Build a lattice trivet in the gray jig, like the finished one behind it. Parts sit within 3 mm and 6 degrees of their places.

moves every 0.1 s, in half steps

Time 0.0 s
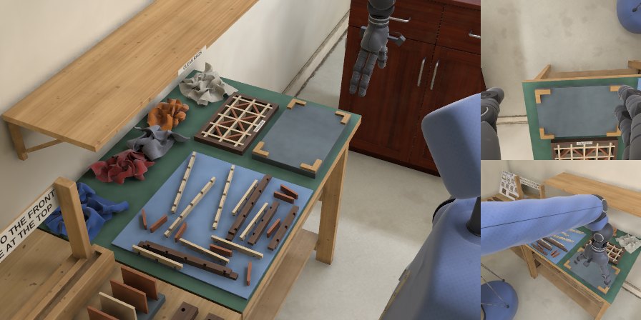C540 R596763659500600500445500416152t500408677i515590678m485590678e673648584

R501496498
hold
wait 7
Rt500501500i500499500m500499500
R501500496t500509500i500491500m500491500
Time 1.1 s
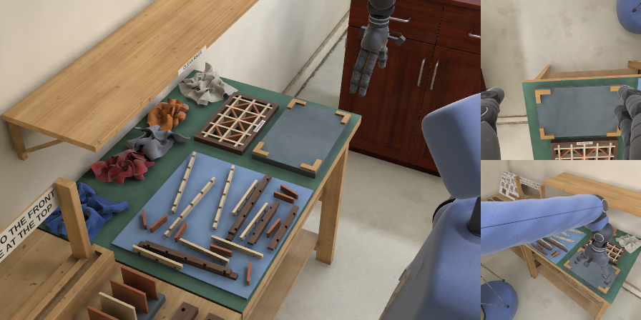C540 R596763659500600500445500416152t500409677i515589678m485589678e673648584

R501502496t500512500i500488500m500488500
Rt500511499i500489499m500489499
Rt500508499i500490499m500490499
Rt500507500i500489500m500489500
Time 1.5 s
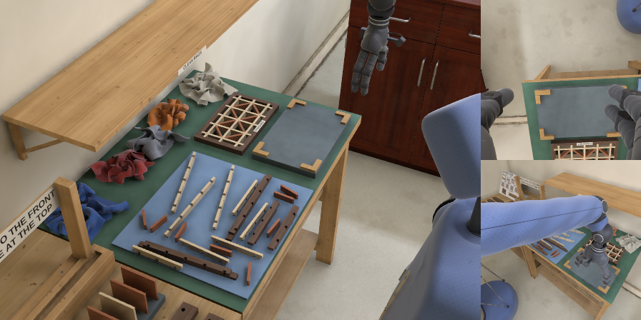C540 R596764659500600500445500416128t500423676i515574678m485574678e673648584

Rt500506500i500488500m500488500
Rt500506500i500488500m500488500
Rt500507500i500488500m500488500
R501496496t500508500i500488500m500488500
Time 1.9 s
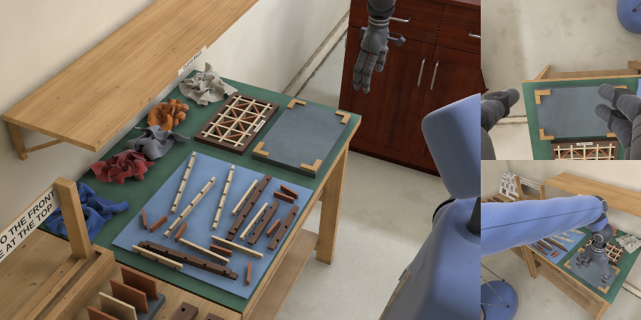C540 R596764659500600500445500416105t500431677i515559678m485559678e673648584

R500494494t500508500i500488500m500488500
Rt500509500i500488498m500488498
Rt500509500i500488493m500488493
Rt500510500i500488488m500488488
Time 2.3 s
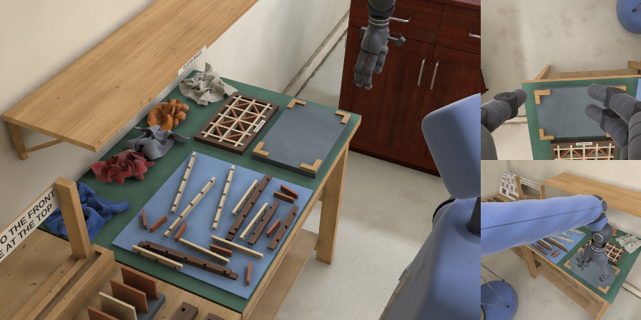C540 R596764658500600500445500416079t500442677i515543674m485543674e674648583

Rt500510500i500487485m500487485
Rt500510499i500489489m500489489
Rt500512491i500490494m500490494
Rt500512486i500491498m500491498e499500511
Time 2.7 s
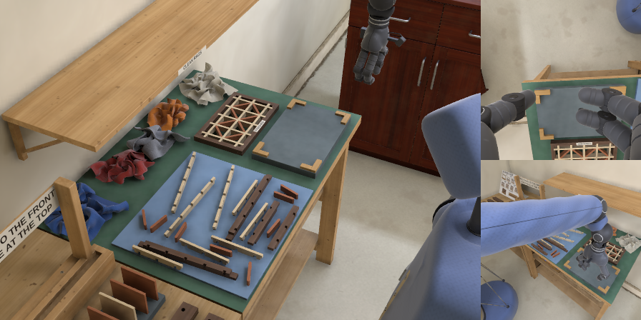C540 R596764658500600500445500416050t500456672i515529661m485529661e673648584

Rt500511484i500488499m500488499e500494515
Rt500510490i500494500m500494500e499492517
Rt500508495i500495500m500495500e498494515
Rt500507499i500497500m500497500e499494513
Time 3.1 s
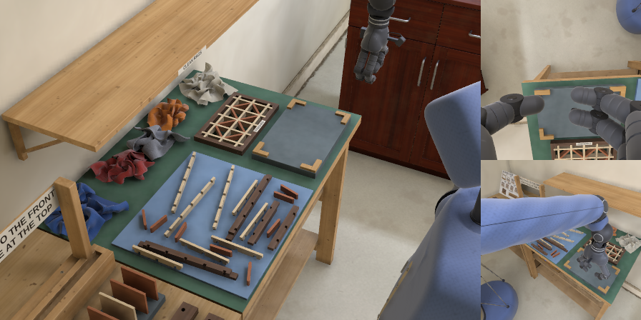C540 R596764658500600500445500416029t500469659i515521660m485521660e674645586

Rt500506500e499496511
Rt500505500
Rt500507500
hold
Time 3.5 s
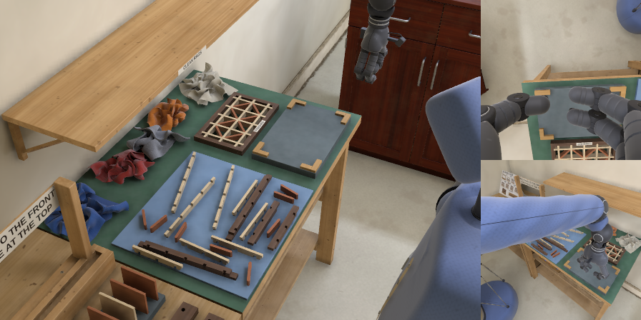C540 R596764658500600500445500416020t500476659i515519660m485519660e674644586

Rt500505500
Rt500501499i500498499m500498499
Rt500501500i500499500m500499500
R490498486t500502499i500498499m500498499
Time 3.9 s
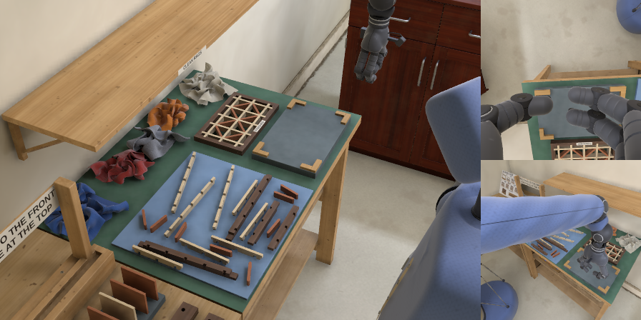C540 R596764658500600500445500416016t500479658i515518660m485518660e674644586

R478500473t500501500i500501500m500501500
R461504457500498500500t500501500
R446506443
R432512428500498500500
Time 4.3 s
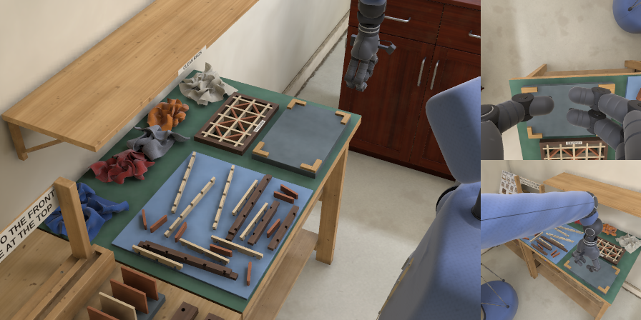C540 R586766648501600500446501416016t500480658i515519660m485519660e672644587

R421514419500496500500
R417516414
R416516412501496502500
R416516410
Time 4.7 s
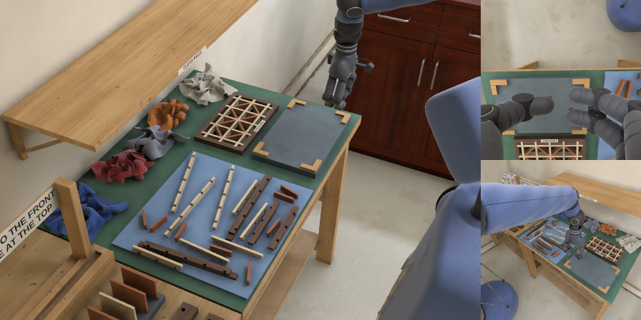C540 R568770630501600501448502414016t500480658i515519660m485519660e663643590

R416516412499498502500
R415516412499496502500
R415518412499496502500
R417518414
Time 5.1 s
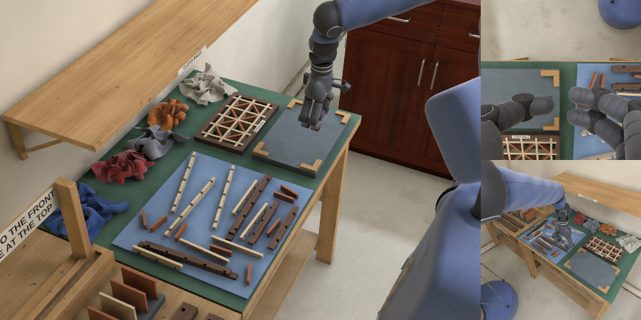C540 R549775611501600501450501413016t500480658i515519660m485519660e648640593

R415518414499496502500
R415520412
R416520412499496502500
R415520414
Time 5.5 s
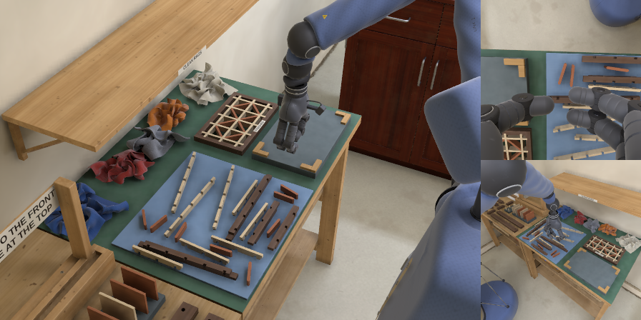C540 R530780592501600501453501412016t500480658i515519660m485519660e627637593

R415522412499498502500
R415524414498496501500
R415524414
R415526414499498502500
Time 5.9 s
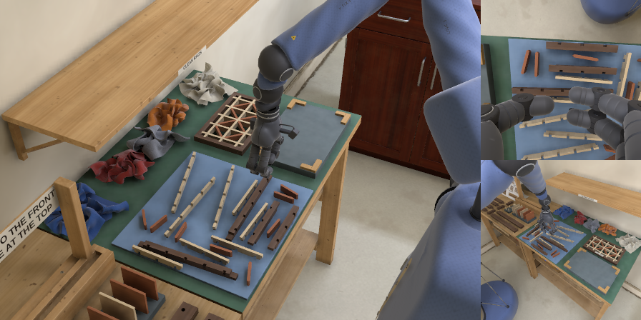C540 R512787573502600501455501411016t500480658i515519660m485519660e602635590

R418526415499496502500
R421526421e412544506
R427526425499498502500e430582532
R436528435499498502500e441598540
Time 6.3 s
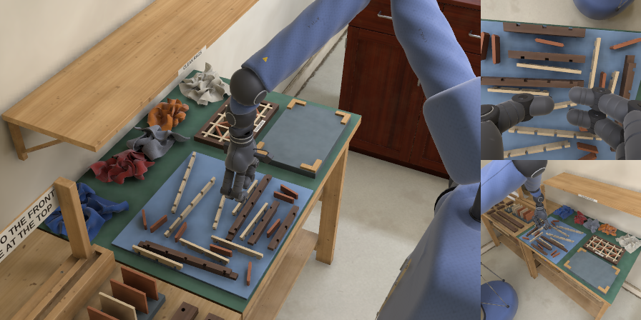C540 R495793556501600500456501410016t500480658i515519660m485519660e581644590

R445524445501498502500e448598536
R452522447501498502500e453600532
R452522449501498502500e455608532
R463518459e466596526
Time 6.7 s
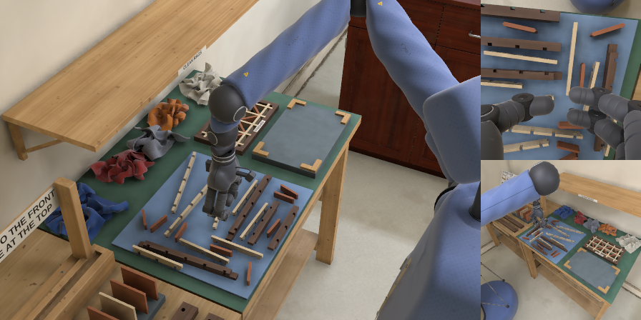C540 R484799545501600500458501409016t500480658i515519660m485519660e569665597

R483508478
R498500492
hold
hold
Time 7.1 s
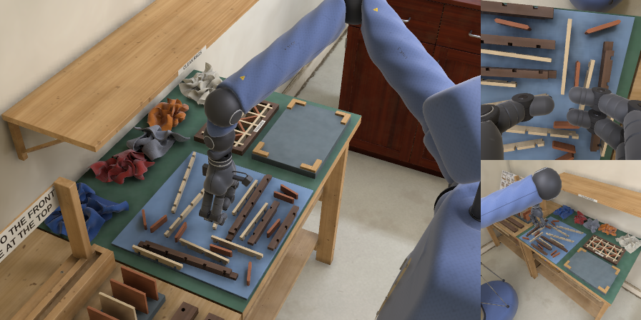C540 R483799544500600500458500409016t500480658i515519660m485519660e567671598

R499498498
hold
hold
hold
hold
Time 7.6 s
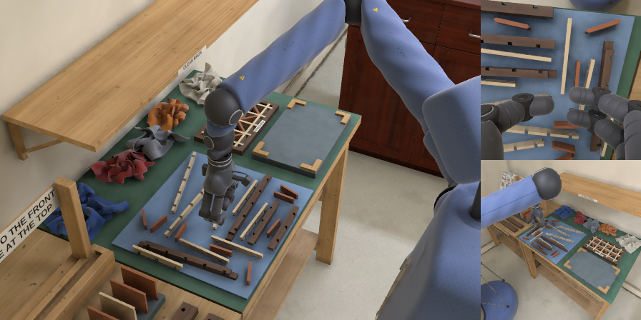C540 R483799544500600500458500409016t500480658i515519660m485519660e567671598

R502498499 B499500501
R503498503 B499500502
R504496505 B499499504
R504496507500502500500 B498499505
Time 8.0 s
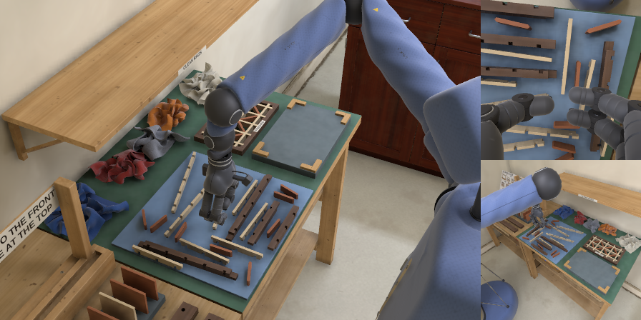C540 R483799544500600500458500409016t500480658i515519660m485519660e567671598

R507498509 B497499506
R507496510500504500500 B496499507
R508496512 B496499508
R508498514500504500500 B496498509
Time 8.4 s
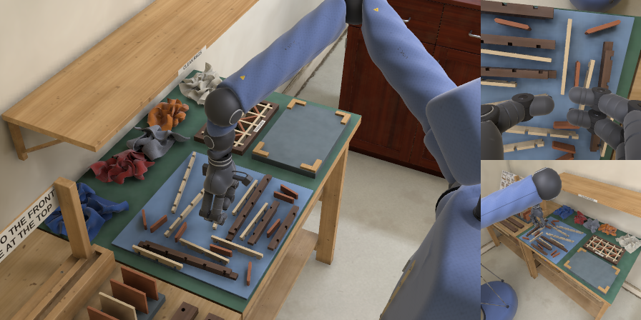C540 R483799544500600500458500409016t500480658i515519660m485519660e567671598

R507498517500504500500 B495498510
R510498520500504500500 B495498511
R512496521500506500500e523512514 B494498512
R511496524500506500500e523514516 B494498514
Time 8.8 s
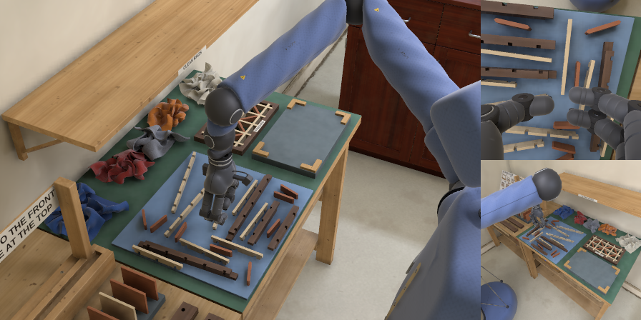C540 R483799544500600500458500409016t500480658i515519660m485519660e568672598

R513498525502506499500 B493498515
R512498526502506501500 B493497515
R514498527501506502500 B493497516
R515496531500506500500 B492497517
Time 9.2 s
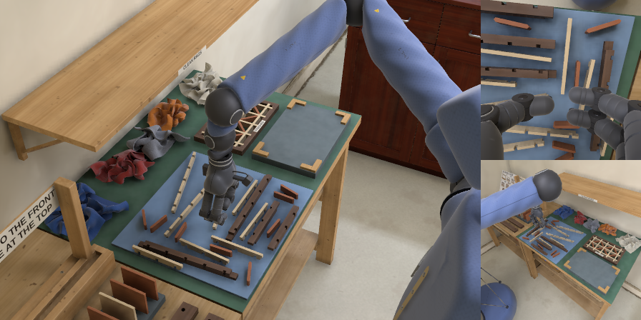C540 R483799544500600500458500409016t500480658i515519660m485519660e568672599

R515496531500508500500 B491497518
R517496530500508500500e530514516 B491497519
R518498532500508500500e532512518 B491496519
R517500537500508500500e532512518 B491496520
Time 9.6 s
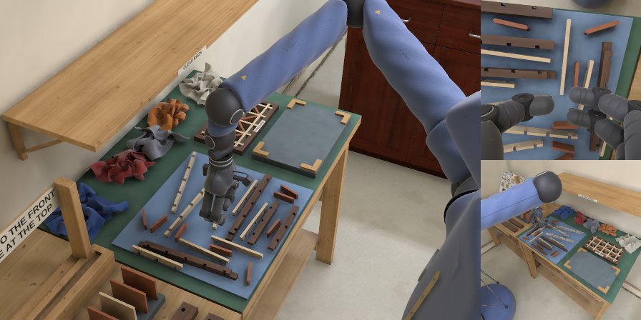C540 R483799544500600500458499409016t500480658i515519660m485519660e568673599

R517498539502508499500e530512518 B491496521
R519498538502508499500 B490496521
R519496538500508500500 B489496522
R522496540500508500500 B489496523
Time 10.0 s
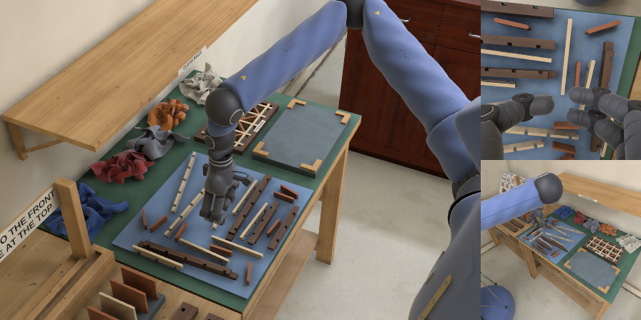C540 R483800544500600499458499409016t500480658i515519660m485519660e569675600

R520496540502510499500 B490496523
R520496542502510499500 B490496523
R521498544500510500500e540516522 B489496523
R521498544500510500500e540518524 B489496524
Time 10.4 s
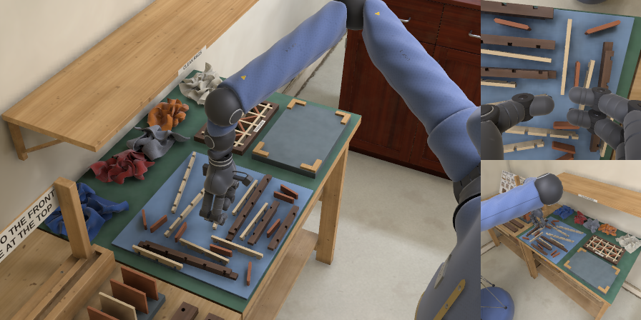C540 R483799544500600500458500409016t500480658i515519660m485519660e569676600

R523498543500510500500e537514521 B489496525
R520496542502510499500e535512519 B488496525
R521496544502508499500 B488496524
R523496543500508500500 B489495524
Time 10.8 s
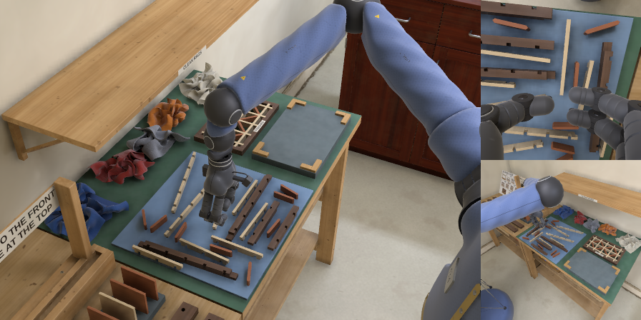C540 R483799544500600500458500409016t500480658i515519660m485519660e569678600

R523498543500510500500 B489495525
R521500546502510499500 B488496525
R521496544502510499500 B488496525
R523494543500510500500e540520524 B489495525
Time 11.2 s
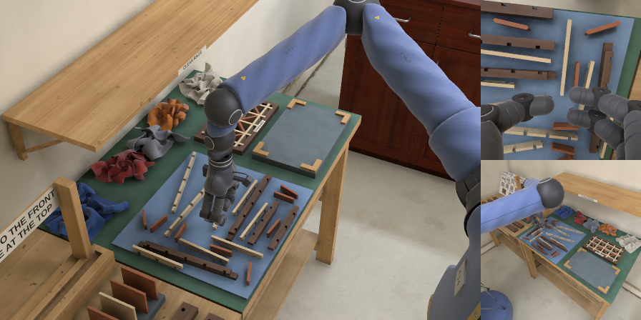C540 R483799543500600500458500409016t500480658i515519660m485519660e569679601

R523496543500510500500e540522524 B489495524
R521500546502510499500e538518523 B489496524
R520498542502510501500 B489496524
R520496540500510500500 B489496523
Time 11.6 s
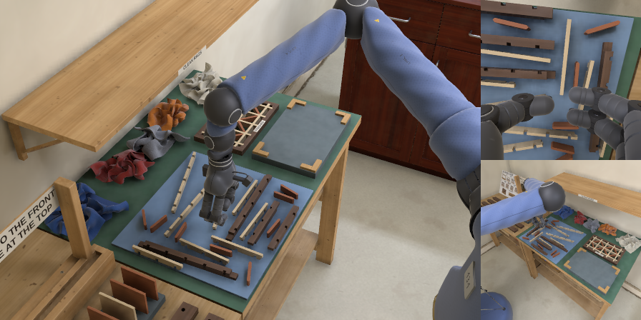C540 R483799543500600500458500409016t500480658i515519660m485519660e569683602

R522496541500510500500 B489496523
R520496540502508499500 B489496523
R519498538502508499500 B490496522
R519498538500508500500 B490496521
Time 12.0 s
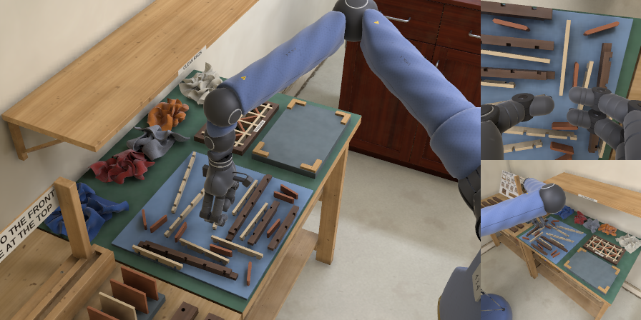C540 R483799543500600500459500409016t500480658i515519660m485519660e569685603

R519498538500508500500 B490496521
R519496536500508500500e533522520 B491497521
R518496534502508499500e531522520 B491497519
R516498533502508499500 B491497518
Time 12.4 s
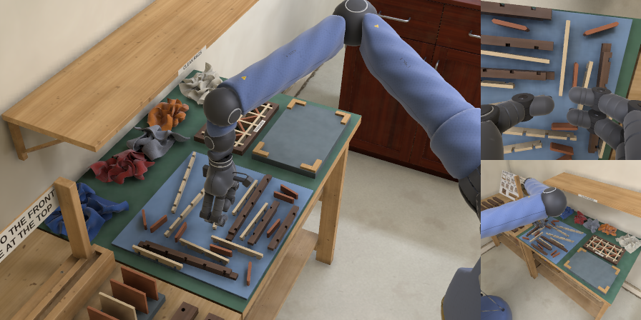C540 R483799543500600500459500409016t500480658i515519660m485519660e569689604

R518496532500508500500 B491497518
R517496530500506500500 B492497517
R517496529502506499500 B493497517
R514498527502506499500 B493497516
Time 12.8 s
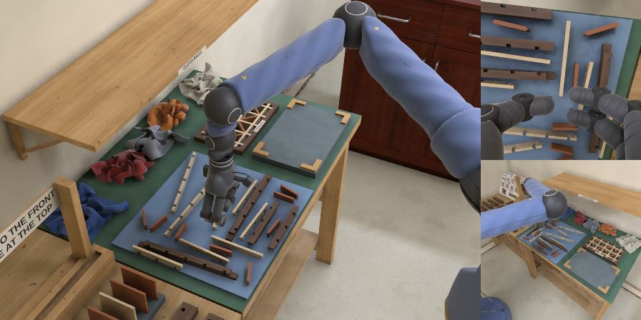C540 R483799543500600500459500409016t500480658i515519660m485519660e569692605

R513498525500506500500 B493497514
R513496523500506500500 B494498513
R512496521 B494498513
R511498518500504500500 B494498512
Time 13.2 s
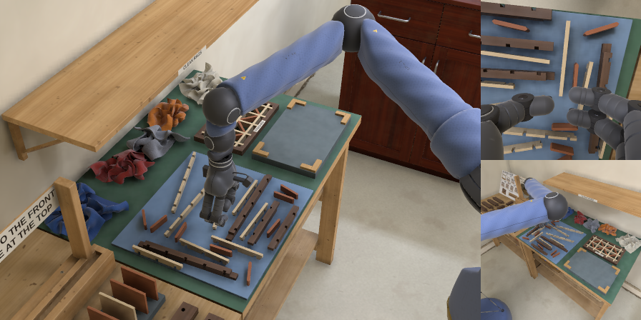C540 R483799543500600500459500409016t500480658i515519660m485519660e569694605

R511496518500504500500 B495498510
R509496518502504501500 B496498509
R508498514502504501500 B496498508
R507498510 B497499507
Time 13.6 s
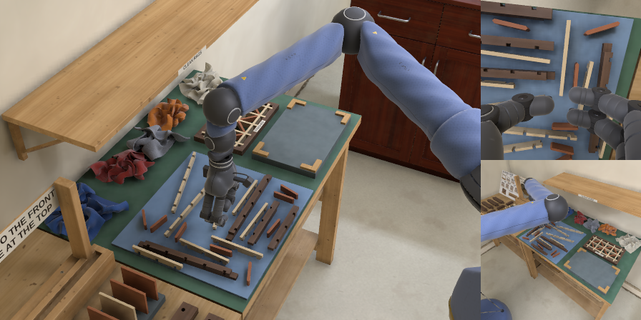C540 R483800543500600500459500409016t500480658i515519660m485519660e569696606

R507496509500502500500 B497499506
R506496507 B498499505
R505496505500502500500 B498500504
R505496503 B499500503
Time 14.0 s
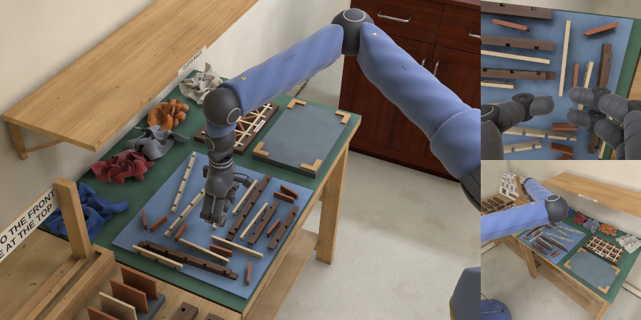C540 R483800543500600500459500409016t500480658i515519660m485519660e569697606

R504496501
hold
hold
hold
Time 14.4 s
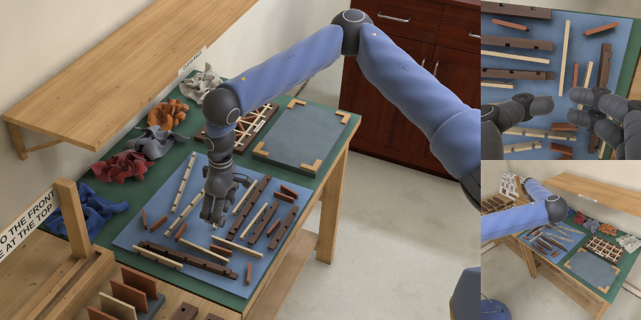C540 R483800543500600500459500409016t500480658i515519660m485519660e569697606

hold
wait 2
Re502512501
hold
Re502512499
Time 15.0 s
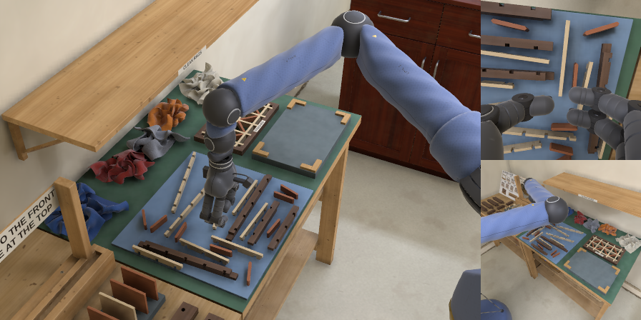C540 R483800543500600500459500409016t500480658i515519660m485519660e569699606

R501494498e502506499
Re501508498
Re503504497
Re503506497
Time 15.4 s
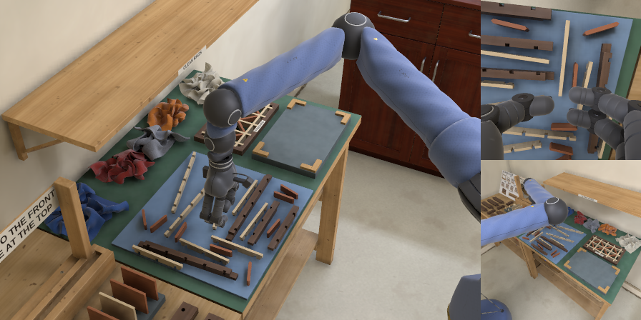C540 R483800543500600500459500409016t500480658i515519660m485519660e570700606

Re503504497
Re503504495
Re505506495
Re505508495
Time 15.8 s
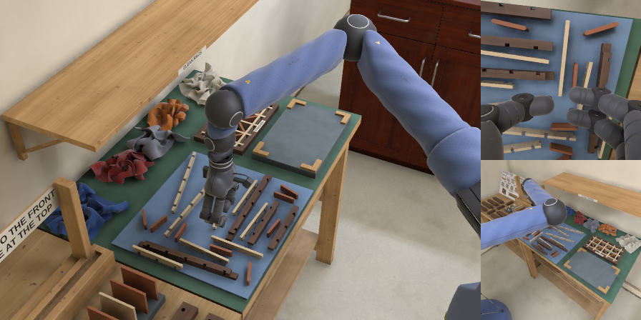C540 R483800543500600500459500409016t500480658i515519660m485519660e571701605

R501494498e504504493
Re504506493
Re506506492
Re506508492
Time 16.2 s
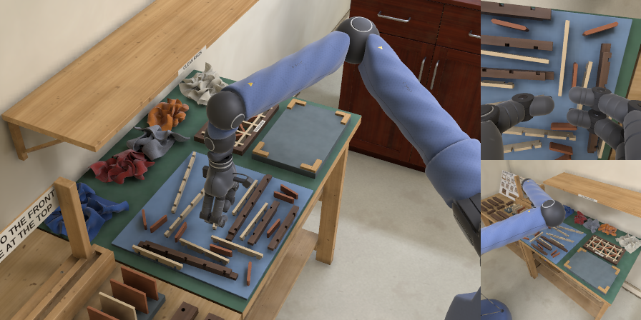C540 R483799543500600500459500409016t500480658i515519660m485519660e572701603

Re506510492
Re506508492
Re505506490
Re505508490
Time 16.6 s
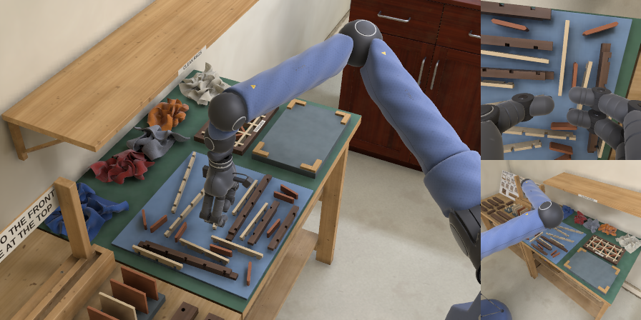C540 R483799543500600500459500409016t500480658i515519660m485519660e574702601

Re505512490
R501498498e506512492
Re506510492
R501496498e506508492
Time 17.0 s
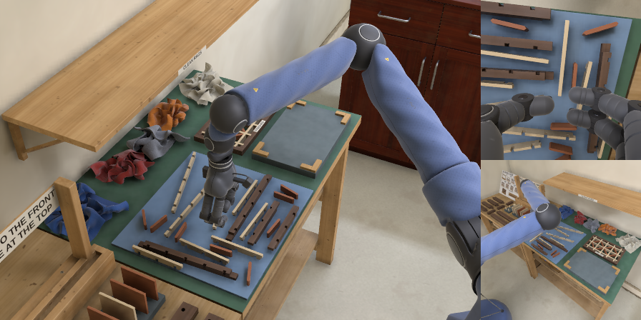C540 R483799543500600500459500409016t500480658i515519660m485519660e575704599

Re504510493
Re505508495
Re503508495
Re503508495
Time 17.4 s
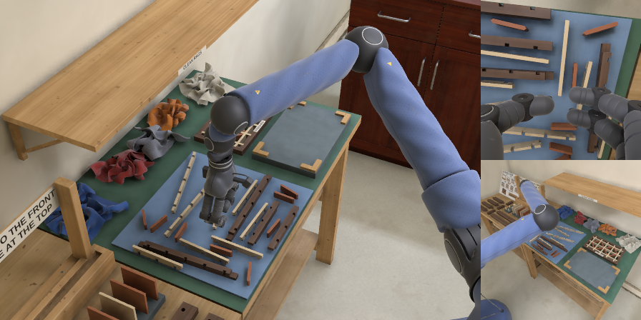C540 R483799543500600500459500409016t500480658i515519660m485519660e577705597

hold
hold
Re500506500
hold
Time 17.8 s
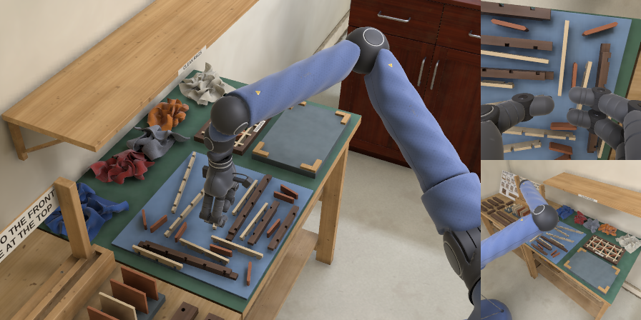C540 R483799543500600500459500409016t500480658i515519660m485519660e577705596

hold
hold
hold
R492506488e490484486
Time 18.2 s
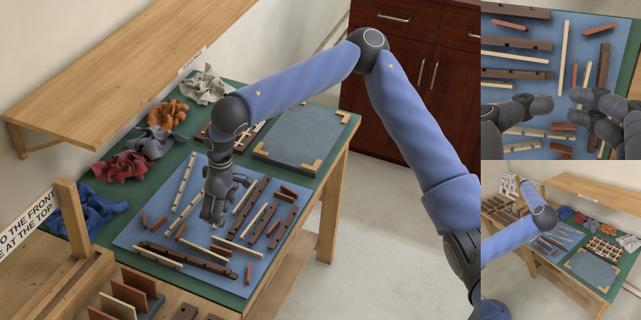C540 R483799543500600500459500409016t500480658i515519660m485519660e577705596

R478514475500498500500e478458467
R464522460e467442449
R453530453e455438436
R447542446499498502500e441456434
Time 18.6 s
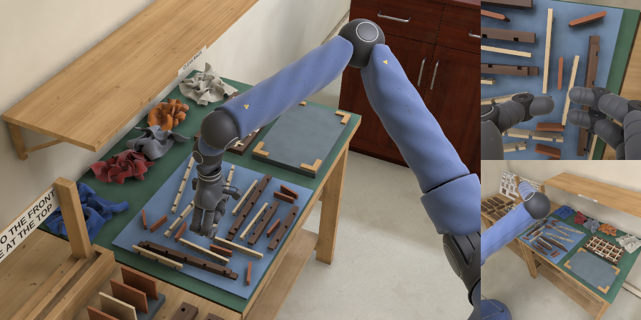C540 R475805535501600501459501409016t500480658i515519660m485519660e569692584

R445552445e431490447
R454556457499498502500
R469552471
R485540484
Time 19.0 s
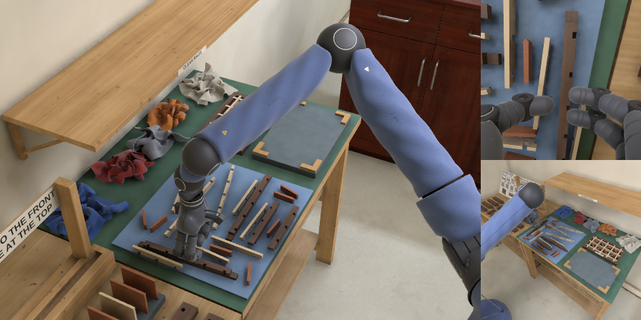C540 R465817526501600501461501408016t500480658i515519660m485519660e556691574

R497526490
R501512496
hold
hold
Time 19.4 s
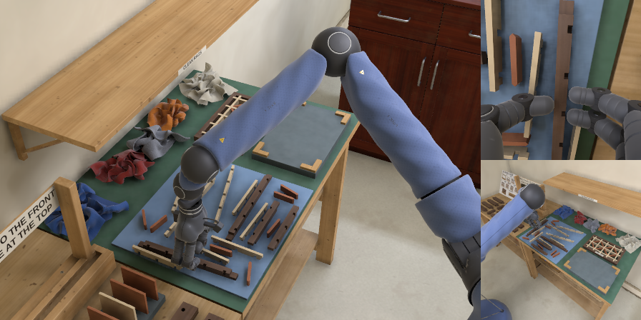C540 R464821525500600500461500408016t500480658i515519660m485519660e554693574

hold
R501504498
R499512498
R499514498
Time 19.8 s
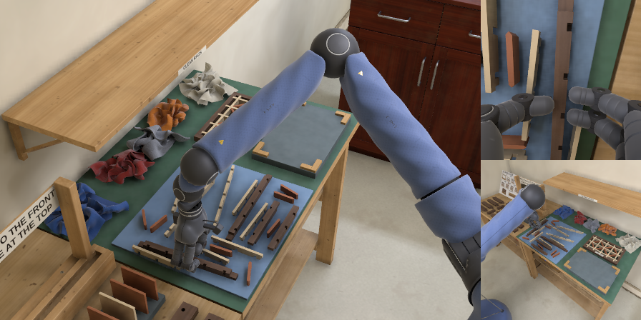C540 R464823525500600500461500408016t500480658i515519660m485519660e554694574

R502510499
R504504499
R504502499
R501500498
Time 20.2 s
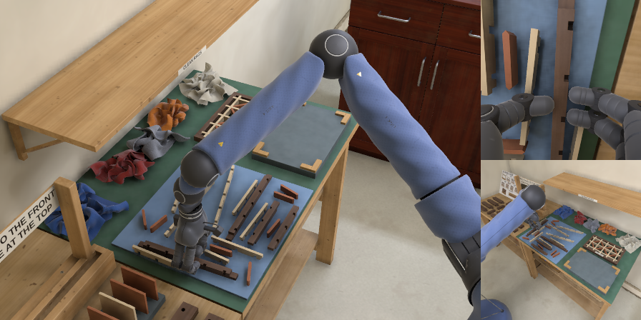C540 R464825525500600500461500408016t500480658i515519660m485519660e553695575

hold
hold
hold
Rt500505500i500495500m500496500
hold
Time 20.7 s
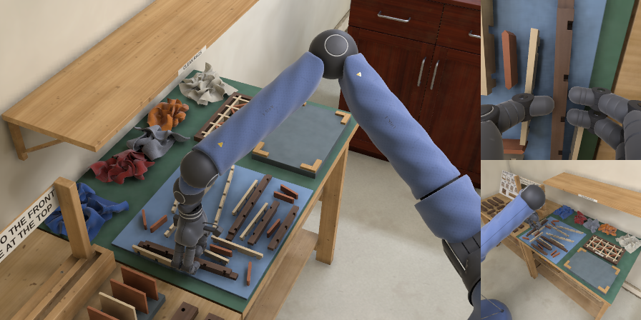C540 R464825525500600500461500408014t500481658i515518660m485518660e553695574

Rm500496500
Rt500499500i500499500m500501500
Rt500502498i500498498m500499499
Rm500498499
R502496499t500503499i500498499
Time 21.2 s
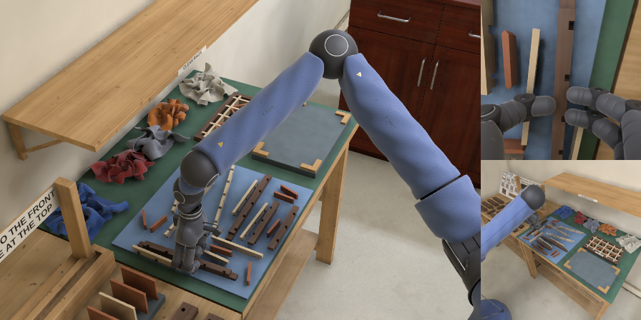C540 R464825525500600500461500408011t500482658i515516659m485516659e553695574

R502488499
R504478499
R504464499
R501460498t500504498i500496499m500497499
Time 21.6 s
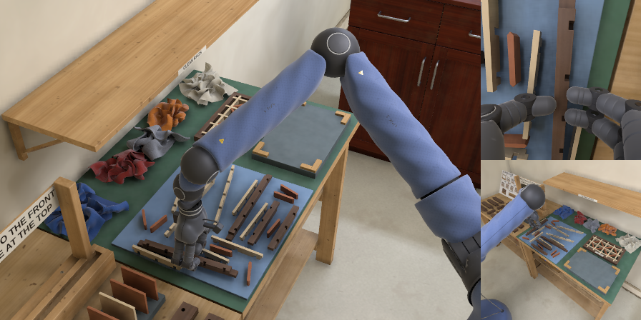C540 R464821525500600500461500408011t500483659i515516660m485516660e555693575

R501464498
R501474498t500505497m500496498
Rt500506497i500495498m500495498
hold
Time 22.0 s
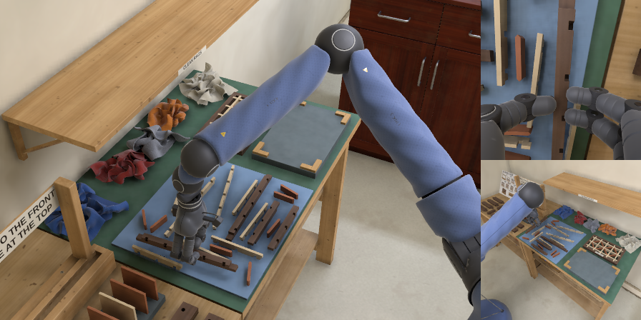C540 R464816525500600500461500408010t500483659i515516660m485516660e556691574

Rt500507496m500494497
Rt500508496i500494498
R507488502500502500500
R512476511500504500500
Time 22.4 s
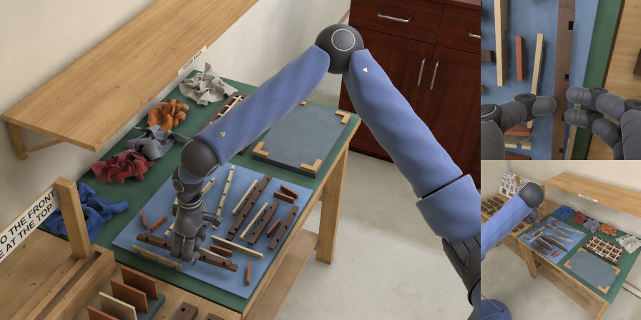C540 R464816525500600500460500408010t500483659i515516660m485516660e557691574

R524470526500510500500
R540474545500518500500
R556482563500524500500
R566490579502530499500
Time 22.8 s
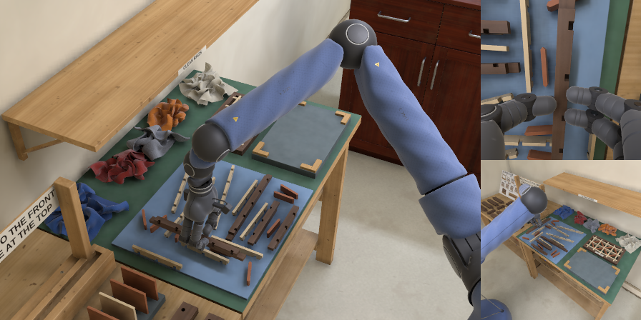C540 R472811535499600500449499414010t500483659i515516660m485516660e567693583

R570496584502532499500
R566498577502530499500
R562498570502528499500
R554496566502526499500
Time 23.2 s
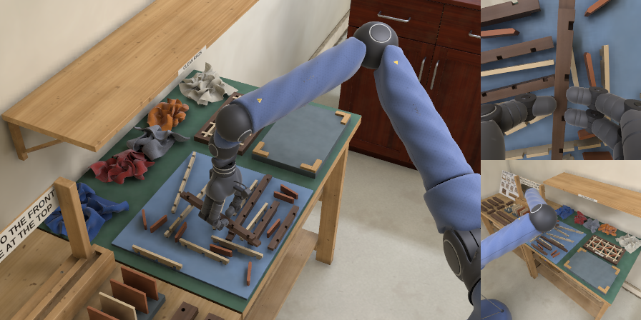C540 R486811552498600500431499428010t500483659i515516660m485516660e584703598

R553496560502524499500e555512526
R551498560504524499500e558464500
R557494569504526499500e567428479
R566494577502530499500e574412466
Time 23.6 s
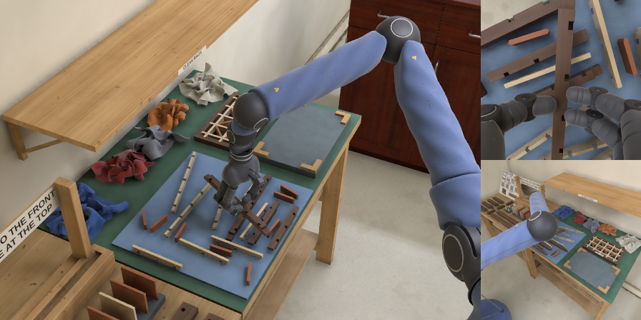C540 R497811567499600501418499442010t500483659i515516660m485516660e599697600

R572494583502532499500e578440482
R573496589500532500500e580480502
R572498592500534500500
R572498592502534499500
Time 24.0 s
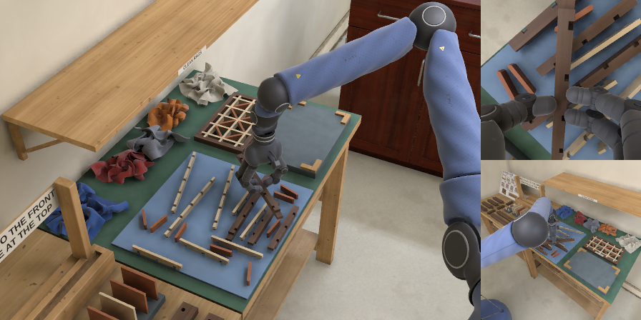C540 R513811586498600500406499465010t500483659i515516660m485516660e618689598

R573496587502534501500
R573496587502534501500
R573494589502534499500
R573496589502534499500e553494495
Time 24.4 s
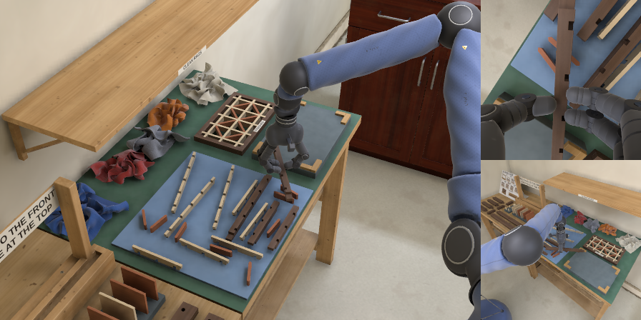C540 R529811607498600501401498490010t500483659i515516660m485516660e635689599

R573496589502534499500e550494494
R573496589502534499500e548500494
R573498589502534499500e545504496
R573496587502534499500
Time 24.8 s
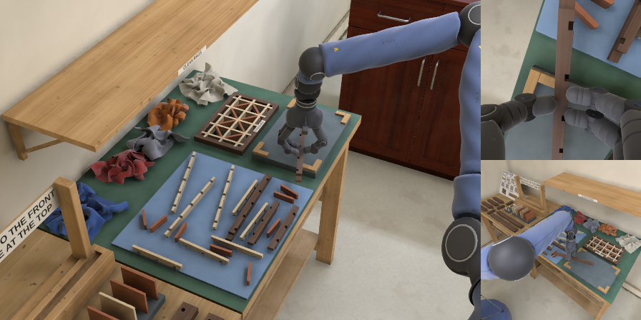C540 R545811627498600501401497516010t500483659i515516660m485516660e648688597

R571498588502534501500
R570500584502532501500
R560508570502526499500e525528514
R545518556502522499500e516534518
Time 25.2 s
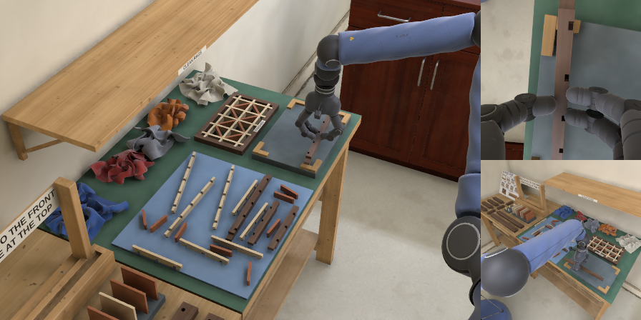C540 R560812645497600502408497539010t500483659i515516660m485516660e657691597

R524526533502514499500e503528518
R507526509
R499516498
hold
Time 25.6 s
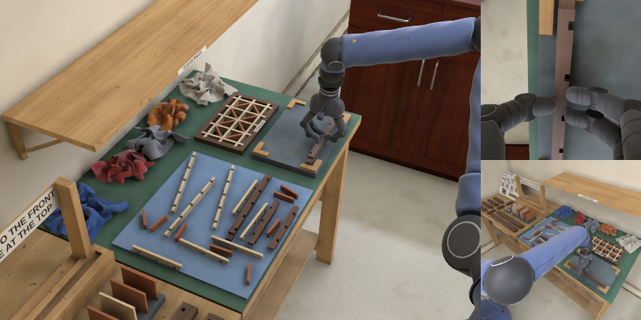C540 R563818650497600503411497545010t500483659i515516660m485516660e658695599

hold
hold
hold
hold
R497498497
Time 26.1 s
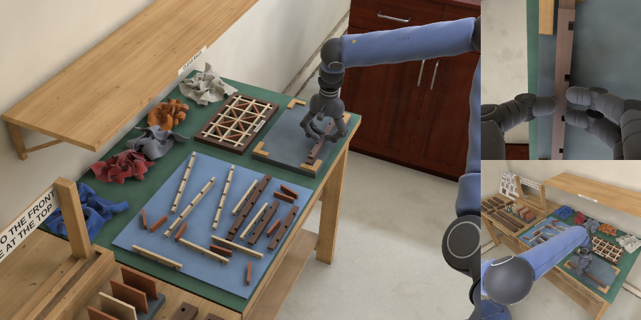C540 R563818650498600503411496545010t500483659i515516660m485516660e658695599

hold
R499496498
hold
hold
R508492500499500498500
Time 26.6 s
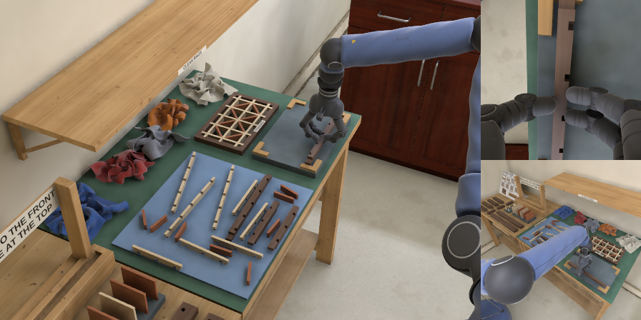C540 R563818649498600503411496545010t500483659i515516661m485516660e658695599

R513488501499502496500
R508490500499502496500
hold
hold
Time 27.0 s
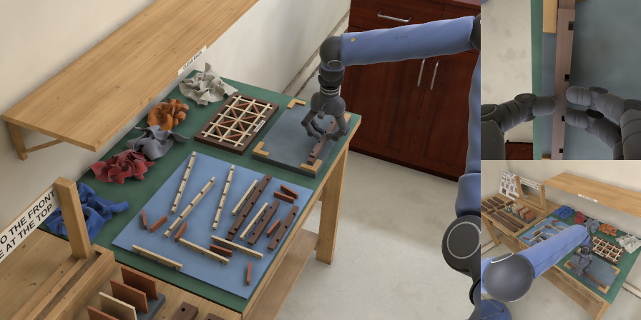C540 R564817650500600502411499546010t500483659i515516661m485516660e657694599

hold
hold
R501498498
R501500498
R499502498
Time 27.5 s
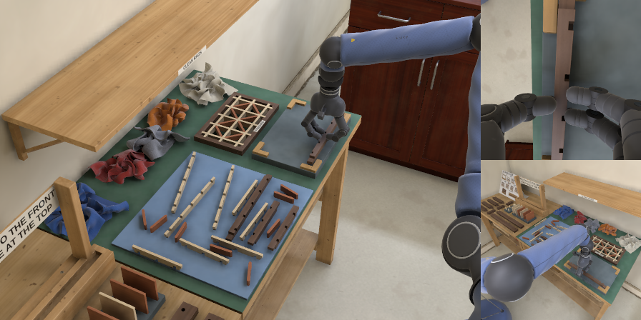C540 R564817650500600502411499546010t500483659i515516661m485516660e657694599

R499502498
R500504500
R502506499
R501502498
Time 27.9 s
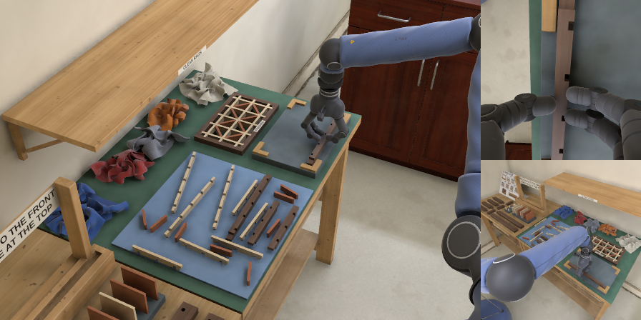C540 R564819650500600502411499545010t500483659i515516661m485516660e657695599

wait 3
R501498498
hold
R501498498
R501498498
hold
hold
R499498498
hold
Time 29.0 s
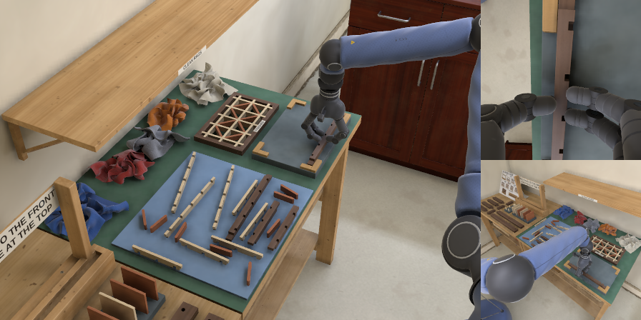C540 R564819649500600502411499545010t500483659i515516661m485516660e657695599

hold
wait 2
R501498498
R501500498
R503500497
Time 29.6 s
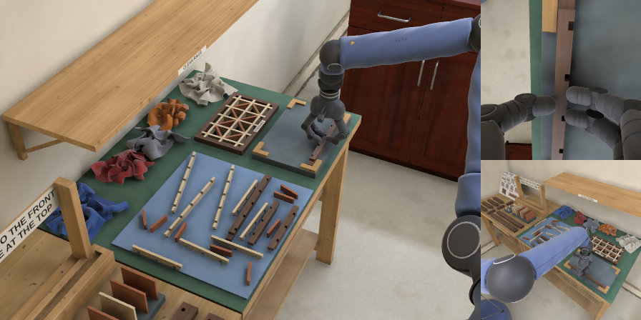C540 R565820649500600502411499545010t500483659i515516661m485516660e657695600

R503500497
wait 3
Rt500504498i500497499m500497499
Rt500499500i500499500m500499500
Rt500498500i500502500m500502500
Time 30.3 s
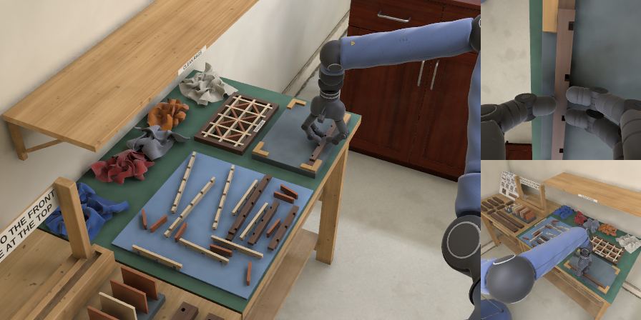C540 R565820649500600502411499545010t500483659i515516661m485516661e657695600

Rt500497500i500503500m500503500
Rt500497500
hold
R500492500
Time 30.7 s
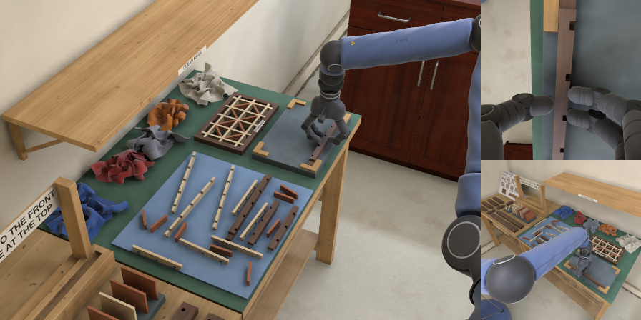C540 R565820649500600502411499546016t500480659i515519661m485519661e657695600

R500484500i500500499
R496474493t500500499
R487462483501500502500
R470462467502500508500
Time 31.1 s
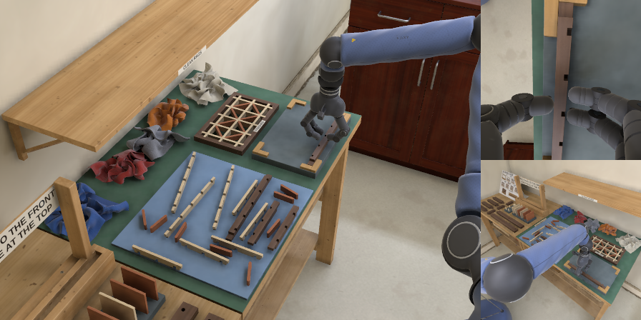C540 R564815648499600502411498546016t500480659i515518660m485519661e658693598

R451472445505498511500
R436484429506498513500
R427492419506498515500
R422496416504498515500
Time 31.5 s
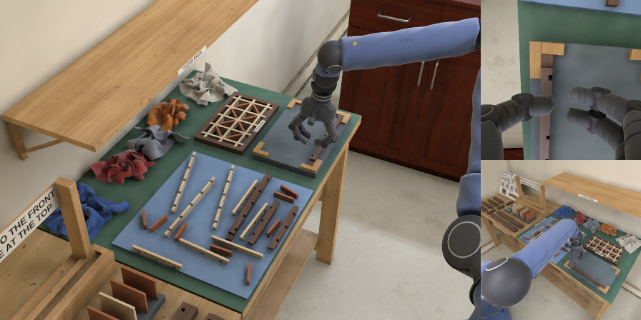C540 R550811634490599507411488544016t500480658i515518660m485519661e660695599

R422496416504498515500
R424496416505498517500
R423498414505498517500
R422498416504498515500
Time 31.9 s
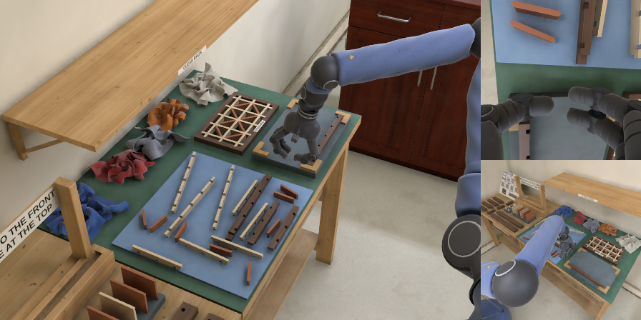C540 R533811616478597511413476542016t500480658i515518660m485519661e657700603

R422498416503498512500
R422502418502498508500
R425508420
R436518429
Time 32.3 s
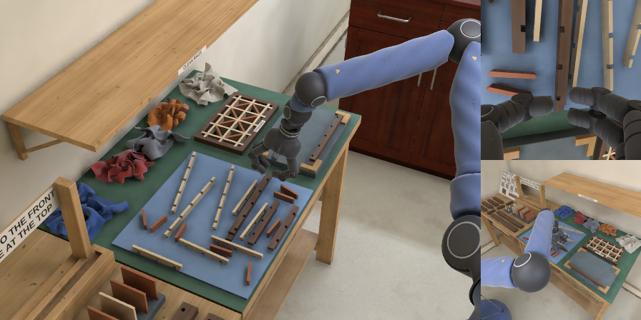C540 R515812598473595513414470541016t500480658i515518660m485519661e642706608

R454530447500498500500
R472534468
R490530486
R498518494
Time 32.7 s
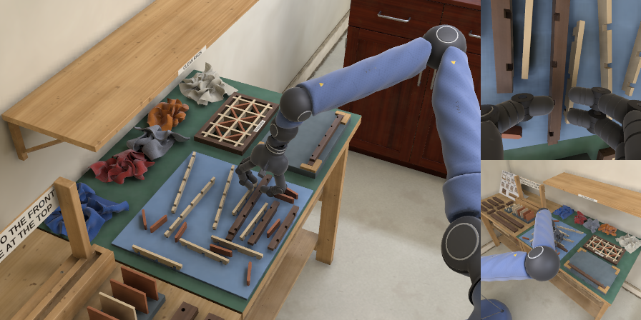C540 R508820591473596513413470540016t500480658i515518660m485519661e631712611

R503506497
hold
R502496499
hold
hold
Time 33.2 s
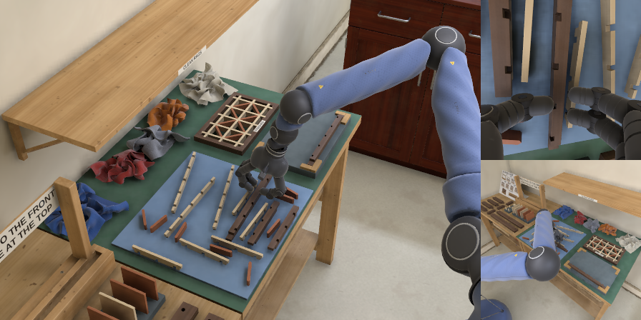C540 R508821591473595513413470540016t500480658i515518660m485519661e631712611

hold
R504496499
hold
R504496499
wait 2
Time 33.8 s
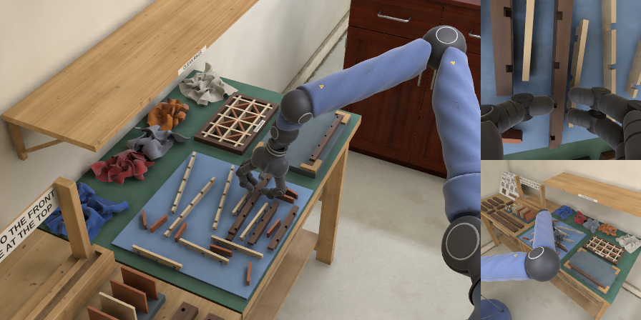C540 R508821591473595513413470540016t500480658i515518660m485519661e631712611

R502506501
R501514504501502502500
R501514502
R502510499
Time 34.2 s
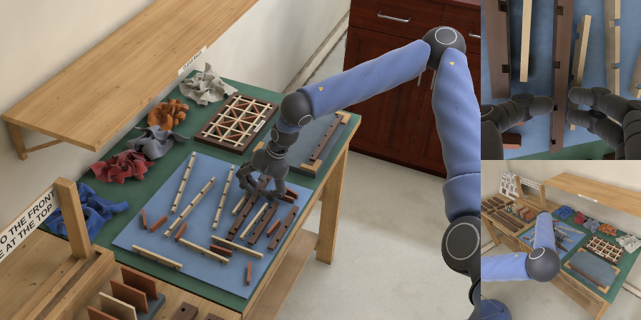C540 R508824591472595513414469541016t500480658i515518660m485519661e631713611

R503506497
R501502498
hold
hold
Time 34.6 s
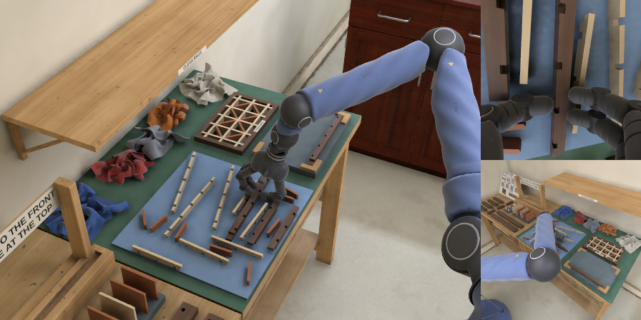C540 R508825591472595513414469541016t500480658i515518660m485519661e631714612

hold
Rt500505500i500495500m500494499
hold
Ri500495500
Rt500501499i500499499m500499499
Rt500502497i500498498m500498498
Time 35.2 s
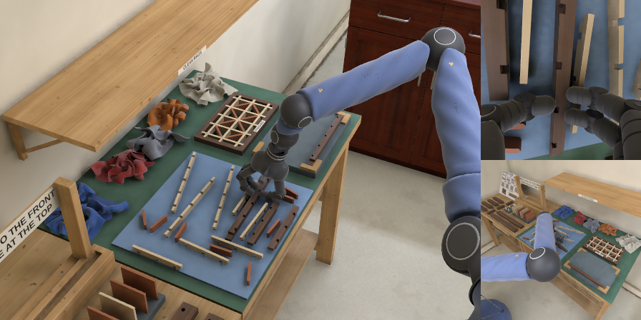C540 R508825591472595513414469541011t500482659i515516661m485516661e631714612

hold
R502494499t500504498i500497499m500497499
R501486498
R501476498
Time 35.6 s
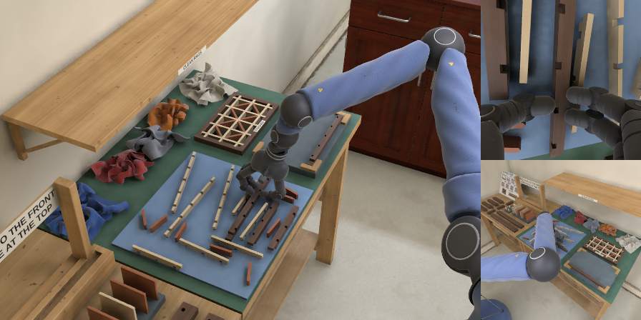C540 R508824591472595513414469541011t500482658i515516660m485516660e631713611

R504466499t500505498i500496498m500496499
R504462499
R501464498t500506497i500495497m500495498
R501474498i500495498m500494497
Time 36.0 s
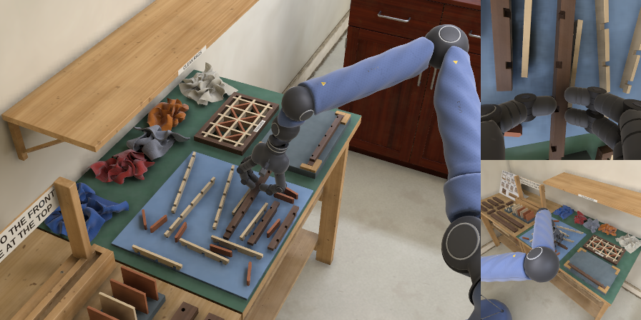C540 R508817591472595513414469541009t500483658i515513659m485516661e633711610

Rt500506497m500493496
Rt500506497m500492496
Rt500507497i500498500m500491496
hold
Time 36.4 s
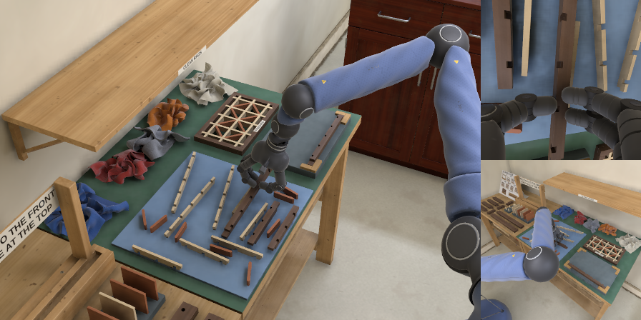C540 R508816591472595513414469541007t500484658i515510658m485517661e633711610

R502500499499498498500
R504506499499496496500
R504514499
R503516497t500507496i500499499m500489494
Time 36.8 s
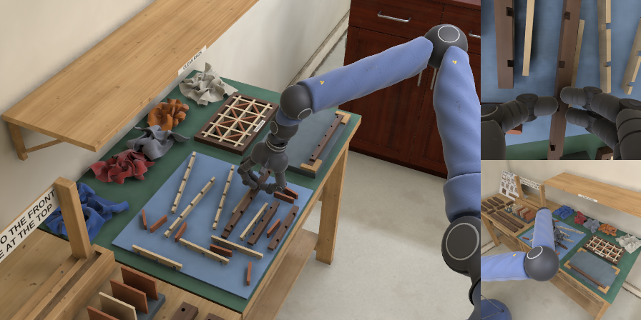C540 R508818592474596512413471539005t500485658i515509658m485517662e632711611

R503514497
R502512499
R502512499
R502510499
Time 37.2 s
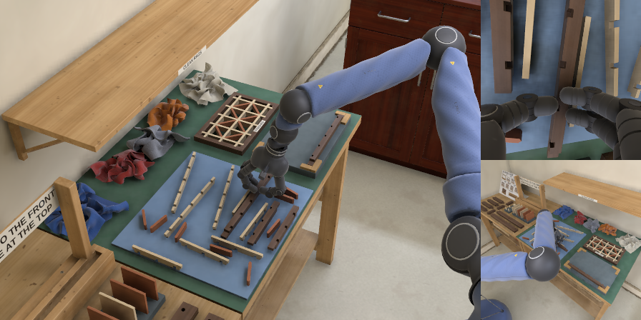C540 R508822592474596512413471539005t500485658i515508657m485517662e631713611

R501508498
R501506498
hold
Rt500505498i500499500m500488493
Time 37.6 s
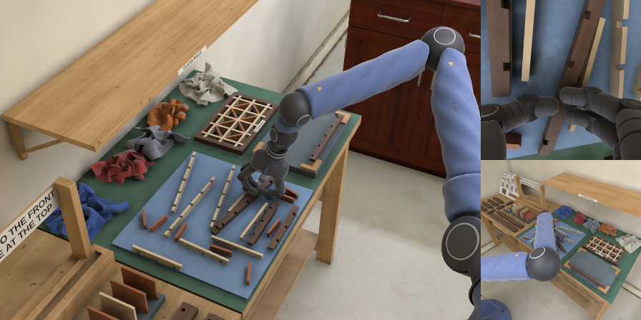C540 R508824591474596512413471539004t500486657i515508657m485517662e630713611

hold
hold
R502500499t500502499m500494497
Rt500500499i500501500m500500501
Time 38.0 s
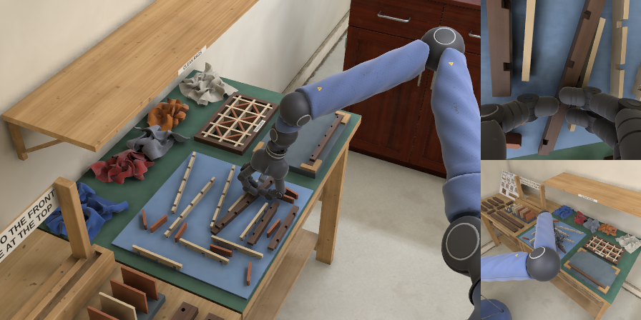C540 R508824591474596512413471539003t500486658i515507657m485517662e630713611

Rt500498500i500502500m500502500
Rt500497500i500504500m500503500
R503496497t500495501i500507501m500504499
Ri500508502m500501499
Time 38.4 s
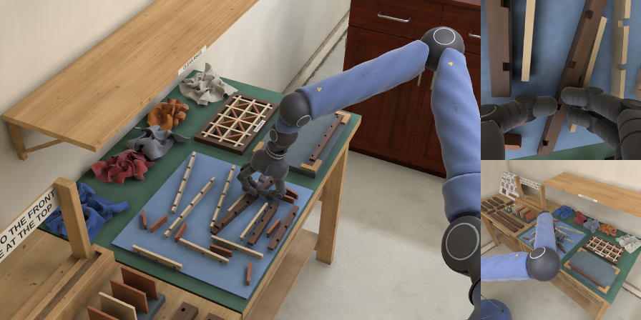C540 R508824591474596512413471539009t500483657i515511657m485520662e630713611

Rt500497501m500499499
Ri500504502
R502492499m500499499
R502484499i500502501
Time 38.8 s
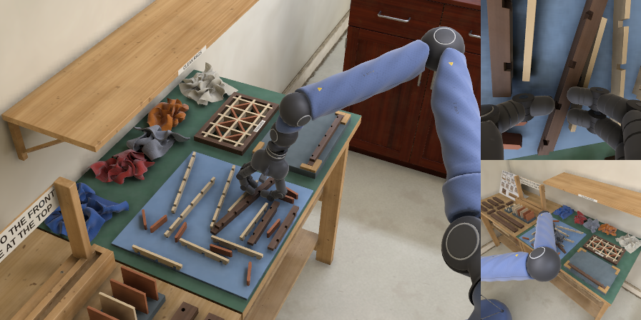C540 R508824591474596512413471539015t500480658i515517659m485519661e631713611

R499474498
R499466496501502502500
R499476496
R501500498501502502500
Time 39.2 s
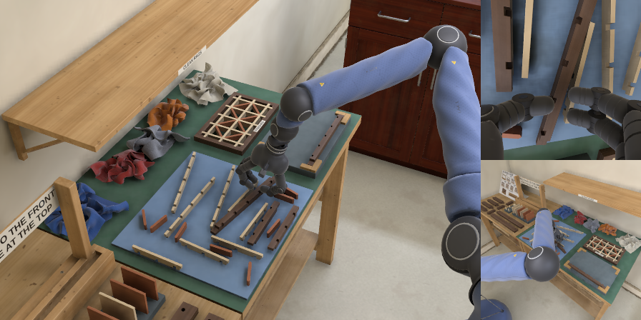C540 R508819591473596513413470540015t500480658i515518660m485519660e632712611

R500514500
hold
R501498498
hold
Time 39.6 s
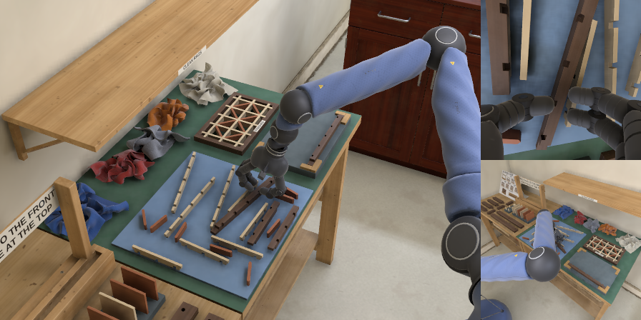C540 R508821591473595513414470540015t500480658i515518660m485519660e631713611

hold
hold
R501488498502494499500
R498478494504488499500
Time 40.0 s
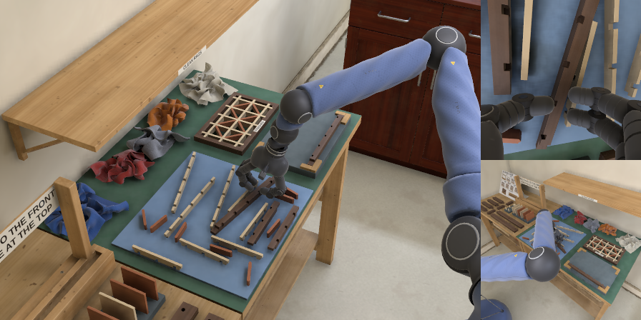C540 R508820591473595513413470539015t500480658i515518660m485519660e631712611

R495478491508478498500e495488495
R495486489509468495500
R492492488511460495500
R490496486513454494500
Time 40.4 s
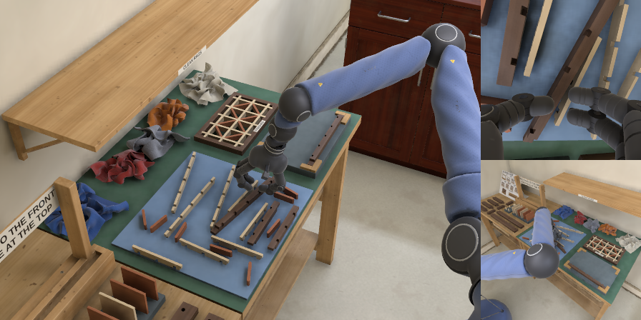C540 R506818589473595513406471516015t500480658i515518660m485519660e629710610

R489496484515450494500
R489496482515450494500
R489496482515452494500
R489496484515452494500
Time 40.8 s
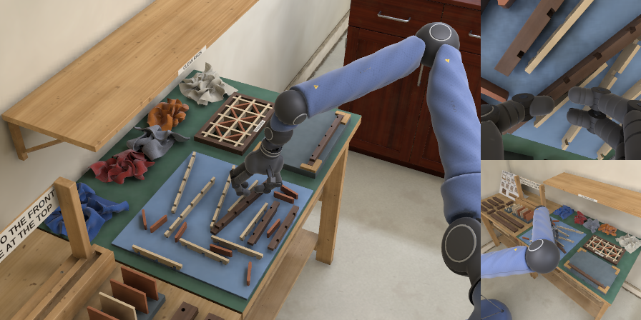C540 R503818586473595513406477477015t500480658i515518660m485519660e625709609

R489496484512450492500
R489496484512450490500
R487496483509452489500
R489498482509452487500
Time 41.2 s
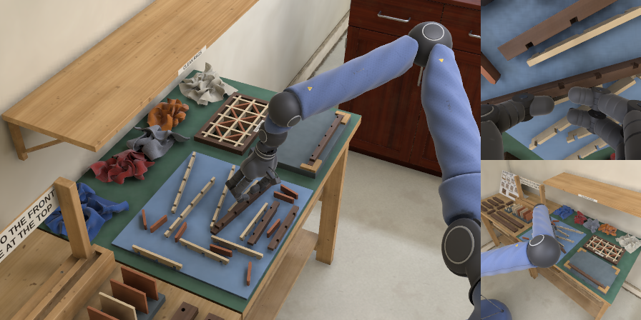C540 R500817583475596512420487441015t500480658i515518660m485519660e620708609

R489498484509450487500
R489496484509450489500e469492492
R489496484507450490500e471492492
R487496485505450490500e469494492
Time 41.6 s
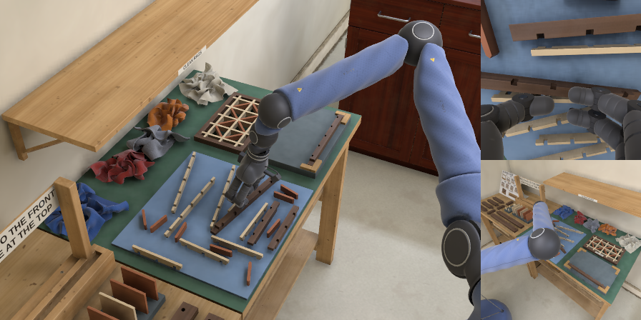C540 R497818579480598510448498415015t500480658i515518660m485519660e613706607

R487496485505450488500
R489496484505450488500
R489498484505450490500
R489496484504450491500
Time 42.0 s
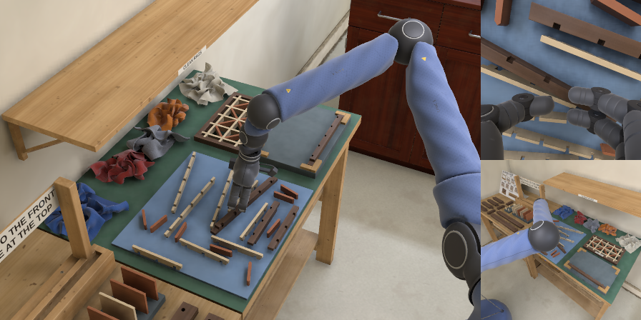C540 R494818576486599507484505401015t500480658i515518660m485519660e606703605

R489496484504450491500
R489496484502450491500
R487496485502450491500
R489496484502450491500
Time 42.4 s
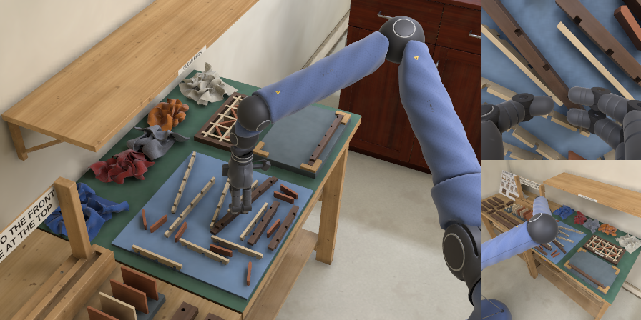C540 R492818573491600505523506403015t500480658i515518660m485519660e599700601

R489496484500450492500
R489496484500450492500
R489496484498450494500
R490498486498452494500
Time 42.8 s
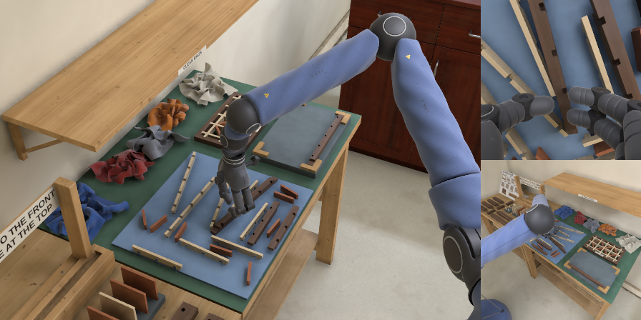C540 R489818569496600502558504419015t500480658i515518660m485519660e592695597

R493500490498460494500e471486479
R495504491499468496500e475490484
R498508492499478498500
R501512496500490500500
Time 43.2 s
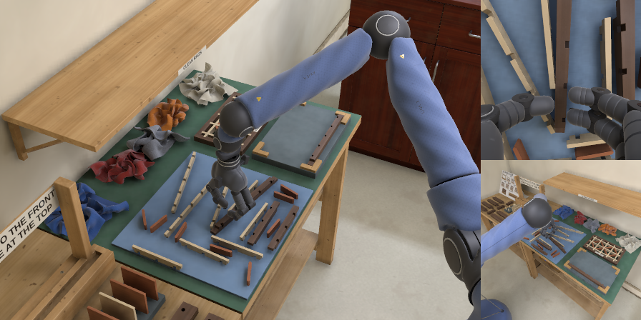C540 R487819568500600501577501436015t500480658i515518660m485519660e587692593

R501508498498496501500
hold
hold
hold
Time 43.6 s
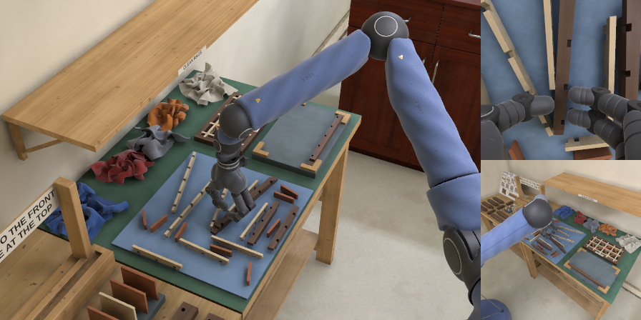C540 R487821567500600500578500437015t500480658i515518660m485519660e587693593

R504506499
R504512501500502500500
R504512501
R504510501
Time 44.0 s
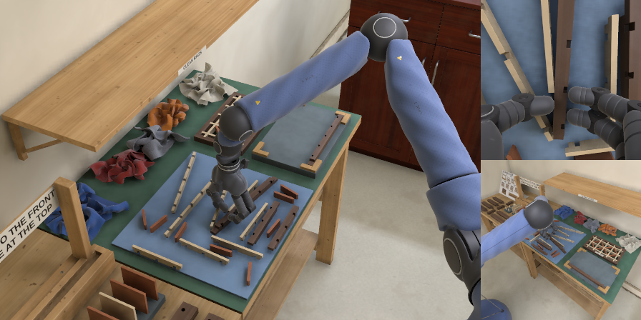C540 R487823568500600500577500437015t500480658i515518660m485519660e586695594

R504506499
R502502499
hold
hold
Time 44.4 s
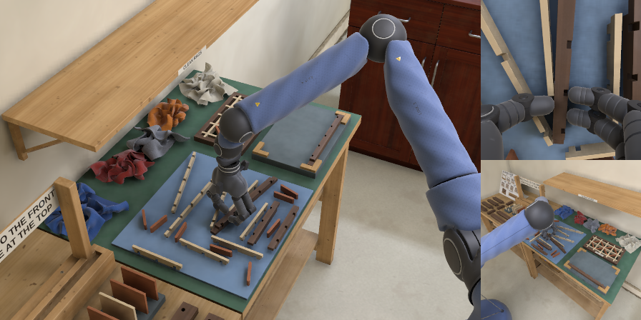C540 R488825568500600500577500437015t500480658i515518660m485519660e586695594

hold
Rt500505500i500495500m500495500
hold
Rt500505500m500495500
Rt500500499i500499499m500499499
Rt500502498i500498498m500497498
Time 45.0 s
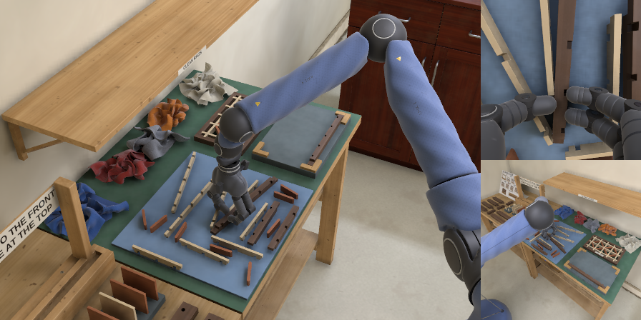C540 R488824568500600500577500437011t500482659i515516660m485516661e586695594

hold
Rt500503498i500497499
R503494497
R507494494
R513494488t500504498m500497499
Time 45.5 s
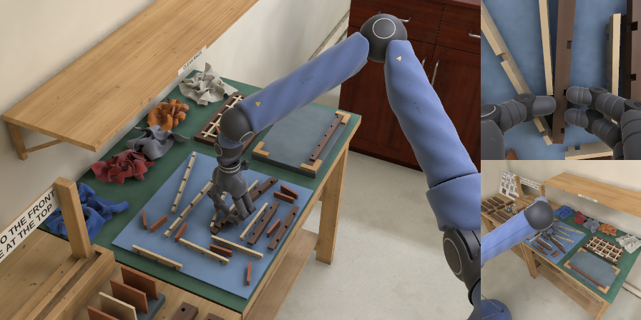C540 R488824568500600500577500437011t500482659i515516660m485516660e586695594

R518496484
R519496486t500505498i500496498
R514496490
R510496491t500506497i500495497m500495498
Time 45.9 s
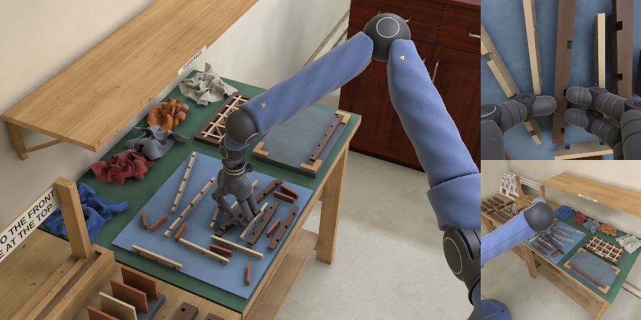C540 R491824565500600500577500437010t500483659i515516660m485516660e589695595

R507498494
R503498497t500507496i500494497
hold
Rt500508495i500493496m500494497
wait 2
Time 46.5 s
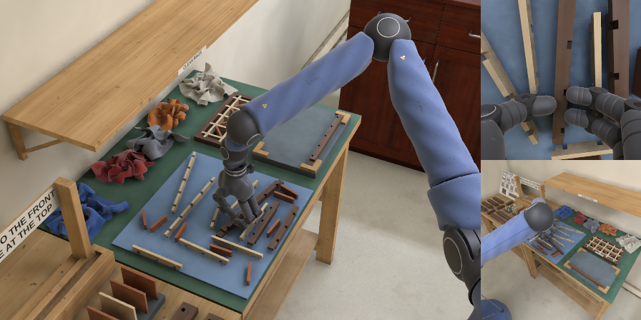C540 R492824564500600500577500437010t500482659i515516660m485516660e589695595

Rt500504498i500496498m500497499
Rt500500501i500499500m500499500
Rt500498500i500502500m500502500
Rt500497500i500503500m500503500
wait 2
R501492498
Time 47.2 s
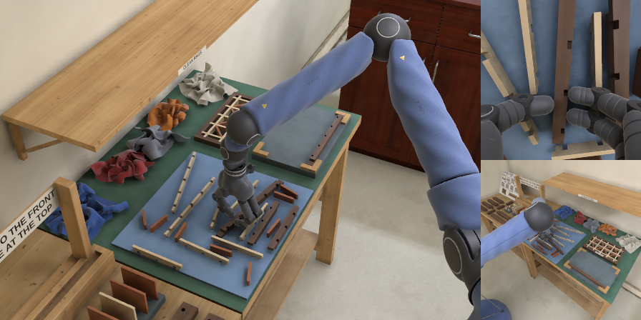C540 R492825564500600500577500437016t500480659i515518660m485518660e589695595

R501484498
R505474503
R511466509
R523468523
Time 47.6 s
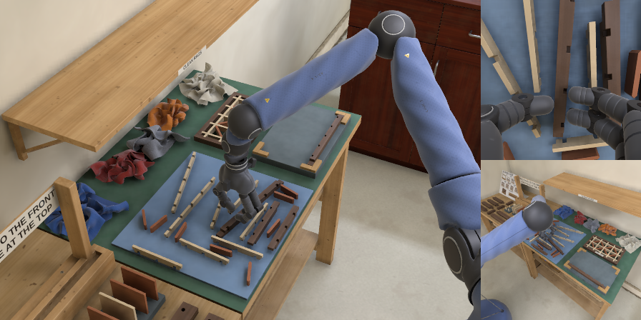C540 R493819566500600500577500437016t500480659i515519660m485519660e591693595

R539478541
R543490548
R540500545
R528508532
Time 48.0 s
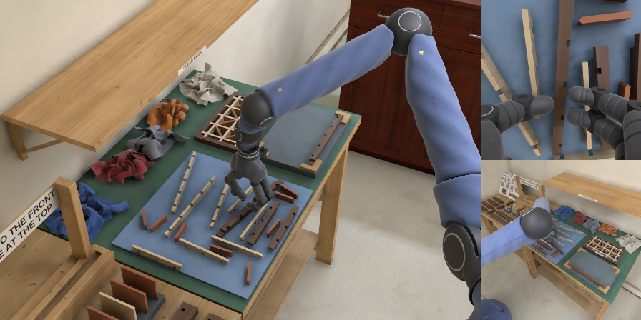C540 R501818576500600499577500436016t500480659i515519660m485519660e602693598

R515512515
R505510505
R504504499
hold
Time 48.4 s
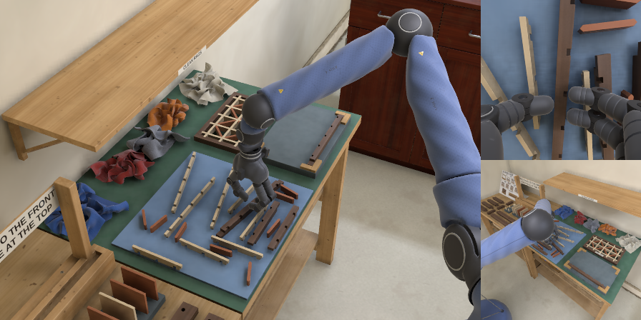C540 R503821577500600500577500436016t500480659i515519660m485519660e603694599

hold
hold
R502504499
R504512499502502499500
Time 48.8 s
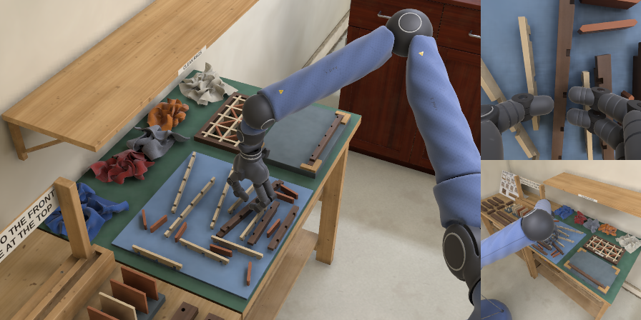C540 R503822577500600500577500436016t500480659i515519660m485519660e603694599

R503514497
R501510498
R502506499
R504502499
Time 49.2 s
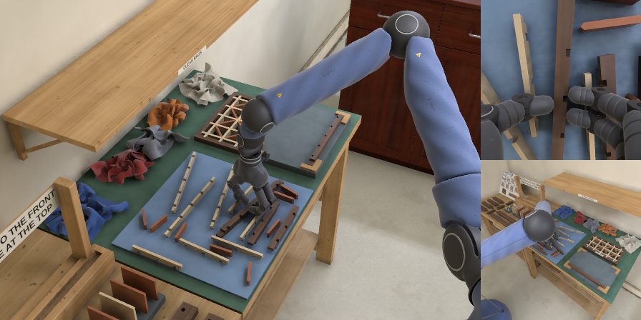C540 R503824577500600501577500436016t500480659i515519660m485519660e602696599

hold
hold
hold
Rt500507500i500495500m500495500
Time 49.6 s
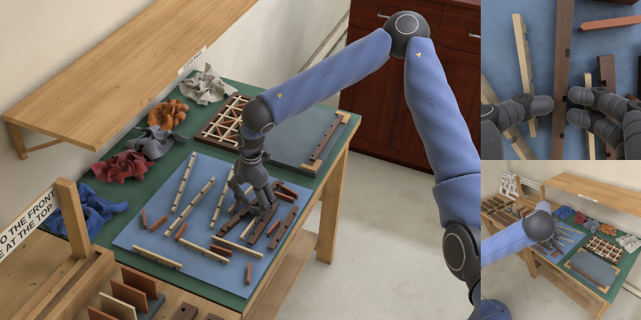C540 R503824577500600501577500436016t500480659i515518660m485519660e602696600

hold
Ri500495500m500495500
Rt500501498i500499499m500498499
Rt500504496i500496497m500496497
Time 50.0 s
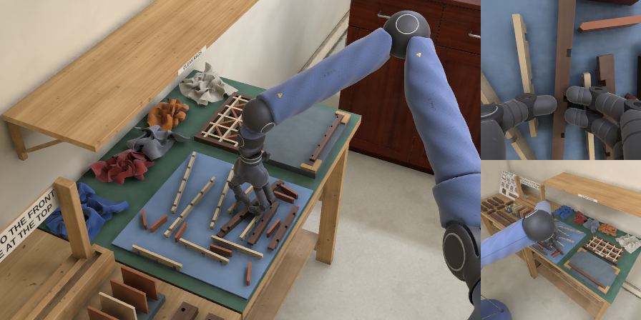C540 R503824577500600501577500436010t500483660i515516661m485516661e602696600

Rt500506495i500494496m500494496
R502494499t500508495
R502488499
R501476498
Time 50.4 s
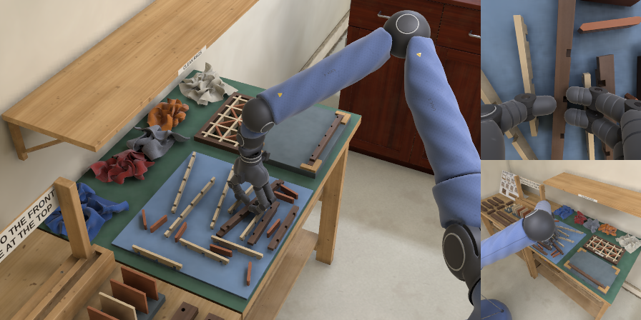C540 R503823577500600501577500436010t500483659i515516660m485516660e602695599

R501464498
R501460498
R501464498
R501474498
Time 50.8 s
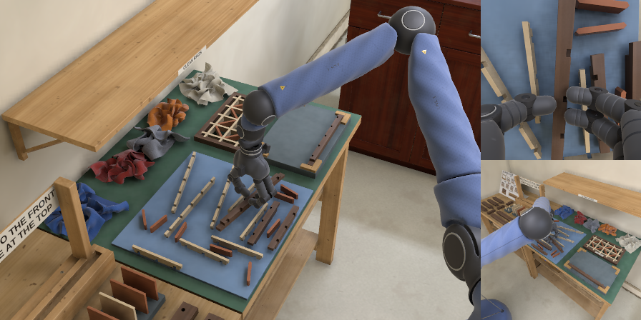C540 R503816577500600501577500436010t500483659i515516660m485516660e604692598

R502486499
hold
hold
hold
R504482507
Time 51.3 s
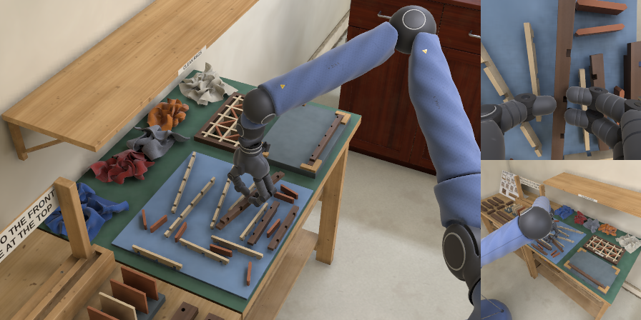C540 R503815577500600501577500436010t500483659i515516660m485516660e604691597

R509470523500498500500e515486494
R516470548e524486495
R522480571500496500500e529492500
R529488594500492500500
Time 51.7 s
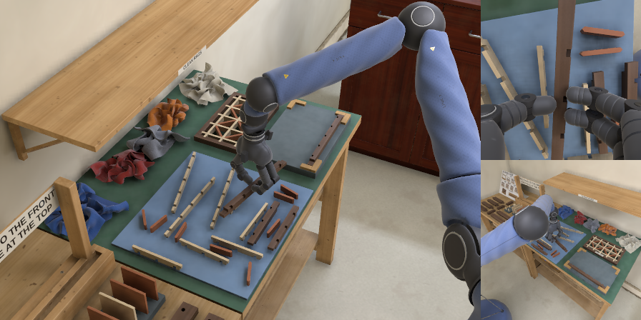C540 R506811587500600500578500437010t500483659i515516660m485516660e610688596

R531492610500492500500
R534496613502492499500
R535498615502492501500
R536496617502492501500
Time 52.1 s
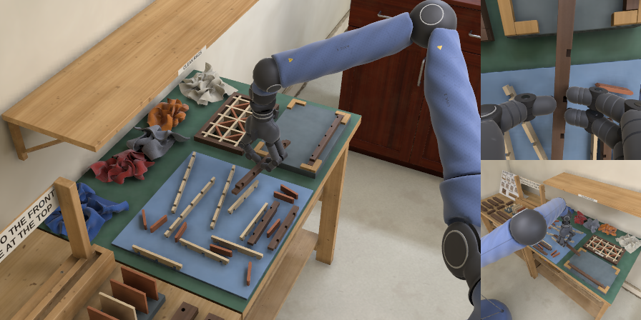C540 R513810612500600500582500442010t500483659i515516660m485516660e617687596

R535494615502492499500
R535496615504492499500
R535498615504492499500
R533498615502492499500
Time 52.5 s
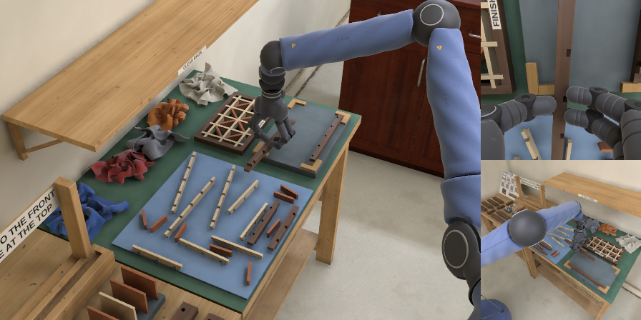C540 R520810638500600500585500448010t500483659i515516660m485516660e617686596

R532498613502492499500
R534498613502494501500
R533502607502494501500
R527510588502494499500
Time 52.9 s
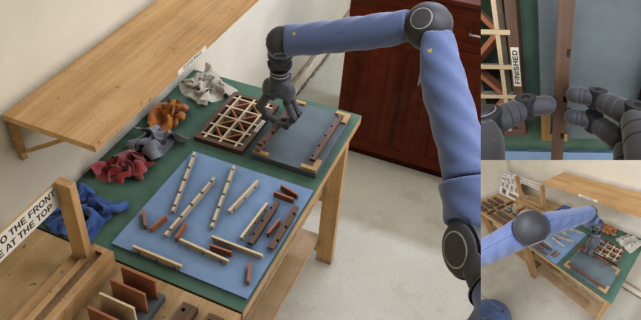C540 R527810663500600500588500452010t500483659i515516660m485516660e613689597

R521520565504496499500
R510526535
R505522509
R503512497
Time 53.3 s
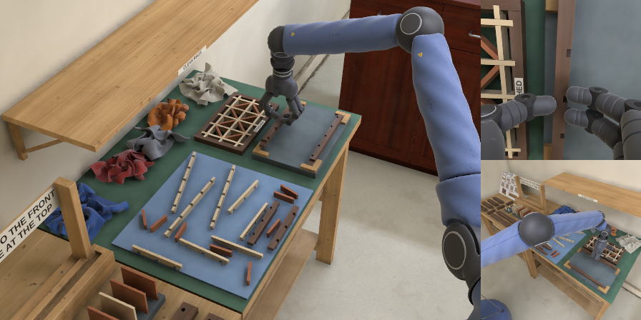C540 R529816673501600501589500454010t500483659i515516660m485516660e610693600

hold
hold
hold
hold
hold
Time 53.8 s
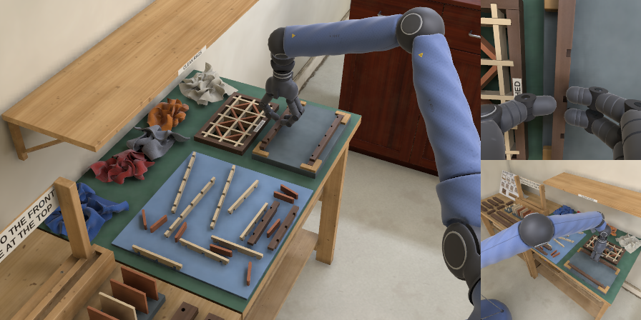C540 R529817673501600501589500454010t500483659i515516660m485516660e611693600

R501496498
R501496496
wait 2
R502496499
hold
R503498497500498500500
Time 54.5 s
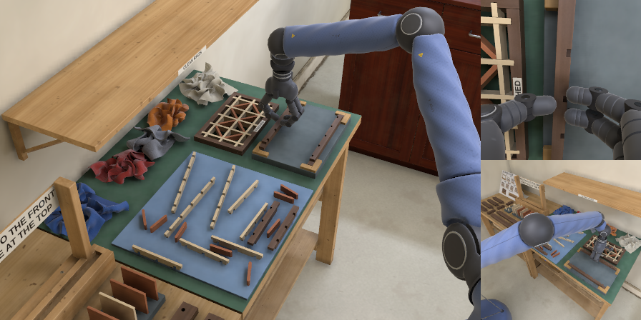C540 R529817672501600501589500454010t500483659i515516660m485516660e610693600

R505498496
R506498498
R504498499
R501502498
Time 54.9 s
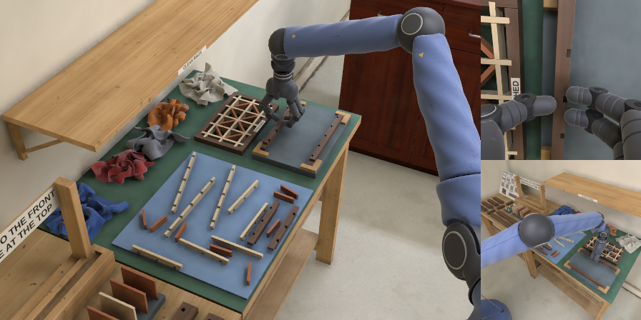C540 R530817672501600501589500455010t500483659i515516660m485516660e611693600

R501506498
hold
hold
hold
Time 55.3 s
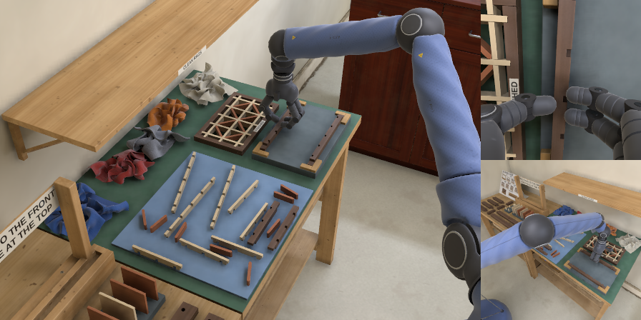C540 R530819672501600501589500455010t500483659i515516660m485516660e611694600

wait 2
R502498499
R502500499
R501500498
hold
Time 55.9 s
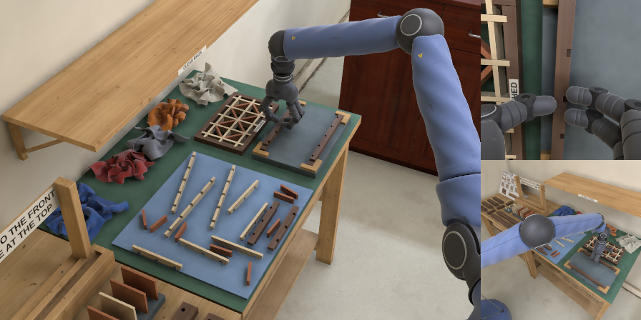C540 R530819672501600501589500455010t500483659i515516660m485516660e611694600

hold
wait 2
R501500498
R499504498
hold
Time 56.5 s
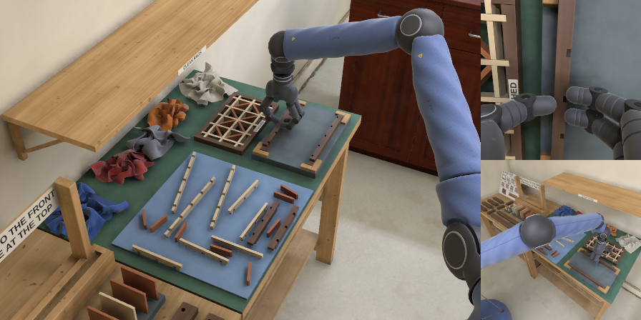C540 R529820672501600501589500455010t500483659i515516660m485516660e610695601

hold
Rt500506497i500495498m500496499
Rt500502499i500498499m500499500
Rt500499500i500501500m500501500
Rt500497500i500502500m500502500
Ri500503500m500503500
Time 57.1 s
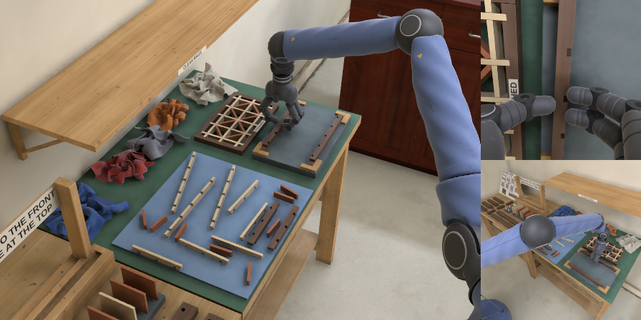C540 R529820672501600501589500455013t500481659i515517660m485517660e610695601

Ri500502500m500502500
R502494499
R502486499
R503478497
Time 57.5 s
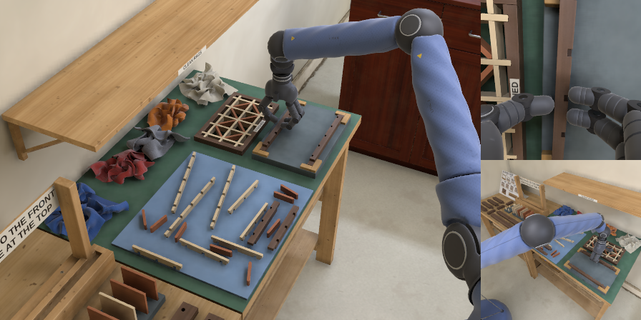C540 R529819672501600501589500455016t500480659i515518660m485518660e610695600

R502466485
R501458468
R503464439
R504474412
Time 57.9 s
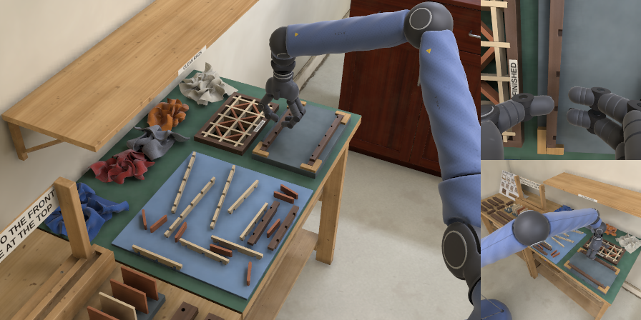C540 R529812662500600502589500455016t500480659i515518660m485518660e614689597

R503486395
R503494387
R502498383
R502496383
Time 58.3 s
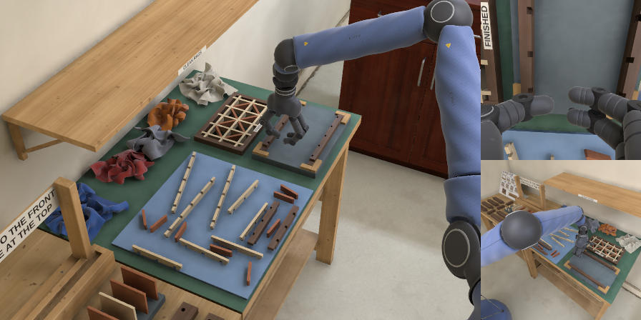C540 R530811638500600502589501455016t500480659i515518660m485518660e624683594

R504496382
R504496382
R502498383
R502500383
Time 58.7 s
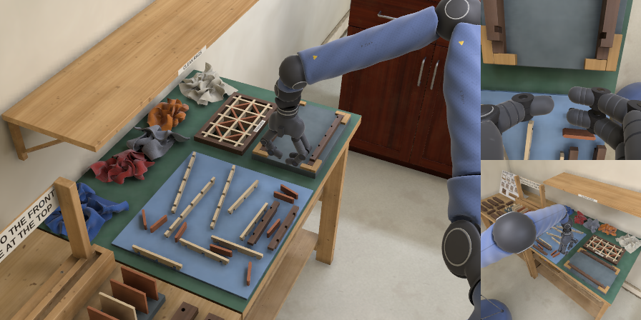C540 R530811613500600502589501455016t500480659i515518660m485518660e630681593

R502498383496500501500
R502498383
R502498383
R501498381
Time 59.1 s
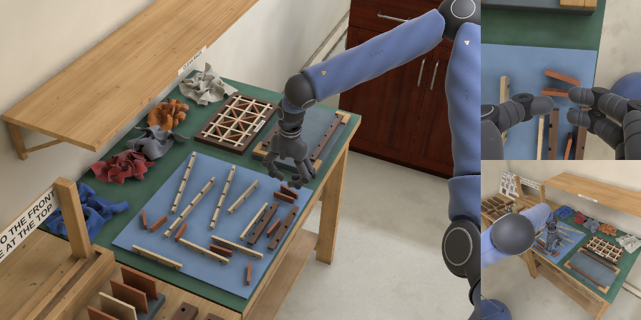C540 R530811587500600502589501455016t500480659i515518660m485518660e632681593

R502504385
R502510391
R502524412
R501534439
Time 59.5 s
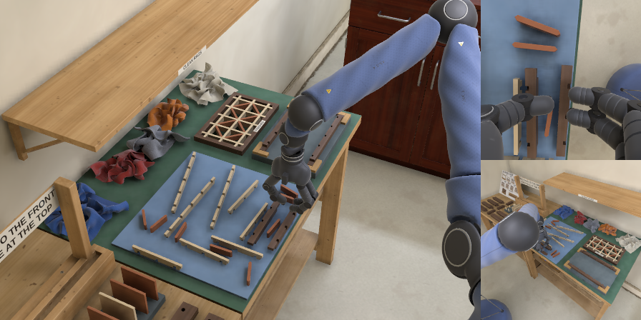C540 R530815566500600502589501455016t500480659i515518660m485518660e626683594

R501534466
R501526487498502501500
R503514495
hold
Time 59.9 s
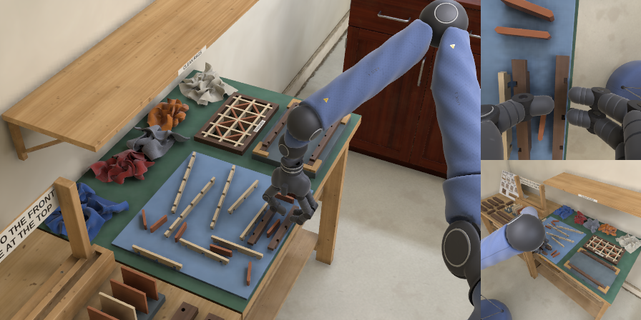C540 R530821563500600501589500454016t500480659i515518660m485518660e623687597

hold
R502506499
R502514499
R502514499
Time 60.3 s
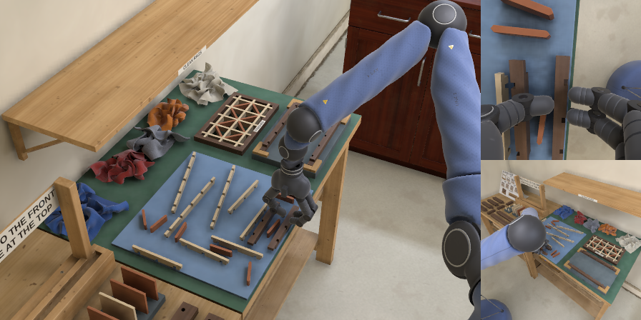C540 R530823564500600501589500454016t500480659i515518660m485518660e622688598

R502510499
R501506498
R501502498
hold
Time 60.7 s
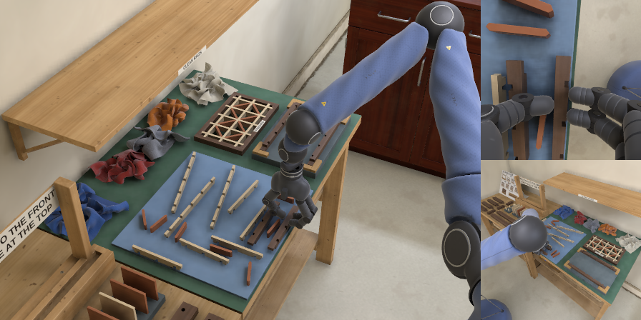C540 R530825563500600501589500454016t500480659i515518660m485518660e621689598

hold
Rt500505500i500496500m500496500
Rt500506500i500495500m500495500
Ri500495500m500495500
Rt500501498i500499499m500499499
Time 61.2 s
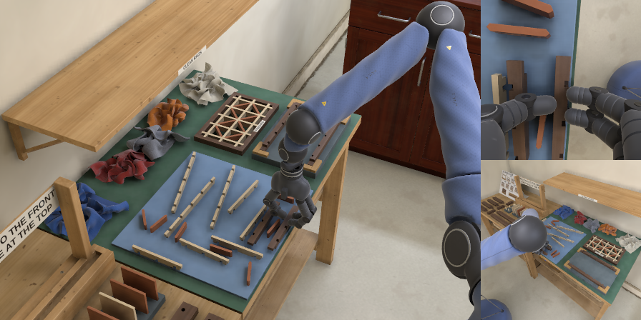C540 R530824563500600501589500454010t500483660i515516661m485516661e621689598

Rt500503497i500498498m500498498
hold
Rt500504498i500497499m500497499
R502492499
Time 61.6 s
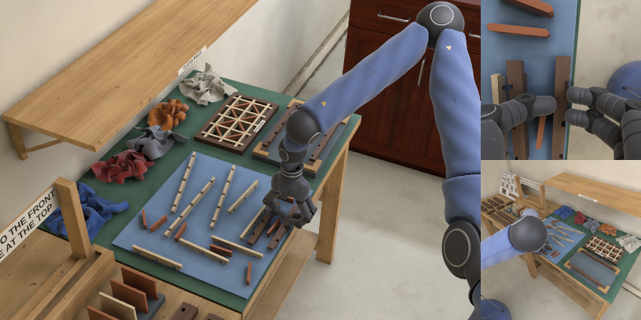C540 R530825564500600501589500454010t500483659i515516660m485516660e621689598

R502482499
R501470498t500505497i500496498m500496498
R503462497
R502462499t500506497i500495498m500495498
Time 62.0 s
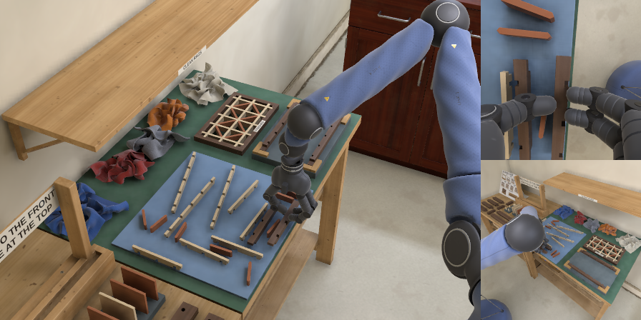C540 R530819564500600501589500454010t500483659i515516660m485516660e623686597

R502468499498500501500
R501482498t500507496i500494497m500494497
hold
hold
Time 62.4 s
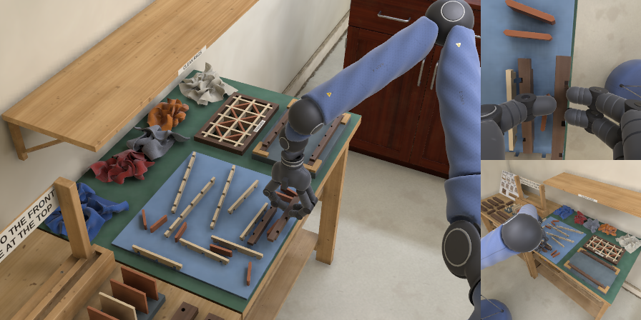C540 R530816564500600500589500454010t500483659i515516660m485516660e625685596

R502484506500494500500
R501472516500488500500
R501472533500480500500
R499480548500470500500
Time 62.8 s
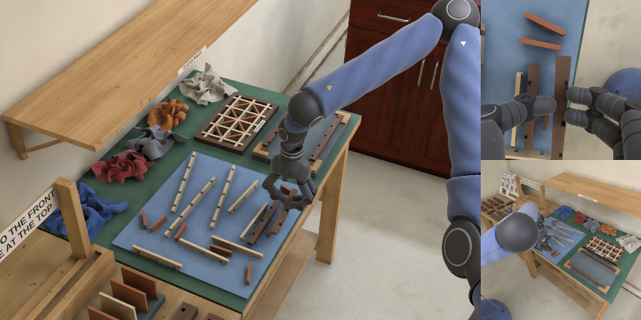C540 R530811569500600500594500465010t500483659i515516660m485516660e628682594

R499488563500460500500
R496492574500454500500
R497494576500452500500
R499496575502452501500e497486488
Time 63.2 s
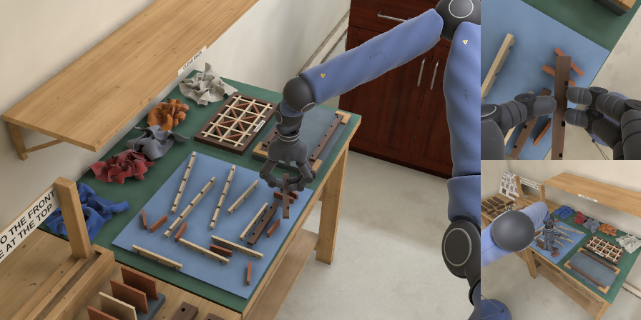C540 R529811585501600499600499499010t500483659i515516660m485516660e630680592

R499496577502452501500
R499496577500452500500
R497496576500452500500
R497498576501452502500
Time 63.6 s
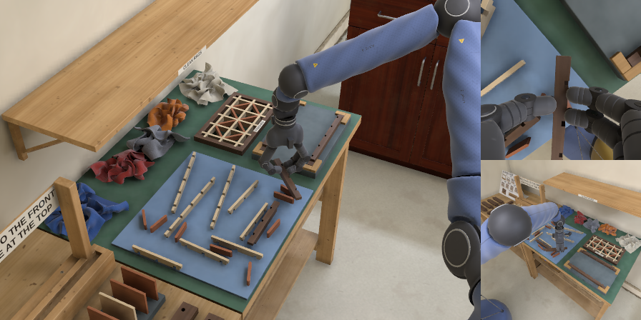C540 R528810603501600499594499535010t500483659i515516660m485516660e628676589

R499498575501452502500
R499496577502452501500
R497496578502452501500
R497496576501452502500
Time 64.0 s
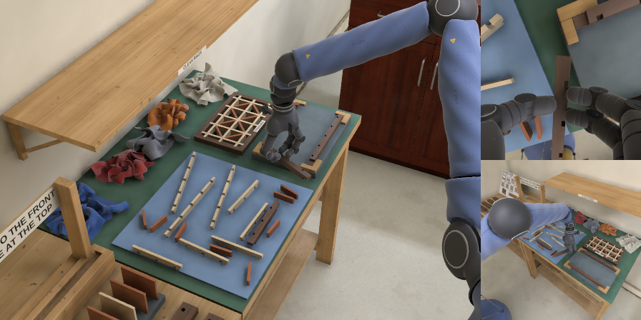C540 R527810620501600499574500567010t500483659i515516660m485516660e623674587

R498498573500452500500
R499502571502454499500
R498508559502462501500
R501516546501472502500
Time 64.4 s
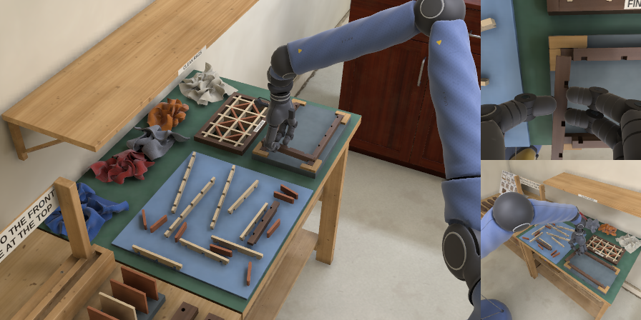C540 R526812634501600499550500587010t500483659i515516660m485516660e615674586

R501522525501484502500
R500524508
R502514499
hold
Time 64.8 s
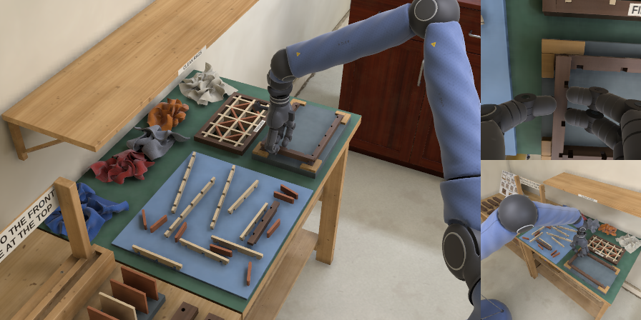C540 R526817637501600499546500589010t500483659i515516660m485516660e613676588

hold
hold
R501496498500498500500
hold
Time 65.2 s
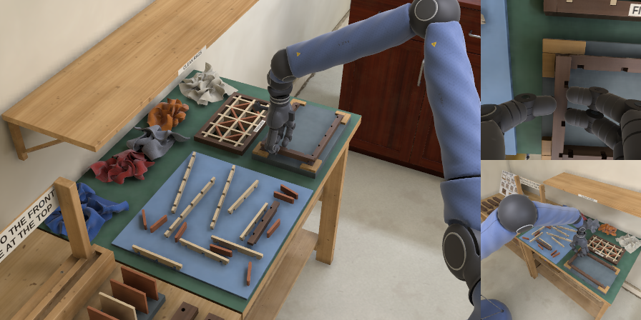C540 R526817637501600499545500589010t500483659i515516660m485516660e613676588

R499496498
R499498498
R501500498
R501502498
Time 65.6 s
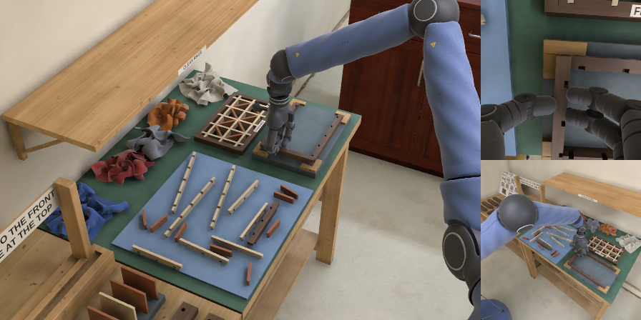C540 R525817636501600499545500589010t500483659i515516660m485516660e613676588

R501504498
R501504498
R504502499
hold
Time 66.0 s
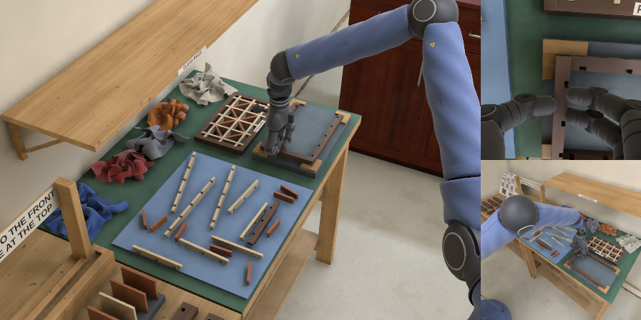C540 R526819636501600499545500589010t500483659i515516660m485516660e613677588

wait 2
R502498499
R502502499
R502504499
R501504498
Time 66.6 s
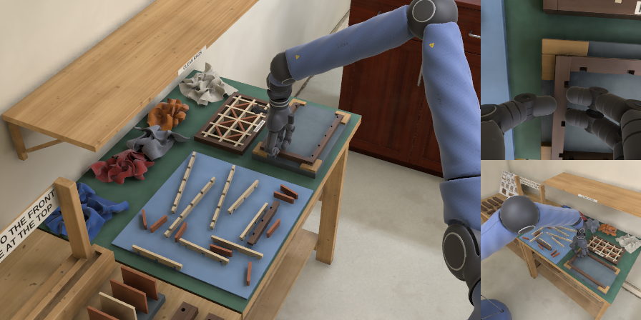C540 R525820637501600499545500589010t500483659i515516660m485516660e612678589

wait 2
Rt500506497i500495498m500495498
Rt500502499i500498499m500498499
Rt500499500i500501500m500501500
Rt500498500i500502500m500502500
Rt500497500i500503500m500503500
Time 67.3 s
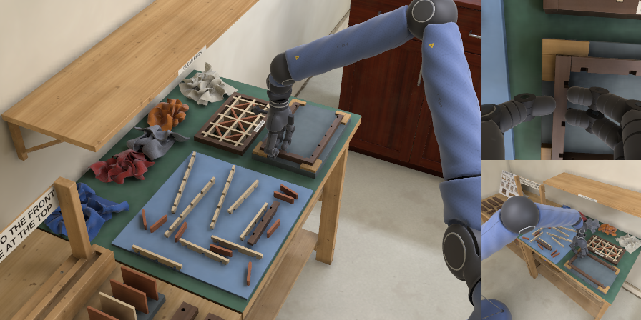C540 R525820636501600499545500589012t500482659i515517660m485517660e612678589

R502498499m500502500
R502496499i500501500
R502488499
R501476498500502500500
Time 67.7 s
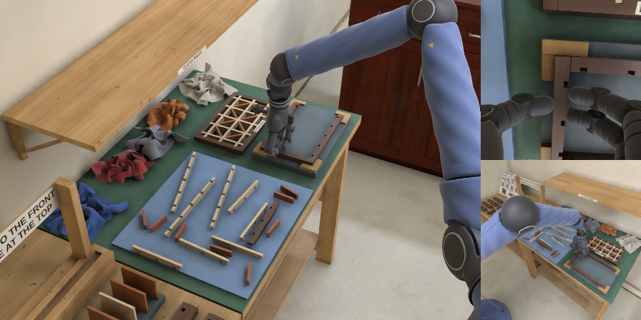C540 R525819637501600499545500589016t500480659i515518660m485518660e612678589

R502464493500508500500
R501458487501516502500
R498464480502528501500
R497476474502538499500
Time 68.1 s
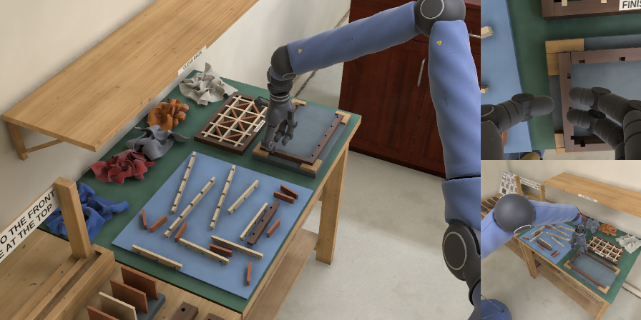C540 R525812633500600500559500581016t500480659i515518660m485518660e616675587

R495488468500546500500
R494494466501550502500
R494496464501552502500
R494496464500552500500
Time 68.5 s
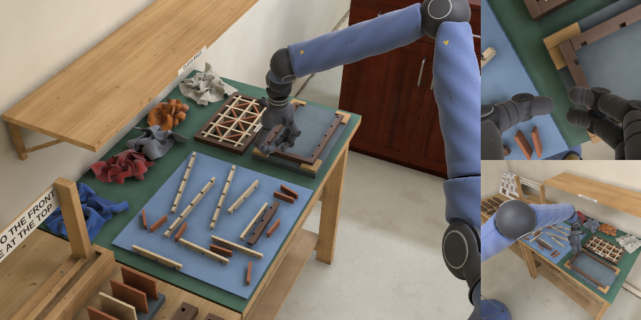C540 R523811626499600500585500552016t500480659i515518660m485518660e620677590

R496496464500552500500
R494496464501552502500
R496498464499552502500
R494498466499550502500
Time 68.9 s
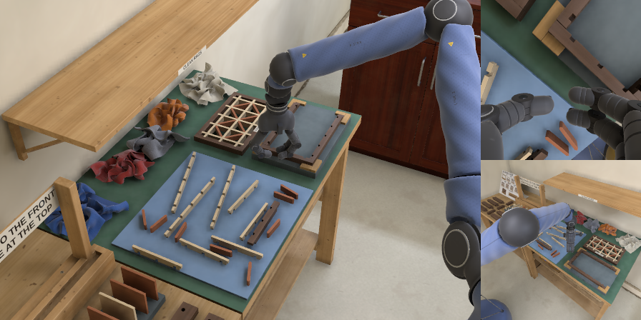C540 R522811619498600501599502515016t500480659i515518660m485518660e623681593

R494496466501550502500
R494496464501552502500
R494496464498552501500
R494498464498552501500
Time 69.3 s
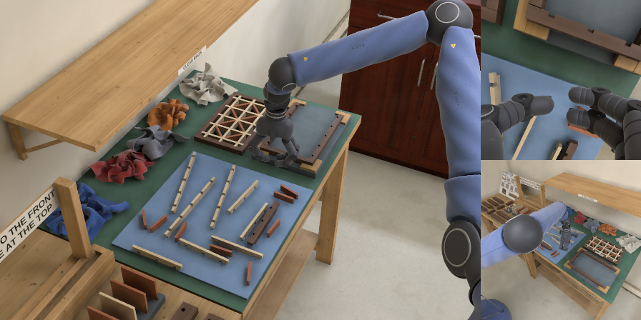C540 R520811611498600501597503476016t500480659i515518660m485518660e625685596

R494498466499552502500
R494496466499550502500
R496496466499550502500
R494496466499552502500
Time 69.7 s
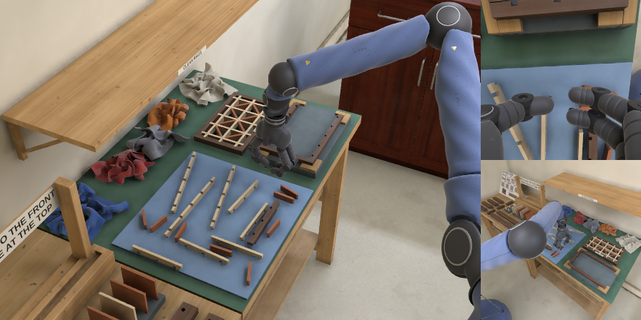C540 R518811604496600502580504440016t500480659i515518660m485518660e626690599

R494498464499552502500
R494498464499552502500
R494496466499552502500
R494496466499552502500
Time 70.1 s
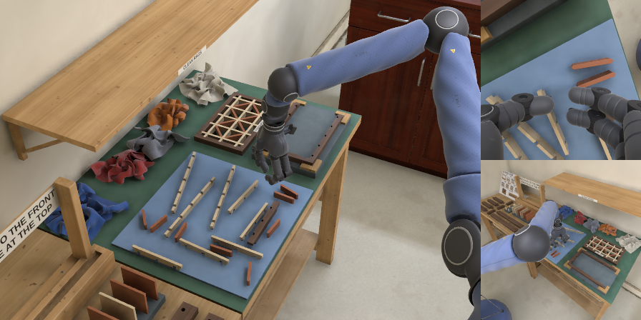C540 R517811597495600503550505414016t500480659i515518660m485518660e626694602

R494498466499550502500
R494498464497550503500
R496496466497552503500e487496498
R494496466497552503500e485484490
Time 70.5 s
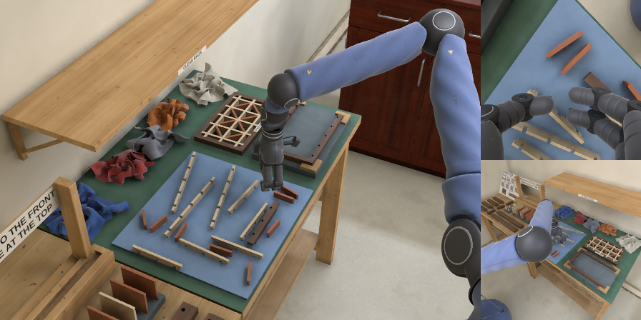C540 R515811590494600504513504401016t500480659i515518660m485518660e624696603

R496496464497552503500e485500498
R494496466497552503500
R495498468497550503500
R494498466497550503500
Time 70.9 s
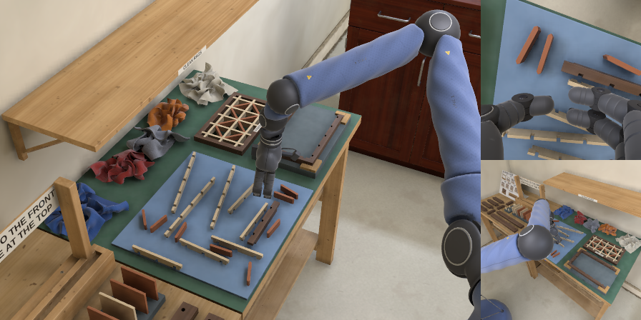C540 R513812582493600504474502403016t500480659i515518660m485518660e622697603

R494496464497552503500e486490494
R494496464497552503500e484476486
R496496464497552503500e485496498
R494498466495552504500
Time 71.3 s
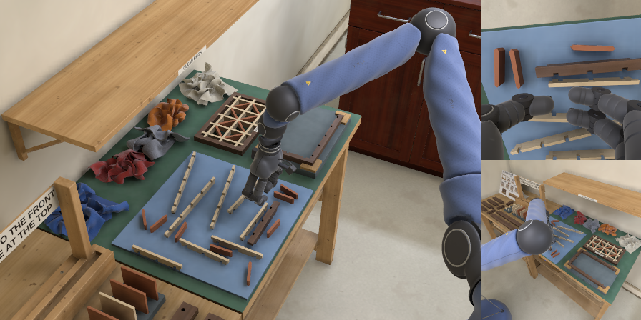C540 R512811575493600505438499421016t500480659i515518660m485518660e618695602

R495498468495552504500
R494498466497550503500
R494496466497550503500e481504499
R494496464495552504500e483476484
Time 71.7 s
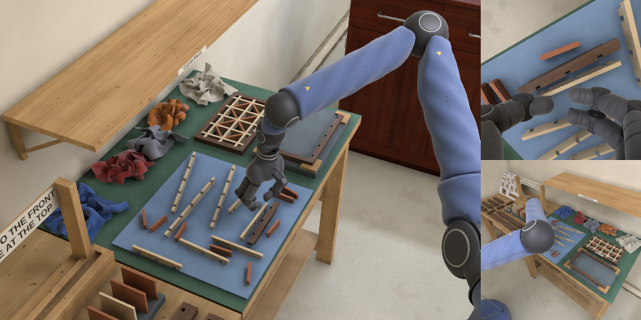C540 R510812568492600505413495451016t500480659i515518660m485518660e615697603

R496496464495552504500e481480485
R496496466494552502500
R495498468494550502500
R495496468495550504500
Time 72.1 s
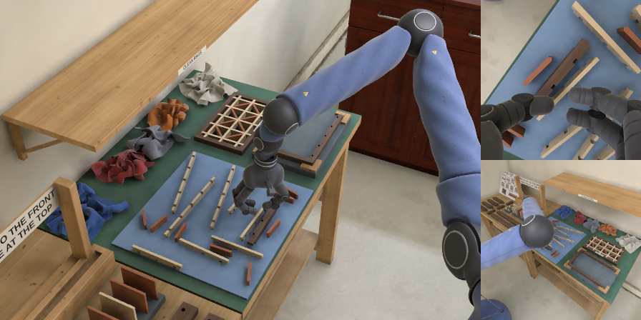C540 R508812561492600504401493488016t500480659i515518660m485518660e610695601

R494496466497552503500
R496498464496552501500
R496504464494550502500
R495510468495548504500e478518504
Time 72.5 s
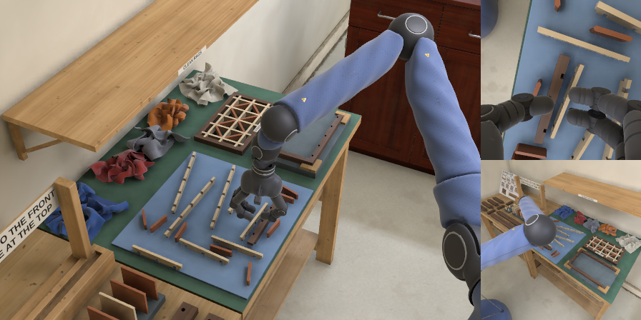C540 R507813553492600504404491527016t500480659i515518660m485518660e605698602

R497520474497540503500
R498530480498530501500
R501532487498518501500
R502528493
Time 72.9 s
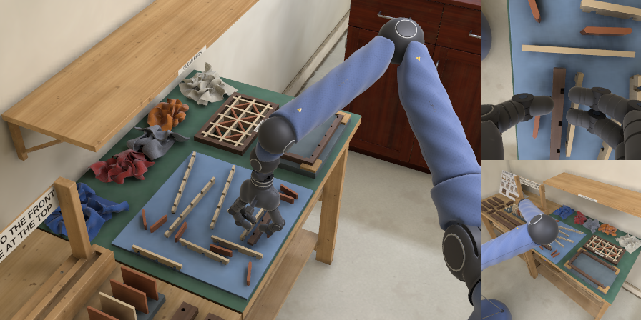C540 R506819550493600504411491545016t500480659i515518660m485518660e600702602

R503514497
hold
hold
R501504498
R501512498
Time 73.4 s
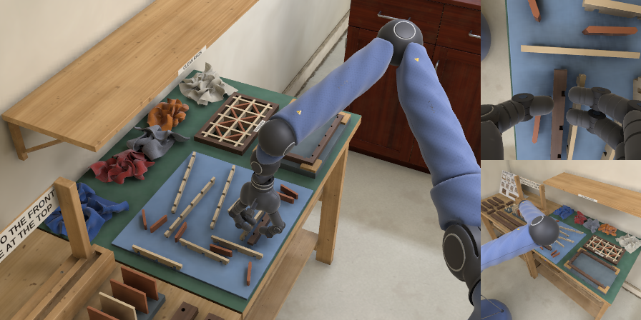C540 R506821549492600504411491545016t500480659i515518660m485518660e599704603

R501514498
R501510498
R502506499
R502502499
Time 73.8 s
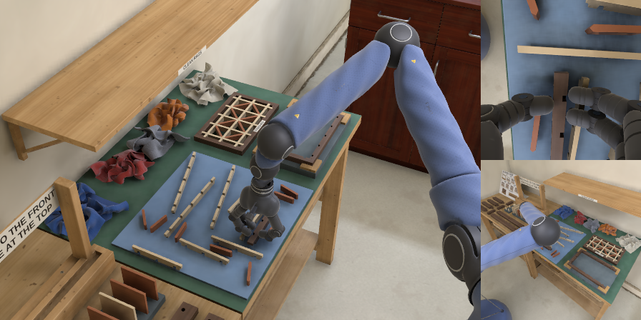C540 R506825549492600504411491545016t500480659i515518660m485518660e598705604

hold
hold
Rt500506500i500495500m500495500
hold
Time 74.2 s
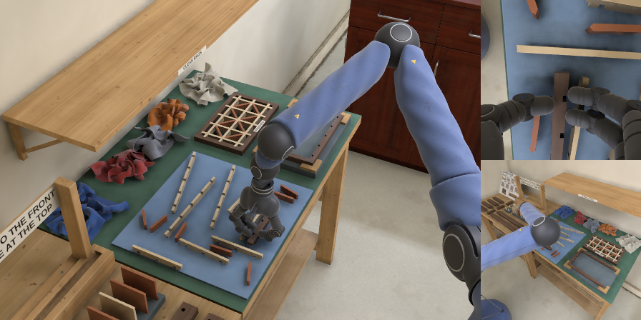C540 R506825549492600504411491545011t500482659i515516660m485516660e598705604

Ri500495500
Rt500501498i500499499m500499499
Rt500504497i500497498m500497498
Rt500506496i500495497m500495497
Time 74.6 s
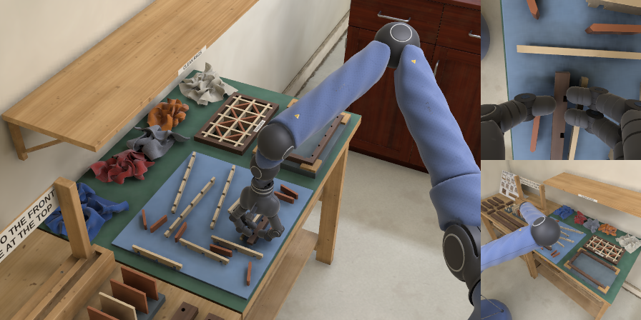C540 R506825549492600504411491545011t500482659i515516660m485516660e598705604

R503494497t500507496i500494497m500494497
R503488497t500508496
R501478498
R502466499
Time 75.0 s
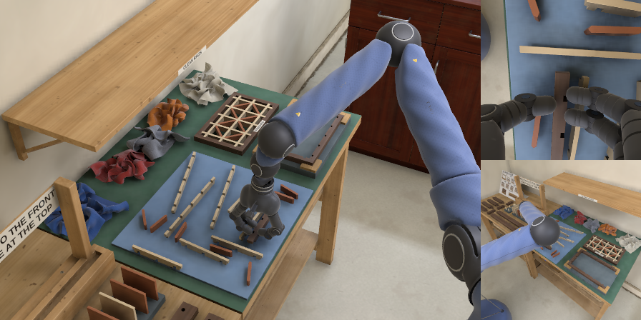C540 R506822549492600504411491545010t500483659i515516660m485516660e599704603

R502460499
R501464498
R501476498
R501488498
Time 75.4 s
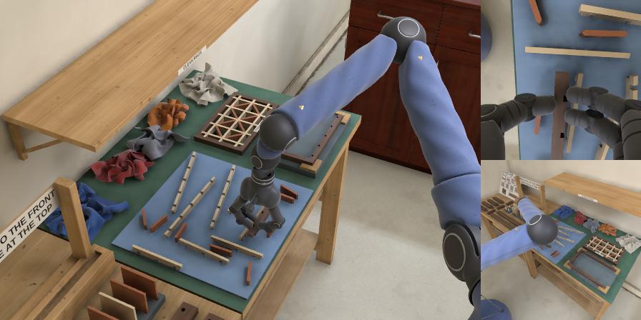C540 R506816549492600504411491545010t500483659i515516660m485516660e601701602

hold
R502496499
hold
hold
R506482507500498500500
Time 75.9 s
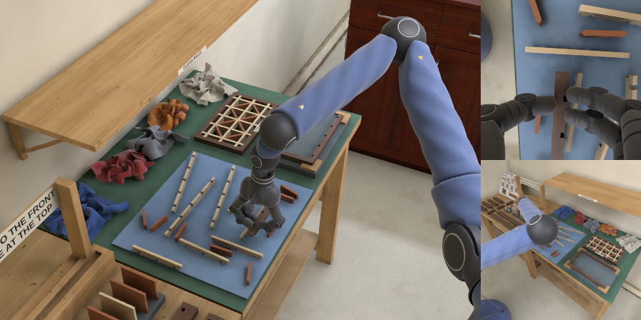C540 R506816550492600504411491545010t500483659i515516660m485516660e601701602

R511470518502494499500e527484499
R522470540502486499500e548468493
R534478561502480499500e566474498
R544486581502474499500e579488507
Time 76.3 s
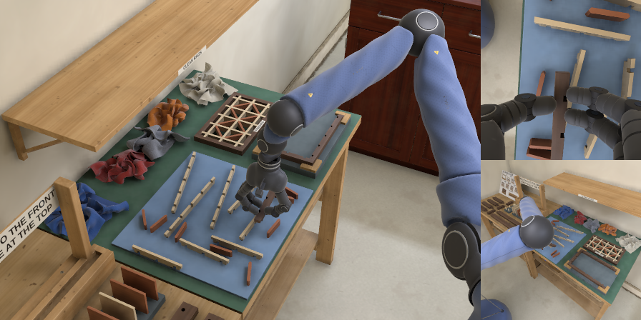C540 R512810560492600504406491534010t500483659i515516660m485516660e611695601

R547494593504470499500e581492506
R551496598504468499500e580488498
R553496599504468499500e577484493
R554496601504468499500e569482488
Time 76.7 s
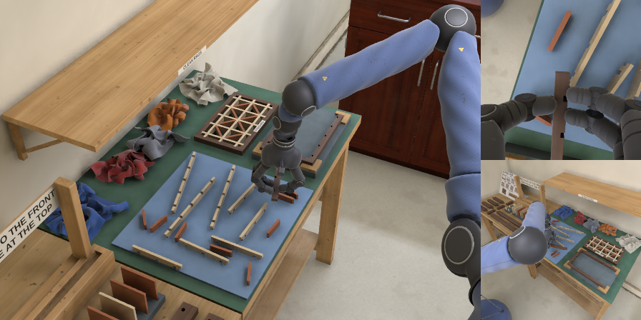C540 R523810582492600503401491510010t500483659i515516660m485516660e630692601

R554496601503468497500
R554496601503468497500
R551496600501466498500
R552496602501466498500
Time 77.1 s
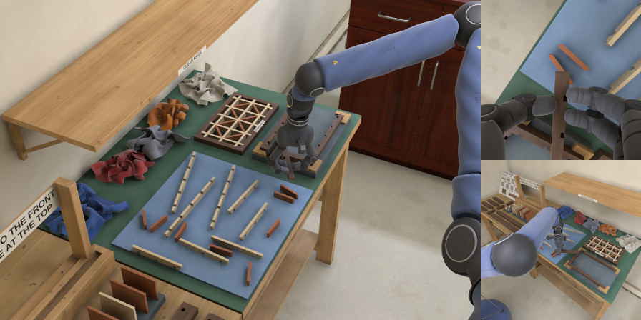C540 R534810605493600501401493485010t500483659i515516660m485516660e643688598

R554496601501468498500
R551496600502468499500
R552496602502468499500
R552496602501466498500
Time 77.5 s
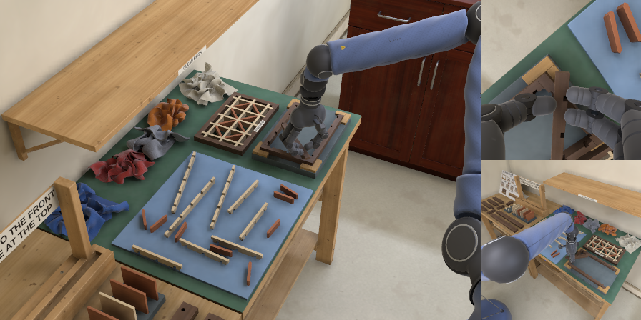C540 R544810625493600500407493464010t500483659i515516660m485516660e650685595

R551496600501466498500e491486492
R551496600502468499500e486488494
R551496600500468500500
R551498600500466500500
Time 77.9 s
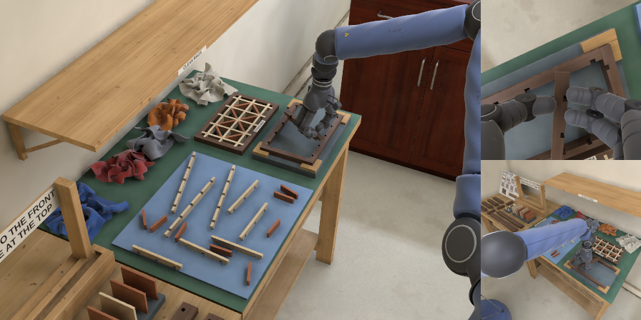C540 R557810650494600497421493439010t500483659i515516660m485516660e649682592

R552498602502466499500
R550498602502468499500
R550498600500468500500
R551500598500468500500
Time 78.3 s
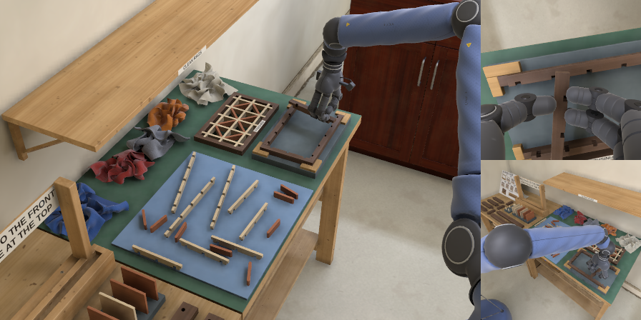C540 R568810673495600494439492421010t500483659i515516660m485516660e642682594

R548502594502468499500
R539510578502474499500
R532518560502480499500
R518524532502488499500
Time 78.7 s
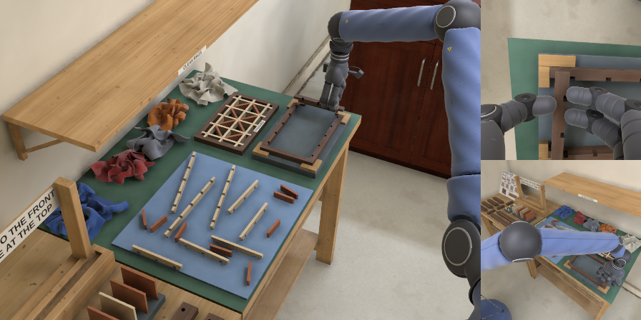C540 R576813689497600493455492411010t500483659i515516660m485516660e633686597

R505524509
R502514499
hold
hold
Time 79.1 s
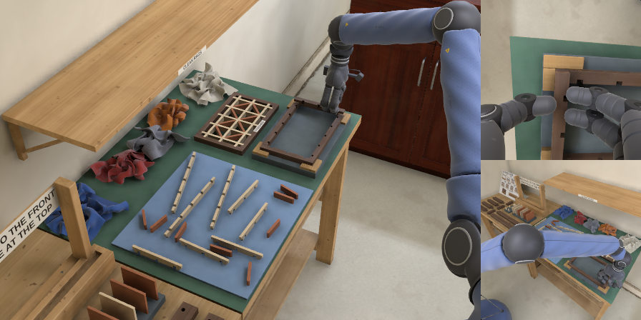C540 R576816690497600493455493411010t500483659i515516660m485516660e632689598

R499496496
hold
hold
R501498496
R501500496
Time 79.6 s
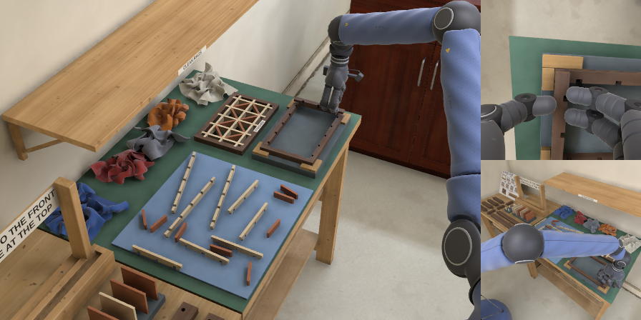C540 R576817690497600493455493411010t500483659i515516660m485516660e632688598

R501500496
R501502498
R501504498
R501506498
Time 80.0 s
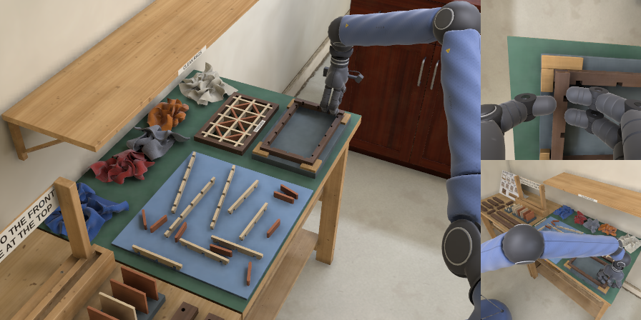C540 R576818689497600493455493411010t500483659i515516660m485516660e633689599

R501504498
hold
hold
R499498498
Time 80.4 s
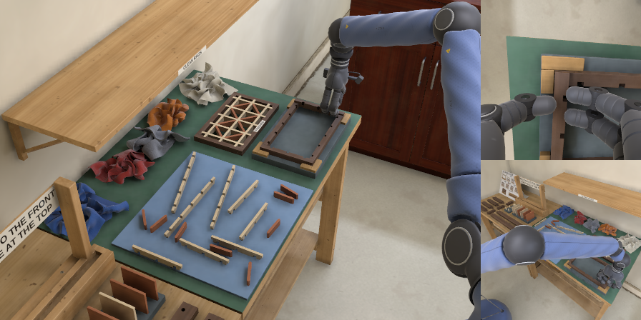C540 R576819689497600493455493411010t500483659i515516660m485516660e633689599

hold
R501496498
R503496497500502500500
R503498497
R503500497
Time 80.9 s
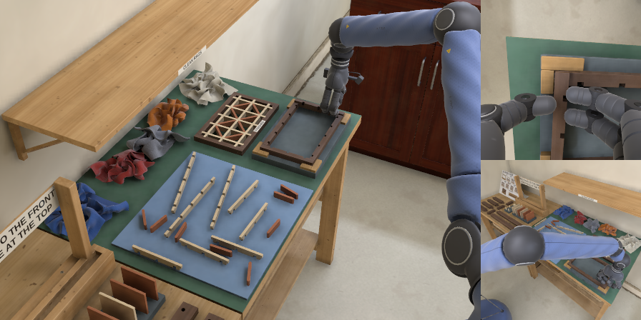C540 R577819689496600494455493411010t500483659i515516660m485516660e633689599

hold
R501500496
hold
hold
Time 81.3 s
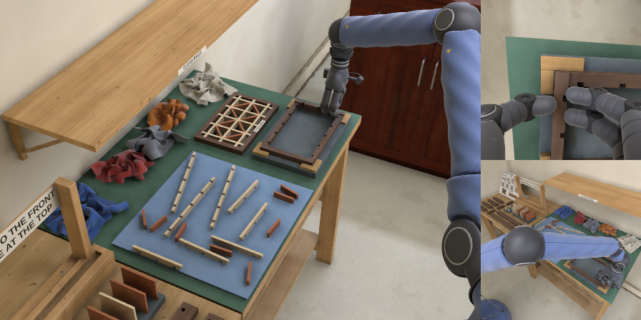C540 R577819689497600494455493411010t500483659i515515660m485516660e633690599

R501502498
R499506498
hold
R501500498
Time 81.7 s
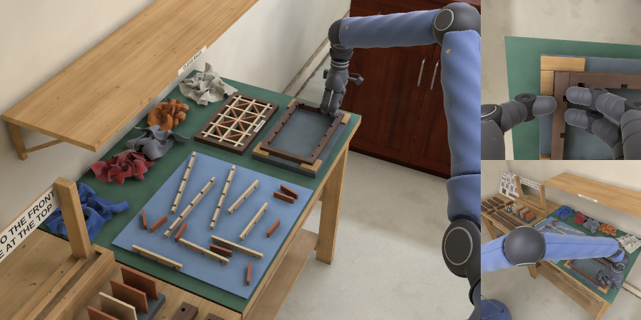C540 R576820689497600493455493411010t500483659i515516660m485516660e633690599

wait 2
Rt500506497i500495498m500495498
Rt500502499i500498499m500498499
Rt500499500i500501500m500501500
Rt500498500i500502500m500502500
Rt500497500i500503500m500503500
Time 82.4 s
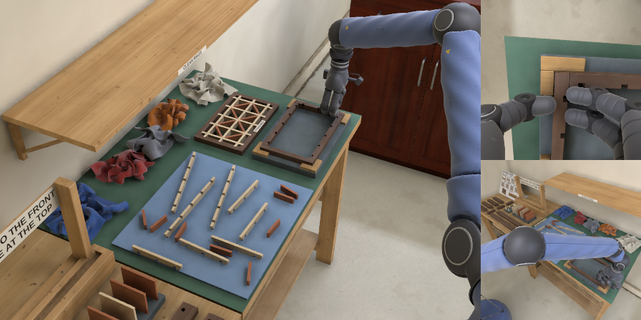C540 R576820689497600493454493411011t500482659i515516660m485516660e633690599

hold
Rm500501500
R501486498
R501476498
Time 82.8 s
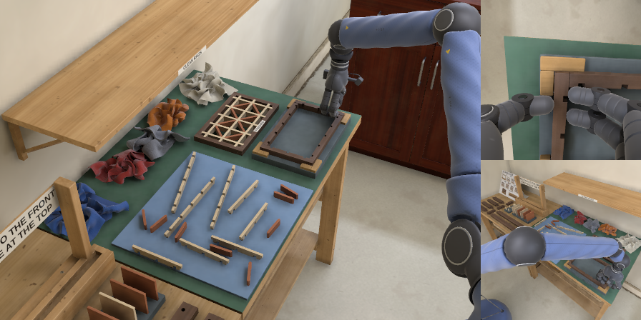C540 R576820689497600493454493411016t500480659i515518660m485518660e633690599

R499480498
R499490498
hold
hold
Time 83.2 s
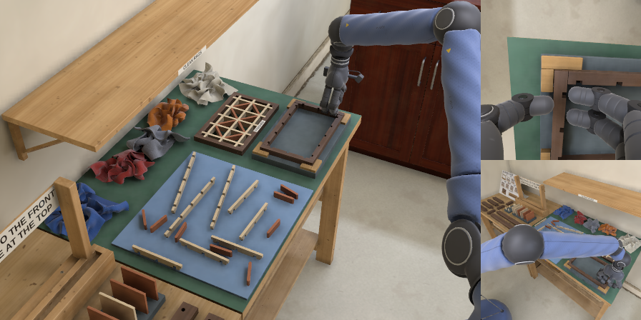C540 R576817689497600493454493411016t500480659i515518660m485518660e633689599

R496484493500496500500t500504499i500497500m500497500
R487468485500492500500t500506499i500495500m500495500
R472466468501484502500t500505500
R457476452501476502500t500501500i500499500m500499500
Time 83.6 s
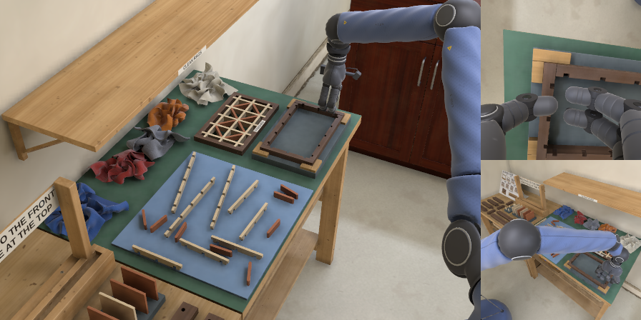C540 R572812685496600493463493407007t500485658i515514660m485514660e632685596

R443486437502466501500t500502499i500498499m500498499
R432492428501460504500t500499500i500499500m500499500
R427494425501460504500t500502499i500497499m500497499
R429496425501460504500t500499501i500501501m500501501
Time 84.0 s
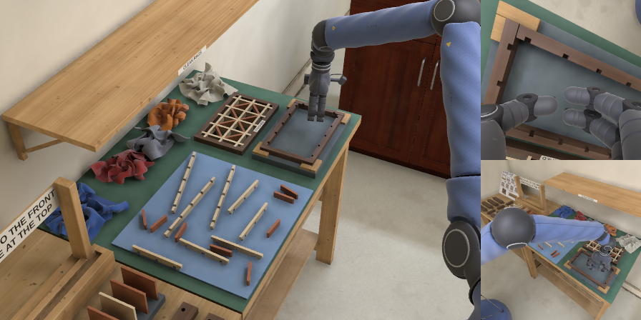C540 R557811669497600494492494401004t500485658i515513659m485513659e628678591

R429498425501458504500t500502499i500499500m500499500e458484485
R429496425501458504500t500500501i500500501m500500501e454484484
R429496425501458502500e456488485
R429496425503458503500e457492487
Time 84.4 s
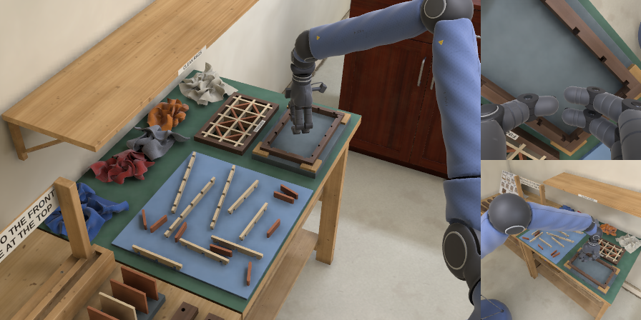C540 R540811653498600495524496403004t500485659i515513660m485513660e619673586

R429498425503460503500e454490486
R430496424502460501500e450490485
R429496425502458501500e448492484
R429496425501458502500e447494482
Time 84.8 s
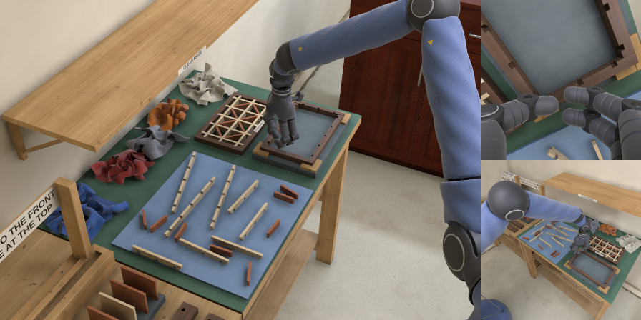C540 R524811636499600497553498415005t500485659i515513660m485513660e609668580

R429496425501460502500
R429496425502460501500
R429496425502458501500e454506490
R428496423501458502500e464518506
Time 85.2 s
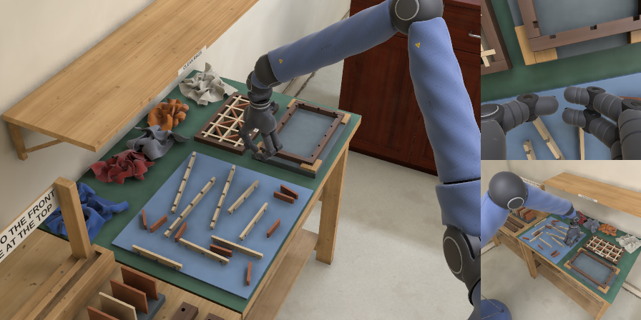C540 R507811620500600498577499436005t500485659i515513660m485513660e598666575

R429496425501458502500e467526516
R429498425502460501500e456522506
R431502426502460501500e452528507
R434508429502462499500e447526503
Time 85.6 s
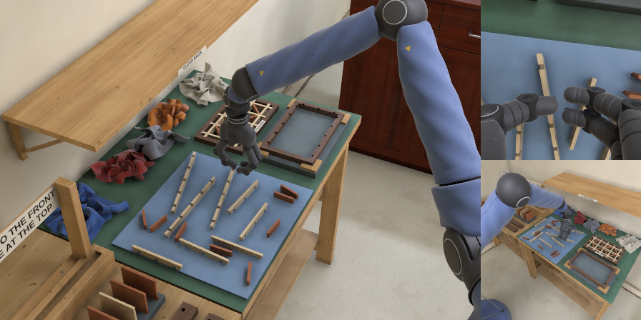C540 R491812604500600500593500463005t500485659i515513660m485513660e590669575

R448520442500470500500e443522498
R463530459500478500500
R481532478501488502500
R495526491499496502500
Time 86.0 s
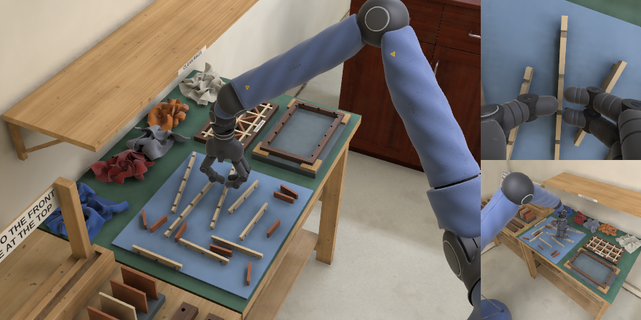C540 R484819596500600501597500477005t500485659i515513660m485513660e580672573

R501512498
R504502499
hold
hold
hold
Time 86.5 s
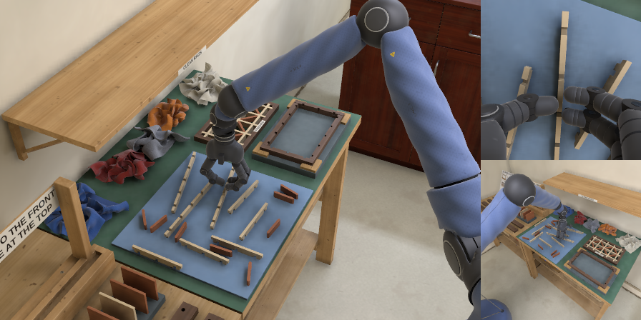C540 R484821596500600500597500477005t500485659i515513660m485513660e580674575

hold
R502496499
hold
R504496499
hold
R502496499
hold
R502500499
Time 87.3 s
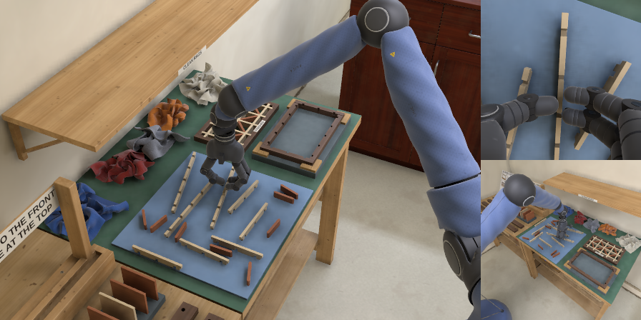C540 R484821596500600500597500477005t500485659i515513660m485513660e580674575

R502508499
R502512499
R501512498
R501506498
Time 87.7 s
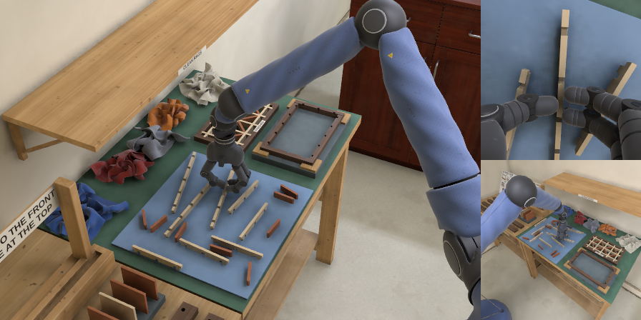C540 R484824596500600500597500477005t500485659i515513660m485513660e579675576

R502502499
R502500499
hold
hold
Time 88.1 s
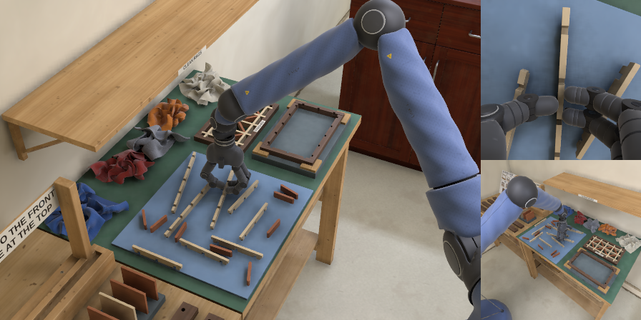C540 R484825597500600500597500477005t500485659i515513660m485513660e578676576

hold
Rt500505500i500495500m500495500
hold
Rt500502500i500495500m500495500
Rt500502498i500498498m500498498
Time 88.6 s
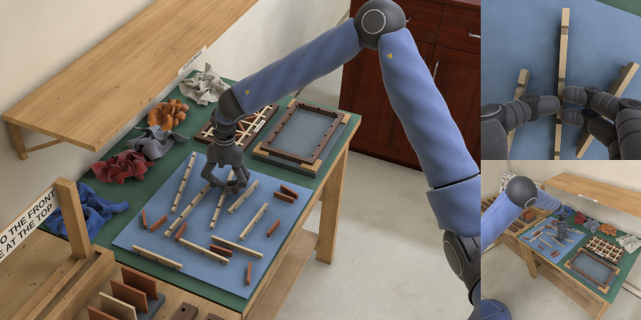C540 R484824596500600500597500477001t500487660i515510661m485510661e579676576

Rt500503497m500498497
hold
R502494499
R504486499i500497499m500497499
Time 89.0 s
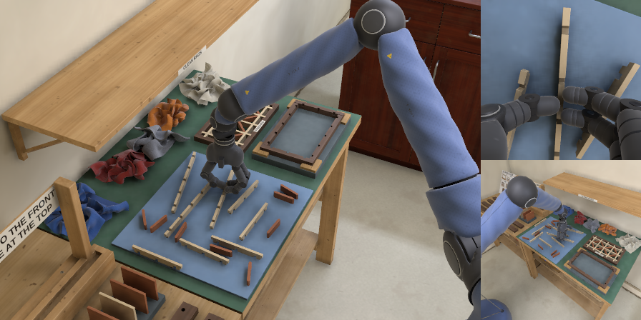C540 R484824597500600500597500477001t500487659i515511660m485511660e578676576

R501476498t500504498
R501464498
R501460498t500505497i500496498m500496498
R501464498
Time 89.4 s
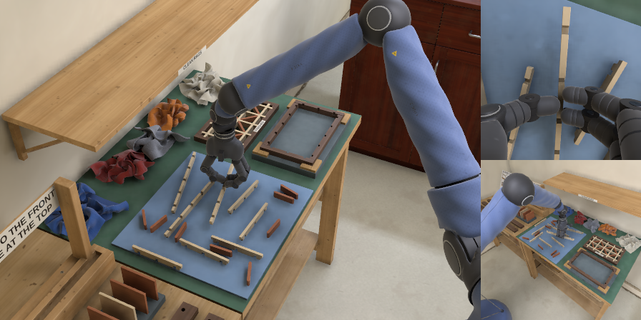C540 R484817596500600500597500477001t500487659i515511660m485511660e581673574

R502476499t500506496i500495497m500495497
R502488499
hold
hold
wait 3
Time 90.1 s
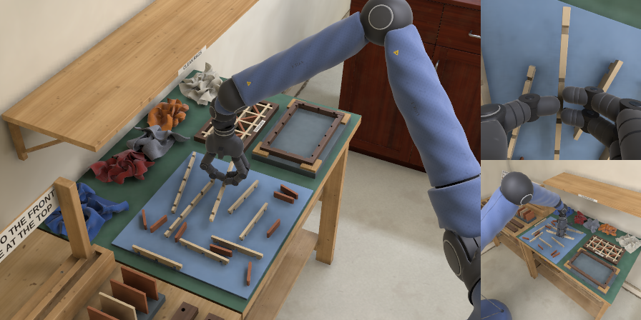C540 R484815596500600500597500477001t500487659i515511660m485511660e581671573

R501496498
hold
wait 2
R508482506e505510511
R515470516e521514523
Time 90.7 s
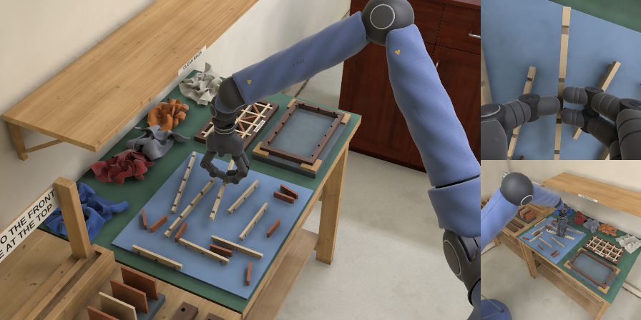C540 R485813598500600500597500477001t500487659i515511660m485511660e582672574

R531470537500504500500e529514527
R544478558500506500500
R555488576500506500500
R563494588500508500500
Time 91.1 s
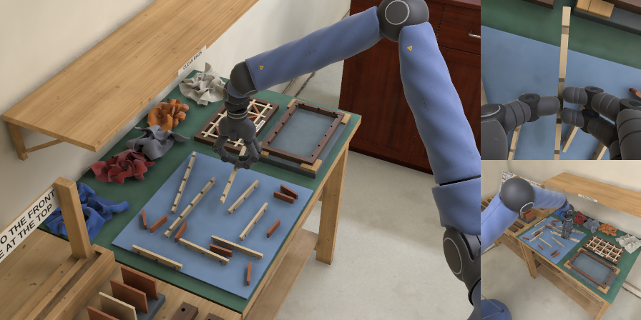C540 R495810612499600500596500473001t500487659i515511660m485511660e592672579

R569496595500508500500
R569496595500508500500
R569494595500508500500
R569496595500508500500
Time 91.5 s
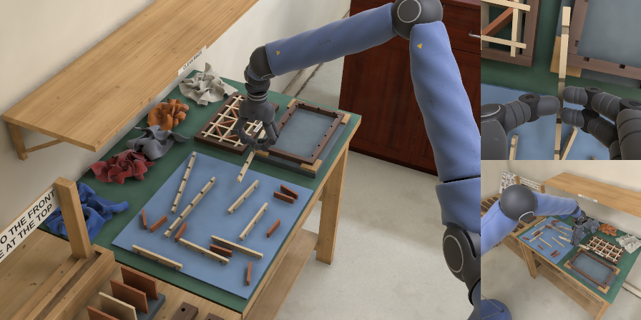C540 R509810633499600498594501467001t500487659i515511660m485511660e601674583

R569496595502508499500
R566496593502508499500
R566496593500508500500
R566496593500508500500
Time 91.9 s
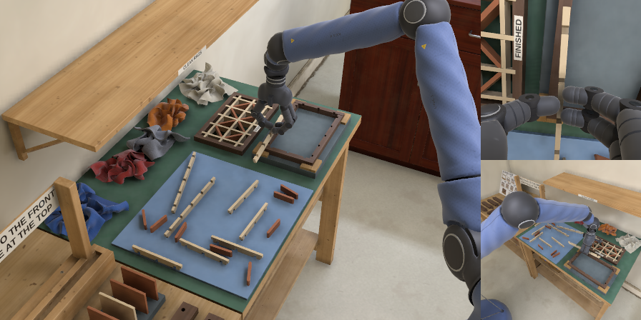C540 R524810655498600498592501461001t500487659i515511660m485511660e607677587

R566498593502508501500
R563498588502508501500
R554504574500508500500
R541508557
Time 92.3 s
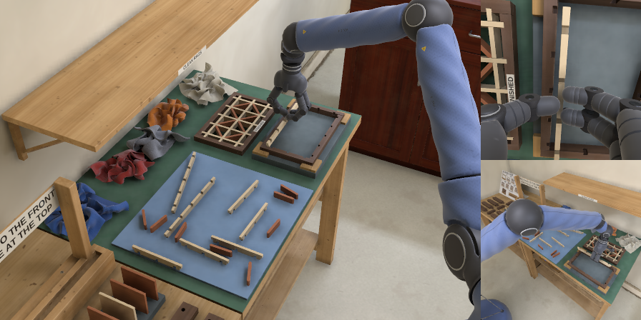C540 R536811673497600497590501456001t500487659i515511660m485511660e611681591

R527512538502502499500
R518514518502502499500
R510508505
hold
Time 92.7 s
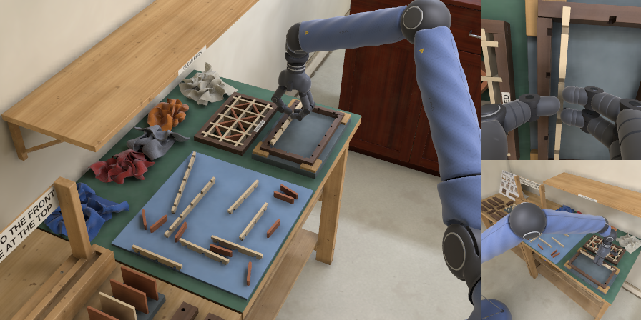C540 R539814677498600498589501455001t500487659i515511660m485511660e611684593

R501496498
hold
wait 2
R502498499
R501500498
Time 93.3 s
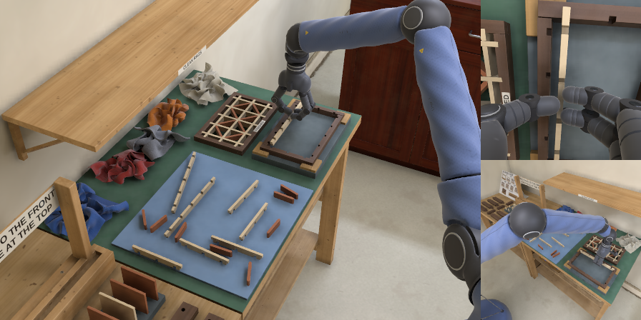C540 R539814677498600498589501455001t500487659i515511660m485511660e611684593

R501504498
R502506499
R502508499
R501510498
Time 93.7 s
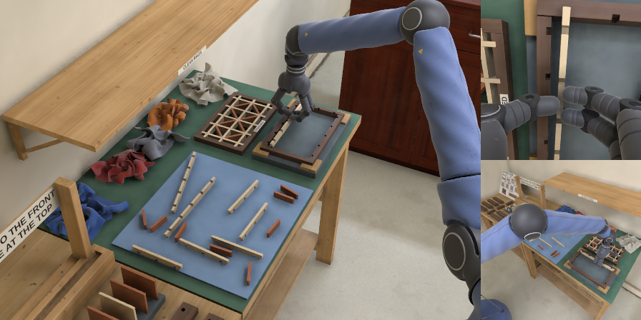C540 R539816677498600498589501455001t500487659i515511660m485511660e610685594

R503510497
R504508499
R502504499
hold
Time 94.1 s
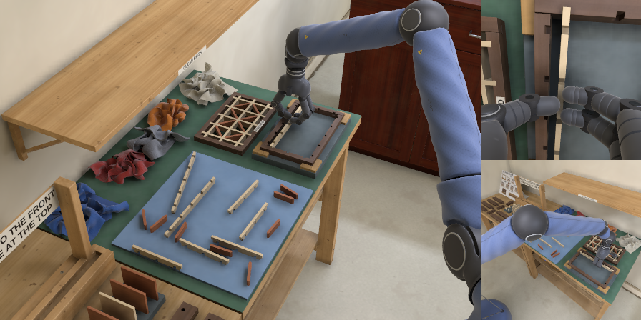C540 R539818677498600498589501455001t500487659i515511660m485511660e610686595

hold
hold
R503500497
R501502498
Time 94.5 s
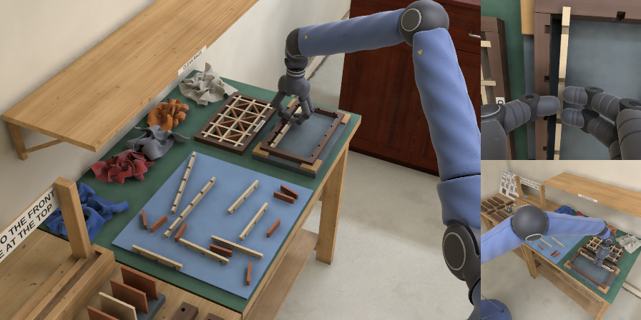C540 R539819677498600498589501455001t500487659i515511660m485511660e610686595

R502504499
R502504499
hold
hold
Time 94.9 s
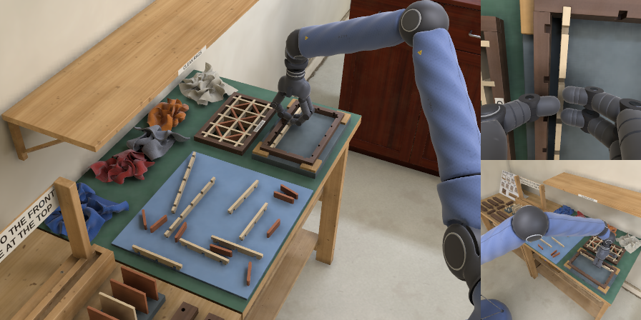C540 R539819677498600498589501455001t500487658i515511660m485511660e610687596

Rt500503498i500497499m500497499
Rt500500501i500499500m500499500
Rt500498500i500501500m500501500
Ri500502500m500502500
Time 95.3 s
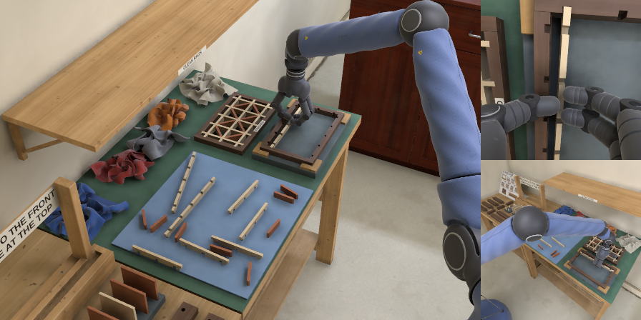C540 R539819677497600498589501455001t500487658i515511660m485511660e611687596

R504498499
R504488499
R498474492
R489458482t500499501
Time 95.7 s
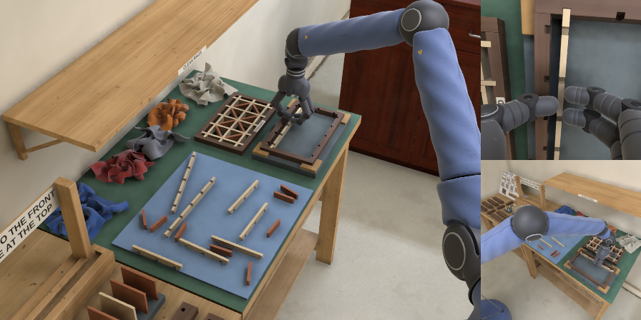C540 R539818677498600498589501455004t500486658i515513660m485513660e610685595

R476456465
R457466444
R442482427499502498500
R433492417
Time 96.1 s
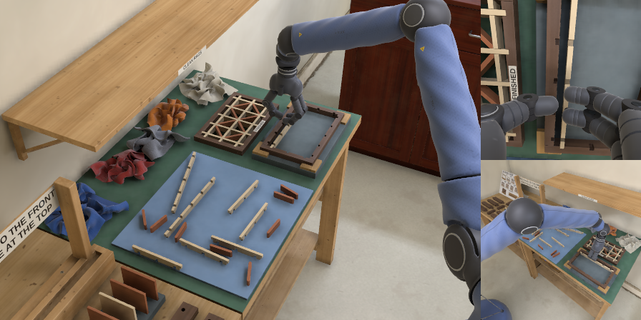C540 R530811665498600498589501454005t500485659i515513660m485513660e608680590

R429496412
R429494410500500500500
R429494410
R430496410500502500500
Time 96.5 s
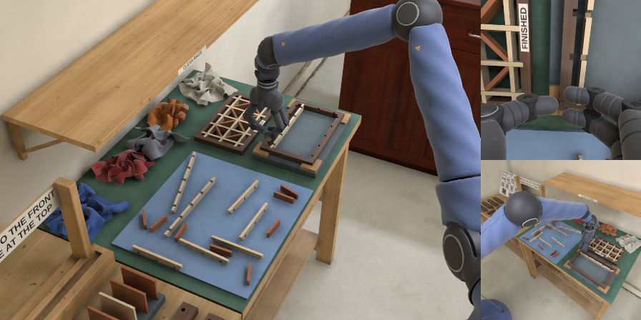C540 R513811646499600499589500454005t500485659i515513660m485513660e602678587

R430498410
R429498412501500502500
R429498412
R429496412500500500500
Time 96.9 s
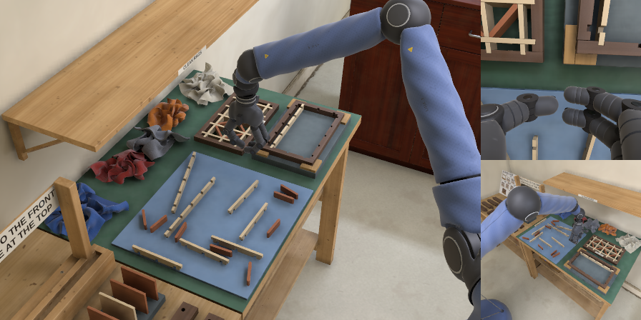C540 R497811627499600500589501453005t500485659i515513660m485513660e594678584

R429496410
R429496410
R429496410
R429496412500502500500
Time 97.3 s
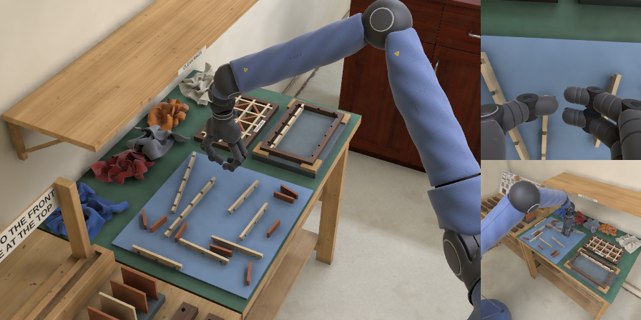C540 R481811607500600500588500453005t500485659i515513660m485513660e582678580

R430498414
R432504415
R441514425
R457528444
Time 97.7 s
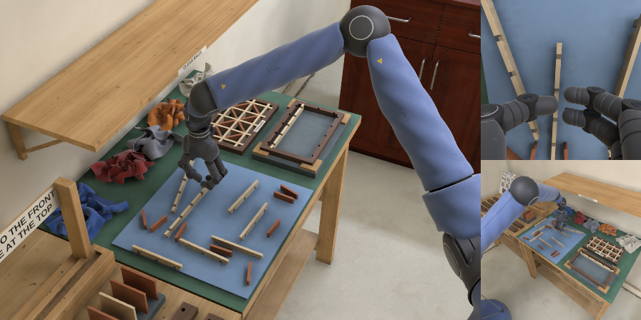C540 R466813589501600501588499453005t500485659i515513660m485513660e569680573

R476534467
R492530486
R501518496
R501504498
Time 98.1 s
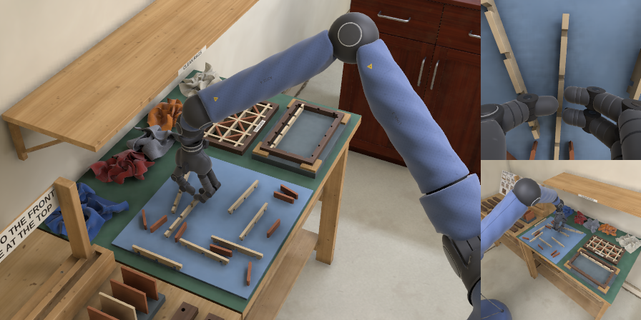C540 R462820585501600500588500453005t500485659i515513660m485513660e564683574

hold
hold
hold
hold
hold
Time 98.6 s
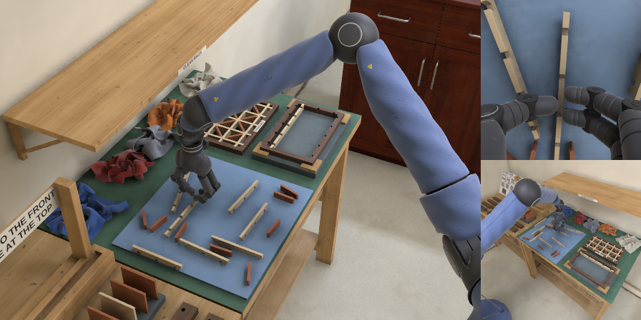C540 R462820585500600500588500453005t500485659i515513660m485513660e564684574

R504496501
hold
R502496499
hold
hold
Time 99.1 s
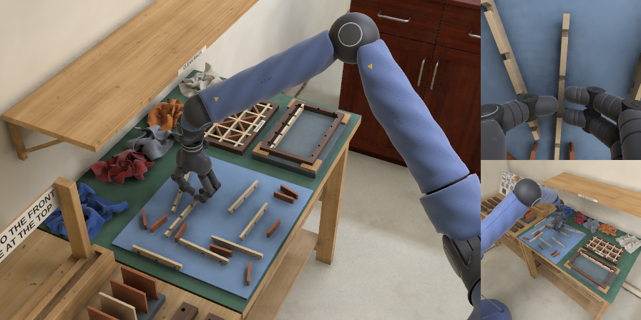C540 R462820585500600500588500453005t500485659i515513660m485513660e564684574

R501504498
R501512498
R502514499
R504510499
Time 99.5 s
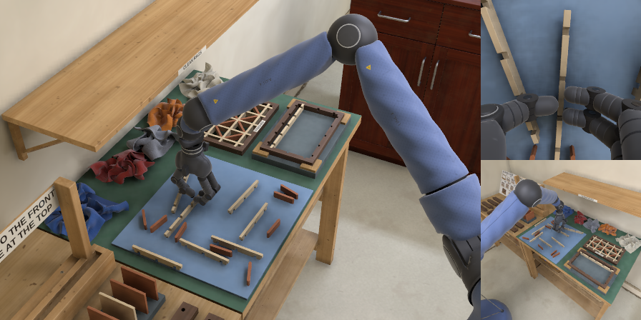C540 R462823585500600500588500453005t500485659i515513660m485513660e563685574

R504506499
R504502499
hold
hold
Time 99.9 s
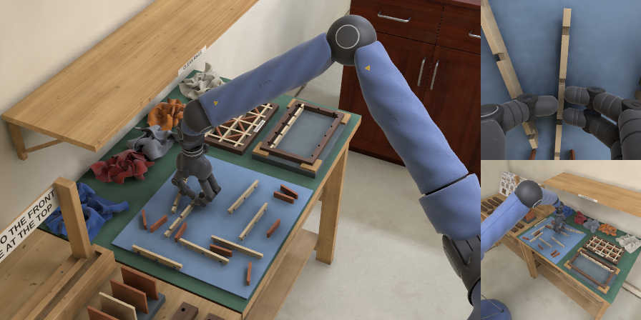C540 R462824585500600500588500453005t500485659i515513660m485513660e563686575

hold
Rt500505500i500495500m500495500
hold
Rt500505500i500495500m500494500
R501498498t500501498i500499498m500498498
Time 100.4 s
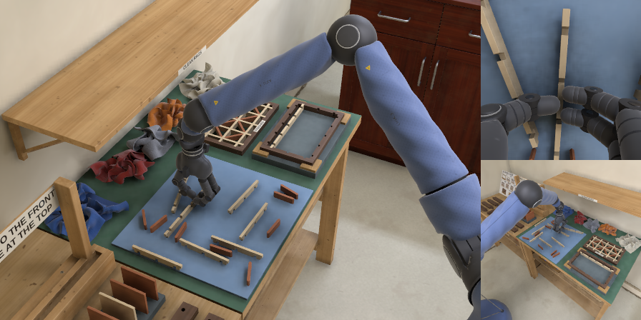C540 R462824585500600500588500453001t500487660i515510661m485510662e563686575

Rt500503497i500498498
hold
R502494499t500505498i500497499m500497499
R502486499t500505497i500496498m500496498
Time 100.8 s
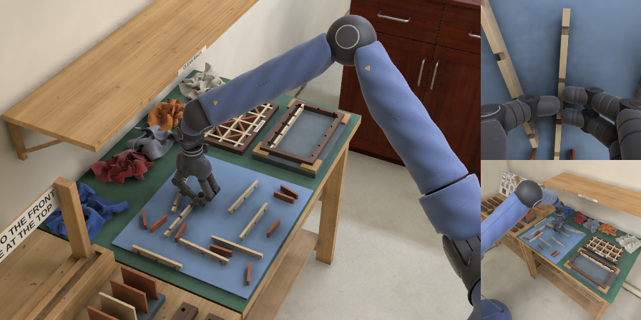C540 R462824585500600500588500453001t500487659i515511660m485511660e563686575

R504476499
R503464497
R501460498t500506496i500495497m500495497
R499464498
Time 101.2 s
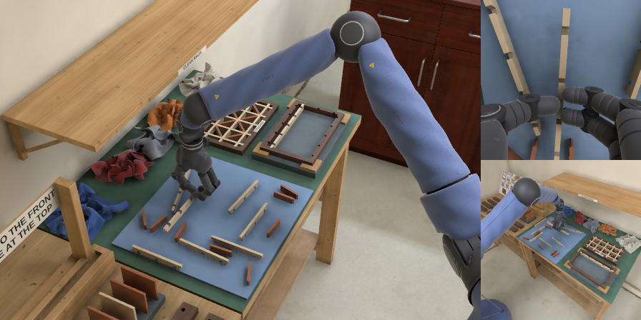C540 R462817585500600500588500453001t500487659i515511660m485511660e565683574

R501474498
hold
hold
hold
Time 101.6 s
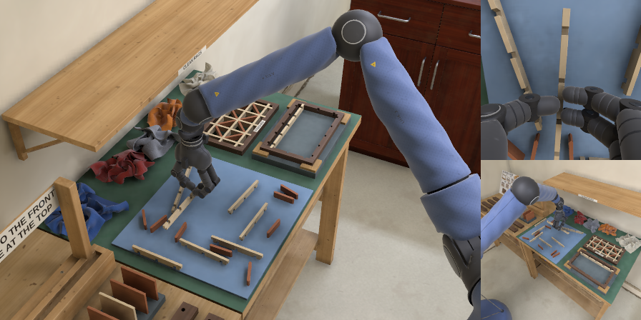C540 R462816585500600500588500453001t500487659i515511660m485511660e565681573

hold
hold
R501496498
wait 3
R510482505t500507495m500494497
R518470513
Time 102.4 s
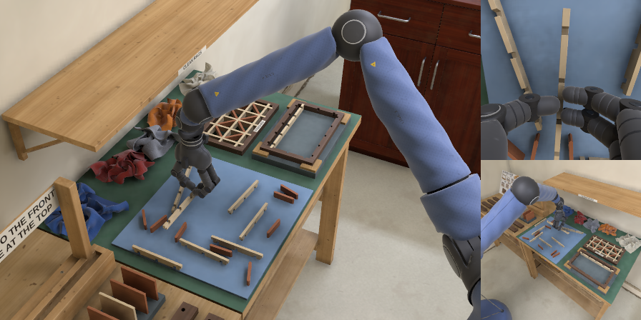C540 R462815585500600500588500453001t500487659i515511660m485511660e566681573

R537470529
R556478549e540490518
R573486565
R582492576
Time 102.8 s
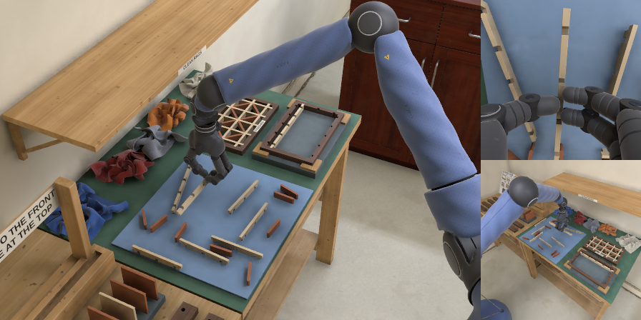C540 R473810596500600500588500453001t500487659i515511660m485511660e577677576

R587496579
R587496579502498499500
R587494579
R587494579
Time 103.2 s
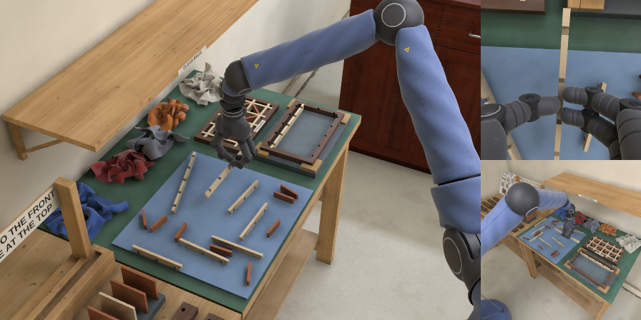C540 R492810614499600500588501453001t500487659i515511660m485511660e593676583

R587496579
R587496579
R587496579
R587494579502498499500
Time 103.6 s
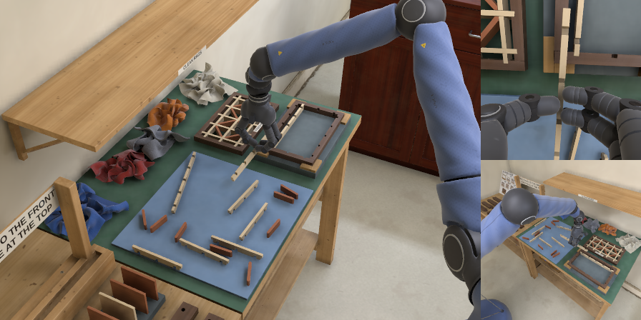C540 R511810631499600500588501453001t500487659i515511660m485511660e606675586

R587494579
R587496579
R587498579
R587498577500500500500
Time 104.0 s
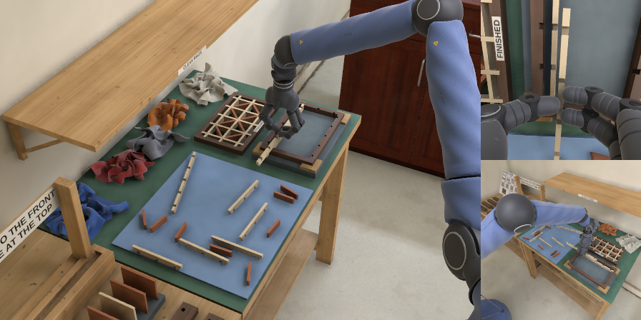C540 R530810649499600500589501454001t500487659i515511660m485511660e616675587

R584496576
R582498574
R568502564502498499500
R553508547
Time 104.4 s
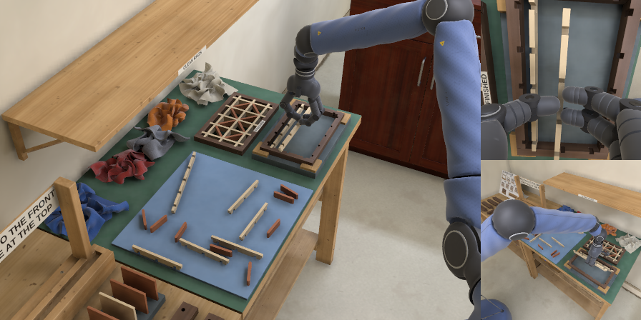C540 R547810666499600500589501455001t500487659i515511660m485511660e622676589

R535512529
R521514515
R510508505
hold
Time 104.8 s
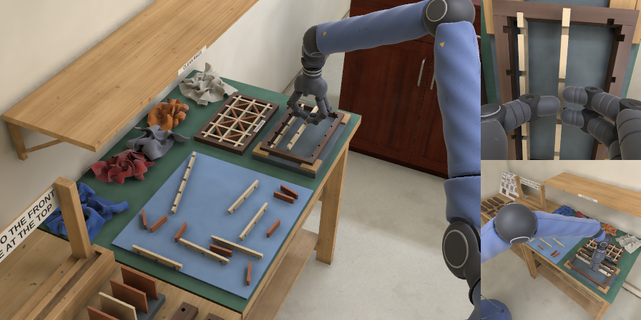C540 R552814670499600500589501455001t500487659i515511660m485511660e623678591

hold
hold
R501500498
R501504498
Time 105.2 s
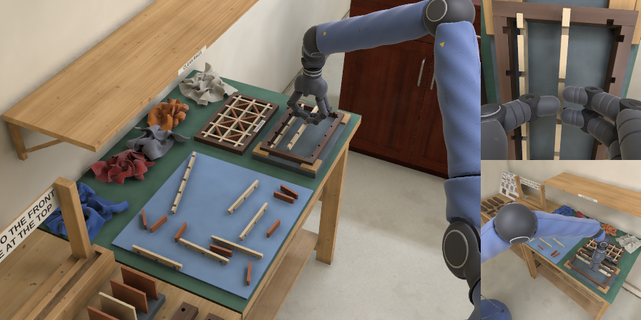C540 R552814670499600500589501455001t500487659i515511660m485511660e623678591

R499506498
R499508498
R501508498
R504508499
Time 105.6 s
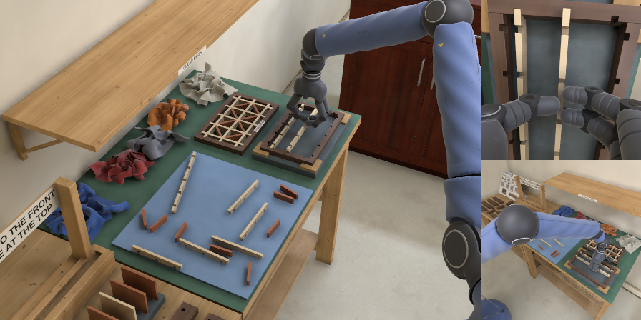C540 R552816670499600500589501455001t500487659i515511660m485511660e623679592

R502510499
R501510498
R501504498
hold
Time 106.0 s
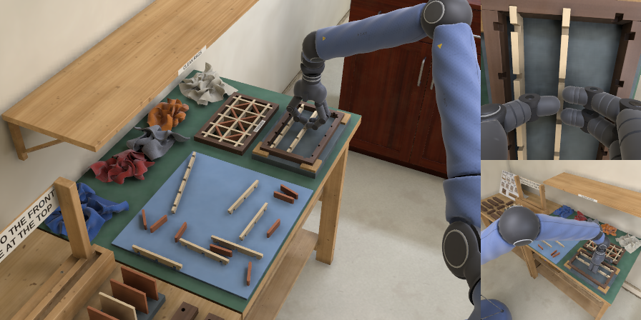C540 R552819670499600500589501455001t500487659i515511660m485511660e622680592

hold
R501500498
R501504498
R501504498
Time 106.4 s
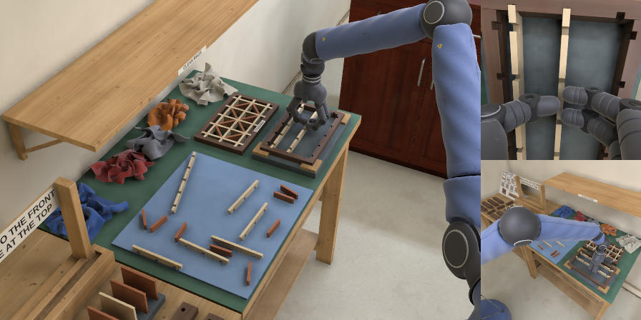C540 R552820670499600500589501455001t500487659i515511660m485511660e622681593

R501504498
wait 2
Rt500506496i500496499m500496498
Rt500502499i500499500m500499500
Rt500499500i500501500m500501500
Rt500498500i500502500m500502500
hold
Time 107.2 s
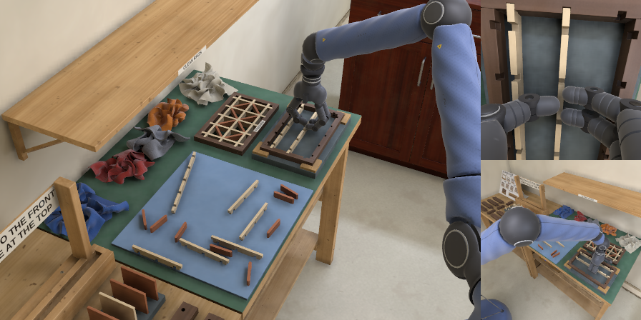C540 R552820670499600500589501455002t500487659i515511660m485511660e622681593

Rt500498500i500502500
Rm500501500
R502488499
R499476498
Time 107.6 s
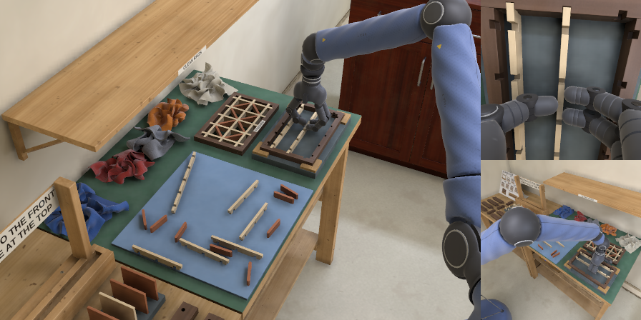C540 R552820670499600500589501455005t500485659i515513660m485513660e622681593

R491464490t500501500
R478456481
R455462465501496502500
R431474449501494502500
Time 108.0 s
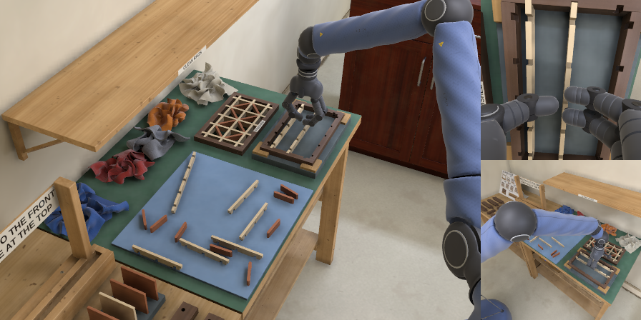C540 R546812666498600501590502456005t500486659i515513660m485513660e621677590

R416488439501492502500
R406494433501492504500
R405498429501492504500
R405496431501492504500
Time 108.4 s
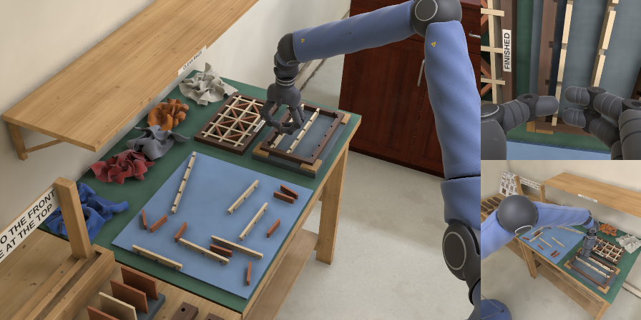C540 R526811652497600502592503462004t500486659i515513660m485513660e613676588

R405496429499492504500
R407496429499492504500
R405496431501492504500
R405496431502492506500
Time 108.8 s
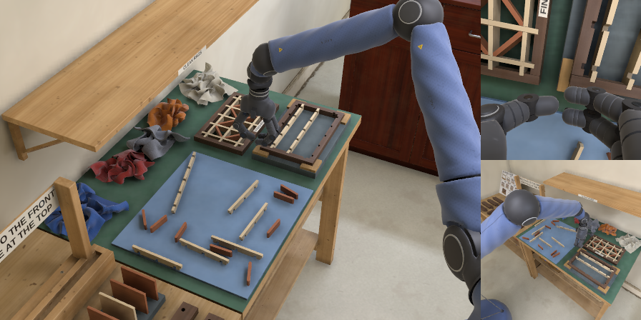C540 R505811637495600502594505467004t500486659i515513660m485513660e602677586

R407498429500492506500
R407498431499492504500
R407496431501492504500
R405496431501492504500
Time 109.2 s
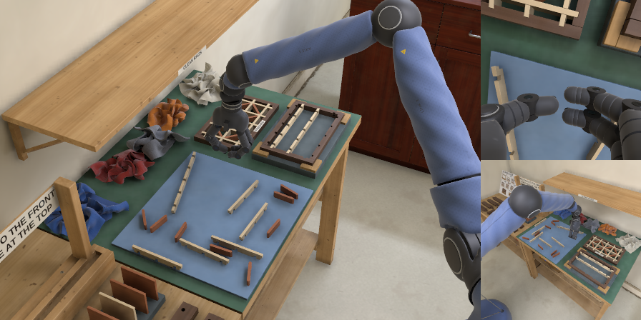C540 R483811622493600502596508473004t500486659i515513660m485513660e588679583

R405494431501492504500e422514475
R407496431499494502500
R409500430499494502500
R413508437501492502500
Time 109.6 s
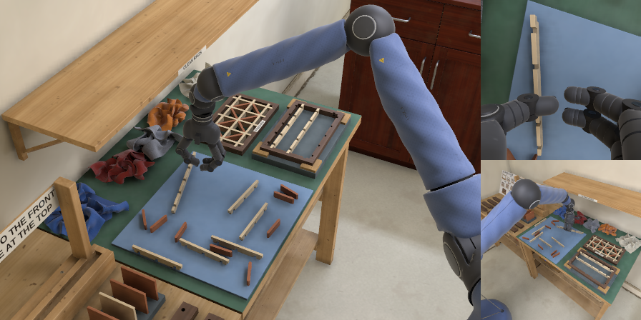C540 R462812607492600502597508478004t500486659i515513660m485513660e571681576

R432520451501494502500
R454530463501496502500
R478532481
R494526493
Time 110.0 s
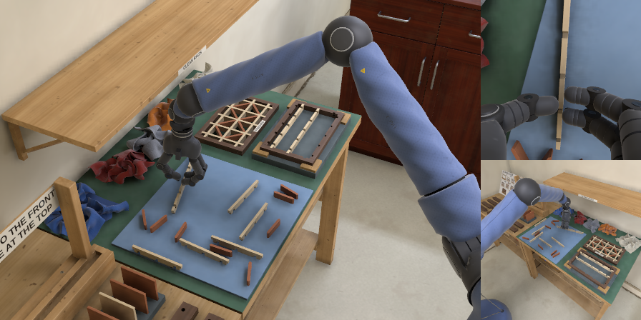C540 R450818599492600503598508482004t500486659i515513660m485513660e560685572

R502512499
hold
hold
hold
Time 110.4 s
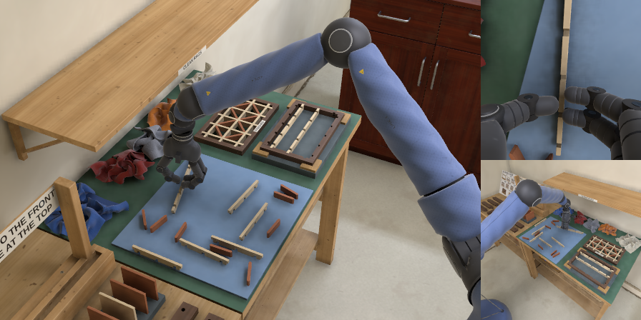C540 R450820598492600502598509482004t500486659i515513660m485513660e560686573

R501504498
R503512497
R504514499
R502510499
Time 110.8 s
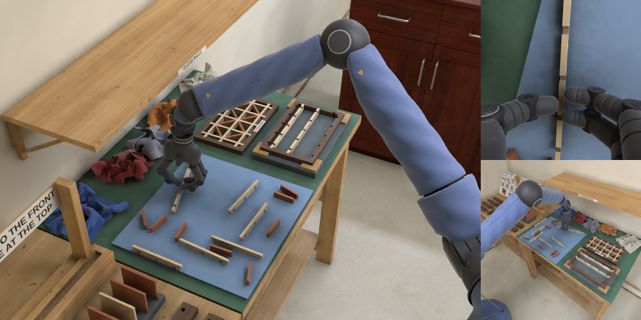C540 R450823598492600502598509482004t500486659i515513660m485513660e559687574

R502504499
R504500499
hold
R503498497
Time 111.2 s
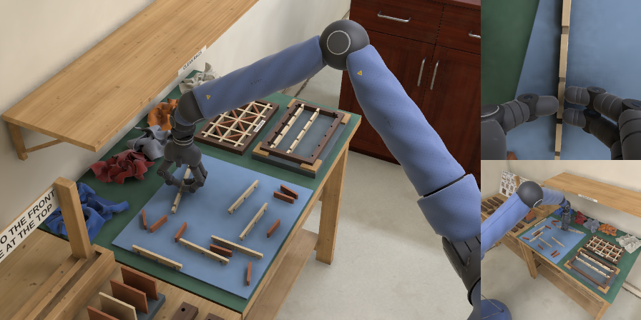C540 R450824598491600502598509482004t500486659i515513660m485513660e559688574

hold
hold
R502496499t500504500i500496500m500495500
Rt500505500i500495500
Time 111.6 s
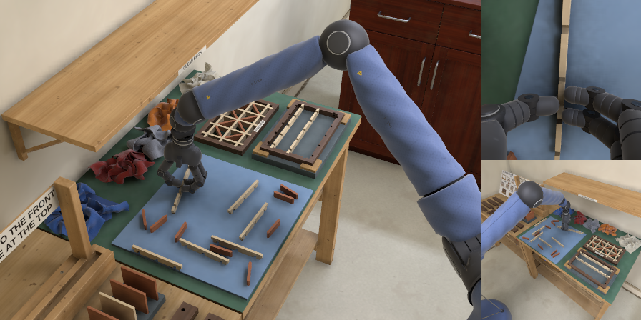C540 R450824598491600502598509482001t500487659i515512660m485511661e559688574

Rt500505500i500495500m500495500
Rt500501498i500499499m500498498
Rt500503497i500498498m500497497
Rt500506495i500496497m500495496
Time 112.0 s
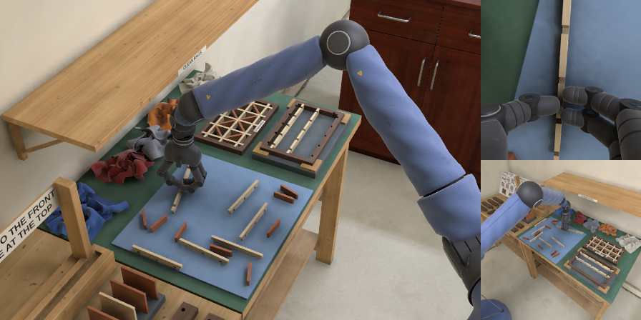C540 R450824598491600502598509482001t500487659i515511660m485511660e559688574

hold
R502490499
R501480498
R503468497
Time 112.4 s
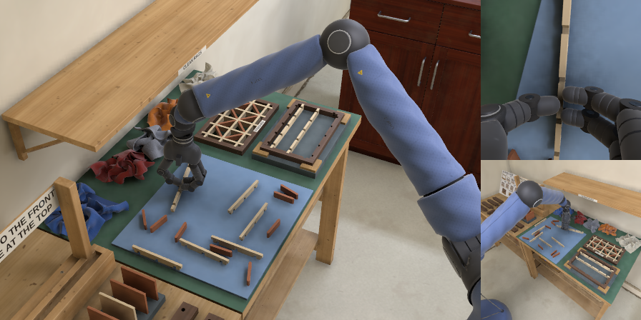C540 R450822598492600502598509482001t500487659i515511660m485511660e559687574

R503462497
R501462498
R502468499
R502480499
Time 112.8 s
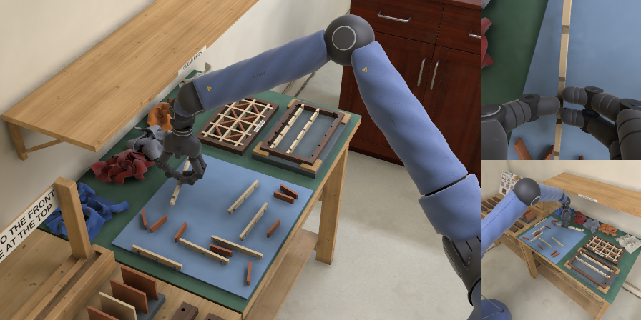C540 R450816598491600502598509482001t500487659i515511660m485511660e561684572

hold
hold
R511484503
R523472508
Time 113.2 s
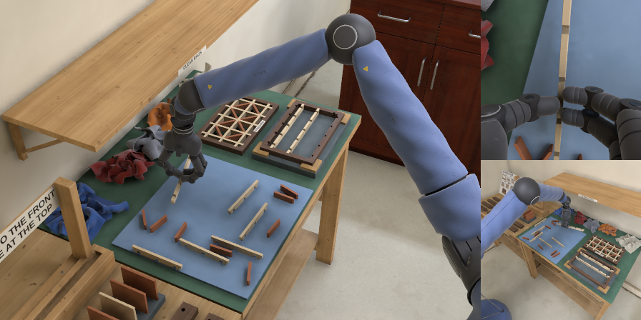C540 R451814599491600502598509482001t500487659i515511660m485511660e562683572

R545470518500502500500
R564478527500504500500
R584486538499506498500
R598494545499508498500
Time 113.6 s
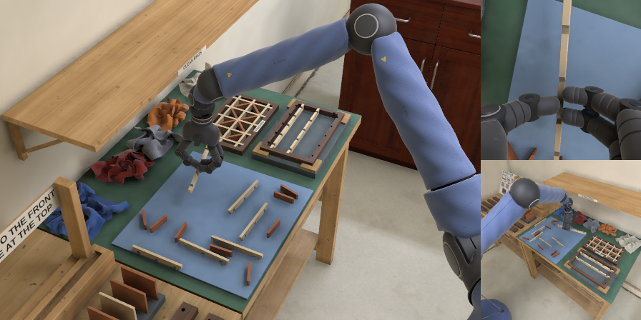C540 R467810606492600502597509478001t500487659i515511660m485511660e574679577

R603496547499508498500
R605496547499508498500
R605496547499508498500
R603496547499508498500
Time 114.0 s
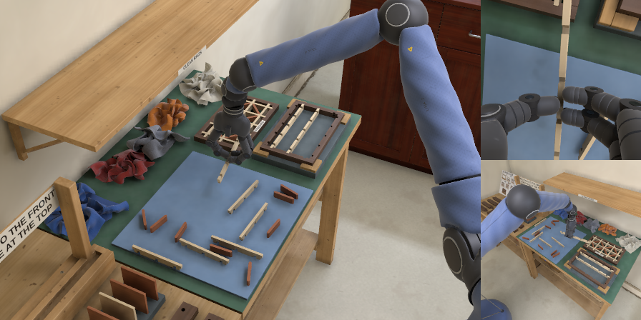C540 R489810617492600502596509472001t500487659i515511660m485511660e594677584

R603496547501508498500e562490511
R603496547501508498500
R605494547501508498500
R606496549499508498500
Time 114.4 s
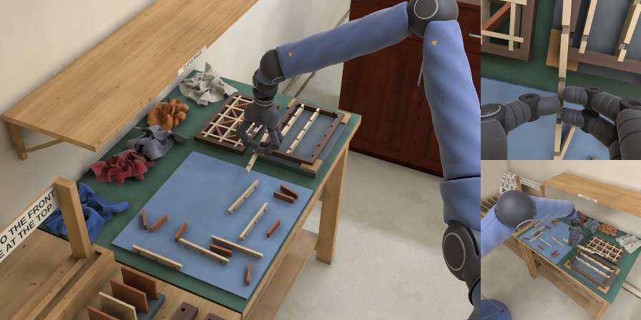C540 R512810628492600503594508466001t500487659i515511660m485511660e611674586

R603496547499508496500
R603496547501508496500
R603496547501508498500
R603496547501508498500
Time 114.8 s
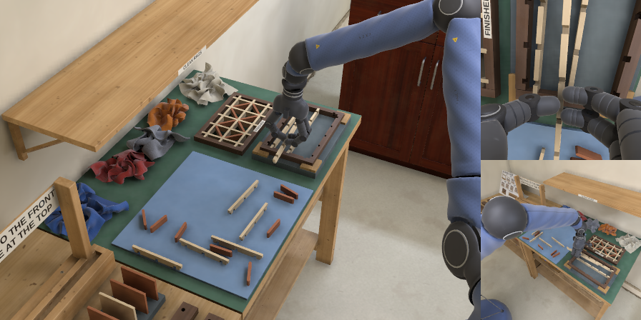C540 R535810639494600503592507461001t500487659i515511660m485511660e626672586

R601496546501508498500
R596500543499506498500
R583504536499506498500
R565508529
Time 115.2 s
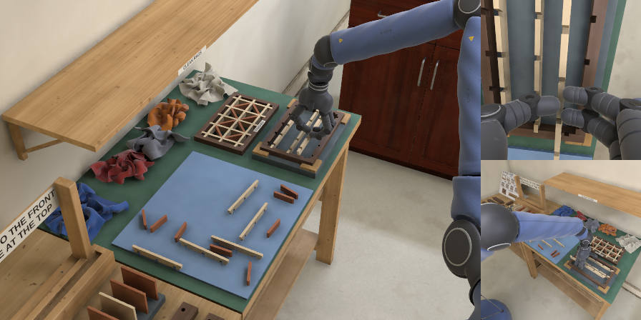C540 R554811648494600503590506456001t500487659i515511660m485511660e638671584

R542512517502502499500
R523514508502502499500
R509508502
R502502499
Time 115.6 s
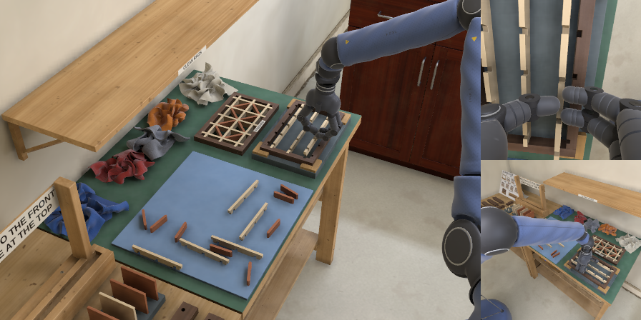C540 R559814650494600503589506455001t500487659i515511660m485511660e641672585

hold
hold
R501498498501500502500
R501500498503500503500
R502504499503500503500
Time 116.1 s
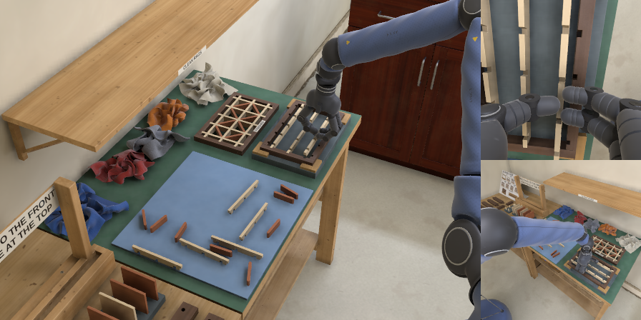C540 R559815650493600504589508455001t500487659i515511660m485511660e642672585

R502508499
R500510500
R499510498
R501510498
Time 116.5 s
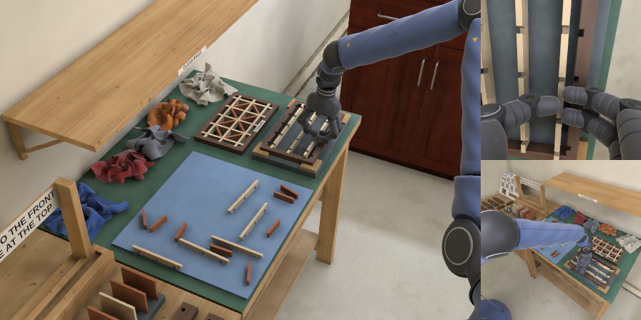C540 R559817651493600504589508455001t500487659i515511660m485511660e642673586

R501508498
Rt500507495i500495497m500496498
hold
R501498498
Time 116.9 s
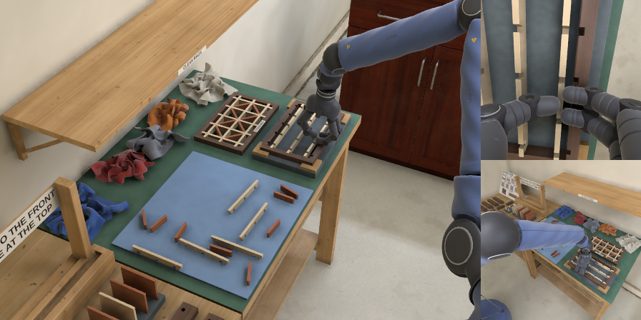C540 R559819651493600505589509455001t500487659i515511660m485511660e642674587

hold
hold
hold
R502498499499500498500
R502500499499500496500
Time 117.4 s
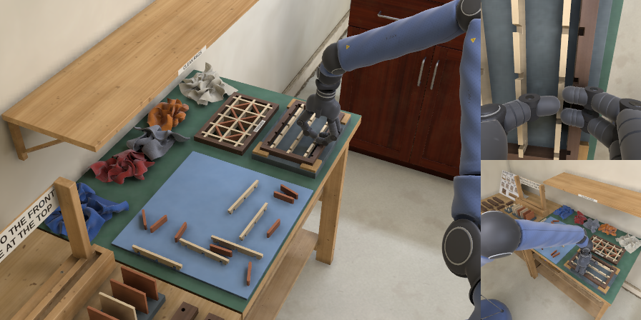C540 R559819651494600504589507455001t500487659i515511660m485511660e641674587

R502502499499500496500
R502502499499500496500
hold
hold
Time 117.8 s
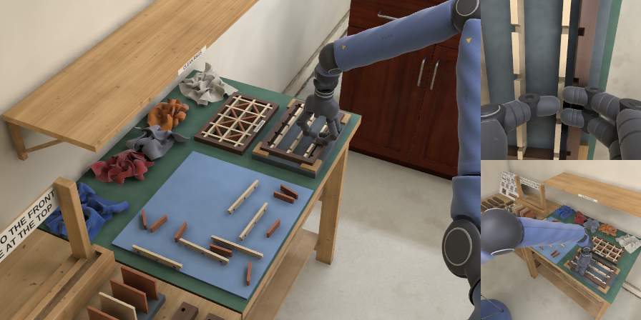C540 R559819651496600503589505455001t500487659i515511660m485510660e638674587

Rt500505496i500497498m500497499
Rt500502499i500499500m500499500
Rt500499500i500501500m500501500
Rt500498500i500502500m500502500
hold
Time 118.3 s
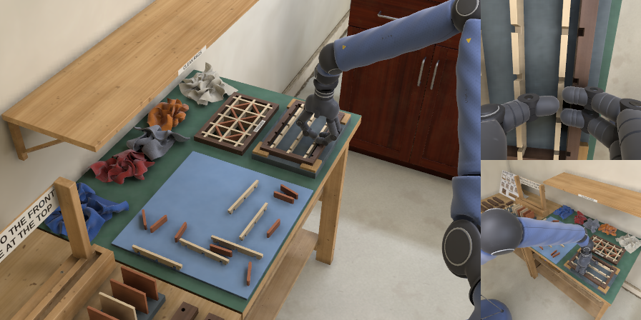C540 R559819651496600503589505455002t500486659i515511659m485510659e638674587

hold
Ri500502501m500502501
R501492498m500503501
R499482496i500503501
R492468488i500502501
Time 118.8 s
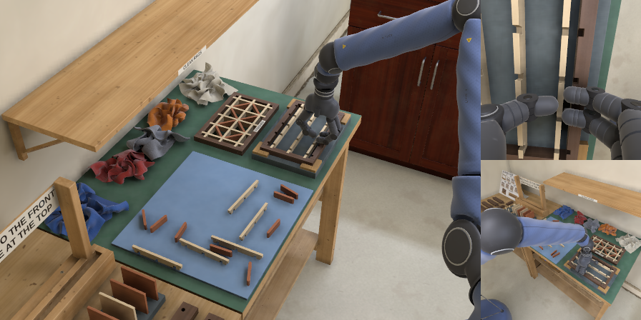C540 R559818651496600503589505455005t500485659i515512660m485513660e638673587

R481460478500502500500i500501500
R461464459
R441478440500504500500
R430490429
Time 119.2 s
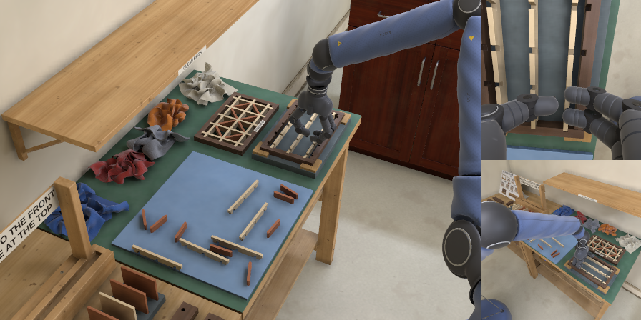C540 R550811642496600504588505453005t500485659i515513660m485513660e636670584

R424496422498504501500
R421496421498506501500
R423496420498506499500
R423496420498504499500
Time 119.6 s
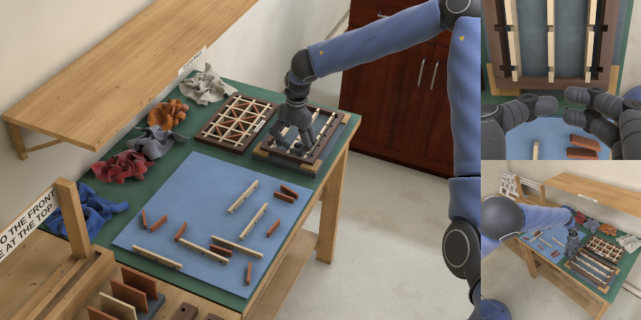C540 R533811625497600503586504450006t500485659i515513660m485513660e627670584

R421498421498504499500
R421498421498504499500
R423498420498504499500e432514503
R425502421496504499500e430516503
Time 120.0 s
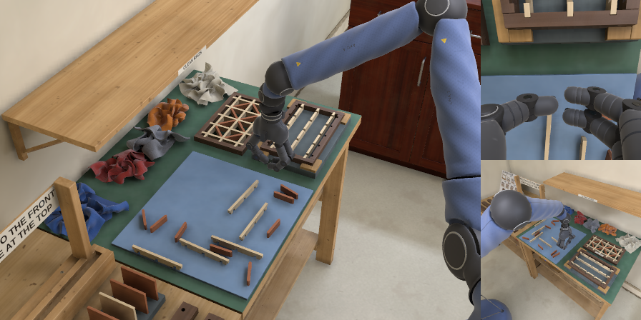C540 R515812608499600502585502447006t500485659i515513660m485513660e614672585

R431508426498504499500
R446522443498504501500
R462534461498502501500
R482532480
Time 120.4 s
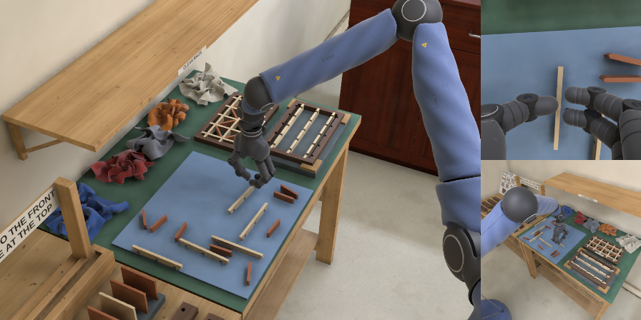C540 R502817595501600501584500445006t500485659i515513660m485513660e601676585

R495524491
R501510498
R504500499
hold
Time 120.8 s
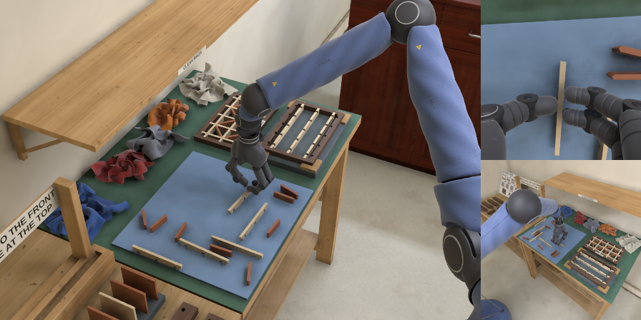C540 R502820594500600501584500445006t500485659i515513660m485513660e599679587

hold
R501506498
R501514498
R502514499
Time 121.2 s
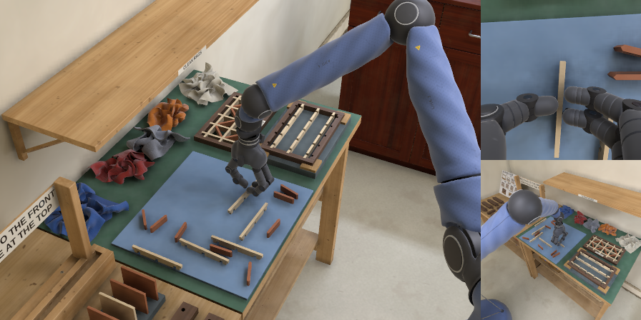C540 R501822594500600501584500445006t500485659i515513660m485513660e599680588

R504510499
R504504499
R502502499
hold
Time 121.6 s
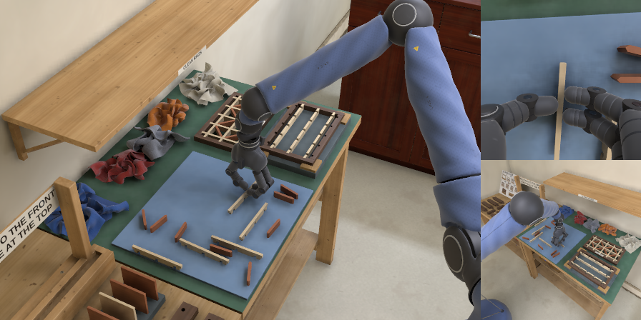C540 R502824594500600501584500445006t500485659i515513660m485513660e598681588

hold
hold
Rt500505500i500496500m500496500
R503496497i500495500
Rt500505500m500495500
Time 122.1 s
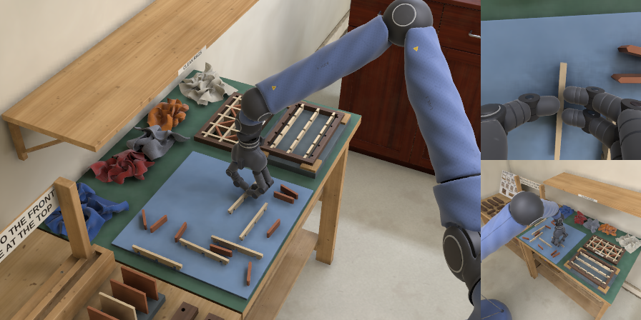C540 R502824594500600501584500445001t500487659i515512660m485512660e598681588

Rt500501499i500499500m500500499
Rt500503497i500498498m500499498
hold
R502496499i500497498m500497499
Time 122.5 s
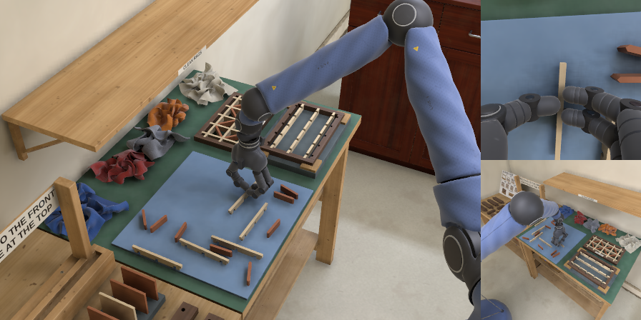C540 R502824594500600501584500445001t500488659i515511660m485512659e598681588

R502490499t500504498
R502482499
R501470498
R501462498t500505497i500495498m500496498
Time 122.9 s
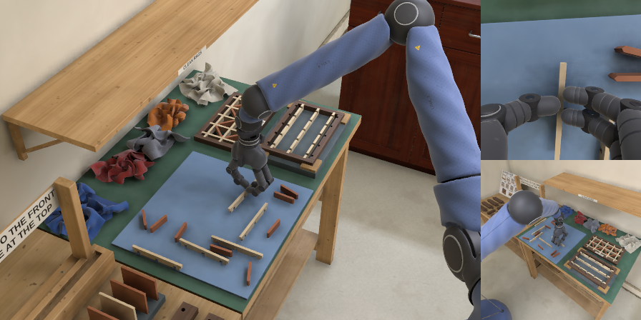C540 R502821594500600501584500445001t500488659i515511660m485511660e599679587

R501462498
R501468498
R502482499
R502492499
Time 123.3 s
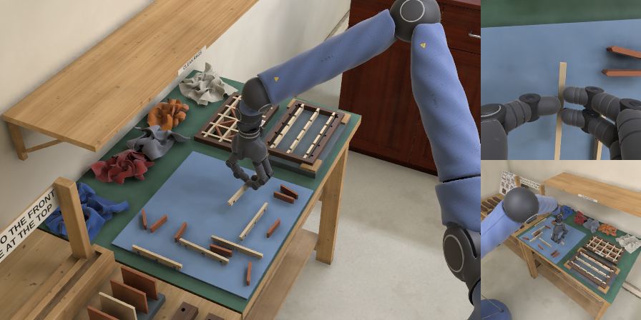C540 R502815594500600501584500445001t500488659i515511660m485511660e601676586

hold
hold
R507484504500504500500
R514472513500510500500
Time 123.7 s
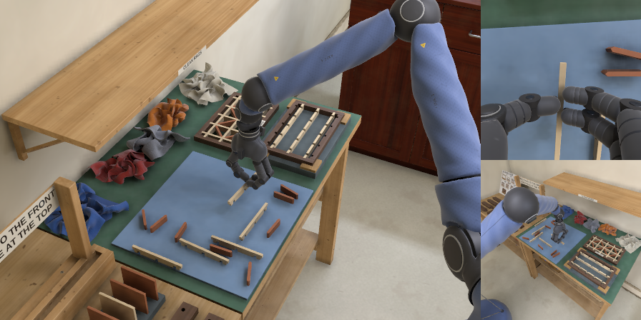C540 R502815595500600500583500444001t500488659i515511660m485511660e602676585

R527472528500518500500
R537480543500528500500
R548486557500536500500
R554492566500542500500e542512517
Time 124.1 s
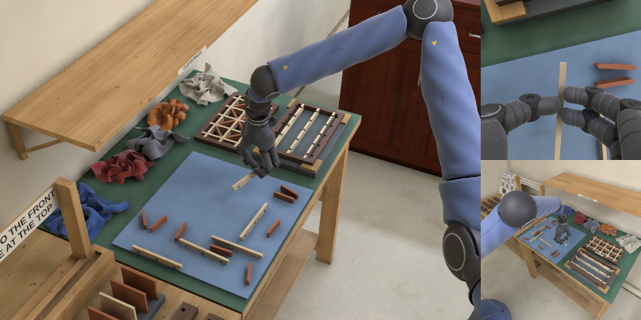C540 R509810604500600500570500429001t500488659i515511660m485511660e610676587

R559496566500544500500e542512515
R559496566502544499500e538514516
R557494567502544499500
R557496567502542499500
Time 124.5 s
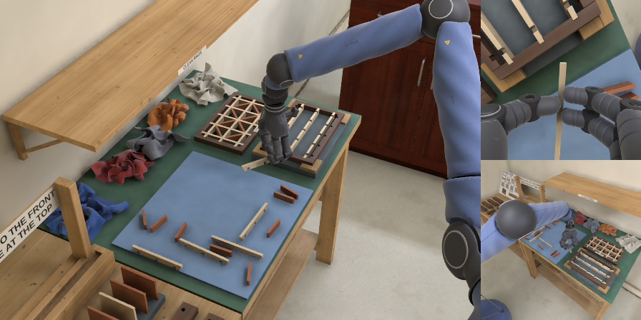C540 R522810619499600500542500409001t500488659i515511660m485511660e621678590

R559498568502542499500
R557496569502544499500
R557496569501544498500
R557496567501544498500
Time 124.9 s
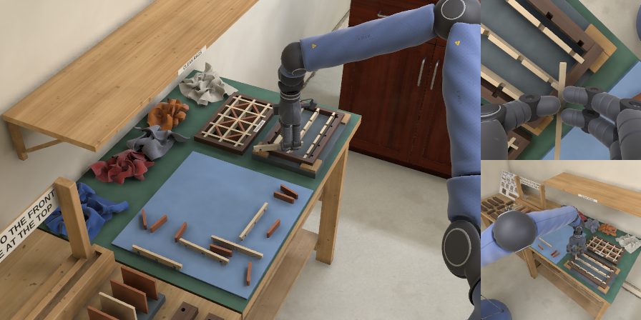C540 R534810635500600500510500401001t500488659i515511660m485511660e630681593

R557496567502544499500
R557496569502544499500
R557498567502542499500
R553500562502540499500
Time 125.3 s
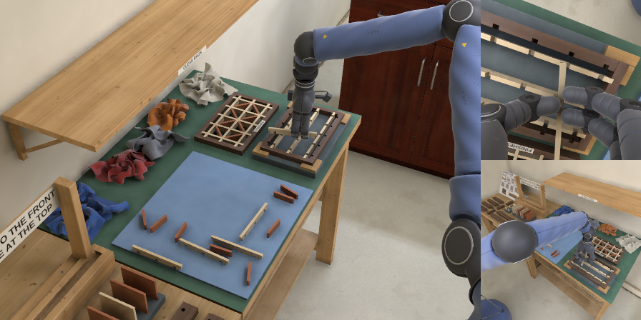C540 R546810650500600500477500403001t500488659i515511660m485511660e637684595

R546504553502534499500
R537508541502528499500
R524512526502518499500
R515514515502510499500
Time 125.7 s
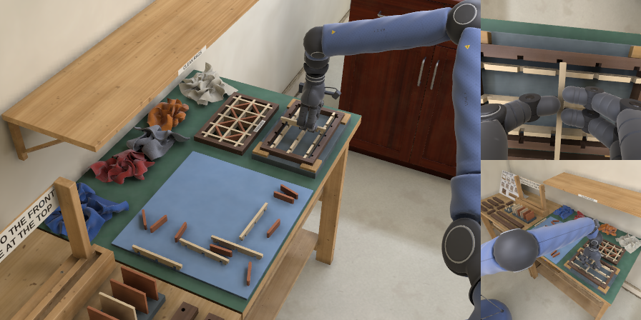C540 R555813660500600501457501410001t500488659i515511660m485511660e640687597

R505508505
hold
hold
hold
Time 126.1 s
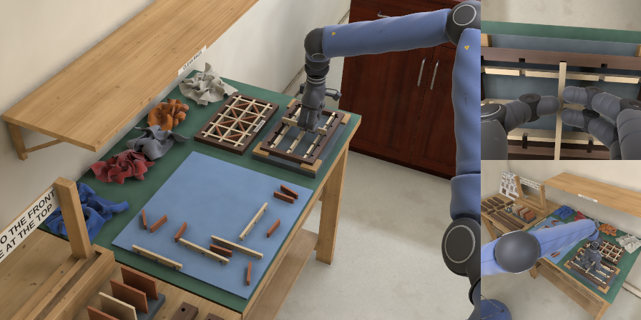C540 R555814661500600501455501411001t500488659i515511660m485511660e640688598

hold
R499500498
R499506498
R501508498
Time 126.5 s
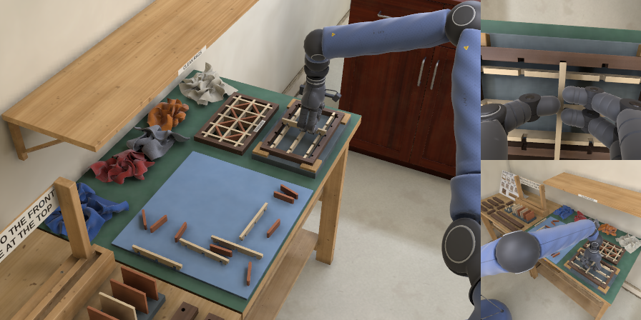C540 R555815661500600501455501411001t500488659i515511660m485511660e640689598

R502510499
R502510499
R501510498
R501508498
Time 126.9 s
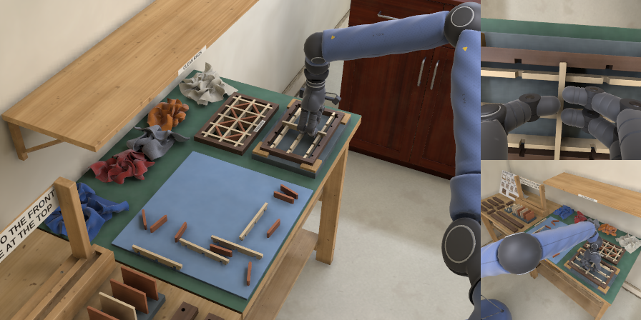C540 R555818661500600501455501411001t500488659i515511660m485511660e640690599

R499504498
hold
hold
R499498498500502500500
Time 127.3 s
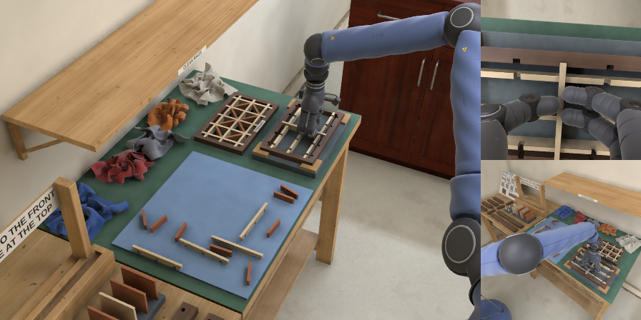C540 R555819661500600501455501411001t500488659i515511660m485511660e640691599

R499492498
R499494498
R501500498
hold
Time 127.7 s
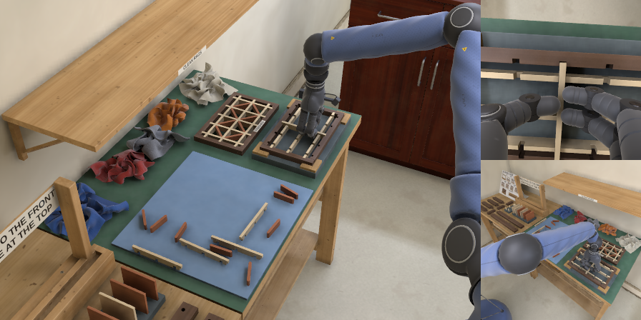C540 R555819661501600501454502411001t500488659i515511660m485511660e640691599

hold
hold
R501500498
R502502499
R502504499
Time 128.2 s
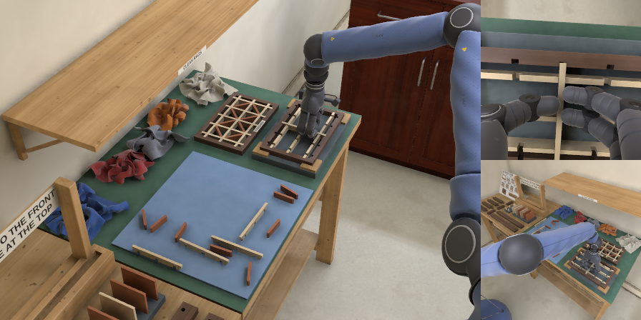C540 R555820661500600501454501411001t500488659i515511660m485511660e640691600

R501502498
R501500498
hold
hold
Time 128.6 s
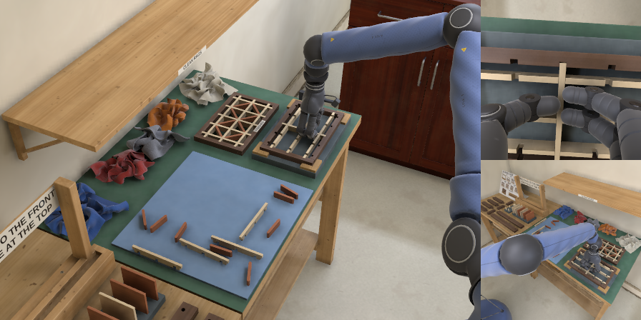C540 R555820661501600501454502411001t500488659i515511660m485511660e640691600

Rt500503499i500497499m500498499
Rt500500501i500499500m500499500
Rt500498500i500502500m500502500
hold
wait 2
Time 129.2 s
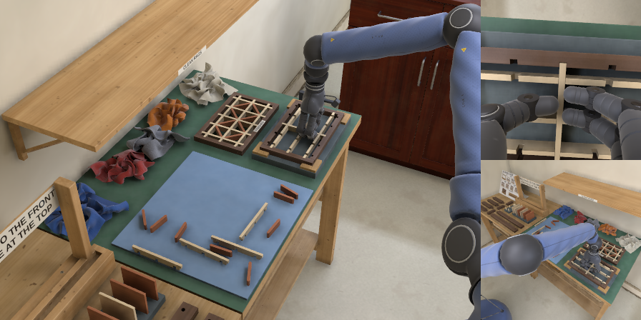C540 R555820661501600501454501411004t500486659i515513660m485513660e640691600

R501492498
R501484498
R498472492500496500500
R493460483500492500500
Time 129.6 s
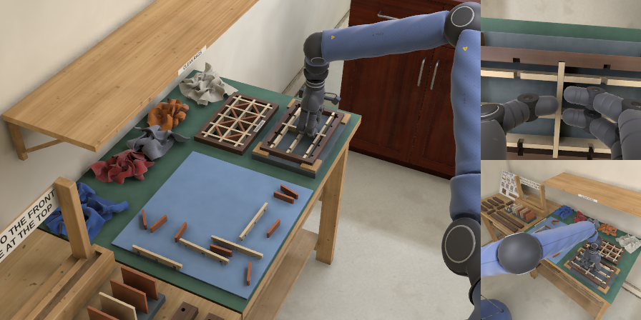C540 R554817660500600501456502410004t500486659i515513660m485513660e640690599

R484460465500484500500
R473470443500474500500
R464482425500466500500
R459492416498460501500
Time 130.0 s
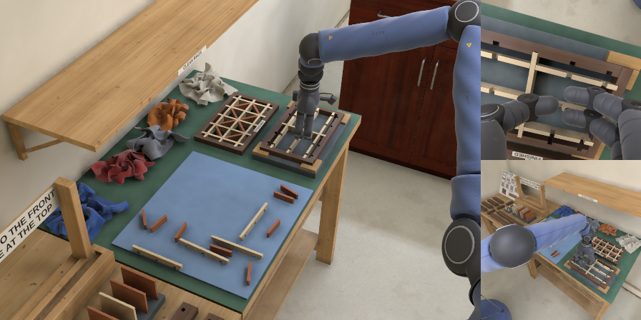C540 R548811647500600502476502403004t500486659i515513660m485513660e639684595

R458496412498460499500
R460496412498460499500
R458496412498458501500
R458496412498458501500
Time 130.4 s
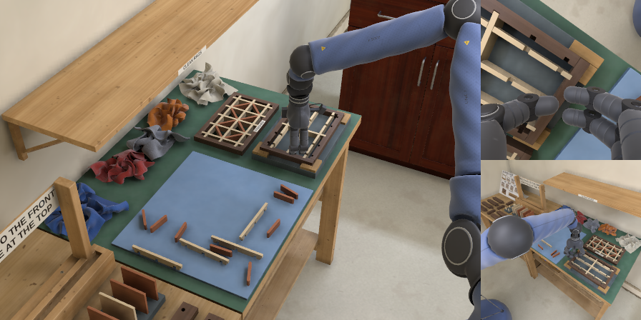C540 R538811628501600502508502400004t500486659i515513660m485513660e635680593

R458498412498458501500
R458498412498458501500
R458498410498460501500
R458496412498460501500e463494494
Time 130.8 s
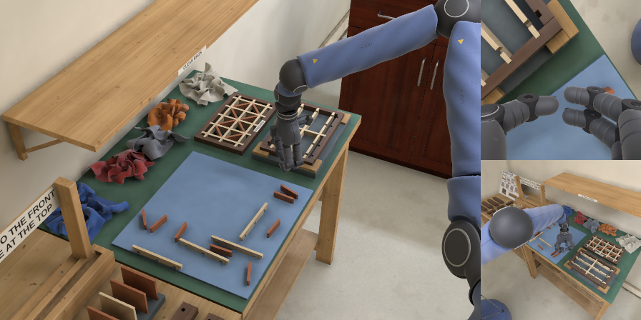C540 R528812608501600502539501408004t500486659i515513660m485513660e628678591

R459496414498460501500e460494493
R458496412498458501500e459496495
R458498412496458501500e458500498
R458498412496460501500e455500496
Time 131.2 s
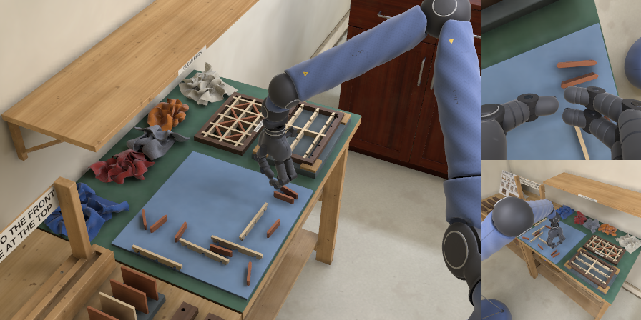C540 R519812589501600501566500425004t500486659i515513660m485513660e619675588

R461500413499460502500
R461504415499460502500
R466514426498466501500
R473528443498474501500
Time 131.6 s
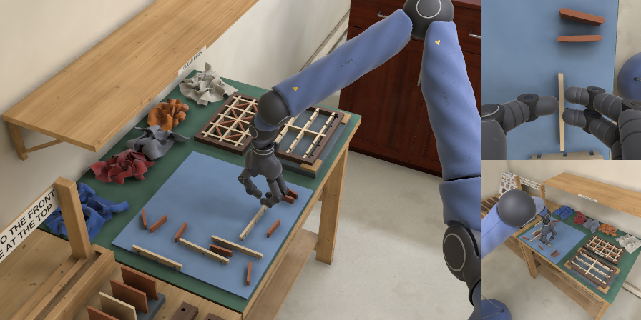C540 R510814572501600501584500446004t500486659i515513660m485513660e608675586

R483534463498482501500
R495530483
R501518496
hold
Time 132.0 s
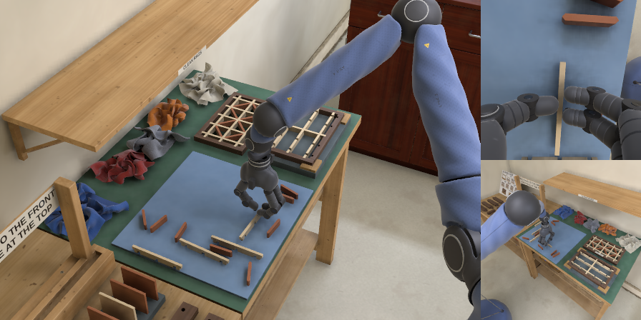C540 R509821569501600500587500450004t500486659i515513660m485513660e603678587

hold
hold
hold
R502506499
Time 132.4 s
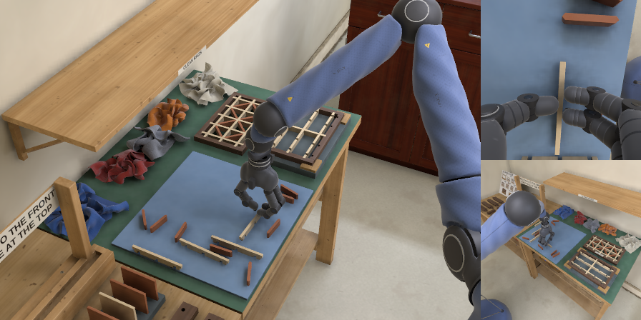C540 R509821569500600500587500450004t500486659i515513660m485513660e603678587

R503514497
R503514497
R502510499
R502506499
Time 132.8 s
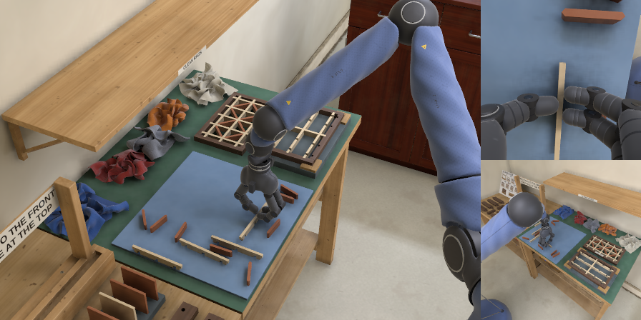C540 R509824569501600500587500450004t500486659i515513660m485513660e601680589

hold
R502498499
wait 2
Rt500505500i500496500m500496500
Rt500506500i500495500m500495500
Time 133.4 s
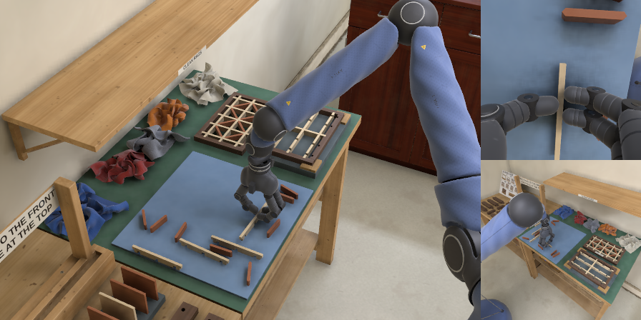C540 R509825569500600500587500450003t500487659i515512660m485512660e601681589

R501496498i500495500m500495500
R501492498t500501498i500499499m500499499
R501486498t500503496i500497497m500498497
R502472499
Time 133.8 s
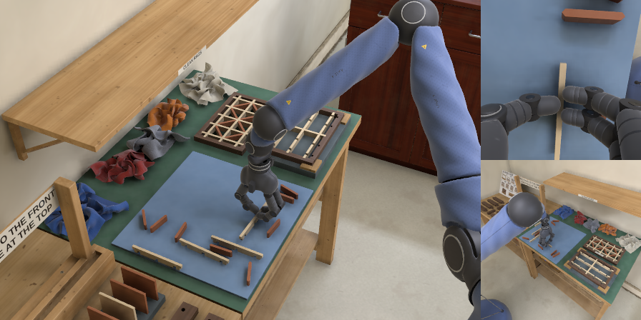C540 R509823569500600500587500450001t500488659i515511661m485511660e602680589

R502460499t500505497i500496498m500496498e511482488
R503462497t500506497e509482489
R503470497i500495498
R502482499t500507497m500495498
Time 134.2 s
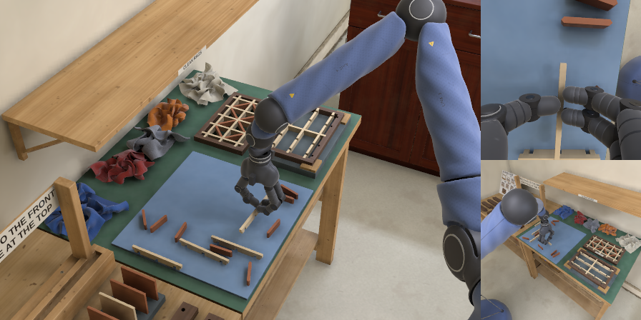C540 R509816569500600500587500450001t500488659i515511660m485511660e605676586

hold
hold
hold
R505484505500504500500
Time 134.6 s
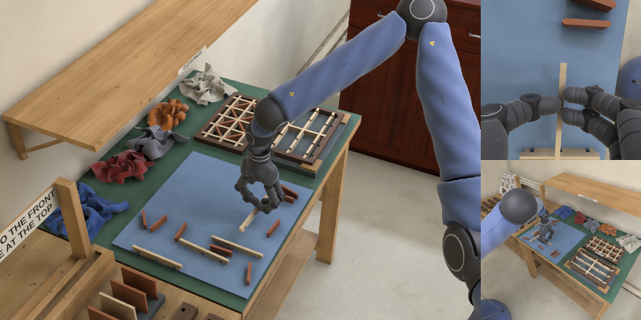C540 R509816569500600500587500450001t500488660i515511661m485511661e605675586

R510472514501510502500
R517472529501520502500
R524480541500528500500
R528488554500536500500
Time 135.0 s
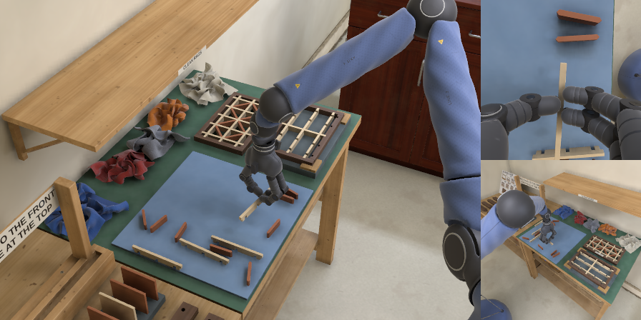C540 R512811575500600500579500439001t500488660i515511661m485511661e611675586

R533492565502544499500
R538494568502546499500
R538496566502546499500
R536496567502546499500
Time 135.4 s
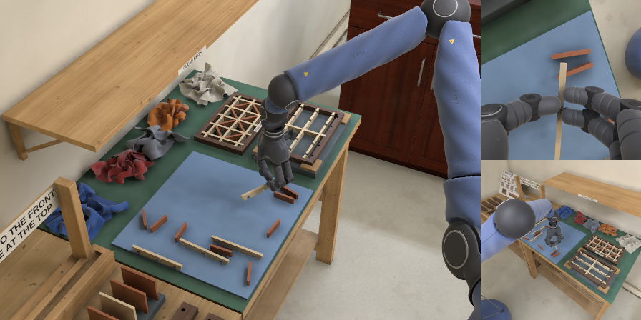C540 R519810590500600500554500416001t500488660i515511661m485511661e621677590

R536496567502546499500
R538498566502544499500e525508507
R538496568502544499500
R536496567502546499500
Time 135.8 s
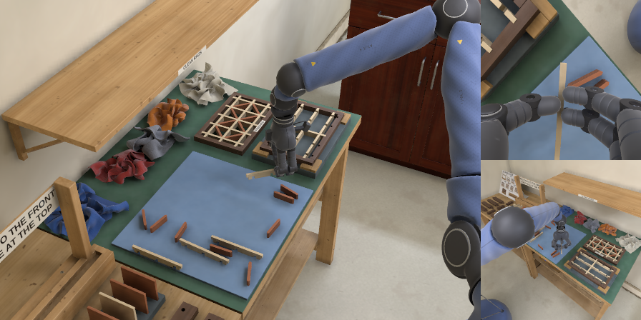C540 R527810605500600501522501402001t500488660i515511661m485511661e628679591

R536496569502546499500
R536496569502546499500
R536496567502546499500
R537498564502544499500
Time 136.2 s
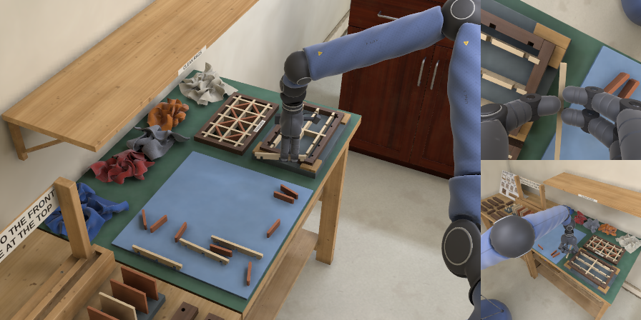C540 R535810621500600501486501401001t500488660i515511661m485511661e634681593

R535502563502542501500
R530504554502536501500
R524508541502528499500
R516512527502518499500
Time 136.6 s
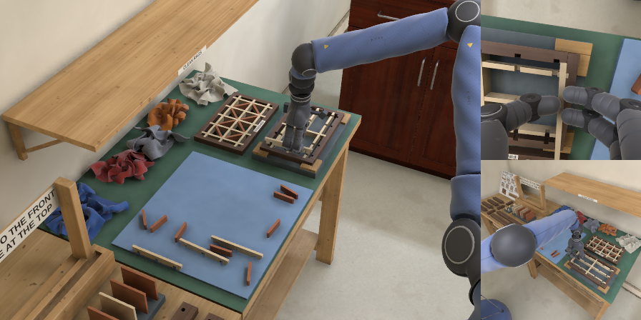C540 R541812633500600501459501409001t500488660i515511661m485511661e638685596

R508514514502510499500
R504508507502506499500
hold
hold
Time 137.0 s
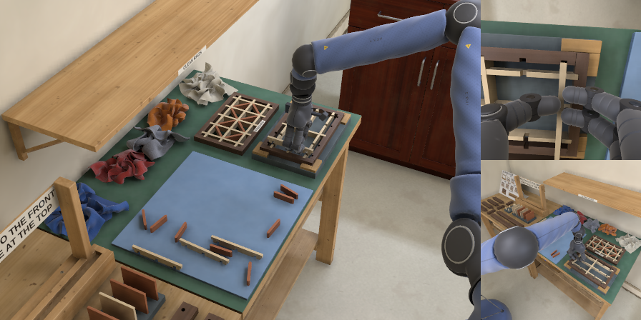C540 R542814635500600502454502411001t500488660i515511661m485511661e638686597

hold
hold
R501498496
R501502496
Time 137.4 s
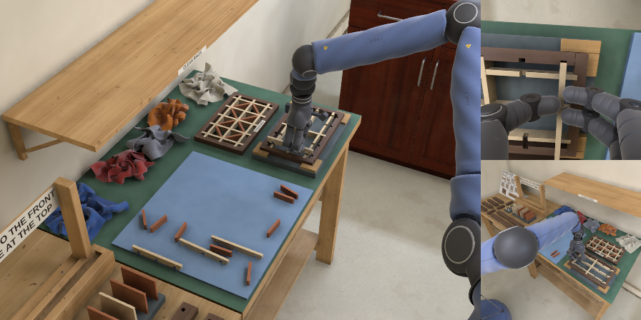C540 R542814635500600502455502411001t500488660i515511661m485511661e638686597

R501508498
R502510499
R502510499
R501510498
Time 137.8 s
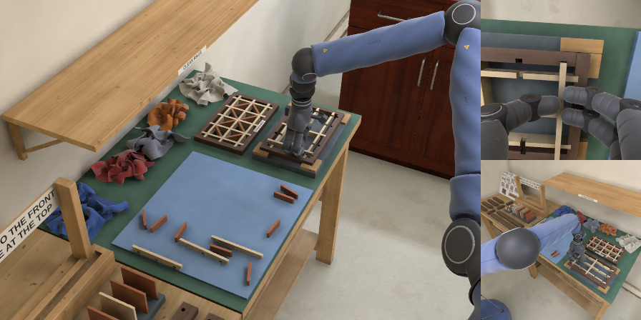C540 R542817635500600502455502411001t500488660i515511661m485511661e638688598

R501508498
R502504499
hold
hold
hold
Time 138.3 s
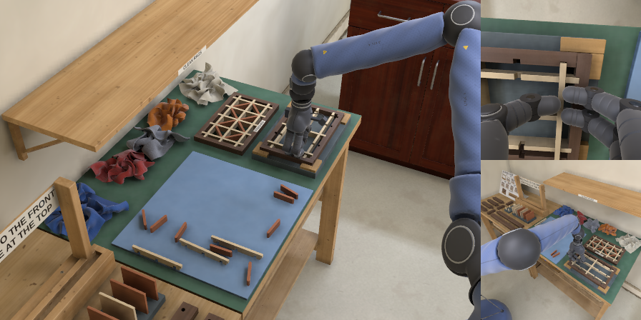C540 R542819635500600502455502411000t500488660i515511661m485511661e638688598

R501500498
R501504498
R501504498
hold
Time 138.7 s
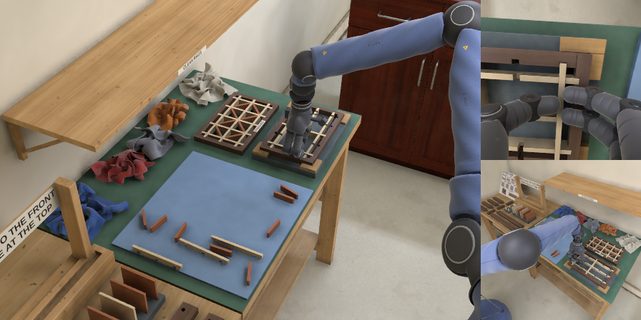C540 R542819635500600502454502411000t500488660i515511661m485511661e638689598

hold
Rt500504498i500497499m500497499
Rt500500499i500499500m500499500
Rt500498500i500502500m500502500
Rt500497500i500503500m500503500
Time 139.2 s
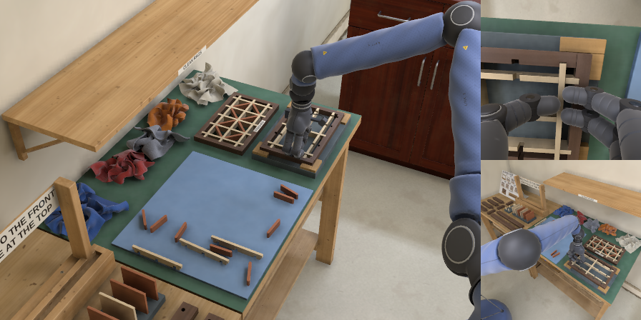C540 R542819635500600502454502411001t500488660i515511661m485511661e638689598

hold
hold
R501494498i500503501m500503501
R501486498
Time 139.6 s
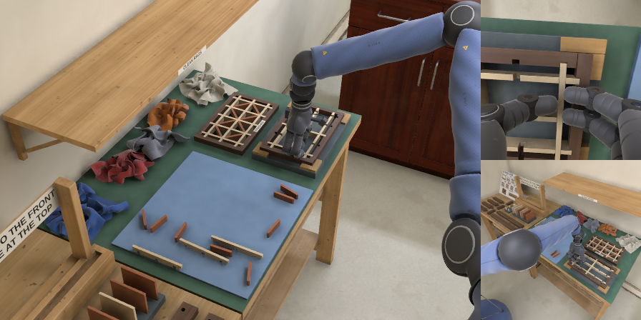C540 R542819635500600502454502411005t500485660i515513660m485513660e638689598

R497474490t500499500m500501501
R492460479t500500499i500499500m500499500
R483460457
R474472431
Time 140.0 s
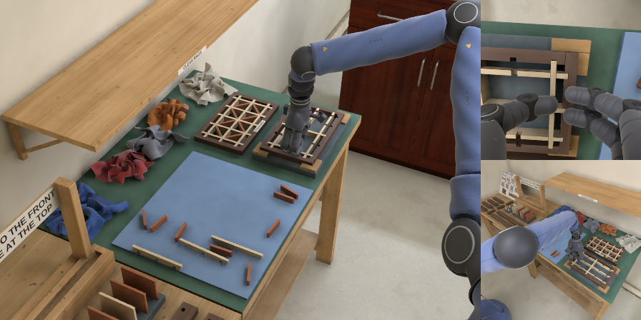C540 R540813630500600502454502411006t500485659i515514660m485514661e638686596

R462484411
R456494398
R457498392
R457498392e461510509
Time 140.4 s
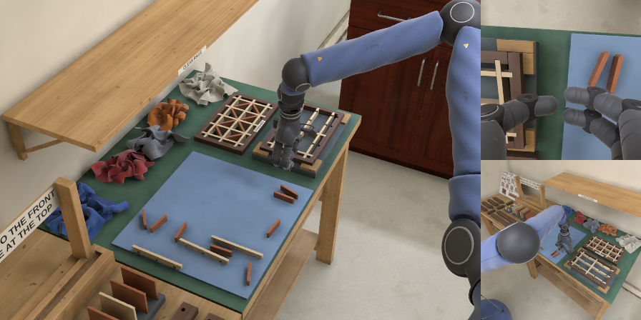C540 R531811609500600503454503411005t500485659i515513660m485513661e633686597

R457496392496500501500e455512509
R457498392
R457498392
R457498394
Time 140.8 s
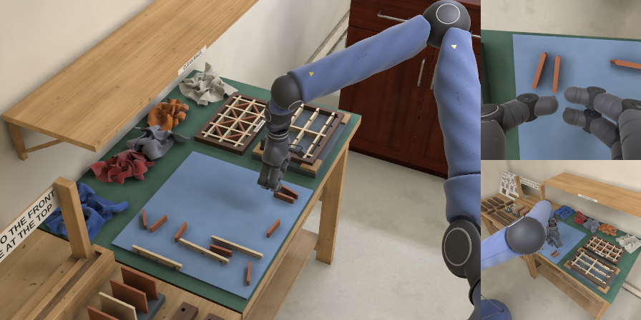C540 R520811586500600502454502411005t500485659i515513660m485513661e623688598

R457496392
R457496392e429514499
R457498394e427510494
R457498392e424508489
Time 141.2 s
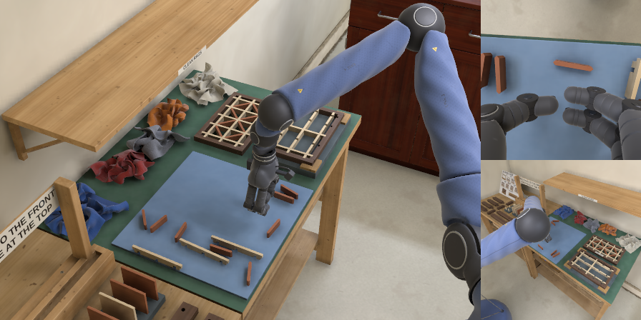C540 R510812562500600502455502411005t500485659i515513660m485513661e607690597

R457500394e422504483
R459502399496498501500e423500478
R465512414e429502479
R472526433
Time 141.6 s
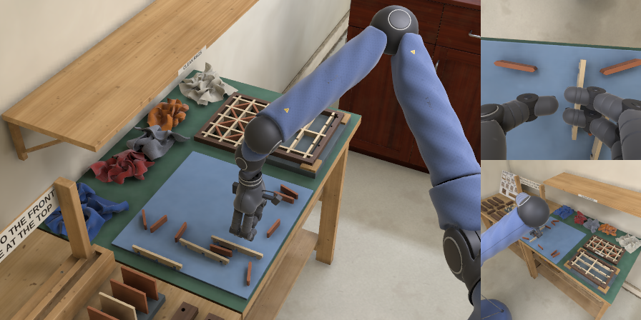C540 R501813540501600502455502411005t500485659i515513660m485513661e590688591

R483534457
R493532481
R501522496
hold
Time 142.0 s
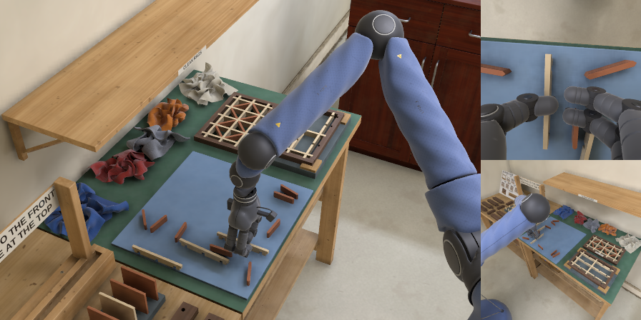C540 R499821535501600501455501410005t500485659i515513660m485513661e583690590

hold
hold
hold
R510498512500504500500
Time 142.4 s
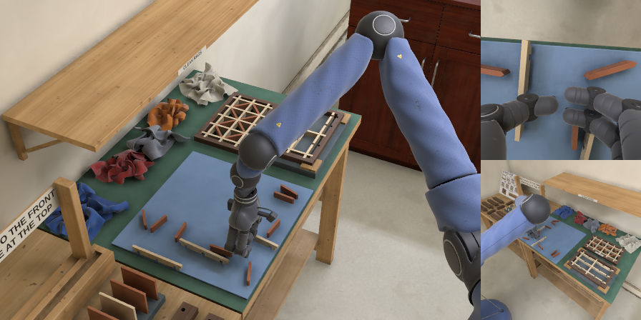C540 R499821534500600500456500410005t500485659i515513660m485513661e583691590

R518498526500508500500
R528496540500512500500
R532496547500514500500
R527496536500510500500
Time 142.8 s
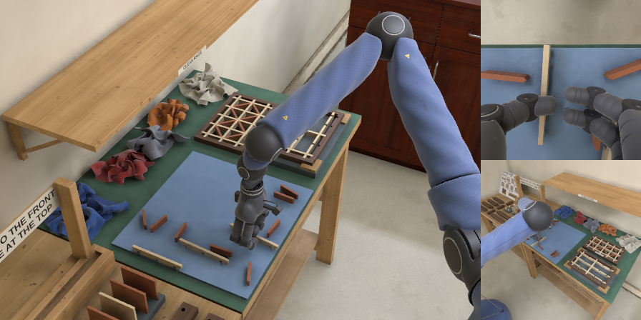C540 R504821543500600500448500414005t500485659i515513660m485513661e591695596

R519498524502506499500
R510498512502504499500
hold
hold
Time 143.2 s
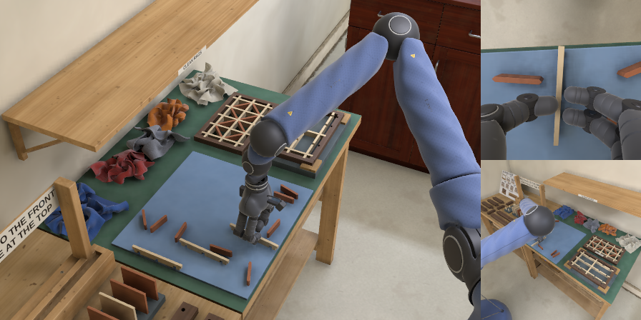C540 R506821546500600500445500416005t500485659i515513660m485513661e595696598

hold
hold
R504506499
R506514500
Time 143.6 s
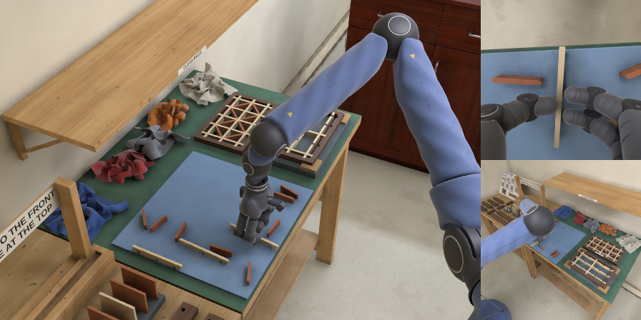C540 R506822546500600500445500416005t500485659i515513660m485513661e594696598

R504514501
R502510499
R502504499
R504500499
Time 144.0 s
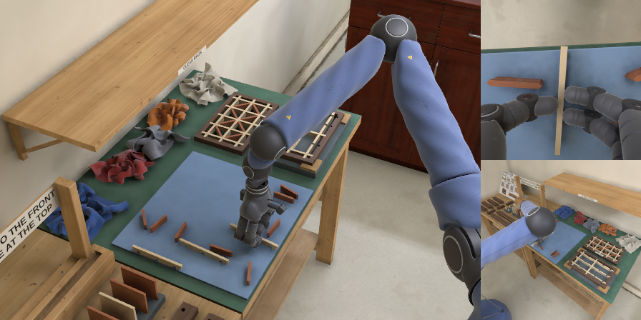C540 R506825547500600500445500416005t500485659i515513660m485513661e594698598

R503498497
R501498498
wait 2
Rt500504500i500496500m500495500
Rt500505500i500495500m500494500
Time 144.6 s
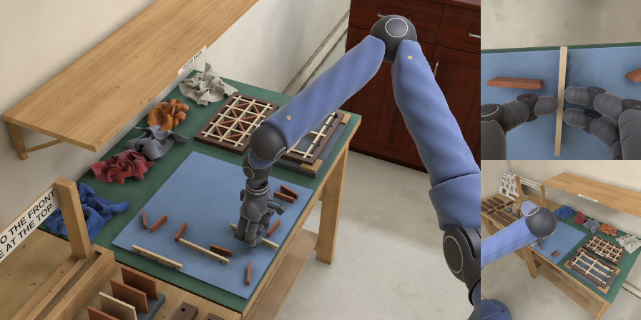C540 R506825547500600500445500416004t500486659i515513660m485513661e594698599

Rt500505500i500495500
Rt500501499i500499499m500499499
Rt500503497i500498498m500497497
hold
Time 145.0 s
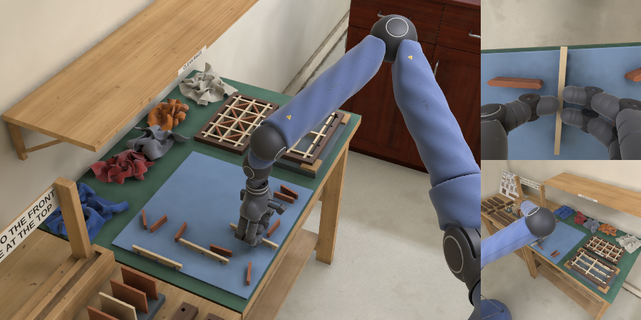C540 R506825547500600500445500416001t500487659i515511660m485511661e594698598

Rt500504497i500497498m500496498
R502492499t500505497i500496498
R502482499
R501470498
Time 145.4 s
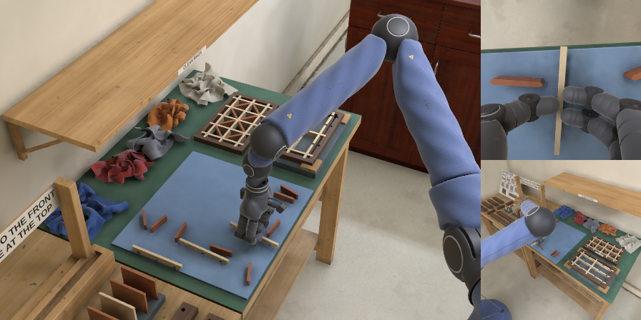C540 R506823547500600500445500416001t500487659i515511660m485511660e594697598

R501462498t500506497i500495498m500495498
R501464498
R501470498
R502482499
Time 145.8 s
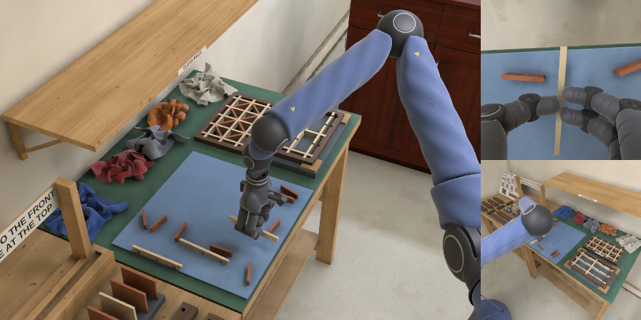C540 R506816547500600500446500416001t500487659i515510660m485510661e597694597

hold
hold
hold
R506482507
R510470520e524486497
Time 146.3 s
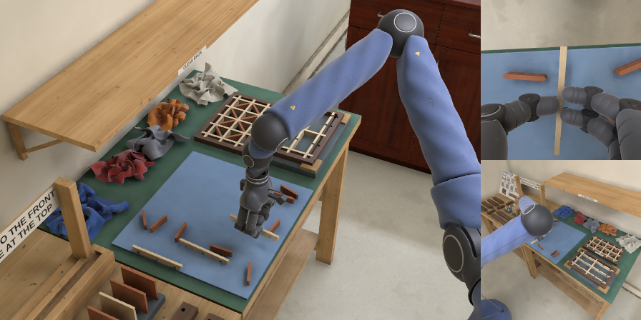C540 R507815548500600500445500416001t500487659i515510660m485510661e598693597

R518470543502498499500e538490504
R527478565e549502513
R533488586500498500500e566506519
R537494602500496500500e570500513
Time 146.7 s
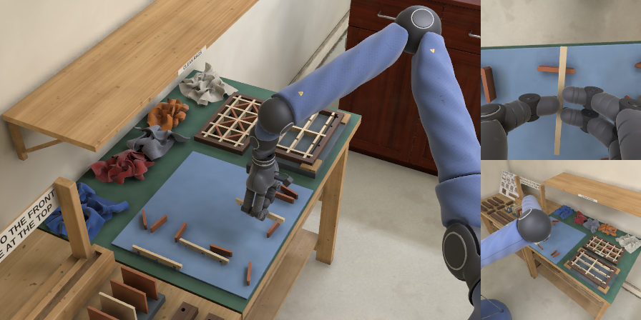C540 R512810561500600500446500416001t500487659i515510660m485510661e610692599

R541496607e566496506
R543496606502496499500e561492501
R541496607e554490499
R542496609502498499500
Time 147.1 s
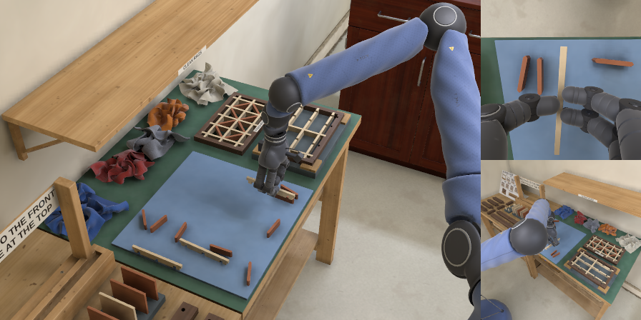C540 R520810585500600499449499414001t500487659i515510660m485510661e624690599

R542496609502496499500
R541496607
R541494607504498501500
R542496609504496499500
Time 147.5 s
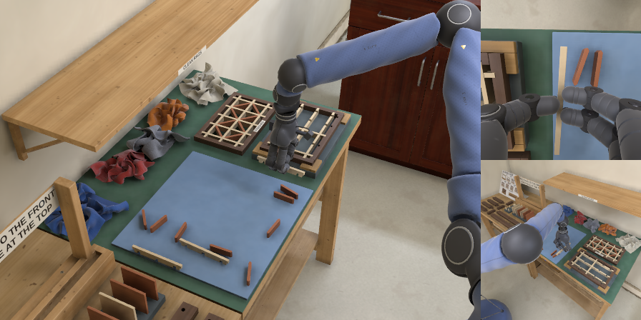C540 R529810609500600499451499413001t500487659i515510660m485510661e634688598

R542496609502496499500
R540496605
R540496605502498499500
R539498599502496499500t500507496m500495497
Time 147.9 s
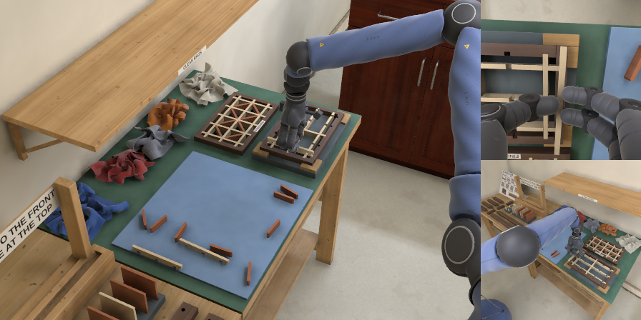C540 R538810633500600499453499412001t500487659i515510660m485510661e637687597

R532504584
R525508566504498501500
R518512541
R510514522
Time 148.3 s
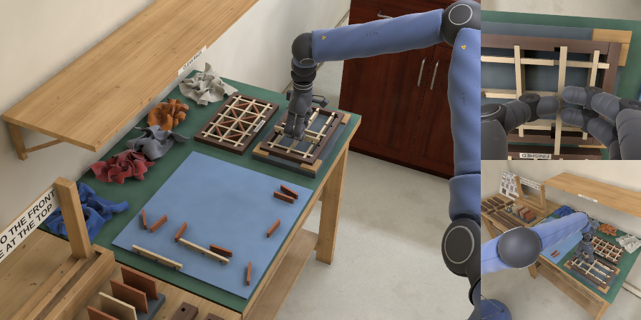C540 R544812649500600500454500411001t500487659i515510660m485510661e637688598

R504508507
hold
hold
hold
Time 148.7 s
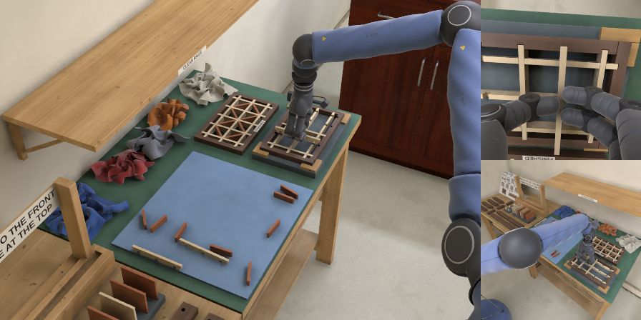C540 R544814650500600501454501411001t500487659i515510660m485510661e637689598

hold
R499500498
R499502498500498500500
R501504498
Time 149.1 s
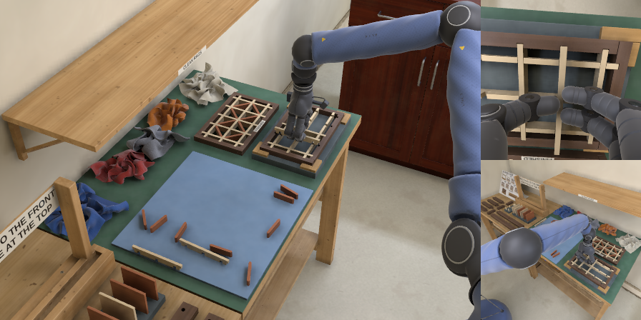C540 R544815650500600501455501411001t500487659i515510660m485510661e636689599

R502506499
R502510499
R501510498
R501510498
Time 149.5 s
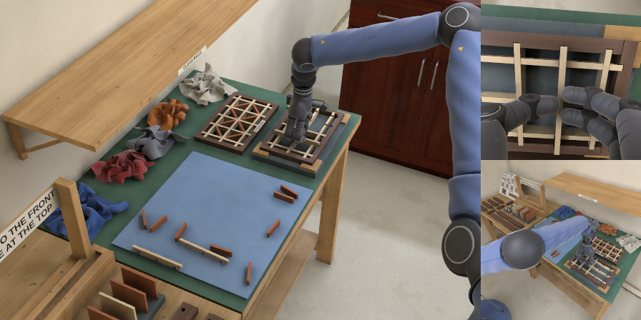C540 R544817650500600501455501411001t500487659i515510660m485510661e636690599

R502508499
R502504499
hold
R501496498
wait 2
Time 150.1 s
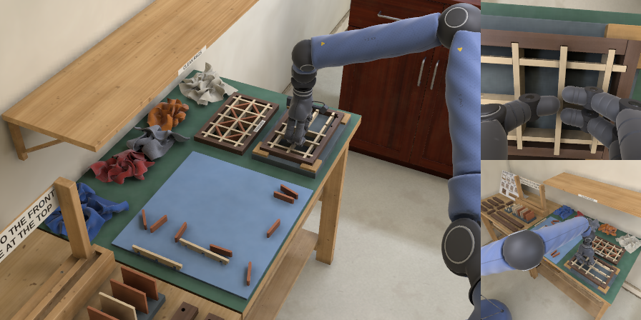C540 R544819650500600501455501411001t500487659i515511661m485510661e636691600

R501500498
R501504498
hold
hold
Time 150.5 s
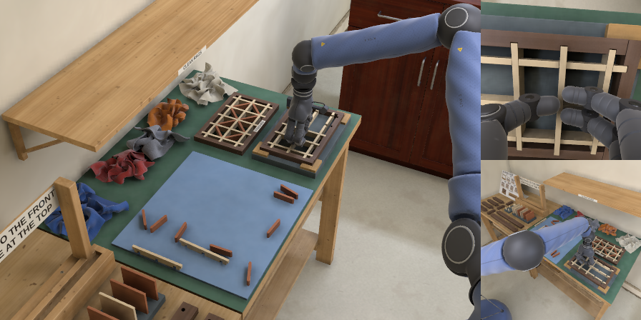C540 R544819650500600501455501411001t500487659i515511661m485510661e636691600

Rt500503498i500498499m500497499
Rt500500499i500499500m500499500
Rt500498500i500502500m500502500
Rt500497500i500503500m500503500
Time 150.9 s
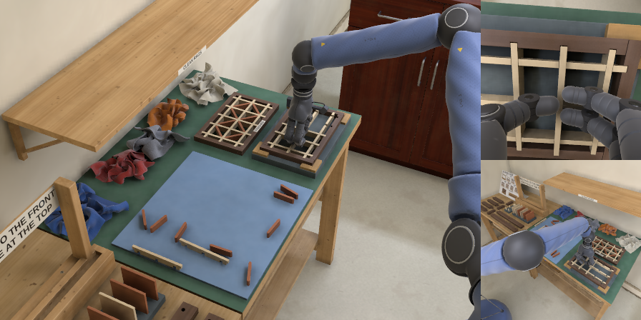C540 R544819650500600501455501411001t500487659i515511661m485510660e636691600

hold
hold
R502494499m500502501
R502486499t500499501m500502501
R495474491
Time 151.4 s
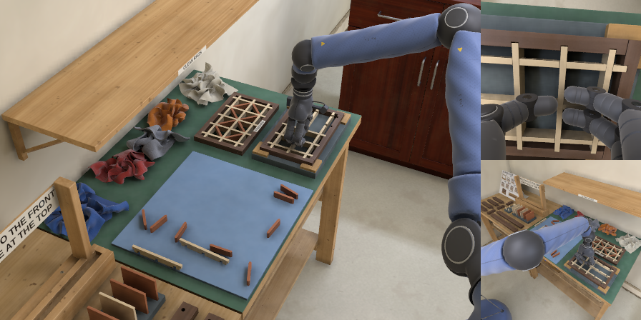C540 R544818650500600501455501411006t500484659i515513661m485513661e636691600

R486460479t500501500
R469460459m500500499
R450474435
R437488418e459504503
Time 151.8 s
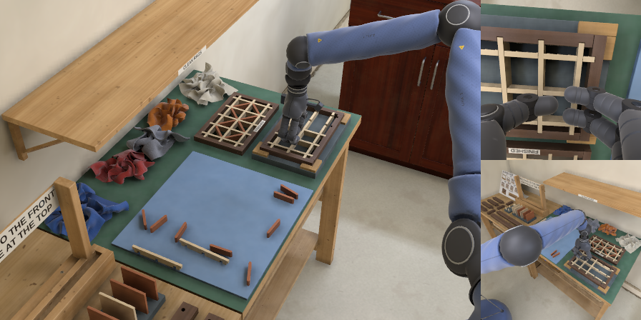C540 R537812641500600501455501411005t500485659i515513661m485513660e634688598

R428494408e452508506
R424496403
R424498401
R424498401
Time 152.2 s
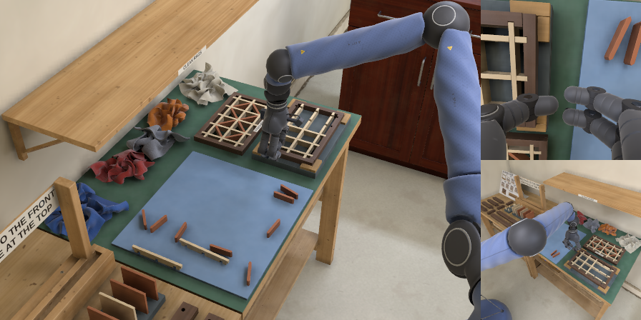C540 R520811621500600501455501411005t500485659i515513661m485513660e623690599

R424496403
R426498401
R426498403e427518500
R427498404498502501500e424514495
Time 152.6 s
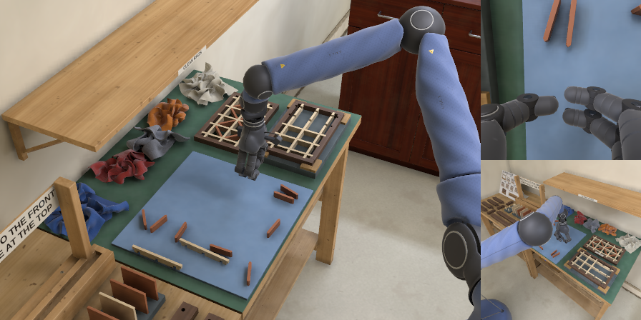C540 R503812599501600501455502411005t500485659i515513661m485513660e608693599

R427496404e420514490
R429496406499500502500e422516489
R433496411e424522490
R434496415
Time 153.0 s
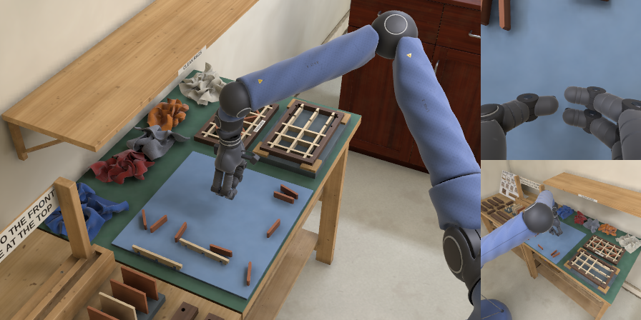C540 R487811579501600502455502411005t500485659i515513661m485513660e591694595

R435498417
R434494415
R433494411
R430494410
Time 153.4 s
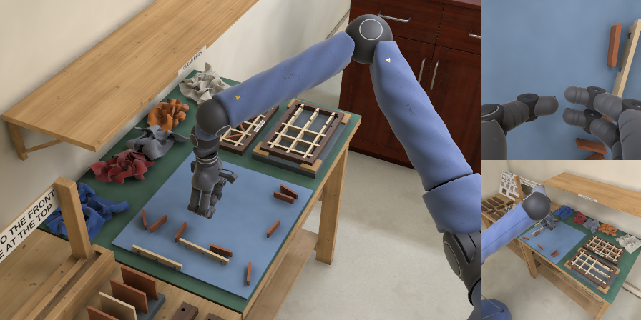C540 R472812560501600502455502411005t500485659i515513661m485513660e573691586

R427496406
R424496403
R425498405
R427502406
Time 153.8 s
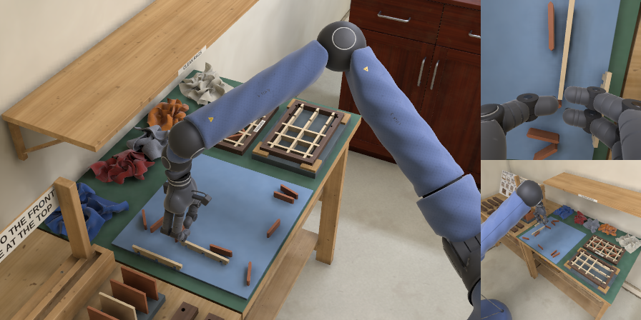C540 R455812539501600501455502411005t500485659i515513661m485513660e555688570

R440514421e430520453
R456528442e444532472
R475532470
R490528488
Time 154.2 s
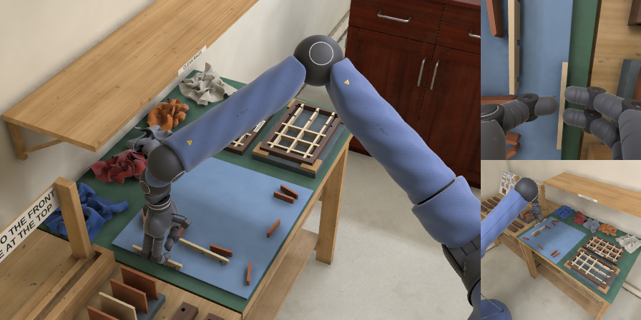C540 R445819526501600501455502411005t500485659i515513661m485513660e542692562

R499516496
hold
hold
hold
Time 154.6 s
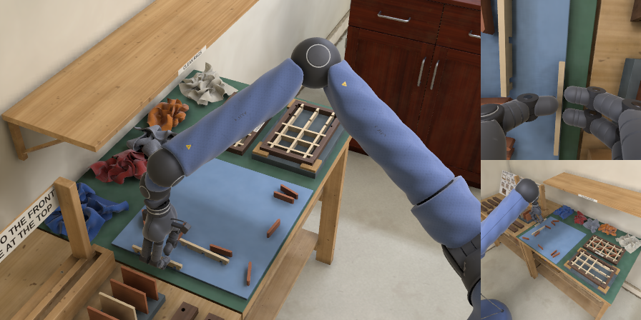C540 R444821525500600501455501411005t500485659i515513661m485513660e541693562

hold
hold
R502496501
hold
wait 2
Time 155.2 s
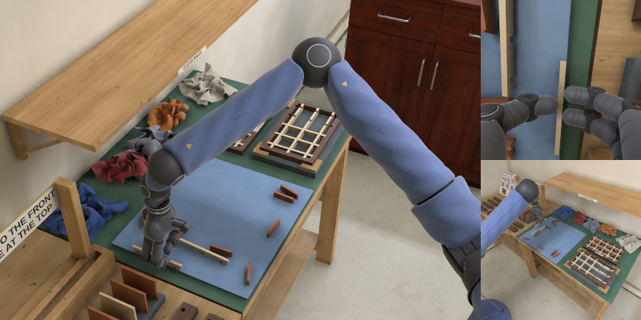C540 R444821525500600501455501411005t500485659i515513661m485513660e542693562

R502504499
R504512499
R504512499
R502508499
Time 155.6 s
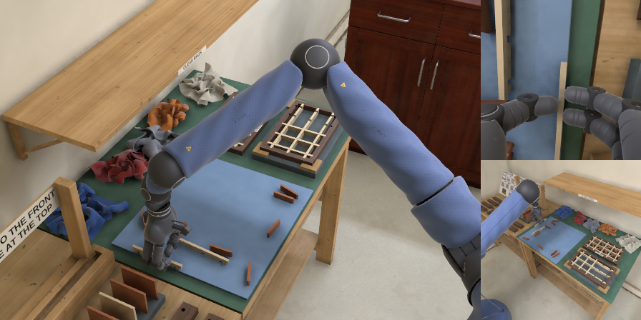C540 R444824526500600501455501411005t500485659i515513661m485513660e541694563

R502506499
hold
R503500497
hold
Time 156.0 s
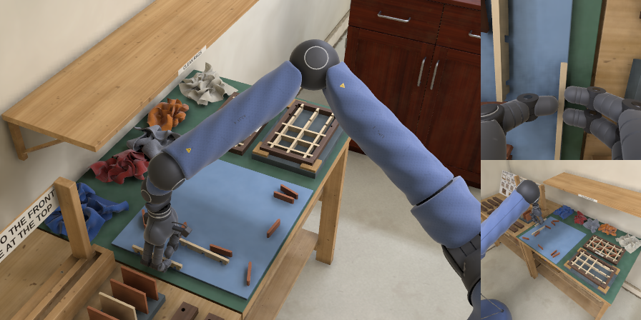C540 R444825525500600501455501411005t500485659i515513661m485513660e541695563

hold
R502496499
Rt500504499i500495499m500496500
Rt500505499i500494499m500495500
Rt500505500
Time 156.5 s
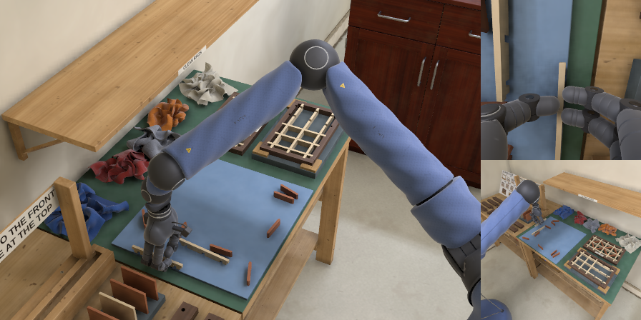C540 R444825526500600501455501411001t500487659i515511661m485511660e541695563

Rt500500499i500499499m500500499
Rt500502497i500498498m500499498
Rt500503497m500498498
Rt500504498i500497499
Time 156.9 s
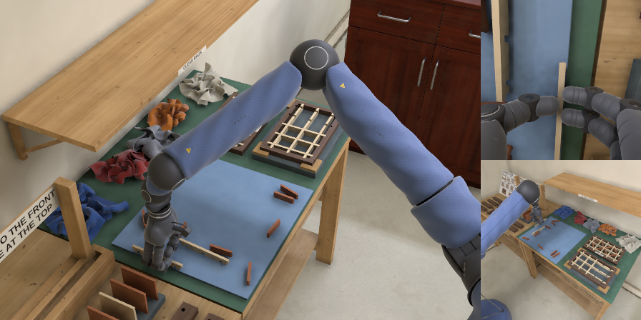C540 R444825526500600501455501411001t500487658i515511660m485511659e541695563

R501490498i500497499
R501482498i500496498m500497499
R502470499t500505497
R504462499i500495498m500496499
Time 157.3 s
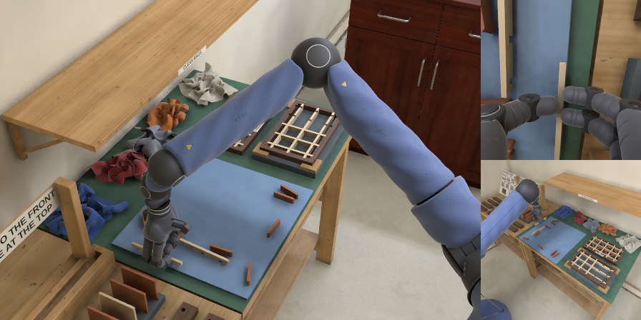C540 R444821526500600501455501411001t500487659i515511660m485511660e542693563

R504460499
R501468498
R501482498
hold
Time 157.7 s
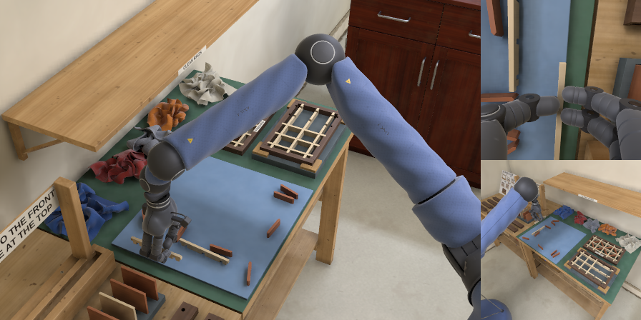C540 R444816525500600501455501411001t500487659i515511660m485511660e543691562

R502496499
hold
R502492499
R508482506
R517472516
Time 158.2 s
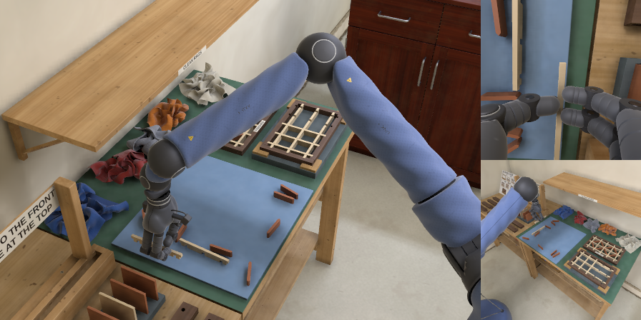C540 R445814527500600501455501411001t500487659i515511660m485511660e544690562

R533472534
R547480555
R561488574
R570492586
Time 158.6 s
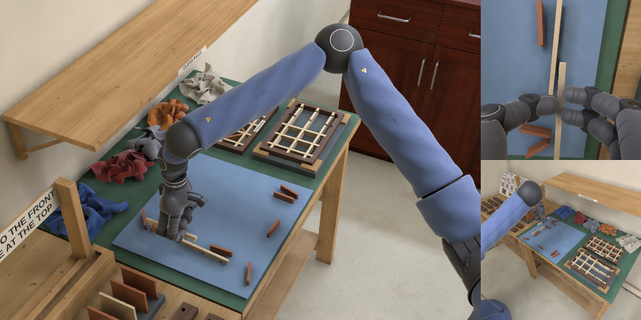C540 R456810541499600501455500411001t500487659i515511660m485511660e555689572

R576496591500502500500
R576496591
R573498589
R570498586
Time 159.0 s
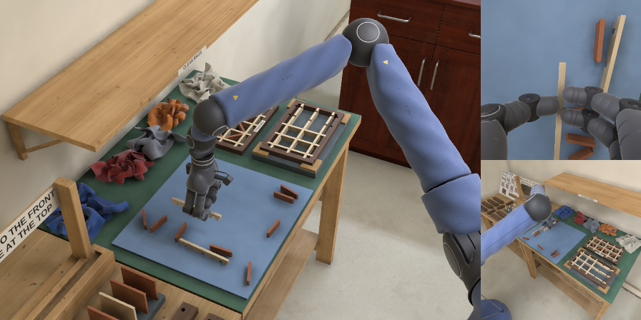C540 R472810561498600500454499411001t500487659i515511660m485511660e574695588

R567496583
R566496579499498498500e566486521
R569496582e567450493
R573492587502500499500e571462501
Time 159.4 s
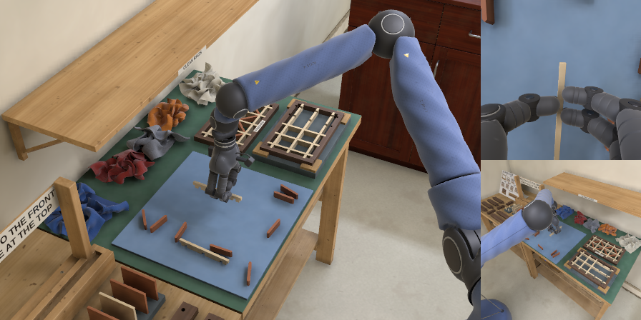C540 R486810579499600499455498411001t500487659i515511660m485511660e591692594

R576494591e571492517
R575498593e568502520
R574498591e565502515
R573496589502500499500e563498511
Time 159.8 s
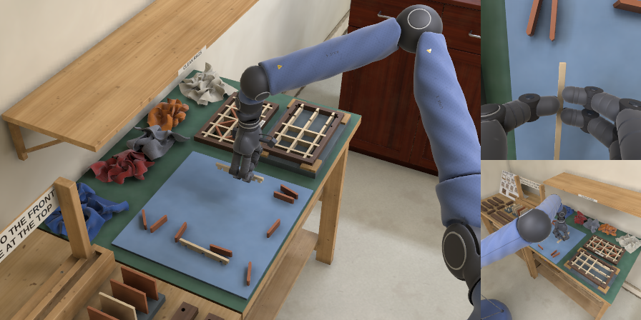C540 R503810600498600499455498411001t500487659i515511660m485511660e608691598

R575494589e558494506
R575494589e552492502
R573496589e548492499
R574496591
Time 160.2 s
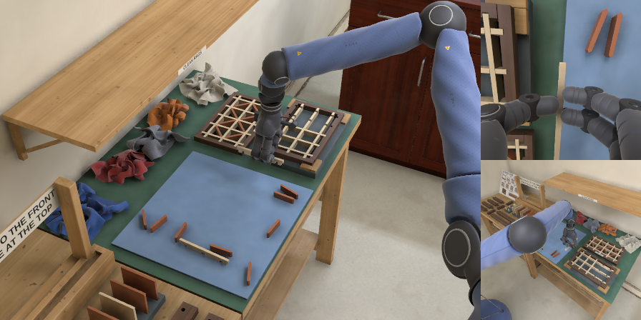C540 R519810620498600499455498411001t500487659i515511660m485511660e622688598

R574496591500500500500
R573494589
R573496589
R573496589
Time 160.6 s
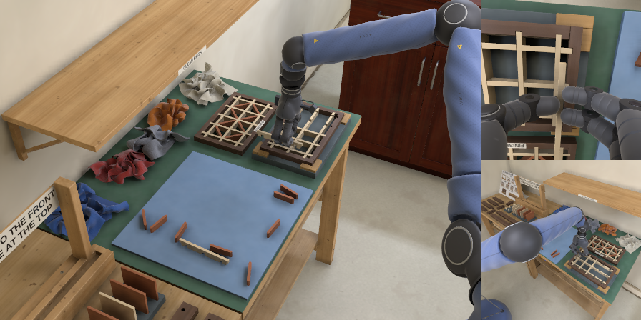C540 R535810640498600498455497411001t500487659i515511660m485511660e632687597

R573496589
R573496589
R573496589e515514508
R570498586e512520513
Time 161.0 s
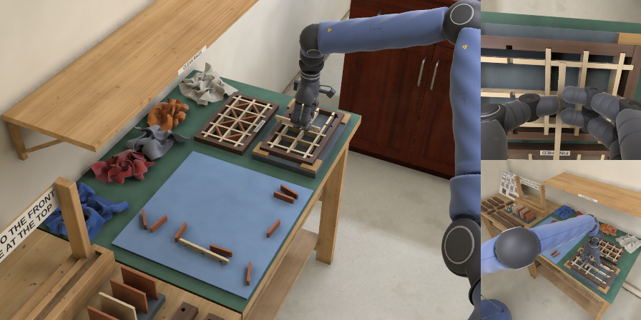C540 R551810660498600498455497411001t500487659i515511660m485511660e638687597

R563502576e501518512
R551506562e495516512
R535510542e491518513
R521514523502500499500e489518512
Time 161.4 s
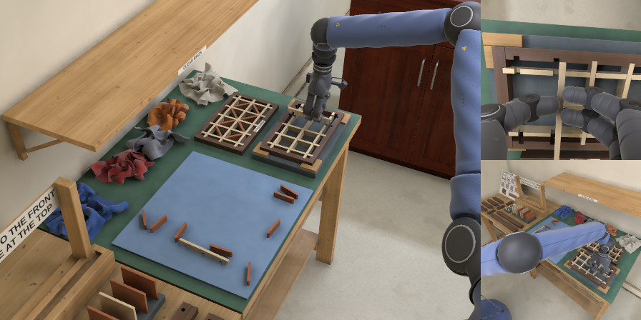C540 R561812673498600498455497411001t500487659i515511660m485511660e640689599

R511512509
hold
R499498498
hold
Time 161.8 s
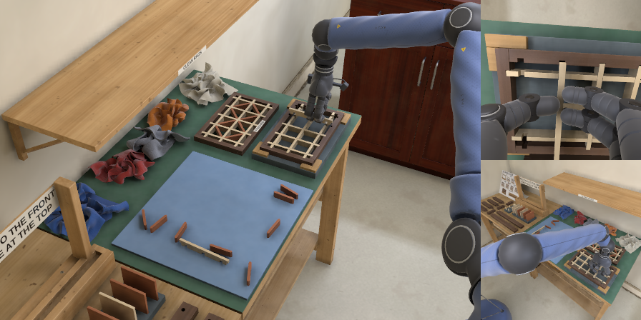C540 R562814674498600498455498411001t500487659i515511660m485511660e640690599

hold
hold
hold
R499498496
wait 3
R499498498
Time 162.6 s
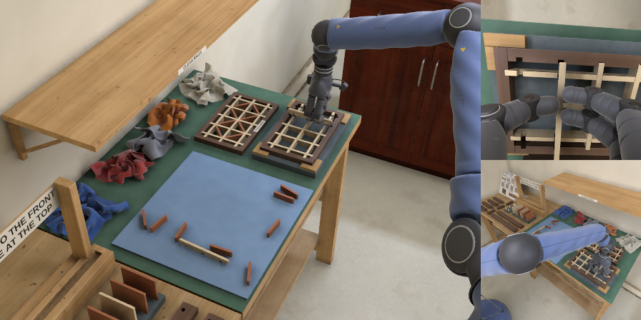C540 R561814674498600498455498411001t500487659i515511660m485511660e640690599

R499500498
R501504498
R501508498
R501510498
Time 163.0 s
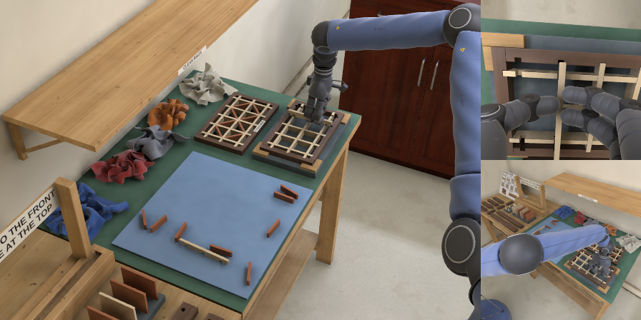C540 R561815674498600498455498411001t500487659i515511660m485511660e640691600

R501510498
R501510498
R502510499
hold
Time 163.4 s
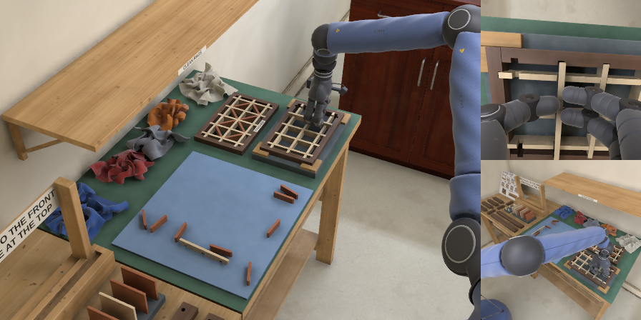C540 R561818674498600498455498411001t500487659i515510660m485510660e640692600

hold
hold
R501498498
hold
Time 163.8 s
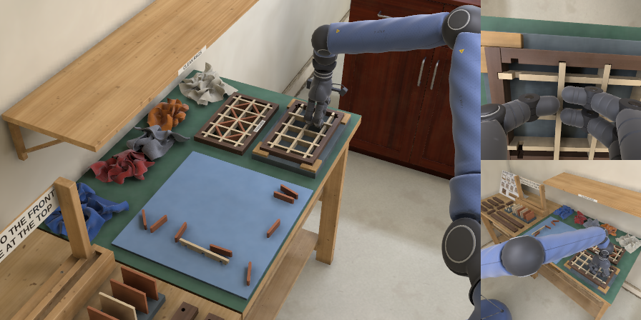C540 R561819674498600498455498411001t500487659i515510660m485510660e640693601

R503496497
R501500498
R501500498
hold
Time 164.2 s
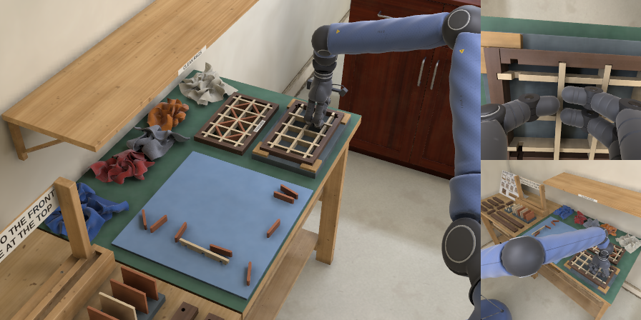C540 R561819674498600498455498411001t500487659i515510660m485510660e640693601

hold
R501502498
R499506498
R499504498
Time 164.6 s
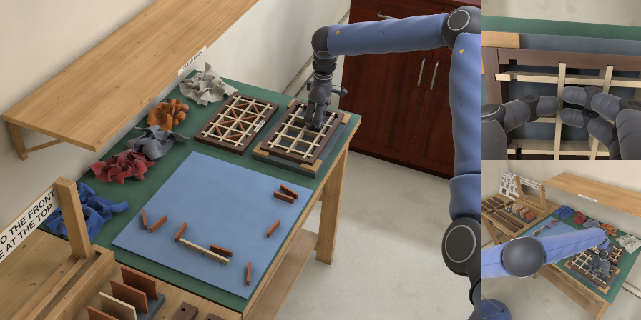C540 R561820674498600498455498411001t500487659i515510660m485510660e640693601

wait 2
Rt500503499i500498499m500498499
Rt500500501i500499500m500499500
Rt500498500i500502500m500502500
hold
R501498498
Ri500502500m500502500
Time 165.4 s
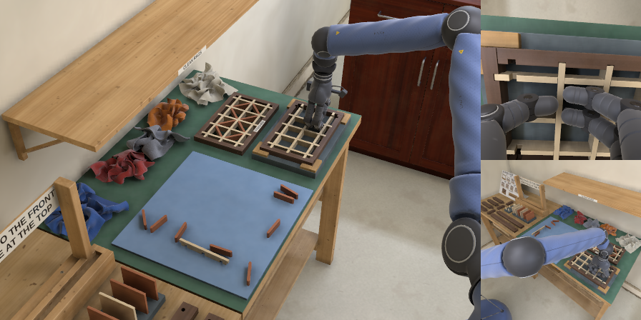C540 R561820674498600498455498411004t500485659i515512660m485512660e640694601

R501492498
R501484498
R496472493
R489458482
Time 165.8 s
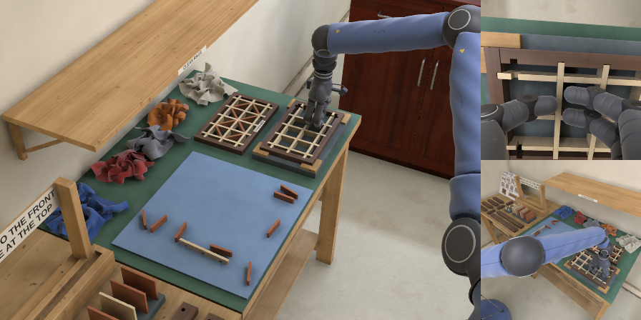C540 R561817673498600499455498411005t500485659i515513660m485513660e640692600

R474458462
R457470435
R443484417
R434492407500502500500
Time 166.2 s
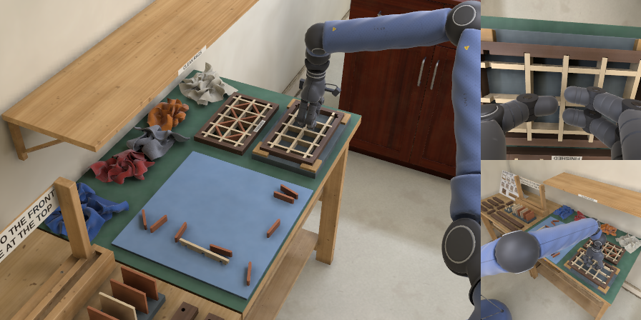C540 R552811661498600499454498411005t500485659i515513660m485513660e640688598

R430496401
R430498399499502498500
R430498399
R430498399
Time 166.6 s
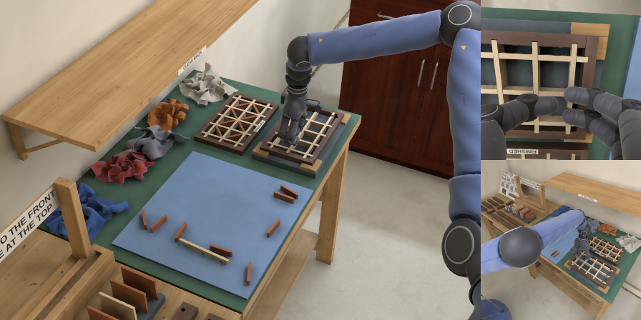C540 R536811639499600500453500412005t500485659i515513660m485513660e635689598

R430498401
R432498401498502501500
R432498401
R430496401
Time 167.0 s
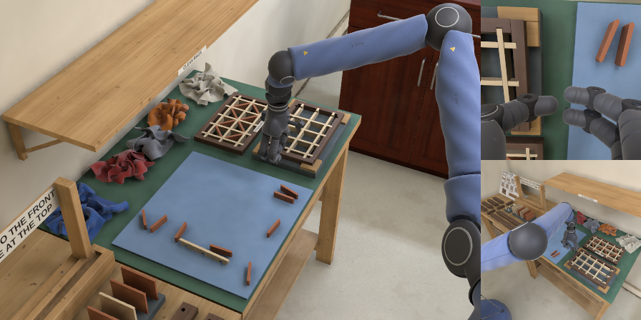C540 R521811617499600500452500412005t500485659i515513660m485513660e626691600

R430496401e438518507
R432498401500502500500e432516503
R432498401e430520503
R432498401e427520500
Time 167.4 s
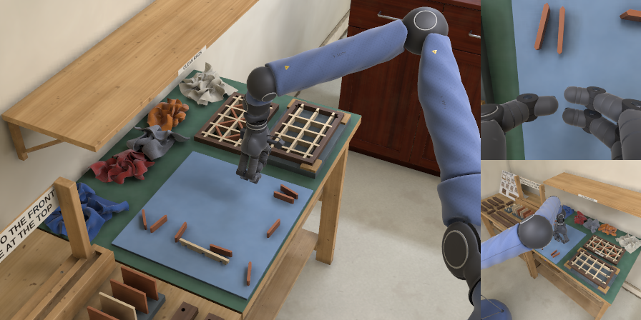C540 R505811596500600501452500413005t500485659i515513660m485513660e611694600

R435496404e426516494
R436496408
R437496412499502502500e425522492
R440496415e425516486
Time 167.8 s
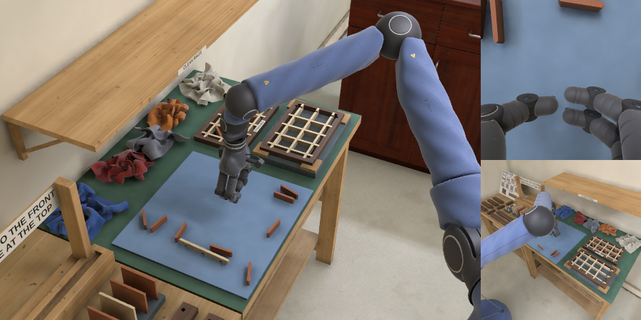C540 R490812575500600501451501413005t500485659i515513660m485513660e594696597

R443498418e426502475
R443496417498500501500e425492463
R442494415
R439498411501502502500
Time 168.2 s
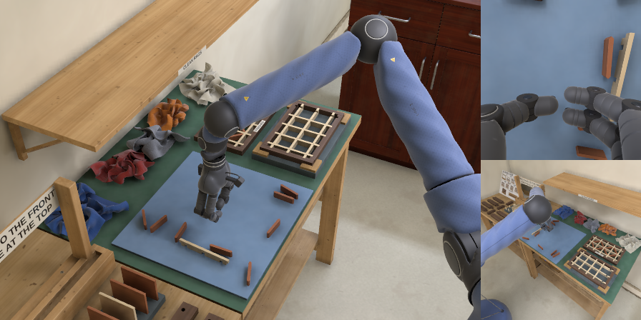C540 R477812557501600501451501413005t500485659i515513660m485513660e577693589

R437502410
R446514420
R460528439
R476532465
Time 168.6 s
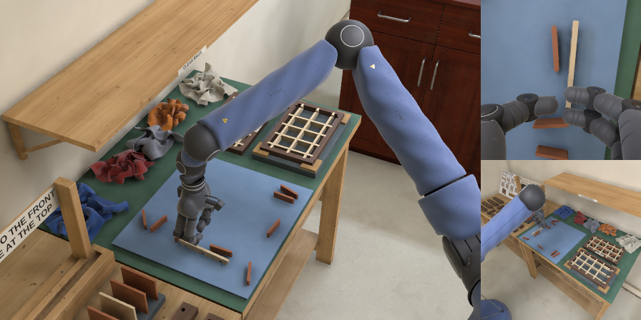C540 R465816539501600502450502413005t500485659i515513660m485513660e561691577

R490530488
R499518498
R504504499498500501500
hold
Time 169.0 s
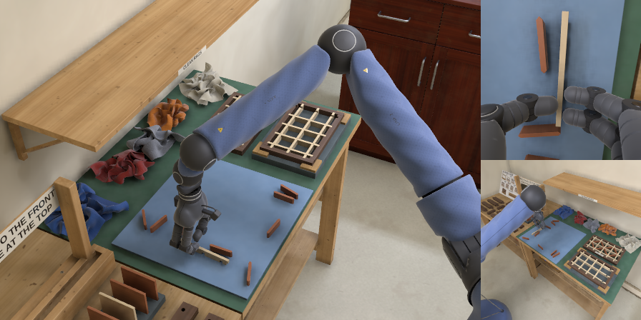C540 R463821537500600501450501413005t500485659i515513660m485513660e558693577

R502496499
hold
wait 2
R504496501
hold
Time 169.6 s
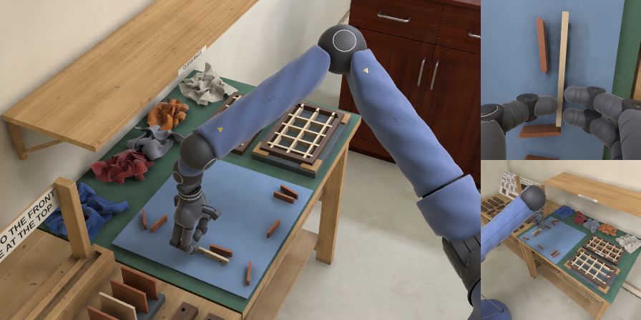C540 R463821538500600500450500413005t500485659i515513660m485513660e558693577

hold
hold
R501504498
R504510499
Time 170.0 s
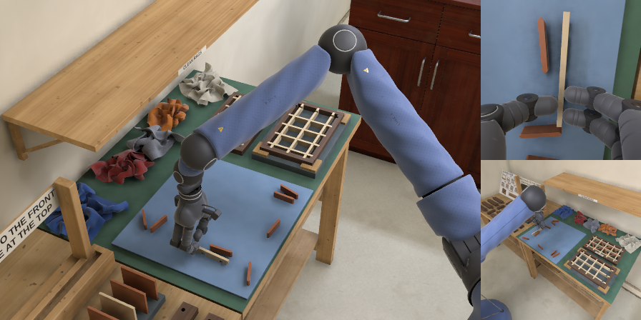C540 R463822538500600500450500413005t500485659i515513660m485513660e558693577

R504512499
R502510499
R501506498
R501502498
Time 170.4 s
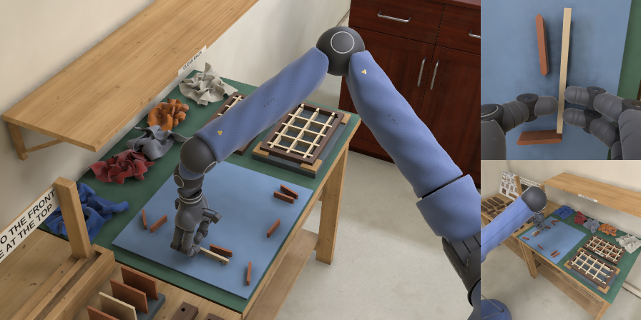C540 R464824538500600500450501413005t500485659i515513660m485513660e558694578

hold
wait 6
Rt500506500i500495500m500495500
hold
Ri500495500m500495500
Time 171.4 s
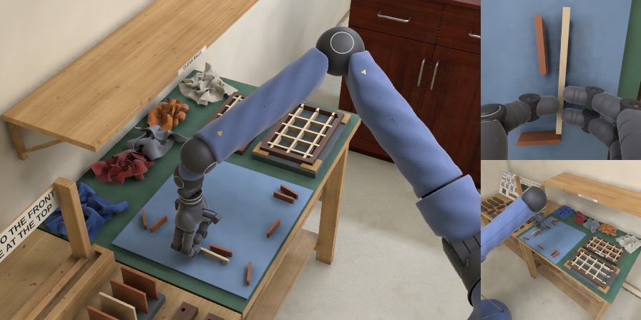C540 R463825538500600500450500413001t500488659i515511661m485511661e557694578

Rt500501499i500498499m500499499
Rt500503496i500497497m500497497
hold
R501494498t500505497i500496498m500497498
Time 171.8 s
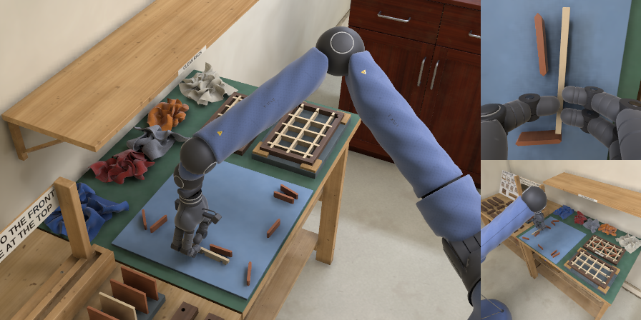C540 R463825538500600500450500413001t500487659i515511660m485511660e557695578

R503488497m500496499
R503476497
R502466499t500506497i500495498
R502462499
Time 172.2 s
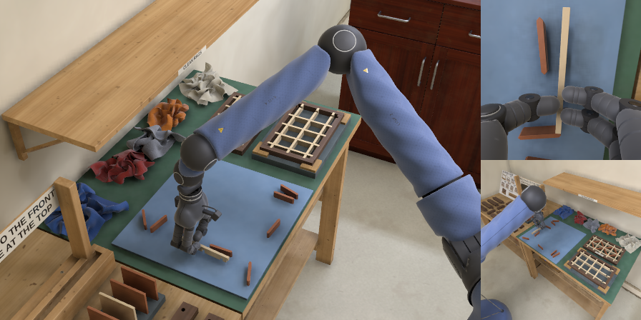C540 R463821538500600500450500413001t500487659i515510661m485511661e559693577

R502464499t500507495i500495497m500495497
R501474498
hold
hold
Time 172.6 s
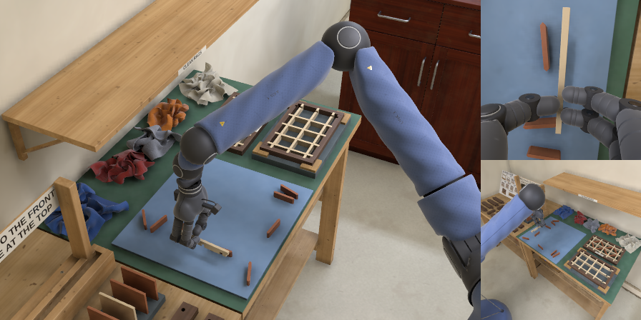C540 R463816537500600500450500413001t500487659i515511661m485511661e560691577

R502496499
hold
R505488503
R510476512
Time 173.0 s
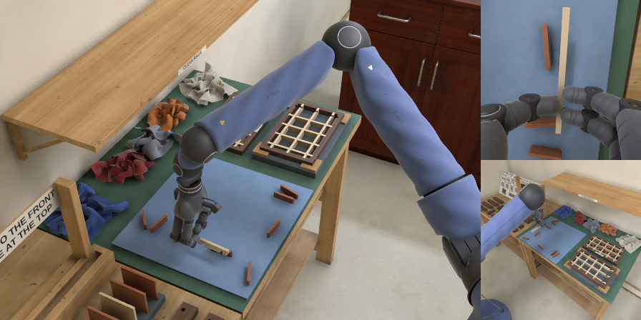C540 R464815538500600500450500413001t500487659i515511661m485511661e561690577

R521470529
R535476550
R546484572
R556490592
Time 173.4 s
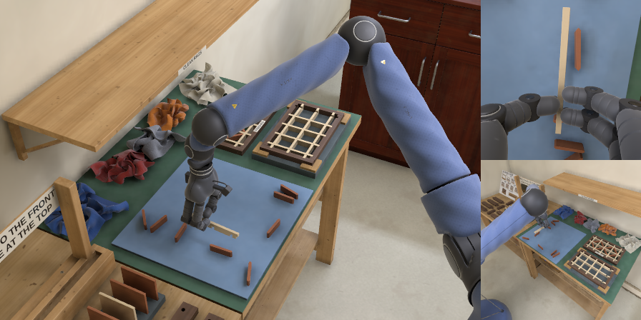C540 R472810552500600500450500413001t500487659i515511661m485511661e571691584

R562496599502498499500
R564496600
R562496601e565494525
R563496603e563476509
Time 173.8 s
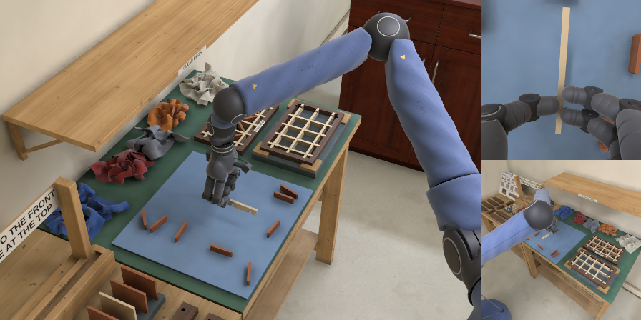C540 R485810574500600500451500413001t500487659i515511661m485511661e588694594

R565494602504498499500e562486513
R565496602e559502518
R563498603e554502516
R563498603
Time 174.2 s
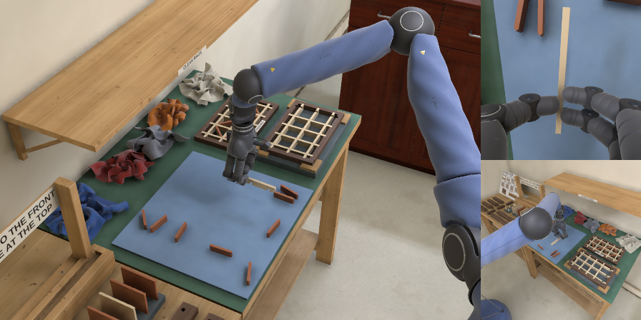C540 R499810597500600500451500413001t500487659i515511661m485511661e603692598

R563494603
R563494603503498497500
R562494601
R562496601
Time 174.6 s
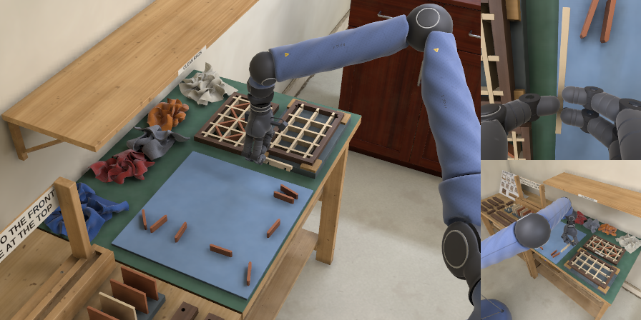C540 R512810620500600501452501412001t500487659i515511661m485511661e615691599

R563496603
R562496601504498499500
R564496600
R562496601
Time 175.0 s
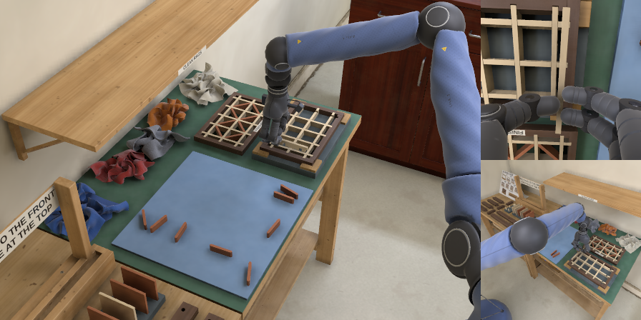C540 R526810643501600501453502412001t500487659i515511661m485511661e622690599

R562496601
R562496601502498499500
R562494601
R562494601e491510505
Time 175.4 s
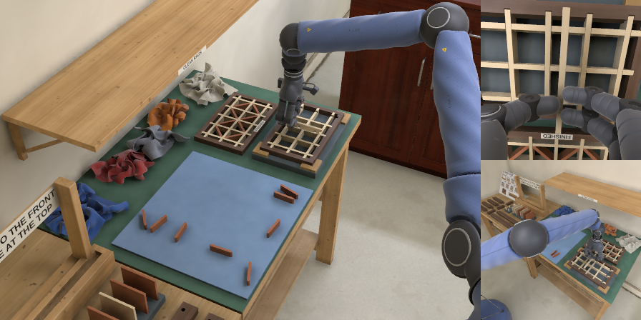C540 R539810666501600501454501411001t500487659i515511661m485511661e625690599

R562496599e486514508
R561498597e481520512
R554502588504498499500
R544506573
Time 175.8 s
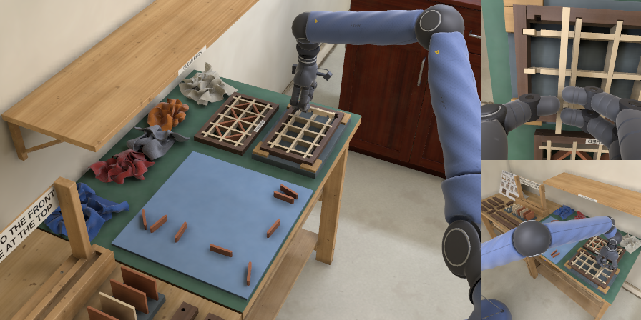C540 R552810687501600502455502411001t500487659i515511661m485511661e623692601

R531512551
R519516530
R512512511
hold
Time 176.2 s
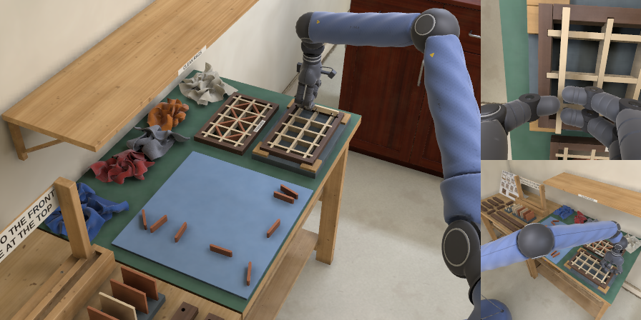C540 R555814693501600502455503411001t500487659i515511661m485511661e621696603

R501498498
hold
hold
hold
R502498499
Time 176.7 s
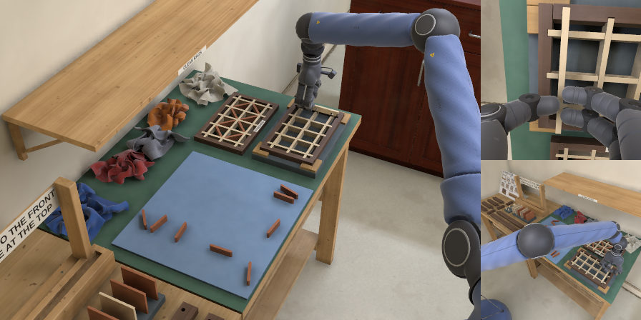C540 R555814693501600503455503411001t500487659i515511661m485511661e621696603

R502500499
R502506499
R502508499
R502510499
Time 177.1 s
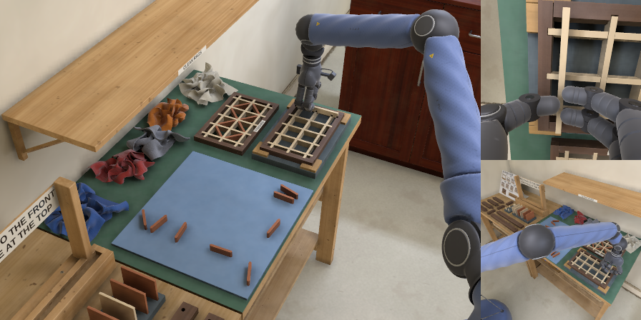C540 R555816693501600503455503411001t500487659i515511661m485511661e621697603

R501510498
R501510498
R501508498
hold
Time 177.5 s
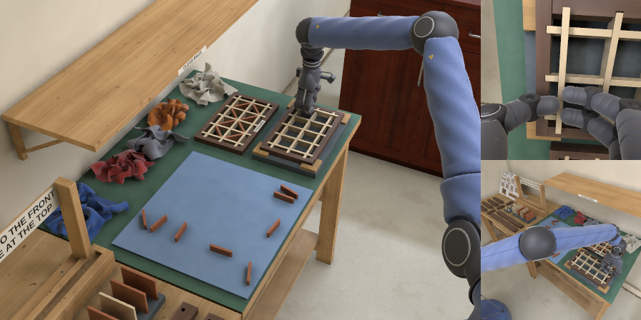C540 R555819693501600503455503411001t500487659i515511661m485511661e621698604

hold
hold
R501500498
R501502498
R502504499
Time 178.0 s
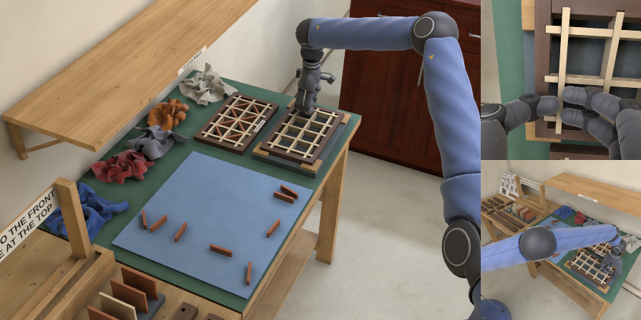C540 R555819693501600503455503411001t500487659i515511661m485511661e621699604

R502504499
R501504498
hold
hold
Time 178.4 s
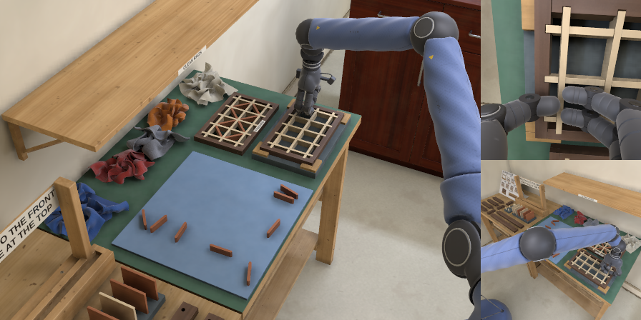C540 R555819693501600503455503411001t500488659i515511661m485511661e621699604

Rt500504498i500497499m500497499
Rt500500501i500499500m500499500
Rt500498500i500502500m500502500
Rt500497500m500503500
Ri500502500
hold
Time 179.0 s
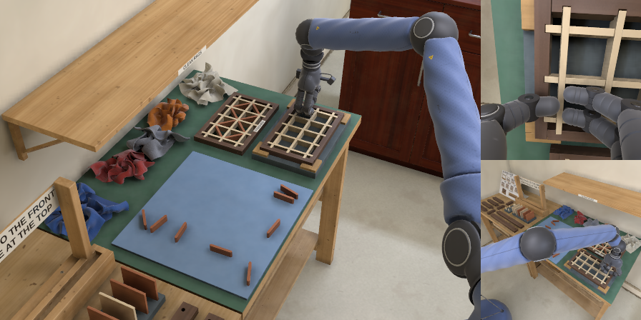C540 R555820693501600503455503411003t500487657i515513661m485513661e621699604

R501496498i500501500
R501488498t500497502
R500474492t500497502
R498458478t500499501
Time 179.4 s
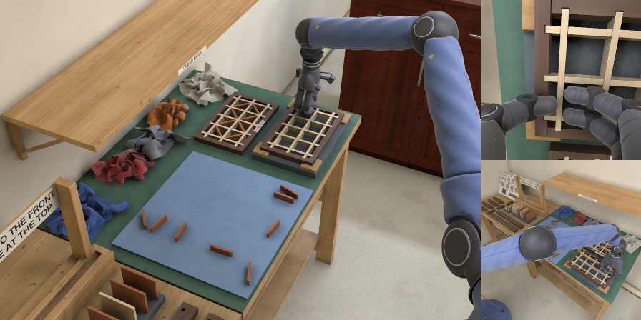C540 R555818693501600503455503411006t500484659i515513661m485514661e621698604

R493454452497504503500t500501500m500499500
R486466423495506504500m500499499
R480482400493508506500
R476492386493510506500
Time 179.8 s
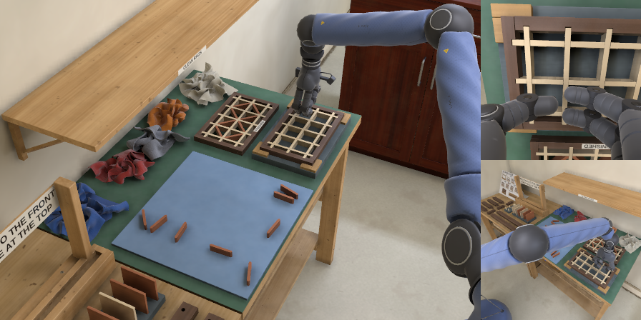C540 R552811677499600501451500413005t500485659i515513661m485513660e630691600

R475496382491510507500
R474498379489508505500i500500499
R474498381489508505500
R472498379491510505500
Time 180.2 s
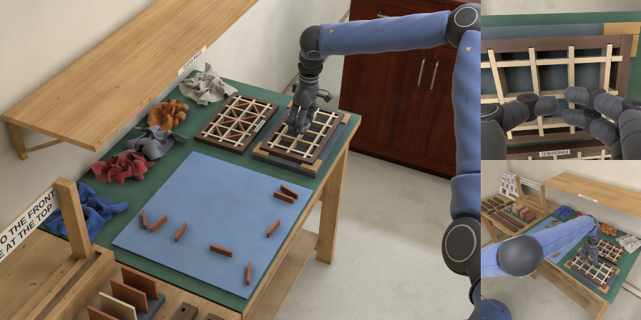C540 R546811652494600496445493417005t500485659i515513660m485513660e642691600

R474498379491510505500
R474498379490510507500
R474498381491510505500
R474498381492508502500
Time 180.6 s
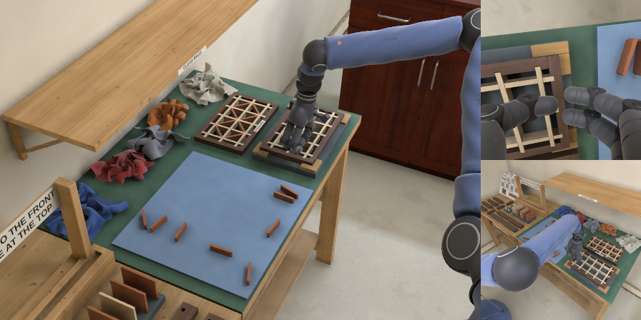C540 R540811626490599491439487422005t500485659i515513660m485513660e650694601

R472502381494508502500
R473506383496508499500
R477516398498508499500
R482530422498506499500
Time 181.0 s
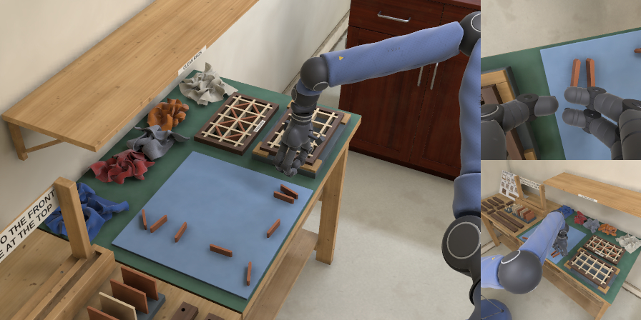C540 R534813601490599490434486426005t500485659i515513660m485513660e649698603

R490536451496504501500
R497534476
R500520492
R501506498
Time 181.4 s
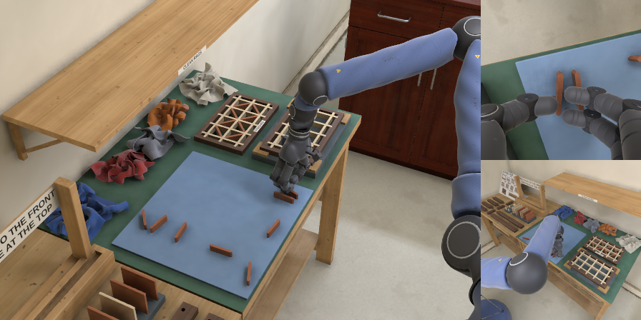C540 R533820595489599489433485428005t500485659i515513660m485513660e647703606

hold
hold
hold
R501506498
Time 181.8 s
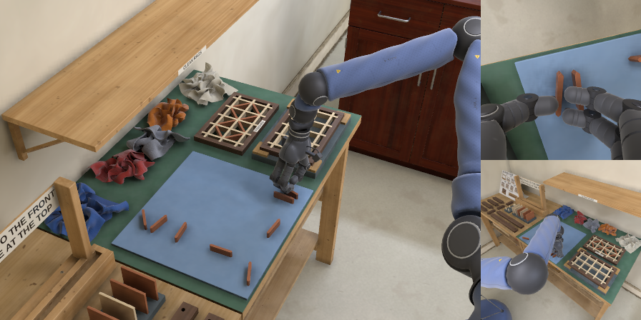C540 R533820595489599489433484428005t500485659i515513660m485513660e647703606

R501514498
R501516498
R501510498
R501504498
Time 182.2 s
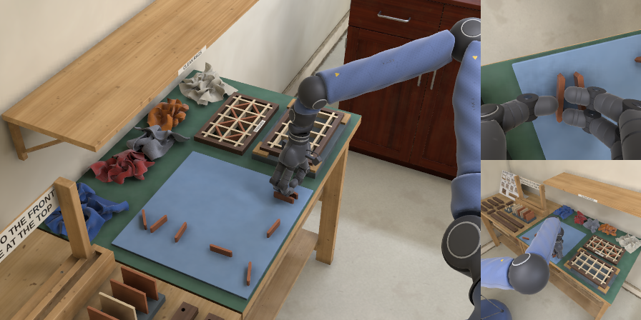C540 R533824595489599489433484428005t500485659i515513660m485513660e647704606

R501502498
hold
hold
hold
Rt500505500i500495500m500495500
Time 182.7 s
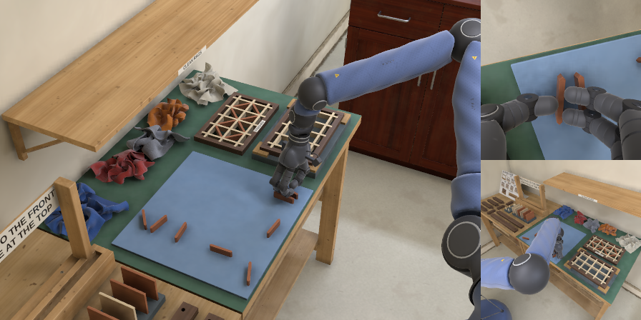C540 R533825595489599489433484428005t500485659i515513660m485513660e646704607

hold
Rt500505500m500495500
Rt500501498i500499499m500499499
Rt500503497i500498498m500498498
hold
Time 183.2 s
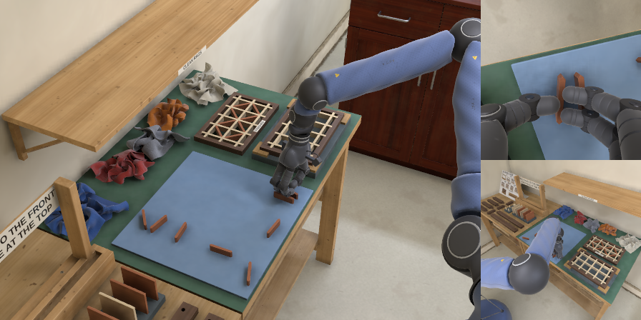C540 R533825595489599489433484428001t500487659i515511660m485511660e646704606

R501494498t500504498i500497499m500497499
R501488498
R502478499m500497498
R502466499
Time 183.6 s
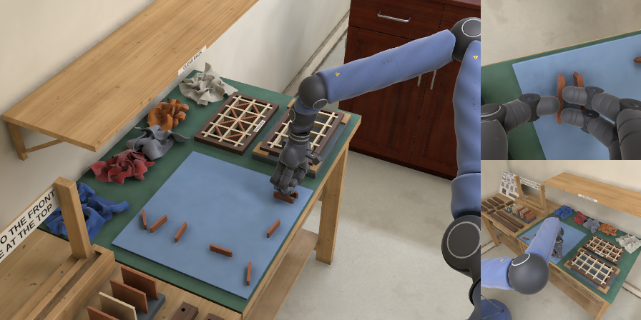C540 R533823595489599489433484428001t500487659i515511660m485511661e647704606

R499462498
R499466498
R501476498
R501486498
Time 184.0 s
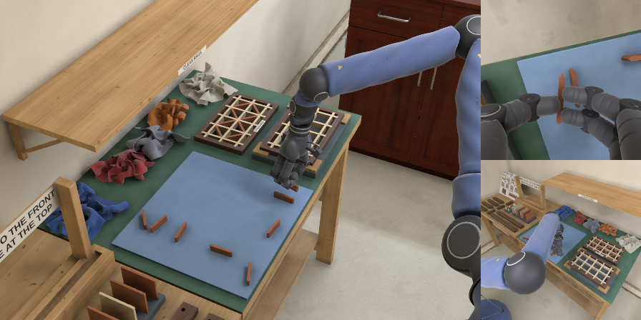C540 R533816594489599489433484428001t500488659i515511660m485511660e648701605

hold
hold
R502498499
hold
R502494499
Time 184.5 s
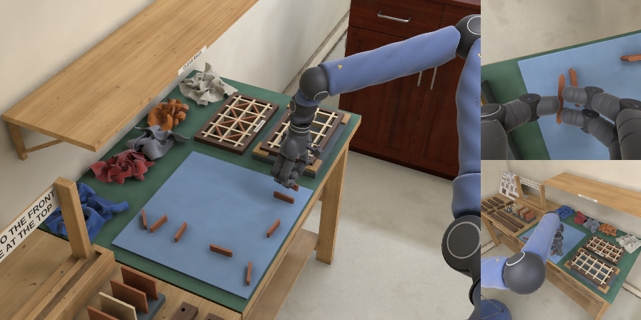C540 R533816595489599489433484428001t500488659i515511660m485511660e648701604

R500484506500502500500
R499474519499506498500
R502474543499512498500
R502480564499516498500
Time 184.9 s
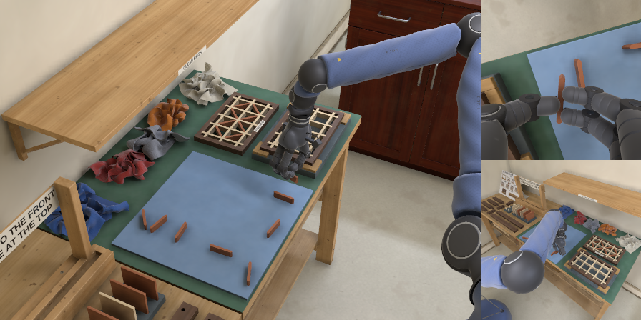C540 R533811602489599489428485432001t500488659i515511660m485511660e649699604

R501486585499522496500
R500492600502528493500
R499496604505528490500
R500498602507528488500
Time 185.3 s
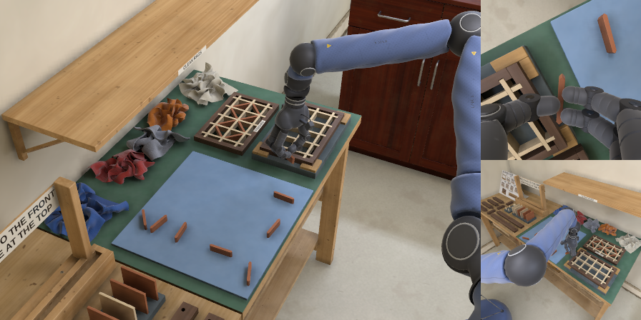C540 R532810624493599492415490448001t500488659i515511660m485511660e644698604

R500498600509528489500
R500500596509526489500
R501504583510522491500
R500508565509518493500
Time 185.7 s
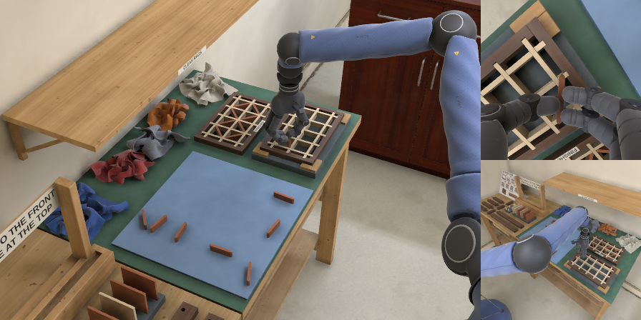C540 R532811644500600497407499464001t500488659i515511660m485511660e633698604

R501512541507512496500
R502514522505508496500
R502508508
hold
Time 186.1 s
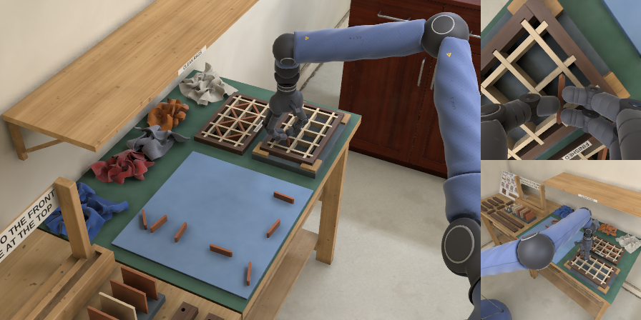C540 R532814649502600500405501469001t500488659i515511660m485511660e629700605

hold
hold
R501498498
R501502498
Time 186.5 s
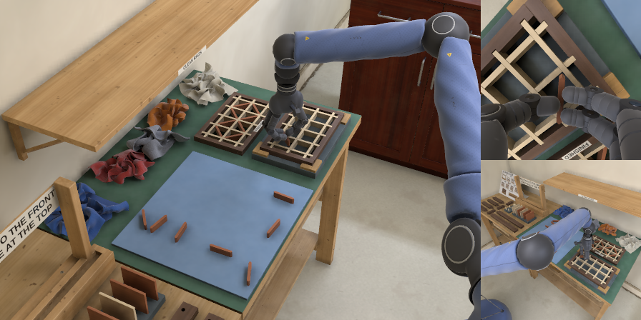C540 R532814648502600500405502468001t500488659i515511660m485511660e629700605

R501502498
R501502498
R503504497
R503508497
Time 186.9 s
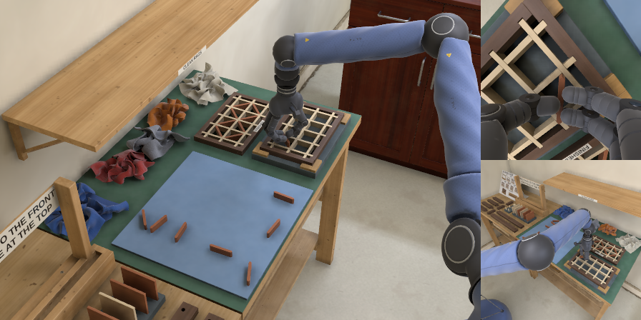C540 R532816648502600500405502468001t500488659i515511660m485511660e629700605

hold
hold
hold
R502500499
R502506499
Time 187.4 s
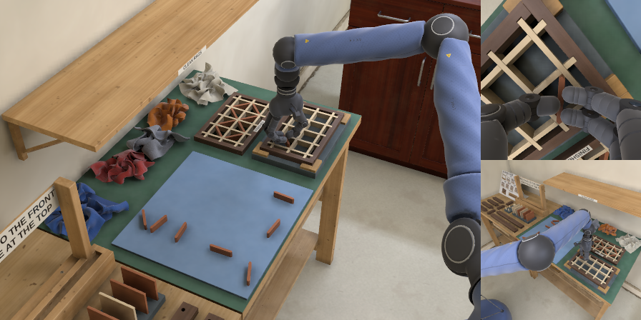C540 R532817648502600500405502468001t500488659i515511660m485511660e629701606

R501508498500498500500
R501508498
R501506498
R502506499
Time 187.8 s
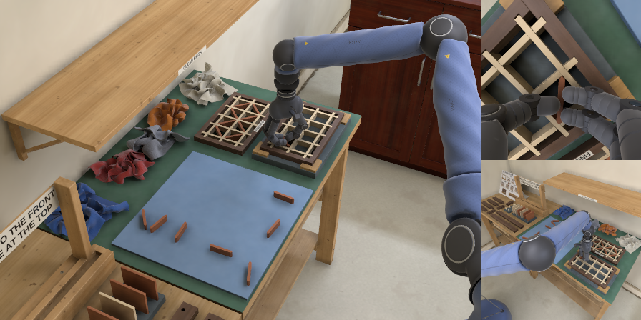C540 R532819648502600500405502468001t500488659i515511660m485511660e628702606

hold
hold
Rt500503498i500498498m500498499
Rt500501500i500499500m500499500
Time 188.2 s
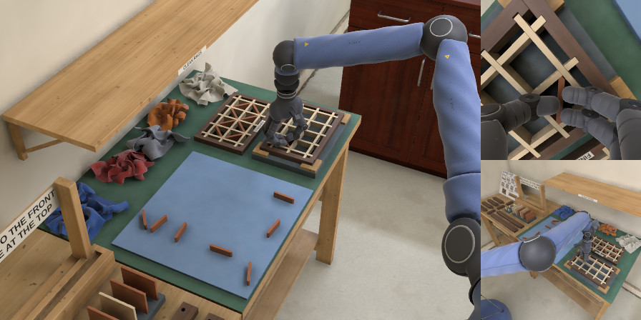C540 R532820648502600500405501468001t500487659i515511660m485511660e628702606

Rt500499500i500501500m500501500
Rt500498500i500502500m500502500
hold
hold
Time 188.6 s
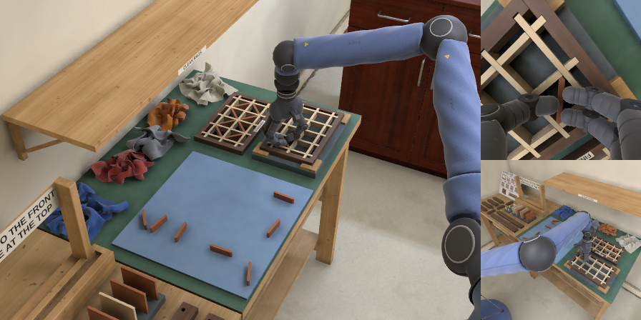C540 R532820648502600500405502468003t500486659i515512660m485511659e628702606

R501496498t500499500m500502501
R501488498i500502501m500503501
R501478496
R500466485500496500500m500501500
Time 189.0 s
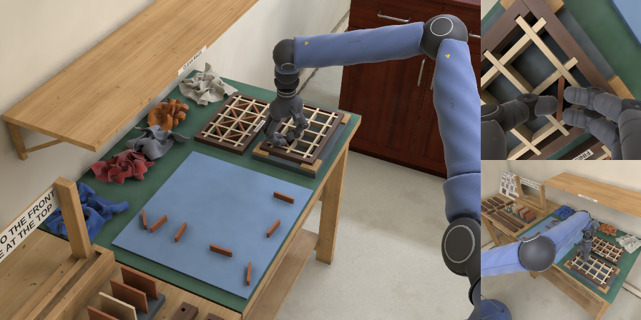C540 R532818648502600500405502468005t500485659i515513660m485513660e629701606

R500462471499490502500
R500468448495482504500
R498476428493476506500t500500499i500500499
R496488412491470507500e524494495
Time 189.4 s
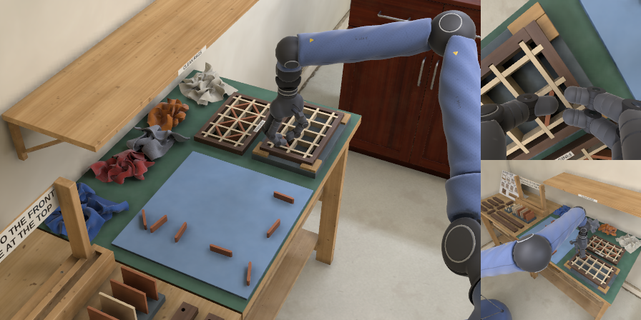C540 R531812638499600498410498456006t500485659i515513660m485513660e633698604

R495494404490468509500
R497496401490466509500
R497496401490466509500
R497498401492466509500
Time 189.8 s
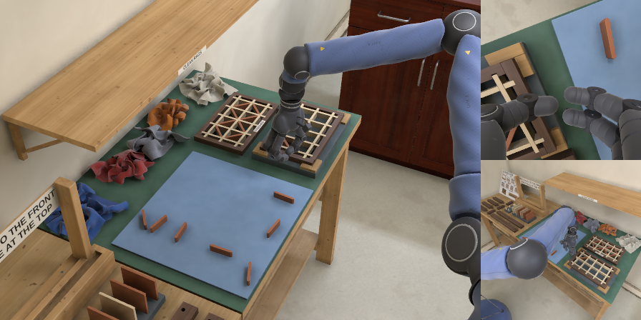C540 R530811616494599491425490435005t500485658i515513660m485513660e640697603

R495500402494466508500
R495504404496468507500
R496512407498468507500
R497524426499474504500
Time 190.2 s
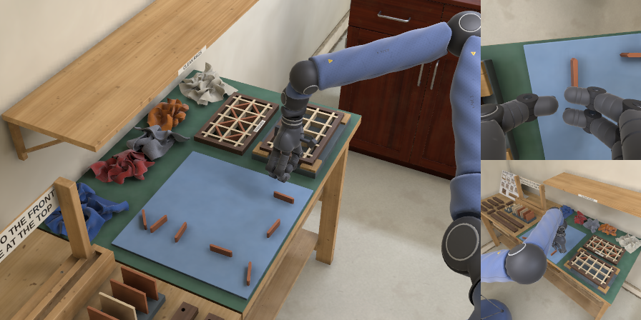C540 R529813595492599488444485419005t500485658i515513660m485513660e642698604

R497532447501482502500
R498532471
R501526489498498501500
R503512497
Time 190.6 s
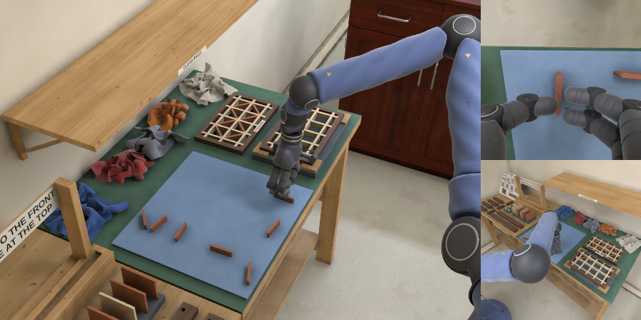C540 R528820588492599487451485414005t500485658i515513660m485513660e640702606

hold
hold
hold
R500504500
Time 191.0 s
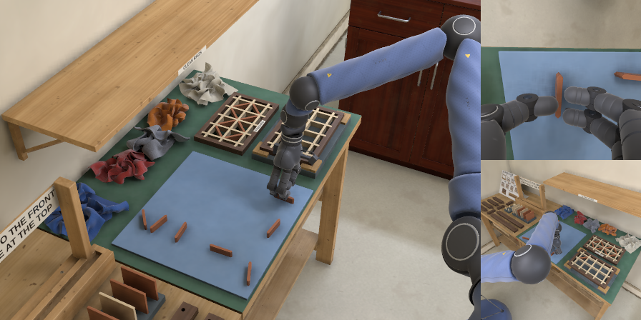C540 R528821588492599487451485414005t500485658i515513660m485513660e640702606

R500512500
R501514498
R501510498
R501506498
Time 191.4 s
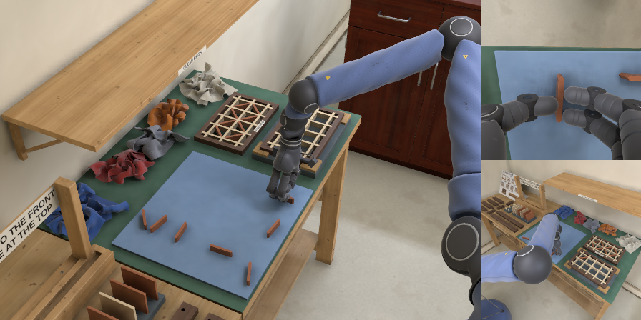C540 R528824588492599487451484414005t500485658i515513660m485513660e639703607

R502502499
hold
hold
hold
Rt500505500i500496500m500495500
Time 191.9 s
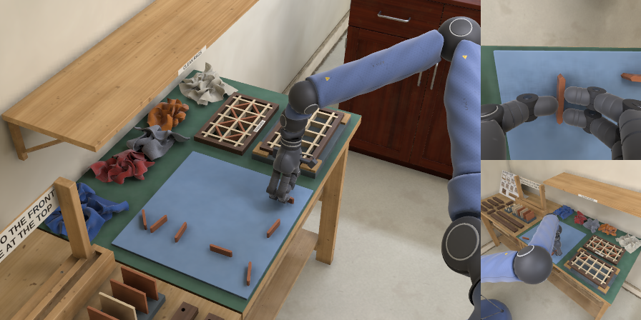C540 R528825588492599487451484414005t500485658i515513660m485513660e639704607

R501498498
Ri500496500m500495500
Rt500500499i500500499m500499499
Rt500502498i500499499m500498498
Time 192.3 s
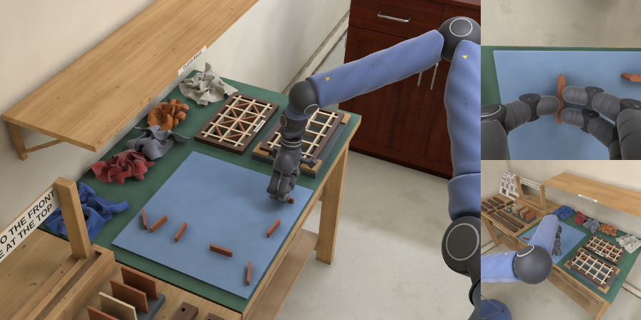C540 R528825588492599487451484414001t500487659i515511660m485511660e639704607

Ri500498498
R502494499t500503498i500498499
R501486498m500497499
R501476498
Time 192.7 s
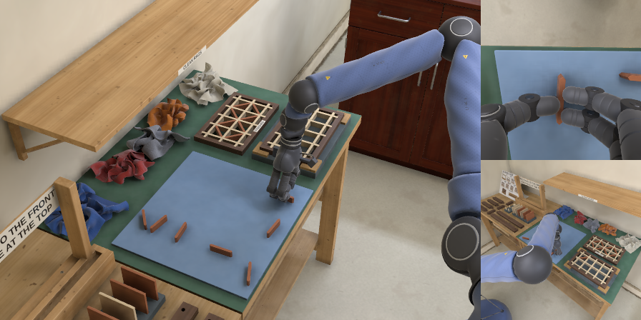C540 R528823588492599487451484414001t500487659i515511660m485511660e639703606

R501466498
R501462498
R502466499
R502476499
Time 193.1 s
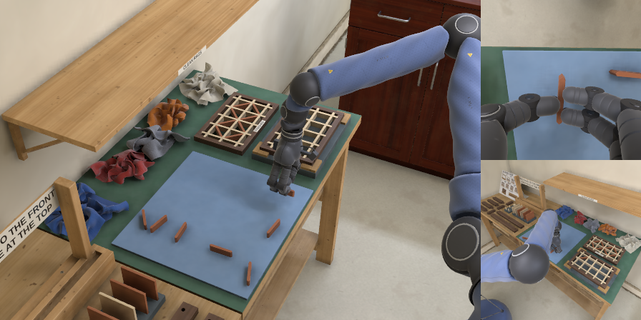C540 R528816588492599487451485414001t500487659i515511660m485511660e641700605

hold
hold
hold
hold
R504484505501496502500
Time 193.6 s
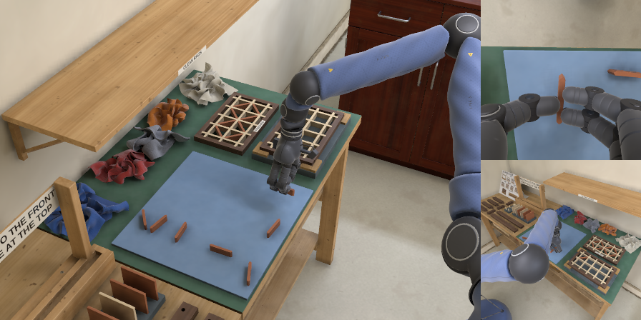C540 R528816588492599487451484414001t500487659i515511660m485511660e641700605

R507472517501490502500
R514472535502484501500
R519480551503476503500
R524486568503468503500
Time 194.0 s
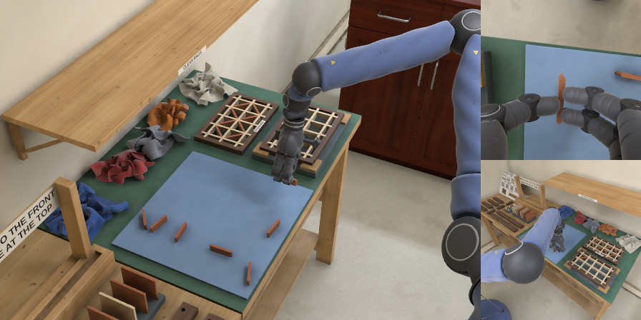C540 R530811596492599487462485409001t500487659i515511660m485511660e644696602

R529490579505464503500
R531494585507462502500
R530496583508462500500
R528498582510462497500
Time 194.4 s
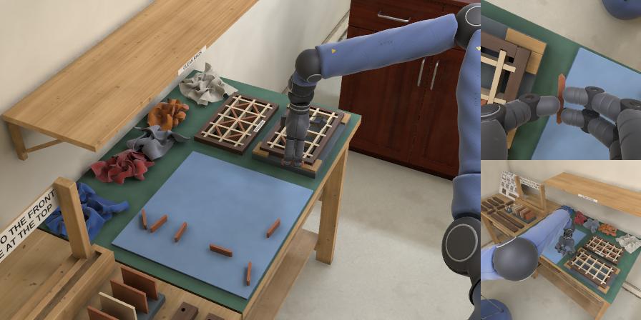C540 R537810614495599488489488401001t500487659i515511660m485511660e644689598

R526496584510462497500
R528498582509462495500
R528500577509464495500
R523504564508470498500
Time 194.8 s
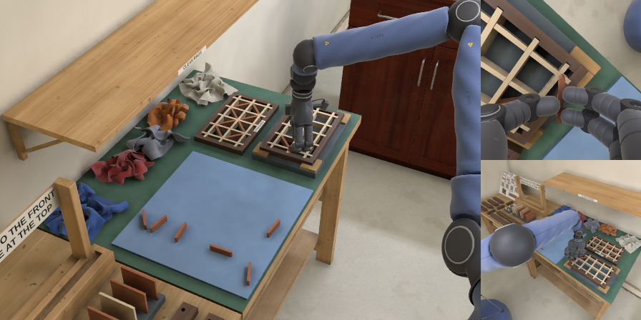C540 R542810633500600493518493402001t500487659i515511660m485511660e638683595

R519508551506476498500
R514512534504484499500
R509514518502492499500
R504508505502496499500
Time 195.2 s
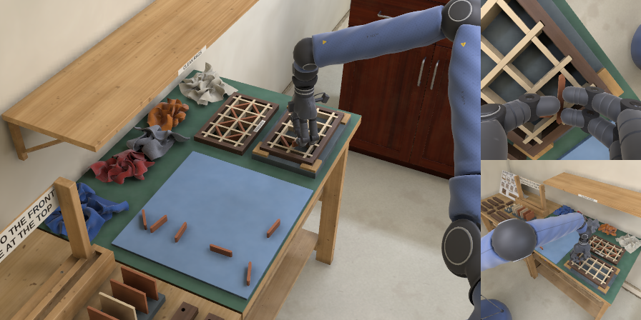C540 R545813641502600495531495405001t500487659i515511660m485511660e635683594

hold
hold
hold
R502498499507500502500
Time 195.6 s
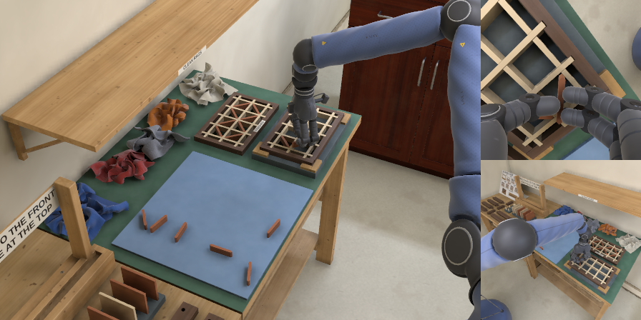C540 R545814641502600496531496405001t500487659i515511660m485511660e635683594

R504500499510500505500
R503500497507500504500
R503502497
R499506498
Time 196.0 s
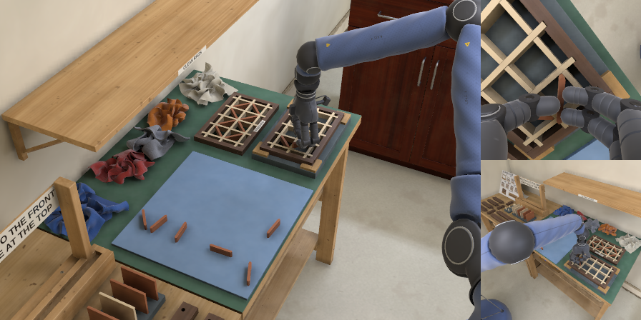C540 R545815641500600501531501405001t500487659i515511660m485511660e637683594

R500508500
R502504499
hold
hold
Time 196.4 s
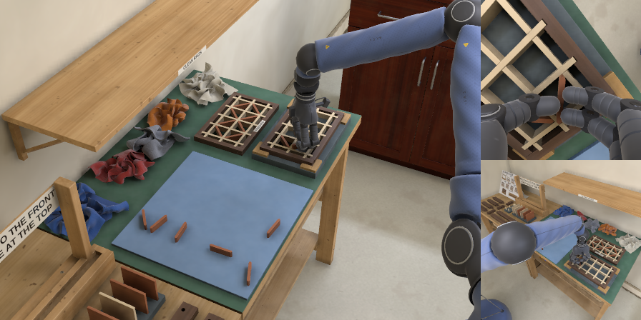C540 R545816641500600501531501405001t500487659i515511660m485511660e637683595

hold
R502502499
R502506499500498500500
R501506498
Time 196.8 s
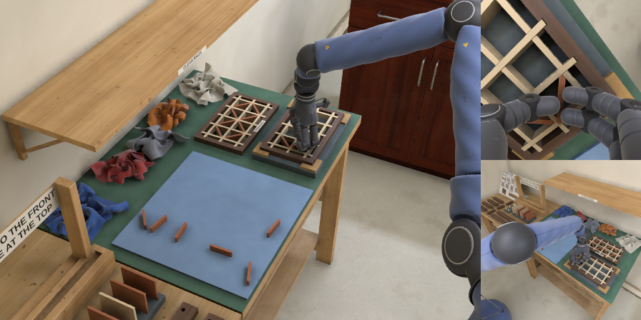C540 R545817641500600501532501405001t500487659i515511660m485511660e637684595

R501506498
R501508498
R501508498
hold
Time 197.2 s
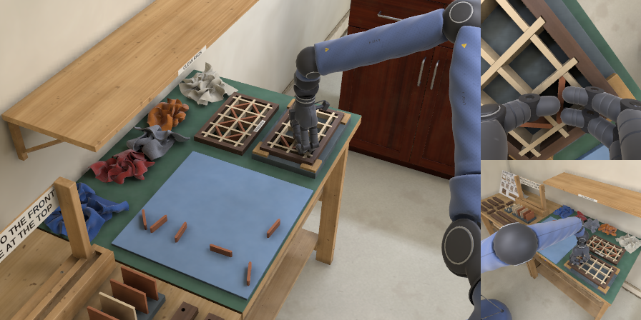C540 R545820641500600501532501405001t500487659i515511660m485511660e637685596

R502498499
hold
hold
Rt500502499i500499500m500498499
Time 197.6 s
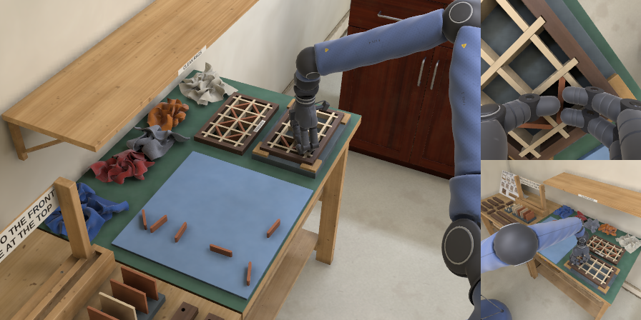C540 R545820641500600501532501405001t500487659i515511660m485511660e637685596

Rt500501500m500499500
R501496498t500499500i500501500m500501500
R501488498t500498500i500502500m500502500
R501478496
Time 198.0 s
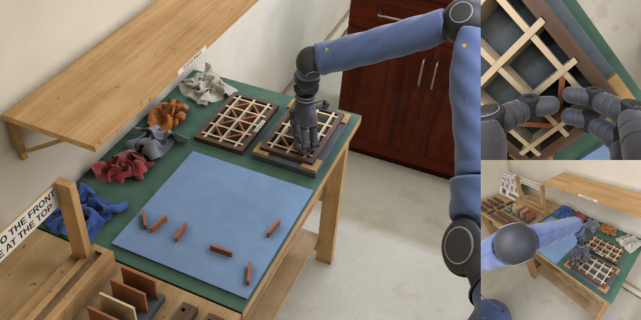C540 R545818641500600501532501405003t500486659i515512660m485512660e637685596

R498468486500498500500i500501500
R492462471499494498500
R485466446499488496500
R478478423496482495500
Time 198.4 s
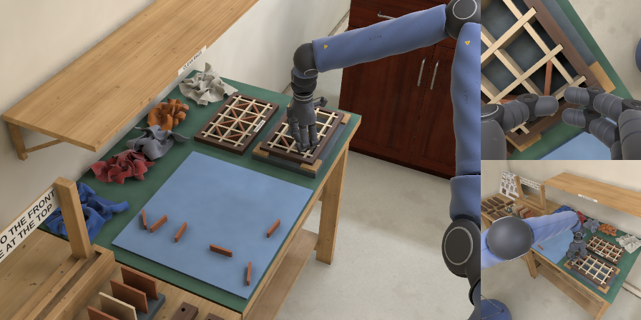C540 R543812633502600501538500408004t500485659i515513660m485513660e636680592

R474490408494480493500
R469496401492478494500
R468498397492478494500
R470498396493478496500e457496496
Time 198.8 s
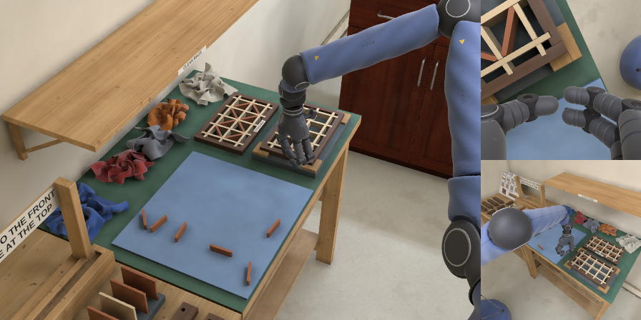C540 R536811611507600497553494415004t500485659i515513660m485513660e630678591

R468498397493478496500e455496496
R468496397492478494500e454502501
R470498396490478495500e453508503
R470498396491476496500
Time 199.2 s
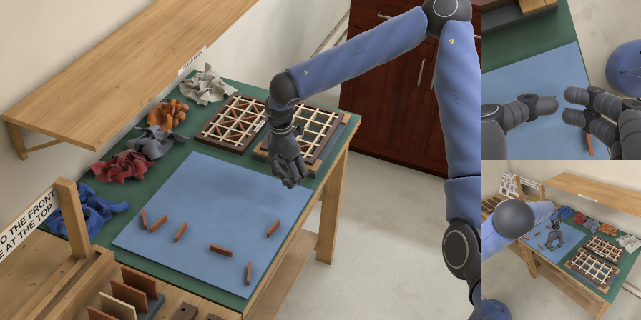C540 R529812588512599493566487426004t500485659i515513660m485513660e620676589

R471496398493476498500
R470498396494478500500
R471502398494478502500
R473510406495480504500
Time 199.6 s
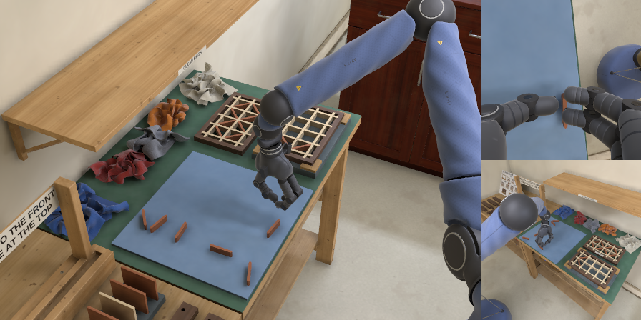C540 R522812566514599493578485440004t500485659i515513660m485513660e611677588

R480524424495484504500
R485532448497490503500
R492532471496494501500e472522510
R499526490498498501500
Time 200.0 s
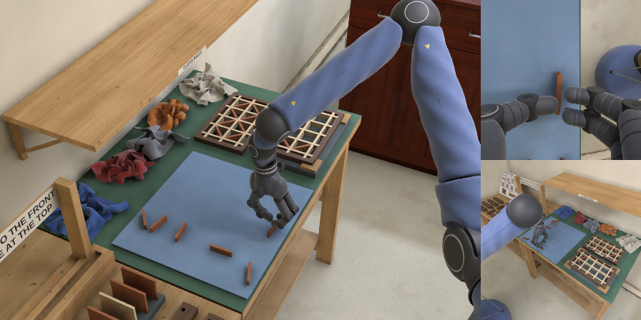C540 R519819556513599492582484445004t500485659i515513660m485513660e603681589

R503512497
hold
hold
hold
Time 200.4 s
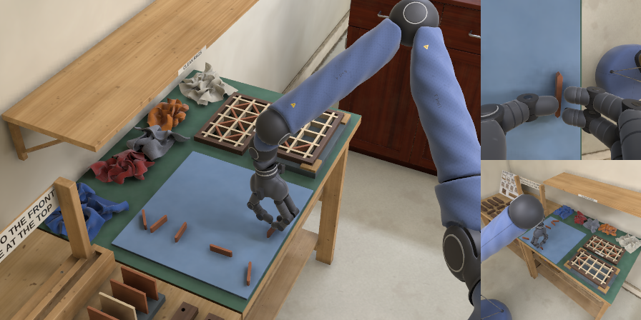C540 R519821556513599492582484445004t500485659i515513660m485513660e602682590

R500506500
R502512499
R501514498
R501510498
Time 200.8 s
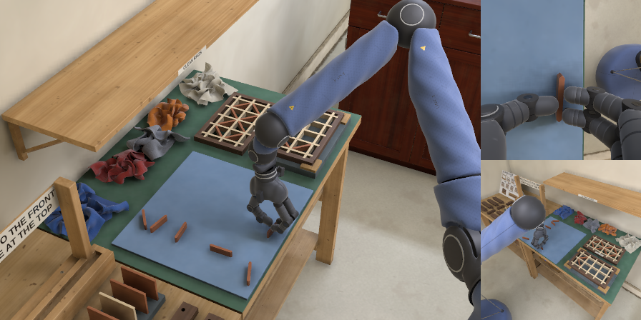C540 R519824556513599492582484445004t500485659i515513660m485513660e601683591

R502504499
R502500499
hold
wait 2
R504498499t500506500i500495501m500495500
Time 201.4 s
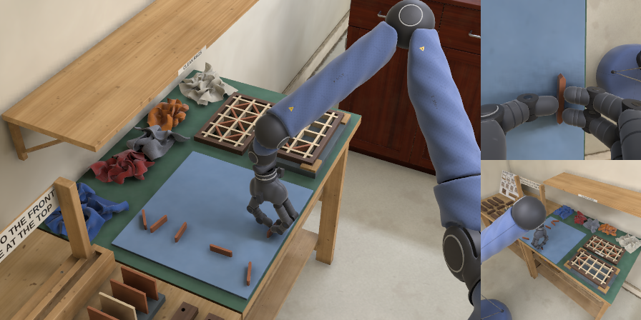C540 R519825556513599492582484445004t500486659i515513660m485513660e600684591

hold
Ri500495500m500495500
R501498498t500501498i500499498m500499498
Rt500503496i500498497m500498497
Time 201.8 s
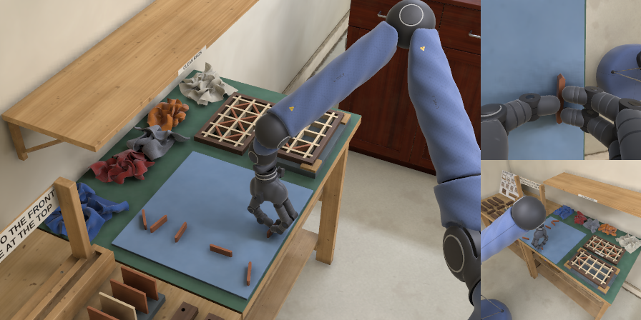C540 R519824556513599492582485445001t500487660i515511661m485511661e601684591

hold
R502494499t500503498
R502488499
R501476498
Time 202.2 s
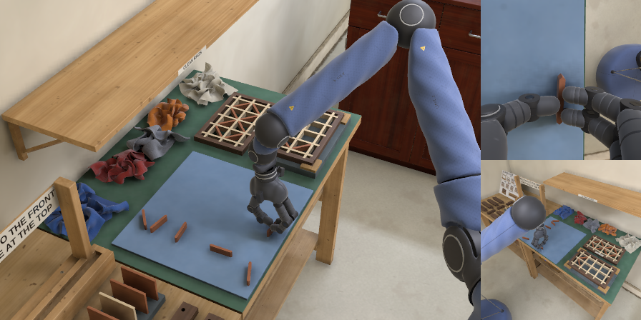C540 R519823556513599492582484445001t500487659i515511660m485511660e601683591

R501466498
R502462499
R504466499
R501476498
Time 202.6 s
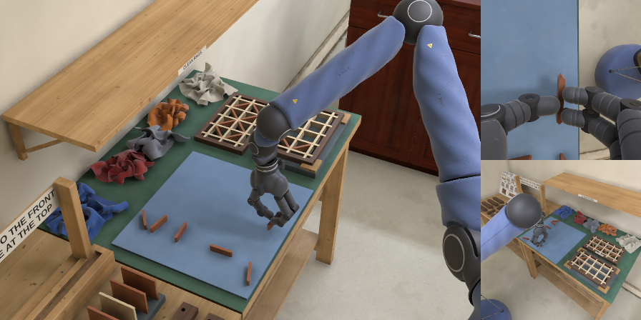C540 R519816556513599492582485445001t500487659i515511660m485511660e604680589

R501488498
hold
hold
R502496499
R503490503500502500500
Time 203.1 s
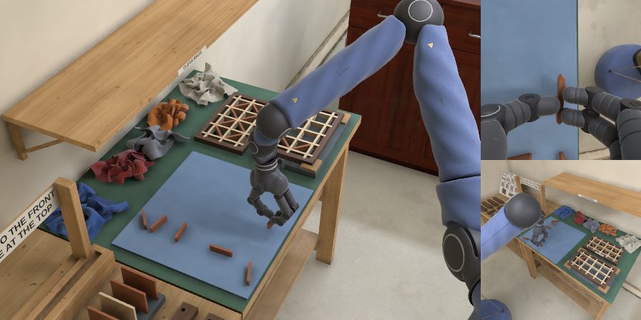C540 R519816556513599492582484445001t500487659i515511660m485511660e604679589

R503478512
R509472531500506500500
R513476554502510499500
R518484578504514499500
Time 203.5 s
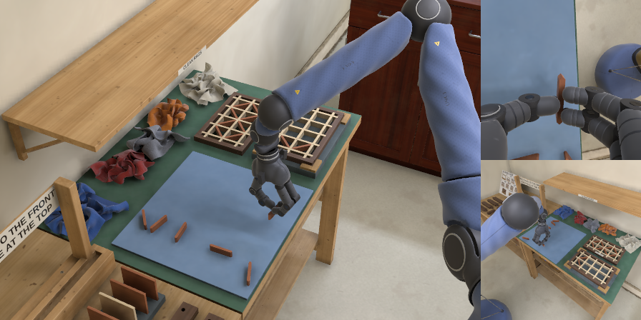C540 R520812561513599491580484442001t500487659i515511660m485511660e609677588

R520490598504518499500e525496501
R523494608504520499500e522498504
R523496608504520499500e518502505
R523496608504520499500
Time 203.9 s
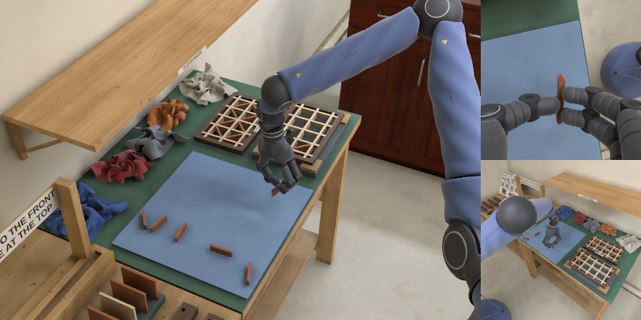C540 R524810586512599491570485430001t500487659i515511660m485511660e616677589

R523496610502520499500
R523496610502520501500
R525498609505522503500
R525498607504522501500
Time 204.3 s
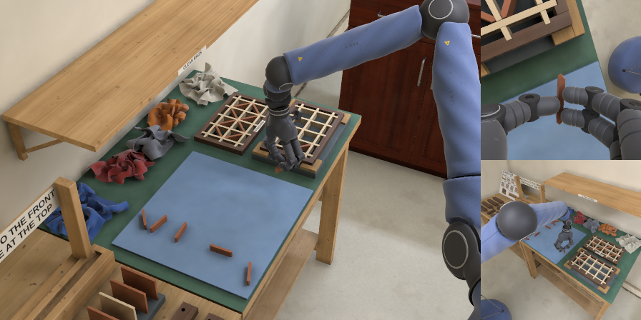C540 R529810611510599490558486420001t500487659i515511660m485511660e620679591

R523496608502520501500
R523496608502520501500
R523496608502520501500
R523498608502520501500
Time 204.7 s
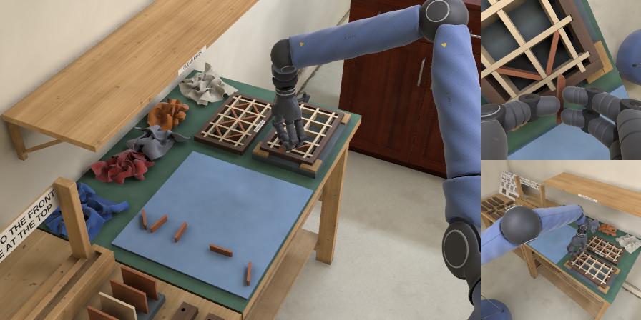C540 R534810635507599488545486412001t500487659i515511660m485511660e620682593

R522498606502520501500
R521502594502518501500
R518506576502514501500
R513510554502510501500
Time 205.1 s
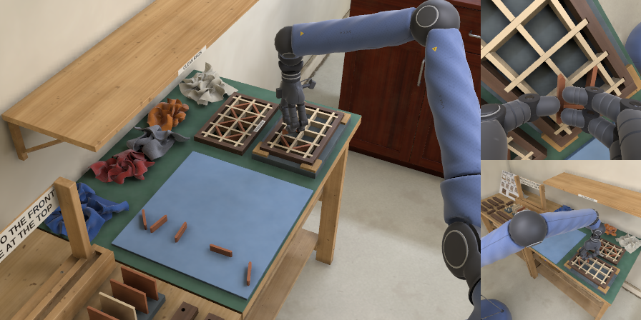C540 R538811656505599487533487407001t500487659i515511660m485511660e617687597

R509516531502506499500
R504512513
R501504504
hold
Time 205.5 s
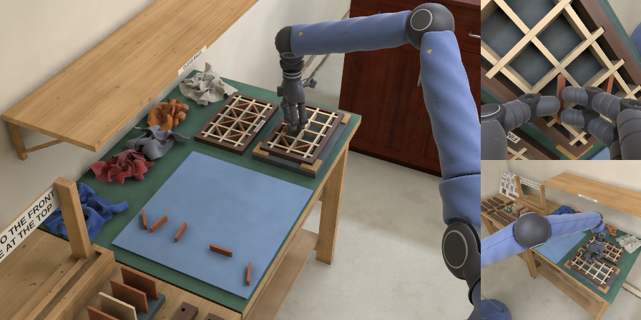C540 R539814661505599488530487406001t500487659i515511660m485511660e616690598

hold
R503498497504500501500
R503500497507500502500
R501500498
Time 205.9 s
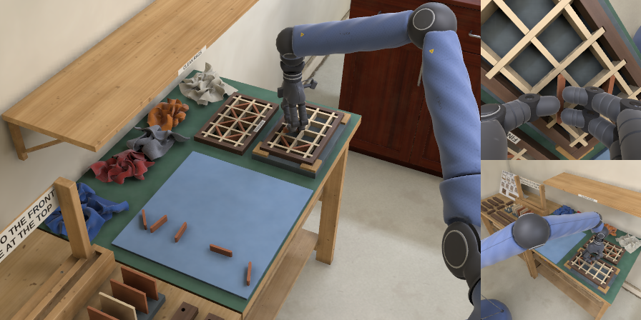C540 R539814661504599491530490405001t500487659i515511660m485511660e618689598

R502502499m500498500
R502506499
R502508499
hold
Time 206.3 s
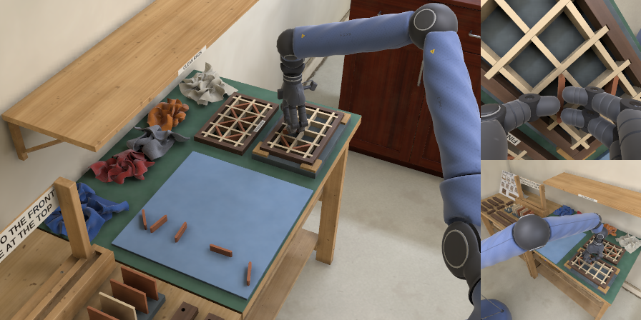C540 R539816661504600491531490405001t500487659i515511660m485511661e618690599

hold
hold
R503502497
R503506497
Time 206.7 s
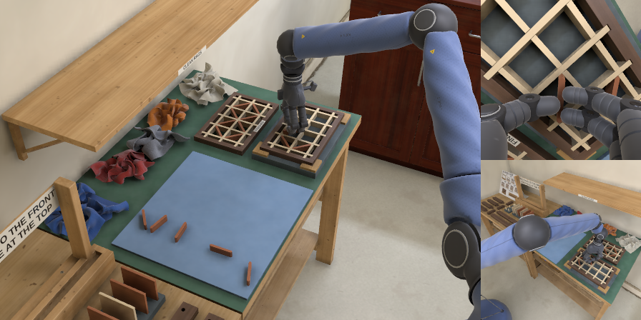C540 R539817661504600491531490405001t500487659i515511660m485511661e618691599

R501508498
R501508498
R503508497
R503508497
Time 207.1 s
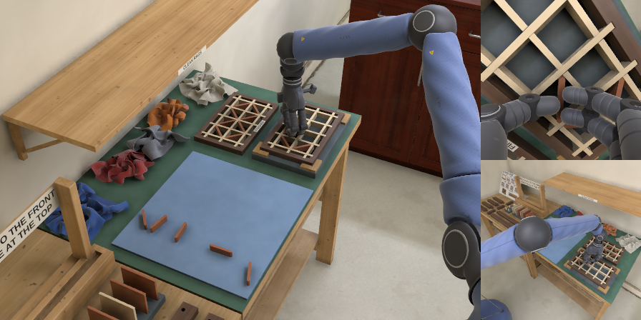C540 R539819661504600491531490405001t500487659i515511660m485511661e618692600

hold
hold
Rt500502499i500499499m500499499
Rt500501500i500499500m500500501
Rt500498500i500502500m500502500
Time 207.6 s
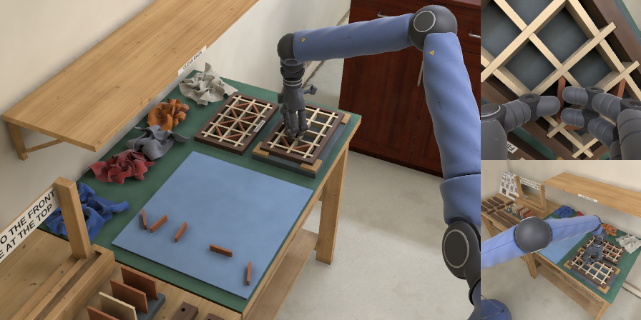C540 R539820661504600491531491405001t500488659i515511660m485511661e618692600

hold
hold
hold
R502496499t500498501m500502501
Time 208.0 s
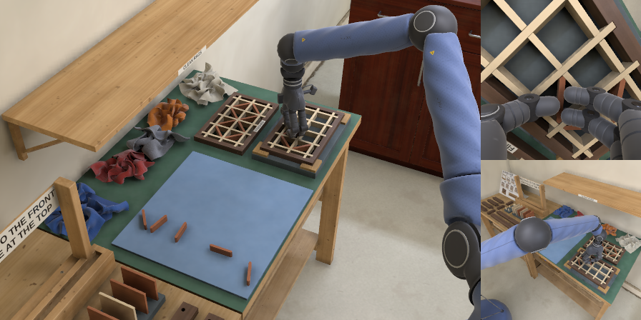C540 R539820661504600491531491405002t500487658i515513660m485511660e618692600

R502486499
R498472492t500498501m500502501
R494458479500502500500m500501500
R483458455500506500500t500501500
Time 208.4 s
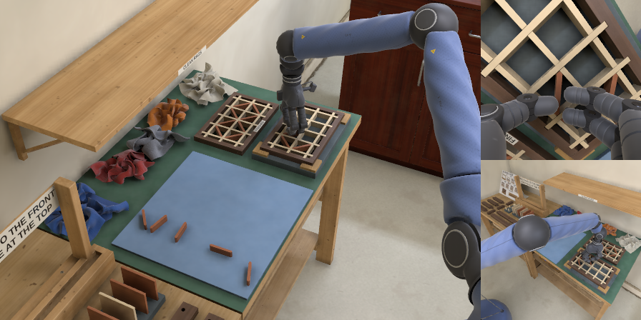C540 R538815659504600491530490405005t500485659i515513660m485513661e619689598

R469470430499512502500t500501500
R461484409499516502500
R456492398498516501500
R453496393496518501500
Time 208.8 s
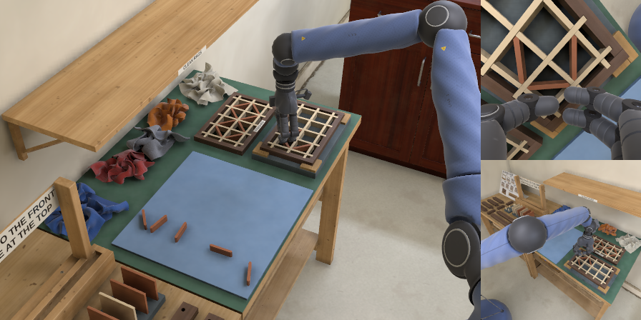C540 R530811641502600491520491402004t500486659i515513660m485513661e623688598

R452498391497518503500
R454496390497518503500
R454496390497518503500
R452498391496518501500
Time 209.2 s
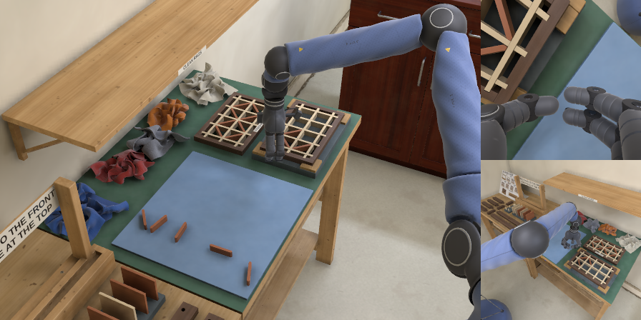C540 R519811617499599490506490401004t500486659i515513660m485513661e624692601

R452498391496518501500
R452498391495518504500
R454498390495518504500
R454496390496518501500e460532513
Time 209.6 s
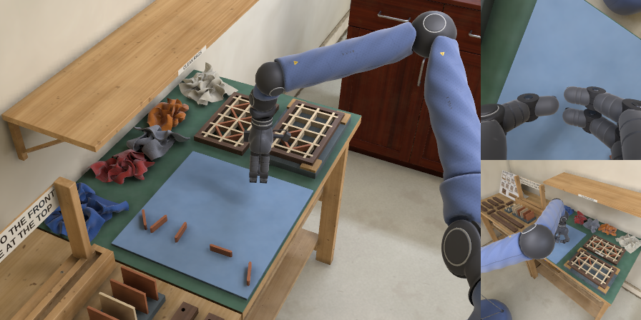C540 R508812593496599488492488401004t500486659i515513660m485513661e619699604

R452496391496518501500e453530511
R452498391496518501500e449534510
R455498392496518501500e442534508
R456498398496516501500e440528503
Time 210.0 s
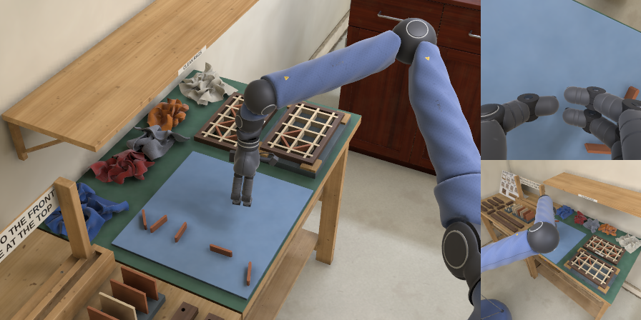C540 R497812569494599488478487403004t500486659i515513660m485513661e607704605

R461496409496514499500e438534503
R466496418498514499500e440532501
R465500423498514499500e442506487
R465502421498512501500e444466464
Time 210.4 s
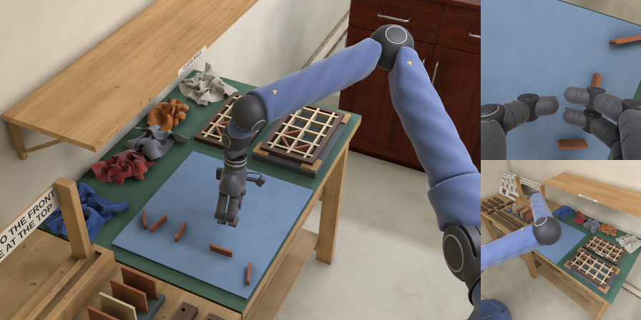C540 R488812550494599487468486406004t500486659i515513660m485513661e593706603

R468508424498510501500e447462461
R475520434498510501500e452488476
R480532454496508501500
R491534477496504501500
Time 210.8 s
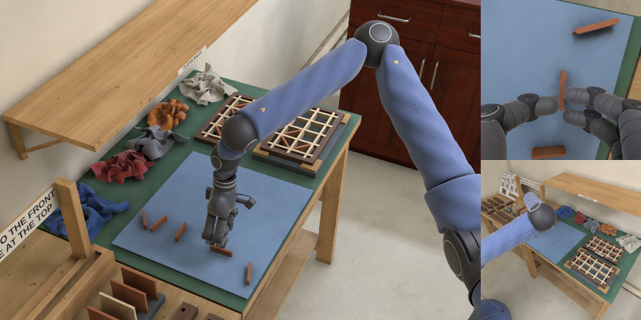C540 R482816537494599488461486409004t500486659i515513660m485513661e582701596

R500524494
R501510498
hold
hold
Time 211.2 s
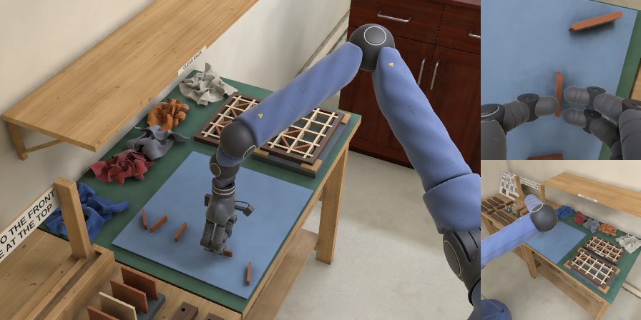C540 R481821535494599486460485409004t500486659i515513660m485513661e580703596

hold
R502504501
R504512501
R504514499
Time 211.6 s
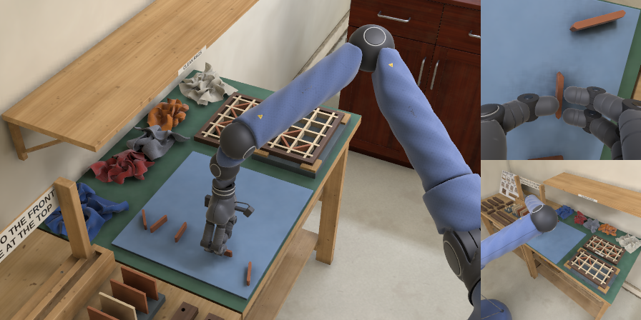C540 R481822535493599486460485409004t500486659i515513660m485513661e580704597

R501510498
R501504498
R502502499
hold
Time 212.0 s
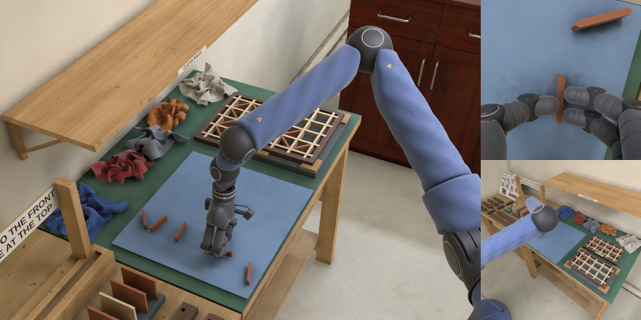C540 R481825535494599486460485409004t500486659i515513660m485513661e579705597

hold
hold
Rt500505500i500495500m500494499
hold
Rt500505500i500495500
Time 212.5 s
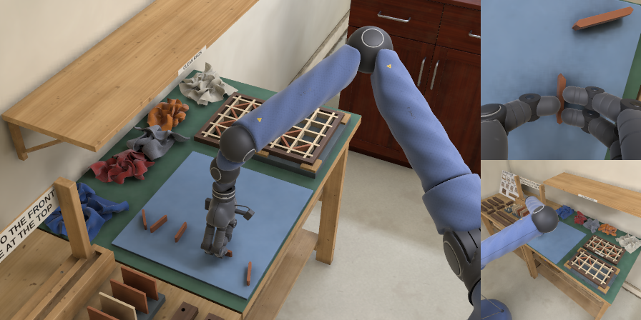C540 R481825535493599486460485409001t500488660i515511661m485511661e579705597

Rt500501498i500499499m500499499
Rt500503497i500498498m500498498
hold
R503494497
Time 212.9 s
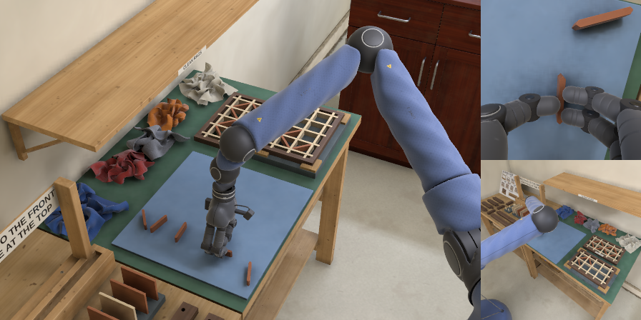C540 R481825535493599486460485409001t500488659i515511660m485511660e579705597

R503486497
R502476499
R502466499
R501462498
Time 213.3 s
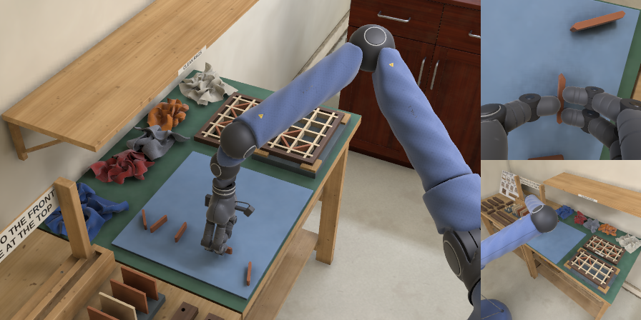C540 R482821535493599486460485409001t500488659i515511660m485511660e581703597

R501466498
R502476499
R502488499
hold
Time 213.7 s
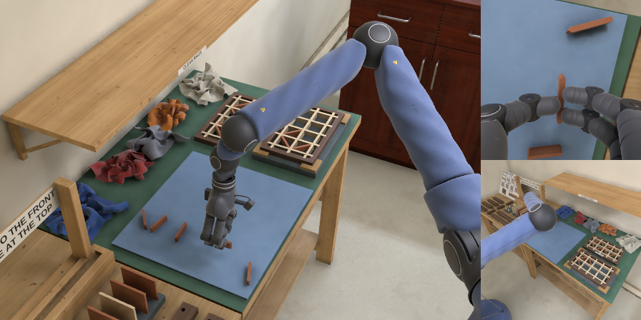C540 R481816535493599486460485409001t500488659i515511660m485511660e582701596

hold
R508482506500502500500
R514470519499506498500
R526470540499508498500
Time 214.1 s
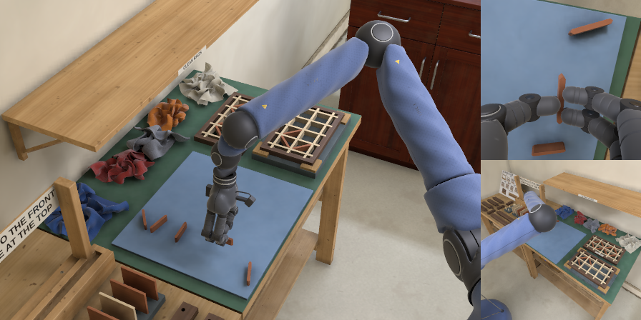C540 R483813537494599486458485410001t500488659i515511660m485511660e585700597

R537480558499512498500e553514526
R545488570499514498500e563482511
R547494576501514498500e564462498
R549494577501516498500e564480507
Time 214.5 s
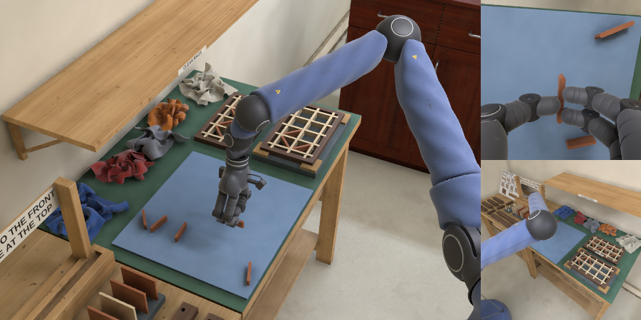C540 R491810553493599486450484415001t500488659i515511660m485511660e599698600

R553496583501518498500e565502517
R555496590501518498500e566504514
R556496594501518498500e567496508
R559496597501520498500e565490502
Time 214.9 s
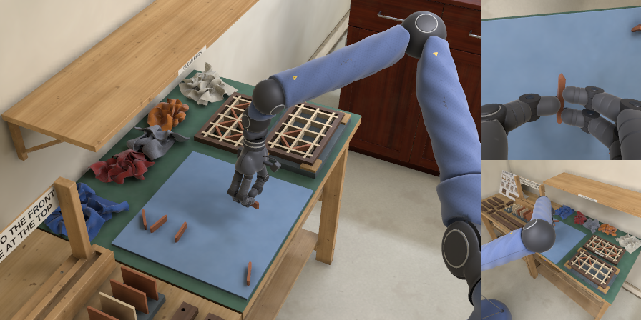C540 R503810573493599486438484423001t500488659i515511660m485511660e615697603

R562496599503520497500
R564496600505520496500
R562496601505520496500
R562496599504520499500
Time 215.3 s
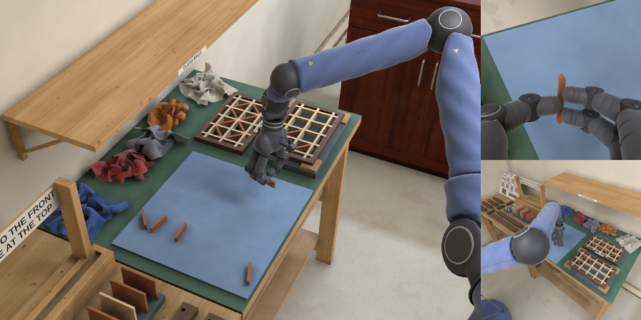C540 R517810595492599489427487433001t500488659i515511660m485511660e630694602

R562498601504520499500
R562496601505522496500
R562496599505522496500
R562496599504520499500
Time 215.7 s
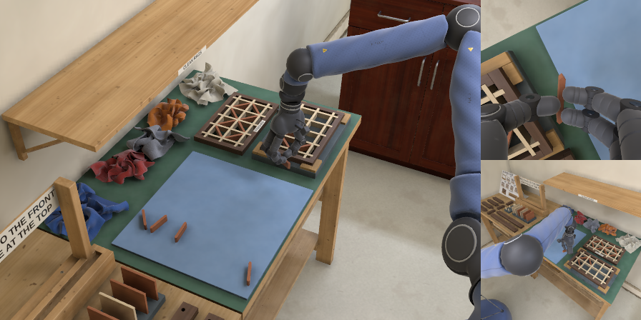C540 R530810618492599492417489446001t500488659i515511660m485511660e641692600

R562494601504520501500
R562496599504520499500
R559498596504520499500
R556498592504520499500
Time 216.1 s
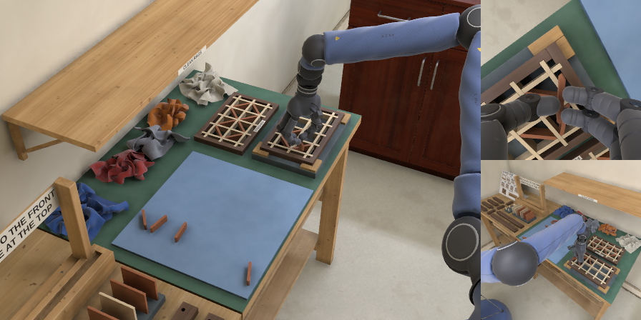C540 R543810640491599494409489459001t500488659i515511660m485511660e648692599

R547502578504516499500
R537510558504512499500
R523516537504508499500
R512514519
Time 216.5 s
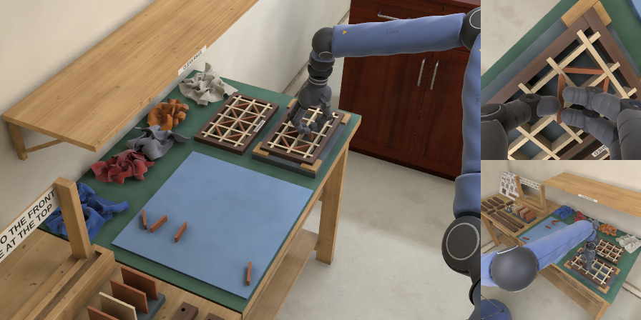C540 R552813654490599497406490468001t500488659i515511660m485511660e651693600

R505508505
hold
hold
R499496498
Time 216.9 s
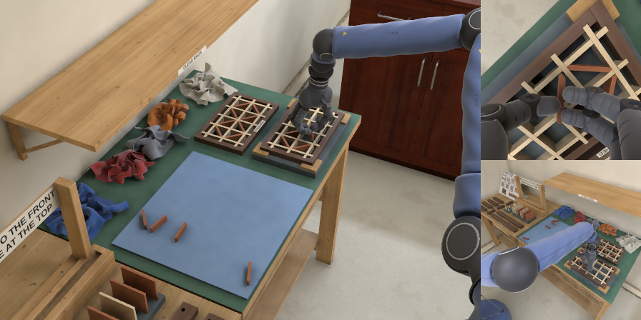C540 R552814655491600497406490468001t500488659i515511660m485511660e651694600

hold
hold
hold
R499498496
hold
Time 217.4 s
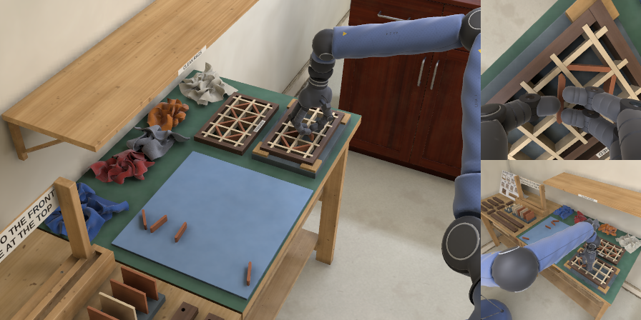C540 R552814655491600497406490468001t500488659i515511660m485511660e651694600

R499496498
hold
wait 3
Ri500497498
hold
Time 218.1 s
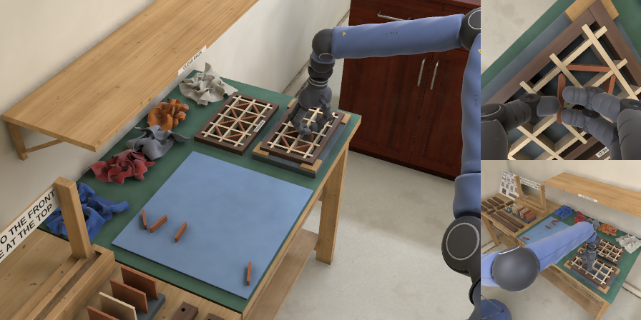C540 R552814655491600497406490468001t500488659i515511660m485511660e650694600

hold
R501500498500502500500
R501502498
R501504498
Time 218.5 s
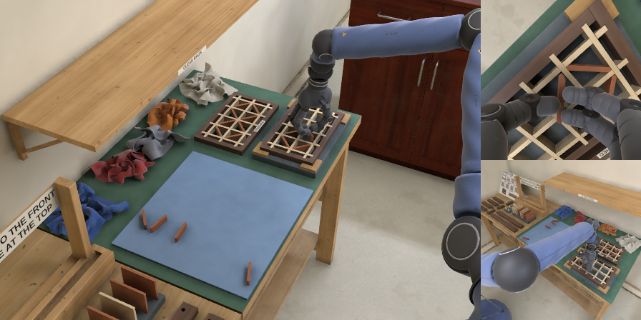C540 R552815655491600497405490469001t500488659i515511660m485511660e650694600

R499504498
R499506498
R501506498
R501504498
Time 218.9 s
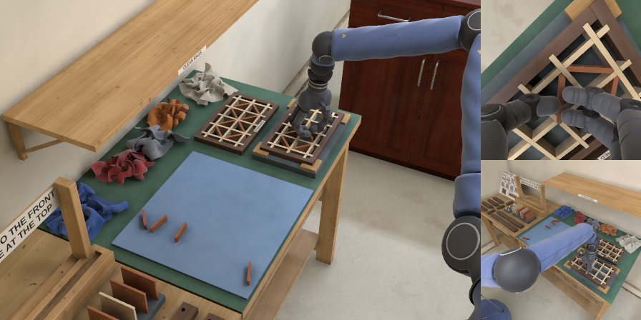C540 R552816655491600497405490469001t500488659i515511660m485511660e650695601

hold
hold
hold
R502502499
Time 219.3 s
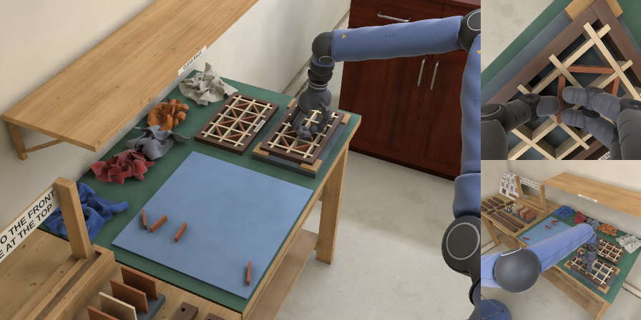C540 R552817655491600497405490469001t500488659i515511660m485511660e650695601

R500506500
R499508498
R499508498
R501508498
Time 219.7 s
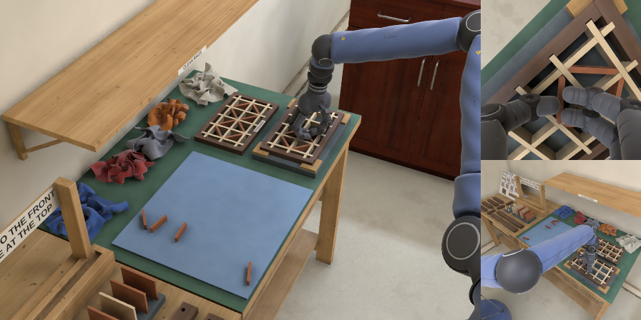C540 R552819655491600497405490469001t500488659i515511660m485511660e650696602

R501506498
Ri500497498m500499500
R499500498
hold
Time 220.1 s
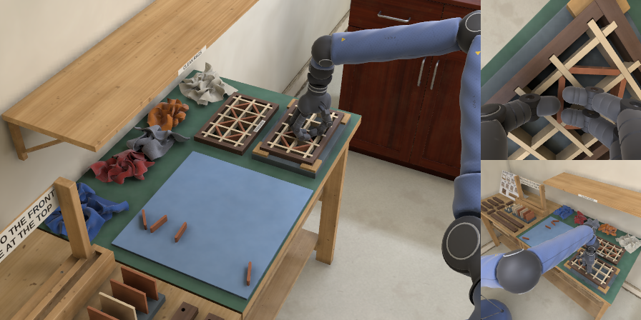C540 R552820655491600498405491469001t500488659i515511660m485511660e650697602

hold
Rt500501499i500499499
Rt500499500i500499500m500499500
Rt500498500i500502500m500502500
hold
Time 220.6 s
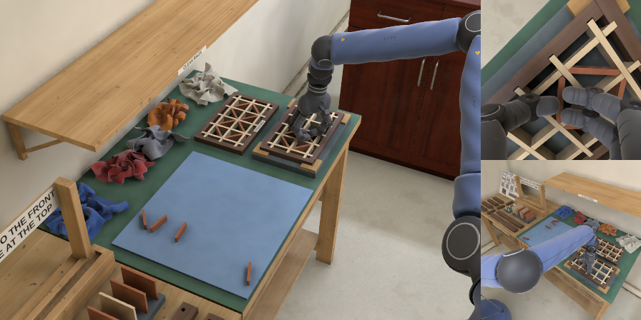C540 R552820655491600498405491469001t500487658i515511660m485511660e650697602

R501494498
R501486498
R496474493500496500500
R487462485502490499500
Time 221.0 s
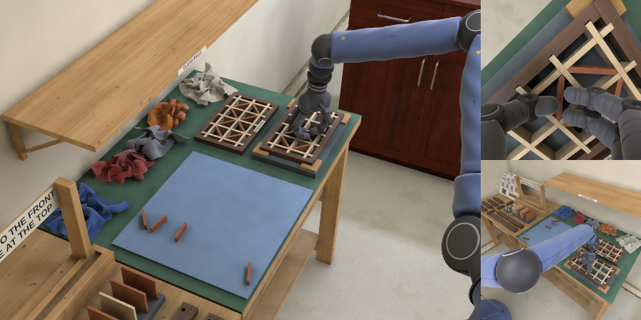C540 R551817654491600497406491468004t500486659i515513660m485513660e650695601

R473460470502480499500
R458470454501470498500e454478492
R446484441503462495500
R438492435503456495500
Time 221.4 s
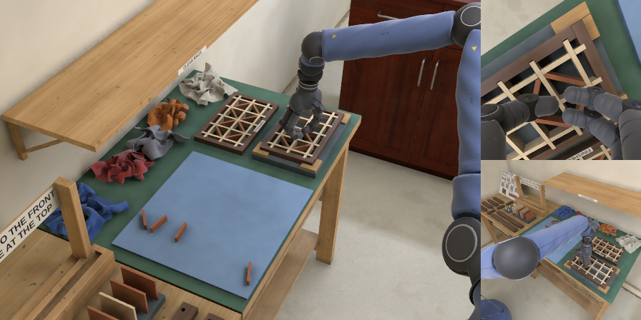C540 R543811645494600498414494449004t500486659i515513660m485513660e642689598

R435496431501454496500
R435498431499454496500
R435498431499454496500
R435498431499454496500
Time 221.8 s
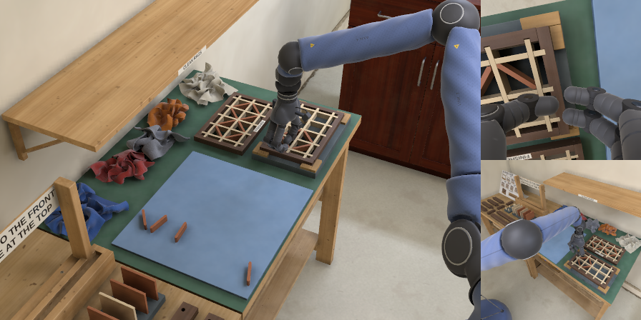C540 R528811631499600497438497422004t500486659i515513660m485513660e628686597

R436496431499454496500
R436496431497454497500e421492485
R437496433497454497500
R437496433497454497500
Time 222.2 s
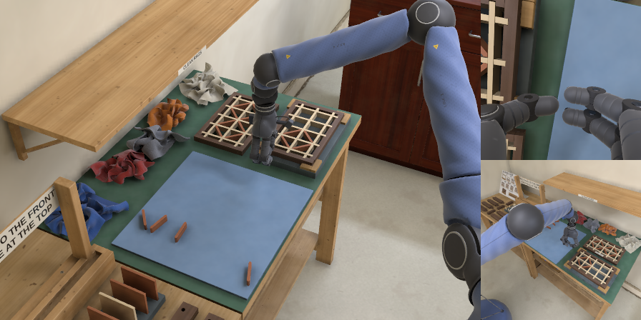C540 R513812616504600496469498405004t500486659i515513660m485513660e611683593

R436496431495454497500
R436498431495454497500
R437496433495454497500
R436496431495456497500
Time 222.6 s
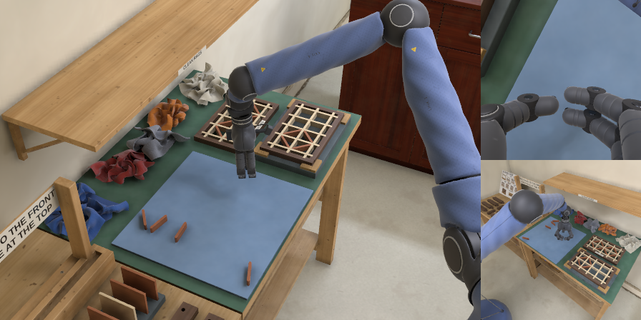C540 R499812601509599496504495400004t500486659i515513660m485513660e594680586

R436496431493456498500
R437496433493454498500e413490452
R437496433493454498500
R438496430492454500500
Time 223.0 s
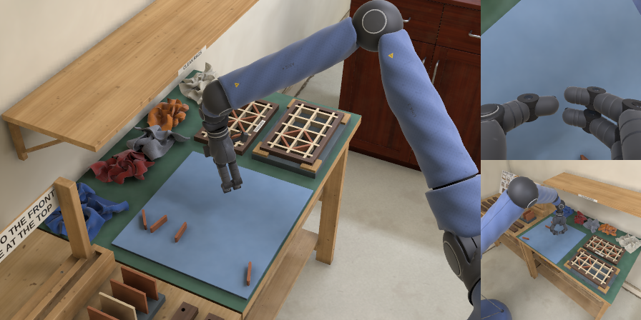C540 R484812585514599495538490408004t500486659i515513660m485513660e575676574

R437496433492456502500
R437496433493456504500e439512468
R439496432493454504500e441520477
R439496432491454505500e443526481
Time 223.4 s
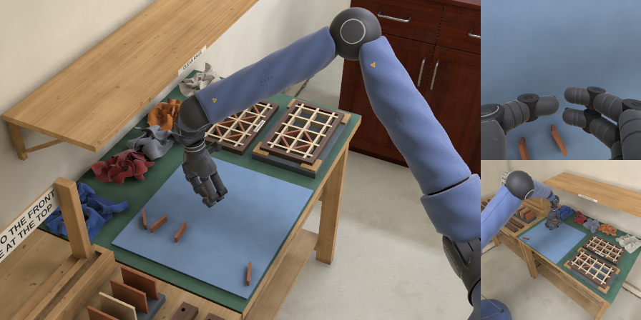C540 R470812570515599495567486428004t500486659i515513660m485513660e562677565

R437498433491456505500e442528479
R440504434493458504500e440532480
R448514442495462504500e446536484
R460526455495470504500e452534487
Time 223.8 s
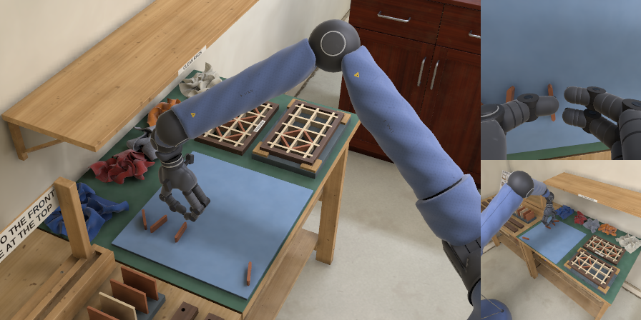C540 R456814556515599495587484454004t500486659i515513660m485513660e550682560

R475532472495480504500
R490528486
R498520494499498502500
hold
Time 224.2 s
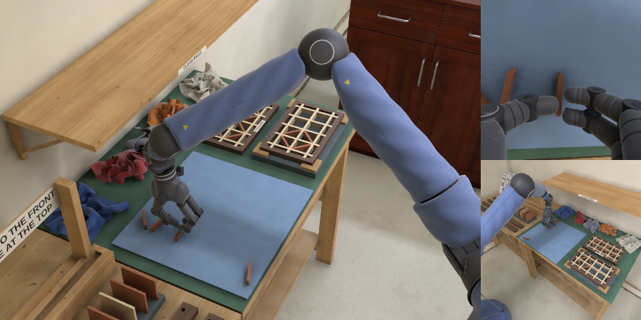C540 R452821552515599494591484463004t500486659i515513660m485513660e545686559

R504498499
hold
hold
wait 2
R504496499
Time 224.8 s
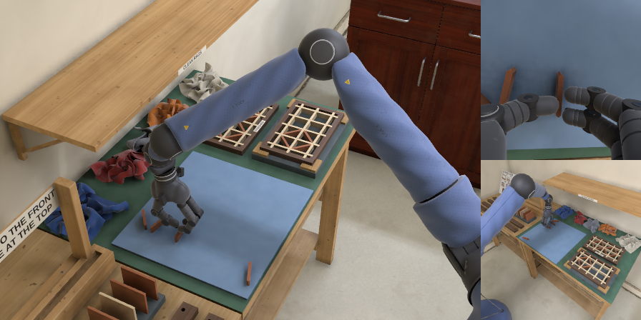C540 R452821552514599494591485463004t500486659i515513660m485513660e545686559

R506496500
hold
hold
hold
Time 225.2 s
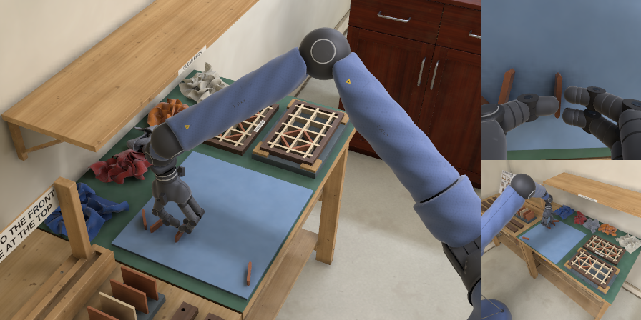C540 R453821553514599494591485463004t500486659i515513660m485513660e546686560

R501504498
R501512498502500499500
R502514499
R501510498
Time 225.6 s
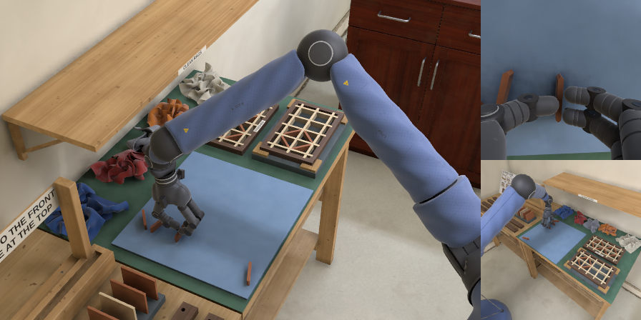C540 R453824553515599495591484462004t500486659i515513660m485513660e544687560

R501504498
R502500499
R502498499
hold
hold
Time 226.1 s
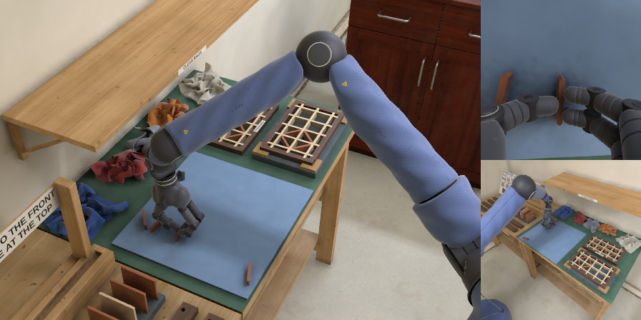C540 R453825553515599495591484462004t500486659i515513660m485513660e544688560

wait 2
Rt500505500i500495500m500495500
hold
Rt500505500i500495500m500495500
Rt500501499i500499499m500499499
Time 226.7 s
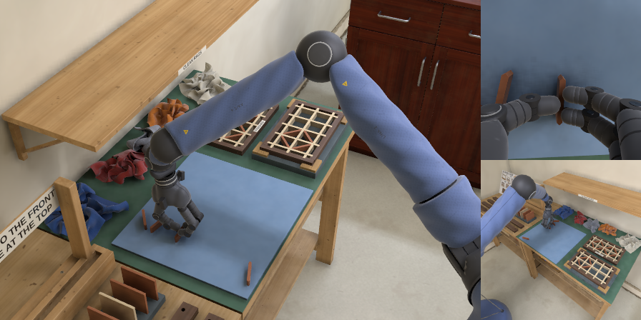C540 R453824553515599495591485462001t500488660i515511661m485511661e544687560

Rt500503497i500498498m500498498
Rm500498497
R503494497t500504497i500497498m500496498
R503486497
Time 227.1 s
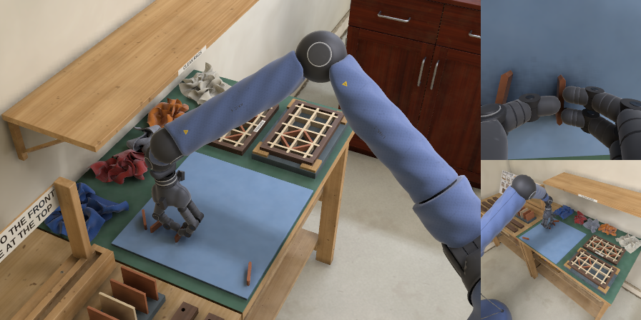C540 R453825553515599495591484462001t500488659i515511660m485511660e544687560

R502476499
R502466499
R502462499
R504464499e501502502
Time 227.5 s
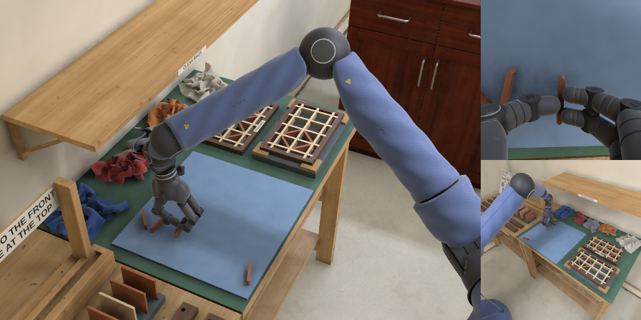C540 R453820553514599495591485462001t500488659i515511660m485511660e546684559

R503474497e498508507
hold
hold
R502498499
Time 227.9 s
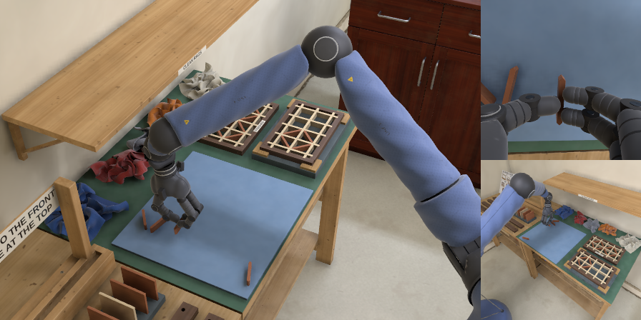C540 R453816552514599495591485462001t500488659i515511660m485511660e547684560

hold
R507488502
R513476509500502500500
R526470526500506500500
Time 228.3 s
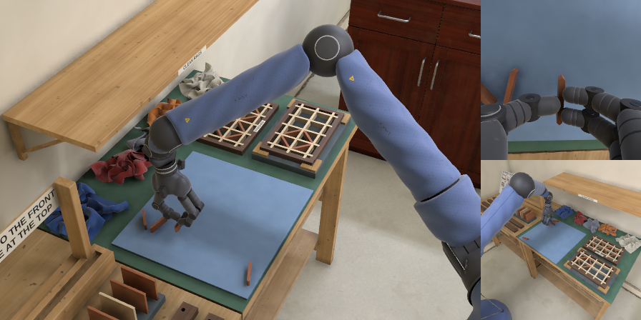C540 R454814554514599495591485462001t500488659i515511660m485511660e548683560

R544474546502510499500
R562482563502514499500
R574490577502518499500
R583494586503518497500
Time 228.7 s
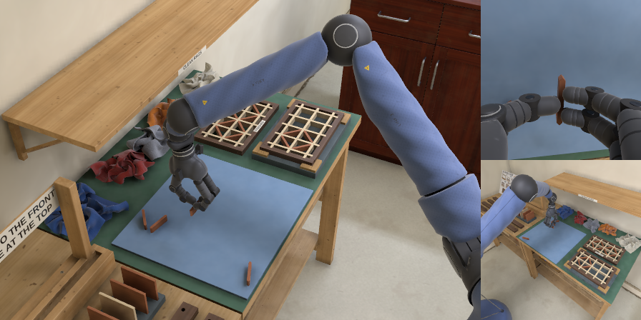C540 R466810567514599494587485452001t500488659i515511660m485511660e561682570

R584496588503518497500
R585496586504520499500
R585496588504520499500
R585494588504518499500
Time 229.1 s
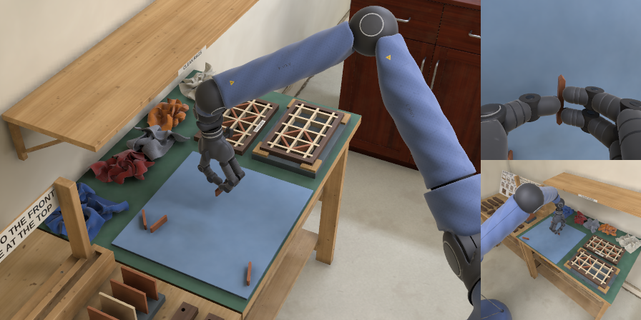C540 R484810587513599493579486440001t500488659i515511660m485511660e579683583

R584496590504520499500
R586496590504520499500
R585496588502518501500
R585494588502518501500
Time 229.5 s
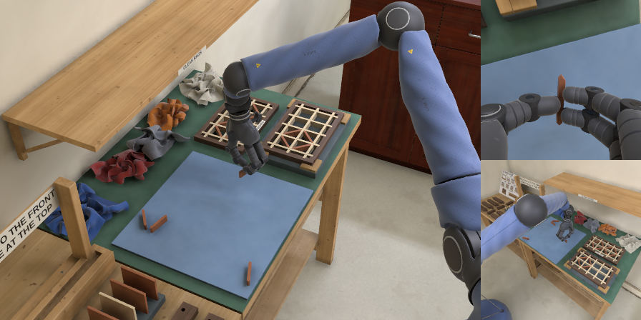C540 R503810607511599492569487429001t500488659i515511660m485511660e597685591

R585494588504520501500
R584494588504520499500
R584494588502520499500
R586496590502520501500
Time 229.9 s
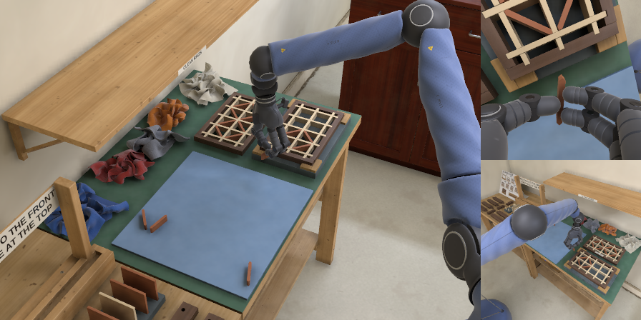C540 R521810626509599492557488419001t500488659i515511660m485511660e613686595

R586494590502520501500
R585494588502520501500
R584496588502520501500
R583496586502518499500
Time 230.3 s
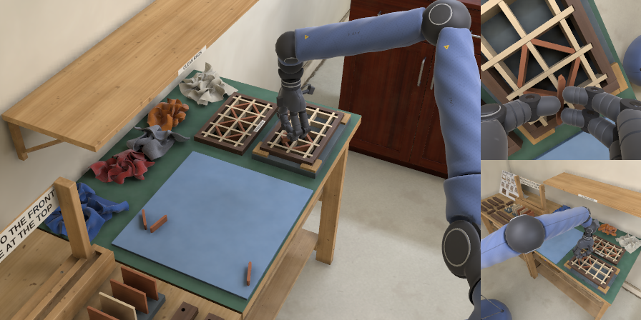C540 R539810646505599491544490411001t500488659i515511660m485511660e626687597

R582496585502518499500
R573500575502516501500
R562506563501514502500
R544510546500510500500
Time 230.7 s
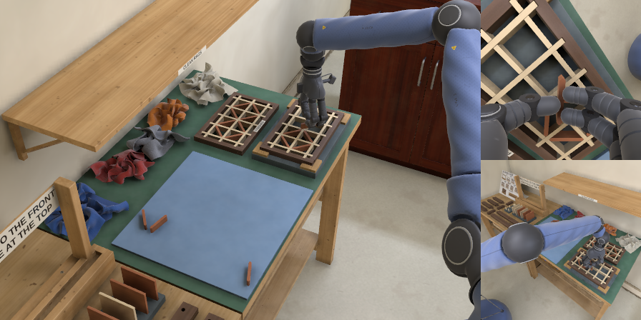C540 R555811663503599490533490406001t500488659i515511660m485511660e632688598

R526516526502506499500
R513512511
R504502501502502499500
R501498498
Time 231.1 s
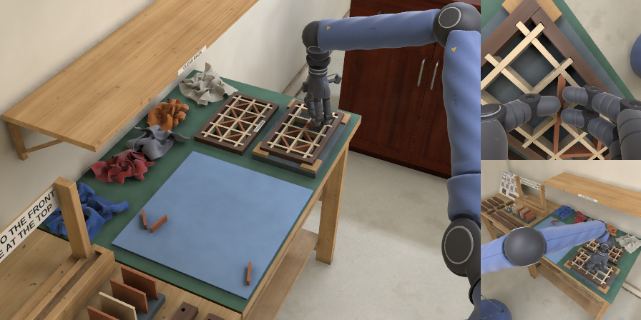C540 R559814667503599490530490405001t500488659i515511660m485511660e633690600

hold
hold
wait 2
R499496498
R499496496
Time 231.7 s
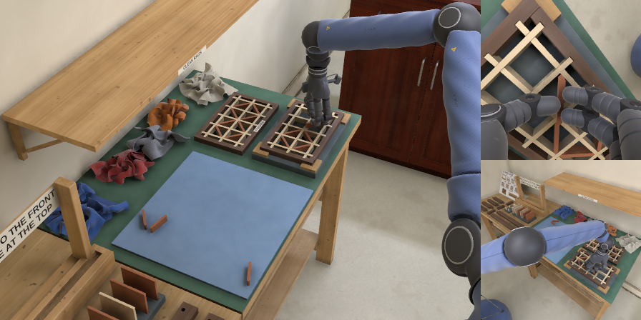C540 R559814667503600491530490405001t500488659i515511660m485511660e633690600

hold
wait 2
R502498499
R500500500500498500500
R500502500
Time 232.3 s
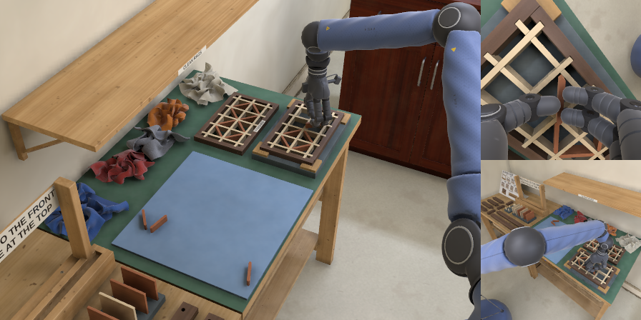C540 R559814667503600491530490405001t500488659i515511660m485511660e633690600

R502504499
R502506499
R501506498
R501504498
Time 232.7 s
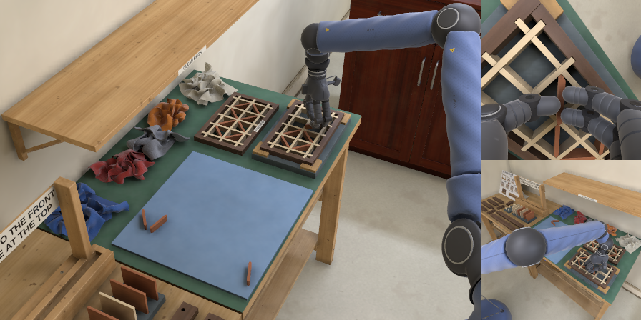C540 R559816667503599491531490405001t500488659i515511660m485511660e633691600

hold
hold
hold
R499500498
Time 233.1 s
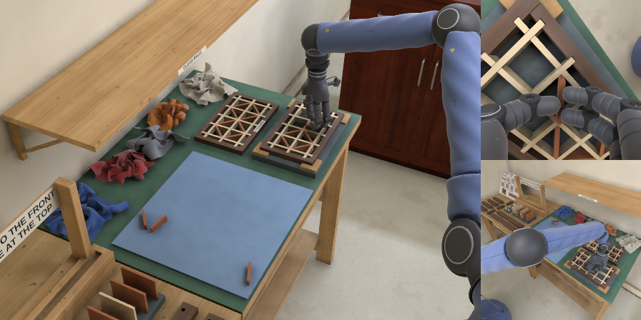C540 R559816667503600491531490405001t500488659i515511660m485511660e633691600

R500506500
R502508499
R501508498
R501508498
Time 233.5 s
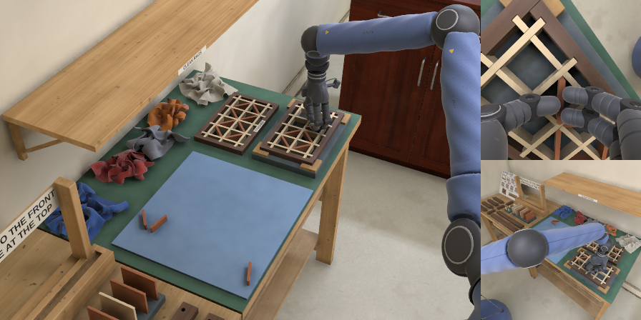C540 R558818668503600491531490405001t500488659i515511660m485511660e633693601

R501506498
R501502498
hold
hold
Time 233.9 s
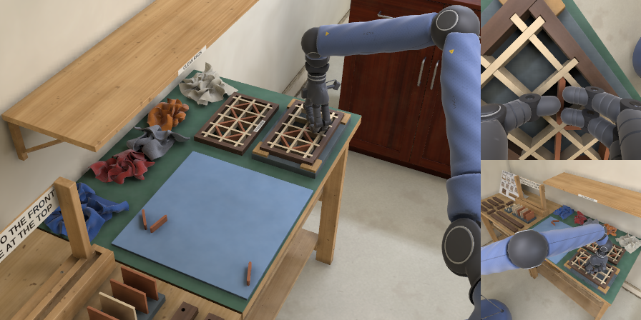C540 R559820668503600491531490405001t500488659i515511660m485511661e633693601

Rt500502499i500498499m500498499
Rt500500501i500499500m500499500
Rt500498500i500502500m500502500
hold
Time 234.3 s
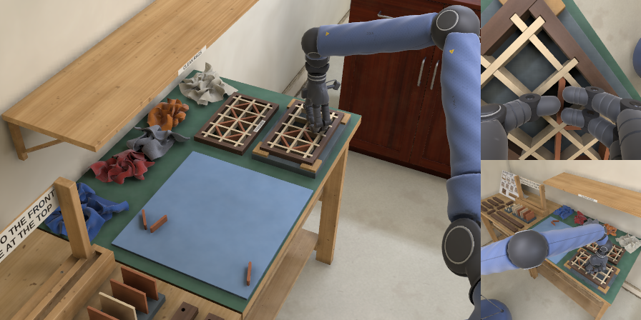C540 R559820668503600491531490405001t500487659i515512660m485512661e633693601

hold
hold
R501494498t500498501
R499486498
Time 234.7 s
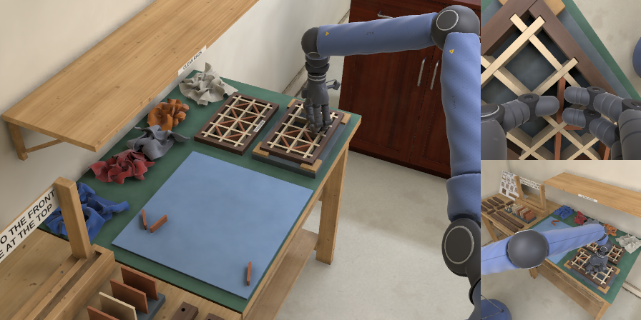C540 R559819668503600491531490405004t500486659i515513660m485513661e633693601

R497472490500498500500
R494460479500496500500
R487460456500492500500
R475470428501484498500
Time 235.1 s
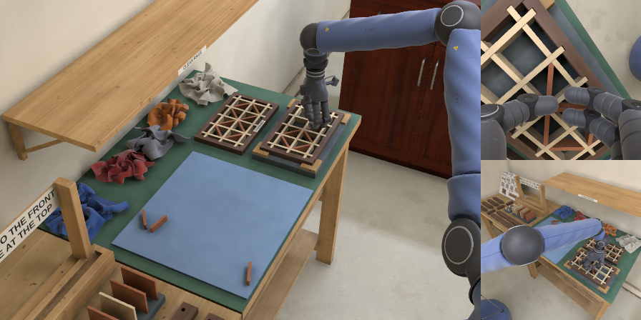C540 R556812661504600491535491407005t500485659i515513660m485513661e634688598

R467482406501480498500t500500499
R461494393499478498500
R460496391499476498500
R460498389499476498500
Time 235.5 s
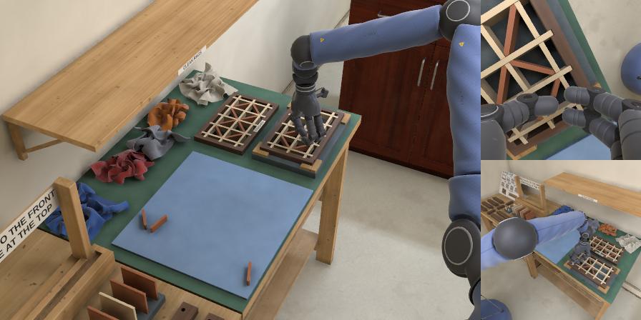C540 R547811638507600494551491414005t500485658i515513660m485513661e634683594

R459498387499476498500
R459498387498476499500
R460498389498476499500
R460498389498476499500
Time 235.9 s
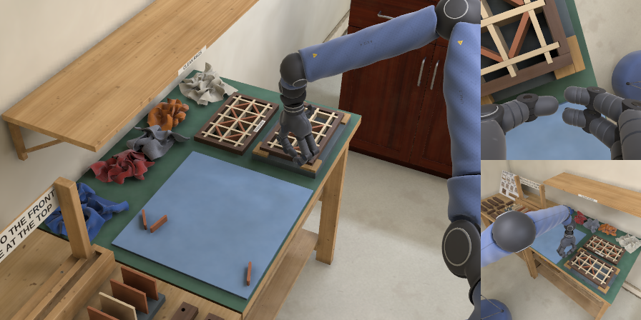C540 R538811613510599496566490425005t500485658i515513660m485513661e630680593

R460498389498476499500
R460498389498476499500
R460498389498476499500
R460498389498476499500
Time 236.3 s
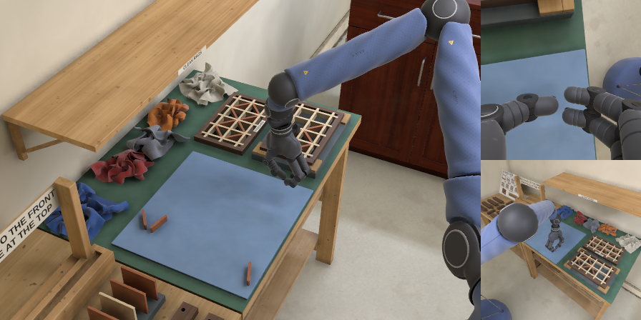C540 R529812589513599498578489439005t500485658i515513660m485513661e621679591

R460496389498476499500
R460496389497476497500
R459498387495476497500e429500485
R460498389496476499500
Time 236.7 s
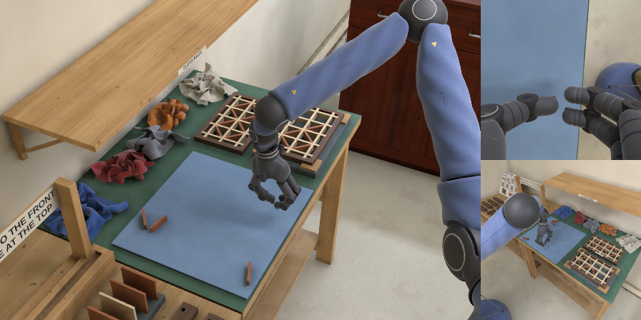C540 R520812565516599499588486455005t500485658i515513660m485513661e606678588

R460496389496476499500
R460496389494476502500
R460498389494476502500
R460496389494478502500
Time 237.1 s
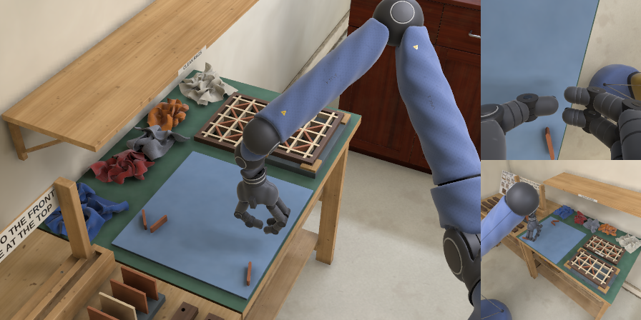C540 R511812540516599500595485472005t500485658i515513660m485513661e590677582

R460498389494478502500
R461504393494478500500
R467514407494480500500
R476526430494484502500
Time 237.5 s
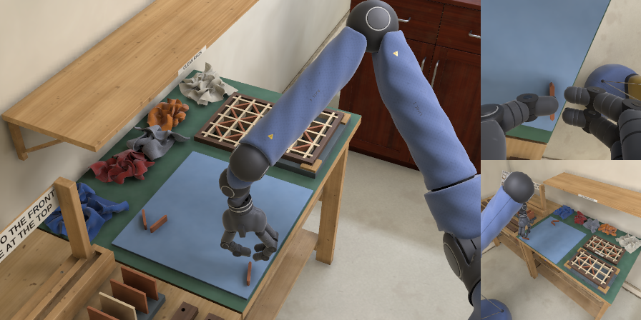C540 R503814521517599501598483487005t500485658i515513660m485513661e573674571

R485532456495492504500
R493530481
R499520496
R501508498498498501500
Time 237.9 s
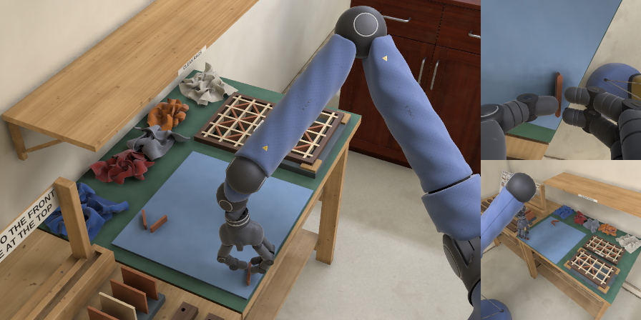C540 R501821515516599499598484491005t500485658i515513660m485513661e567677570

R501498498
hold
hold
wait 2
R504498499
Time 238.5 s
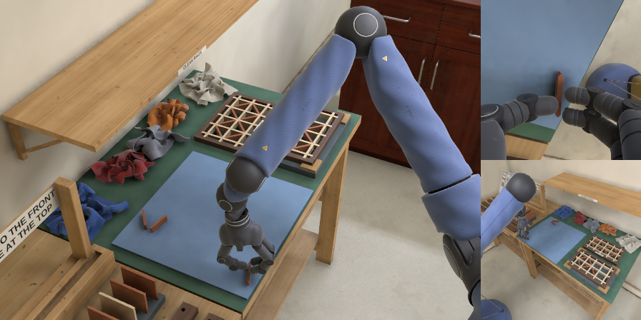C540 R501821515516599499598484492005t500485658i515513660m485513661e567677570

hold
hold
hold
R502506499500502500500
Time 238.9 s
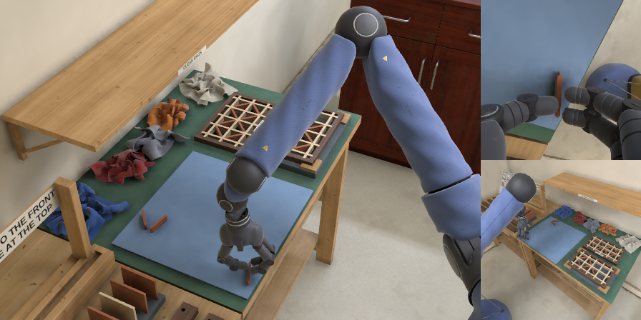C540 R501821515516599499598484491005t500485658i515513660m485513661e567678570

R502514499
R502514499
R502510499
R502506499
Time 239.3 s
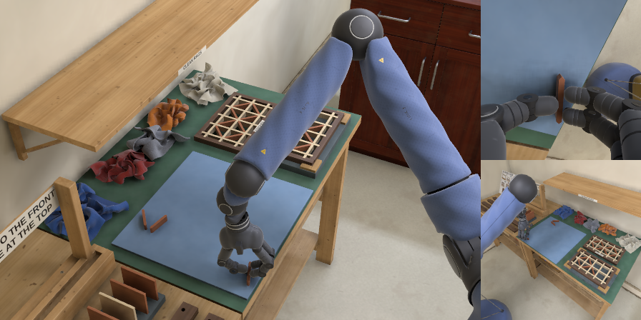C540 R501825515516599499598484491005t500485658i515513660m485513661e565679571

R502502499
R502500499
hold
hold
hold
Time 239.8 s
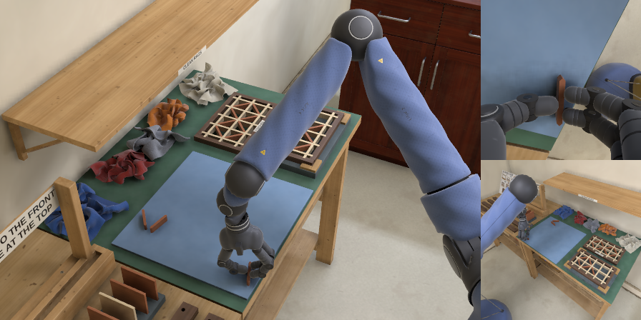C540 R501825515516599499598484491005t500485658i515513660m485513661e565680571

Rt500505500i500495500m500494499
hold
Ri500495500
Rt500501499i500499499m500499499
Rt500503497i500498497m500498498
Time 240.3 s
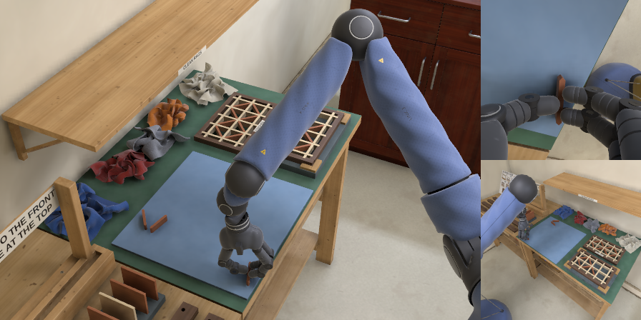C540 R501825515516599499598484491001t500487660i515511661m485510661e565680571

hold
R501494498t500504498i500497499m500497499
R503488497
R504478499
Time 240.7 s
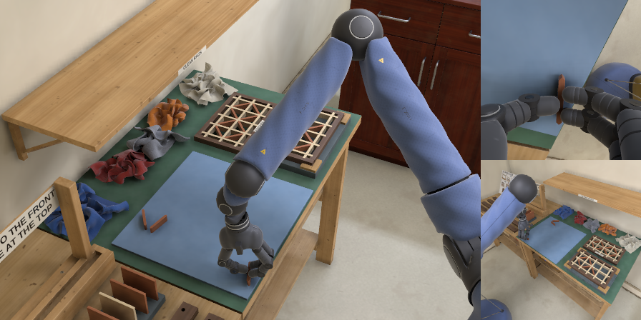C540 R501824515516599499598484491001t500487659i515511660m485511661e565679571

R502466499
R501462498
R501466498e510482491
R502476499e506486492
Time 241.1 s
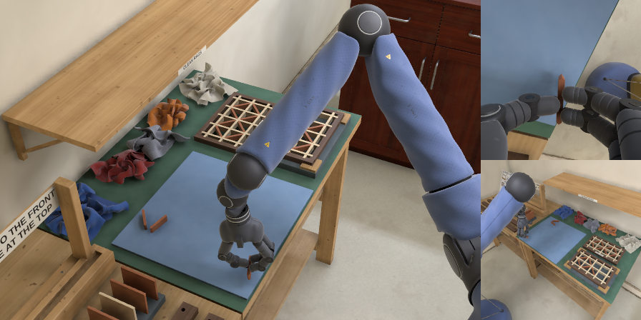C540 R501817515516599499598484491001t500487659i515511661m485511661e569676570

Re501498498
hold
hold
R501496498
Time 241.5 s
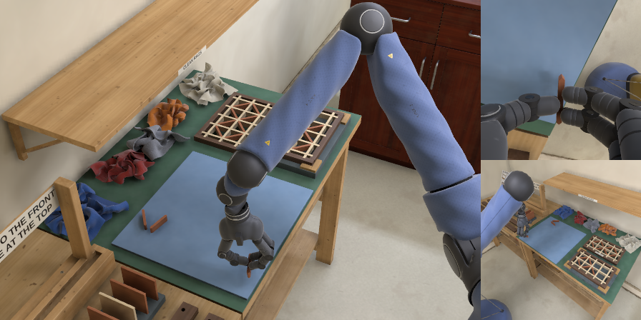C540 R501816515516599499598484491001t500487659i515511661m485511661e570675569

hold
hold
R501496498
hold
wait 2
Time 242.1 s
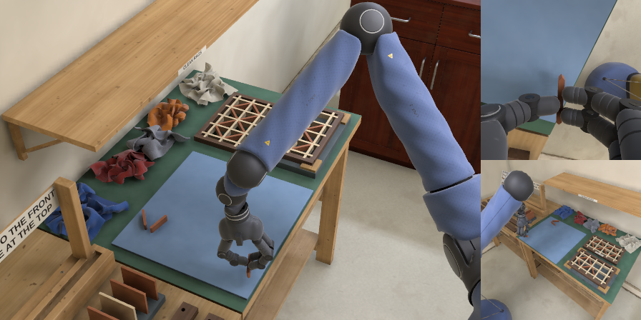C540 R501816515516599499598484491001t500487659i515511661m485511661e569675569

R506484507500502500500
R510470520502504501500
R517470545502510501500
R524478568502514499500
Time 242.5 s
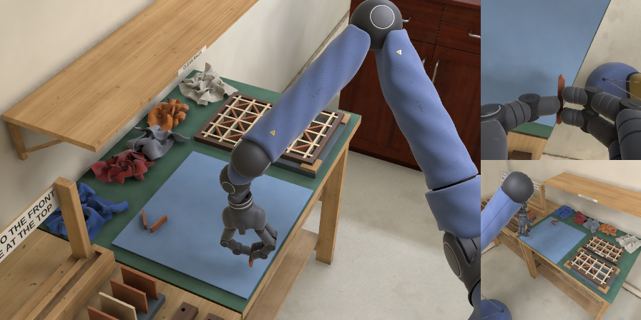C540 R504811522515599499598485485001t500487659i515511661m485511661e575674572

R529488594504518499500
R533494607504520499500
R534496613504522499500
R537496614506522498500
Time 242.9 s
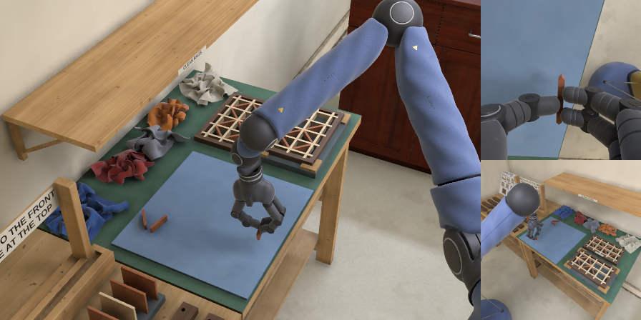C540 R510810546515599497594484470001t500487659i515511661m485511661e590677582

R537496614506522498500
R534496613506522500500e554504522
R535496615506522500500
R537496614507522502500
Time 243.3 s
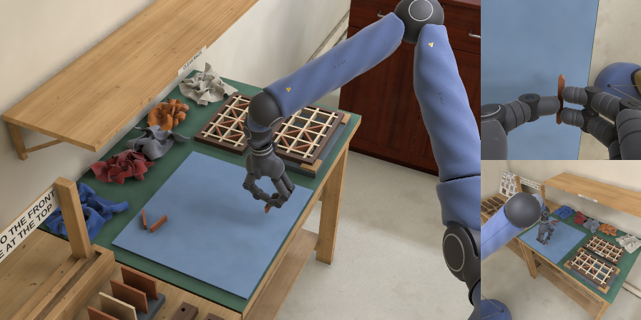C540 R518810571515599497588486454001t500487659i515511661m485511661e604679588

R537496614507522502500
R537496616507520502500
R537496614507522502500
R537496614505522503500
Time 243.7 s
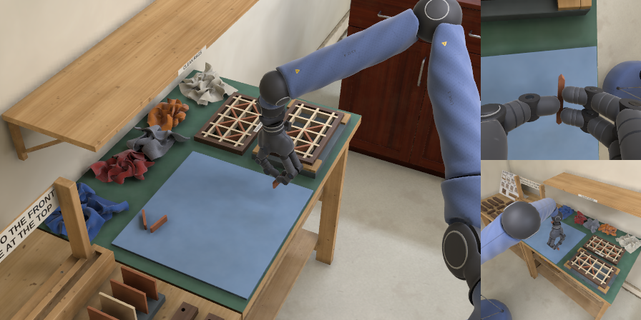C540 R525810596512599497579489440001t500487659i515511661m485511661e616680592

R537494614505522505500
R537494614505522505500
R537494614505522503500
R536496617505522503500
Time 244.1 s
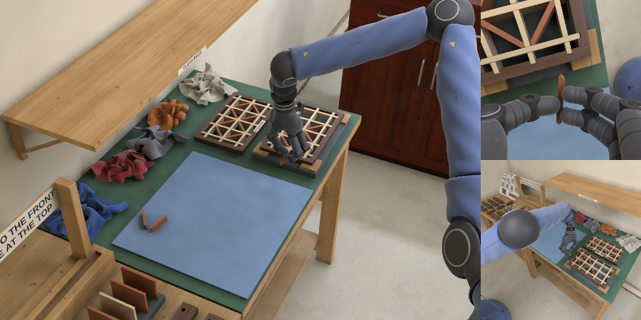C540 R533810621509600497568492427001t500487659i515511661m485511661e624682594

R536496617505522503500
R537494614505522503500
R537494614505522505500
R537494614505522505500
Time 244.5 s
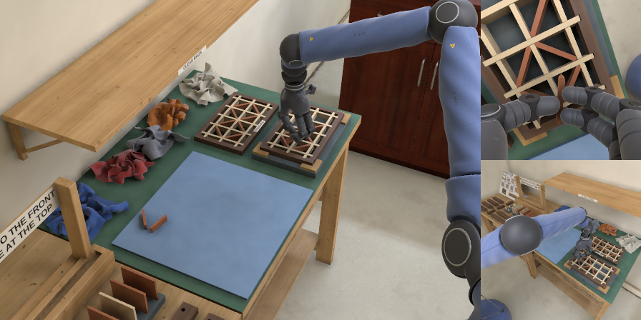C540 R541810647505600497555495417001t500487659i515511661m485511661e628685596

R537494614505522503500
R535496615503522503500
R534498613503522503500
R533498609503522503500
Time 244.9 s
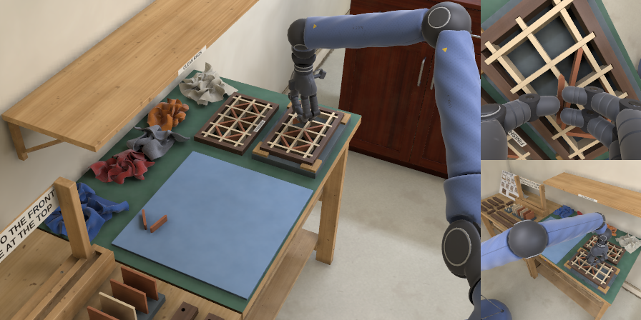C540 R548810672503600497541496409001t500487659i515511661m485511661e626690599

R528502592503518503500
R523506573505514503500
R515512546504510501500
R509512524
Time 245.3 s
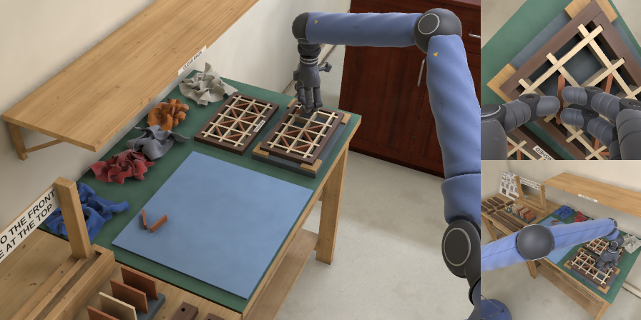C540 R552813686501600498532498405001t500487659i515511661m485511661e623696603

R505506509
hold
hold
Rt500504497i500498499
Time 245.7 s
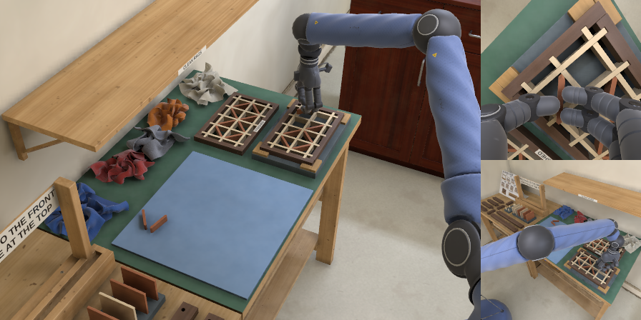C540 R552813686501600499532498405001t500487659i515511661m485511661e622696603

R501498498
R500502500499502504500
R500504500
R502504499499500504500
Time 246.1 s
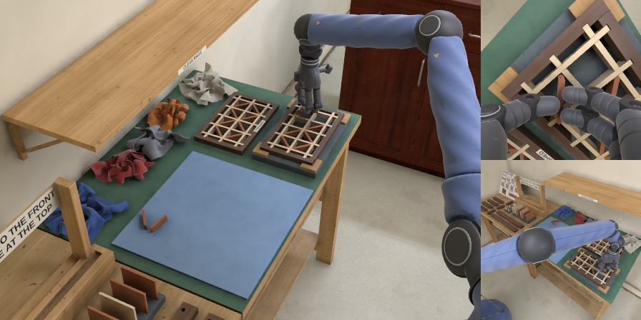C540 R552815687499600498531498405001t500487659i515511661m485511661e624698604

R501502498
R503504497
R501506498
R502504499
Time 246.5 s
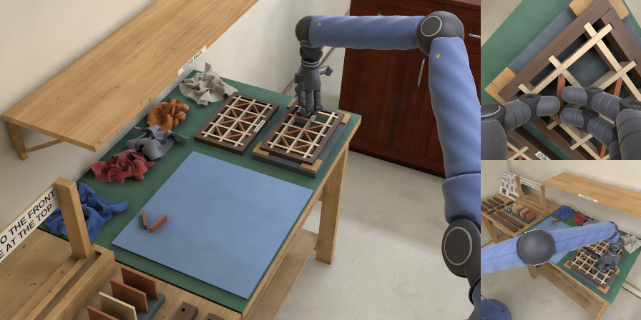C540 R552816687498600498531499405001t500487659i515511661m485511661e625699604

hold
hold
hold
R501500498
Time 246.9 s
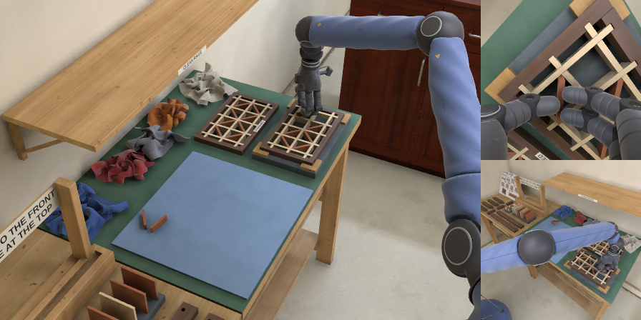C540 R552816687498600498531499405001t500487659i515511661m485511661e625699604

R501506498
R501508498
R502506499
R501504498
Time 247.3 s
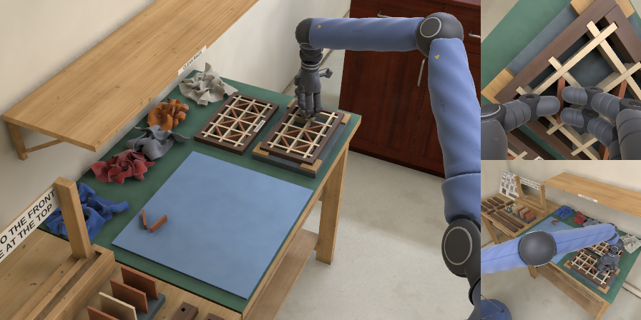C540 R552819687498600498531499405001t500487659i515511661m485511661e625700605

R501504498
R501502498
hold
hold
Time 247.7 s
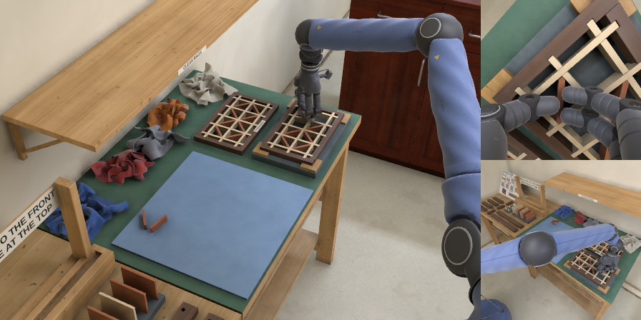C540 R552819687498600498531499405001t500487659i515511660m485511661e625700605

hold
Rt500503499i500499500m500498499
Rt500501500i500499500m500499500
Rt500499500i500501500m500501500
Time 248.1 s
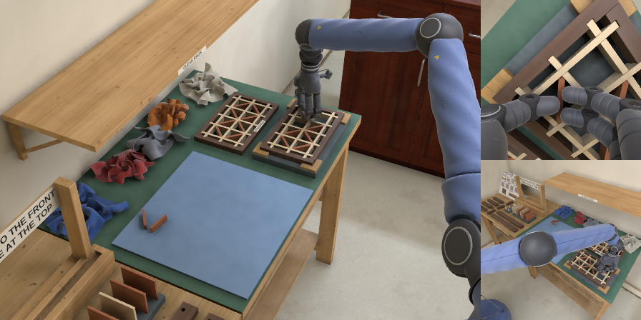C540 R552819687498600498531498405001t500487659i515511660m485510661e625700605

Rt500497500i500503500m500503500
hold
Rt500499499
R501494498
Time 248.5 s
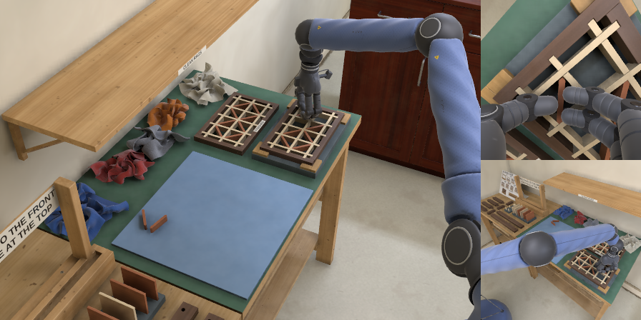C540 R552819687498600498531498405004t500485659i515512660m485512660e625700605

R501486498
R498474494i500502501m500502501
R489462484500506500500m500501500
R473458470501512502500
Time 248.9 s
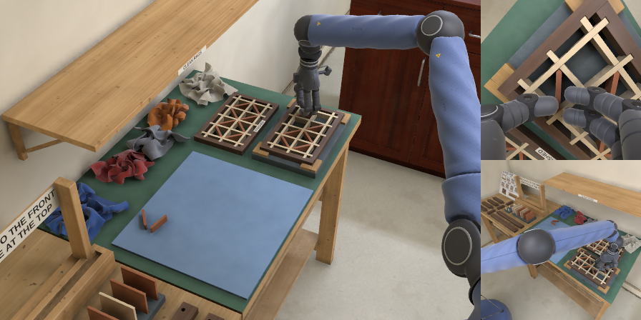C540 R550814685498600498528499404005t500485658i515514661m485514661e625698604

R452468449499518504500i500500499
R433482432499524504500t500500501m500499500
R422492425499530502500
R418498417497532503500
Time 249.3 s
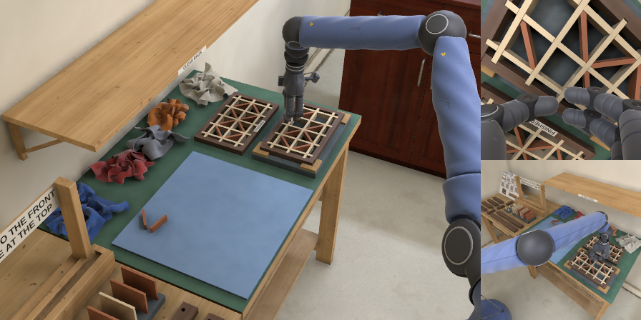C540 R535811670495600499509499400005t500485659i515513660m485513661e626698604

R416498416495532505500
R418496417495532505500
R418498417495532505500
R418498417495530505500
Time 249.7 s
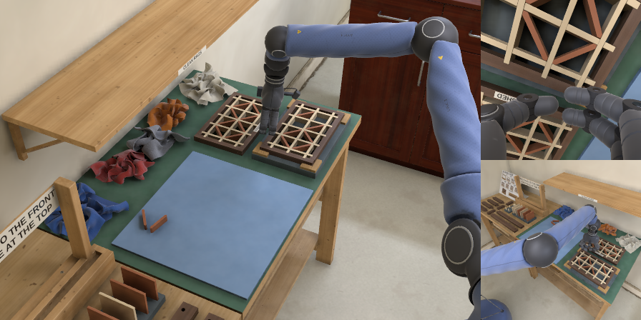C540 R516811652491600498484496401005t500485659i515513660m485513661e623704607

R418498417495530505500
R418496417495532505500
R418498417495532505500
R418498417495532505500
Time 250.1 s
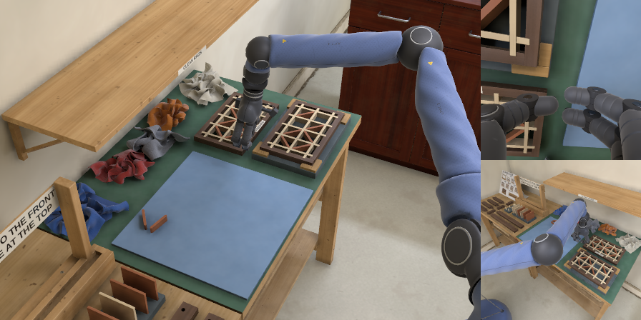C540 R497811634487599498461493408005t500485659i515513660m485513661e616711610

R420498417493532506500
R421496421493530506500
R426496423493528504500
R432498428493526504500
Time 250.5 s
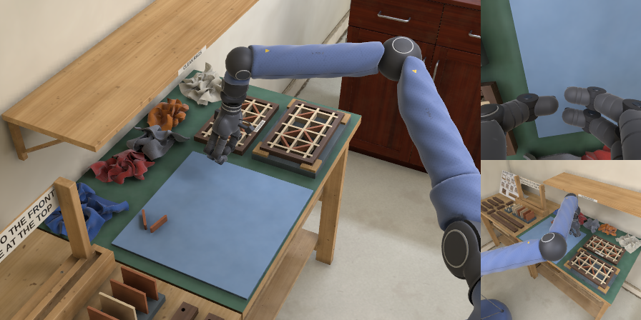C540 R479811617484599497442488420005t500485659i515513660m485513661e604720611

R441498438495524504500
R447496446495520505500e454532499
R452496449495518505500e459514493
R453496451495518504500e459472479
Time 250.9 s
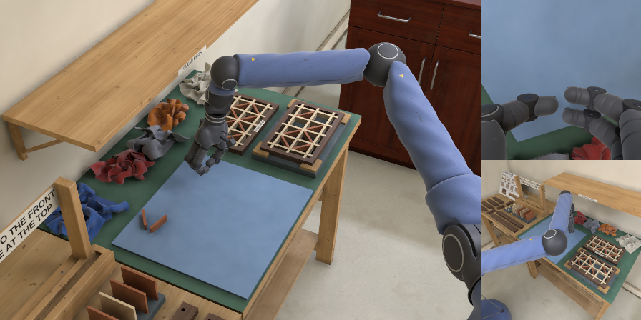C540 R467812605481598496430484430005t500485659i515513660m485513661e594724610

R453494451497518503500e455442465
R455494451496518501500e453436459
R452494449494520502500e449434452
R442494444494522502500e440430442
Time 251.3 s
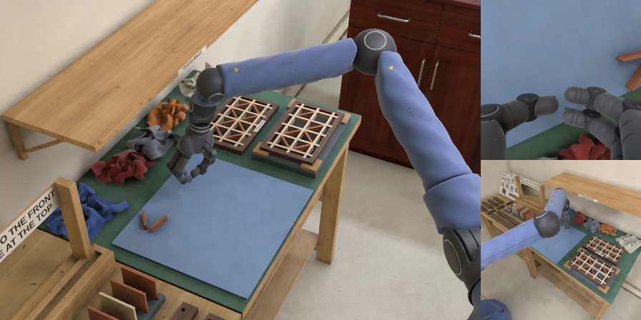C540 R455812594481598496420482442005t500485659i515513660m485513661e583708600

R436494437494524502500e431432432
R430494429494526502500e424456437
R424494422494528502500e421488448
R422498423492530502500e418508455
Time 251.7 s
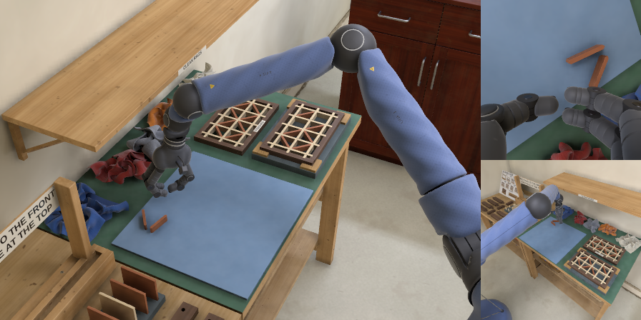C540 R439812577480598497410481461005t500485659i515513660m485513661e566697586

R422504425492530500500
R438516437494524502500
R455528451496518501500
R476530474497510503500
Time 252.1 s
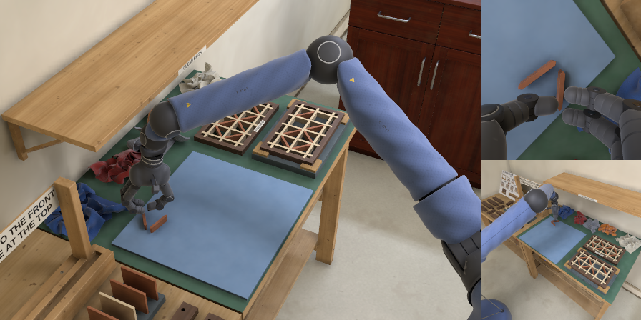C540 R426817565481598496405480477005t500485659i515513660m485513661e551700577

R493526490499504502500
R502514499
hold
hold
hold
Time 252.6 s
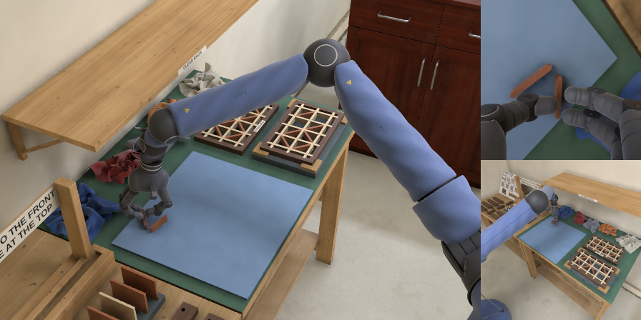C540 R425821564480598496405479478005t500485659i515513660m485513661e550702577

hold
hold
R504496501
hold
hold
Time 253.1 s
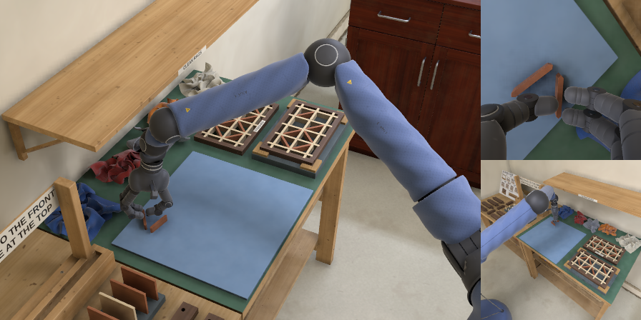C540 R425821565480598496405479478005t500485659i515513660m485513661e550702577

hold
R501504498
R501512496
R501514496
R501510498
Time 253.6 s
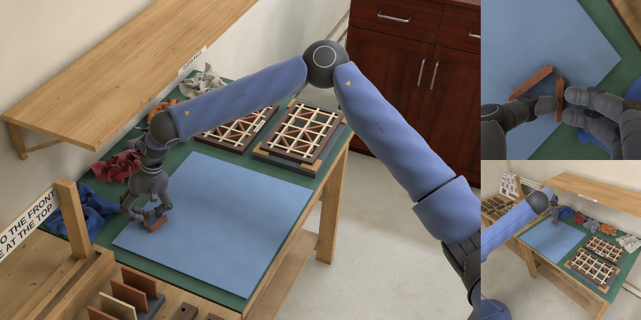C540 R425823564480598496405479478005t500485659i515513660m485513661e549703577

R504504499
R504500499
hold
hold
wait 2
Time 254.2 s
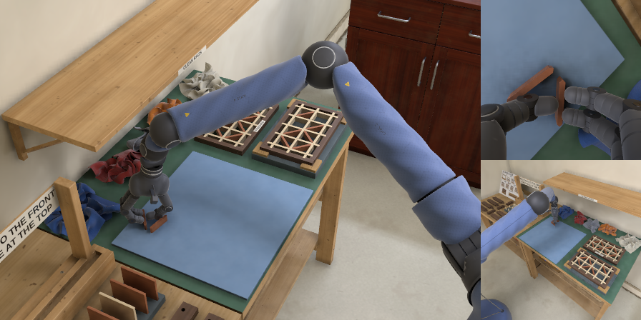C540 R425825564480598496405479478005t500485659i515513660m485513661e549704578

Rt500505500i500496501m500494500
hold
Rt500505499i500495500
Rt500501498i500499499m500498498
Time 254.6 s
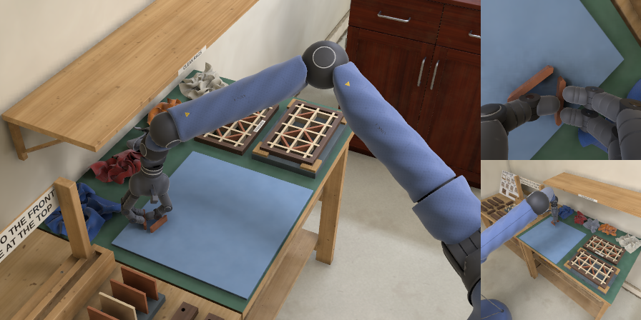C540 R425824564480598496405479478001t500487660i515511661m485510662e549704578

Rt500503497i500498498m500497497
hold
R502494499
R504488499
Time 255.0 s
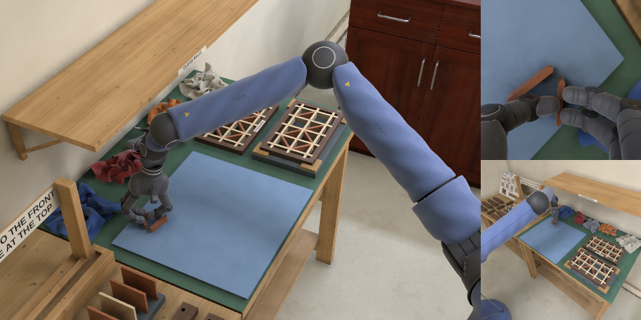C540 R425824564480598496405479478001t500487659i515511660m485510661e549704578

R503476497
R501464498
R501460498
R502464499
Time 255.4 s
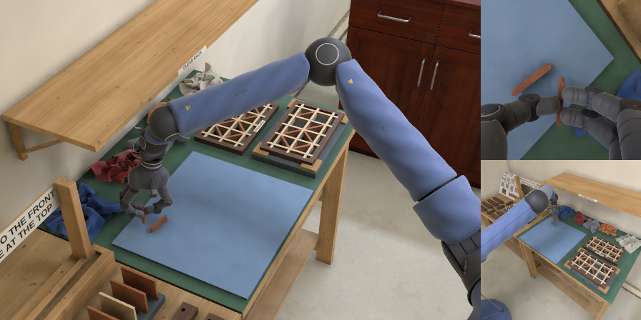C540 R425818564480598496405479478001t500487659i515511660m485510661e551701577

R502474499
hold
hold
hold
hold
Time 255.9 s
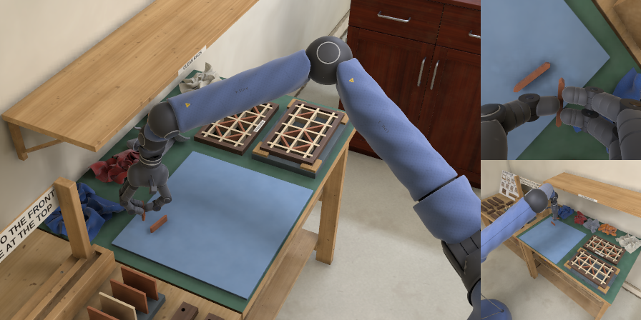C540 R425816564480598496405479478001t500487659i515511660m485510661e551700577

hold
R501494498
R501494496
hold
hold
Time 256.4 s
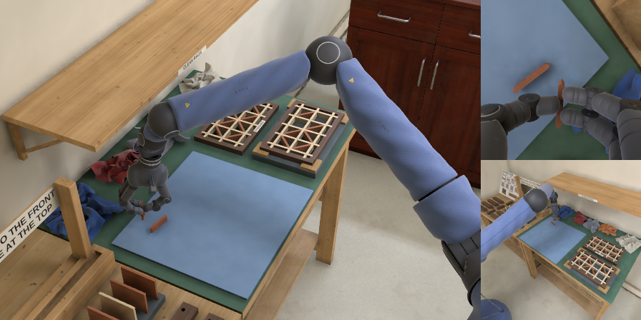C540 R425816564480598496405479478001t500487659i515511660m485510661e551700576

hold
R514496490
R527496478500498500500
R538496466501498498500
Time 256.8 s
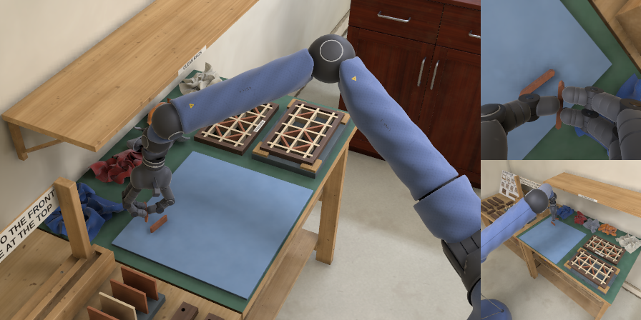C540 R429816561480598496405480477001t500487659i515511660m485510661e553700578

R546496458502500491500
R554496449503500482500
R557500446505500476500
R549506453505500476500
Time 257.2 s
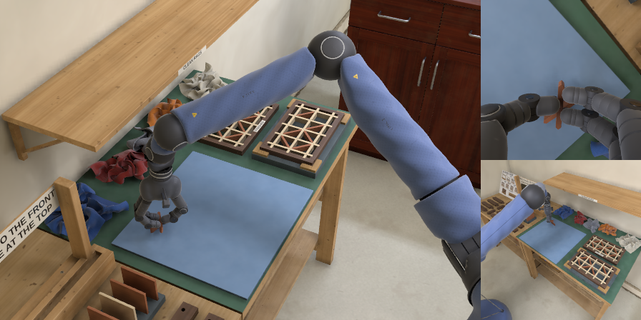C540 R440816550493600499403493477001t500487659i515511660m485510661e552695573

R536514467503500482500
R522518483501500489500
R509520495
R502516499
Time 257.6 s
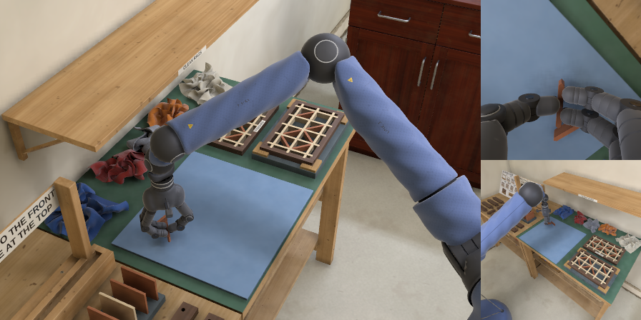C540 R444821547499600500403500477001t500487659i515511660m485510661e548694569

R502514499
R504510499
R504508499
R501506498
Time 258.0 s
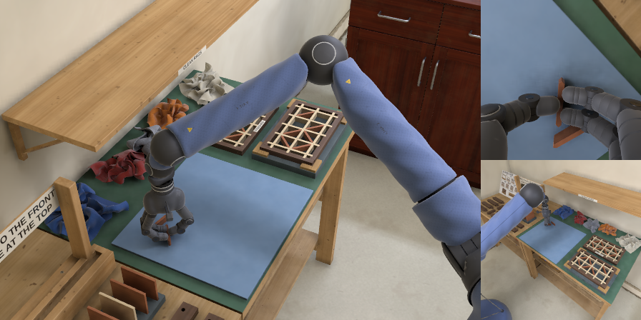C540 R444824547500600500403500477001t500487659i515511660m485510661e547696570

R501506498
hold
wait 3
Rt500502499i500499500m500498499
Rt500500501i500499500m500499500
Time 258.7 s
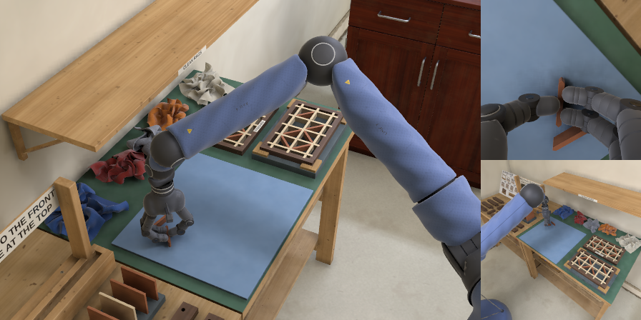C540 R444825547499600500403500477001t500487659i515511660m485510660e546696570

Rt500498500i500502500m500502500
R502498499
hold
Rm500502500
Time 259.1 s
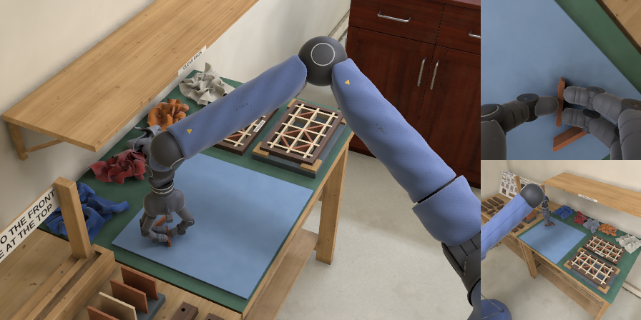C540 R444825548500600500403500477004t500485659i515513660m485512660e546696570

R501490498
R501482498
R502472499499500504500
R504462501498500509500
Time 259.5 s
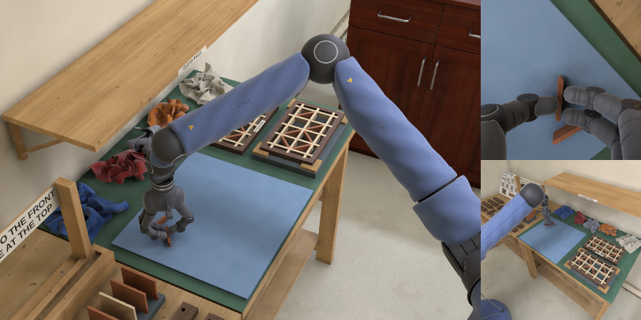C540 R444821548497600500403497477005t500485659i515513660m485513660e548695571

R505466505498500515500
R505482509495502520500
R502500508495502518500
R501514504
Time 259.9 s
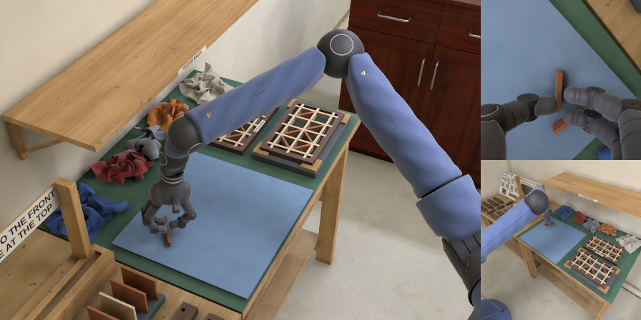C540 R444819549485599497404485478005t500485659i515513660m485513660e558698580

R500514500
R501506498501500502500
hold
hold
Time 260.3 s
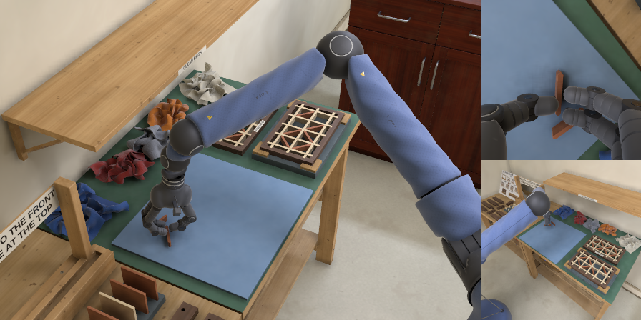C540 R444821549484599497404484478005t500485659i515513660m485513660e558700582

hold
hold
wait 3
R501504496
R502512491
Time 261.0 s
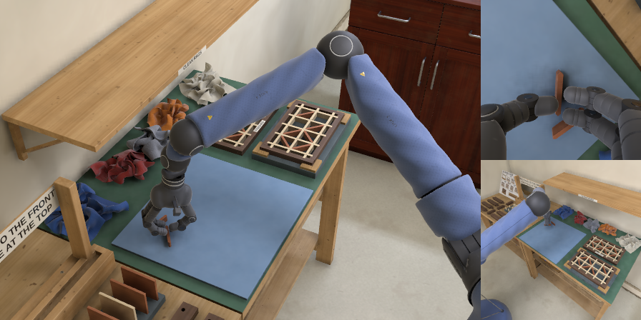C540 R444821549484599497404484478005t500485659i515513660m485513660e558700582

R502514493
R503510497
R504506499
hold
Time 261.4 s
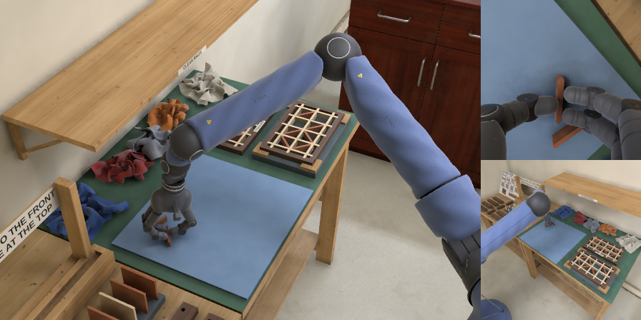C540 R444824548484599497404484478005t500485659i515513660m485513660e557701582

R502498499
hold
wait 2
Rt500506500i500495500m500495500
hold
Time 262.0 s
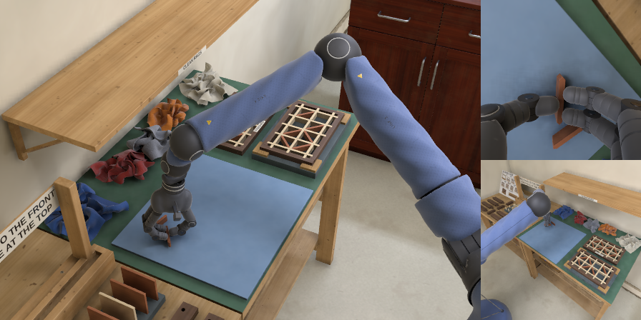C540 R444825549484599497404484478001t500487659i515511660m485512661e557701582

Ri500495500m500494500
Rt500501498i500499499m500499499
Rt500503496i500497497m500498497
hold
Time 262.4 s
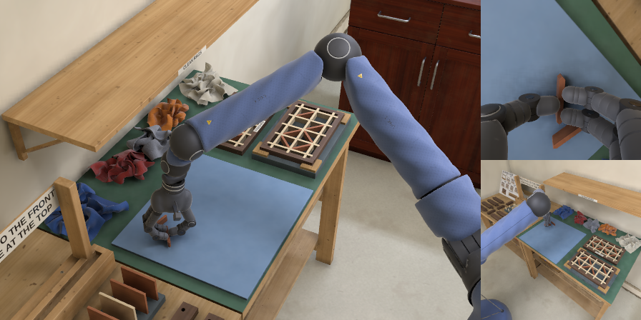C540 R444825549484599497404484478001t500487659i515511660m485511660e557701582

R503494497i500498498
R503486497m500498499
R502476499
R502466499
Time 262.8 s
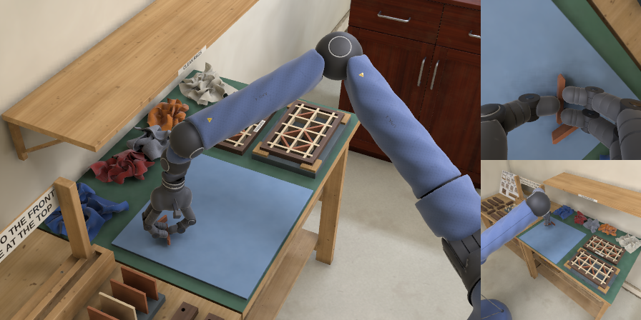C540 R444822548484599497404484478001t500487659i515511660m485511660e558700582

R502462499
R501464498
R501474498
hold
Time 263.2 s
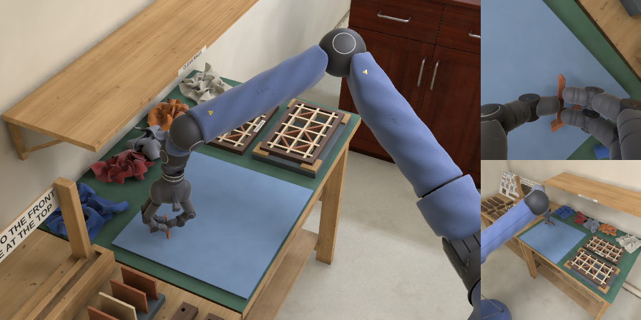C540 R444816548484599497404484478001t500487659i515511660m485511660e559697581

R502494499
hold
hold
hold
R510484505e501494498
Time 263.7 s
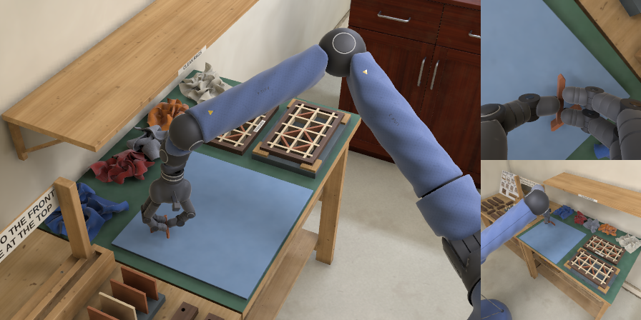C540 R444816549484599497404484478001t500487659i515511660m485511660e559697581

R517472516
R531470535500500500500
R547480555499498498500
R560488572
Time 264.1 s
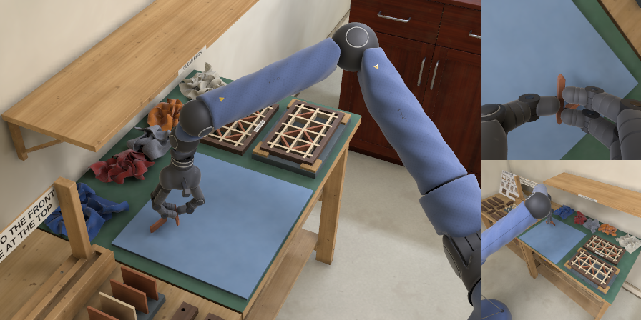C540 R451811558485599497404484477001t500487659i515511660m485511660e567696586

R571494582
R571496582501498498500
R566496579
R566496577e561488518
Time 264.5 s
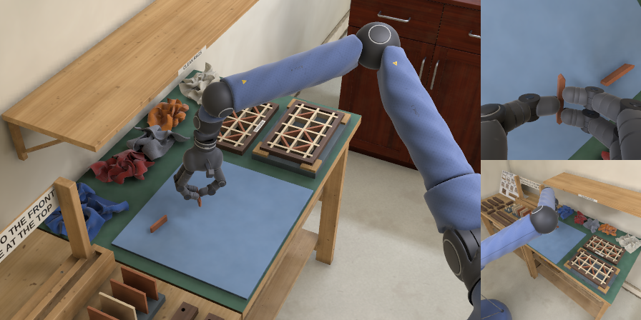C540 R466811577485599496404484477001t500487659i515511660m485511660e584702597

R569496582502498499500e563460501
R574492585e564472507
R575496589501498498500
R574498591501498498500
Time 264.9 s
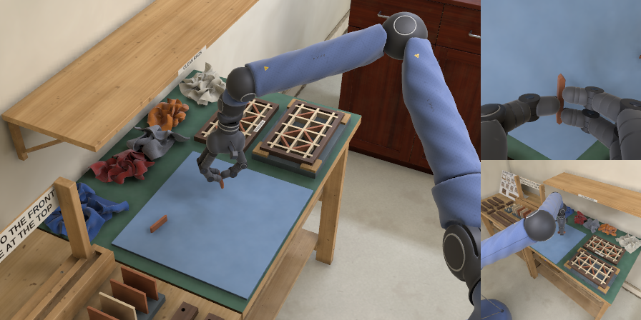C540 R482810596485599496404485475001t500487659i515511660m485511660e600697600

R573498589501498498500
R575496587e553492504
R575494587501498498500
R575494589
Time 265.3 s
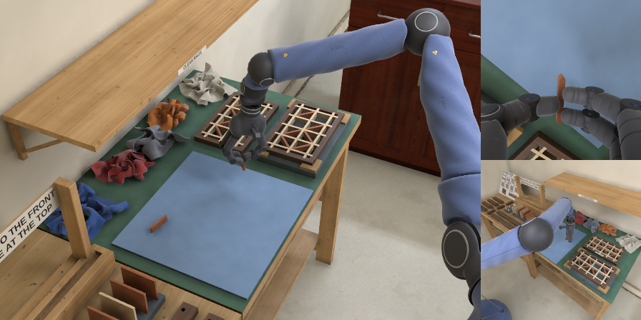C540 R498810616486599496405486474001t500487659i515511660m485511660e615695601

R573496589501498498500
R573496589
R575496587502498499500
R575496587504498499500e526490495
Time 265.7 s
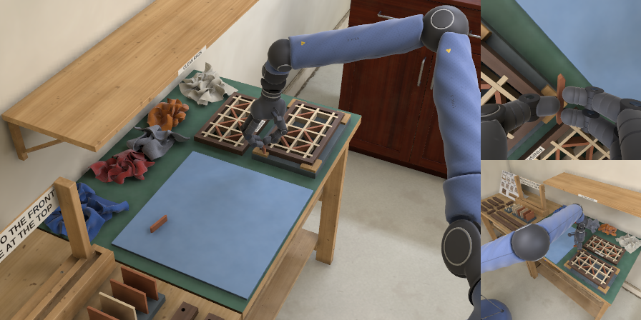C540 R515810636486599496405486472001t500487659i515511660m485511660e626693601

R575496587501498498500e517488495
R573496587501498498500
R573496589
R575496587502498499500
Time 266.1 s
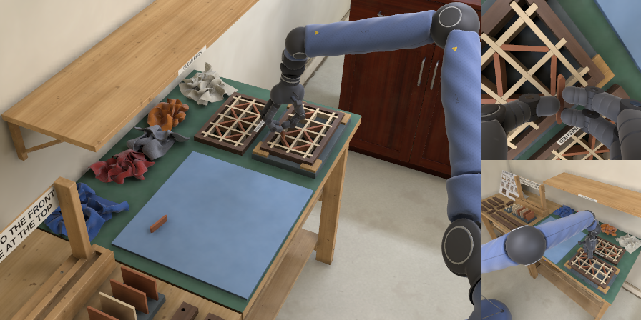C540 R531810656487599496405487471001t500487659i515511660m485511660e632690600

R572498585
R563502576501498498500
R553506560
R537510541
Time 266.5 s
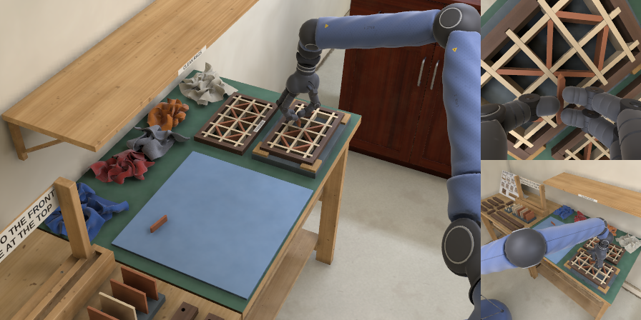C540 R543812672488599496406488469001t500487659i515511660m485511660e634691600

R521514523
R511512509
hold
hold
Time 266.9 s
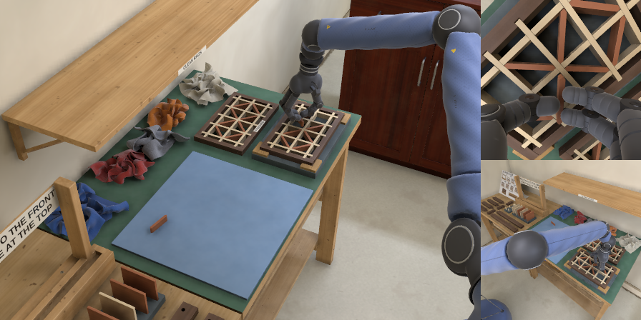C540 R545814674489599496406488469001t500487659i515511660m485511660e634693601

R501498498
R501500498499498504500
R502502499498498507500
R504502499
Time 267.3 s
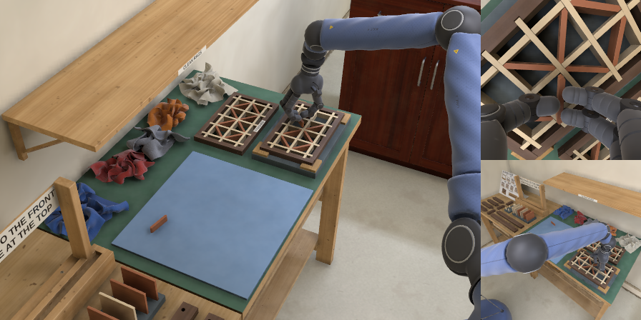C540 R546815674486599495406485469001t500487659i515511660m485511660e636694602

R501502498
R499504498
R501508498
hold
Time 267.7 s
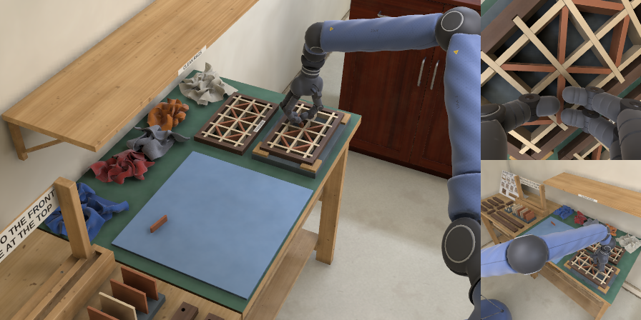C540 R546817674486599495406485469001t500487658i515511660m485511660e636695602

hold
hold
hold
hold
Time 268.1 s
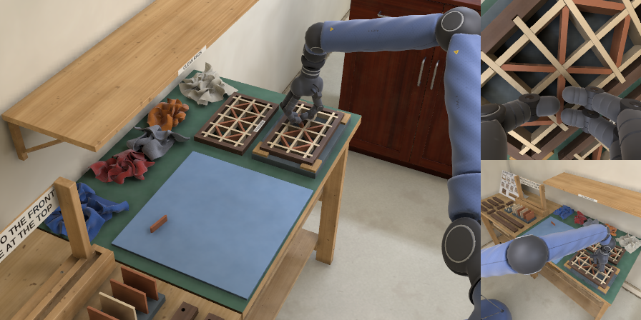C540 R546817674486599495406485469001t500487658i515511660m485511660e636695602

R499502498
R499506498
R501508498
R501508498
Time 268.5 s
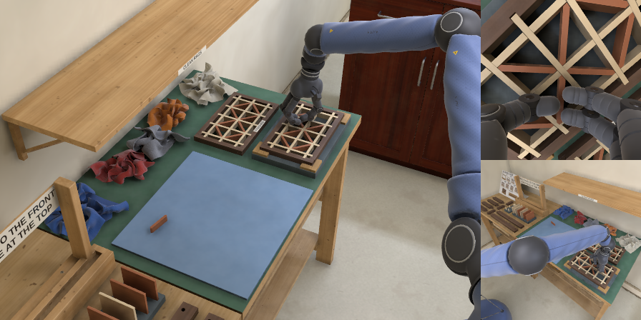C540 R545819674486599495406485469001t500487658i515511660m485511660e636696603

R501508498
R501506498
hold
R501504498t500503499i500496498m500498500
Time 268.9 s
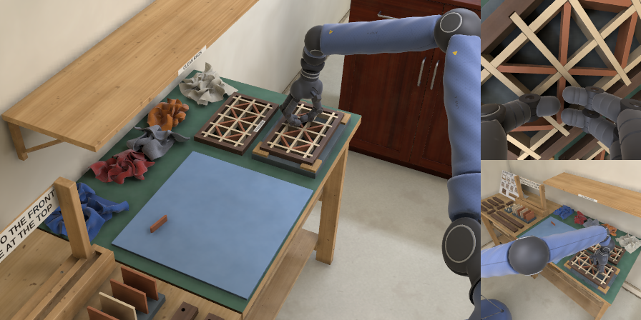C540 R546819674486599495406485469001t500488658i515511660m485511660e636696603

hold
hold
hold
Rt500501499i500498498m500499499
Rt500500499i500499500m500500499
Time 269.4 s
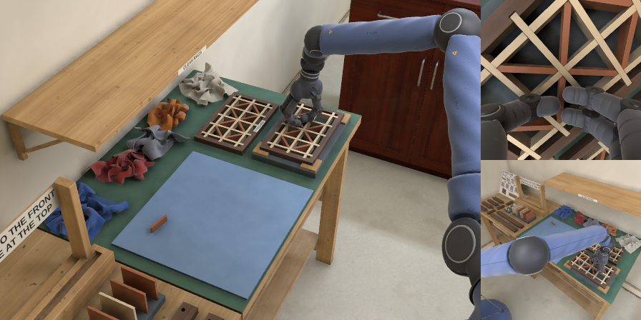C540 R546819674486599496406486469001t500488658i515511660m485511661e636696603

Rt500498500i500501500m500501500
Ri500502500m500502500
R499500498
R501492498i500501500
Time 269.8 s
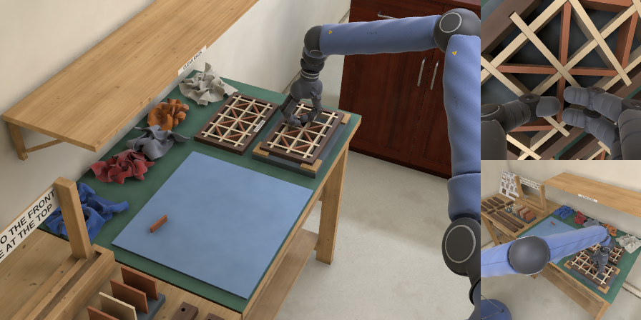C540 R545819674486599495406486469003t500487657i515513660m485513661e636696603

R498478492501498502500t500498501
R489462484502492501500
R475456470504484501500
R455466451507474502500
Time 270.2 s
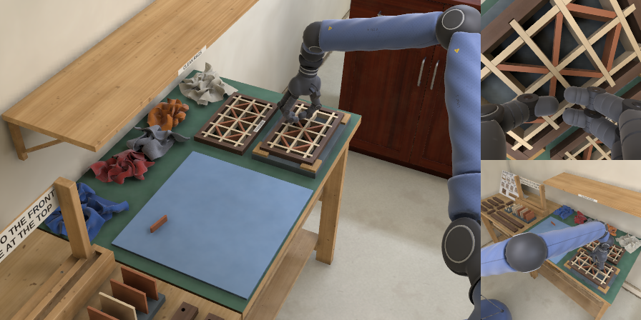C540 R543813671486599496408486463005t500486658i515513660m485513661e636692601

R440482436509468502500e472482489
R434492429509464502500e464484490
R430496424509460504500e462488490
R430498422511460503500e460490493
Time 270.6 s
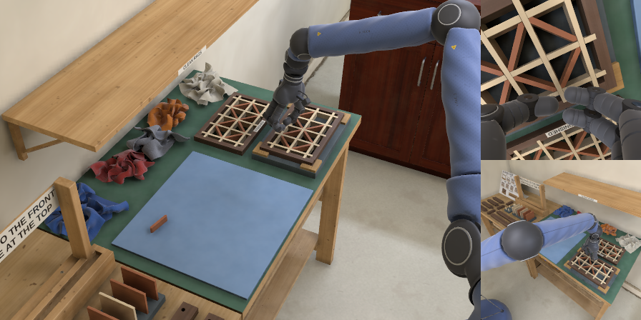C540 R528811656486599500422488438005t500486658i515513660m485513661e630686597

R430496422511460501500
R430496422511460501500
R428498423511460501500
R428498423511460501500
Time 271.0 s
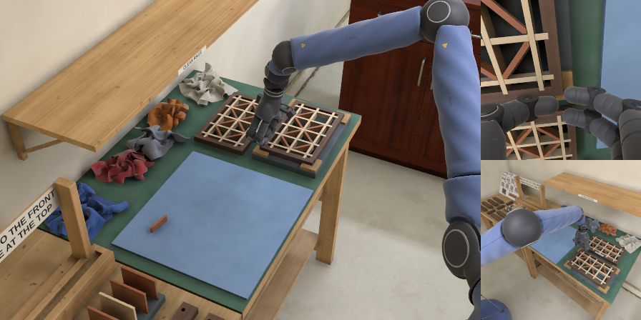C540 R512811639485599504445495417005t500486658i515513660m485513661e620682594

R430496422510460499500
R432496422510460499500e437490483
R430496424510460499500e436490479
R430496424510460499500e433492478
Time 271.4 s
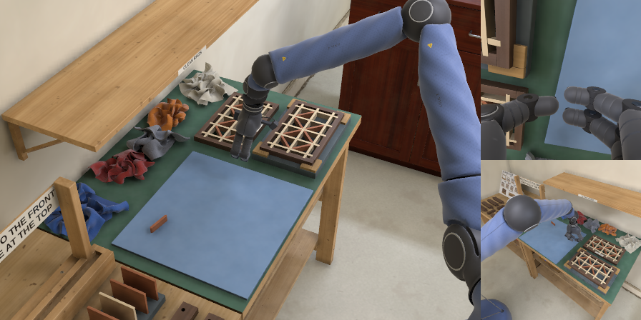C540 R496812622485599508473504404005t500486658i515513660m485513661e607679589

R430496424510460499500e433492476
R430496424510460499500e430492472
R430496422510460499500e426492467
R430496422510460497500
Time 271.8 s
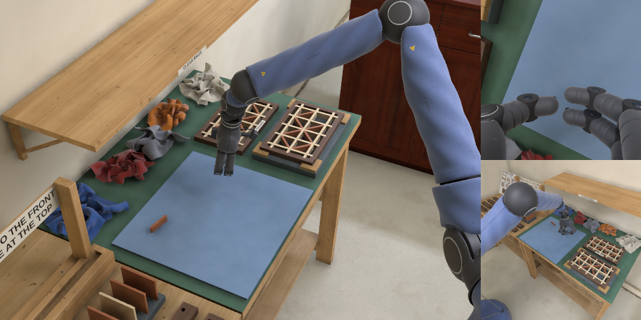C540 R479812606484598511503512401005t500486658i515513660m485513661e592675581

R432496422510460497500
R432496424510460497500e429506470
R430494424508460498500e434518481
R430496424507460496500e434526488
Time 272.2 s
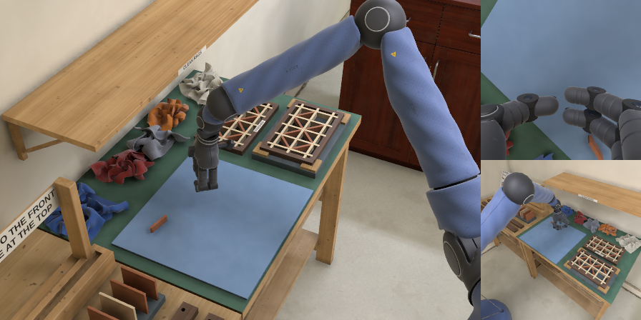C540 R463812589484598514534519408005t500486658i515513660m485513661e576674572

R430496424507460496500e432528486
R430498422505460496500e432528480
R430500424505460496500e432532480
R433502426505460496500e432540486
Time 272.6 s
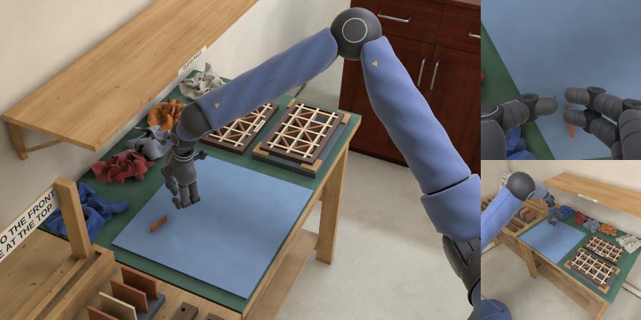C540 R447812572484598514561521424005t500486658i515513660m485513661e562678567

R441510434505466496500e434536481
R456526448503474497500e441532477
R472532467502482499500e458540498
R487530485501490502500e474544520
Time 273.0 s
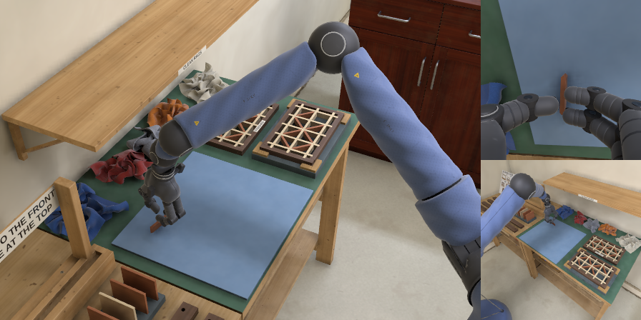C540 R437818561484598514576521439005t500486658i515513660m485513661e551684563

R499522496e487532518
Re490518509
hold
hold
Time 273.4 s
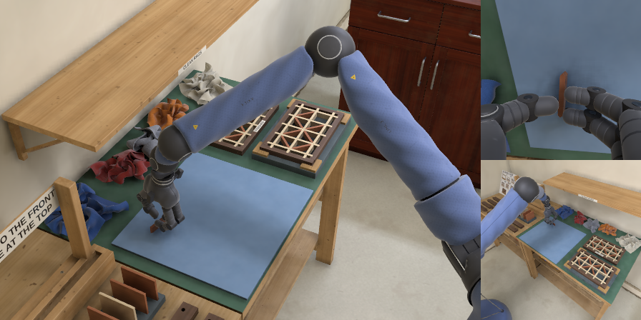C540 R436821560483598513577521440005t500486658i515513660m485513661e550688566

hold
hold
hold
R504496501
hold
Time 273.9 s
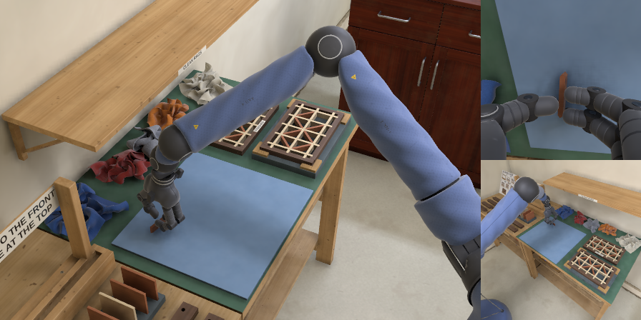C540 R436821560483598513577521440005t500486658i515513660m485513661e550688566

hold
hold
R501504498
R500512500
R500514500
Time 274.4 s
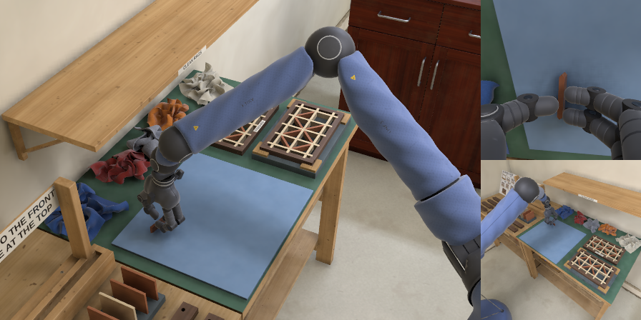C540 R436823560483598513577521440005t500486658i515513660m485513661e549688566

R502510499
R504506499
hold
hold
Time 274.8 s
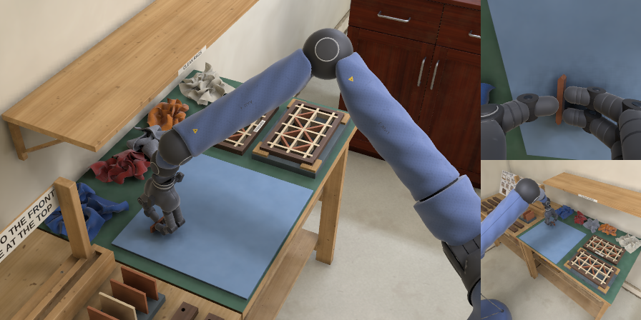C540 R436825560483598513577521440005t500486658i515513660m485513661e549690566

hold
hold
R501498498
R501496498
hold
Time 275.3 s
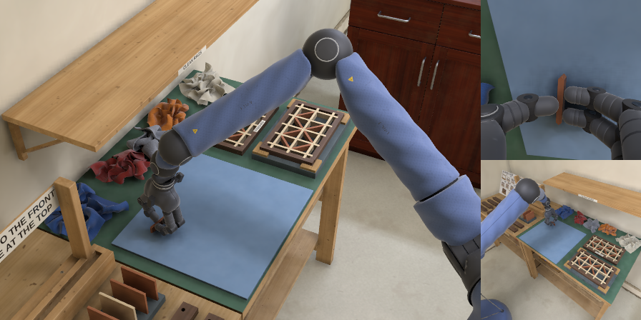C540 R436825560483598513577521440005t500486658i515513660m485513661e549690566

hold
hold
Rt500505500i500495500m500494499
hold
Ri500495500
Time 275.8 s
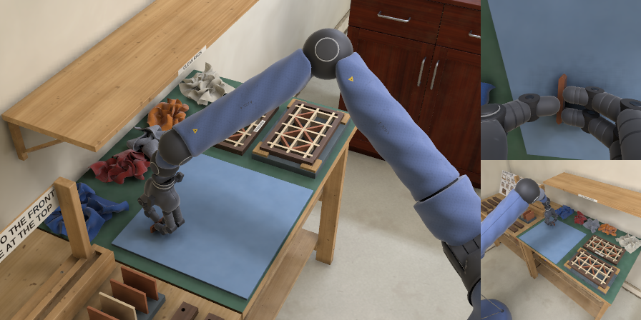C540 R436825560483598513577521440001t500487659i515511661m485511661e549690566

Rt500501499i500499499m500499499
Rt500503498i500498498m500498498
hold
R501494498t500503498
R503488497
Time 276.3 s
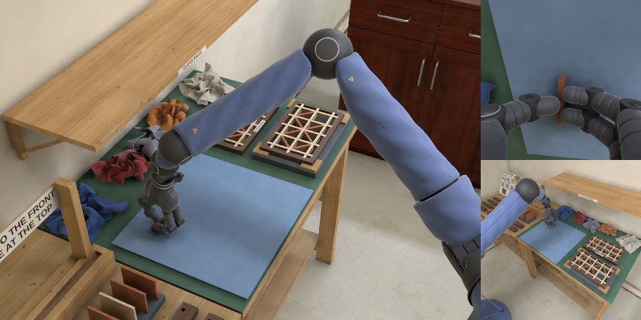C540 R436824560483598513577521440001t500487659i515511660m485511660e549689566

R503476497
R502464499
R502462499
R501466498
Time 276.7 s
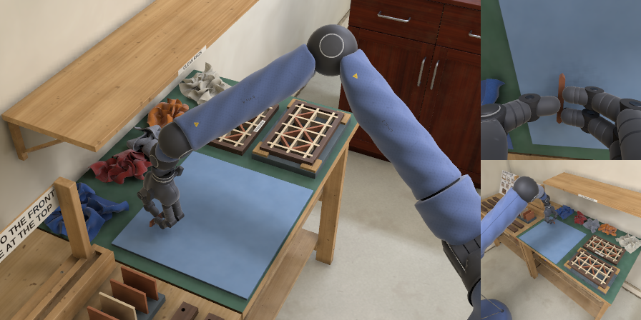C540 R436818560483598513577521440001t500488659i515511660m485511660e551687566

R501474498
hold
hold
hold
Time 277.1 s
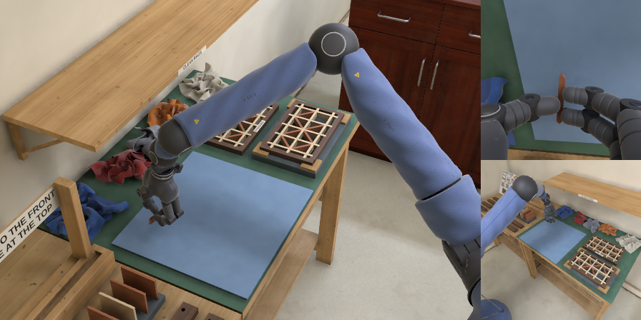C540 R436816560483598513577521440001t500488659i515511660m485511660e551685565

hold
R509482504500502500500
R518468513500506500500
R535468529499516502500
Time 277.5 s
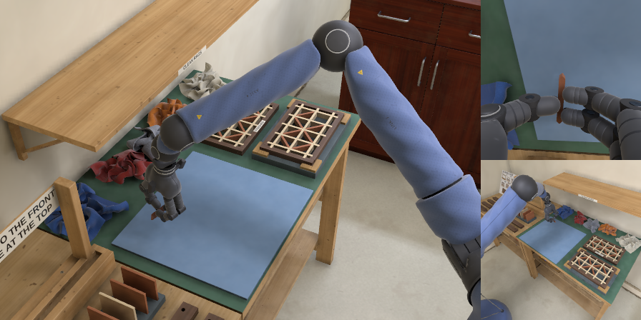C540 R439812563483598514575521437001t500488659i515511660m485511660e554684566

R550478544497524503500
R567488560495530504500
R578492569493536504500
R584494574493538504500
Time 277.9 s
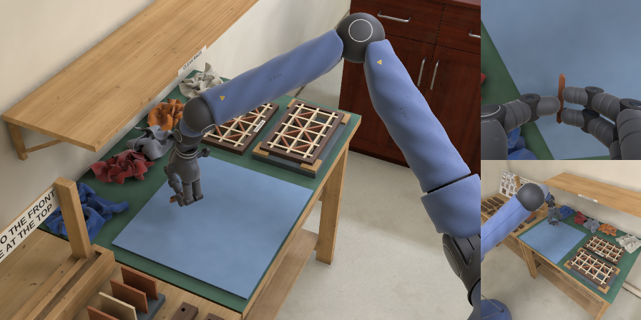C540 R454810577483598513556520420001t500488659i515511660m485511660e569686579

R581494572495538504500
R578496569495536504500
R578496569495536504500e568502533
R581496571494538502500e566490519
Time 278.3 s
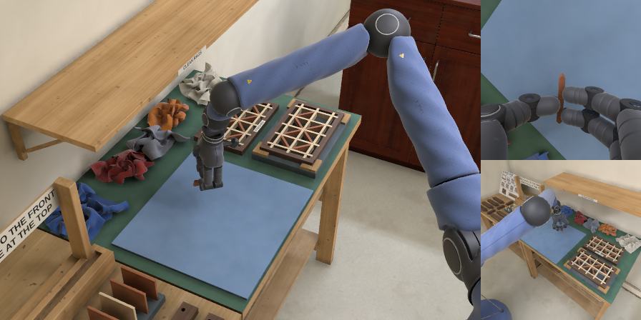C540 R471810593483598513531517406001t500488659i515511660m485511660e587690591

R581492572494538502500e568506526
R582498574494538500500e566522535
R580498575494538500500e563520530
R579496573493538498500e559514523
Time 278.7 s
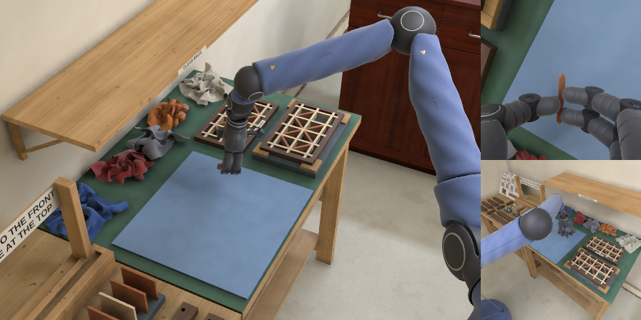C540 R488810609485598511502512401001t500488659i515511660m485511660e604692598

R581494572493538498500e557512519
R581494572493538498500e554508514
R582496574493538498500
R579496573493538498500
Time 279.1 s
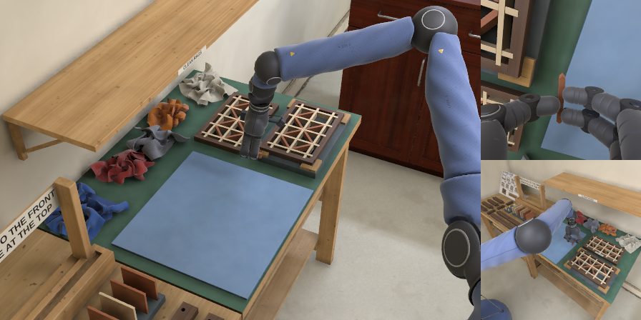C540 R506810626489599509473505404001t500488659i515511660m485511660e619693601

R579496573493538498500
R581496572495540497500
R581496572495540497500
R579494573495538497500
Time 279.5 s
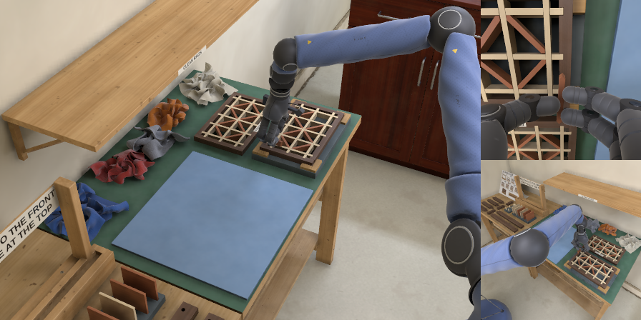C540 R524810642492599506446501416001t500488659i515511660m485511660e630694602

R581494572495538495500
R581496572495538495500
R579496573497538497500
R579496573497538497500
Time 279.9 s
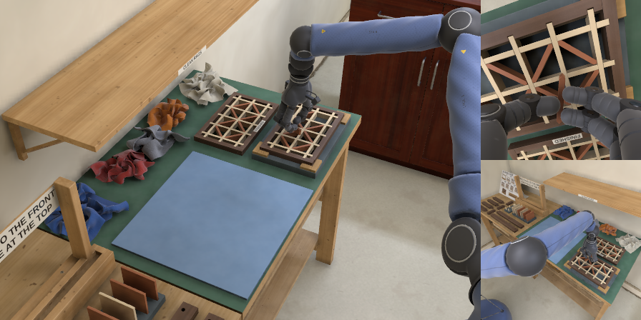C540 R541810659496600504424499435001t500488659i515511660m485511660e638695602

R581496571496538495500
R579498571496538495500
R574498568496536495500
R564504557499530496500
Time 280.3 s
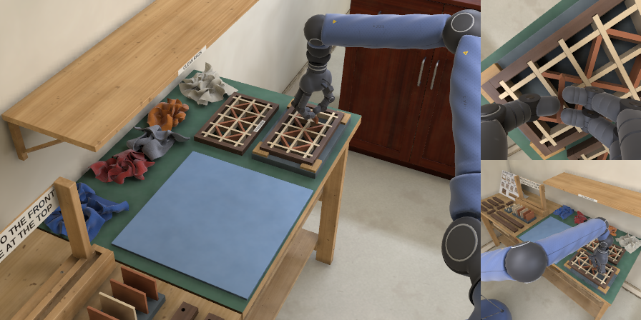C540 R558810674499600500409499459001t500488659i515511660m485511660e641697603

R551508546499524496500
R535512529499516496500
R519514515501510498500t500504498
R508510506
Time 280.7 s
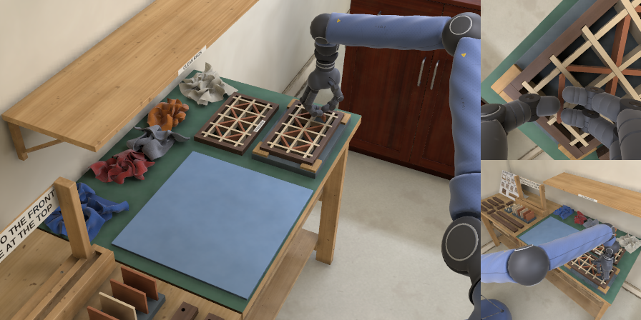C540 R565814680501600500405501469001t500488659i515511660m485511660e642700604

hold
hold
hold
hold
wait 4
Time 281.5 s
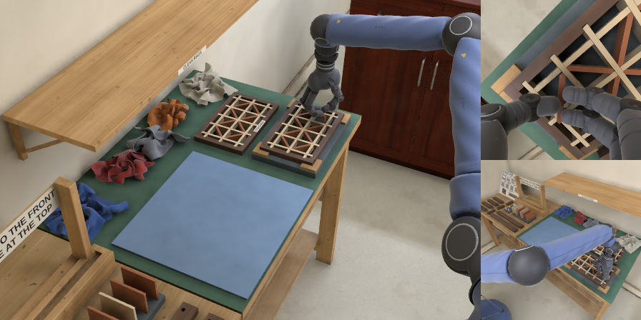C540 R565814680501600500405501469001t500488659i515511660m485511660e642700605

R499500498
R501502498
R501502498
R501502498
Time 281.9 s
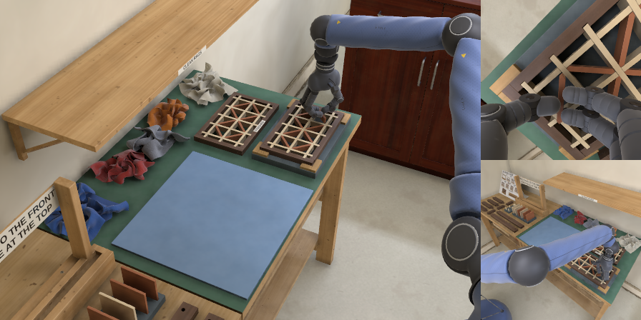C540 R565815680501600500405501469001t500488659i515511660m485511660e642700605

R501506498
R502508499
R500504500
R499500498
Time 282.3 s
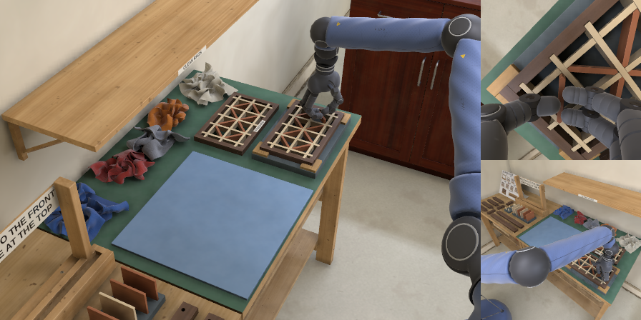C540 R565816681501600500405501469001t500488659i515511660m485511660e642701605

hold
hold
hold
R501502498
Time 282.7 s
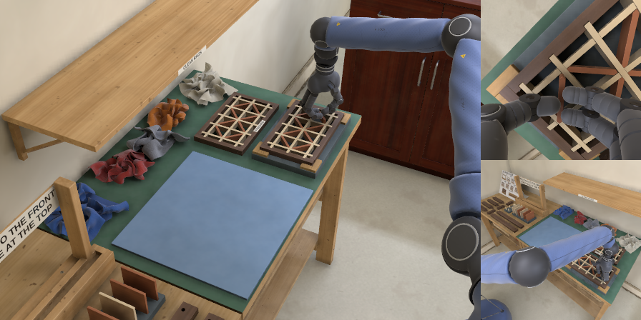C540 R565816681501600500405501469001t500488659i515511660m485511660e642701605

R499506498
R499506498
R499506498
R501506498
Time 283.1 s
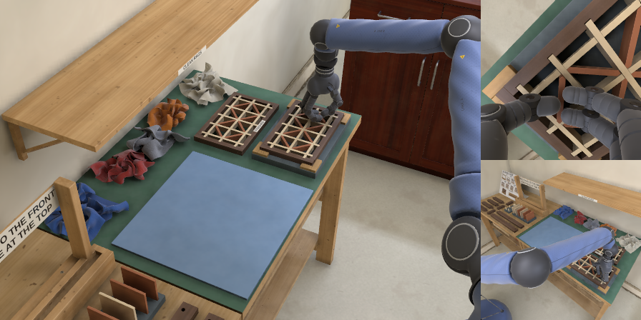C540 R565819681501600500405501469001t500488659i515511660m485511660e642702606

R501506498
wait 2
Rt500503498m500499500
Rt500501499i500499500
Rt500499500i500501500m500501500
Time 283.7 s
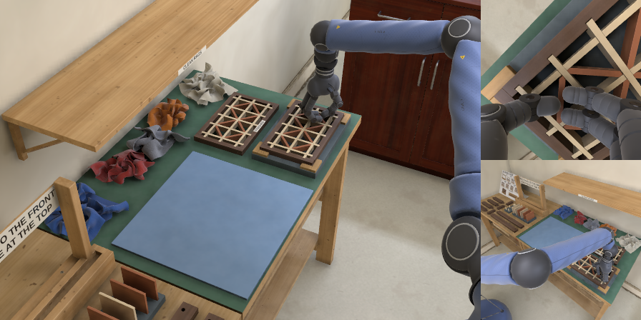C540 R565819681501600500405501469001t500488659i515511660m485511660e642703606

Rt500498500i500502500m500502500
hold
hold
hold
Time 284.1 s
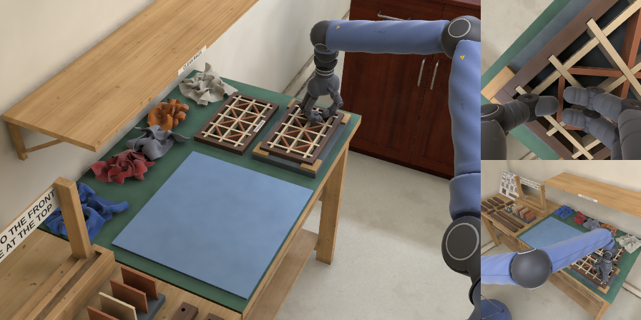C540 R565820681501600500405501469003t500486659i515512660m485512659e642703606

R499486498m500502501
R499478498
R501480498
Rm500499500
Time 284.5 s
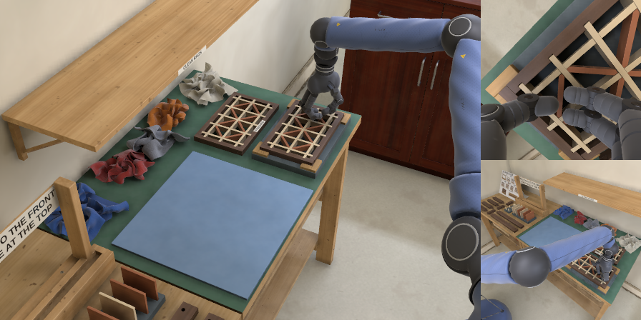C540 R565816680501600500405501469005t500486659i515513660m485513660e642701605

Rm500499500
hold
R499494498t500496500i500504500m500504500
R501478496t500487500i500512500m500513500
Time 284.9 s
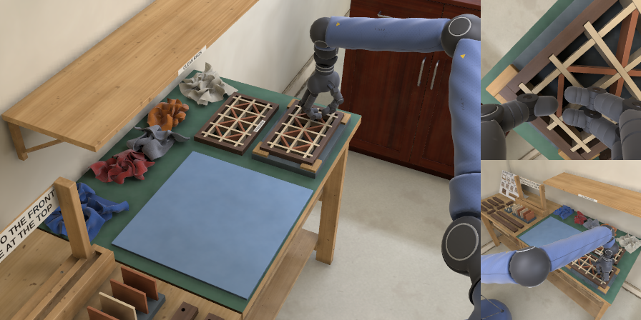C540 R565816680501600500405501469008t500484659i515515660m485515660e642701605

R501460489t500480500i500520500m500520500
R501442475t500481502i500519502m500519502
R501428458
R502422433t500495501e512438461
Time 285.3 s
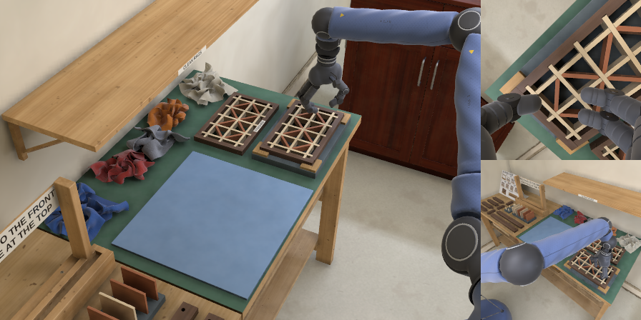C540 R564803674501600501405501469048t500463660i515535662m485534662e645695601

R500420413i500502500e517428451
R500426398e529444456
R498434392
R498444392
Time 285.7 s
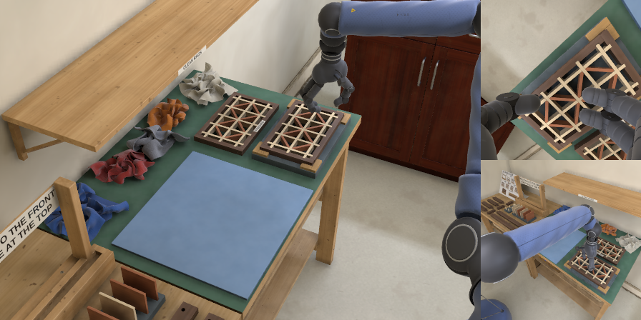C540 R564788652501600502405501469050t500463660i515536662m485535662e653680590

R499450396
R501458408496500501500
R501468425
R499478446
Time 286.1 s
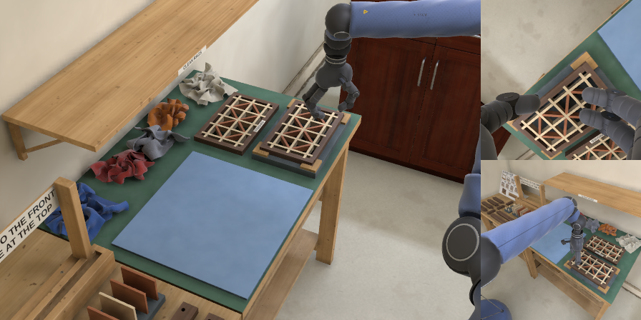C540 R564780634500600501405501469050t500463660i515536662m485535662e662676584

R498486465
R499492482498500501500
R500496492
hold
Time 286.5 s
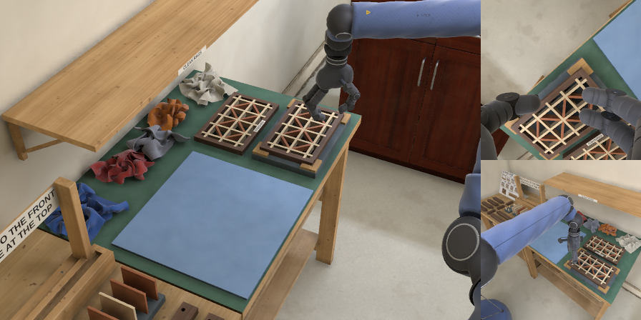C540 R564779630500600501405500469050t500463660i515536662m485535662e664675583

hold
hold
hold
hold
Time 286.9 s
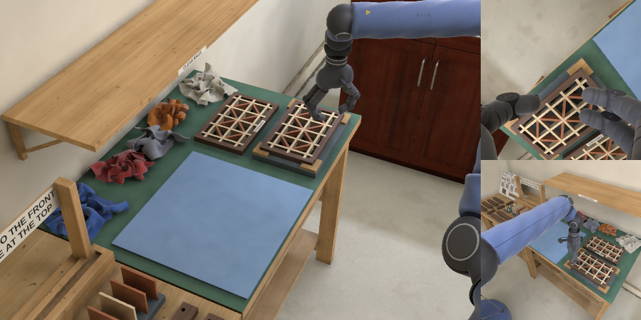C540 R564779630500600500405500469050t500463660i515536662m485535662e664675583

hold
hold
hold
hold
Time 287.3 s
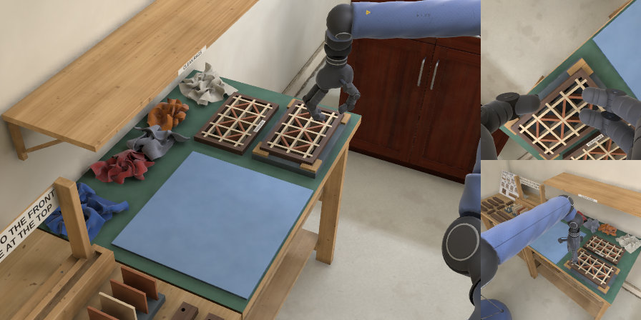C540 R564779630500600500405500469050t500463660i515536662m485535662e664675583

done
